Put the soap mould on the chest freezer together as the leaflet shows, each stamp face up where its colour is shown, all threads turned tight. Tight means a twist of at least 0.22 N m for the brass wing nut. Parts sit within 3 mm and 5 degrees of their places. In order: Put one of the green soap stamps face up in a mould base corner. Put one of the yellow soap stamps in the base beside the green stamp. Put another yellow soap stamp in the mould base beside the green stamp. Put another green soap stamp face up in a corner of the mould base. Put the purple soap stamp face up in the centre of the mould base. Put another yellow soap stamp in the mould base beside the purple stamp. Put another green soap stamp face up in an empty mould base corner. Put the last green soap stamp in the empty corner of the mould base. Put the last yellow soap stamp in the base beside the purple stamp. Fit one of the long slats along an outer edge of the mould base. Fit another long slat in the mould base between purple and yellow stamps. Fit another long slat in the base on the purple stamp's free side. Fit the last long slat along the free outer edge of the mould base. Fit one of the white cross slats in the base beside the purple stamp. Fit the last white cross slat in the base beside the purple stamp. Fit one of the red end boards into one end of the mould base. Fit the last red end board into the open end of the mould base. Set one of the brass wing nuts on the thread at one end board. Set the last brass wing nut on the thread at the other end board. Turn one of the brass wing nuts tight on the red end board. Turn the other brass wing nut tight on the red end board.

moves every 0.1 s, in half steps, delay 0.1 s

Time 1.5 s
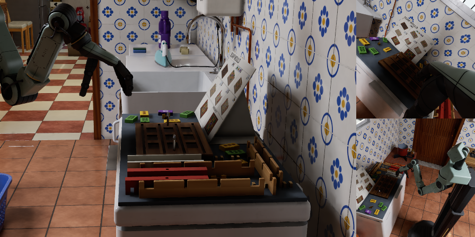C515 R445590661500600500597500526115t519487648i527625649m505626650r484626645e371595685

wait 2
Ri501500500m501500500r500488501
Ri502500500m502500500r500451492
Ri503500500m502500500r502430465
Rm502500500r503439437
Rr504471444
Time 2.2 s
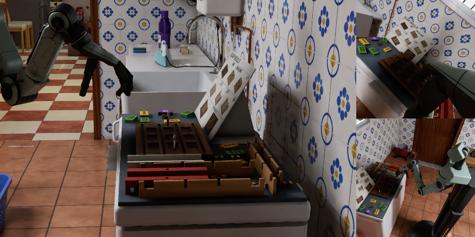C515 R445590661500600500597500526115t519487648i530625649m507626650r483564625e371595685

hold
Rr500500491
hold
B500500498
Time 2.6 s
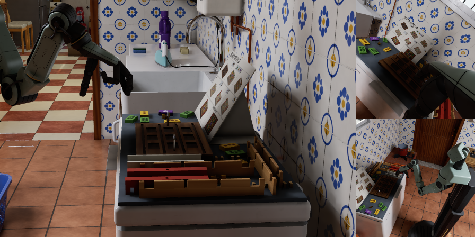C515 R445590661500600500597500526115t519487647i530625649m508626650r487549581e371595685

B500500493
B500500486
B500500479
B500500473
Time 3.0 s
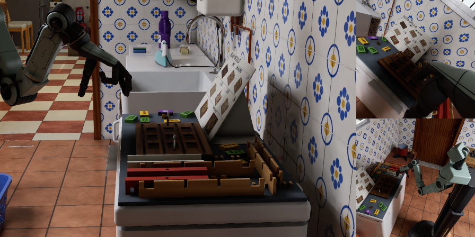C515 R444590657500600500597500523115t519487647i530625649m508626650r487549580e370595682

R498500499 B500500467
B500500461
R498500499 B500500456
B500500451
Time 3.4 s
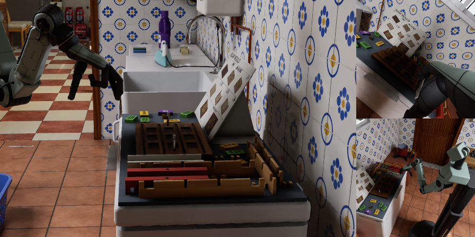C515 R437590643500600500599500513115t519487647i530625649m508626650r487549580e366595675

B500500446
B500500442
B500500439
B500500437
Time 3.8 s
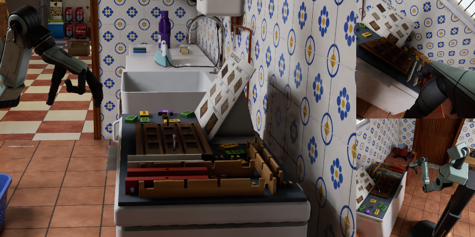C515 R423590622500600500600500496115t519487647i530625649m508626650r487549580e358595666

R498500499 B500500434
B500500433
B500500432
B500500432
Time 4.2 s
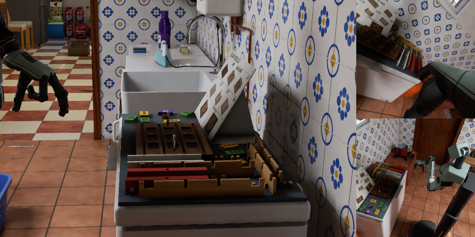C515 R402590601500600500597500476115t519487647i530625649m508626650r487549580e347595657

B500500433
B500500435
B500500436
B500500438
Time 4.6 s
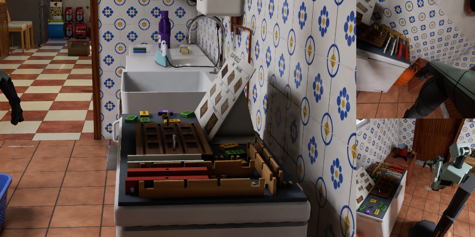C515 R377590584500600500590500457115t519487647i530625649m508626650r487549580e335595650

B500500442
R502498501 B500500447
B500500451
B500500456
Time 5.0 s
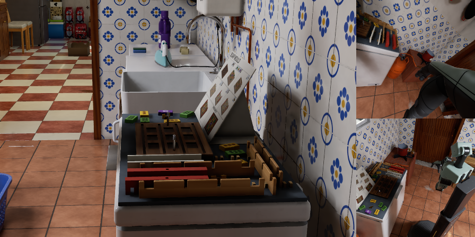C515 R353590574500600500581500442115t519487647i530625649m508626650r487549580e324595646

B500500461
B500500467
B500500473
R503500500 B500500479
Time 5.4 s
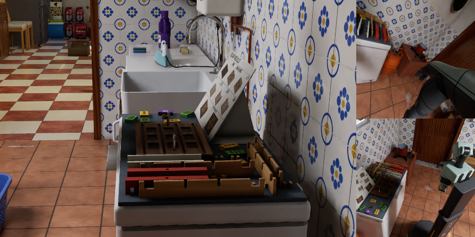C515 R337590570500600500574500433115t519487647i530625649m508626650r487549580e317595645

B500500485
B500500492
R502500501 B503500498
B511500501
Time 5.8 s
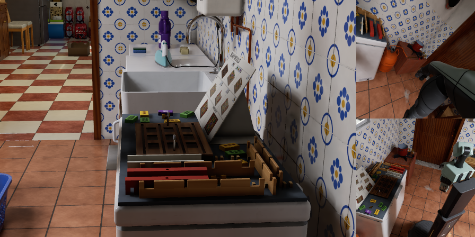C515 R332590569500600500571500430115t519487647i530625649m508626650r487549580e315595645

B522500501
B534500501
B543500500
B550500500
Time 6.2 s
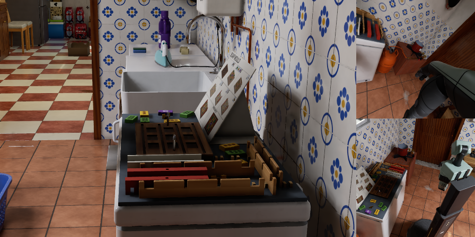C515 R340590561500600500571500430115t519487647i530625649m508626650r487549580e325595635

B554500500
B556500500
B554500500
B550500500
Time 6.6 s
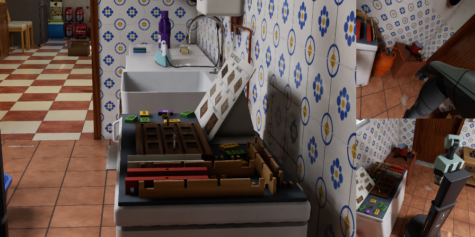C515 R357590544500600500571500430115t519487647i530625649m508626650r487549580e342595618

B544500500
B536500500
B525500500
B513500500
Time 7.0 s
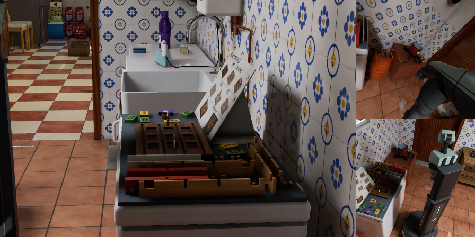C515 R371590531500600500571500430115t519487647i530625649m508626650r487549580e354595607

hold
hold
hold
hold
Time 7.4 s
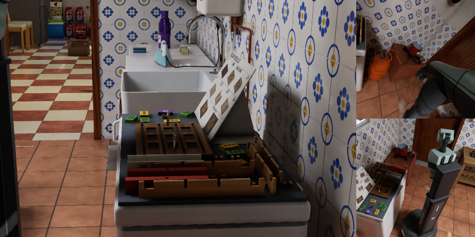C515 R371590531500600500571500430115t519487647i530625649m508626650r487549580e354595606

hold
hold
hold
hold
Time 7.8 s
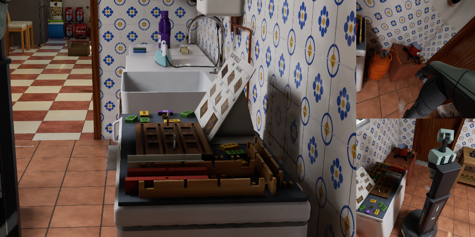C515 R372590530500600500571500430115t519487647i530625649m508626650r487549580e354595606

R500504500
R501514498e500514500
R500524500e500524497
R500520500e500522497
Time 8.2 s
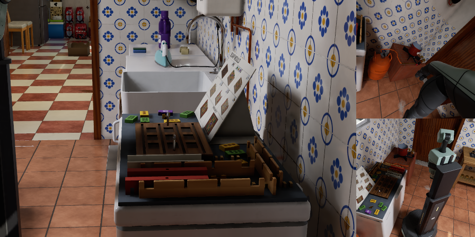C515 R372592530500600500571500430115t519487647i530625649m508626650r487549580e355598607

R500506500
hold
hold
hold
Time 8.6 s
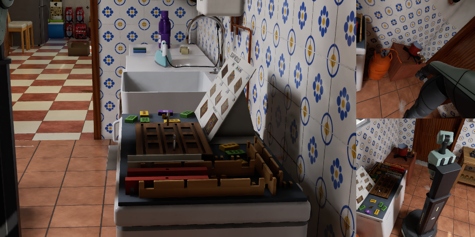C515 R372594530500600500571500430115t519487647i530625649m508626650r487549580e354599606

R519498493496502499500t500502501i500495501m500498500
R540494490491502498500t500506501i500492501m500494500
R566500506494500498500t500509501i500489500m500491500
R586506526500498500500t500511501i500490500m500489500
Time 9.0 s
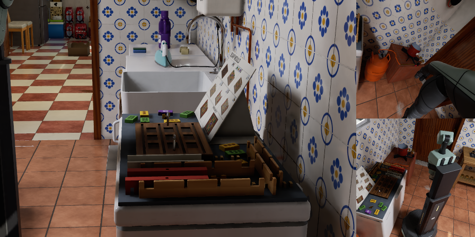C515 R380594530501600496571497430108t519491648i530616650m508620650r487549580e358600608

R592510536503496500500t500509501i500490500m500489500
R591510538503496500500t500506500i500490500m500489500
R592512544503496500500t500504499i500489500m500489500
R592512549503496500500t500502498i501489500m500489500
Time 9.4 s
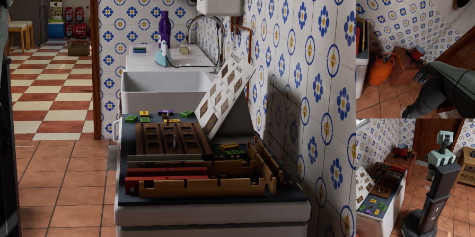C515 R400596538501600498573498432084t520502649i530603650m508606650r487549580e368603613

R594512553t500506499i501489500m500489500
R594508556502498501500t500508500i500495500m500490500
R589510562502496501500t500510500i500496500m500495500
R585510567501496498500t500511500m500496500
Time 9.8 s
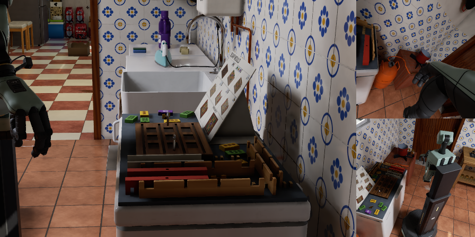C515 R421598551499600499574500433065t520510649i531594650m508594650r487549580e376606621

R581510571t500502500i500498500r500500499
R577508576501496498500t500510499i499493499m500493498r500500497
R573508580t500501500i499500500m501500500r500500499
R569510582498496499500t500504500i500501500m500501500r500500501
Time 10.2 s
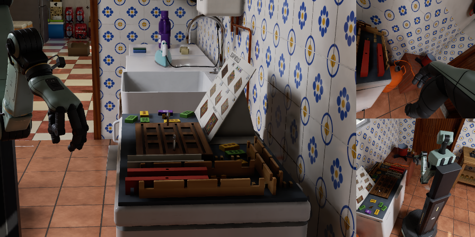C515 R438600567500600500576500435051t520519648i530589650m508589649r487549578e382608630

R563510587t500501500m500503501
R559508592501496498500r500500501
R555508593
R552510594
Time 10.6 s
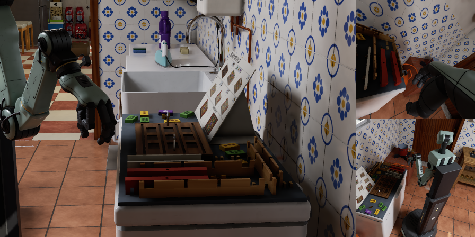C515 R451602587500600499577499436053t520520648i531592650m508592650r487549580e384611641

R549510597501496498500
R544510600
R540510602
R537508602500496500500
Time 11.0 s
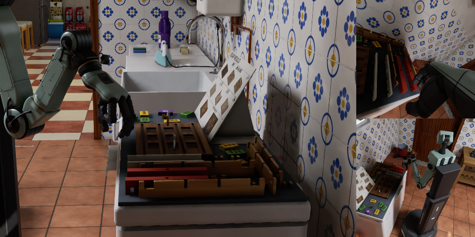C515 R461604609500600499578499437053t520520648i531592650m508592650r487549580e384612650

R537508602
R534508602503496500500
R530510604
R529510605501498498500
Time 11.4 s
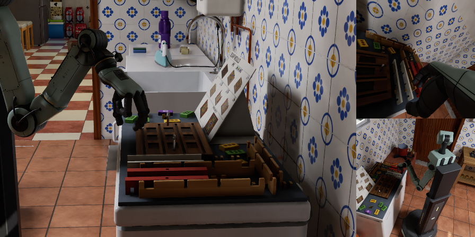C515 R469606632500600499580499439053t520520648i531592650m508592650r487549580e385612657

R527508604501496498500
R527508604
R526510606
R526510606502496501500
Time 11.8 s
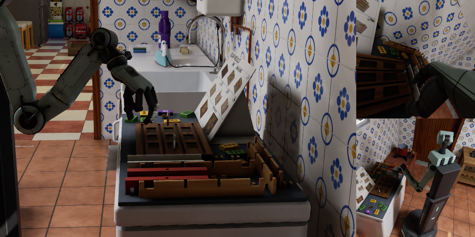C515 R475608656501600499580499441053t520520648i531592650m508592650r487549580e387612664

R524508604
R523508606501496498500
R523508606
R521508605
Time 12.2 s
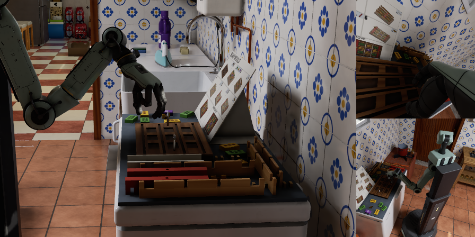C515 R480610679501600498582498443053t520520648i531592650m508592650r487549580e391610672

R523508606502496501500
R523508606
R523508606
R523508606501496498500
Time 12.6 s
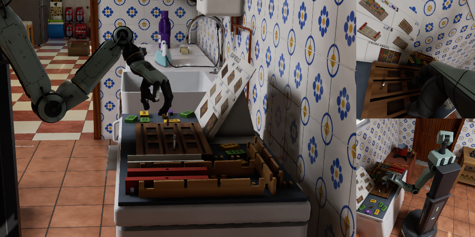C515 R485612703500600498583499444053t520520648i531592650m508592650r487549580e398606682

R524508604
R527508604
R529508605503496500500
R530508604
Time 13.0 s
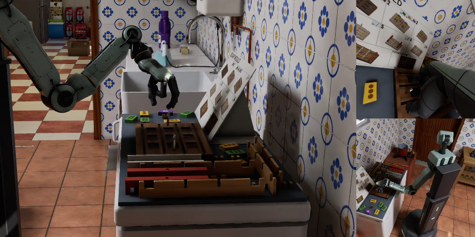C515 R491614726500600498584499446053t520520648i531592650m508592650r487549580e404600694

R531508602
R534506602501496498500
R534508602
R533508594
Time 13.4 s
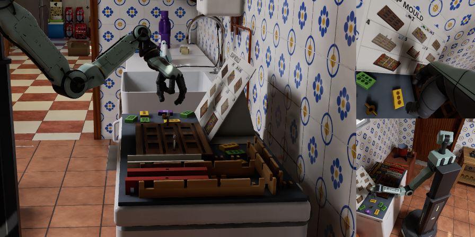C515 R498616749500600498585499448053t520520648i531592650m508592650r487549580e411590707

R522504558504498498500
hold
hold
hold
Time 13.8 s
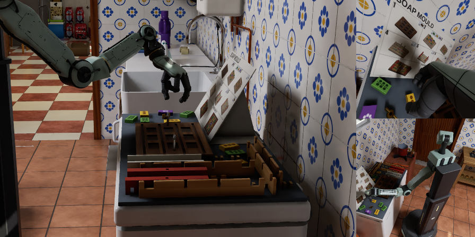C515 R500617757501600499586499448053t520520648i531592650m508592650r487549580e413586711

R501500498500500500500
hold
R509502518
R522508545500498500500
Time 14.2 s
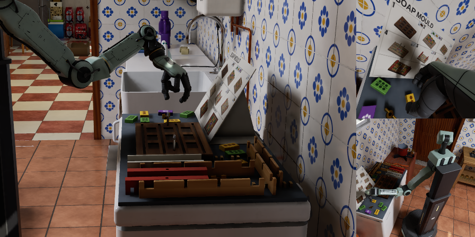C515 R501617758501600499586499448053t520520648i531592650m508592650r487549580e414585712

R531512566
R529522561500498497500
R524532549
R522536539
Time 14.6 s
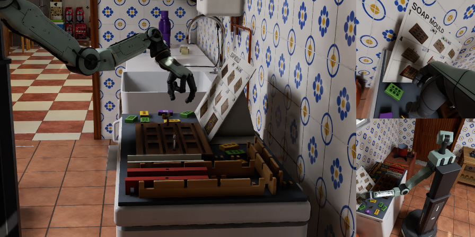C515 R507622770501600498586498449053t520520648i531592650m508592650r487549580e419573721

R518534531
R509536518
R504534508
R500518503500498500500
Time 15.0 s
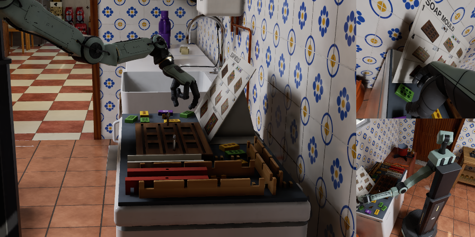C515 R510630775501600499586498449053t520520648i531592650m508592650r487549580e422566725

hold
hold
hold
R504512498502502501500t500503500i500497500m500497500
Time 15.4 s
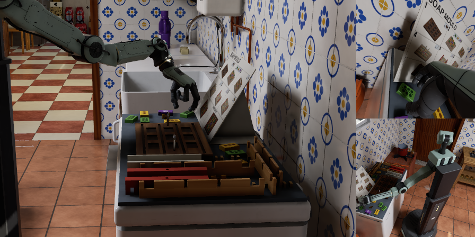C515 R510630775501600499587498450053t520520648i531592650m508592650r487549580e422566725

R505522497t500505500i500495500m500495500
R505524497500502500500i500495500m500495500
R503524497t500504500i500495500m500495500
R501516498t500503500i500495500m500495500
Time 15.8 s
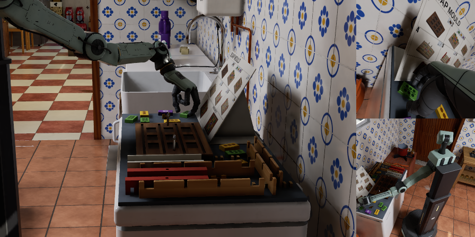C515 R511636775501600499586499449043t520524648i531587650m508587650r487549580e424563726

R500508500t500503500i500495500m500495500
Rt500503500i500495500m500495500
Rt499504500i500495500m500495500
Rt499504500i500495500m500495500
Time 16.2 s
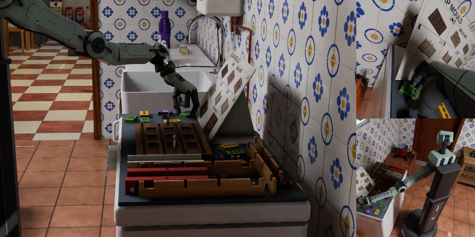C515 R511637775501600499586499449033t520528649i531581650m508581650r487549580e424562726

Rt500504500i500495500m500495500
Rt500501500i500499500m500499500
Rt501506499i500498499m500498499r500500498
Rt501511498i499496499m500497498r500500496
Rt501512498m500495498
R500498500t501512497i499493498m500494498r500500496
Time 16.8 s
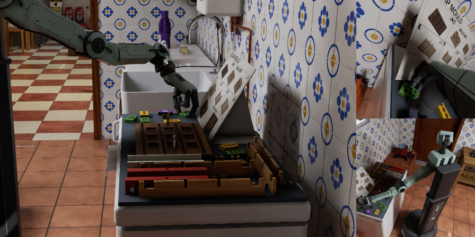C515 R511637775501600499586499449030t519530649i531579650m508579650r487549577e424562726

R501484498r500500497
R501470496r500500497
R500466484501496498500r500500497
R499468473500494500500
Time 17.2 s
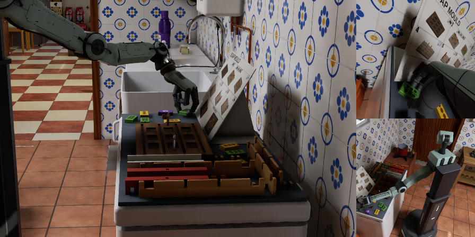C515 R511632774501600499586499449029t519530648i531578650m508578650r487549573e422567723

R500472463500492500500t501512498r500501497
R500478453500488500500
R498490441500486500500r500501497
R499492433500484500500
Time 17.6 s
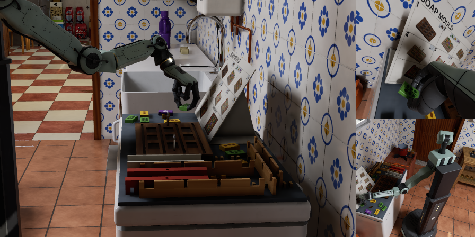C515 R511627765501600500590499456029t519529649i531578650m508578650r487550570e418580714

R499494421499480502500r500501498
R501496409499478502500
R502496399500476500500r499502499
R501496396500474500500
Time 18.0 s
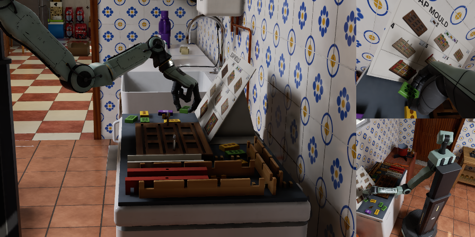C515 R511626747501600500596499471029t519529649i531578650m508578650r487551568e413593699

R500496395500474500500
R500494395500476500500
R500494395500476500500
R500496398499474502500
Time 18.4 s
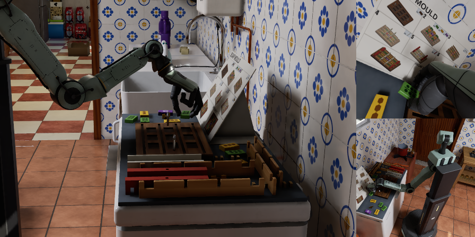C515 R511624724502600500599498490029t519530649i531578650m508578650r486552567e408601684

R501498403499476502500
R500498416500480500500
R501502443500486500500
R500508472
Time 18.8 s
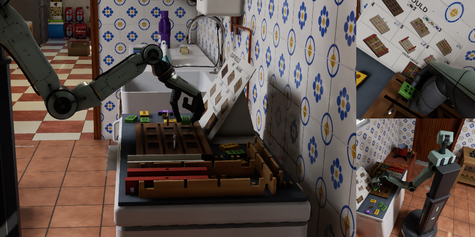C515 R511624704502600501600498507029t519530649i531578650m508578650r486552567e406604674

hold
hold
R500500500
hold
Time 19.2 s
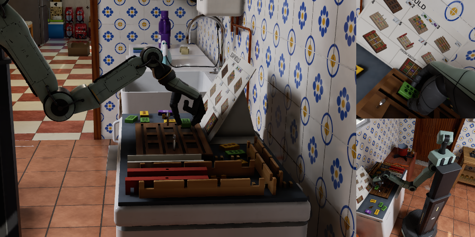C515 R511625702501600500600499508029t519530649i531578650m508578650r486552567e406605673

hold
R501504498
R503510500
R503514500
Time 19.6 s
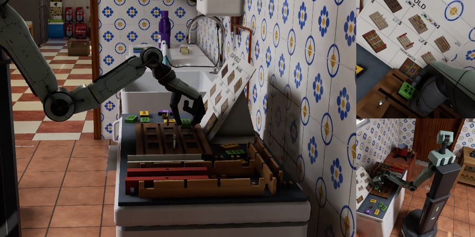C515 R511626702501600500600499508029t519530649i531578650m508578650r486552567e406605673

R503514500
R500512500
R500510500
R500508500
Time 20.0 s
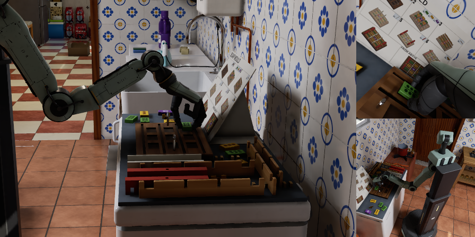C515 R512629702501600500600499508029t519530649i531578650m508578650r486552567e405605673

hold
R500502500
hold
hold
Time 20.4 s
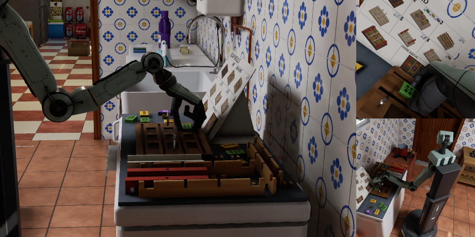C515 R512630702501600500600499508029t519530649i531578650m508578650r486552567e405605673

Rt502512498i499495499
Rt501505499i500498499m500498499
Rt500499500i500501500m500501500
hold
Rt500499500m500501500
Ri500501500m500501500
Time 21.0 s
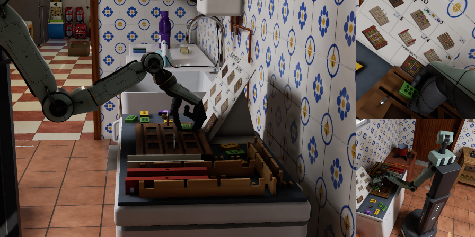C515 R512630702501600500600499508032t519528649i531579650m508580650r486552567e405605673

Rt500498500i500502500m500502500
Rt500495500i500507500m500506500r500499502
Rt500492500i500510500m500510500r500498506
Rt500492500i500511500m500511500
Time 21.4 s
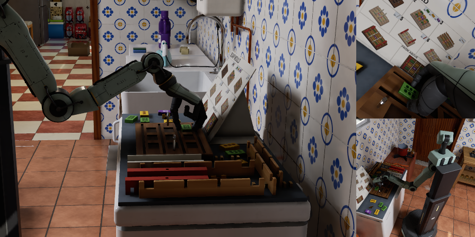C515 R512630702501600500600499508043t519523649i531586650m508585650r486551570e405605673

Rt500496500i500507500m500507500r500499506
Rt500496500r501499506
Rt500496500r501499506
hold
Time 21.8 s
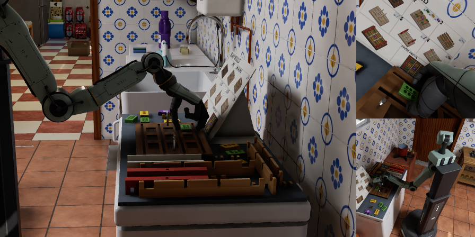C515 R512630702501600500600499508052t519521648i531592650m508592650r487549578e405605673

Rt500496500
R497490500t500496500
R497474500
R494452510t500500501
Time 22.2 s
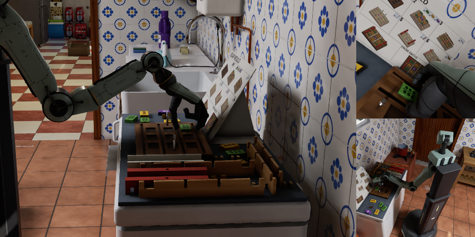C515 R512627702501600500600499508055t519518648i531592650m508592650r487549579e405605673

R485434527t500502500
R473434548
R462446567
R454460579
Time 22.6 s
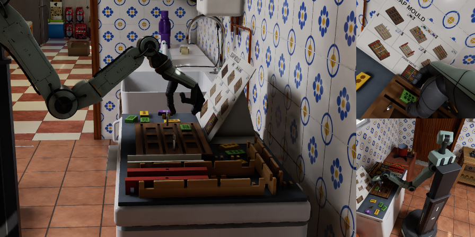C515 R506614712502600500600498508053t519520648i531592650m508592650r487549579e407603678

R450472584
R450484584
R450492586
R450496586
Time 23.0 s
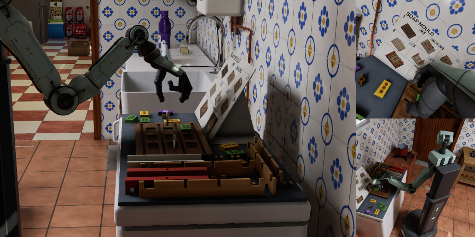C515 R495610730502600500600498508053t519520648i531592650m508592650r487549579e404602687

R449498585
R449502585500500500500
R449506585
R449512585
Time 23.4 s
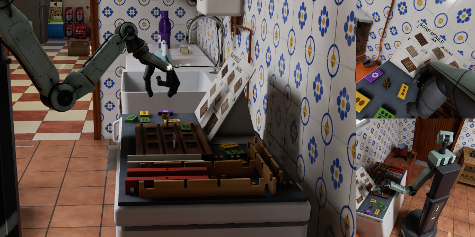C515 R484610749502600500600498508053t519520648i531592650m508592650r487549579e400602695

R452518585
R453528581
R454540576
R463556563
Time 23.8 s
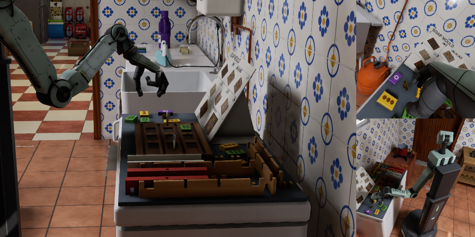C515 R473616767502600500600498508053t519520648i531592650m508592650r487549579e395601702

R473568548
R484564525
R495546509
R499524502
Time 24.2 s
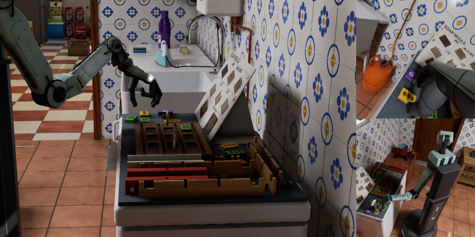C515 R469629774502600500600498508053t519520648i531592650m508592650r487549579e391602702

R500508500
hold
hold
R500512497t500502500i500498500m500497500
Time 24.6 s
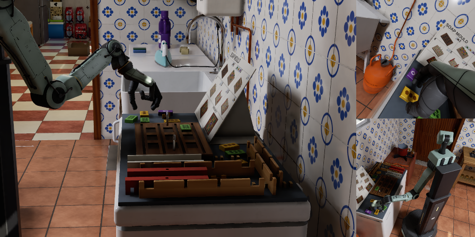C515 R469630774502600500600498508053t519520648i531592650m508592650r487549579e391602701

R500522497t500505500i500495500m500495500
R498526499m500495500
R500522500t500504500i500495500m500495500
R500516500t500503500i500495500m500495500
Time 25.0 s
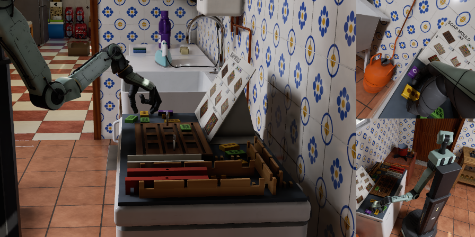C515 R469636774501600500600499508044t520524648i531587650m508587650r487549579e390603700

R500508500t500503500i500495500m500495500
Rt500503500i500495500m500495500
Rt500504500i500495500m500495500
Rt500504500i500495500m500495500
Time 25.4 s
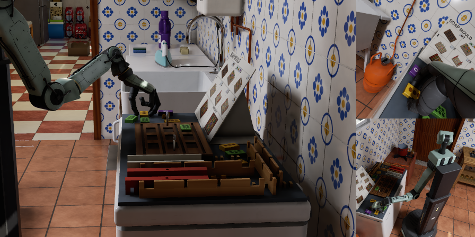C515 R469637774502600500600498508034t520528649i531581650m508581650r487549579e390603700

Rt500504500i500495500m500495500
Rt499500500i500499500m500499500
Rt500505499i500499499m500498499
Rt500509498i499497499m500497498r500500497
Rt501512498i499495499m499495498
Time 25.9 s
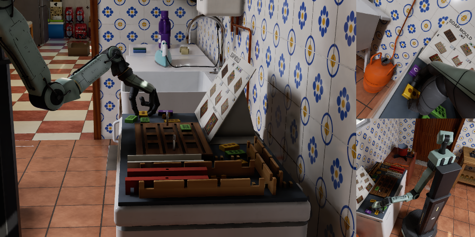C515 R469637774502600500600498508031t520529649i531579650m508579650r487549579e390603700

R500496500t501511498i499495499r500500496
R500482500t501511498i499494499m499494498r500500497
R501464498t501511498r500500497
R502436494m500494498r500500497
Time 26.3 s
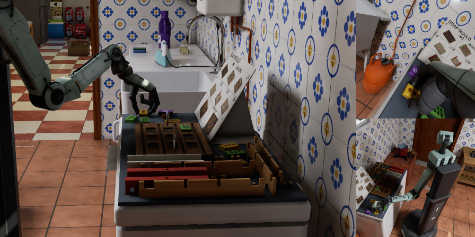C515 R469633774502600500600498508029t520530649i530579650m508578650r487549574e391603701

R505412488r500500497
R508402475r500501497
R515404460r500501497
R521418442
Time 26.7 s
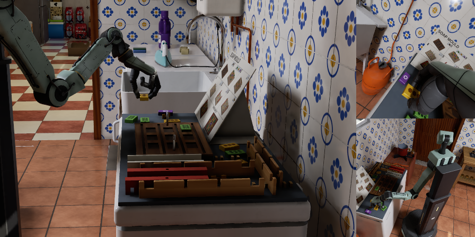C515 R471613769502600501600498508029t520530649i530578650m508578650r487550571e395600703

R526432425r499501497
R532448412
R535464406
R536480402
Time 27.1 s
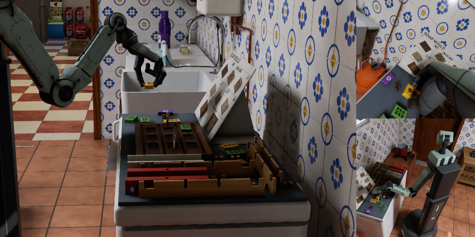C515 R478601751502600501600498508029t520530649i530578650m508578650r486551568e400600698

R537490400
R537500400
R537506400
R536516402
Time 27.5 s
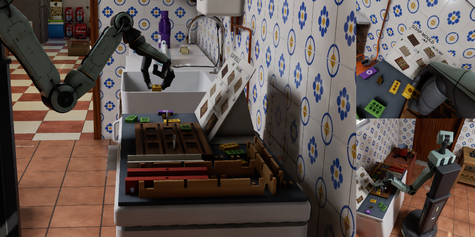C515 R486600729502600501600498508029t520530649i530578650m508578650r486551568e403603688

R535528403500498500500
R532542412
R528558421
R522576440
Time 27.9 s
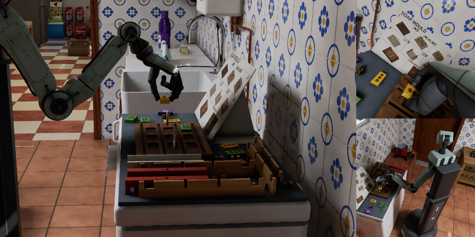C515 R493610709501600501600499509029t520530649i530578650m508578650r486551568e401606676

R515582460
R506570481
R500548494
R500522500
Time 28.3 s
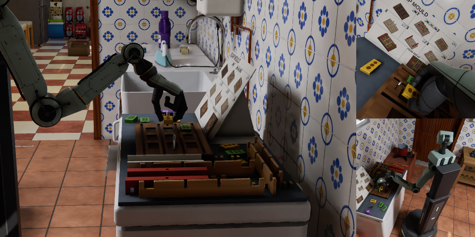C515 R495624703501600501600499509029t520530649i530578650m508578650r486551568e394609672

R499506502
hold
Rt500511497i500494498r500501500
R500500500
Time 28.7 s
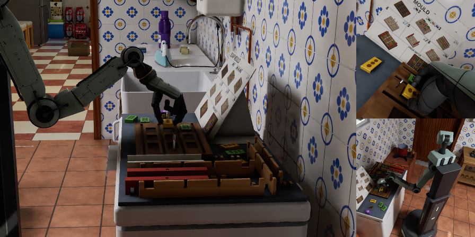C515 R495625704501600501600499509029t520530649i530578650m508578650r486551568e393610672

R503506500
R504512501498498499500
R502514501
R500514500
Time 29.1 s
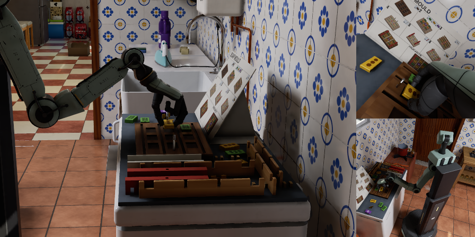C515 R496627704502600500599498510029t519530648i531578650m508578650r486552568e393610671

R500512500
R500510500
R500506500
R500502500
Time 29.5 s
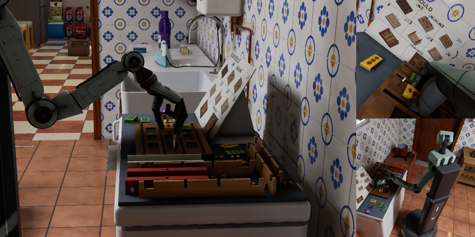C515 R496630704502600500599498510029t519530648i531578650m508578650r486552568e392610671

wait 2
R500500500t500506499i500497499m500497499
Rt500501500i500499500m500499500
Rt500499500i500501500m500501500
hold
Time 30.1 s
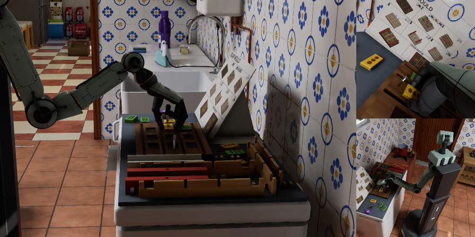C515 R496630704502600500599498510031t519528648i531579650m508579650r486552568e392610671

Rt500499500i500501500m500501500
Ri500502500m500502500
Rt500496500i500504500m500504500
Rt500497500i500504500m500504500r500499501
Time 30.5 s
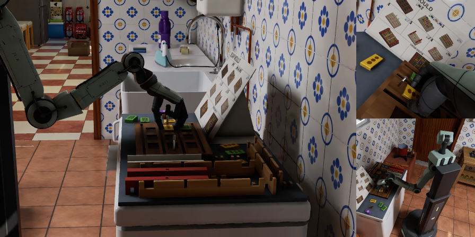C515 R496630704502600500599498510035t519527648i531581650m508581650r486552568e392610671

Rt500499500i500504500m500505500r500498506
Ri500503500m500503500
R500492500t501502500r500499507
R501476498r501499506
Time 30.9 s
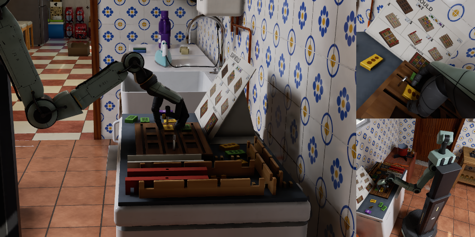C515 R496629704502600500599498510041t519526648i531585650m508586650r486550574e392610671

R513464485500508503500r501499505
R533460465500520503500r500499504
R551468449500530500500
R562484440500536500500r500500501
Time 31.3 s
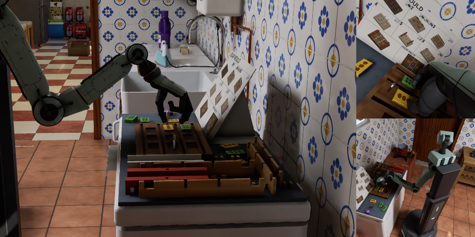C515 R502621697501600500600499496040t520527648i531586650m508586650r486548580e400607672

R564496437500538500500
R566498435498538499500
R566500435498538499500
R563500435498538499500
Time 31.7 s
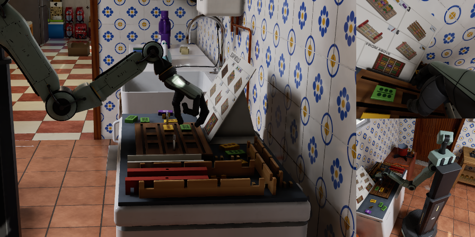C515 R517621683501600500595499468040t520527648i531586650m508586650r487548580e411602672

R563500435498538499500
R566498435498538499500
R566500435498538499500
R564502437498538499500
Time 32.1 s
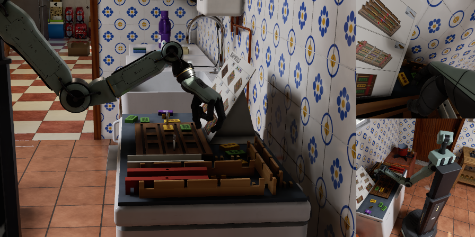C515 R531621668500600499582499442040t520527648i531586650m508586650r487548580e424594670

R563510438498536499500
R559522440500534497500
R546532452500528497500
R525536474498516499500
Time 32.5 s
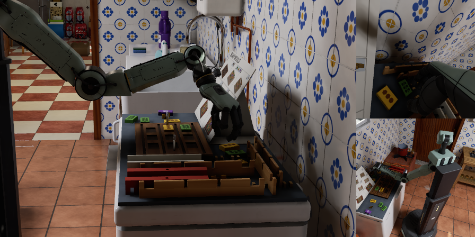C515 R543625656500600500565500424040t520527648i531586650m508586650r487548580e436584668

R509532492
hold
hold
hold
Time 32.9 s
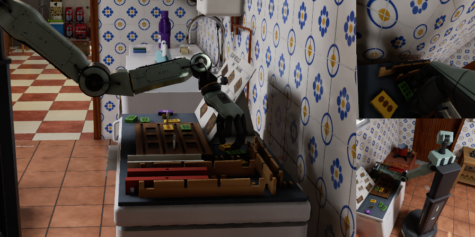C515 R544629655501600499563499422040t520527648i531586650m508586650r487548580e437583668

R500502500
R500498497500498500500t500496500i500504500m500503500
R500490494500490500500t500493500i500507500m500507500
R499488486500478500500
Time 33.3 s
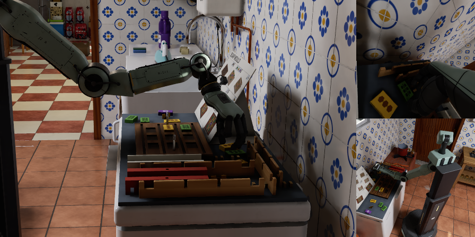C515 R544628654501600499565499424046t519524648i531589650m508589650r487548580e436583668

R498492475500460500500
R497496466501448498500
R497498461501442498500
R498498459501440498500
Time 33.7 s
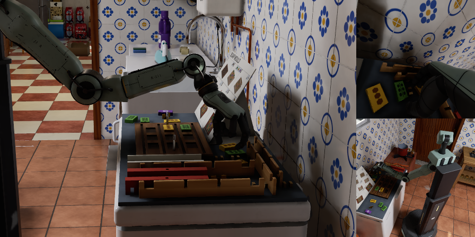C515 R544627648501600499588499453053t519520648i531592650m508593650r487548580e431589660

R500500460500440500500
R498500462500440500500
R498500462503440500500
R498502462503442500500
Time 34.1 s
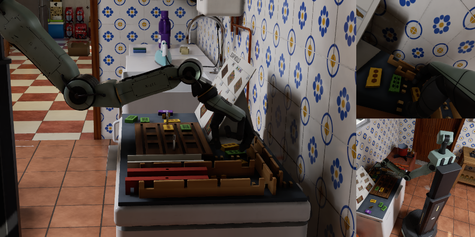C515 R544627639501600499600499497053t519520648i531592650m508593650r487548580e430589650

R498504465501446498500
R499508473501458498500
R497516485502474501500
R498518493
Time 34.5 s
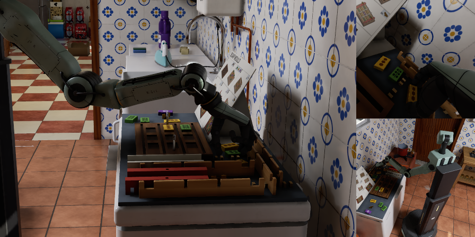C515 R543629633501600500596499528053t519520648i531593650m508593650r487548580e433584642

R500510497500498500500
hold
hold
hold
R502492501500508500500
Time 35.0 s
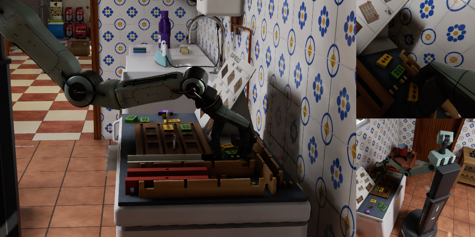C515 R543631633501600500596498529053t519520648i531593650m508593650r487548580e433584642

R503484500500518500500
R503486500500536500500
R506494500500554500500
R508500499500562500500
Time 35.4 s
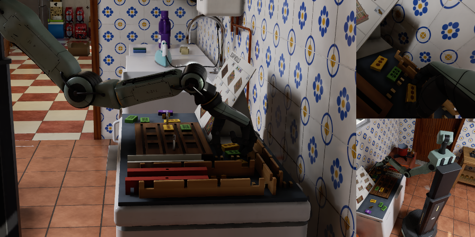C515 R544628633501600500600499509054t519520648i531593650m508593650r487548580e431587645

R508498499500562500500
R508500499499562502500
R508500499497564500500
R508500499497564500500
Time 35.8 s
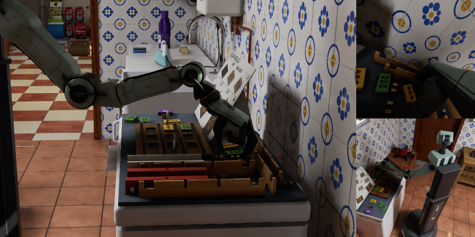C515 R546628632501600500593499462054t519520648i531593650m508593650r487548580e432587652

R508500499497564500500
R510500498498562499500
R508504499500558500500
R504508498499542502500
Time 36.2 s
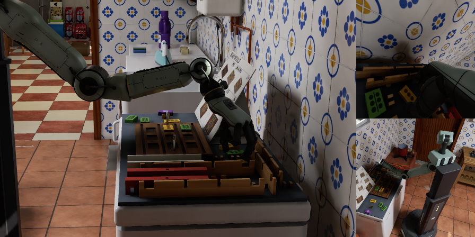C515 R548628632502600500565499424054t519520648i531593650m508593650r487548580e439580657

R503512500497524500500
R500512500
hold
hold
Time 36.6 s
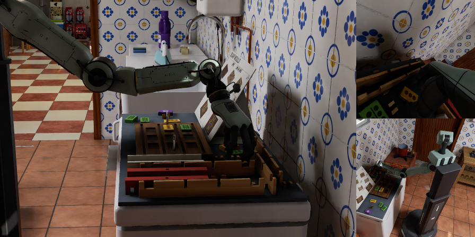C515 R548631632501600499552498415054t519520648i531593650m508593650r487548580e442577659

R500510500t500502500i500499500m500499500
R500522500502500501500t500505500i500496500m500495500
R499526502t500506500i500495500
R500522500500500500500i500495500m500495500
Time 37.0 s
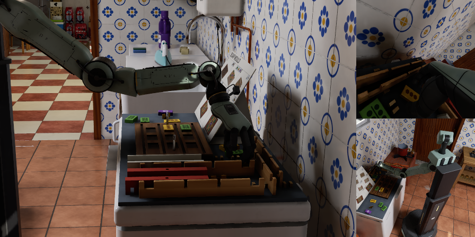C515 R548634632501600499552499415048t520523648i531590650m508590650r487548580e442576659

R500516500t500504500i500495500m500495500
R500508500i500495500m500495500
Rt500503500i500495500m500495500
Rt500503500i500495500m500495500
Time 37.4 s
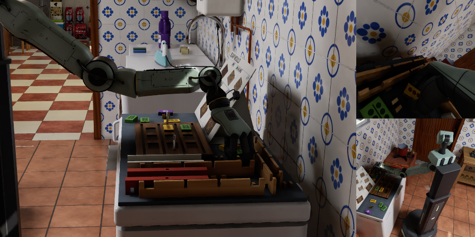C515 R548637632501600499552499415037t520527648i531584650m508584650r487548580e442576659

Rt500503500i500495500m500495500
Rt500504500i500495500m500495500
Rt500499500i500498500m500499500
Rt500504499m500498499r500500499
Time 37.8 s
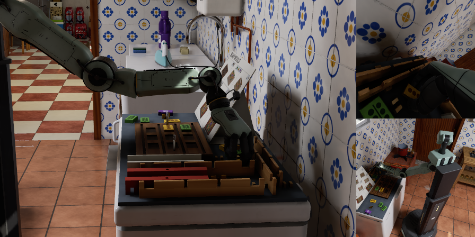C515 R548637632501600499552499415031t520529649i531579650m508579650r487548580e442576659

Rt500509498i499497499m500497498r500500497
Rt501513498i499496499m500495498r500500496
R500498500t501511498
R500486500t501511498i499494499m500494498r500500497
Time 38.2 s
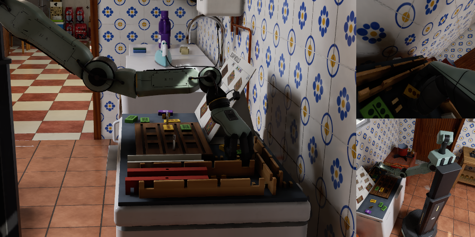C515 R548637632501600499552499415030t520530648i531579650m508579650r487548576e442576659

R497470503500498500500r500500497
R491454514500492500500r500500497
R481448526500484500500r500500497
R468458544500472500500r500501497
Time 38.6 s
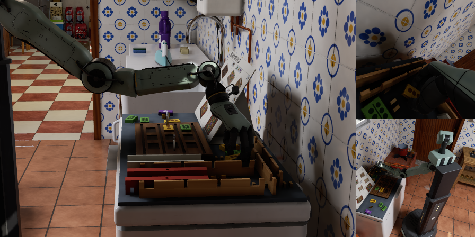C515 R547629634501600499556498417029t520530648i531579650m509579650r487548573e439580660

R458476559500464500500
R454490563499460502500r500501497
R454498563500460503500
R454500563502460501500
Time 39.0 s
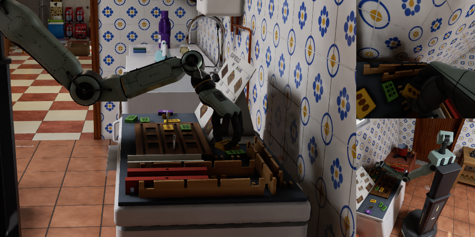C515 R538624647502600498576498435029t520530649i531579650m509579650r487550570e427592663

R454500563502460501500r500502498
R454500563502460501500
R456500565502458501500
R456500565502458501500
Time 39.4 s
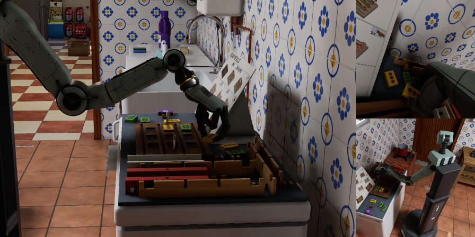C515 R528624661502600499592498461029t520530649i531579650m509579650r487552567e416599664

R455500562502460501500
R455500562502460501500
R455500562502460501500
R461502556502464501500
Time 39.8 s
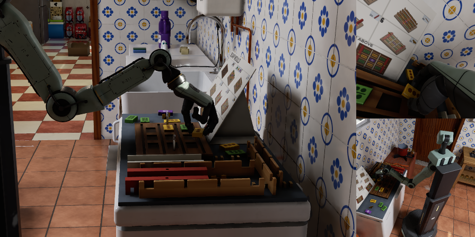C515 R518624674502600499600498490029t520530649i531579650m509579650r487552567e408604666

R468504547502472501500
R480506530502482501500
R492508512500492500500
R497508503
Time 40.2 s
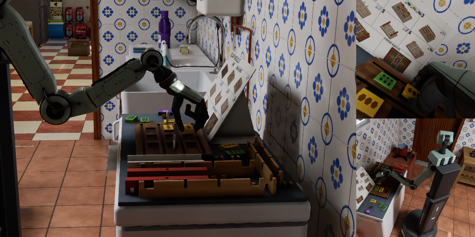C515 R512624683502600500600498509029t520530649i531579650m509579650r487552567e405606666

R500504500502500501500
R500500500
hold
hold
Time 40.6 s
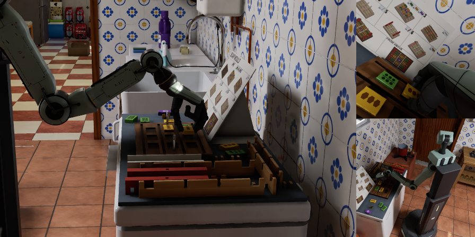C515 R512625683501600500600499509029t520530649i531579650m509579650r487552567e405606666

R501506498
R503512500
R503514500
R503514500
R500512500
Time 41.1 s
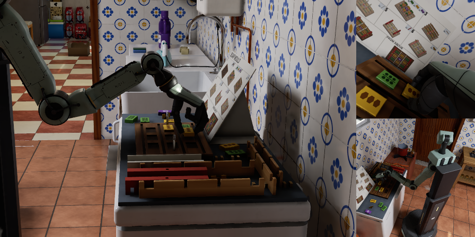C515 R513628683501600500600499509029t520530649i531579650m509579650r487552567e404606666

R500508500
R500506500
hold
hold
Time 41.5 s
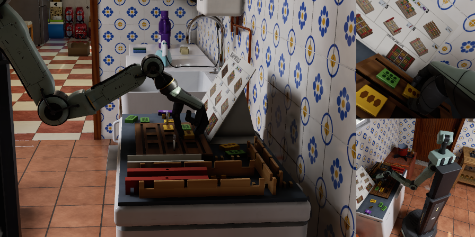C515 R513630683501600500600499509029t520530649i531579650m509579650r487552567e404606666

R500500500
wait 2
Rt501506499i500497499m500497499
Rt500499500i500499500m500499500
Ri500501500m500501500
hold
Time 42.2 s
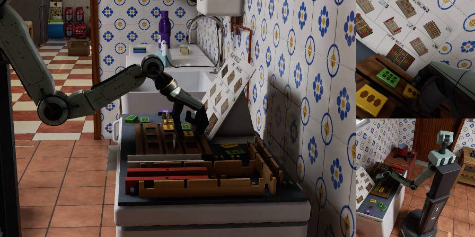C515 R513630683501600500600499509032t520528649i531579650m509579650r487552567e404606666

Rt500500499i500502500m500502500
Rt500499500i500502500
Rt500495500i500506500m500505500r500500501
Rt500492501i500511500m500509500r500498506
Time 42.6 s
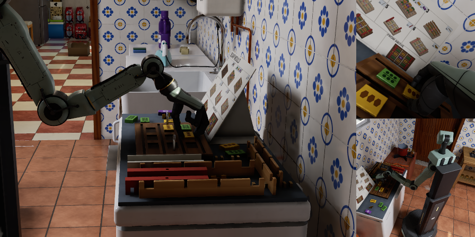C515 R513630683501600500600499509036t519527648i531582650m509582650r487552567e404606666

Rt500490500i500512500m500511500r500497508
Rt500489500i500511500m500512500r500497508
Rt500484500i500510500m500511500r500499506
Rt500482500i500510500m500511500r500500504
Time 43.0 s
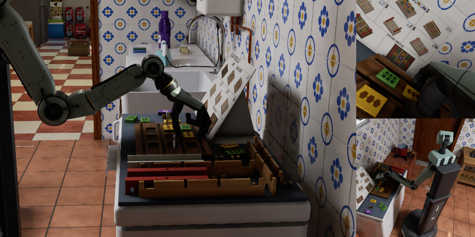C515 R513630683501600500600499509062t519515649i531596650m509596650r487548576e404606666

Rr500500503
Rt500498500
Rt500504500
hold
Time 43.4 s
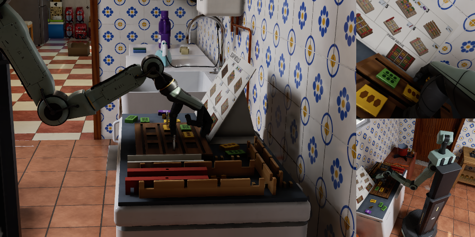C515 R513630683501600500600499509078t519506649i531603650m509603650r487548579e404606666

Rt500503500
hold
R500492500
R501476498
R511464491500494500500
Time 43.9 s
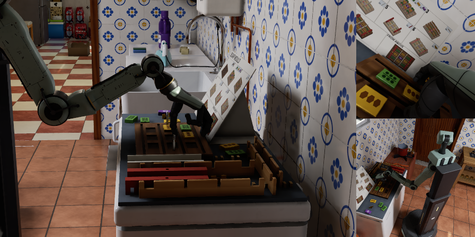C515 R513628683501600500600499509075t520508649i531603650m509603650r487548579e405606666

R527458481500484500500
R541464470500474500500
R552478460500468500500
R555492457500466500500
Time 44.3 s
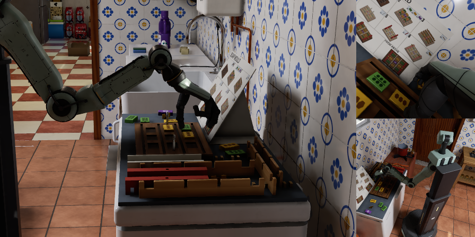C515 R521620677501600500596499527075t520508649i531603650m509603650r487548579e415600662

R556496458500464500500
R556498458501464498500
R556498458501466498500
R553500459501468498500
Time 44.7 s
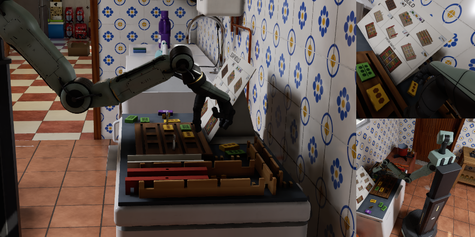C515 R534620668501600501586499552075t520508649i531603650m509603650r487548579e429590655

R551500462500468500500
R547500466500472500500
R540504471500476497500
R532510475500480497500
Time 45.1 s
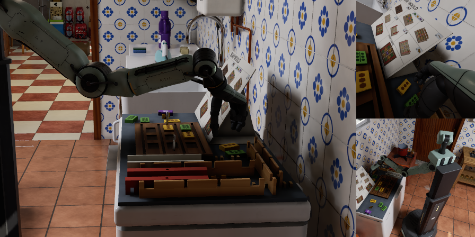C515 R544621660501600501572499569075t520508649i531603650m509603650r487548579e442576648

R528512476500482500500
R520516483500488500500
R512524492501494498500
R504520498
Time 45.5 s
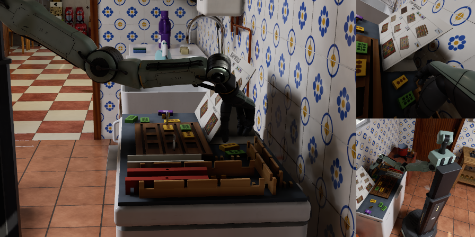C515 R549625657500600502565499576075t520508649i531603650m509603650r487548579e448565645

R501506498498498499500
hold
hold
R500512500
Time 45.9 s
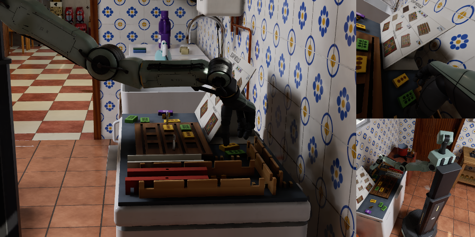C515 R549625656501600501564499577075t520508649i531603650m509603650r487548579e449565645

R500526500
R498534499
R500538497
R501534498
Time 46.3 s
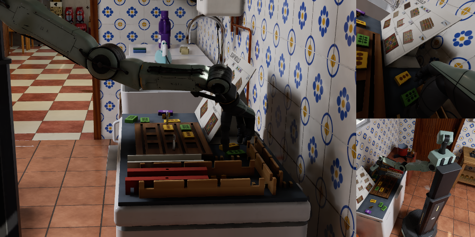C515 R549633656501600501564499577075t520508649i531603650m509603650r487548579e449563645

R502526501
R500516500
R500510500
hold
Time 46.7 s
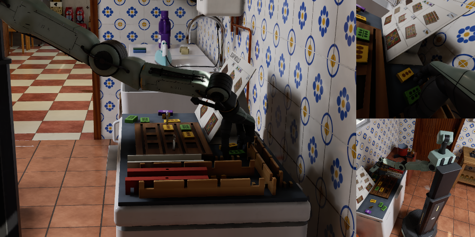C515 R549637656501600501564499577075t519509649i531603650m509603650r487548579e451561644

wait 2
Rt500501500m499498500
Rt500505500i500496500m499495500
hold
Rt500505500m500495500
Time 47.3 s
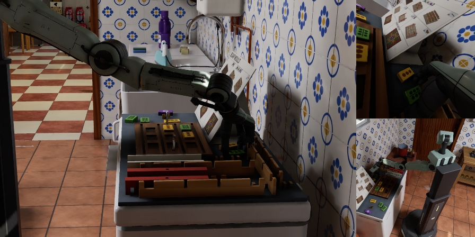C515 R549637656501600501564499577070t519511649i531601650m508601650r487548579e451561644

Rt500504500i500496500m500495500
Rt500504500i500496500m500495500
Rt500499500i500495500m500500499
Ri500495500m500501500
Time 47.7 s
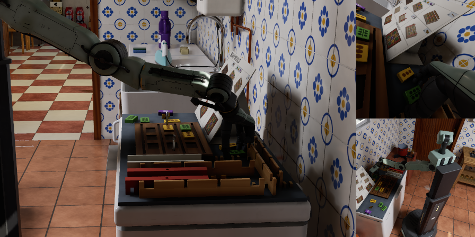C515 R549637656501600501564499577064t519514649i531596650m508597650r487548579e451561644

Ri500494500
Ri500494500
Ri500494500
Ri500493500
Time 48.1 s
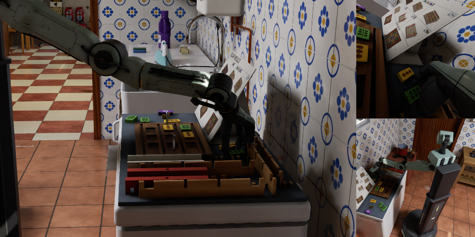C515 R549637656501600501564499577061t519513649i531589650m508598650r487548579e451561644

Ri500493500
Ri500493500
Ri500493500
Ri500493500
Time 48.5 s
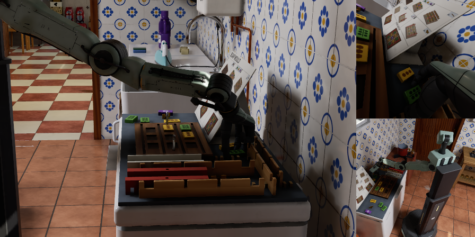C515 R549637656501600501564499577057t519512649i531580651m508598650r487548579e451561644

Ri500493500
Rt500504500i500498499m500498499
Rt500509500i499498499m500496499r500500499
Rt501513499i499498498m500494499r500500496
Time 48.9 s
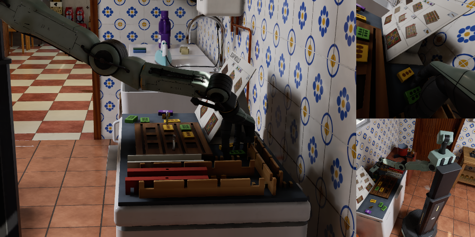C515 R549637656501600501564499577054t519513649i531576650m508598650r487548579e451561644

R498496499t501513499i499496499m500494499
R498484499t501513499i499494499m500492499r500500496
R499472502500502500500t500512499m500491499r500500497
R497464503500510500500r500500497
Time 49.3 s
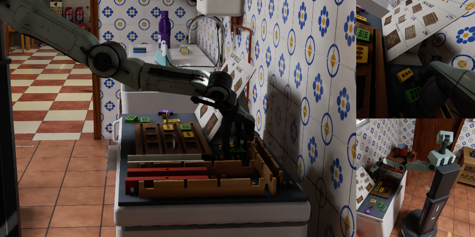C515 R549634656501600501564499576052t520515649i530576650m508597650r487548574e449564645

R495460506500516500500r500500497
R492460506500518500500t500513499r500501497
R492460506500520500500
R489468509502528501500r500501497
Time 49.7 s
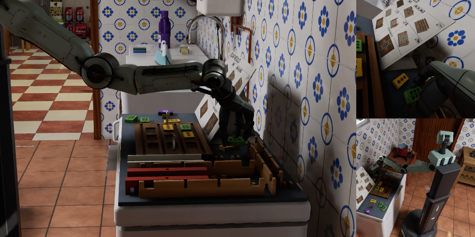C515 R548625657502600501574498567052t520515649i530575650m508597650r487549571e443574647

R484474513502538501500
R481478513500544500500
R479480516500552500500r500502499
R475484518499560502500
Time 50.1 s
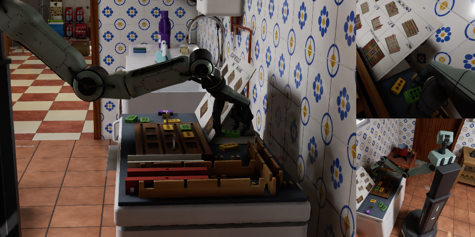C515 R544619660502600501592498538052t520515649i530575650m508597650r487550568e434585653

R472488518499564502500
R470492517500564500500
R469496515499562502500
R466498513499562502500
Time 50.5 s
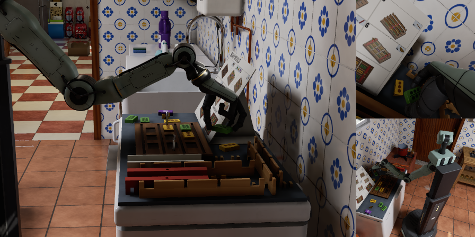C515 R537617664502600501600498491052t520515649i530575650m508597650r487551568e426593661

R461498509499564502500
R455502507499564502500
R446502502499564502500
R437506494499560502500
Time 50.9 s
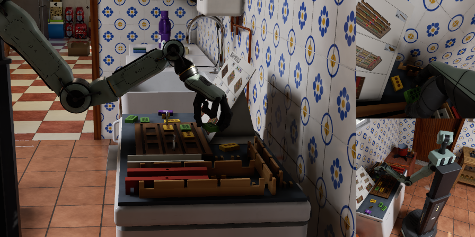C515 R527617665502600500583498445052t520515649i530575650m508597650r487551568e420597668

R435518484497550503500
R439532480499536504500
R462538486500518503500
R485536496
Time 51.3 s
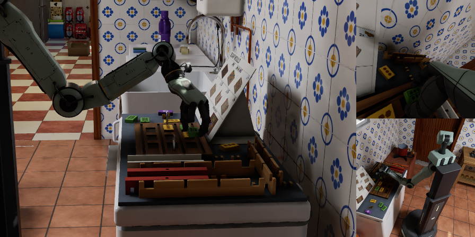C515 R515623662502600500565498424052t520515649i530575650m508597650r487551568e413601670

R498520499
R500506500
R500500500499500502500
Rt499513499i500495499r499500499
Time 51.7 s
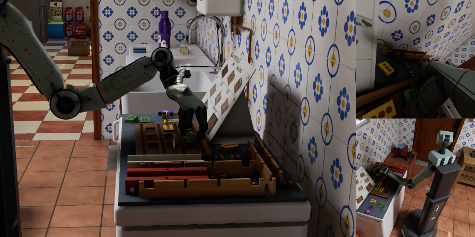C515 R515625662501600499565498424052t520515649i530575650m508597650r487551568e413601670

hold
R500502500500498500500
R503506503500488500500
R503512505500480500500
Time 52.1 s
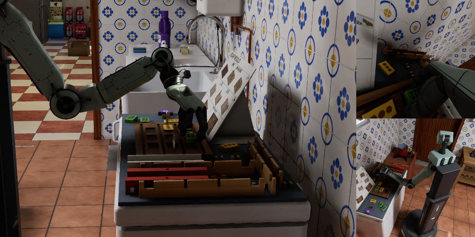C515 R515626662501600499568498426051t519515649i531574650m508597650r486551567e412602669

R500512503500484500500
R500512500500492500500
R500512500
R500510500
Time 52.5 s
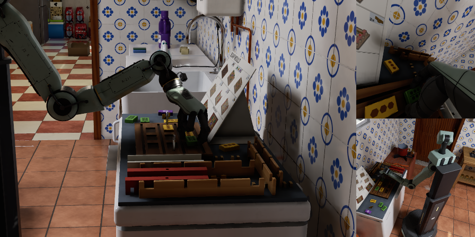C515 R515629662501600499573499432051t519515649i531574650m508597650r486551567e410603668

R500506500
R500504500
hold
hold
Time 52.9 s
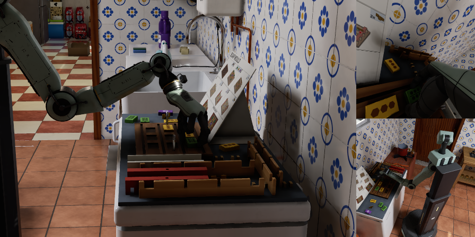C515 R515630662501600499573498432051t519515649i531574650m508597650r486551567e410603668

Rt501509499i499498499m500494499
Rt500503500i500499500m500498500
Rt500499500i500501500m500501500
hold
Rt500499500i500501500m500501500
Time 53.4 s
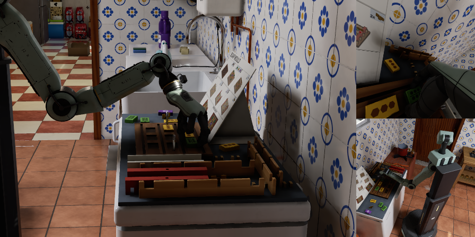C515 R515630662501600499573498432054t519514649i531575650m508599650r486551567e410603668

Rt500499500i500501500m500501500
Rt500496500i500504500m500503500
Rt500493500i500509500m500507500r500498504
Rt501490500i500515500m500509500r501497507
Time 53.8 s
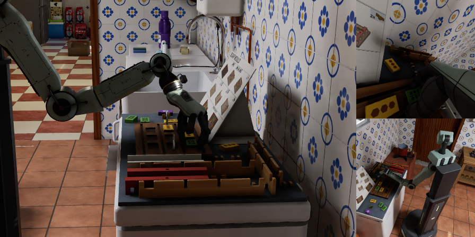C515 R515630662501600499573499432061t519510649i531579650m508602650r486551568e410603668

Rt501491500i500518500m500510500r501498509
Rt501496500i500516500m500506500r500499507
Rt500501500i500514500m500502500r500500505
R500496500t500503500m500498500r500500503
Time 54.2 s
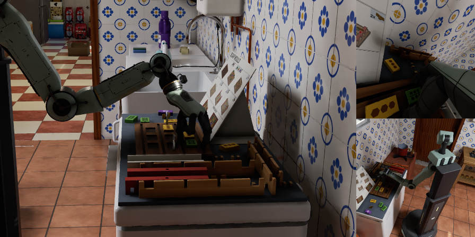C515 R515630662501600499573499432083t519503649i531600650m508611650r486548577e410603668

R499482502t500504500r500500502
R495470509500494500500t500504500m500497500
R486466535500478500500m500497500
R474470562500464500500m500497500
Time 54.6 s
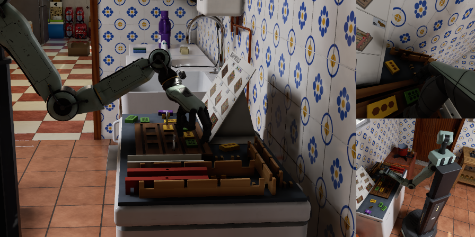C515 R514624666501600499578498438079t520508649i531604650m508608650r486548579e409603669

R468482578500456500500m500497500
R467494585502452501500
R469498589502450501500
R471500590502448501500
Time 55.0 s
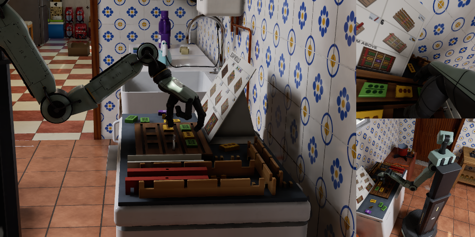C515 R507622684501600499595499469077t520508649i531604650m508605650r486548579e403606671

R471500590502448501500
R472500589502448501500
R475500589503448500500
R478500591503448500500
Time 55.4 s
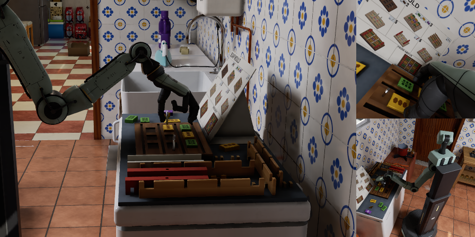C515 R501622704501600500600499508077t520508649i531604650m508605650r486548579e399607673

R479502593502450501500
R481500591502450501500
R482500592503448500500
R482500592503448500500
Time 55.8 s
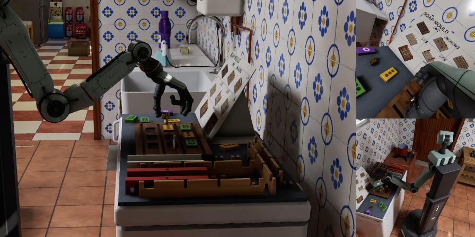C515 R496622724501600500589499545077t520508649i531604650m508605650r486548579e401606677

R484500594502448501500
R486500593502448501500
R489500593503450500500
R491500594503450500500
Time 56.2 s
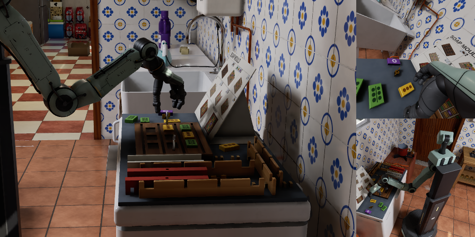C515 R493622745501600500565499576077t520508649i531604650m508605650r486548579e407602683

R491498594502448501500
R494498594502448501500
R495502595503450500500
R496506594503452500500
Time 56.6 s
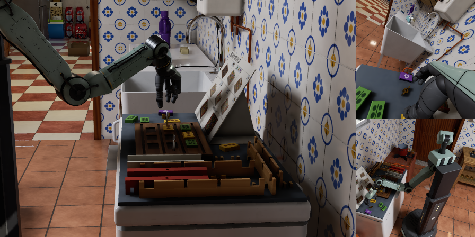C515 R491622765500600501531499595077t520508649i531604650m508605650r486548579e417593693

R498514582503456500500
R499522572502462501500
R501530551502472501500
R501534527501486498500
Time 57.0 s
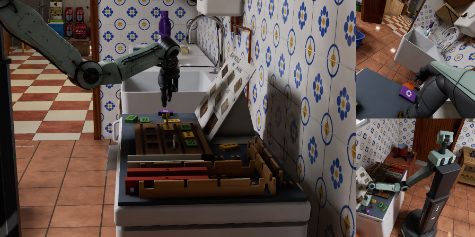C515 R491627781499600501502499600077t520508649i531604650m508605650r486548579e425582703

R501526508501496498500
R500510500
hold
hold
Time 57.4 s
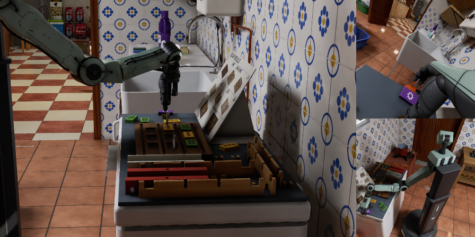C515 R491630782500600501500499600077t520508649i531604650m508605650r486548579e425582703

R500500500i500502500
R500502500t500503500i500498500m500496500
R500506500t500507500i500494500m500493500
R501512498t500510500i500491500m500490500
R501516498t500511500i500490500m500489500
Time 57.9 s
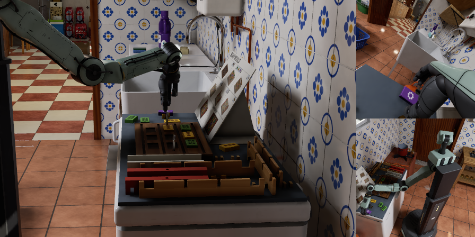C515 R491631782500600501500499600069t520512649i531601650m508600650r486548579e425582703

R500522497t500510500i500490500m500489500
R498524499t500508500i500495500m500494500
R500516500t500502500i500494500m501496500
R500508500t500502500
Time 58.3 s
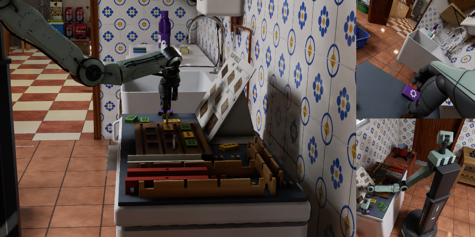C515 R491636782500600501500499600047t520524649i531591651m508589650r486548579e425582703

Rt500501499i499495499m500497499
Rt499500500i500499500m500499500
Rt500501500
Ri500501500m500501500
Ri500497500m500498500
Rt500504500i500493500m500494500
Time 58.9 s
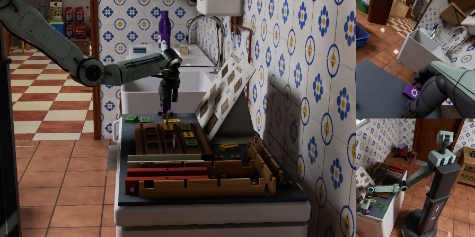C515 R491637782500600501500499600042t520525649i531587650m508587650r486548579e425582703

Rt500505500i500494500
Rt500505500i500494500m500494500
Rt500504500i500493500m500494500
Rt500499500m500494500
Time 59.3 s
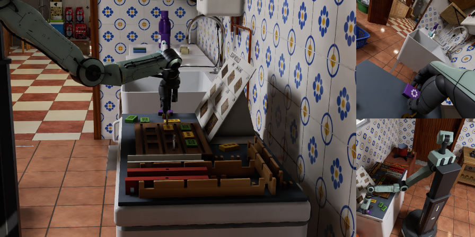C515 R491637782500600501500499600031t520529649i531579651m508580651r486548579e425582703

Rt500504499i499498499m500498499
Rt501509498i499498498m500498498r500500498
Rt501515497i499497498m500497498r500500496
hold
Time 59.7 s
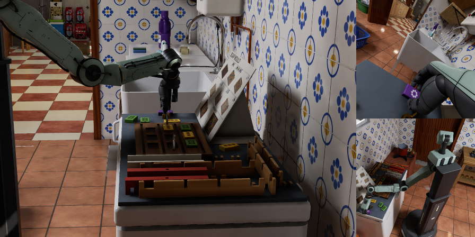C515 R491637782500600501500499600030t520530648i531579650m508579650r486549578e425582703

R500496500i499494499m499495498r500500496
R500482500t501511498m499494498r500500497
R500462497r500500497
R502436486500506500500r500501497
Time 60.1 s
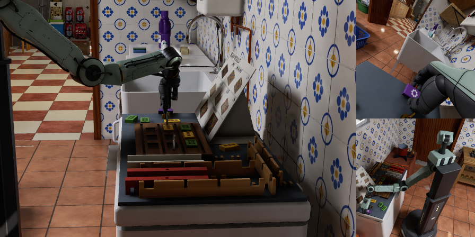C515 R491633782500600501500499600029t520530649i530579650m508579650r486549573e425582703

R502416470500512500500
R503422447500522500500r500501497
R503442429499530502500
R502460418500534503500r500501497
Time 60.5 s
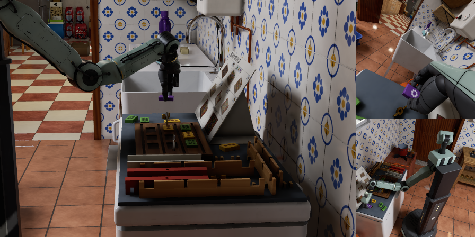C515 R492617771501600502516498599029t520530649i530579650m508579650r486550570e422588697

R506472413499536502500
R505484410499538502500
R505492410499538502500t500512497r500501499
R505496410499538502500
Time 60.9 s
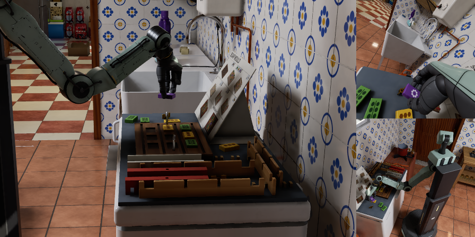C515 R493612752501600502543498590029t520530649i530579650m508579650r486551568e416596688

R505498410499538502500
R504500409499538502500
R505502410497538500500
R505502410497538500500
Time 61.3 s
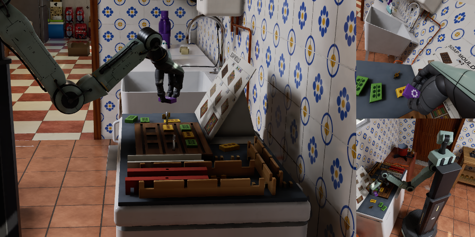C515 R494612732501600502567498574029t519530648i530579650m508579650r486551567e410602679

R505502410500538500500
R505502410500538500500
R505502410497538500500
R505502410497538500500
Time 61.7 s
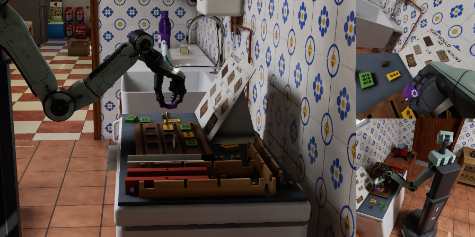C515 R495612713501600502585498552029t519530648i530579650m508579650r486551567e404605673

R505502410499538502500
R505506410499538502500
R504514412497538500500
R505532417497536500500
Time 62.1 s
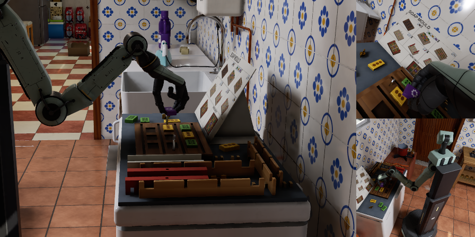C515 R496614693501600501597499526029t519530648i530579650m508579650r486551567e399608668

R504550424498532499500
R503552450500520500500
R501546477499508502500
R501528496
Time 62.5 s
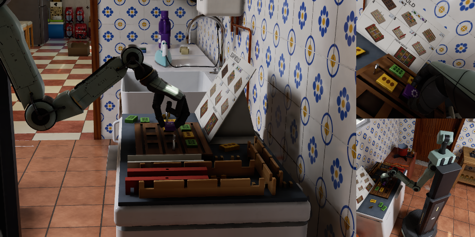C515 R497624682501600501600499510029t519530648i530579650m508579650r486551567e393610665

hold
hold
R498500499
hold
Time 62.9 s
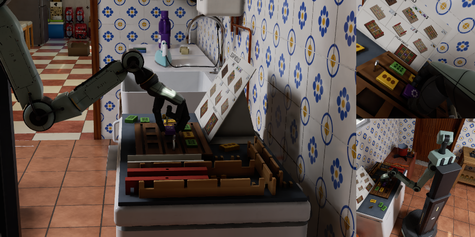C515 R497625682501600500600499510029t519530648i530579650m508579650r486551567e392610665

R502506501498502499500
R503512503
R500514503
R500512503
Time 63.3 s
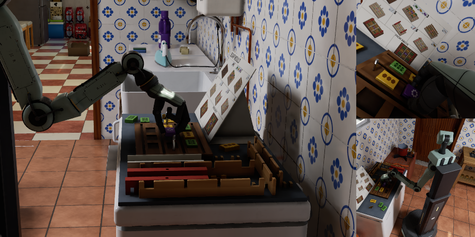C515 R497627682501600500600499509029t519530648i530579650m508579650r486551567e391611665

R500512500
R500510500
R500508500
hold
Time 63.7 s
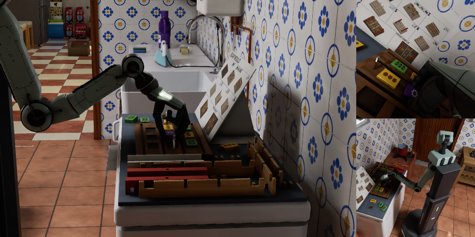C515 R497630682501600500600499509029t519530648i530579650m508579650r486551567e391611665

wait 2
Rt501507499i500496499m500497499
Rt500501500i500499500m500499500
Rt500499500i500501500m500501500
hold
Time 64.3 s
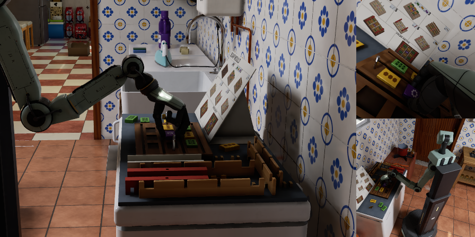C515 R497630682501600500600499509032t519529649i531580650m508580650r486551567e390611665

Rt500499500i500501500m500501500
Ri500501500m500501500
Rt500496500i500504500m500504500
Ri500504500
Rt500498500i500505500m500505500r500498505
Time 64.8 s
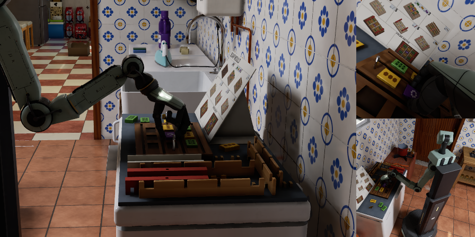C515 R497630682501600500600499509037t519526649i531582650m508583650r486551567e390611665

R500502500t500501500r500497508
R499496502r500497508
R499478502r500499507
R499456507500494500500r500500505
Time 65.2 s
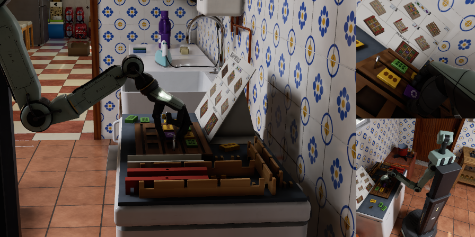C515 R497629682501600500600499509041t519526649i531586650m508586650r486548575e391611665

R501436524502482501500
R499426544502468501500
R500438565500452500500
R499458578500440500500
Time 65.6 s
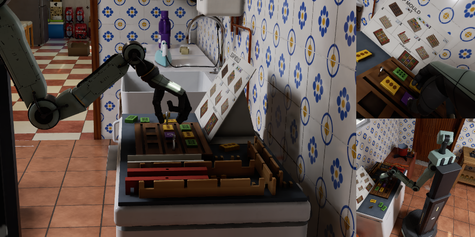C515 R497615689501600500596498527041t519526649i531586650m508586650r486548579e400608667

R500474581502438501500
R500482581502438501500
R500490584502436501500
R500496584502438501500
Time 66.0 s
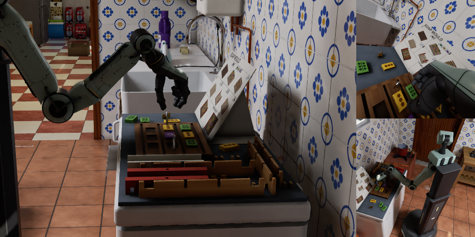C515 R497610707501600500574499568041t519526649i531586650m508586650r486548579e410602671

R498502582503438500500
R498506582503438500500
R500512584503438500500
R500520584502438501500
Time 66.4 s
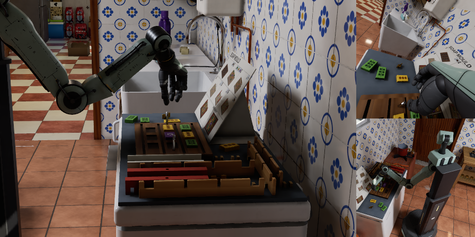C515 R496610725501600501535499594041t519526649i531586650m508586650r486548579e420596677

R500532581500440500500
R500546574501444498500
R499566560503454500500
R498574543503468500500
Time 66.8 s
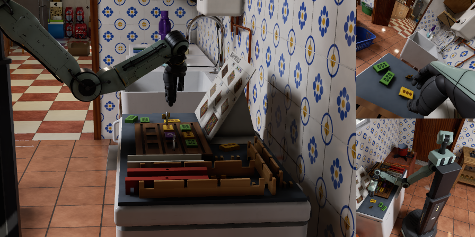C515 R496619742500600501491499600041t519526649i531586650m508586650r486548579e428587685

R499562523501484498500
R499540507
R500518500
R500506497500500500500
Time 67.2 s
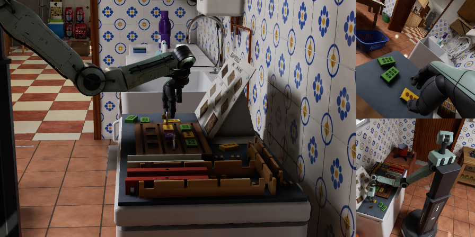C515 R496630747500600501480499598041t519526649i531586650m508586650r486548579e428587686

hold
R500500500
R500502500t500499500i500501500m500501500
R500512500
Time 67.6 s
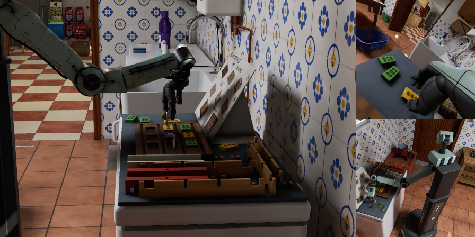C515 R496631747500600501480499598041t519526649i531586650m508586650r486548579e428587686

R500522497
R500526497
R500522500
R500514500
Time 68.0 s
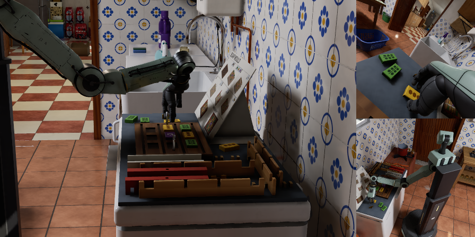C515 R496635746500600501480499598042t519526649i531587650m508587650r486548579e428587686

R500506500
R500502500
hold
hold
Rt500503500i500496500m500497500
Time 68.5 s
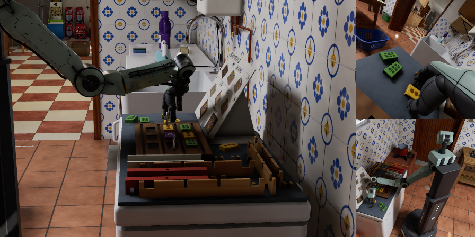C515 R497637746500600501480499598042t519526649i531587650m508587650r486548579e428587686

Rt500505500i500494500m500494500
Ri500494500
Rt500505500i500493499m500494499
Rt500504500i500493499m500494499
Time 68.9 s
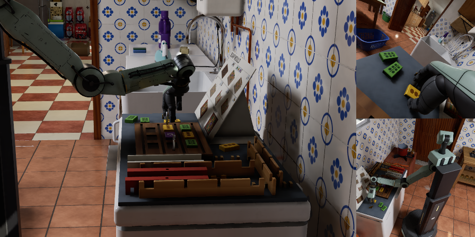C515 R497636746500600501480499598032t519530649i531581650m508582650r486548579e428587686

Rt501500500i500498500m500499500
Rt501505498i500498499m500498499
Rt501510498i499496499m500497499r500500497
R500496500t501513497i499495498m500495498r500500496
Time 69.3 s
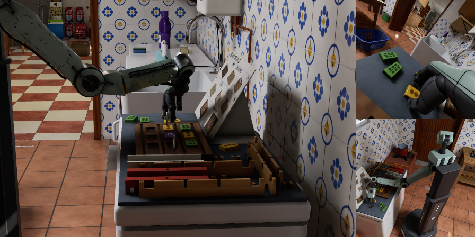C515 R497637746500600501480499598030t519530648i531580650m508580650r486548579e428587686

R500482500i499494499
R500460497500502500500m500494498r500500497
R499434486500508500500r500500497
R500420469500516500500i499493498r500500497
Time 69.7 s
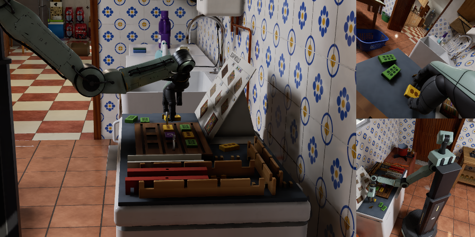C515 R497628745500600501483499599029t519531648i531580650m508580650r486548574e428587686

R501426446500530500500r500501497
R501440428502540501500r500501497
R502458418500546503500
R503474413499548502500r500501497
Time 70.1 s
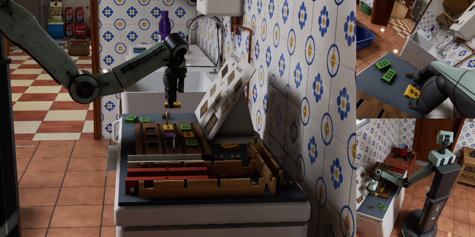C515 R497614731501600502511498599029t519531648i531579650m508580650r486549571e423593678

R503486413499548502500
R501492415499548502500
R501496415499550502500r500502499
R501498415500548500500
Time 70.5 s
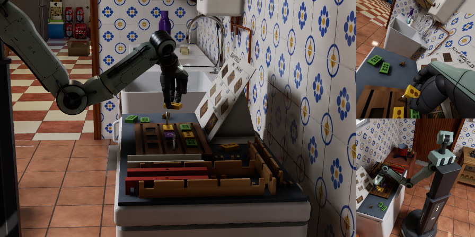C515 R497612712501600502546498589029t519531648i531579650m508580650r486551568e415600670

R501500415500548500500
R501500415497548500500
R503500416497548500500
R503502416500548500500
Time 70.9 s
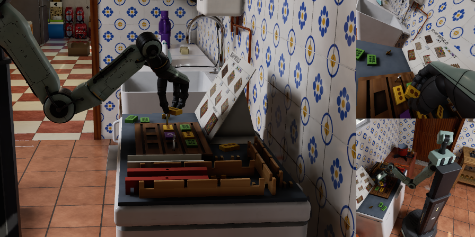C515 R498612693501600502575498566029t519531648i531579650m508580650r486552568e408604664

R501504415499548502500
R501504415497548500500
R503510416497548500500
R503522419497546500500
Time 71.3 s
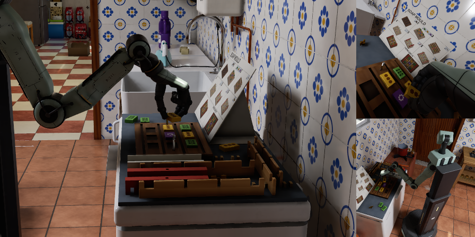C515 R498613674501600501594498534029t519531648i531579650m508580650r486552568e402607660

R502540426498542499500
R502552442498534499500
R502550467499520502500
R499538489
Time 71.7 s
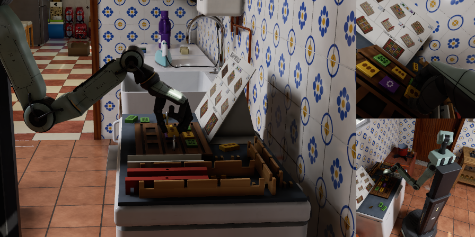C515 R499623662501600501600499509029t519531648i531579650m508580650r486552568e395610659

R501520498
hold
R500500500498500499500
hold
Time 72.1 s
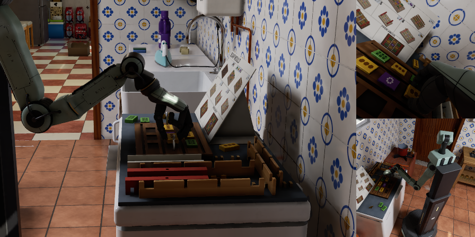C515 R499625661501600500600499509029t519531648i531579650m508580650r486552568e394610659

hold
R500506503
R500514503
R502516501
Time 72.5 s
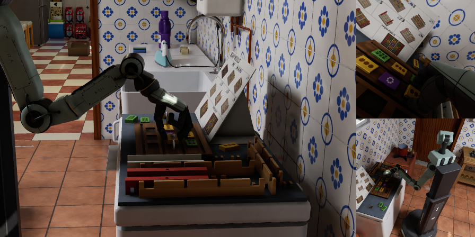C515 R499627662501600500600499509029t519531648i531579650m508580650r486552568e393610659

R500514500
R500510500
R500508500
R500506500
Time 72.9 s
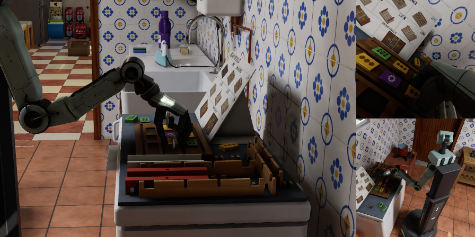C515 R499629662501600500600499509029t519531648i531579650m508580650r486552568e392611659

hold
hold
R500500500
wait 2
Rt500506499i500497499m500497499
Rt501500500i500499500m500499500
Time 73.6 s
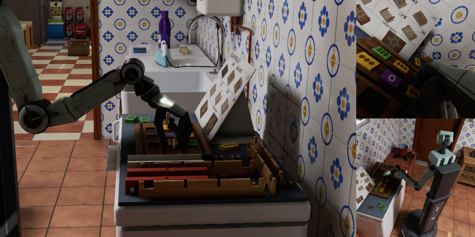C515 R499630662501600500600499509029t519531648i531579650m508580650r486552568e391611659

Rt500499500i500501500m500501500
hold
Rt499500500i500501500m500502500
Rt500499500i500501500
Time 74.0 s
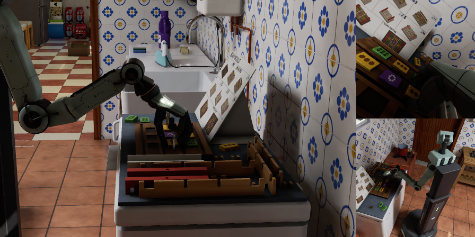C515 R499630662501600500600499509033t519529649i531581650m508581650r486552568e391611659

Rt500496500i500505500m500504500
hold
Rt500498500i500504500m500504500r500498505
Ri500502500r500497508
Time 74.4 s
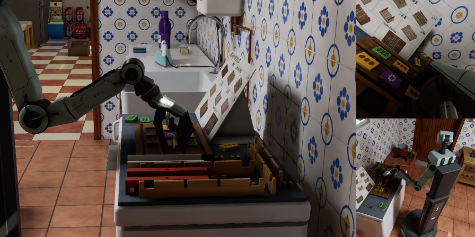C515 R499630662501600500600499509040t519526649i531585650m508585650r486552569e391611659

R500492500r500497508
R499478502r500499506
R487468518r500499504
R472466545r500500503
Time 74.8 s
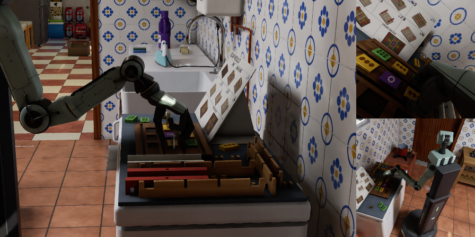C515 R498626663502600500600498509041t519526649i531586650m509587650r486549578e392611660

R459474570
R452486585
R451496592
R454498595
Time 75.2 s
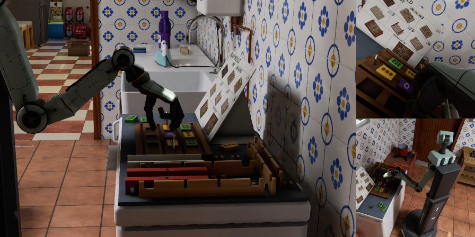C515 R488622681502600500600498509041t519526649i531586650m509587650r486549579e386612664

R457500597
R461500598
R464502601
R469500602
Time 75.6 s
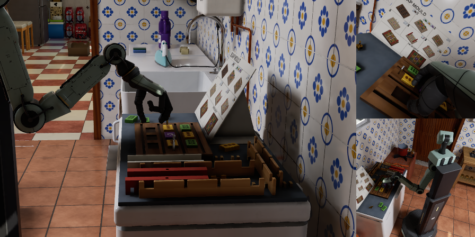C515 R479622703502600500600498509041t519526649i531586650m509587650r486549579e382613669

R473500603
R477500604
R480502604
R482502605
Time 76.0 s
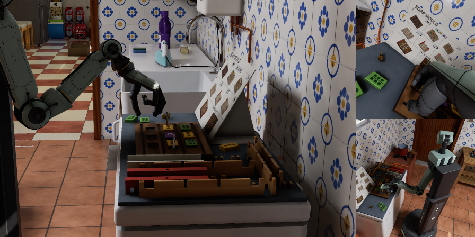C515 R474622725502600500600498509041t519526649i531586650m509587650r486549579e384611677

R487510602
R492524596
R495534571
R497536537
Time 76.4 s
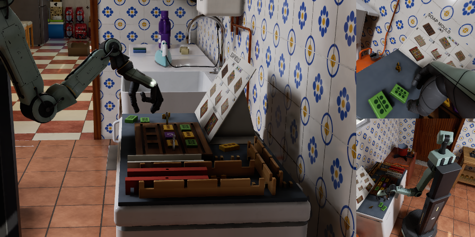C515 R472627746501600499600499509041t519526649i531586650m509587650r486549579e387609685

R498528512
hold
hold
hold
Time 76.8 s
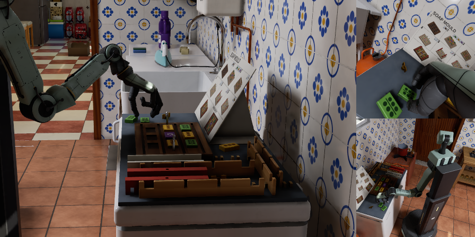C515 R471630747501600500600499509041t519526649i531586650m509587650r486549579e386609685

hold
R500510500t500499500i500501500m500501500
R500522500
R500526500
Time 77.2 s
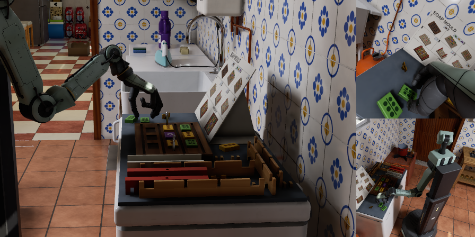C515 R472633747501600500600499509042t519525649i531587650m509587650r486549579e385610684

R500524500
R502516501
R501508498
hold
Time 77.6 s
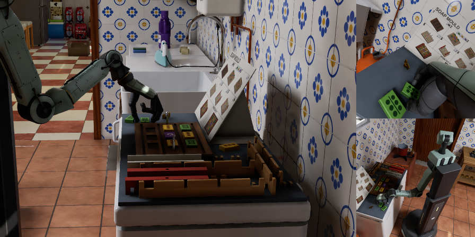C515 R472636747501600500600499509043t519525649i531587650m509587650r486549579e384610683

hold
R500500500
hold
Rt500502500i500498500m500498500
Rt500505500i500495500m500494500
Ri500495500
Rt500505500i500495500m500494500
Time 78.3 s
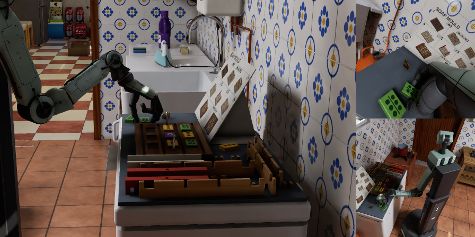C515 R472637747501600500600499509037t519528649i531584650m509584650r486549579e384610683

Rt500504500i500495500m500494500
Rt500501500i500495500m500494500
Ri500499499m500498499
Rt501507498i499498499m499498498r500500499
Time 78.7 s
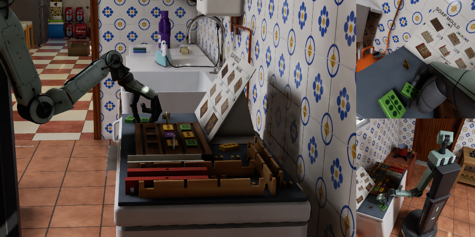C515 R472637747501600500600499509031t519529649i531580650m509579651r486549579e384610683

Rt501512497i499497499m499497498r500500496
Rt501513497i499495499m499495498
R500498500m500494498r500500496
R500486500r500500497
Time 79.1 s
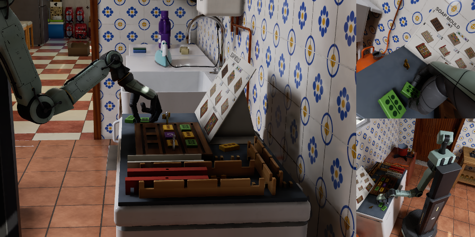C515 R472637747501600500600499509029t520531648i530580650m508580650r486549576e384610683

R500468497r500500497
R502448486r500501497
R504436467
R510444438r500501497
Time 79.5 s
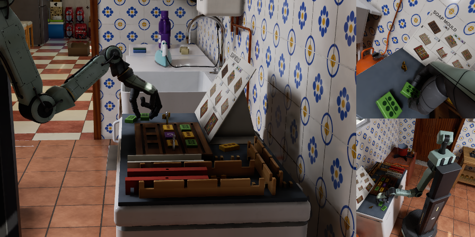C515 R472628745502600500600498509029t520531648i530580650m508580650r486549572e386610684

R516462416
R518480405r500501497
R516492401
R516498401
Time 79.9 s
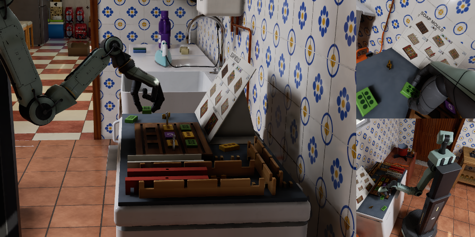C515 R475621727501600501600498509029t520531648i530580650m508580650r486550569e385611676

R515500402t500510498r500501499
R515506408
R514512418
R510518448
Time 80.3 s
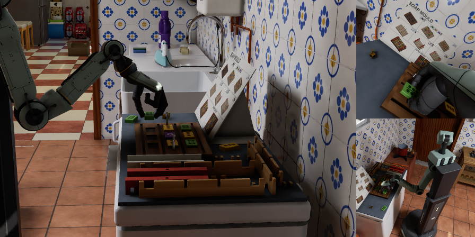C515 R479622706501600501600499509029t519531648i530580650m508580650r486552568e382613669

R504522477
R501514493
hold
hold
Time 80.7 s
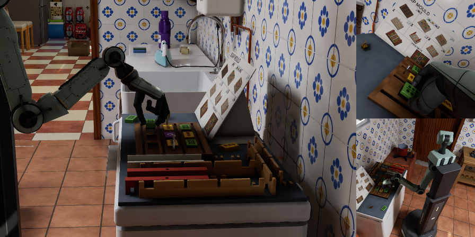C515 R480625700501600500600499509029t519531648i530580650m508580650r486552568e380613668

R499508502500498500500
R499514502
R500514500500498500500
R500512500
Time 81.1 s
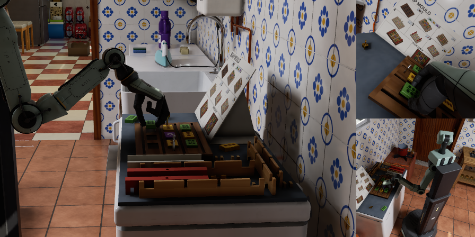C515 R480627701501600500599499510029t519531648i530580650m508580650r486552568e379613667

R500512500
R500510500
R500506500
hold
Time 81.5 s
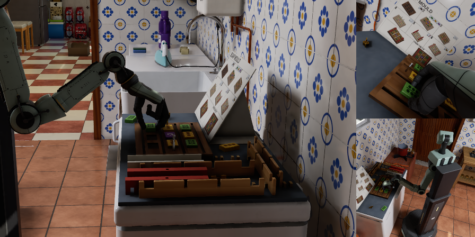C515 R480630701501600500599499511029t519531648i530580650m508580650r486552568e378614667

R500502500
hold
hold
Rt500508499i500496499m500496499
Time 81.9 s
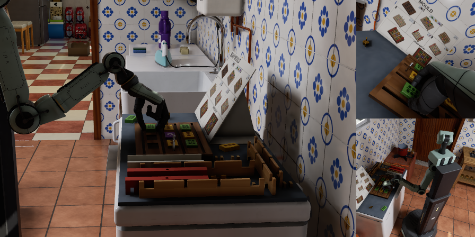C515 R480630701501600500599499511029t519531648i530580650m508580650r486552568e378614667

Rt500503500i500499500m500499500
Rt500499500i500501500m500501500
hold
Ri500501500m500501500
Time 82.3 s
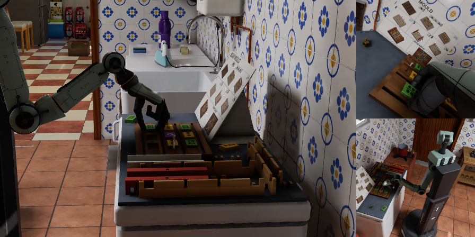C515 R480630701501600500599499511032t519529649i530581650m508581650r486552568e378614667

Rt500499500i500501500m500501500
Rt500497500i500504500m500503500
Rt500496500i500505500m500505500
Rt500497500
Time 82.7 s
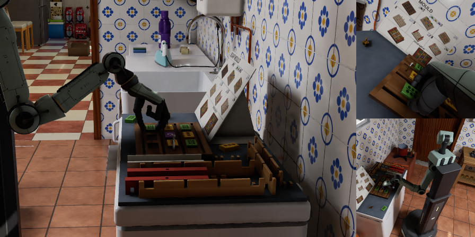C515 R480630701501600500599499511038t519527649i530585650m508584650r486552568e378614667

Rt500499500i500501500m500502500
R500498500
R500486500
R499474504m500501500r500499503
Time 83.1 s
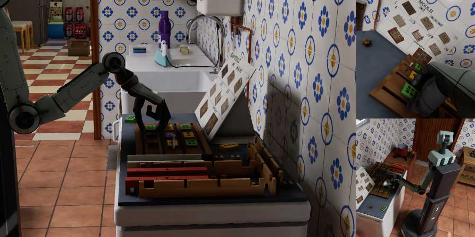C515 R480629701501600500599499511041t519526649i530586650m508586650r486552568e379614667

R491466526500504500500r500498507
R480468551500510500500t501500500i500501500r500497508
R470478572500514500500r500498508
R464490585499516502500r500499505
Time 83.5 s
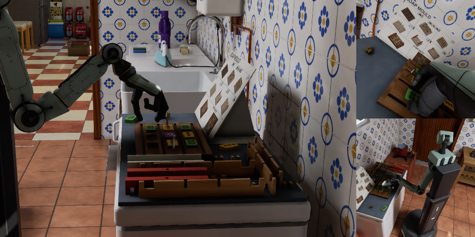C515 R476622711502600500600498504041t519526649i530586650m508587650r486548576e381613671

R462496591499516502500r500500503
R464500592500516500500r500500502
R465500591500516500500
R463500590502516501500
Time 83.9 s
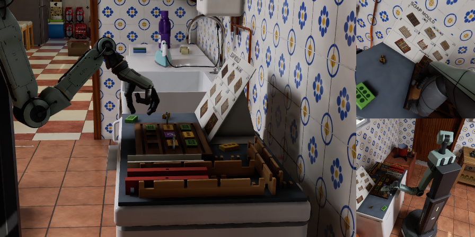C515 R468622731502600499600498491041t520526649i531587650m508587650r486548580e383611680

R465502591502516501500
R466508589500516500500
R467520582500514500500
R472532568502512501500
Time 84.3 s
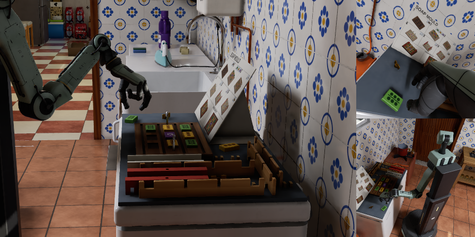C515 R460624750502600499598498479041t520526649i531587650m508587650r486548580e384608691

R484534541
R494530516502502501500
R499518502
hold
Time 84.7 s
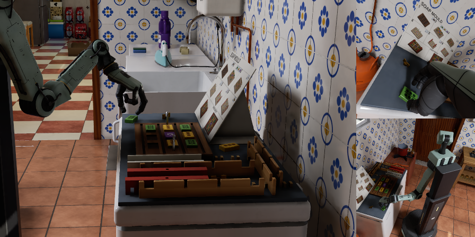C515 R458631756501600499597499476041t520526649i531587650m508587650r486548580e383608693

hold
hold
R500510500t500499500
R502522501
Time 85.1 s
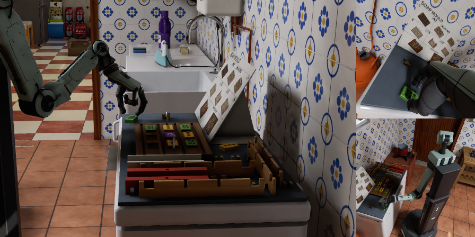C515 R458631756501600500597499476041t520526649i531587650m508587650r486548580e383608693

R500526500
R500524500
R500516500
R500508500
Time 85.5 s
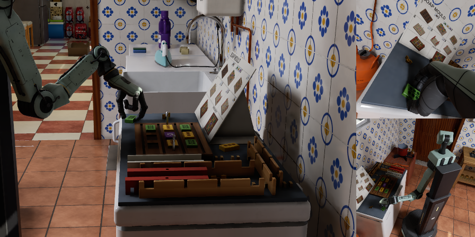C515 R458636756501600499597499476042t519525649i531587650m508587650r486548580e382608692

hold
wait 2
Rt500503500i500497500m500496500
Rt500505500i500495500m500495500
Ri500495500m500495500
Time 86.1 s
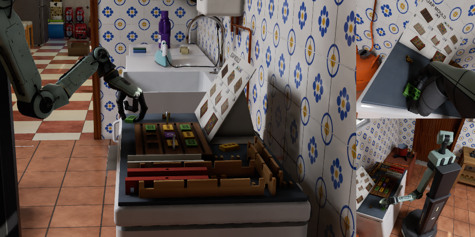C515 R458637756501600500597499476039t520526649i530585650m508585650r486548580e382608691

Rt500504500i500495500m500495500
Rt500504500i500495500m500495500
Rt500499500i500495500m500498500
Rt500503499i500499499m500499499
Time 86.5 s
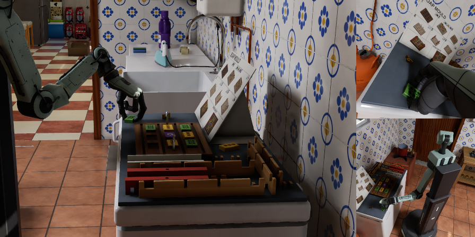C515 R458637756501600500597499476031t520530649i531580650m508580650r486548580e382608691

Rt500508498i500498499m500497498r500500497
Rt501513497i499497499m500495498r500500496
Ri499496499
R500490500i499495499r500500496
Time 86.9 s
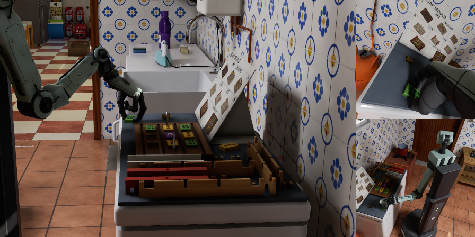C515 R458637756501600500597499476030t520531648i531580650m509580650r486548577e382608691

R500474500m499494498
R502456488i500494499r500500497
R509440468500498500500r500501497
R515440442500494500500
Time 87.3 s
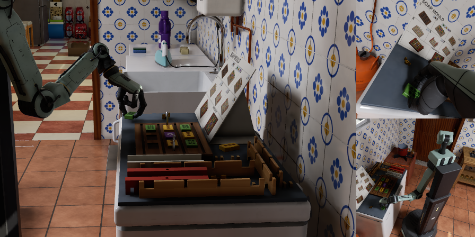C515 R458630754501600500597499476029t520531648i531580650m508580650r486548573e383608692

R520456417500492500500r500501497
R526476401500490500500
R528488395500490500500r500501497
R528494395498490499500
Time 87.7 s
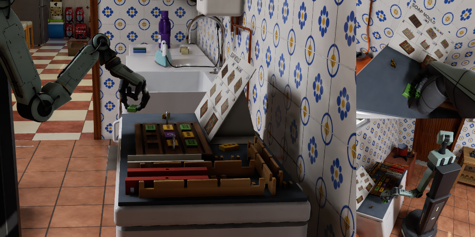C515 R463621736501600501598499483029t520531648i531580650m508580650r486550570e382611682

R527500397498490499500
R527500397498490499500r500502499
R525500396498490499500
R525500396499490502500
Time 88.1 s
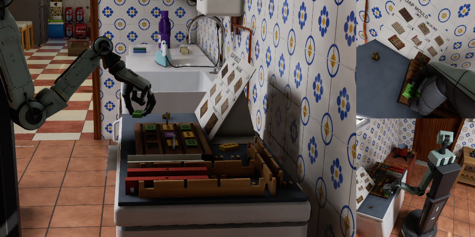C515 R469621713502600500600498491029t520531648i531580650m508580650r486551568e378613671

R527500397500490500500
R530500397498492499500
R528500395498492499500
R527500397498490499500
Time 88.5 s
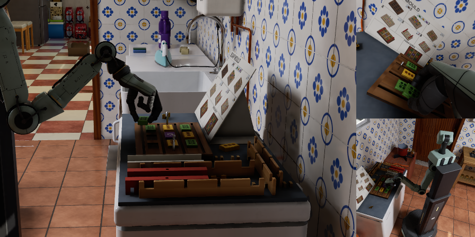C515 R475621690501600501600499498029t520531648i531580650m508580650r486552567e377614665

R527500397498490499500
R526502399498490499500
R525506403498490499500
R519512425
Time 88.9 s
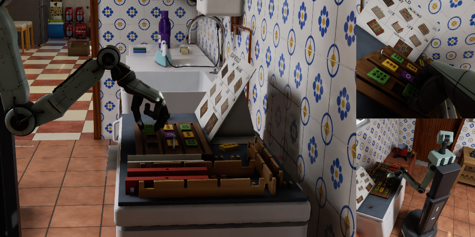C515 R481621667502600501600498507029t520531648i531580650m508580650r486552567e380613660

R512520458499498502500
R504520483499498502500
hold
R499502502
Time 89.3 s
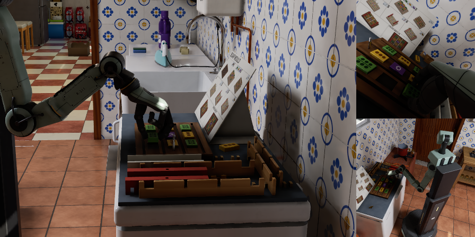C515 R483625658501600501600499510029t520531648i531579650m508580650r486552567e381613659

hold
hold
R502508501
R500514503
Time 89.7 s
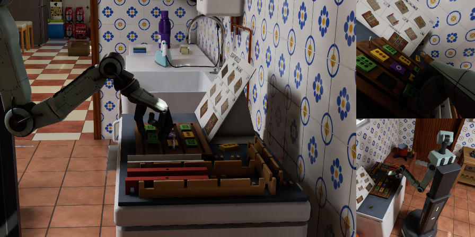C515 R483625658501600500600499509029t520531648i531580650m508580650r486552567e380613659

R500516503
R500512500
R500510500
R500510500
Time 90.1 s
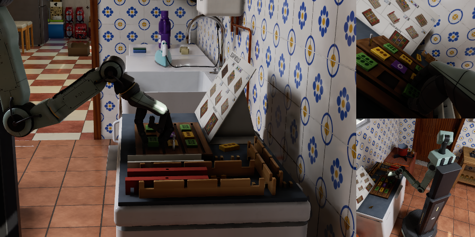C515 R484629659501600500600499509029t520531648i531579650m508580650r486552567e379614659

R500508500
hold
hold
R500502500500498500500t501508499i499496499m500496499
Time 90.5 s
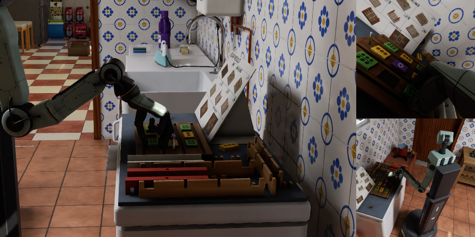C515 R484630659501600500600499509029t520531648i531579650m508580650r486552567e378614659

Rt500503500i500498500m500499500
Rt500499500i500501500m500501500
hold
Ri500501500m500501500
Rt500499500i500502500m500501500
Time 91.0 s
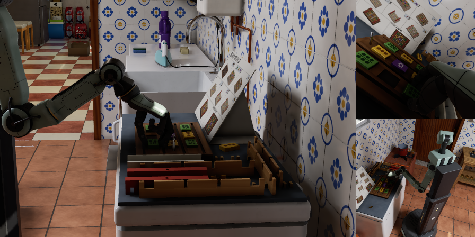C515 R484630659501600500599499510032t519529648i531580650m508581650r486552567e378614659

Rt500497500i500504500m500503500
Rt500496500i500505500m500504500
Rt500497500i500505500
Rt501500500i500502500
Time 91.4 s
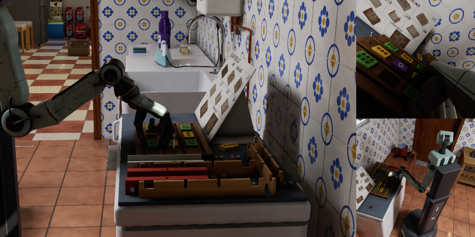C515 R484630659501600500599499510040t519526648i531585650m508584650r486552567e378614659

R500498500t500501500m500502500
R500484500i500499500
R508472499i500501500m500502500r500499503
R535466496500494500500i500501500m500501500r500499506
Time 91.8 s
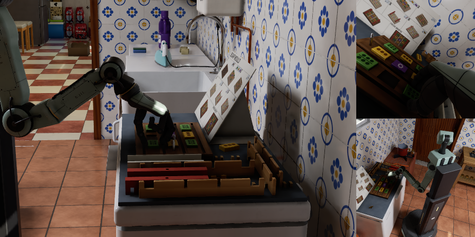C515 R484627659501600500599499510040t519527648i531586650m508586650r486552568e380613659

R565468495500490500500r500499506
R589478497500486500500t500499500r500499506
R602490500500482500500r500499505
R604496504500482500500r500498505
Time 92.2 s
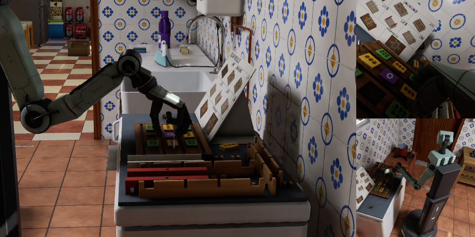C515 R502622658501600500598499521041t519526648i531587650m508586650r486550576e399608656

R603498511500482497500r500498504
R603498521500482497500
R602500528500482497500
R597502535500482497500
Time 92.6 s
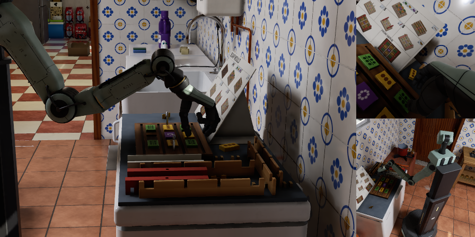C515 R525622662500600500594500534041t519526648i531587650m508586650r486548580e419598655

R591506538500484497500
R583514541503484497500
R572526542503486497500
R549534531500492497500
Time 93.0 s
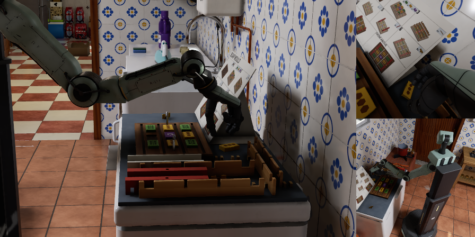C515 R543625671500600501589500546042t519526648i531587650m508587650r486548580e434585657

R525534516500496497500
R506524505
R500512500
R498504499
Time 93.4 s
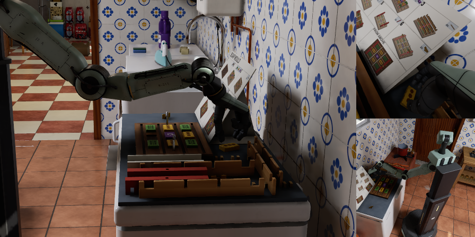C515 R546630673501600501588499547042t519526648i531587650m508587650r486548580e436583658

hold
Rt500499500i500501500m500501500
R500502500t500496500i500504500m500505500
R500504500t500492500i500508500m500508500
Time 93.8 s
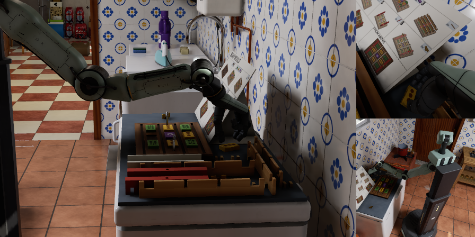C515 R546630673501600501588499547044t519525648i531588650m508588650r486548580e436583658

R500510500t500489500i500510500m500510500
R500516500t500490500i500510500m500509500
R500520500m500506500
R498522499
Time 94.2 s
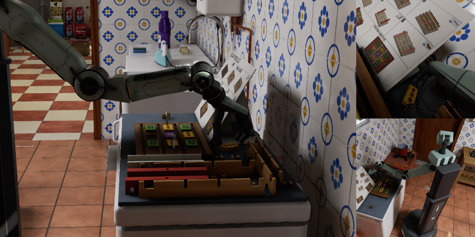C515 R547634673501600501588499547066t519513648i531599650m508599650r486548580e436584658

R498518499
R500510500
R500504500
hold
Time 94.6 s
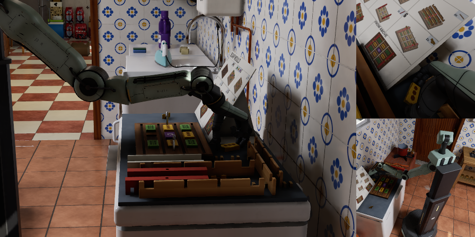C515 R546636673501600501588499547068t519513648i531600650m508600650r486548580e436584658

R500500500
hold
Rt500503500m500499500
Rt500506500i500496500m500496500
Rt500507500i500495500m500495500
Rm500495500
Rt500504500i500495500m500495500
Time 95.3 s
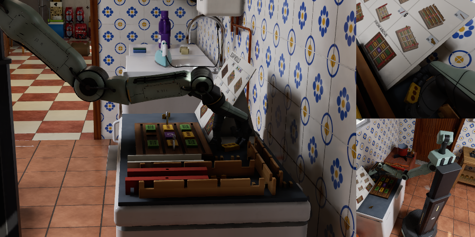C515 R546637673501600501588499547059t519518648i531596650m508596650r486548580e436584658

Rt500499500i500495500m500499500
Ri500499500
Rt501504500i500499500m500498500r500500499
Rt501511499i499498499m500496499r500500497
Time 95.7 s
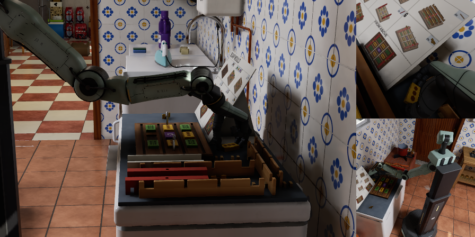C515 R546637673501600501588499547058t519517649i531594650m508595650r486548579e436584658

Rt501513499i499496500m500494499r500500496
hold
R500492500i500493500m500493499r500500497
R500478500t500511499i500493499r500500497
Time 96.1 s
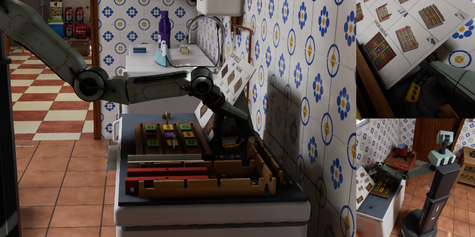C515 R546636673501600501588499547055t520519649i531594650m508594650r486548575e436584658

R493462496r500500497
R485448493500498500500r500501497
R481454489i499495499r500501497
R482468490500498500500
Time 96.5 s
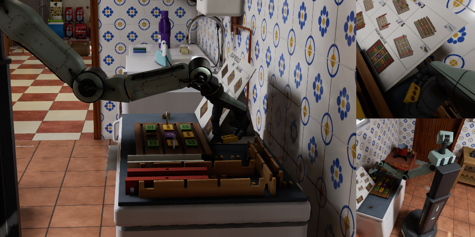C515 R544626671502600501588498548055t519519649i531593650m508593650r486549571e434585657

R488486492t501512498r500501497
hold
R500500500
Rr500502499
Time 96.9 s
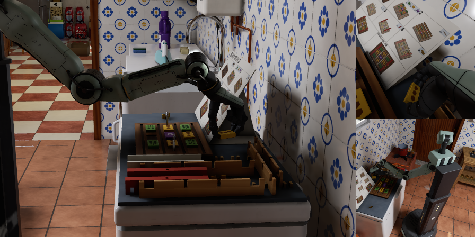C515 R542625671502600501587498548055t519519648i530594650m508593650r486550568e433586656

hold
hold
R500500500e500492500
Re500484500
Re497480500
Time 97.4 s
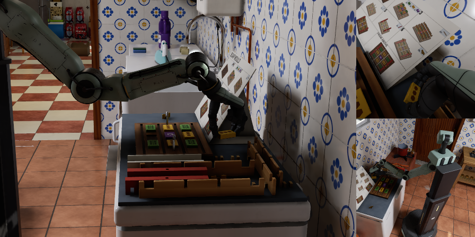C515 R543625671501600501587498548055t519519648i530594650m508593650r486552568e433584657

Re497478500
Re497472500
R500502500e496468499
Re496466499
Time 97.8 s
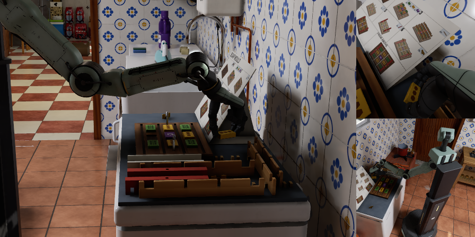C515 R543625671501600501587498548055t519519648i530594650m508593650r486552568e433578657

Re497464500
Re497462500
Re497464500
R498500499e498466499
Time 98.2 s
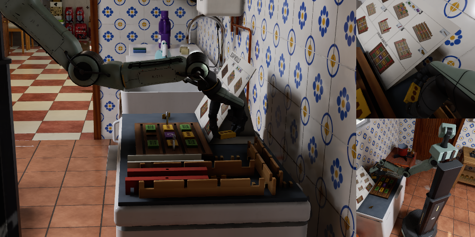C515 R543625671501600501587498548055t519519648i530594650m508593650r486552568e432570657

R498498499e500468500
Re500472500
Re500478500
hold
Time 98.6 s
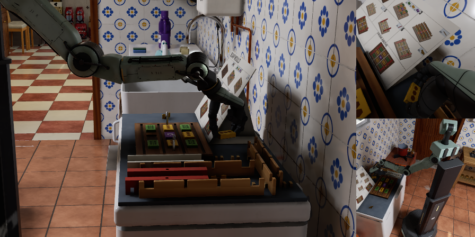C515 R542625671501600501587498548055t519519648i530594650m508593650r486552568e432563657

R500498500
hold
hold
hold
R493486499500498500500
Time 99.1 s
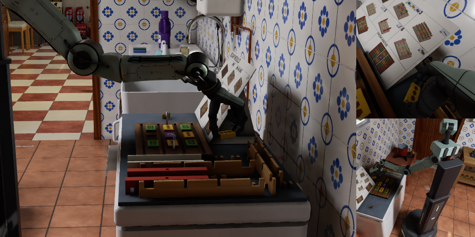C515 R543625671502600501587498548055t519519648i530594650m508593650r486552568e432563657

R481476497500496500500
R455476491500492500500
R428480489500486500500
R410488489500478500500
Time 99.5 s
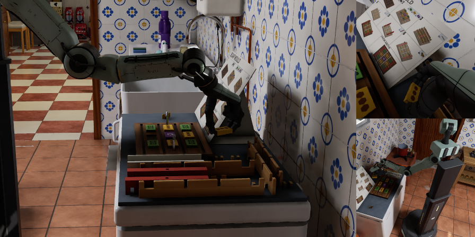C515 R536621669502600501585498553055t519519648i530594650m508593650r486552568e424570656

R403496494500470503500t500512499i500495500r500500499
R405502501500464503500
R413502507500460503500
R421500509500458503500
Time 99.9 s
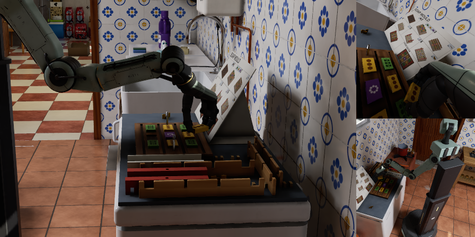C515 R515620669502600501571498571055t519519649i531594650m508593650r486552567e411578654

R429500513500458503500
R435500515500458503500
R440500518500458503500
R445500519500456503500
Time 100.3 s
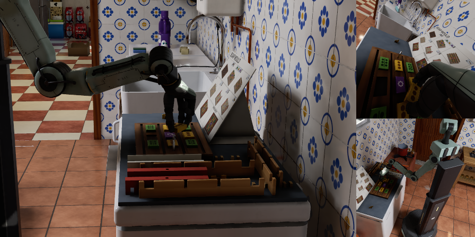C515 R500619672502600501545498589055t519519649i531594650m508593650r486552567e406581654

R449500520500456503500
R452502522500458503500
R454504524500458503500
R458508522500460503500
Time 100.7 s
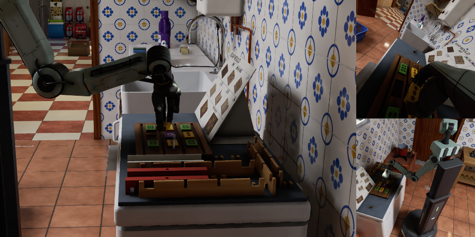C515 R488620676501600501515499599055t519519649i531594650m508593650r486552567e405581656

R463514519502464501500
R476520513502474501500
R488524508500486503500
R495516503
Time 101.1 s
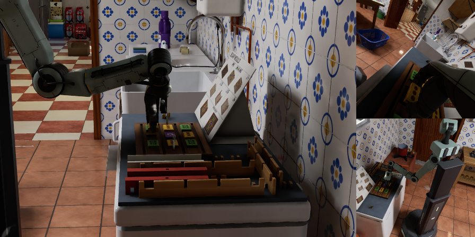C515 R482623680500600501491499600055t519519649i531594650m508593650r486552567e405581657

hold
hold
R499506502
R499514502501498498500
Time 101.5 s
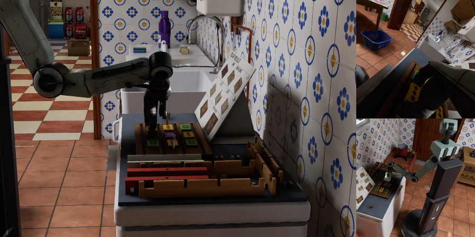C515 R481625680499600501490499600055t519519649i531594650m508593650r486552567e405581657

R500516500
R500514500
R500512500
R500510500
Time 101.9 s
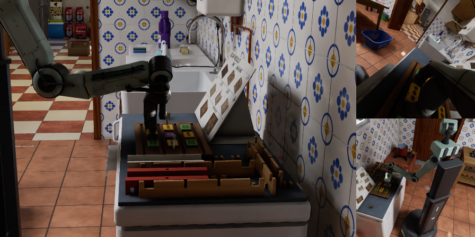C515 R481628680500600502489498599055t519519649i531594650m508593650r486552567e405582657

R500506500
R500504500
hold
hold
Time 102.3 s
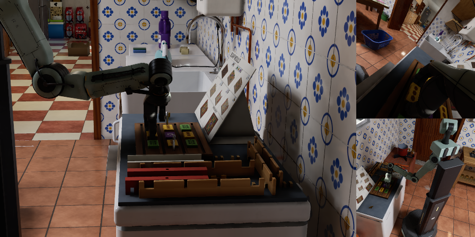C515 R481630680500600502490498599055t519519649i531594650m508593650r486552567e405582657

Rt500509499i500496500m499495499
Rt500503500i500499500m500498500
Rt500499500i500501500m500501500
hold
Rt500499500i500501500m500501500
Rt500499500i500501500m500501500
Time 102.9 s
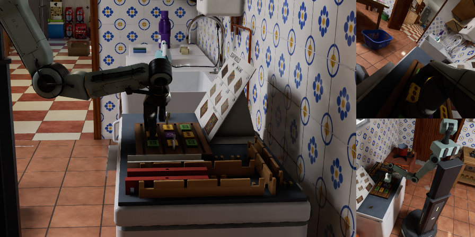C515 R481630680500600501490499599058t519518649i531595650m508595650r486552567e405582657

Rt500497500i500503500m500503500
Rt500493500i500505500m500505500r500498504
Rt501493500i500504500r500497507
Rt501494500r500497508
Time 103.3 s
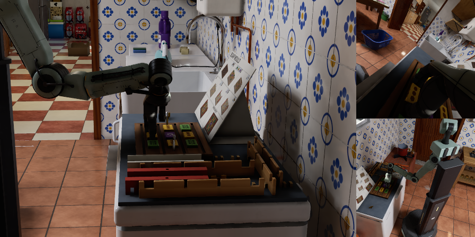C515 R481630680500600501490499599066t519514649i531599650m508599650r486551569e405582657

R500498500t501496500r500499507
R501484498500502500500r500500506
R502470494500506500500t500501500r500500504
R507466480500522500500t500503500
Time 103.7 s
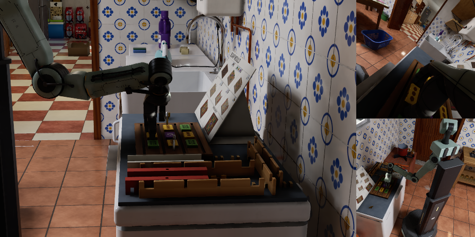C515 R481627680500600501491499600072t520509649i531600650m508600650r487549578e405582657

R514472462500540500500
R521482450500554500500
R527492444500562500500
R527498444500564500500
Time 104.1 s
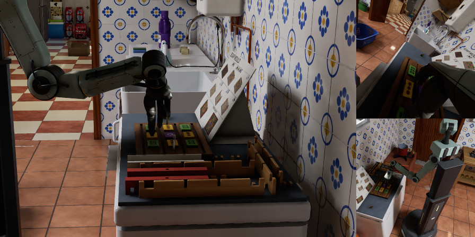C515 R485622671500600501523499597069t520512649i531600650m508600650r487548579e399584654

R527500444500564500500
R528500445498566499500
R531500445498566499500
R531498448498564499500
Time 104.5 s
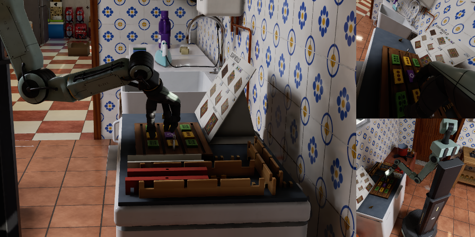C515 R491622659500600501567499574069t520512649i531600650m508600650r487548579e393586653

R534498448498564499500
R534500448497564500500
R536500449497564500500
R536500452498566499500
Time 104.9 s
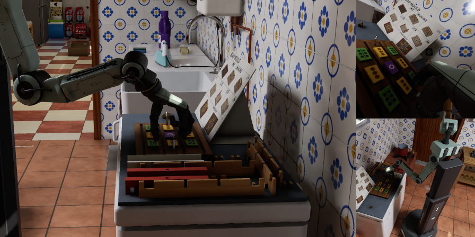C515 R499622647500600501594500534069t520512649i531600650m508600650r487548579e392586653

R539498451498566499500
R540498453497564500500
R542500454497564500500
R542500454498564499500
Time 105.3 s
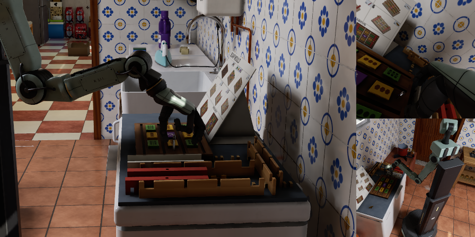C515 R507621636500600501599500484069t520512649i531600650m508600650r487548579e396585654

R542498457498564499500
R543498458497566500500
R545500457497566500500
R547500456497564500500
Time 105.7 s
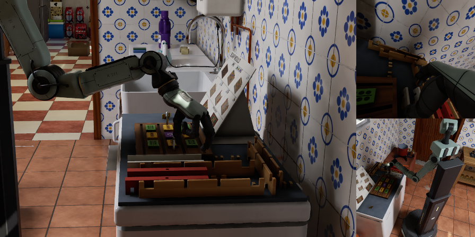C515 R516621626501600501579500439069t520512649i531600650m508600650r487548579e408580654

R546498461499562502500
R544496467499558502500
R540498468497552500500
R535500472497544500500
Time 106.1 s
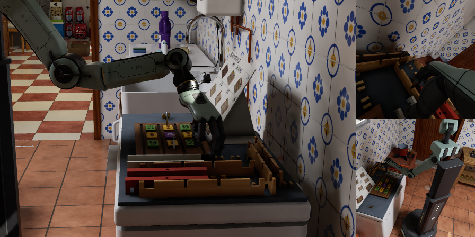C515 R526621618500600501544501410069t520512649i531600650m508600650r487548579e425569653

R529498478499538502500
R527498481500534500500
R521502484500526500500
R512506492500516500500
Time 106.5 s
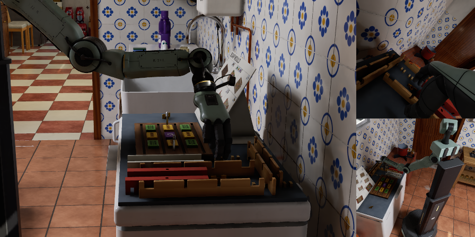C515 R533621613500600501517501401069t520512649i531600650m508600650r487548579e439556652

R505506497498508499500
hold
hold
hold
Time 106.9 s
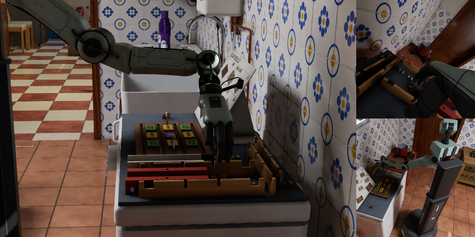C515 R534622612501600500511500401069t520512649i531600650m508600650r487548579e441553652

hold
R500514500t500503500i500497500m500496500
R500528503t500505500i500496500m500494500e508482499
R500534503i500496500e511480499
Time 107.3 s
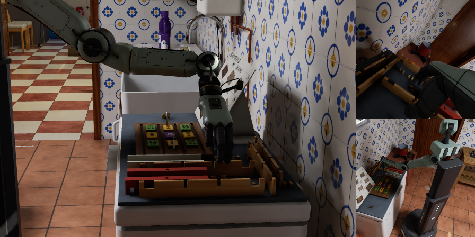C515 R534625612500600500512500401064t520514649i531598650m508597650r487548579e442552652

R500530500t500504500i500495500m500494499
R497522500t500504500i500495500m500494500
R500510500500500500500i500494500m500494500
Rt499504500i500494500m500495500
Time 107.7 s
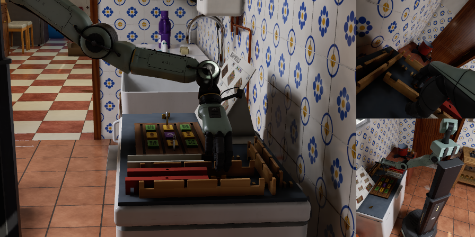C515 R534630612500600500512500401053t520519649i531592650m508590650r487548579e443549652

Rt499504500i500494500m500494500
Rt500504500i500494500m500494500
Rt500504500i500494500m500494500
Rt500504500i500494500m500494500
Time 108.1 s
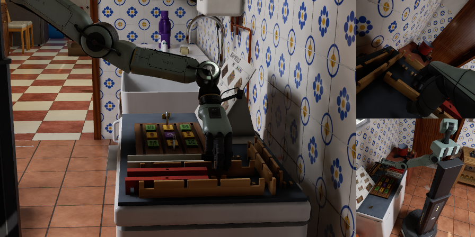C515 R534630612500600500512500401041t519523649i531584650m508583650r487548579e444549652

Rt500505500i500493500m500494500
Rt500505500i500493500m500494500
Rt500505500i500493500m500494500
Rt500505500i500493500m500494500
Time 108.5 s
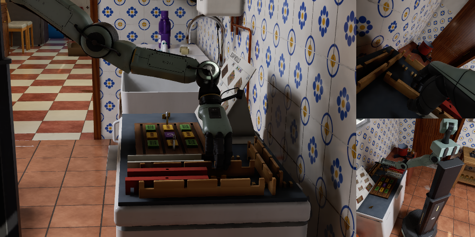C515 R534630612500600500512500401028t520529649i531576650m508576650r487548579e444549652

Rt500505500i500493500m500494500
Rt500505500i500493500m500494500
Rt500506500i500493500m500494500
Rt500506500i500493500m500494500
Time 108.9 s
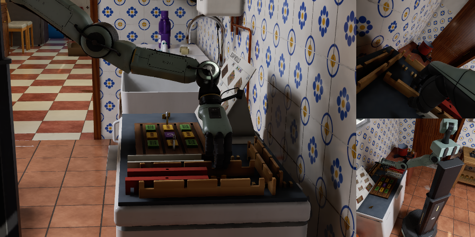C515 R534630612500600500512500401014t520535649i531568651m508568650r487548579e444549652

R500498500t500506500i500494499m500494499
Rt500506500
Rt500502499i499497499m500499499
Rt500509497i498494498m500496498r500500499
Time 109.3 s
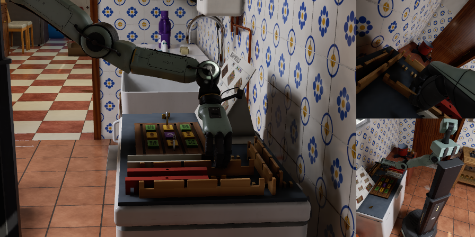C515 R534630612500600500512500401005t520539649i531563650m508564650r487548579e443549652

Rt501516495i497491497m499493497r500500496
R500498500t502520493i497490496m499491495
Ri498490496r500500496
Rt503520494i498489496m499491496r500500497
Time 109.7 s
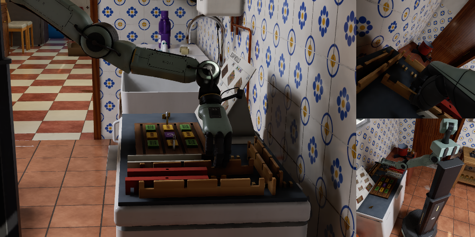C515 R534630612500600500512500401002t519541648i530562650m508563649r487549575e443549652

Rm499491496r500500497
R500498500r500501497
hold
R500498500r500501497
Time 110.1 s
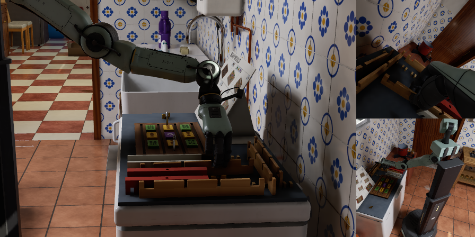C515 R534630612500600500512500401002t519541649i531562650m508563650r487549572e443549652

R500486500
R500470500r500501497
R498452506502496501500
R495438512502492501500
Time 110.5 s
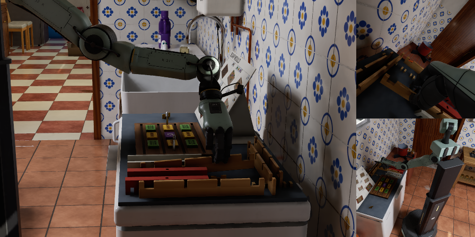C515 R534624613500600500513500401002t519541649i531562650m508563650r486550568e441552652

R496432520499490502500m499490495r500501499
R493438539499482502500
R489446556500472500500
R486458569500464500500
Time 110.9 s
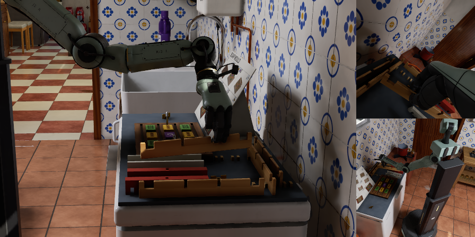C515 R532610621501600500527500404002t519541649i531562650m507563650r486551567e434560656

R485468579499460502500
R484478586499458502500
R486486588500456500500
R486492588500454500500
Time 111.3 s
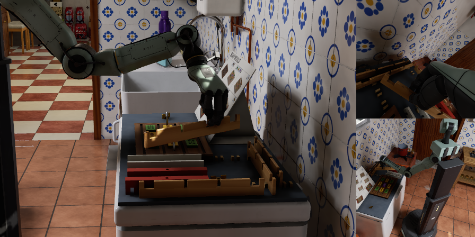C515 R529605639501600499556499417002t519541649i531562650m507563650r486551567e425569662

R484496586500454500500
R484500586500456500500
R484500586500456500500
R483500588501456498500
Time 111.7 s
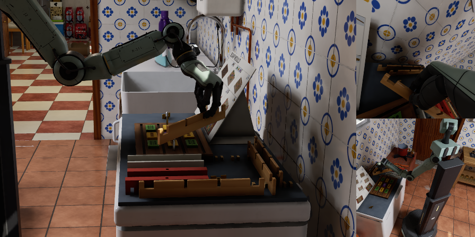C515 R526604658501600498581498441002t519541649i531561650m507563650r486551567e416574666

R484500586501456498500
R484500586500456500500
R484502586500456500500
R484504586503456500500
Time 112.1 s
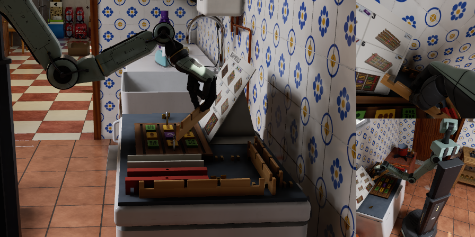C515 R522604678503600498596497471002t519541649i531561650m507563650r486551567e411577669

R484510586503456500500
R486522582501458498500
R488540576501462498500
R490548555500472500500
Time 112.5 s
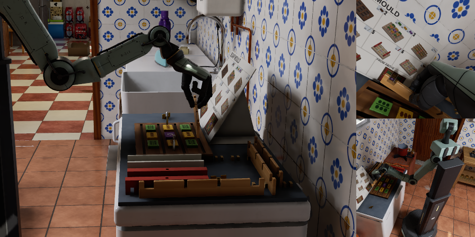C515 R519609696504600500600496503002t519541649i531561650m507563650r486551567e407579672

R495546527502486501500
R499532507503496500500
R500514500
hold
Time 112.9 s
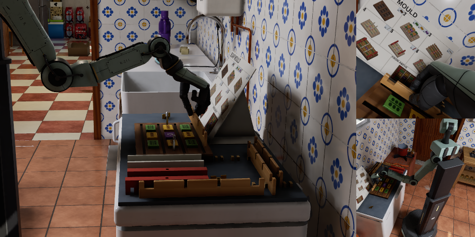C515 R518616700504600501599496509002t519541649i531561650m507563650r486551567e405580672

R498500499500500500500
hold
R501502498498502499500
R504508498496504499500
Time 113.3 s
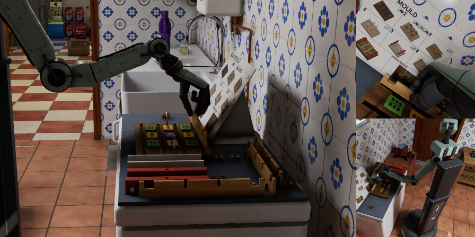C515 R518616700504600500600496509002t519541649i531561650m507563650r486551567e405580672

R506514500496506499500
R506518502495506496500
R504520501
R500520500
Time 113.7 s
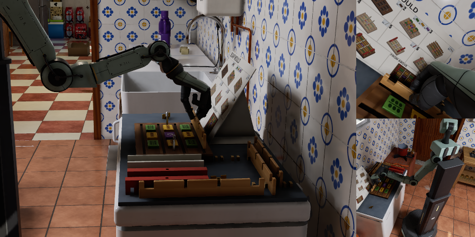C515 R520620700505600497600495506002t519541649i531561650m507563650r486551567e405580673

R500514500
R500512500
R500510500
R499508502
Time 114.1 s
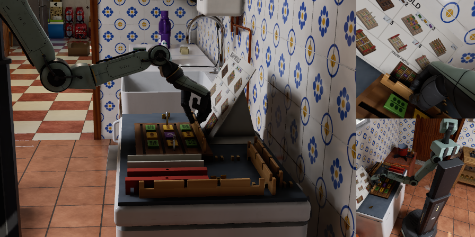C515 R520623700506600497600495505002t519541649i531561650m507563650r486551567e404580673

R499506502
hold
R500500500499500502500
hold
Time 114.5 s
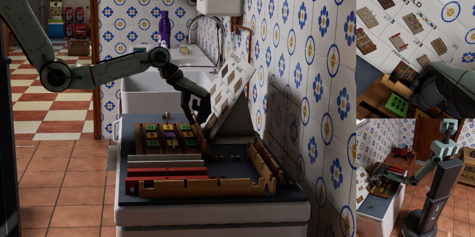C515 R520624700505600497600495505002t519541649i531561650m507563650r486551567e405580673

hold
Rt501510497i499495498m500495497
Rt501500500i500499500m500499500
Rt500499500i500501500m500501500
R500502500
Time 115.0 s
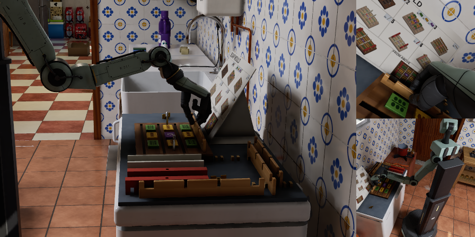C515 R520624700505600497600495505005t519539649i532562651m508563650r486551567e405580673

Rt500500499i500502500m500501500
Rt500499500m500502500
Rt500496500i500508501m500506500r500500501
Rt500493500i499512500m500512499r500498506
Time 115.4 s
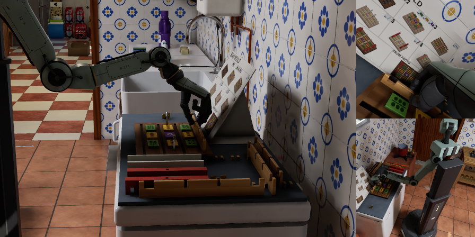C515 R520624700505600497600495505008t519538649i531564651m507565650r486551567e405580673

Rt500492500i499510499m500512500r500499506
Rt500496500i500509499r500499506
Rt500499500m501503500r500499506
Rt500502500i500503500r500499505
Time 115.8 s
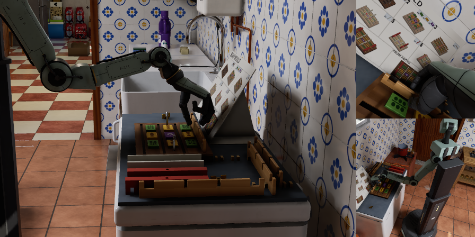C515 R520624700505600497600495505027t519531649i531576650m507578650r486550574e405580673

R498492499t500503500r500499504
R498482499t500503500
R500470497500502500500
R502460491500504500500r500500501
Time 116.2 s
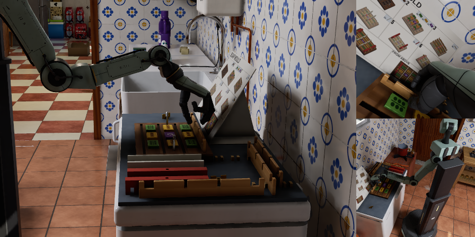C515 R519622700505600497600495505025t519533649i531578650m508578650r487549579e405580673

R503464484500506500500
R504476477500508500500
R503488481500506500500
hold
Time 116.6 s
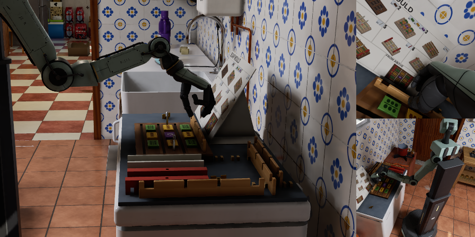C515 R520615696505600497600495500025t519534649i531578650m508578650r487549580e406579672

hold
hold
R500500500
hold
Re504510501
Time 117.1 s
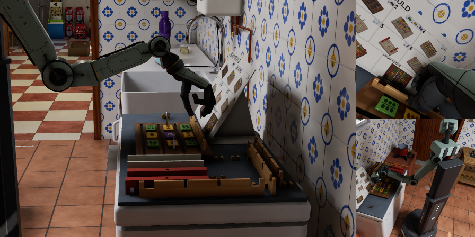C515 R520615696505600497600495500025t519534649i531578650m508578650r487549580e406579672

R500498500e504518501
Re506520502
Re507522501
Re509526502
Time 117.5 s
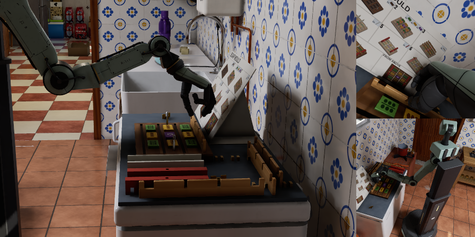C515 R520615696505600497600495500025t519534649i531578650m508578650r487549580e407584673

Re510528503
Re513530503
Re513532503
Re515532504
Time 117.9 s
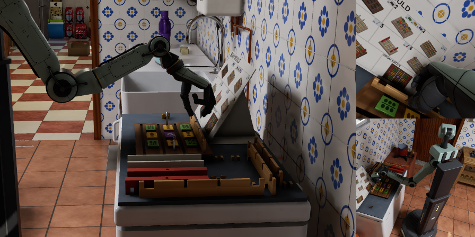C515 R520615696505600497600495500025t519534649i531578650m508578650r487549580e409591673

Re515532504
Re516532503
Re517530504
Re517530504
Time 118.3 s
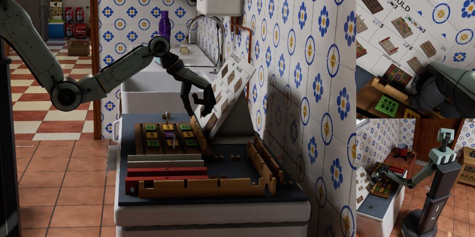C515 R520615696505600497600495500025t519534649i531578650m508578650r487549580e413598674

Re517530504
Re517530504
Re519528506
Re517524504
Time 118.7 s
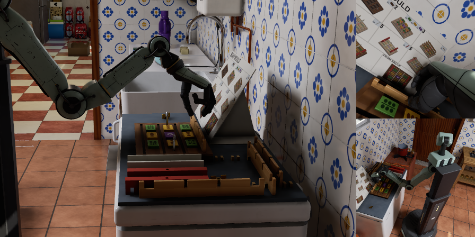C515 R520615696505600497600495500025t519534649i531578650m508578650r487549580e416604675

Re513520503
R500500500e512516502
Re509512502
hold
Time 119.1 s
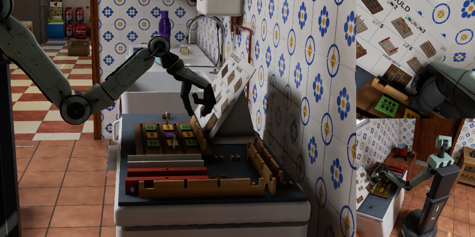C515 R520615696505600497600495500025t519534649i531578650m508578650r487549580e419608676

Re504506501
hold
hold
hold
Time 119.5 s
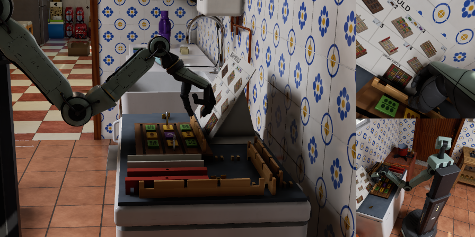C515 R520615696505600497600495500025t519534649i531578650m508578650r487549580e419609676

hold
R501502483500506500500
R505502463502514501500
R507502436502524501500
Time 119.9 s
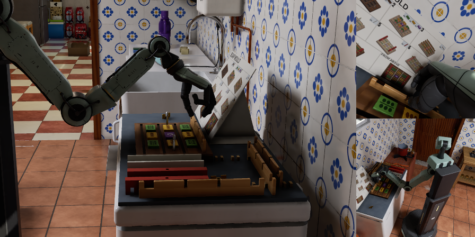C515 R521615692504600497600495495025t519534649i531578650m508578650r487549580e419609675

R510500414500530500500
R512502403500534500500
R513502398502536501500
R514502397500538503500
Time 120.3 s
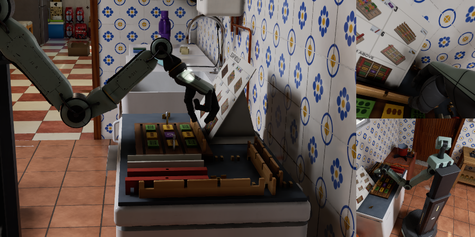C515 R523616671503600497595496470025t519534649i531578650m508578650r487549580e421609669

R514502397499538502500
R513502395500538500500
R513500395500538500500
R513500395500536500500
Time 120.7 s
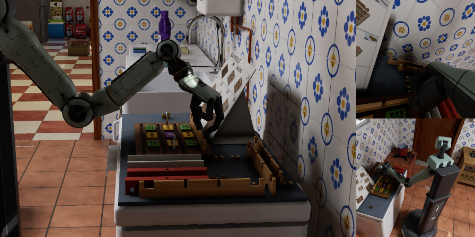C515 R526616648501600497583498444025t519534649i531578650m508578650r487549580e426606662

R511502397500536500500
R513502395500538500500
R513502398500538500500
R514500397500536500500
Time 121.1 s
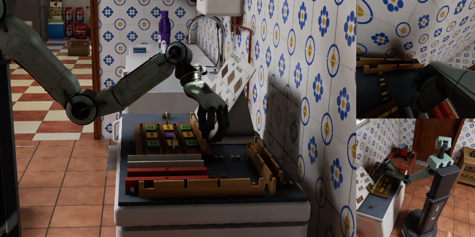C515 R529616625500600498564499423025t519534649i531578650m508578650r487549580e431601654

R514500397500536500500
R511500397500538500500
R511500397500538500500
R514502397498536499500
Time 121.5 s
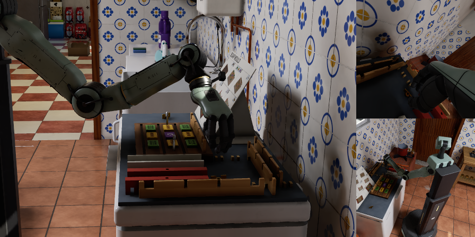C515 R532617602499600500539500408025t519534649i531578650m508578650r487549580e438592645

R513502398498536499500
R511508407501534498500
R511514415500530497500
R509524440498522499500
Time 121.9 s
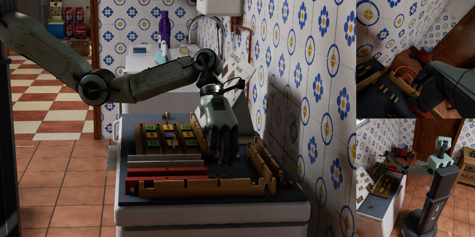C515 R534619581500600501514501401025t519534649i531578650m508578650r487549580e445579635

R505528470498510499500
R502522491498504499500
hold
R502500501
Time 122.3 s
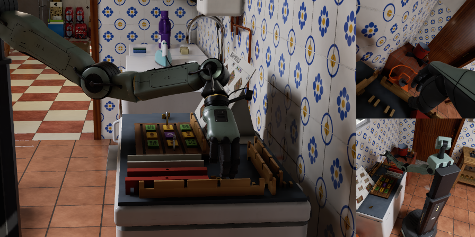C515 R535623577500600500509500400025t519534649i531578650m508578650r487549580e447576633

hold
Rt500501500i500499500m500499500
R502510501t500504500i500496500m500496500
R503522503t500505500i500495500m500495500
R503530503t500505500i500495500m500495500
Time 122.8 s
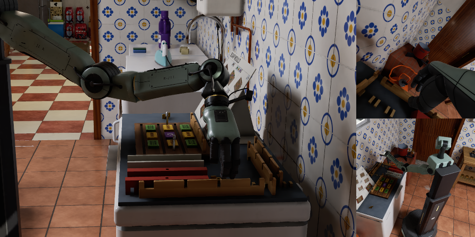C515 R535624577500600500509500400020t519536649i531576650m508576650r487549580e447576634

R502530501500498500500t500505500i500495500m500495500
R500522500t500504500i500495500m500495500
R500512500t500504500i500494500m500495500
R500506500t500505500i500494500m500495500
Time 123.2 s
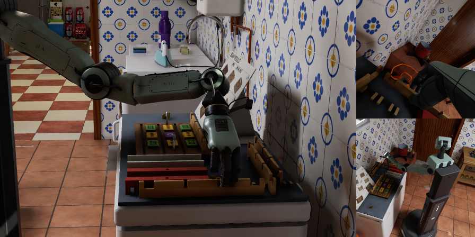C515 R535630577500600500510500400009t520542649i531570650m508569650r487549580e446576634

Rt500505500i500494500m500495500
Rt500502499i500498499m500499499
Rt501510497i499496498m499496498r500500498
Rt502517493i498493496m499494496r500500496
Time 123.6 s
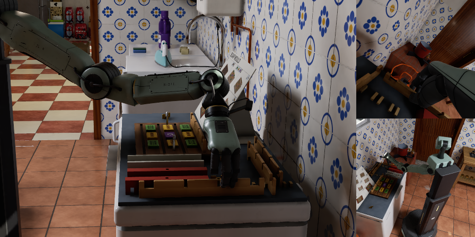C515 R535630577500600500510500400005t519542649i531566650m509567650r487549580e446577634

Rt502520492i498491496m499492495
Rt502519493r500500496
R500498500i498490497m499491496r500500497
R500492500r500500497
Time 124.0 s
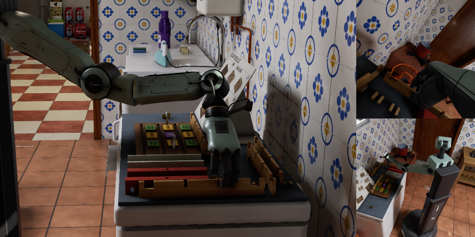C515 R535631577500600500510500400002t520545648i531566650m508567649r487549575e446577634

R500480500r500501497
R499460502
R497432510500498500500i498490496r500501497
R495416522500492500500
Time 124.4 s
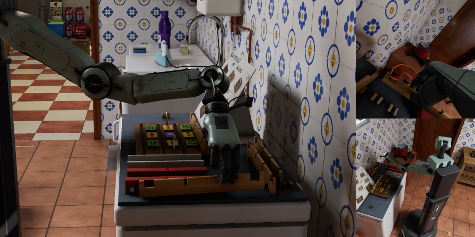C515 R535624578500600500510500400002t519545648i531566650m508567650r487550572e446577634

R489420541499484502500m500490495r500501497
R485434555499480502500
R482446571500474500500
R477456583502470501500r500501499
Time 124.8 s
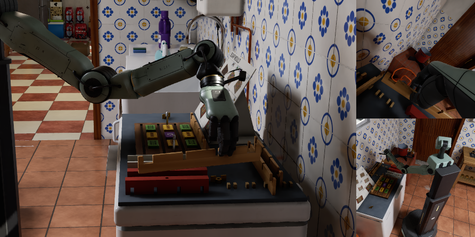C515 R533608587501600499522499402002t519545648i531565650m509567650r487551568e443583639

R475468591500466503500
R475476594499464502500
R474484596500464503500
R473490597502464501500
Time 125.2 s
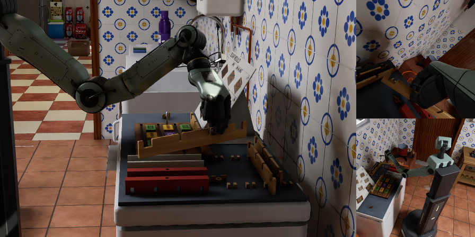C515 R528601607501600498546498411002t519545648i531565650m509567650r486552568e438593647

R474494596502464501500
R474498596502464501500
R475500597500464500500
R475500597499464502500
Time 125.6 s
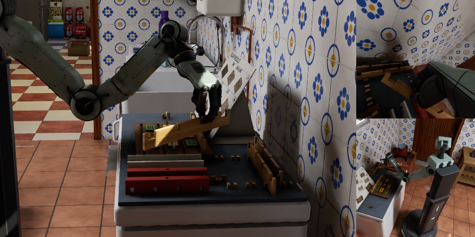C515 R522600628502600499568498427002t519545648i531565650m509567650r486552568e431600655

R474500596500464503500
R474500596502464501500
R474502596502464501500
R474502599502462501500
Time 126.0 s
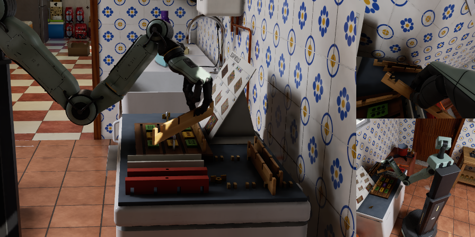C515 R516599649502600498585497448002t519545648i531565650m509567650r486552568e426605662

R474502599500462500500
R474502596501464498500
R475504594503464500500
R475508594502464501500t504519494
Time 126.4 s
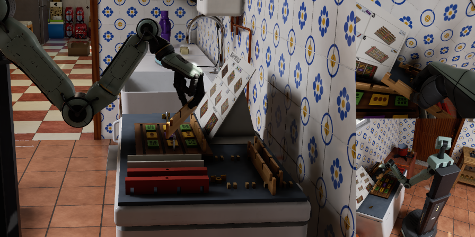C515 R510600670503600499596496473002t519545648i531565650m509567650r486552568e421608669

R474518596500464500500
R475526594500466500500
R478544581502470501500
R483560564503476500500
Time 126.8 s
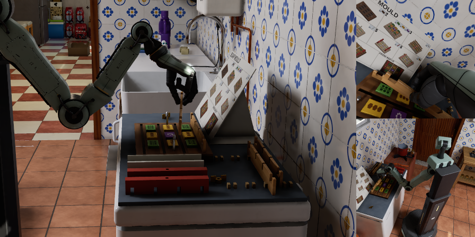C515 R505605691503600499600497500002t520545648i531566650m509567650r486552568e415612674

R488560539503484500500
R494546516
R500524503500498500500
R500508500
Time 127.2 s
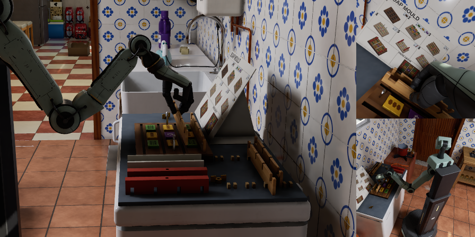C515 R503616698503600500599497510002t520545648i531566650m509567650r486552568e408616674

hold
hold
R500504497498502499500
R501512498495504496500
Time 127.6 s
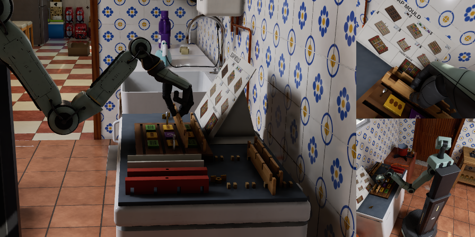C515 R503616698503600500599497510002t520545648i531566650m509567650r486552568e408616674

R501518498495504496500
R500522500494504498500
R500522500
R500516500
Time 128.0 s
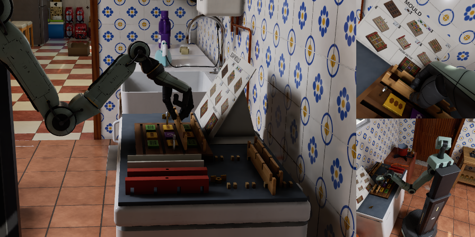C515 R503621698505600496600495507002t520545648i531566650m509567650r486552568e405617674

R500512500
R499510502
R499510502
R500508503
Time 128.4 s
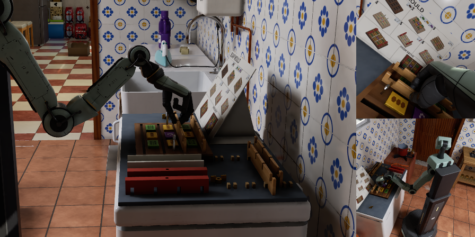C515 R503623698505600496600495507002t520545648i531566650m509567650r486552568e404618674

R499506502
R500502500
hold
hold
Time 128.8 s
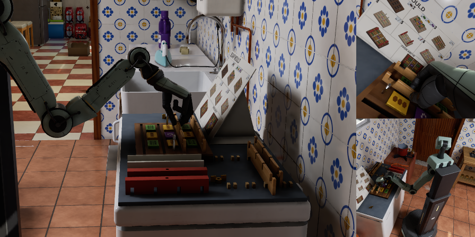C515 R503624699505600496600495507002t520545649i531566650m509567650r486552568e403618674

Rt502514495i498493497m499492496
Rt501505499i499498499m499497499
Rt500499500i500501500m500501500
hold
Rt500499500i500501500m500501500
Rm500501500
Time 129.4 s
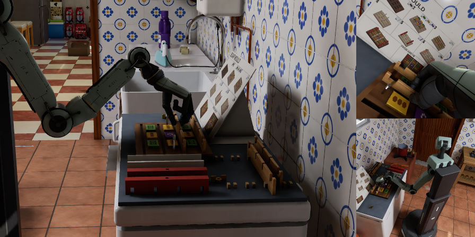C515 R503624699505600496600495507006t520543649i531568650m509568650r486552568e403618674

Rt500497500i500503500m500503500
Rt500494500i500506500m500506500r500499503
Rt500495500m500505500r500498507
Rt500498500m499503500r500497508
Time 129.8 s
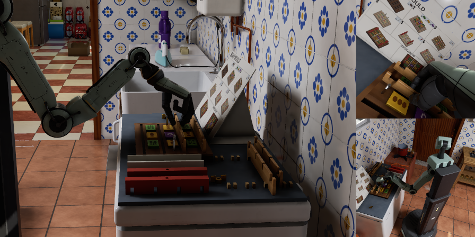C515 R503624698505600496600495507016t519538649i531573650m509574650r487550571e403618674

R500498500r500498508
R500484500t500501500r500499505
R501466498r500500503
R511456483501500498500
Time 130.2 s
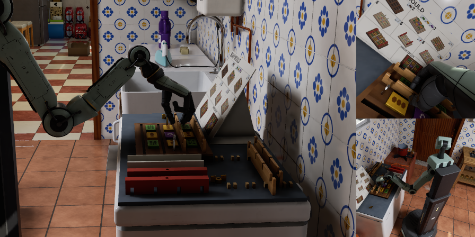C515 R503621698505600496600495507017t519538649i531574650m508574650r487548579e405617674

R525456464r500500501
R545470441501500498500
R557484423503500497500
R564494415501500496500
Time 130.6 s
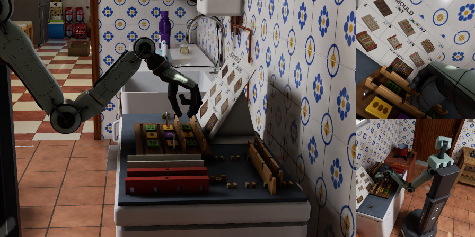C515 R512614687507600498600493507016t519538649i531574650m508574650r487548579e413614670

R565498414502500494500
R564500415502500494500
R562500414500500494500
R562500414500500494500
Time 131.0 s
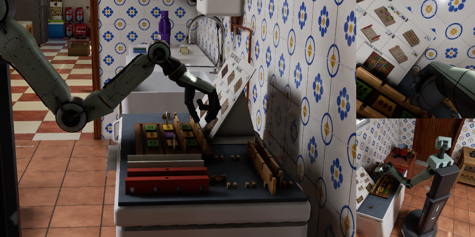C515 R527614668510599499599490507016t519538649i531574650m508574650r487548580e421609661

R564500415502500494500
R564500415502500494500
R565500414501500493500
R565500414501500493500
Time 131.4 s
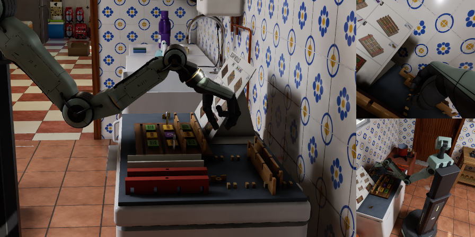C515 R541614649513599500599487507016t519538649i531574650m508574650r487548580e429602652

R564500415501500493500
R564502415501500493500
R563506417
R559516424500500494500
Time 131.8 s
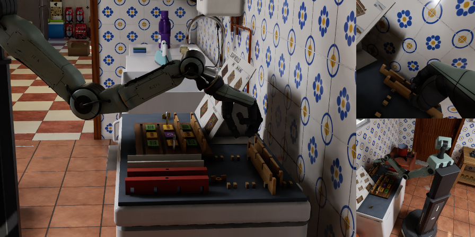C515 R555615630516599501598484508016t519538649i531574650m508574650r487548580e438591642

R551528433501500493500
R533534455
R517534480
R505524497
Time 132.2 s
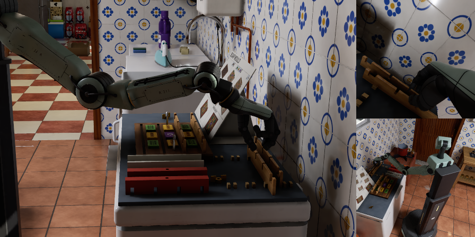C515 R563621619518598502598482508016t519538649i531574650m508574650r487548580e442584636

R502510501
hold
hold
R499512502t500501500i500499500m500499500
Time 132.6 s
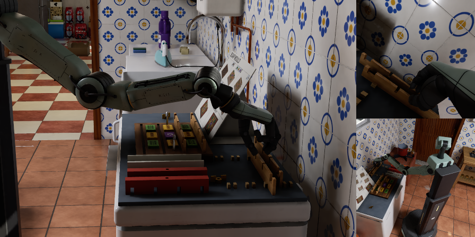C515 R563623619519598502598481507016t519538649i531574650m508574650r487548580e442584636

R499524502
R499530502
R499526502
R500518500
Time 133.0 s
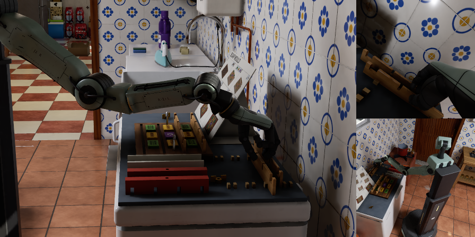C515 R563628620519598502598481507015t520539649i531573650m508573650r487548580e441586637

R500510500
hold
hold
hold
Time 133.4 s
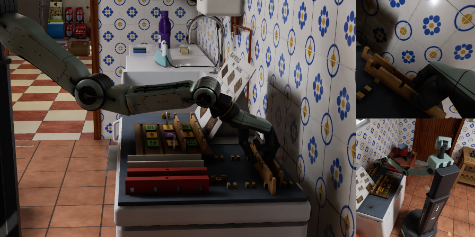C515 R563629620519598502598481507015t520539649i531573650m508573650r487548580e441586637

Rt500504500i500496500m500496500
Rt500505500i500494500m500494500
Rt500505500i500494500
Rt500505500i500494500m500494500
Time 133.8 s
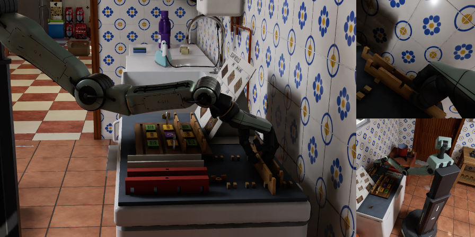C515 R563629620519598502598481507006t520543649i531568650m508569650r487548580e441586637

Rt500501499i499498499m500499499
Rt500505498i499497498m500498498r500500499
Rt501510497i499496498m500497498r500500496
R500500500t501510497m500496498
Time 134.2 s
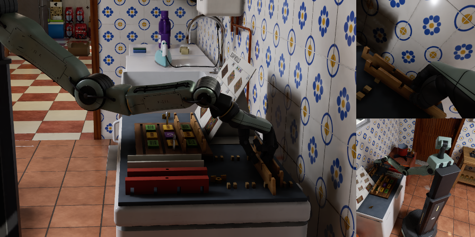C515 R563630620519598502598481507004t519544649i531567650m508567650r487548578e441586637

R500490500i499496499r500500496
R500476500r500500497
R499452502r500500497
R495426503r500501497
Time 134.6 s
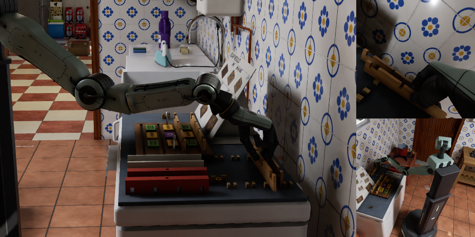C515 R563624620519598502598481507004t520544648i531567650m508567650r487548574e441585637

R485408511r500501497
R473406522
R462414533500498503500r500501497
R448424543500498506500
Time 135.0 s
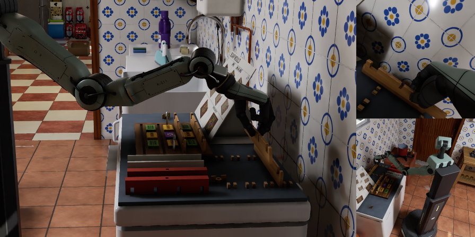C515 R558605624519598501598481508004t520544648i531567650m508567650r487550570e441586638

R438438552
R430454558499500504500r500501498
R426468563500500506500
R423476566500498506500
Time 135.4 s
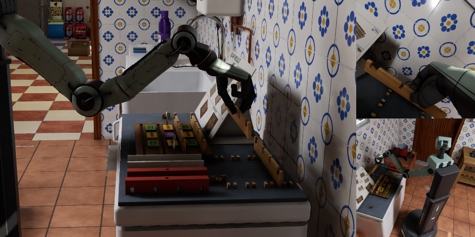C515 R543594636517598501598483508004t520544648i531567650m508567650r486551568e436594644

R420484566500498506500
R420492566501498508500
R420498566
R422500567500500506500
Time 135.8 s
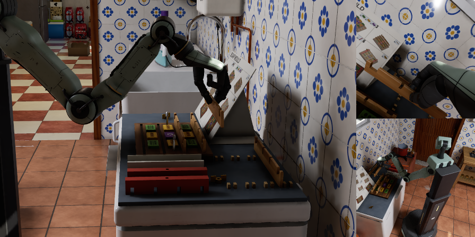C515 R525591651514599501599486509004t520544648i531567650m508567650r486551567e430602651

R420506566499500507500
R420510566499498507500
R420516566502498507500
R422522565502498507500
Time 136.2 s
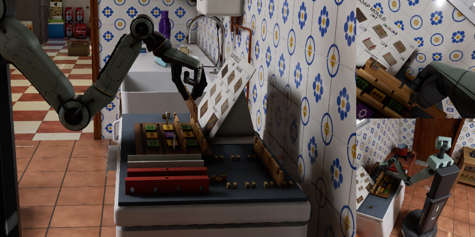C515 R508593665511599501599489509004t520544648i531567650m508567650r486551567e421609659

R424534564500498506500
R430546561500498506500
R440560552500500506500
R455574538499500504500
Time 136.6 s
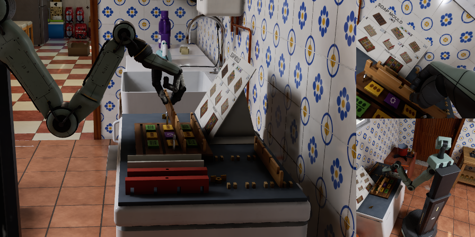C515 R493603678508600501599492509004t520544648i531567650m508567650r486551567e407617665

R471570522
R487554510
R497532503
hold
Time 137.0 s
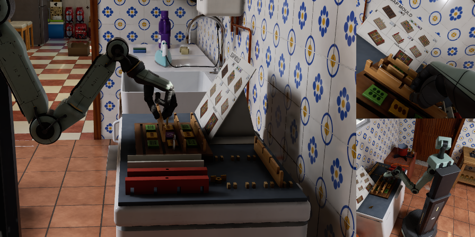C515 R489615681507600500599493509004t520544648i531567650m508567650r486551567e396622665

R500502500
hold
hold
R501512498503500497500
R501524498504500495500
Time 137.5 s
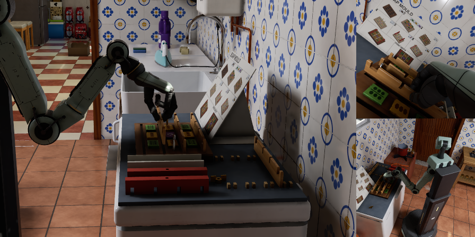C515 R489616681508600501599492509004t520544648i531567650m508567650r486551567e394622665

R500528497
R498524499501500498500
R500516500
R499512502
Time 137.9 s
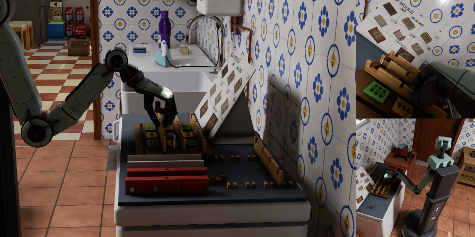C515 R489622681510600503599490509004t520544648i531567650m508567650r486551567e390624664

R499510502
R499508502
R499504502
hold
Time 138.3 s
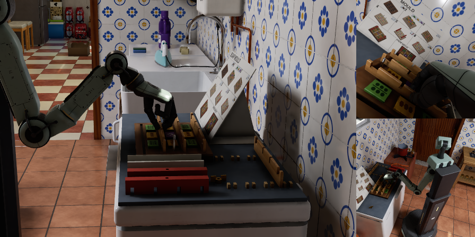C515 R489624681510600503599490509004t520544648i531567650m508567650r486551567e388624664

R500500500
hold
R500500500t501506498i500497499m499498499
Rt500502500i500499500m500499500
Rt500499500i500501500m500501500
hold
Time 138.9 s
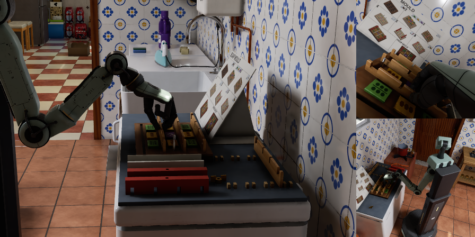C515 R489624681510600503599490509006t519543649i531568650m508568650r486551567e388624664

Rt500499500i500501500m500501500
Ri500501500m500501500
Rt500497500i500503500m500503500
Rt500494500i500507500m500507500r500499504
Rt500492500i500509500m500508500r500498507
Rr500498509
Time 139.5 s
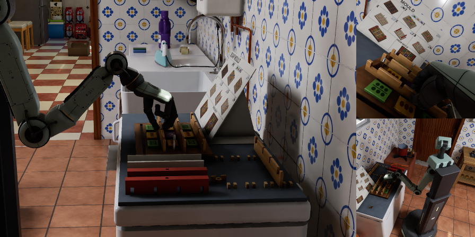C515 R489624681510600503599490509015t519539649i531573650m508573650r487550569e388624664

Rm500503500r500499507
Rr500499505
R500498500m500501500r500500503
R500486500r500500502
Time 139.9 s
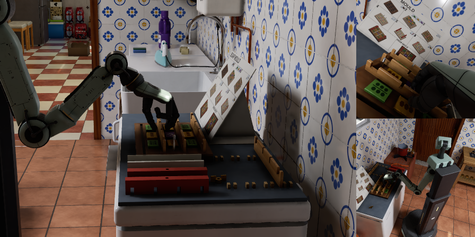C515 R489624681510600503599490509025t519534649i531578650m508578650r487548578e388624664

R504470498
R518460491
R535460483497502500500
R560472470496502502500
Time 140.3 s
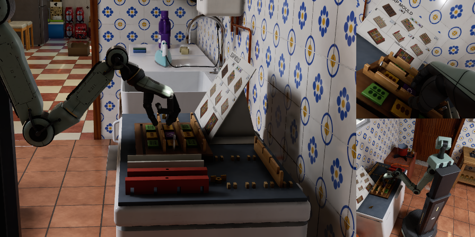C515 R492617680510599502599490509025t519534649i531578650m508578650r487549579e396622665

R580484461495500503500
R588494454493500502500
R588498454493500502500
R590500456493502502500
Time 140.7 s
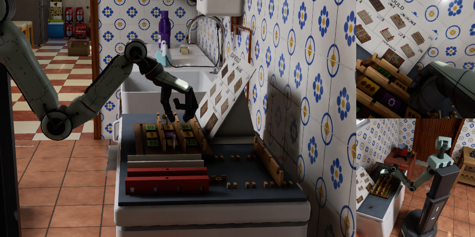C515 R509614671507600498599493509025t519534649i531578650m508578650r487549579e413614662

R590498456493502499500
R591500454493500499500
R590500453494500500500
R588500454494502500500
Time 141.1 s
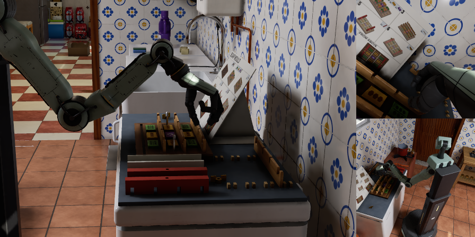C515 R529614661505600493600496509025t519534649i531578650m508578650r487549579e427604659

R590500456493502499500
R589500457493500499500
R586500457493500499500
R579502459493502499500
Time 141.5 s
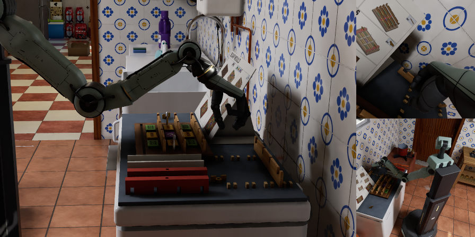C515 R548614651503599489600498509025t519534649i531578650m508578650r487549579e441591655

R571504463493502499500
R564508468
R553514474496500499500
R547520479496500499500
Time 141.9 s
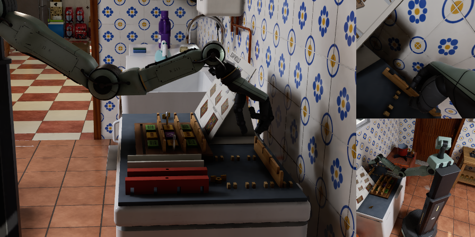C515 R563615643501599485600500508025t519534649i531578650m508578650r487549579e450576652

R542524481
R527528486497500497500
R511530493
R504522498
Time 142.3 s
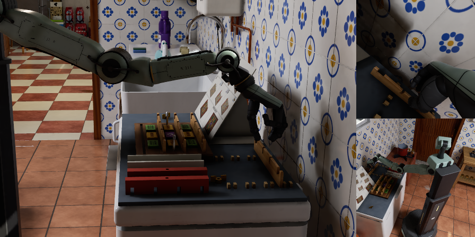C515 R570621639501599483600501508025t519534649i531578650m508578650r487549579e455568651

hold
hold
hold
R502502488t500502500i500497500m500499500
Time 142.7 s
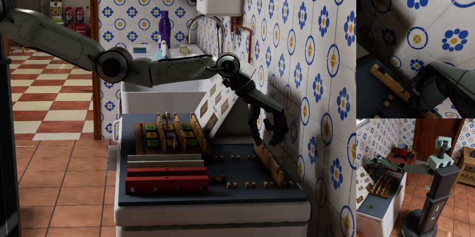C515 R571622639501598483600500508025t519534649i531578650m508578650r487549579e455568651

R502508476t500506500i500494500m500495500
R502518473i500494500
R501530477t500505500i500494500m500495500
R502534486t500505500i500494500m500495500
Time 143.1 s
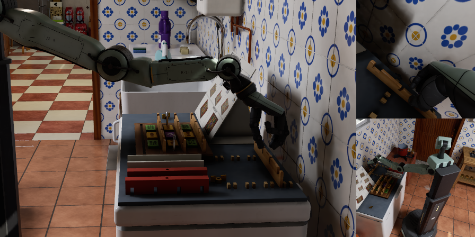C515 R571625635501598483600500508015t519539649i531573650m508574650r487549579e456565648

R501528496t500505500i500494500m500495500
R500516500t500505500i500493500m500495500
Rt500505500m500495500
Rt500500499i499499499m500495500
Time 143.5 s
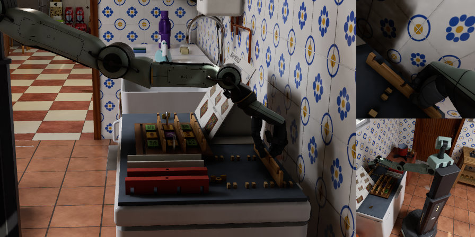C515 R571630633502598483600500508005t519543649i532567651m508568650r487549579e456564648

Rt500503499i499497499m500499500
R500500500t501507498i499494498m500499499
R500484500t501512497i499492498m499498498r500500497
R498468499t501513496m499496497r500500496
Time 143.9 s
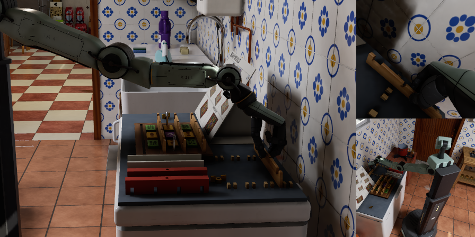C515 R571630633501598483600500508004t519543649i532566651m509567650r487549579e456564648

R493450499
R484438500t501511497m500495498r500500497
R476438501r500500497
R466450503
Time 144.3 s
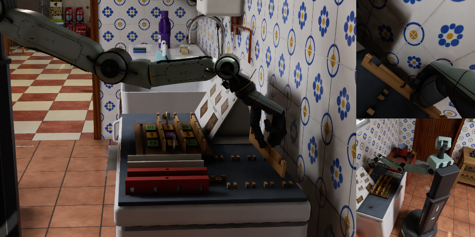C515 R569619633502598483600499508003t519544649i532565651m508568650r487549575e453571648

R456462502t502511497r500501497
R451466503
R444470505r500501497
R433476508
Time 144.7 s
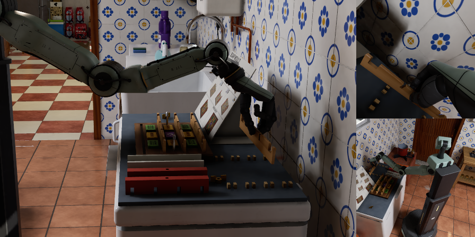C515 R559610634502598482600499508003t519544649i532565651m508567650r487550571e447582649

R426480510r500501497
R419482515502498501500
R412486520
R406492525r500501499
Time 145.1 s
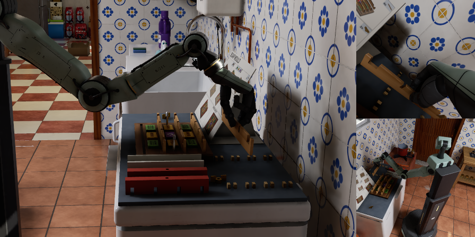C515 R543606637503598483600498509003t519544649i532565651m508567650r487551568e436595650

R403496531
R402498535500500500500
R404500539
R406500543
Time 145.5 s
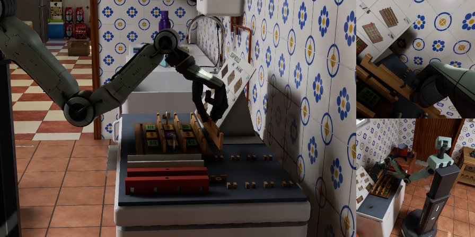C515 R521605643505598483600497509003t519544649i532565651m508567650r486551568e424607654

R409500549
R412500554500498503500
R414500558
R416502562
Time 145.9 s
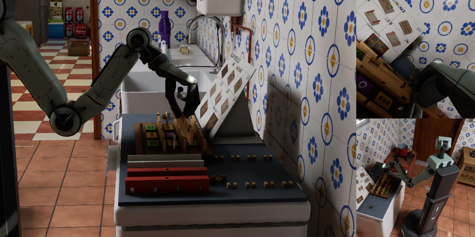C515 R502605654505598483599496510003t519544649i532565651m508567650r486551568e412615660

R419504565502500501500
R422506567
R426512571
R433528569
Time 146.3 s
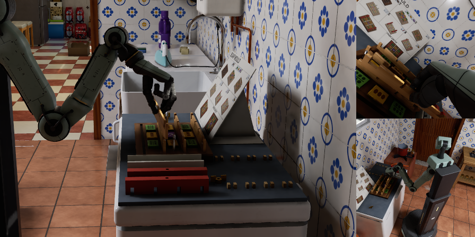C515 R484606669506598483599496510003t519544649i532565651m508567650r486551568e400620666

R444544563
R465546541500498500500
R486538517
R496524505502500501500
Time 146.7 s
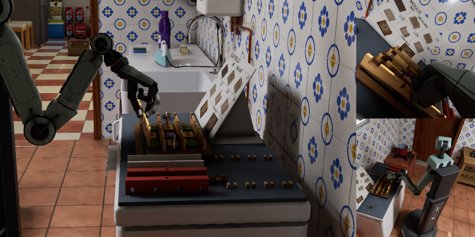C515 R474614680506598483599496510003t519544649i532565651m508567650r486552568e387624668

hold
hold
hold
hold
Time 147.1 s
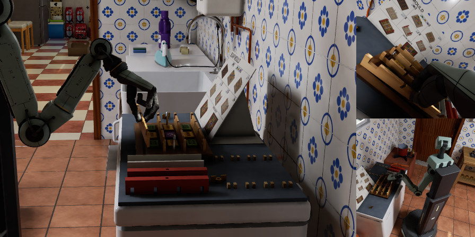C515 R474616680505598483599496510003t519544649i532565651m508567650r486552568e386625667

hold
R500502500e491492498
Re483486496
Re481482494
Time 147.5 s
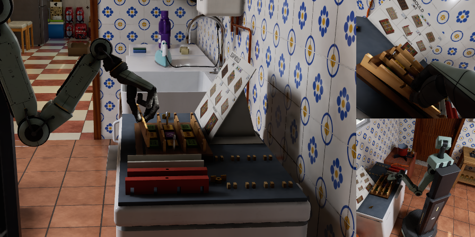C515 R474616680505598483599496510003t519544649i532565651m508567650r486552568e385623667

Re478480495
Re475476492
Re472472492
Re471468491
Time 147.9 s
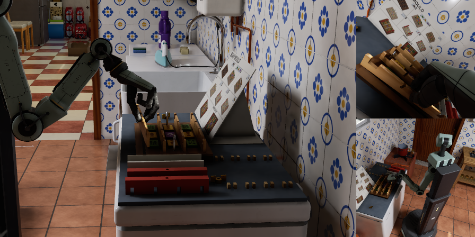C515 R474616680505598483599497510003t519544649i532565651m508567650r486552568e380618666

Re470466493
Re470464493
Rt503511497m499494497e471462491
Re472462492
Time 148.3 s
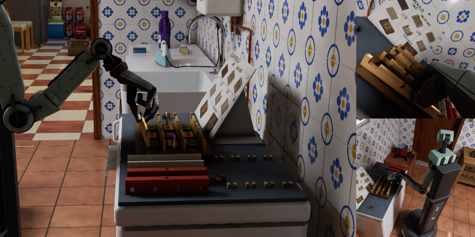C515 R474616680505598483599497510003t519544649i532565651m508567650r486552568e373610664

Re474462494
Re475462492
Re477462493
Re478462495
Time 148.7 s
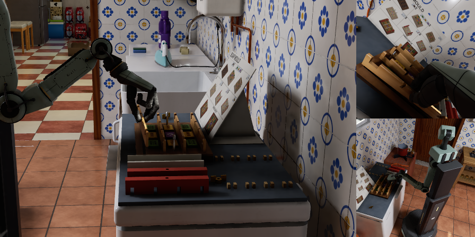C515 R474616680505598483599497510003t519544649i532565651m508567650r486552568e368601663

Re478462495
Re483462496
R500498500e485468496
Re488476498
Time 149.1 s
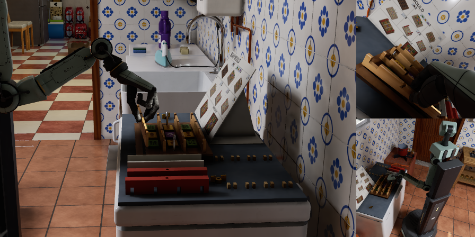C515 R474616680505598483599497510003t519544649i532565651m508567650r486552568e364593662

Re491482498
hold
R500496500e496490499
hold
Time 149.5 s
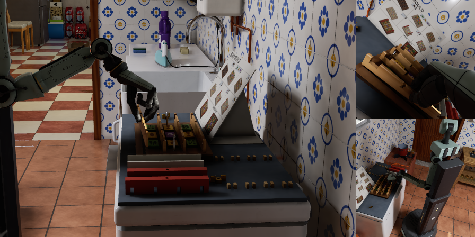C515 R474616680505598483599496510003t519544649i532565651m508567650r486552568e363591661

hold
R498500499
hold
hold
R503504500500504500500
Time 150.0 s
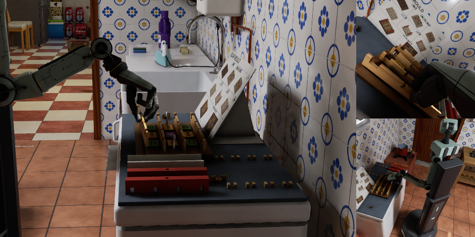C515 R474616680505598483599496510003t519544649i532565651m508567650r486552568e363590661

R503510500498506499500
R502516501498508499500
R502520501498508499500
R502520501
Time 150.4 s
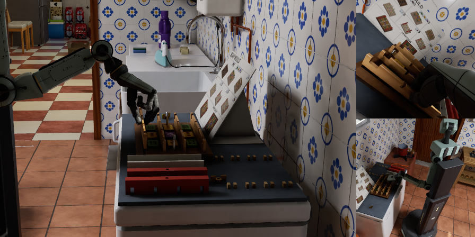C515 R474620680505598482600496505003t519544649i532565651m508567650r486552568e363590661

R500516500
R500512500
R500510500
R499510502
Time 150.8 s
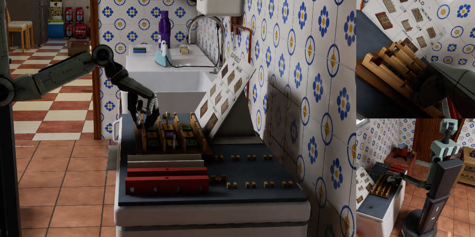C515 R474623680505598482600496504003t519544649i532565651m508567650r487552568e362590661

R499508502
R499504502
hold
hold
R502500501t501508497i499495498m500496498
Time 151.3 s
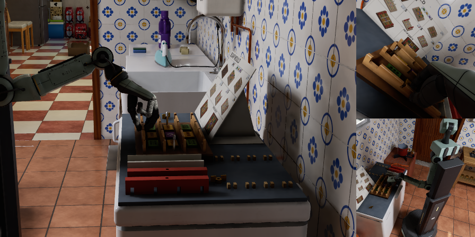C515 R474624680505598482600496504003t519544649i532565651m508567650r486552568e361590661

Rt500503499i500498499m500499499
R500500500t500499500i500501500m500501500
hold
Rt500499500i499501500m500501500
Ri500501500m500501500
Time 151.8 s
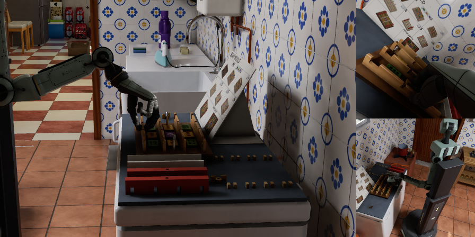C515 R474624680505598482600496504007t519541649i531567651m508569650r486552568e361590661

Rt501497500i500503500m500503500
Rt501494500i500508500m500506500r500499503
Rt501492499i499511499m500509500r500498507
Rm500508500r500497508
Rt500497499m500504500r500498508
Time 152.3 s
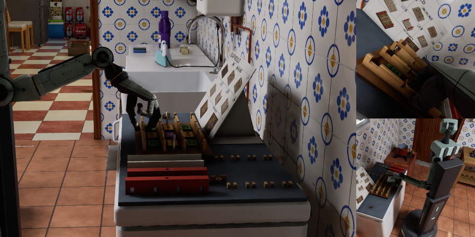C515 R474624680505598482600496504023t520534648i531577650m508577650r487549574e361590661

Rt500499500r500499505
R500496500r500500503
R500482500r500500502
R500468497500502500500t500501500
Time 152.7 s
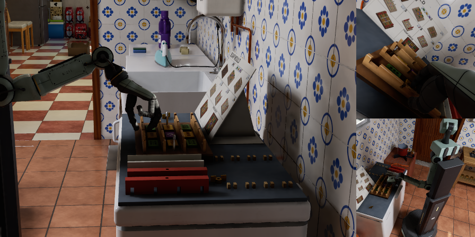C515 R474623680505598482600495504026t520533648i531578650m508578650r487548579e362590661

R504462483502512501500
R513464463506524502500
R521478442510536501500
R525490424511548499500
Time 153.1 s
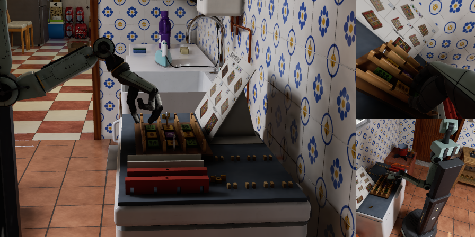C515 R476616673502599486599496487025t520534648i531578650m508578650r487548580e366590662

R524498419511552499500
R524498419510552498500
R524500419510554495500
R524500419510554495500
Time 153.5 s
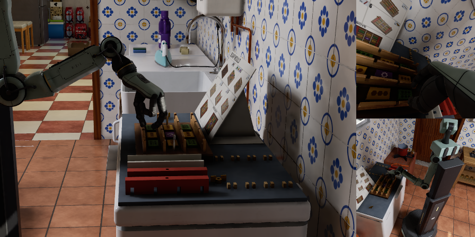C515 R482615655500600495586498449025t520534648i531579650m508578650r487548580e373589662

R524500419510554495500
R524500419509552492500
R524500419508552491500
R522500419505554491500
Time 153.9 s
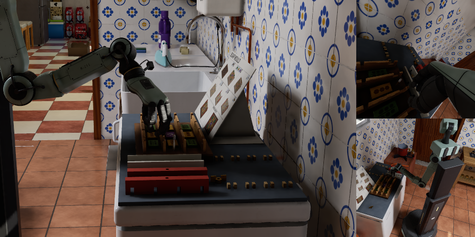C515 R487615638505600503559499419025t520534648i531579650m508578650r487548580e382588661

R522502419505554491500
R523506420505552488500
R522518424502550488500
R518530432501546490500
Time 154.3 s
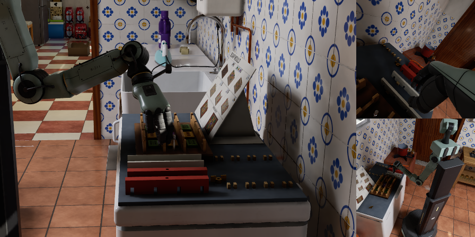C515 R493617620514599503523500403025t520534648i531579650m508578650r487548580e392586657

R512536458501530493500
R506534481500514497500
R501520496
R500506500
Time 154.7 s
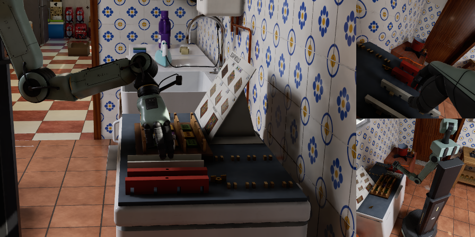C515 R494624614517599502509500400025t520534648i531579650m508578650r487548580e394585656

hold
hold
R500514503i500498500m500499500
R500528503t500504500i500495500m500495500
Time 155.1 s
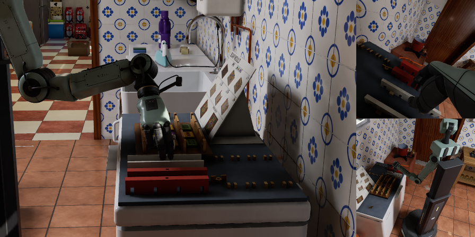C515 R494625614517599502509500400025t520534648i531578650m508578650r487548580e394585656

R499532502
R497530500i500495500m500495500
R500520500t499503500i500495500m500495500
R500510500t499503500i500495500m500495500
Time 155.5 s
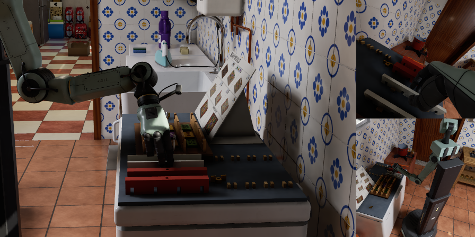C515 R494631614517599502509500400014t520538648i531572650m508572650r487548580e393585656

R500504500t500503500i500495500m500495500
Rt500504500i500495500m500495500
Ri500495500m500495500
Rt500504500i500494500m500498500
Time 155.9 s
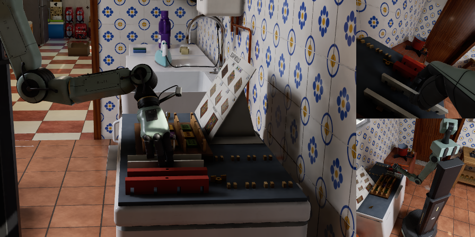C515 R494632614517599502509500400006t519542649i531567650m508567650r487548580e393585656

Rt500503499i499498499m500499499
Rt501508498i499497498m500497498r500501497
R500498500t501512496i498495497m500494497r500500496
R500482500
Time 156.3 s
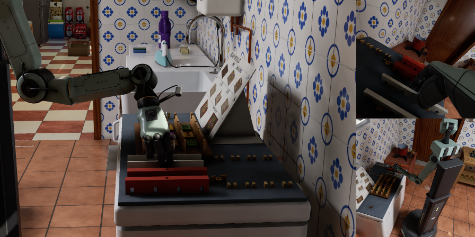C515 R494632614517599502509500400004t519543648i531566650m508566650r487549577e393585656

R502464501t501512496i499493498m499493497r500500497
R501438508r500500497
R502416520r500500497
R502414544r500501497
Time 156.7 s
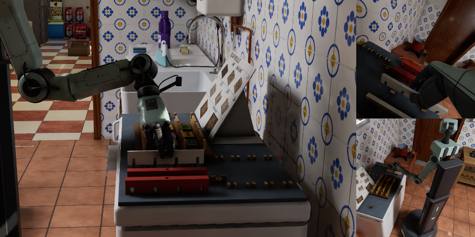C515 R494619616517598501509500400003t519543648i531565650m508566650r487549574e395585657

R504426566498500499500r500501497
R506448586
R505468599499500502500r500501497
R506484605
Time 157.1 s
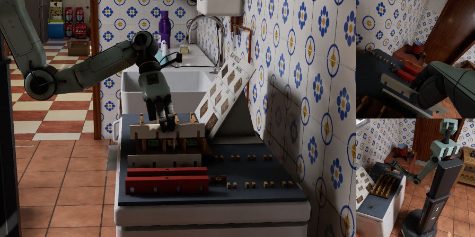C515 R495607634518598500509498400003t519543648i531565650m508566650r487550570e398584662

R509494607499500502500
R507498606r500501498
R506500605
R506504602500498500500
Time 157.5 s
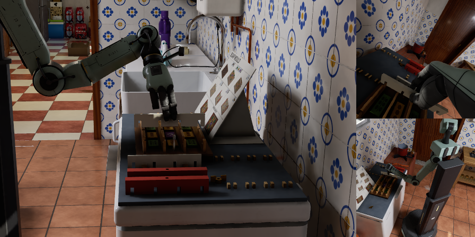C515 R497606657518598499509497400003t519543648i531565650m508566650r486551568e401582670

R505510590
R503518558500500500500
R504522527
R501516508
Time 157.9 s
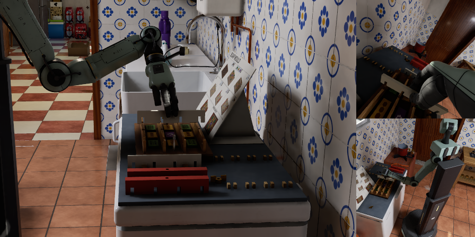C515 R498610671518598498509496400003t519543648i531565650m508566650r486551567e403581675

hold
hold
hold
R500508497501500498500
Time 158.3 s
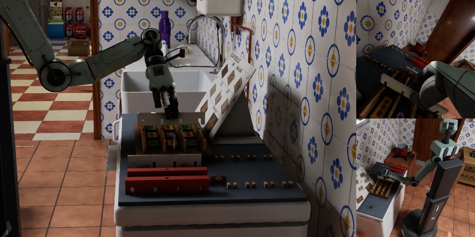C515 R498610671518598498509497400003t519543648i531565650m508566650r486551567e403581675

R500516494
R500520494503500500500
R501522498
R500526500
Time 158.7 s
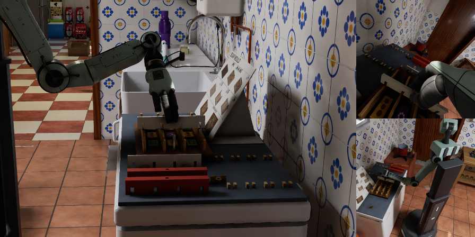C515 R498615670518598500509498400003t519543648i531565650m508566650r486551567e401581674

R499526502
R499522502
R499518502
R499518502
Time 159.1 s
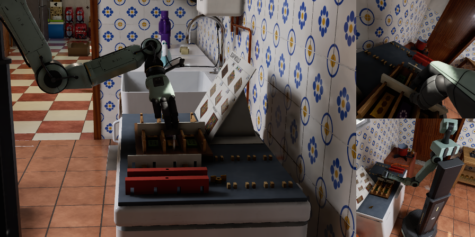C515 R498620670518598500509498400003t519543648i531565650m508566650r486551567e400582674

R499522502
R500522500
R502516501
R502508501
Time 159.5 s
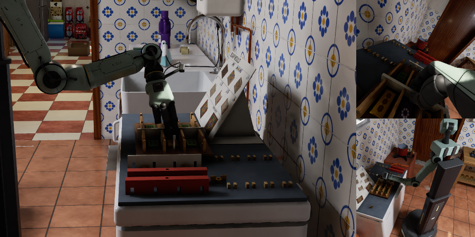C515 R498624671518598500509498400003t519543648i531566650m508566650r486551567e400582674

R499502502
Rt502511497i498492497
hold
Rt501508498i498494498m500495498
Rt500503499i500498499m500498499
Rt500499500i500501500m500501500
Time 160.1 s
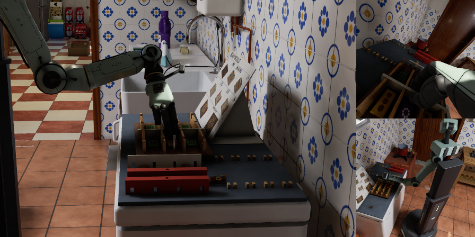C515 R498624671518598500509498400006t519542648i531567651m508567650r486551567e400582674

hold
Rt500499500i500501500m500501500
Rt500499500
Rt500497500i500503500m500503500
Rt500495500i500507499m500507499r500499503
Rt500496500i499508499r500498507
Rt500498500i500504500m500504500r500497508
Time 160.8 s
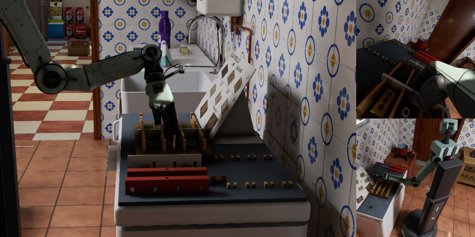C515 R498625671518598500509498400014t519539648i531572650m508572650r487551569e400582674

R501498498r500498508
R501486498t500501500i500499500r500499506
R500470497498500499500
R498456487
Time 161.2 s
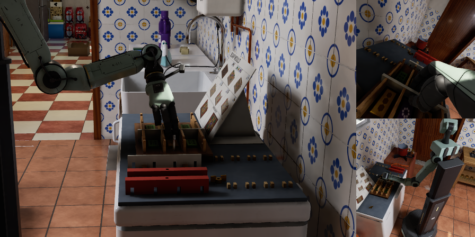C515 R498622671518598500509498400017t519538648i531574650m508575650r487548578e400582674

R495448469500500497500
R491458440502500494500
R489474414503500490500
R488488403502500488500
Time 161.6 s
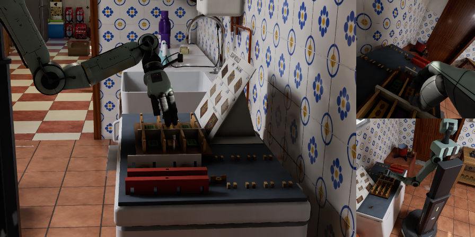C515 R497613661522598500509498400017t519538648i531574650m508575650r487548579e396584669

R487496400502500488500
R486508402502500488500
R488518406501502490500
R489536417501502490500
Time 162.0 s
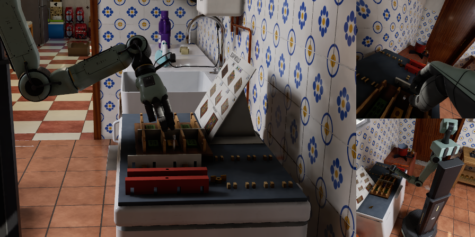C515 R494613639530595503509500400017t519538648i531574650m508575650r487548579e388587662

R492550435501500493500
R494550464500500494500
R498538487
R500520500
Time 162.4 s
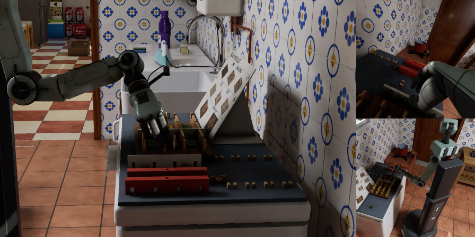C515 R493622628534594504509501400017t519538648i531574650m508575650r487548579e382588660

R500506503
hold
hold
R500514500
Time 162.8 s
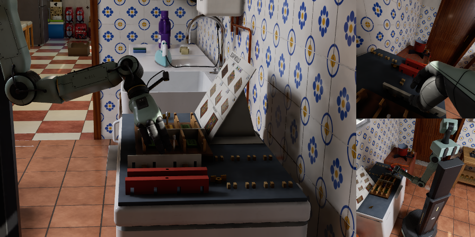C515 R493624628535594503509500400017t519538648i531574650m508575650r487548579e382588660

R500528500
R500532500
R497530500
R497520500
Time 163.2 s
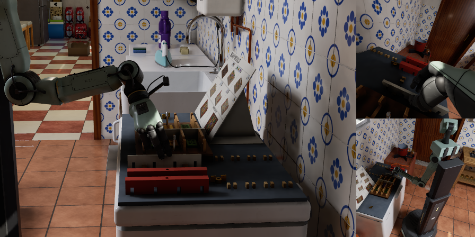C515 R493630628534594503509500400017t519538648i531574650m508575650r487548579e381588660

R500512500
hold
R500500500
hold
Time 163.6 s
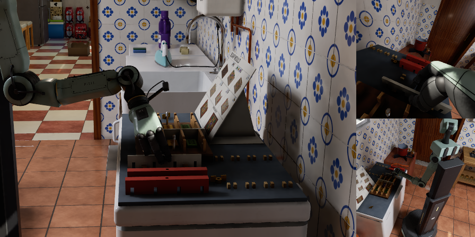C515 R493632628534594503509500400017t519538648i531574650m508575650r487548579e381588660

hold
Ri500499500m500498500
Rt500504500i500496500m500495500
Rm500495500
Ri500495500m500495500
Rt500503500i500495500m500495500
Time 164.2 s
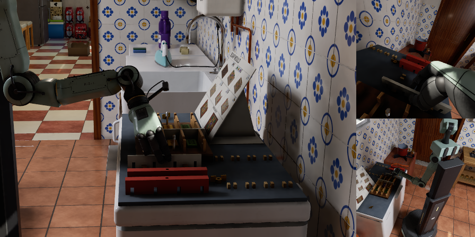C515 R493632628535594503509500400010t519542648i531571650m508570650r487548579e381588660

Rt500503500i500495500m500495500
Rt500504500i500495500m500494499
Rt500501500i500499500m500498499
Rt501506498i499498499m500497498r500501499
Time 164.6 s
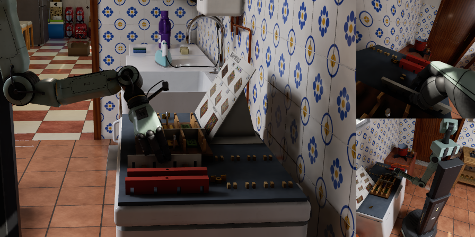C515 R493632628535594503509500400005t519542649i531566650m508566651r487548579e381588660

Rt501511496i498496498m499495497r500500496
R500498500t501513496i499495498m499494497
R500484500t501513496i499493498m499493497r500500496
R500464500r500500497
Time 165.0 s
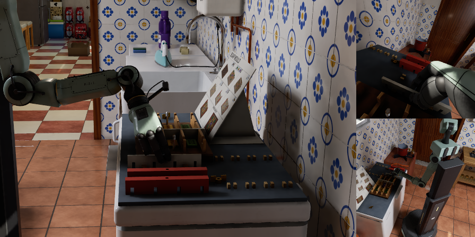C515 R493631628534594503509500400003t519544648i531567650m508567650r487548576e381588660

R500436506r500500497
R500412516r500501497
R502408535
R505416556499500502500r500501497
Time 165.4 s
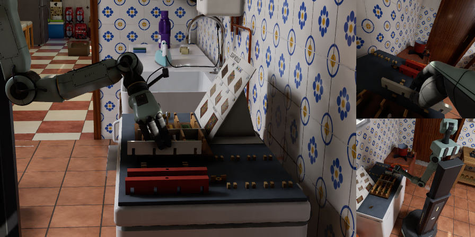C515 R493616630535594503509500400003t519544648i531566650m508566650r487549572e384588661

R505432578
R505450593r500501497
R503468602499500502500
R505484606
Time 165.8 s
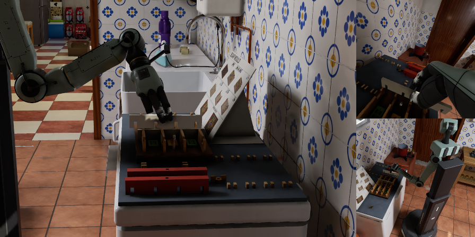C515 R493603648535594502509499400003t519544648i531566650m508566650r487550569e390586666

R505494609500500500500t501512496r500502499
R505498609500500500500
R503502608
R503508605499500502500
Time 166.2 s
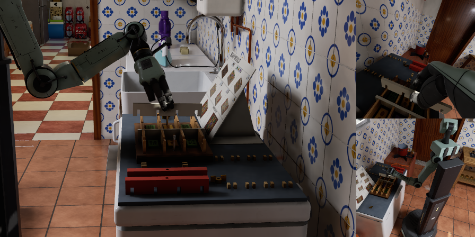C515 R494602671534594500508497400003t519544648i531566650m508566650r486552567e395584675

R504522598
R504532585500498500500
R502538554
R499534523
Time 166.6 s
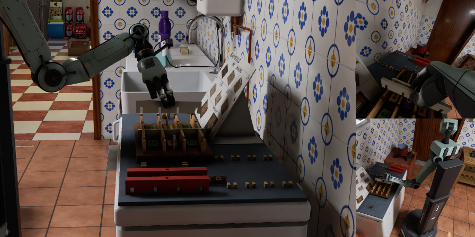C515 R495607691534594499508496400003t519544648i531566650m508566650r486552567e397582682

R499520504
hold
hold
hold
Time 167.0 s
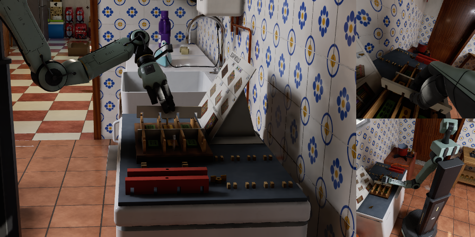C515 R495611693534594500509497400003t519544648i531566650m508566650r486552567e397582681

R501508498500500497500
R501516496500500494500
R498520496
R498522499
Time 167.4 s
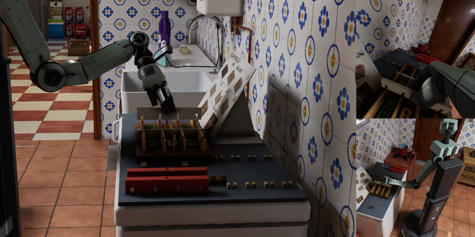C515 R495613692536593500509496400003t519544648i531566650m508566650r486552567e395583681

R500526500
R500526500
R499522502
R499518502
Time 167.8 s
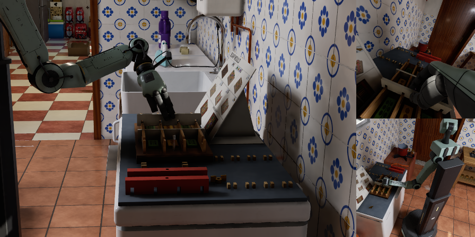C515 R495618692536593499508496400003t519544648i531566650m508566650r486552567e394583680

R499518502
R500522500
R500522500
R500516500
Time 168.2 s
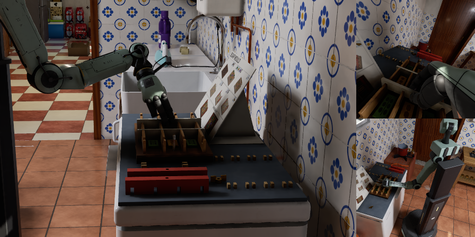C515 R495623692536593500509496400003t519544648i531566650m508566650r486552567e394583680

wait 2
R500502500t501509498i499495498m500495498
Rt500503499i500498499m500498499
Rt500499500i500501500m500501500
hold
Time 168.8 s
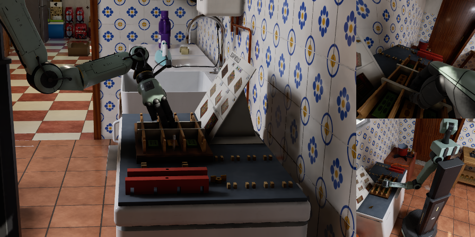C515 R495625692536593500509496400006t519542649i531567650m508567650r486552567e394583680

Rt500499500i500501500m500501500
Ri500501500m500501500
Rt500497500i500503500m500503500
Rt500496500i500504500m500504500
Rt500497500r500499501
Rt500499500i500503500m500503500r500498505
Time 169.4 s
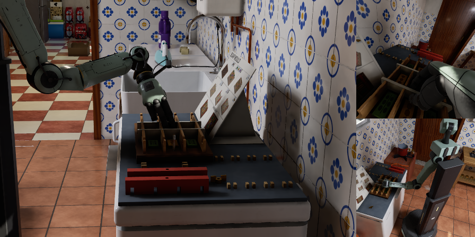C515 R495625693536593500509496400012t519539649i531571650m508571650r486552567e394583680

R500496500t500501500r500497508
R500482500r500497508
R500468497r500499506
R500454482499502502500r500500504
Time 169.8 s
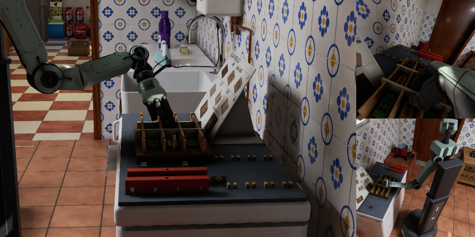C515 R495622693537593500509496400014t519539649i531573650m508573650r487548576e394583680

R501446462499502504500r500500503
R502458433501500508500
R502476408501500511500
R503488395501500511500
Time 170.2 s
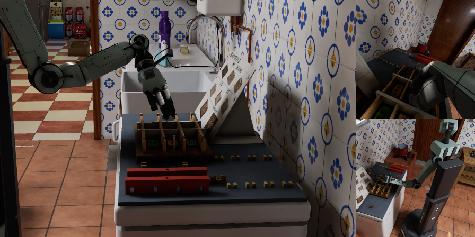C515 R495613682532595500508497400014t519539649i531573650m508573650r487548579e395584676

R504494393499500510500
R503500395498500512500
R501500396498500512500
R501500396500500513500
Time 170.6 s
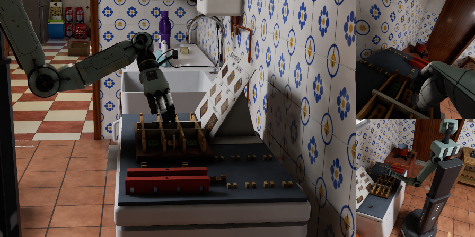C515 R496612658524597500509498400014t519539649i531573650m508573650r487548579e396584668

R503500395498502512500
R503498395498502512500
R503500395498500512500
R503500395498500512500
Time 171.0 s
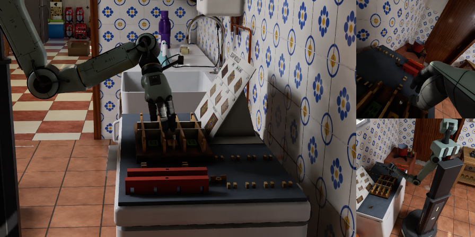C515 R496612635514599500509499400014t519539649i531573650m508573650r487548579e400583661

R503502395499500510500
R503508398499500510500
R503516400498500512500
R504532409498502512500
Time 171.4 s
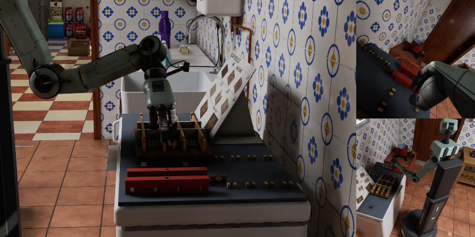C515 R496613612505600501509500400014t519539649i531573650m508573650r487548579e405580653

R502544423499502507500
R502546454499500504500
R500538484
R500522500
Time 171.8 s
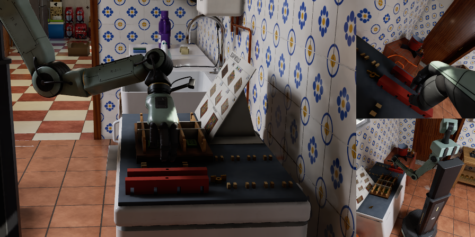C515 R496622598499600501509501400014t519540649i531573650m508573650r487548579e407579649

hold
hold
hold
R500504500t500498500i500501499m500501499
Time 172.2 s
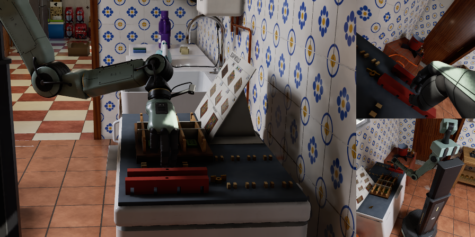C515 R496624598500600500509500400014t519539649i531573650m508573650r487548579e407579649

R500508500t500495500i500505499m500505499
R500514500t500492500i500508500m500508500
R500522500t500492500i500508500m500508500
R500528500
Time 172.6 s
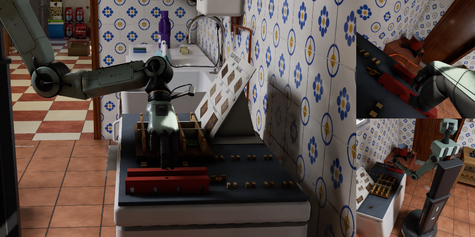C515 R496626598500600500509500400026t519534649i531579650m508579650r487548579e406579650

R500530500i500502500m500502500
R500520500
R499512502
R500504500
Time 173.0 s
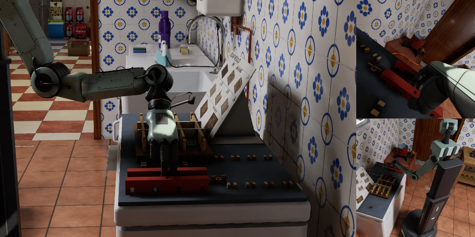C515 R496632598500600500509500400033t519530649i531582650m508582650r487548579e406580650

hold
hold
Rt501504500i500497500m500497500
Rt501505500i500496500m500495500
Ri500496500
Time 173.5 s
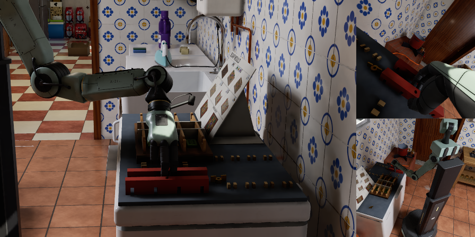C515 R496632598500600500509500400030t519532649i531581650m508581650r487548579e406580650

Rt500504500i500496500m500495500
Rt500504500i500496500m500495500
Ri500495500m500495500
Rt500499500i500498500m500501500
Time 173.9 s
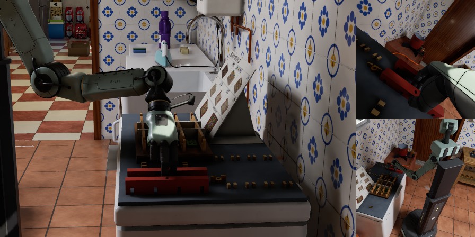C515 R496632598500600500509500400021t520535649i531576650m508576650r487548579e406580650

Rt500505499m500498499
Rt501511497i499497499m500496498r500500497
Rt501516496i499495498m500493497r500500496
R500492500t501514496
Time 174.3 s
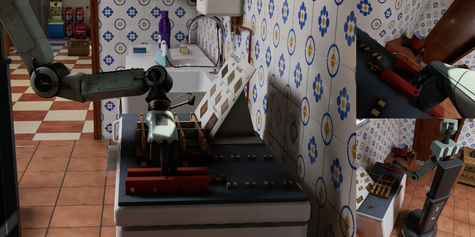C515 R496632598500600500509500400020t520537648i531575650m508575650r487548577e406580650

R500474500t501514496i499493498m499492497r500500497
R501452511r500500497
R503430531r500500497
R505428556r500501497
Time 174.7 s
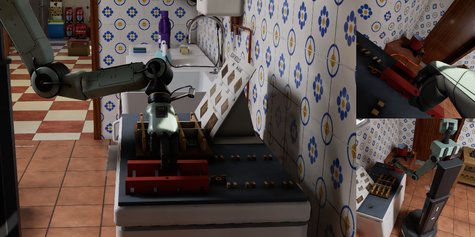C515 R496622601500600500509500400019t520537648i531575650m508575650r487548573e407579651

R507440579r500501497
R508458596
R510470603r500501497
R510476606
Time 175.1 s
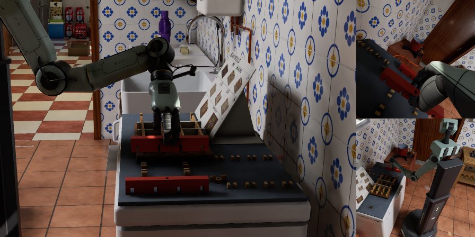C515 R498612620500600500509500400019t520537648i531575650m508575650r487550570e408579657

R510480606502498501500
R508482601r500502498
R507484590
R507492566
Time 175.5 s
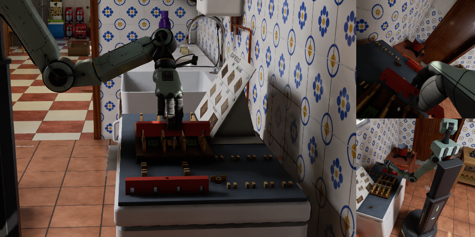C515 R500608642500600500509500400019t520537648i531575650m508575650r487552567e411578665

R504502535
R500506513
hold
hold
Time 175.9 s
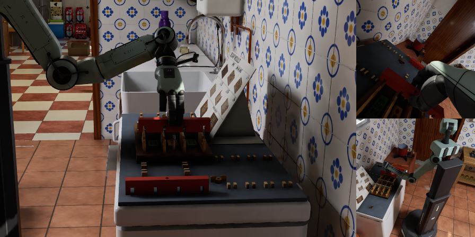C515 R500609647500600500509500400019t520537648i531575650m508575650r487552567e412577667

hold
R500500500
R500502500498498499500
R500506500498496499500
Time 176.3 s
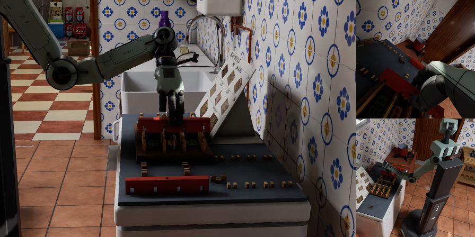C515 R500609647500600500510500401019t520537648i531575650m508575650r487552567e411577667

R497508500500496497500
R497508500
R500508500
R500508500
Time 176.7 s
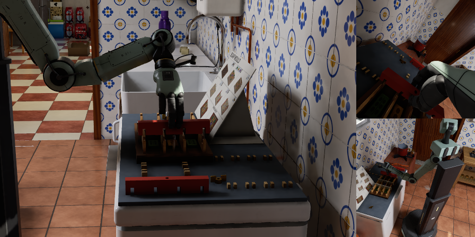C515 R500611647502600500512500401019t520537648i531575650m508575650r487552567e410578667

R500510500
R500510500
R500506500
R500502500
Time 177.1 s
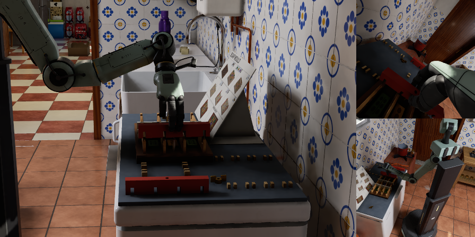C515 R500613647501600500512500401019t520537648i531575650m508575650r487552567e409579667

hold
hold
R500508500
R498516499
R498522499
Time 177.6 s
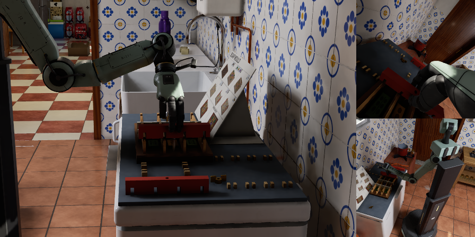C515 R500615647501600500512500401019t520537648i531575650m508575650r487552567e409579667

R500524500
R500522500
R499518502
R499518502t500513496m500493498
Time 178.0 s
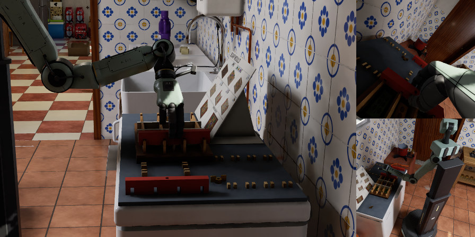C515 R500620647501600500512500401019t520537648i531575650m508575650r487552567e408579667

R499520502
R500520500
R500516500
R500508500
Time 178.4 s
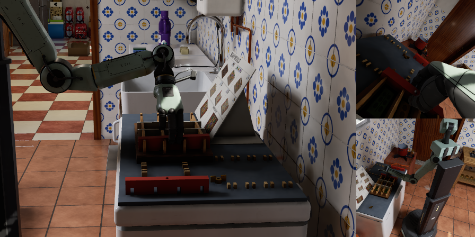C515 R500624647501600500512500401019t520537648i531575650m508575650r487552567e407580667

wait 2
Rt500507499i499496499m500497499
R499502502t500501500i500500501m500499500
Rt500499500i500501500m500501500
hold
Rt500499499i500501499m500501499
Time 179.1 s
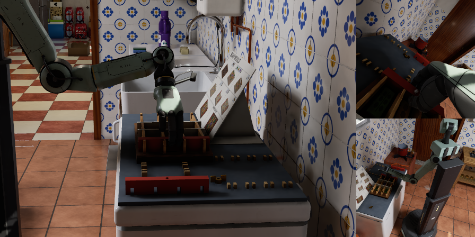C515 R500625647501600500512500401022t520535649i531577650m508576650r487552567e407580667

Rt500499500m500501500
Rt500495500i500505500m500505500r500500501
Rt500492501i500510500m500511500r500498505
Rt500492500i500509500m500509500r500498506
Rt500495500i500505500m500505500r500499506
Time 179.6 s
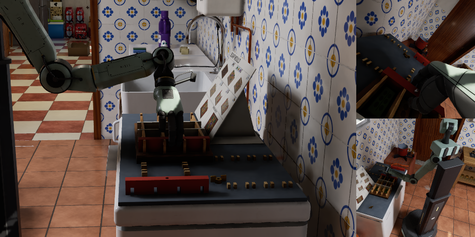C515 R500625647501600500512500401035t520529649i531584650m508584650r487551570e407580667

R501500498r500499507
Ri500499500r500499506
R500492500r500498505
R500476500
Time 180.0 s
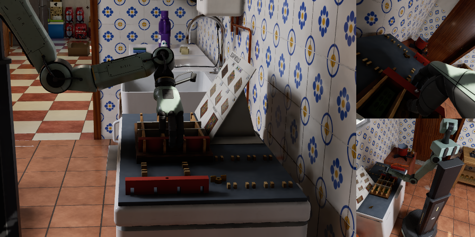C515 R500625647501600500512500401041t520526648i531586650m508587650r487549578e407580667

R499458492
R498440477
R496438455
R495452428
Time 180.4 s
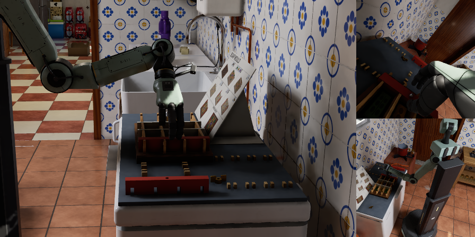C515 R500614644502600500512500401041t520526649i531586650m508587650r487548580e408579665

R494470408500502503500
R493482400
R493492397
R494498398498502499500
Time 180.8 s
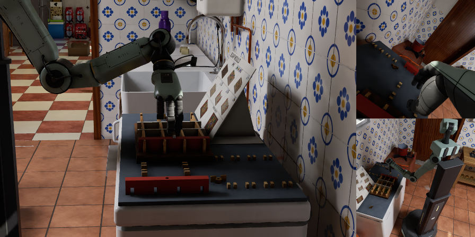C515 R499608623500600501511501401041t520526649i531586650m508587650r487548580e409578657

R494502398
R493506400499502502500
R493512400
R495522401
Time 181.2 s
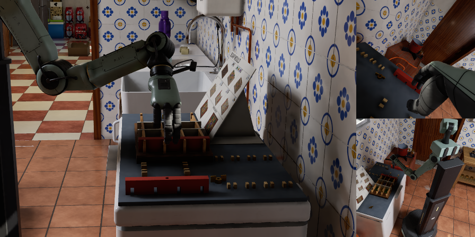C515 R497609601500600501510501400041t520526649i531586650m508587650r487548580e410577649

R496538412498502499500
R495556428
R496558452
R498548480
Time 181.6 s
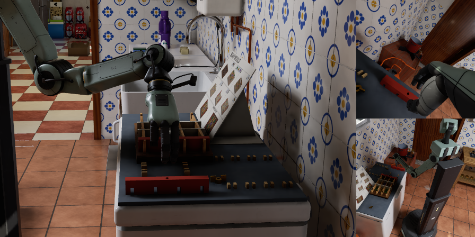C515 R496619583500600501509501400041t520526649i531586650m508587650r487548580e410576642

R500530497
R500514503
hold
hold
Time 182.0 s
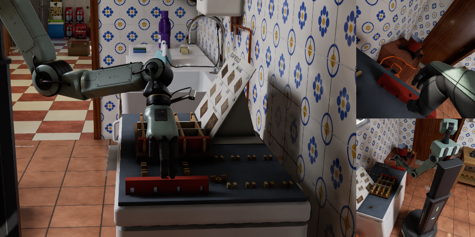C515 R496624582500600500509500400041t520526649i531586650m508587650r487548580e409577643

hold
R500514500t500503500i500497500m500496500
R500528500t500505500i500495500m500494500
R500532500
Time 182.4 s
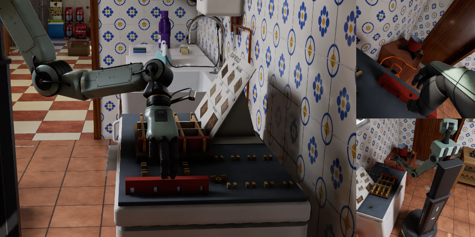C515 R496626582500600500509500400038t520527649i531584650m508585650r487548580e409577643

R500528500t500504500i500495500m500494500
R500520500t500503500i500495500m500494500
R500510500t500503500i500495500m500494500
R500504500t500504500i500495500m500494500
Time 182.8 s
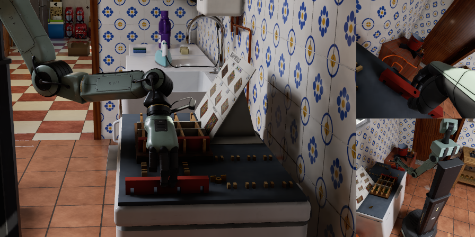C515 R496632582500600500509500400026t520532649i531578650m508577650r487548580e409577643

Rt500504500i500495500m500499499
Rt500504500i500495500
Rt500501500i499499500m500498499
Rt500506498i499497499m500495499r500500499
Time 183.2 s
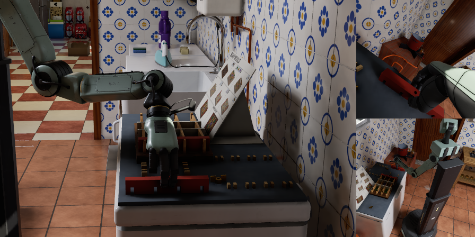C515 R496632582500600500509500400021t520534649i531574651m508575650r487548580e409577643

Rt501511497i499495498m499492498r500500496
R500498500t501515496i499493498
R500484500i499494498r500500496
R499464502i499494498m500493498r500500497
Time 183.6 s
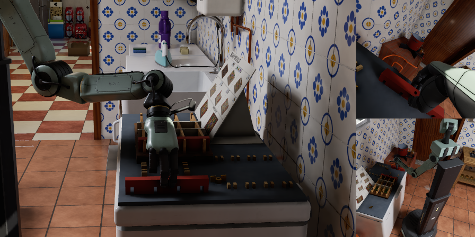C515 R496632582500600500509500400019t520535648i531573650m508573650r487548576e409577643

R499434510500494500500i499493498r500500497
R501414524500484500500r500501497
R500414547500468500500r500501497
R497426568502454501500
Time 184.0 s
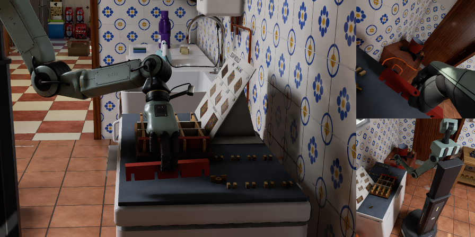C515 R496617585501600500518500402019t520535649i531573650m508573650r487549572e407579645

R497442584502444501500r500501497
R498458592500440500500
R498472592500438500500
R499480594502436501500i499494498r500501498
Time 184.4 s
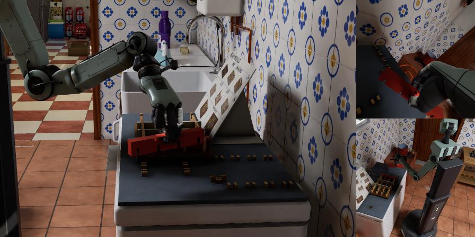C515 R496605604501600499556499417019t520535649i531573650m508573650r487550569e398583650

R499488594502436501500
R499492594502436501500
R498496595503436500500
R499498594503436500500
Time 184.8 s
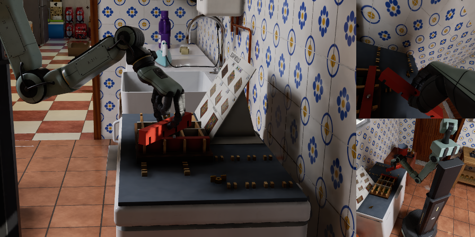C515 R495602624500600499588500453019t520535649i531573650m508573650r487551567e392585654

R498500595503436500500
R499500594503436500500
R499500594503438500500
R498500595502438501500
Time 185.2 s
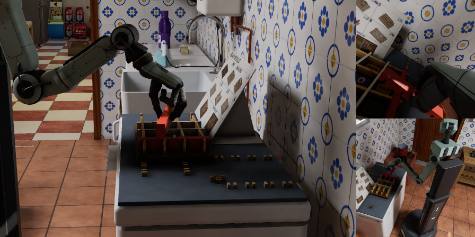C515 R495602645500600499600500500019t520535649i531573650m508573650r487551567e391586656

R498500595502436501500m499492496r500501500
R499500594503436500500
R499500594503436500500
R499500594502436501500
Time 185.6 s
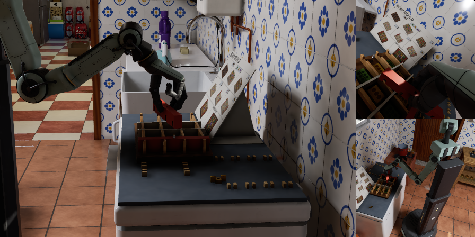C515 R494602666500600499589500546019t520535649i531573650m508573650r487552567e395585657

R499500594502436501500
R499500594503438500500
R499498597504438501500
R498498595502436501500
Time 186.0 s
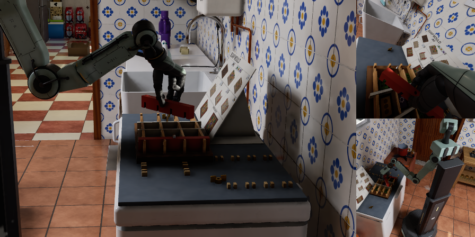C515 R494603686501600499558500582019t520535649i531573650m508573650r487552567e404581661

R499500594502436501500
R499502594502438501500
R499510591502440501500
R498520582502446501500
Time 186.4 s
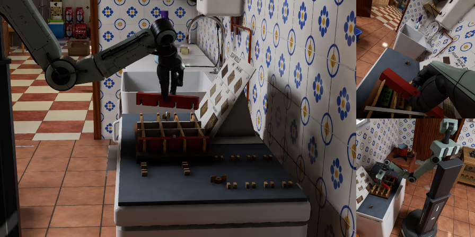C515 R494603707500600499513501599019t520535649i531573650m508573650r487552567e416574668

R499526554502464501500
R499528523503484500500
R498518506
hold
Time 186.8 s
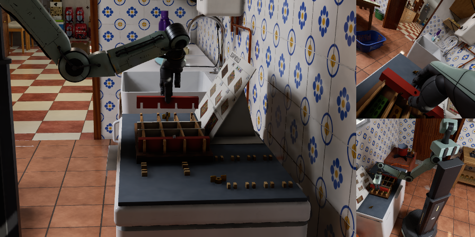C515 R494609717500600500490500600019t520535649i531573650m508573650r487552567e420572672

R500498500500500500500
hold
R500498500
hold
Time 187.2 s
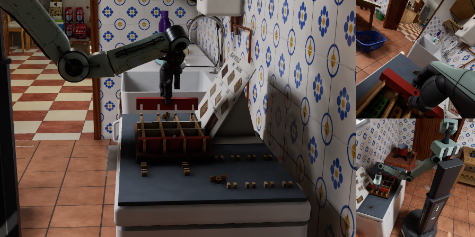C515 R494609717500600500490500600019t520535649i531573650m508573650r487552567e420572672

R498502499501498498500
R499508502501496498500
R500510503t500514496
R502508501498498499500
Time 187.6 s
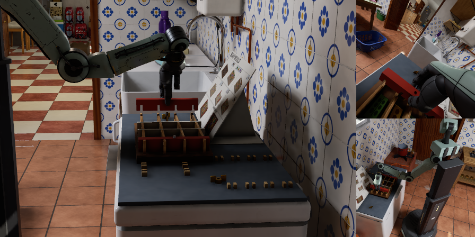C515 R493610717500600500489500599019t520535649i531573650m508573650r487552567e420572672

R500506500
R498508499500500500500
R498510499
R500508500
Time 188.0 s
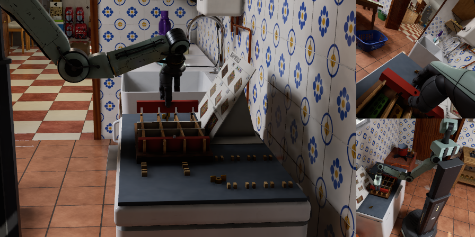C515 R494612717501600500488500599019t520535648i531573650m508573650r487552567e419572672

R500504500
hold
hold
hold
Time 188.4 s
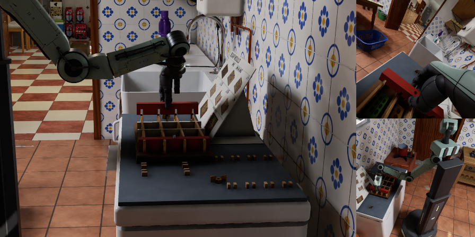C515 R494613717501600500488500599019t520535648i531573650m508573650r487552567e419572672

R500508500
R500518500
R498524499
R498524499
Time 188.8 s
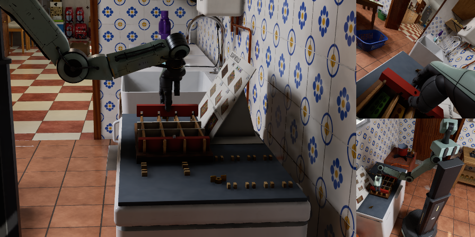C515 R494617717501600500488500599019t520535648i531573650m508573650r487552567e419572672

R500520500
R500516500
R499518502
R499524502
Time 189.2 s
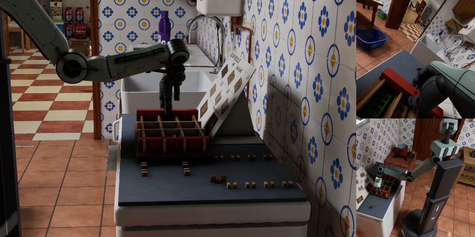C515 R493621717501600500488500599019t520535648i531573650m508573650r487552567e418573672

R500520500
R500514500
R500508500
Rt499514496
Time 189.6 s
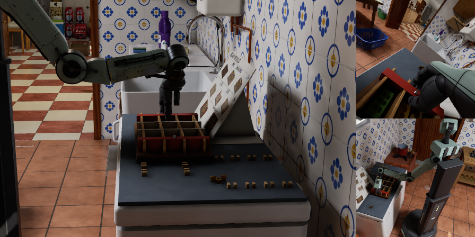C515 R494625717501600500488500599019t520535648i531573650m508572649r487552567e418573672

hold
hold
R500502500502500501500t500507499i500497500m500496499
Rt501500500i500501500m500500501
Rt500499500m500501500
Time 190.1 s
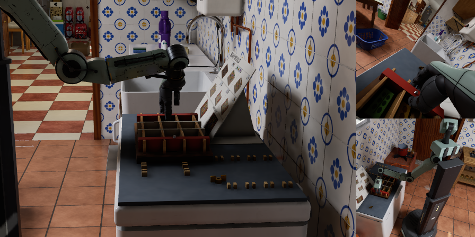C515 R494625717500600501488499599020t519534649i531573650m508573650r487552567e418573672

hold
Rt500499500i500501500m500501499
Ri500502500m500501500
Rt500496500i500505500m500506500r500500501
Rt500492500i500510500m500511500r500498505
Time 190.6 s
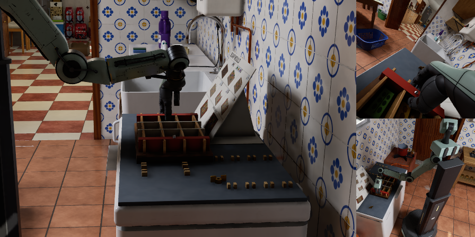C515 R493625717500600501488499599024t519532649i531575650m508575650r487552567e418573671

Rt500494500r500497508
Rt500497500r500497508
Rt500501500i500502500r500499507
hold
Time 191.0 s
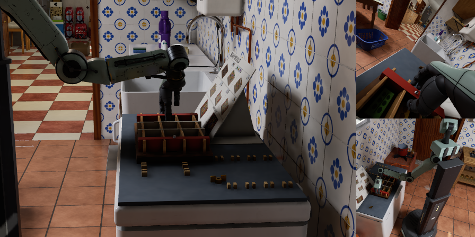C515 R493625717500600501488499599040t519526649i531585650m508585649r487548576e418573671

R500490500r500500503
R500476500
R500460506500508500500
R498448514500522500500
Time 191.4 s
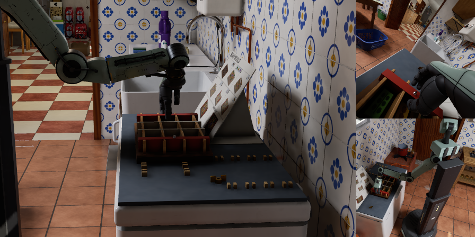C515 R494621717500600501489499599039t519527649i531585650m508585649r487548579e418573672

R498454527500538500500
R498472540500554500500
R497490547500562500500
R498498548500566500500
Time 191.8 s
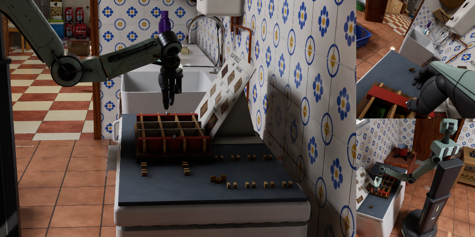C515 R493613724500600500522500598039t519527649i531585650m508585649r487548579e409578674

R498500548500566500500
R498500548500564500500
R498500546500562497500
R497502544500562497500
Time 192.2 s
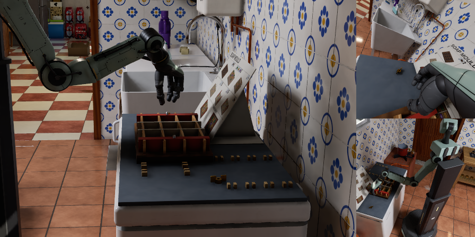C515 R493613735499600500566500575039t519527649i531585650m508585649r487548579e400581678

R498502546500562500500
R498500546500560500500
R499500544498560499500
R499500544498560499500
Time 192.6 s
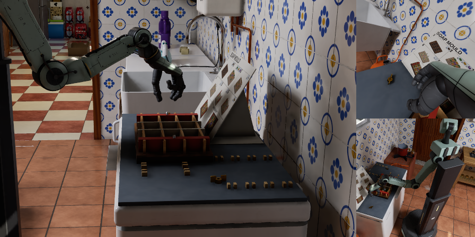C515 R493613744500600500593500538039t519527649i531585650m508585649r487548579e398581685

R498500546498560499500
R498504546500562500500
R498506546500562500500
R499510544498560499500
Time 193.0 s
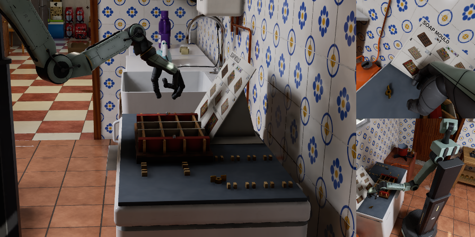C515 R492614754500600500600500491039t519527649i531585650m508585649r487548579e401575698

R499514541498556499500
R499520538500550500500
R498530530500540500500
R499540523500532500500
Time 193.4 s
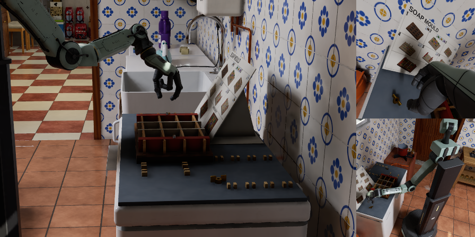C515 R492618763500600500588500453039t519527649i531585650m508585649r487548579e407565711

R499544520501530498500
R498540514501520498500
R499538507500508500500
R500524500
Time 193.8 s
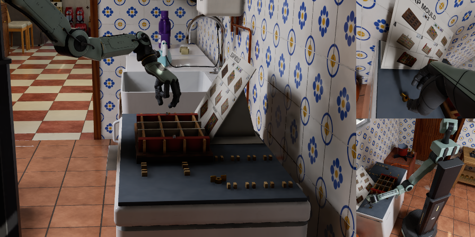C515 R492627767500600499578499438039t519527649i531585650m508585649r487548579e410558718

R498508499
hold
R500500500
hold
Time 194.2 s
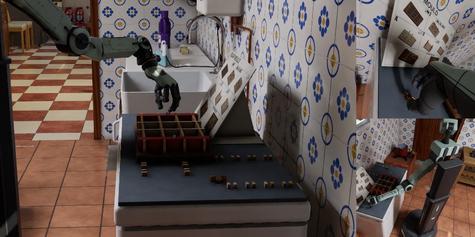C515 R492629767500600500578500437039t519527649i531585650m508585649r487548579e410558718

Rt500501500i500499500
R500510500502502501500t500505500i500496500m500496500
R500524500i500495500
R500532500t500505500i500495500m500496500
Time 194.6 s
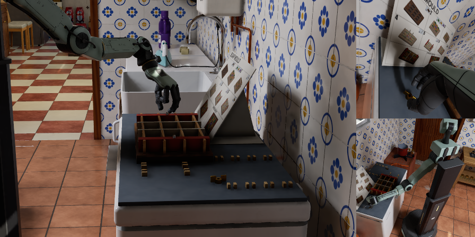C515 R492632767500600500577500437032t520531649i531582650m508582650r487548579e411557719

R500532500t500505500i500495500m500496500
R500524500t500504500i500495500m500496500
R500512500t500504500i500495500m500496500
R500504500t500504500i500495500m500496500
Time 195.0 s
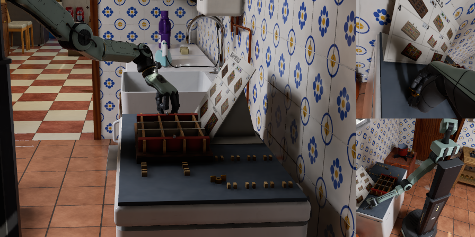C515 R492637767500600500577500437022t520535649i531576650m508578650r487548579e412554720

Rt500504500i500495500m501496500
Rt500505500i500495500m501496500
Rt500505500i500495500m500496500
Rt500506500i500494500m500495500
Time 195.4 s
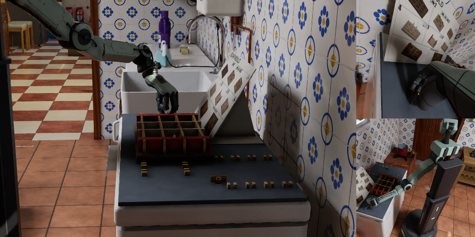C515 R492637767500600500577500437014t520539649i531571650m508573650r487548579e412554720

Rt500501499i500500499m500495500
Rt500505499i499498499m500499500
Rt500510497i499496498m500498498r500500498
Rt501515496i499493498m499497498r500500496
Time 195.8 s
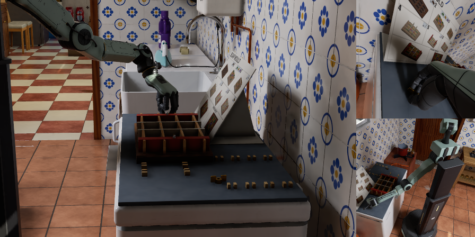C515 R492637767500600500577501437012t520539649i531570650m508572650r487548579e412554720

Rt501515496i499493498m499495498
R500490500t501514496m499494498r500500496
R501474498r500500497
R501462493i498493498m500493497r500500497
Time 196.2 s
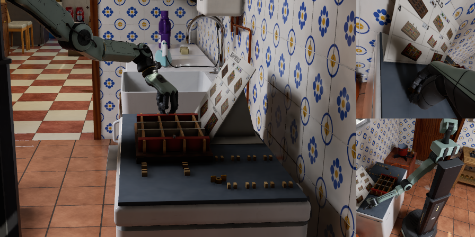C515 R492635767500600500577500437009t520542649i531569650m508572650r487548574e412556719

R501456477498498499500r500501497
R500454469500496500500
R501458459500494500500i499494498r500501497
R502464442500492500500
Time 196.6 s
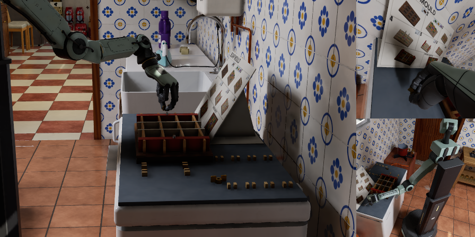C515 R492625761500600500579500439009t520542649i531568650m508572650r487549571e408564712

R503470429500490500500r500501497
R503474416500488500500
R502474402499486502500
R503474395499484502500r500502499
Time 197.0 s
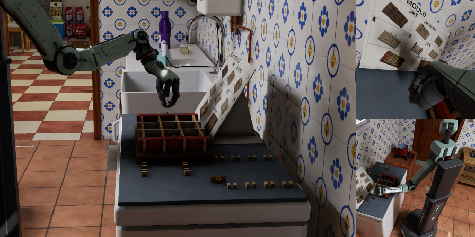C515 R493619743500600501584501446009t520542649i531568650m508572650r487550568e402575698

R504474393498484499500
R503476400498486499500
R503480413500488500500
R502490439499490502500
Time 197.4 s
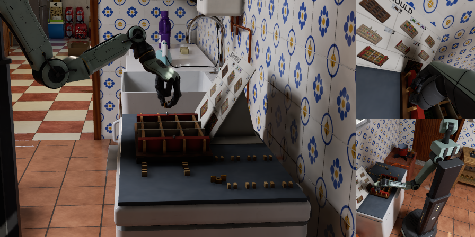C515 R494613721500600501590500456009t520542649i531568650m508572650r487552567e396582684

R500502469
R501506490
hold
hold
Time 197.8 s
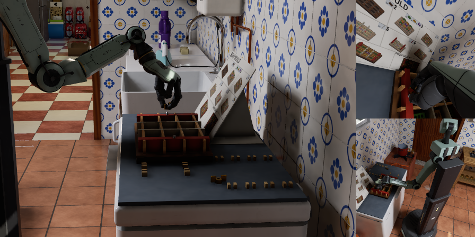C515 R494614717499600500591500458009t520542649i531568650m508572650r487552567e395583682

hold
hold
R499504502
R499508502
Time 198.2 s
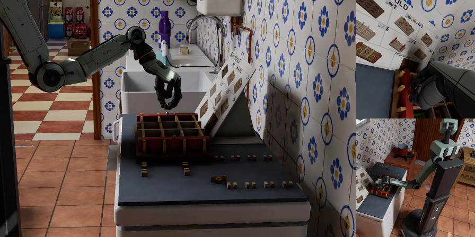C515 R494614717500600500591500458009t520542649i531568650m508572650r487552567e395583682

R499510502
R499508502
R500508500
R500510500
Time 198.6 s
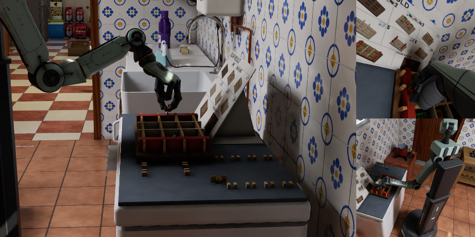C515 R494616717500600500591500458009t520542649i531568650m508572650r487552567e395583682

R500510500
R500508500501502498500
R500504500501516498500
R501502498498530499500
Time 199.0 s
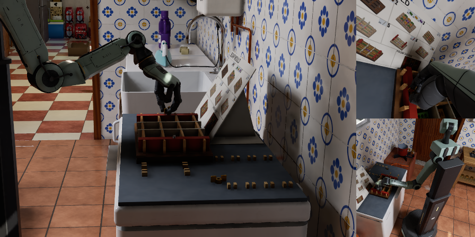C515 R494618717500600501589500454009t519541649i531567650m508572650r487552567e395583682

R501502498500536500500
R501500498500534500500
R501500498500520500500
hold
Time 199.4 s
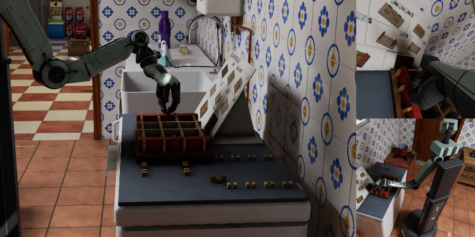C515 R494618717501600500576500435009t519541649i531567650m508572650r487552567e398580686

hold
R500500500499500502500t501510497i499497499m500495498
Rt500503499i500499499m500498499
Rt500499500i500501500m500501500
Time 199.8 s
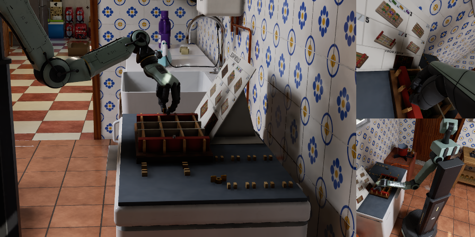C515 R494618717500600500576500435010t519541649i531567650m508572650r487552567e399580686

hold
Ri500501500m500501500
Rt500499500i500501500m500501500
Rt500497500i500503500m500503500
Rt501493500i500510500m500507500r500498503
Rt501493500i500513500m500508500r500497507
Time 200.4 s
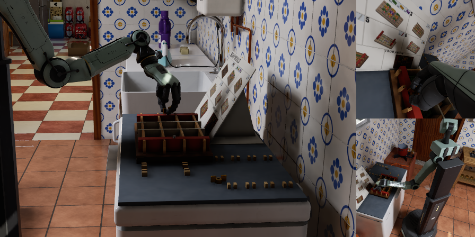C515 R494618717500600500576500435016t518538649i531570650m508575650r487552567e399580686

Rt501496500i500509500m500504500r500497508
Ri500503500r500498508
Rm500499500r500499506
R500498500m500499500
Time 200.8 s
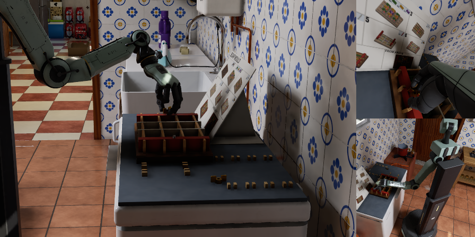C515 R494618717500600500576500435029t519532649i531580650m508581650r487548577e399580686

R500484500
R500470497
R504460485500502500500
R510458467500504500500
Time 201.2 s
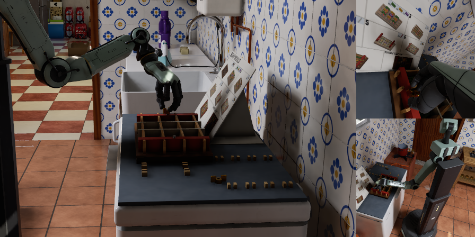C515 R494614716500600500576500435028t519532649i531580650m508580650r487548579e400580686

R520468439500506500500
R528484414500508500500
R533496402500510500500
R533498399500512500500
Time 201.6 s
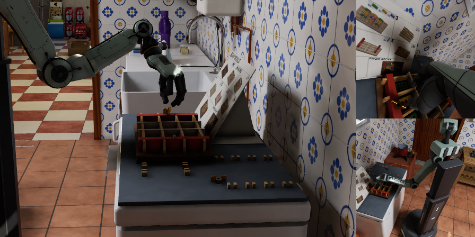C515 R499608702500600500572500431028t519532649i531580650m508580650r487548579e402580681

R532500401500512500500
R532500401498510499500
R533500402498510499500
R532498401498510499500
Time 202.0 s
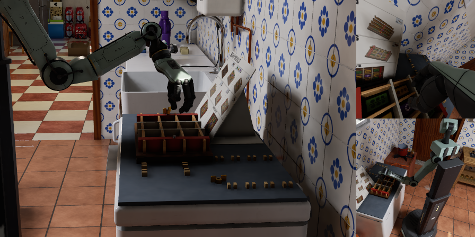C515 R506608680500600500566500425028t519532649i531580650m508580650r487548579e406579674

R532498401498510499500
R530502402500510500500
R532500404500512500500
R533498402498512499500
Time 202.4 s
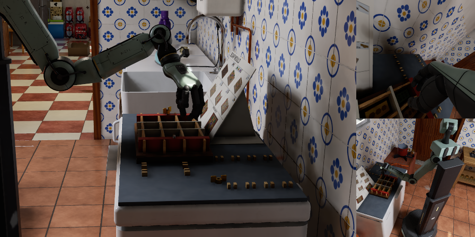C515 R513608658500600501560501420028t519532649i531580650m508580650r487548579e411577667

R532500401498510499500
R532502401498510499500
R530504402498510499500
R532506404498510499500
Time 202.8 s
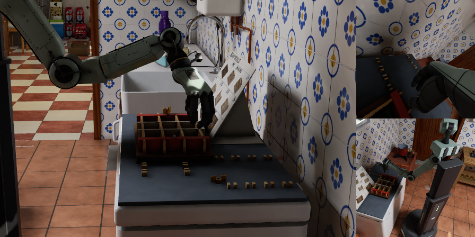C515 R520608636500600501554501416028t519532649i531580650m508580650r487548579e418573659

R532512404498510499500
R532518404498510499500
R531530408498510499500
R528542414498510499500
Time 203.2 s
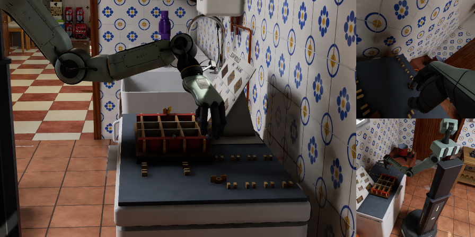C515 R527612614500600501547501412028t519532649i531580650m508580650r487548579e426567650

R523558430498508499500
R519570450498506499500
R509562474
R504542493
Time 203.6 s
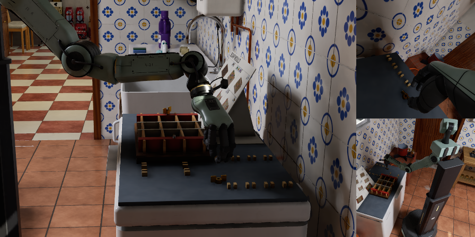C515 R532625600499600501542501409028t519532649i531580650m508580650r487548579e432561645

R502520501
R500506503
hold
hold
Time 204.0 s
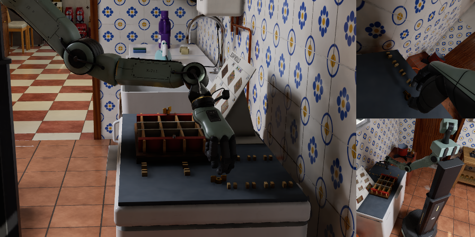C515 R532629600500600500542500409028t519532649i531580650m508580650r487548579e432560645

R499516502i500499500m500499500
R499530502
R502534501
R502530501
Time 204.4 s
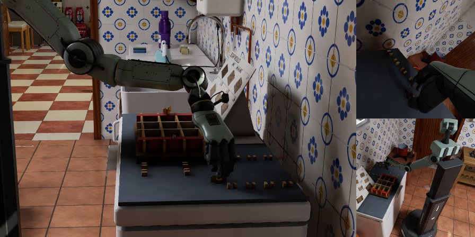C515 R532633600500600500542500409028t519532649i531579650m508579650r487548579e433559645

R500522500
R500510500
hold
Rt500501499
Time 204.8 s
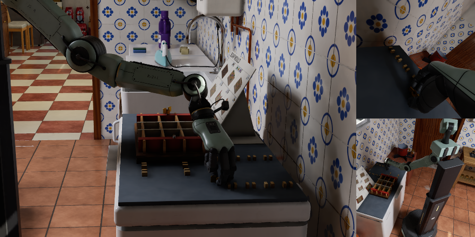C515 R532637600500600500542500409027t520532649i531579650m508579650r487548579e434559645

R500502500
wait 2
Rt500501500m500498500
Rt500504500i500496500m500495500
hold
Ri500496500m500495500
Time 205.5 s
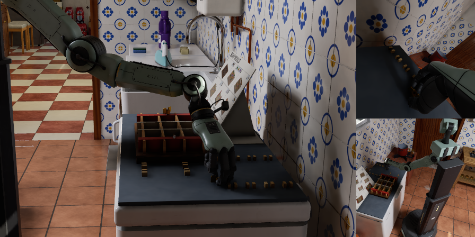C515 R532637600500600500542500409023t519534648i531577650m508576650r487548579e434558645

Rt500504500i500496500m500495500
Ri500496500m500495500
Rt500504500i500496500m500495500
Rt500504500i500496500m500495500
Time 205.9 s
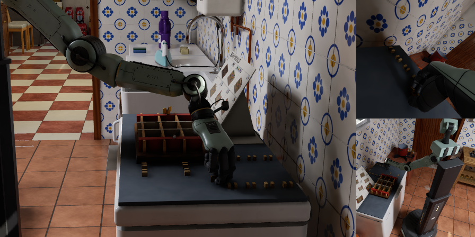C515 R532637600500600500542500409015t519537649i531572650m508570650r487548579e434558645

Rt500505500i500496500m500499500
Rt500500499i500496501
Rt500503499i499500500m500498499
Rt500507498i499498499m500495498r500500499
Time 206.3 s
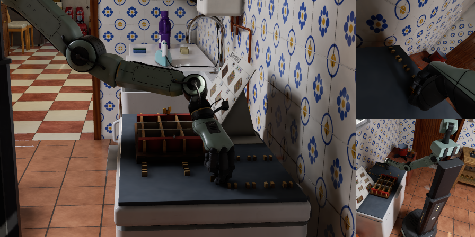C515 R532637600500600500542500409012t519537649i531569651m508569650r487548579e434558645

Rt501513497i499497498m500494498r500500497
Rt501515496i499495498m500493497r500500496
R498498499
R500484497i499494498r500500497
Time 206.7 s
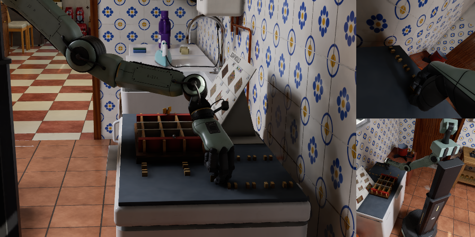C515 R532637600500600500542500409010t520539648i531569650m508568650r487548576e434559645

R500468500r500500497
R491456514500494500500r500500497
R482454527500486500500r500501497
R475460536500480500500r500501497
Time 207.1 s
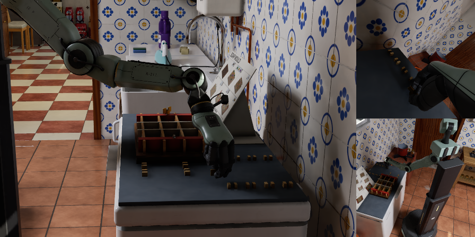C515 R531630602500600500545500411010t520539648i531569650m509568650r487548573e428564646

R468468547500472500500
R462476557500468500500r500501497
R457480563502466501500
R456480565502464501500
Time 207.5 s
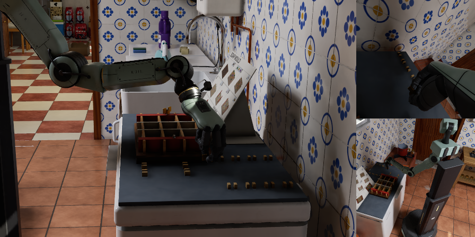C515 R524623613501600500563499422010t520539648i531569650m509568650r487550569e415575651

R454480566502462501500r500502499
R456480568502462501500
R456480568502462501500
R456480565500462500500
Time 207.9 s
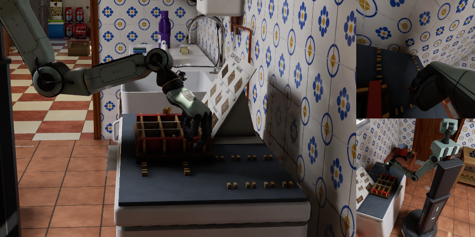C515 R514619627500600500582500443010t520539648i531569650m509568650r487552568e402582655

R456480565500462500500
R457480566502464501500
R461482559502466501500
R467488548502472501500
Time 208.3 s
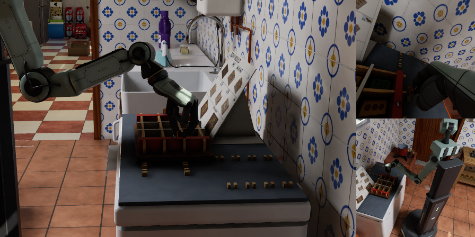C515 R504614641501600499594499467010t520539648i531569650m509568650r487552568e392586657

R481498531502482501500
R493506515
R497506503502498501500
hold
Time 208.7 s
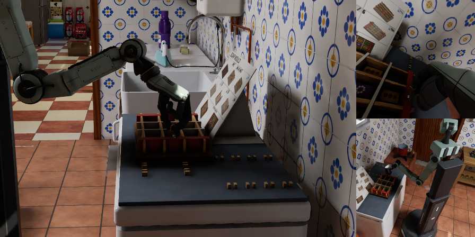C515 R500614647500600500597499478010t520539648i531569650m509568650r487552568e389586658

R500500500
hold
hold
R500504500
R500508497
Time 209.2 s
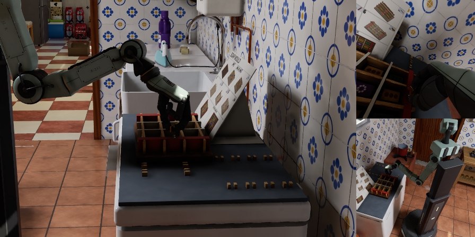C515 R500614647500600500598500478010t520539648i531569650m509568650r487552568e389586658

R500510497
R498508499
R500510500
R500510500
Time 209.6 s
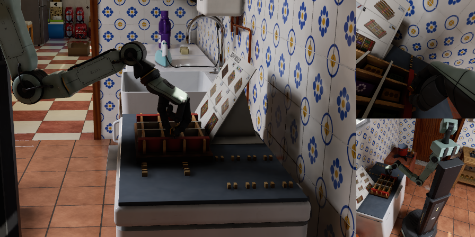C515 R500616646500600500598500478010t520539648i531569650m509568650r487552568e389587658

R500510500
R500508500500504500500
R500504500500518500500
R499502502500530500500
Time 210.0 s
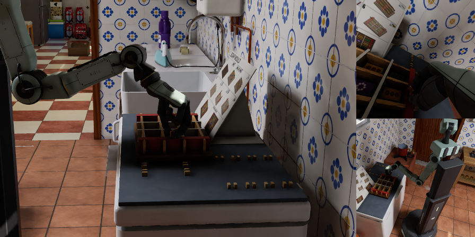C515 R500618646500600500597500475010t519539648i531569650m509568650r487552568e388587659

R499502502500536500500
R499500502500532500500t503513497
R498500499500520500500
hold
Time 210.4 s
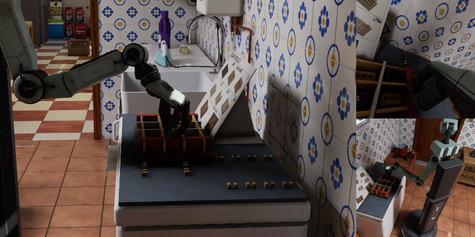C515 R500618646501600500588500453010t519540649i531569650m509568650r487552568e389587660

hold
R500502500t501509498i499496499m499494498
Rt500502499i500499499m500498499
Rt500499500i500501500m500501500
hold
Rt500499500i500501500m500501500
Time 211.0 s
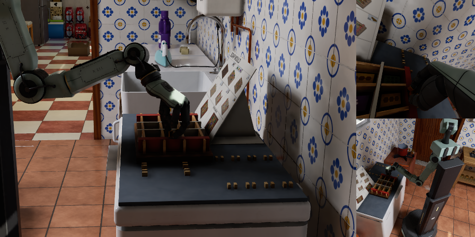C515 R500618646500600500588500452013t519538649i531571650m509570650r487552568e389586660

Rt500499500i500501500m500501500
Rt500497500i500504500m500504500
Rt500494500i500509500m500510500r500498504
Rt500494500i499509500m500511500r500497507
Rt500497500i499506500m500507500r500497508
Rm500502500r500499507
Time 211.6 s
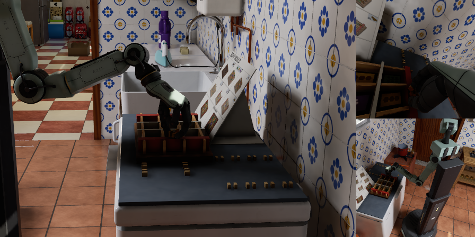C515 R500618646500600500588500452028t519532649i531579650m509580650r487549573e389587660

Rr500500505
R500496500
R500488500r500500502
R500480500
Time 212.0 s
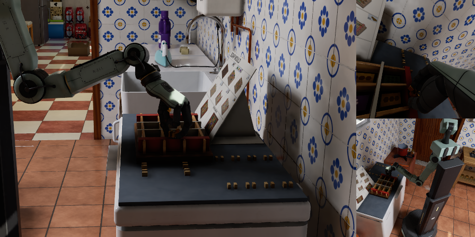C515 R500618646500600500588500452029t519532649i530580650m509580650r487549579e389586660

R500470500
R500466500
R500472500
R500482500
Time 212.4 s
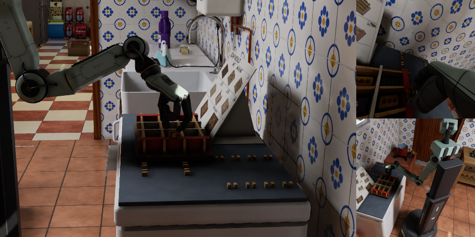C515 R500611646501600500588499452029t519532649i530580650m509580650r487549580e391586660

hold
R500498500
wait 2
Rt501501500i501501500
Rt521510499i502517502m500507502r500499502
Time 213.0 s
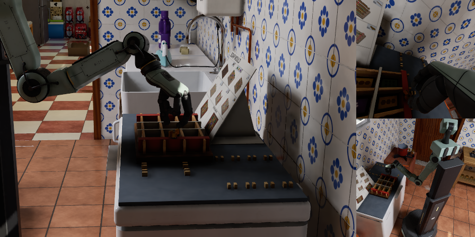C515 R500610647500600500588500452029t519532649i530580650m509580650r487549580e392586660

Rt549530489i503546497m500526505r499500523
Rt560552471i503573480m499565498r496536559
Rt541567453i502571466m498582481r492599552
Rt507565448i501544471m497572469r492621513
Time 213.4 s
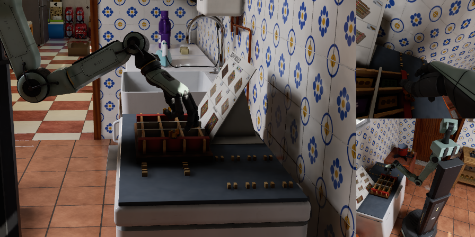C515 R500610647500600500588500452047t584580624i534651635m508642651r483582639e392586660

Rt487543465i500519483r495591479
Rt492517484i499504496
Rt494500501i495490511m499492507r500506494
Rt496483512i489452531m499438525r501468519
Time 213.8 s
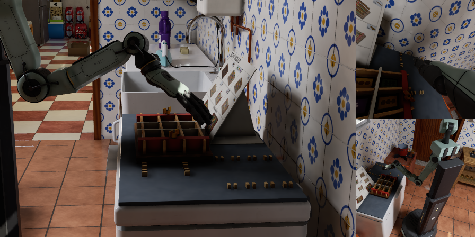C515 R500610646500600500588500452034t575620590i533668621m506679627r478672619e392586660

Rt485467517i489414533m500388502r505408517
Rt472452510i493410519m502390462r508384473
Rt462449496i500431500m503435440r507414441
Rt470464491i502467495r504466449
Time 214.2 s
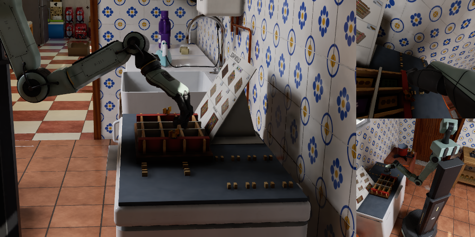C515 R500610647500600500588500452000t546574604i522571652m507556606r485552605e392586660

Rt483480494i501486497m501499486r501495480
Rt492493498i500496499m500499496r500500493
R500500497t497498499r500500495
R502502486t498499499m500499498
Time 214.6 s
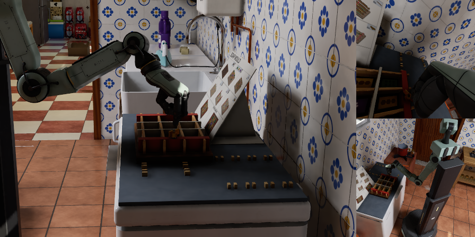C515 R500610646500600500588500452000t529553598i523559649m508553590r486548581e392586660

R505506475
R506518471i500499500
R505530475
R503532487
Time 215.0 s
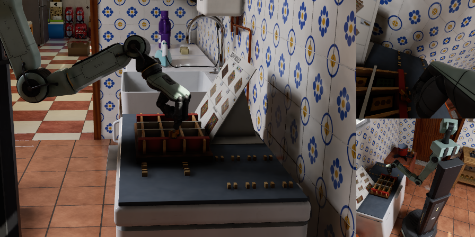C515 R501614641500600500588500452000t528553597i523558649m508553590r486548580e392586658

R497528497
R486516501
R475506502
R468500510
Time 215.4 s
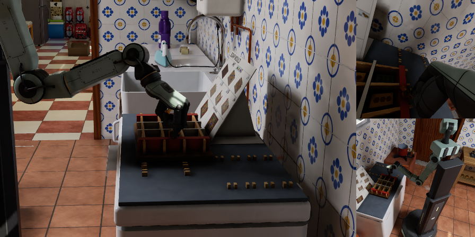C515 R499618641500600500588500452000t528553597i523558649m508553590r486548580e388587659

R468498523
R478500539
R496500549
R521500544
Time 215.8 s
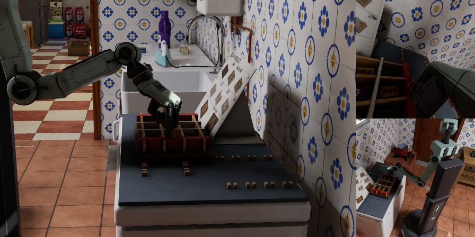C515 R494617648501600500587499451000t528553597i523560650m508553590r486548580e384588661

R541500532i501497499
R550500506i500498499
R548500483
R532500462i500502501
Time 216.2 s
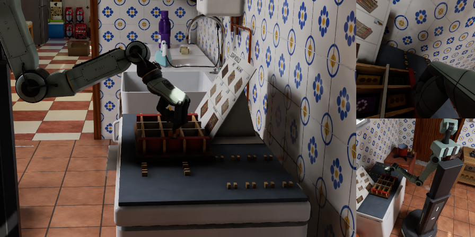C515 R503618650500600500588500452000t528553597i524553647m508553590r486548580e392586661

R509500450
R482500453i499504502
R463500466500500500500
R452500488i499501500
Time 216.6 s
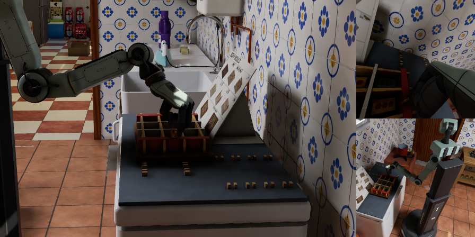C515 R501618641500600500588500452000t528553597i523558649m508553590r486548580e391586659

R453500512
R466500534
R486500548i500501500
R510502547
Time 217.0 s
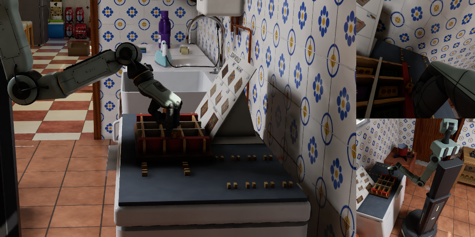C515 R494618646500600500587500452000t528553597i523558649m508553590r486548580e384588660

R533502538i500501500
R548500517
R551498493i499503501
R537500469
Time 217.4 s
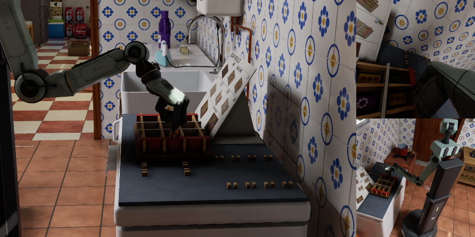C515 R503618651500600500588500452000t527552597i523556648m508553590r486548580e392586661

R519500453
R492500451
R470500459
R454500480
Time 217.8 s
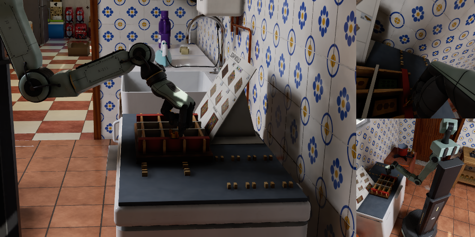C515 R502618641500600501588500452000t528553597i523559649m508553590r486548580e391586659

R451500503
R460500526
R477500543i500498499
R501502548i500497499
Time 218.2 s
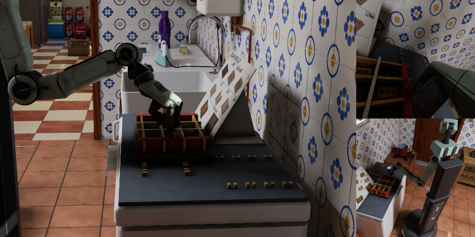C515 R494618645500600500587500452000t528553597i523561650m508553590r486548580e384588660

R523502543i500496499
R543500526i500499500
R550500506
R542500488
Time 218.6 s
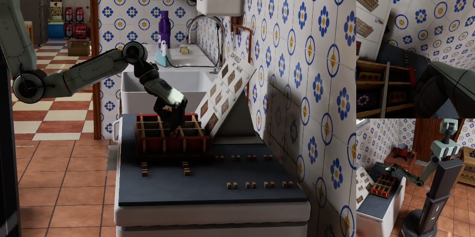C515 R501618651500600500588500452000t528553597i523556648m508553590r486548580e391586661

R527500478
R511498483
R501498493i499502501
hold
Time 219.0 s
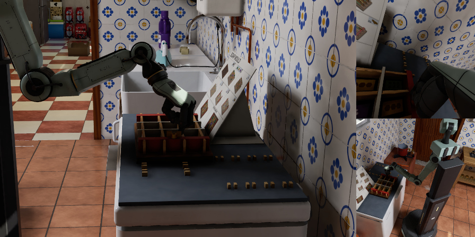C515 R505618648500600500588500452000t527553597i523557649m508553590r486548580e394585660

hold
R502500488
R501500474i500502501
R493500465
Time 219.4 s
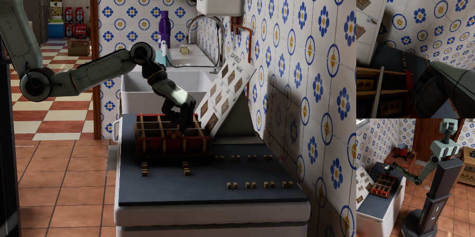C515 R505618646500600500588500452000t528553597i523557649m508553590r486548580e394585660

R483500465i500501500
R467500474i499501500
R455500488
R455500509i499502501
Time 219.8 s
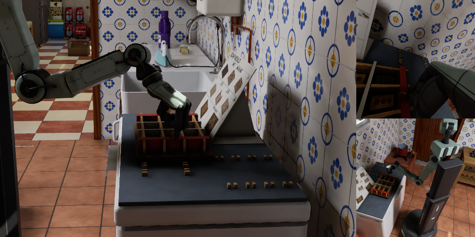C515 R499618641500600500588500452000t528553597i523558649m508553590r486548580e388587659

R464500527
R482502543
R501502548
R523500541i500499500
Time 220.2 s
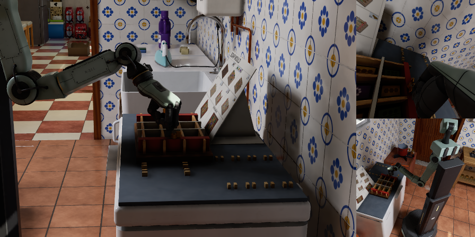C515 R494618648500600500587500451000t528553597i523561650m508553590r486548580e384588661

R541500529i500497499
R547500506i500498499
R545500483
R531500466
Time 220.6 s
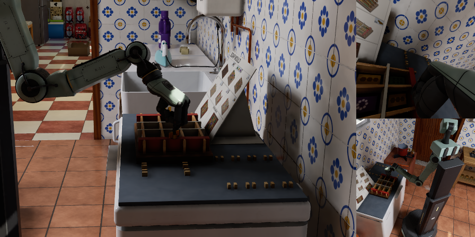C515 R503618650500600500588500452000t527552597i524555648m508553590r486548580e392586661

R513500456
R491498455
R473500461
R463500476i499503501
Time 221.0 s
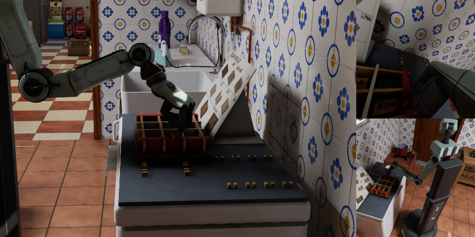C515 R502618642500600500588500452000t527552597i523556648m508553590r486548580e392586659

R460500495i499503501
R467500508i499503501
R474500515
R482502519i500496499
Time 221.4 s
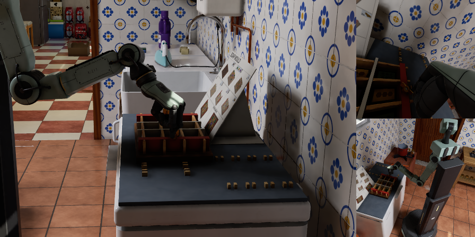C515 R496618642501600500588499452000t528553597i522565651m508553590r486548580e385587659

R486504520i501492498
R489504519i502490497
R494502516i502490497
R497504513i501492498
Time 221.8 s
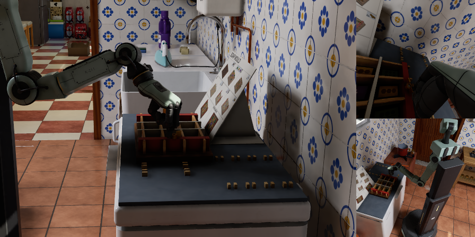C515 R494618644501600500587499451000t528553597i522565651m508553590r486548580e384588660

Ri501491497
Ri502490497
Ri502487496
R499502507i503485495
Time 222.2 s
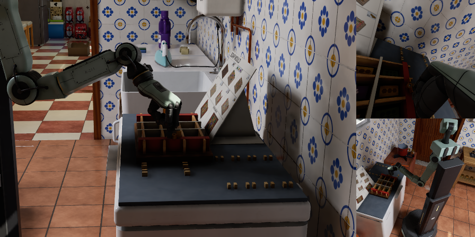C515 R494618644501600500587500451000t528553597i522565651m508553590r486548580e384588660

R501502498i503484495
R502496491i502487496
R501482493i502487495
R499468502i502488495
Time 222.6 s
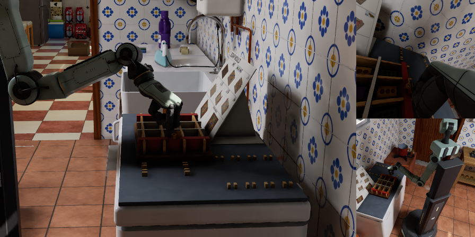C515 R495617642500600500587500452000t528553597i523557649m508553590r486548580e385588659

R500464518
R502472538i500496498
R503482568i499500500
R502492593i500502501
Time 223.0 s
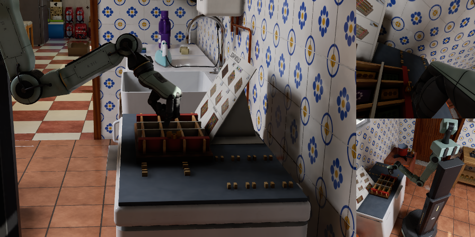C515 R495611651500600500588500452000t527551597i524553647m508553590r486548580e387587661

R500498605i500502501
R499502607i500503501
R500502605i499502501
R502500606
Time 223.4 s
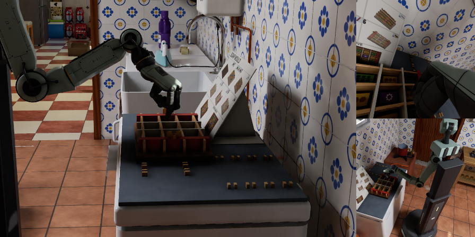C515 R495610674500600500587500452000t527552597i524557649m508553590r486548580e389586667

R502500606
R500502605
R500502605
R501502601
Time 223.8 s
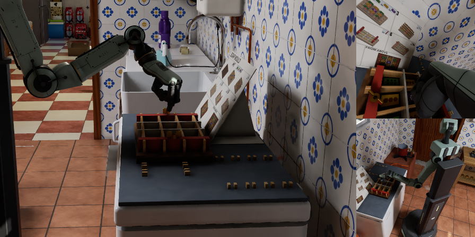C515 R495611698500600500587500452000t528553597i523558649m508553590r486548580e393584675

R501510579
R500520550
R499528523
R498530506
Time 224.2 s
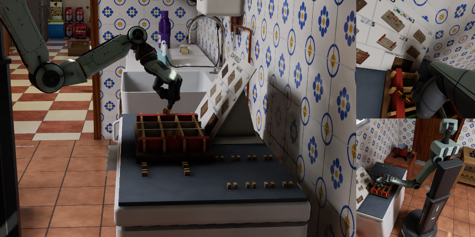C515 R495615710500600500588500452000t528553597i523558649m508553590r486548580e395583680

R488520498
R477508499
R468502507
R466500518
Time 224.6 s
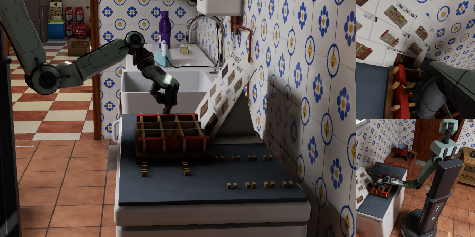C515 R491617711500600500588500452000t528553597i523560650m508553590r486548580e391584679

R475500536
R491498548
R515500547
R540500536
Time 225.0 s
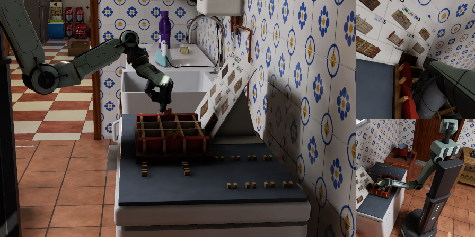C515 R489618719500600500587500452000t528553597i523558649m508553590r486548580e392583682

R552500510i500497499
R551500483i500500501
R531500461
R507500448
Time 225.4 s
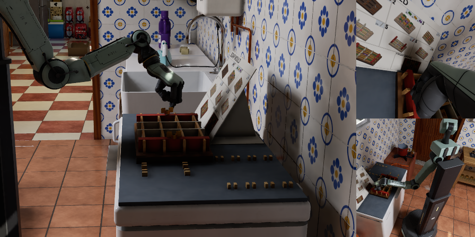C515 R498618717500600500588501452000t528553597i523556648m508553590r486548580e398581684

R480500452i500502501
R463498466
R452500491
R450502515
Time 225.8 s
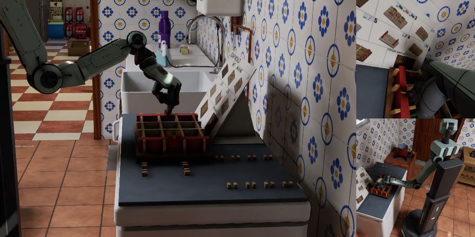C515 R492617710500600501588500452000t528553597i523560650m508553590r486548580e392584679

R466502537i500498499
R490500552
R518500550i500497499
R538500535i499501500
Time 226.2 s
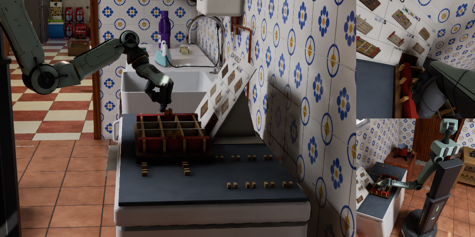C515 R489618719500600500587500452000t528553597i523558649m508553590r486548580e392583682

R549500510i499501500
R550500485i499500500
R532500462i499503501
R510500448i499503501
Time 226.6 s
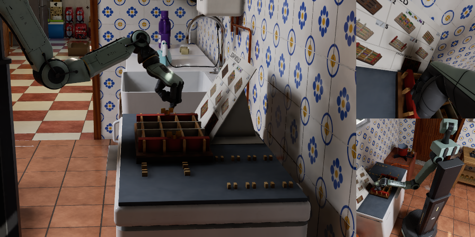C515 R498618717500600500588500452000t528553597i523556648m508553590r486548580e398581684

R483500452i499501500
R464500465i499502500
R459500484i499503501
R465500502i499503501
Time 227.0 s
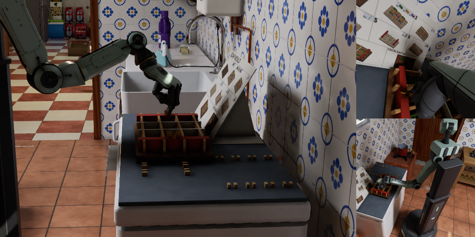C515 R492618710500600501588500452000t528553597i523560649m508553590r486548580e392584679

R481500507i501495498
R493502505i501491497
Ri501490497
Ri501491497
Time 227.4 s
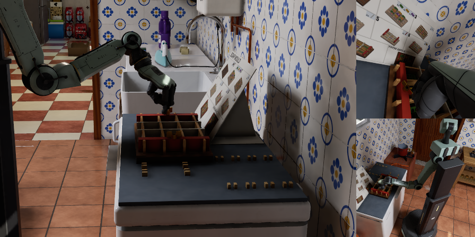C515 R490618711500600500588500452000t528553597i523557649m508553590r486548580e390585678

hold
Ri501493497
R495498506i501496498
R487498515
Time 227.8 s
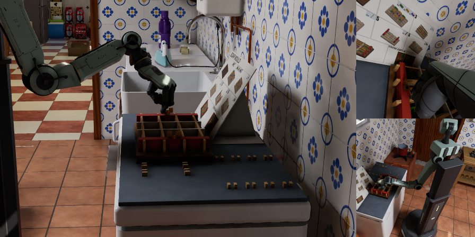C515 R490618711500600500588500452000t528553597i524553647m508553590r486548580e390585678

R485498527
R489498535i500497498
R505500541i500497498
R526500540i500497499
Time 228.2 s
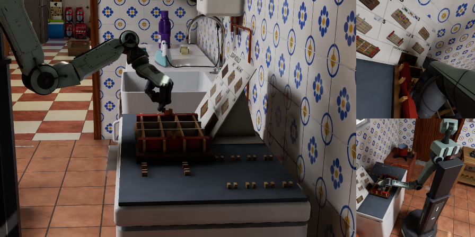C515 R488618718500600500588500452000t528553597i525550645m508553590r486548580e391584681

R542502525i500498499
R550502500i500499500
R543500474
R526500454
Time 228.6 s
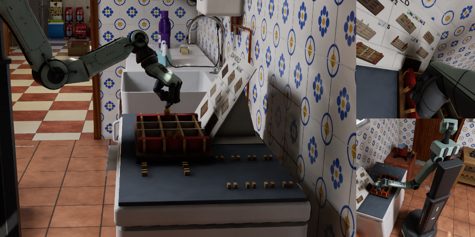C515 R497618720500600500588500452000t528553597i525546644m508553590r486548580e398581685

R500500448
R475502450i500501501
R458502469i500502501
R445502490
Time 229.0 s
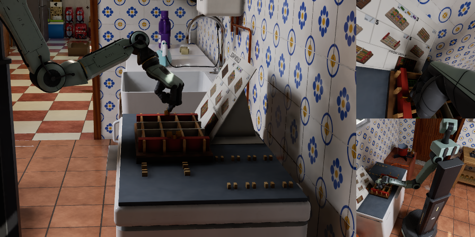C515 R494618711500600501588500452000t527553597i524552647m508553590r486548580e394583679

R450502518i500497498
R468502541
R496500549
R521500547
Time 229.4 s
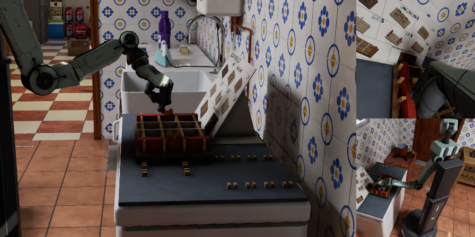C515 R488618717501600500587500452000t528553597i525550645m508553590r486548580e391584681

R538500530i500498499
R549500507
R545500481
R531500461i500501501
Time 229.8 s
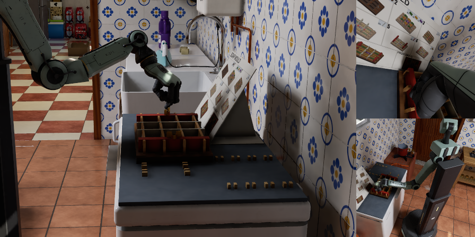C515 R497618720500600500588500452000t528553597i525547644m508553590r486548580e398581685

R506500450
R482500450
R466500463
R457502479i499500500
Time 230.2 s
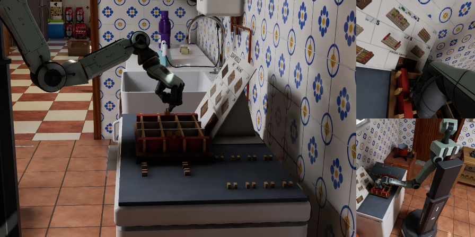C515 R495618711500600501588500452000t528553597i525551646m508553590r486548580e394583680

R459502499i500498499
R466502513
R473504519i501493497
R483500520i501493497
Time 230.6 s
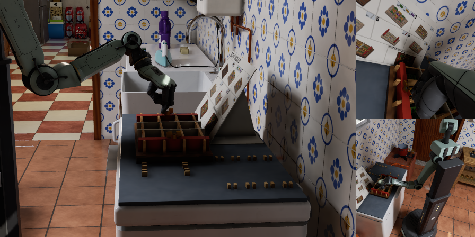C515 R489618712501600500587500451000t528553597i523556648m508553590r486548580e390585679

R487500518
R489502519
hold
R493502515
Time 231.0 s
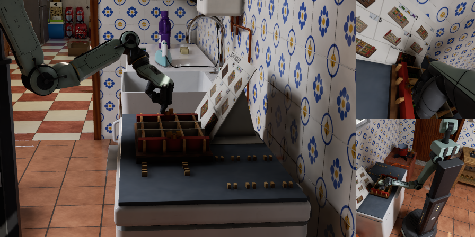C515 R488618713500600500587500451000t528553597i523560650m508553590r486548580e390585679

hold
Ri502486494
hold
R498502506
R501500496i502487495
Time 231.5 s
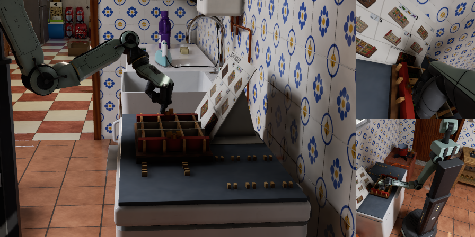C515 R488618713500600500587500451000t528553597i523560650m508553590r486548580e390585679

R501490493
R500476497i502489495
R496450502i502488495
R490424502i501493497
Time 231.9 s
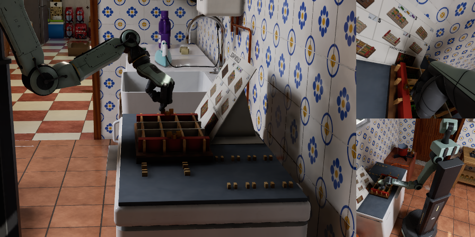C515 R488614712500600500588500452000t528553597i525549645m508553590r486548580e391584680

R489410501500498497500i499506503
R487406500i498509504
R486406498i498509504
R484410500498500499500
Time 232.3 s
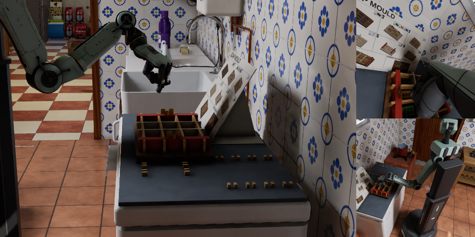C515 R486594712502600501588499453000t528553597i524555648m508553590r486548580e395582683

R486426501500498497500
R490450499
R496472499
hold
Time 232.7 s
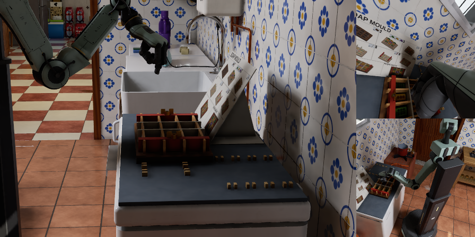C515 R483580712504600501588497453000t528553597i523557649m508553590r486548580e399580686

R500498500
hold
hold
Rt500501503i499505501m500500501
Rt498498521i499522505m499502516
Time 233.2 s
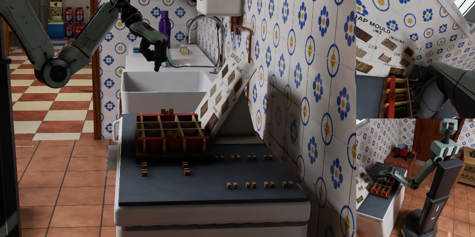C515 R483580712503600501588497453000t527553597i523558649m508553590r486548580e399580686

Rt495478546i501545505m498515540
Rt493444548i506559500m499551555
Rt494438529i506546496m501562542
Rt497459508i507526495m502555520
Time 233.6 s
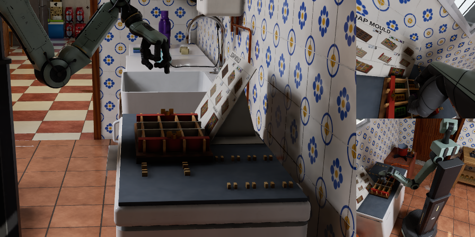C515 R483580712503600501588497453078t521507650i527613652m506595647r486548580e399580686

Rt499482498i504512497m502530503
Rt500493498m501514500
Rt500495499
hold
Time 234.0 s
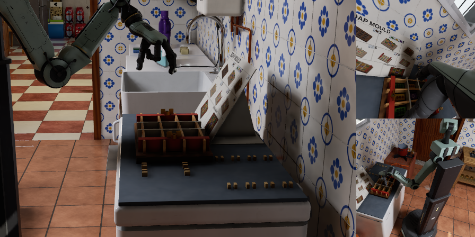C515 R483580712503600501588497453115t520488647i531625649m508625650r486548580e399580686

hold
hold
hold
hold
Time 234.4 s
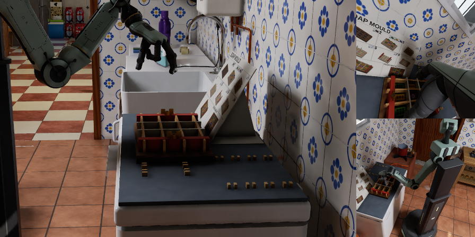C515 R483580712503600501588497453115t520487647i531625649m508626650r486548580e399580686

hold
hold
hold
hold
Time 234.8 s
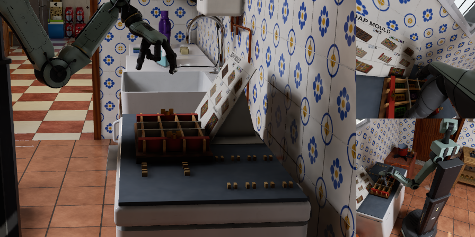C515 R483580712503600501588497453115t520487647i531625649m508626650r486548580e399580686

done
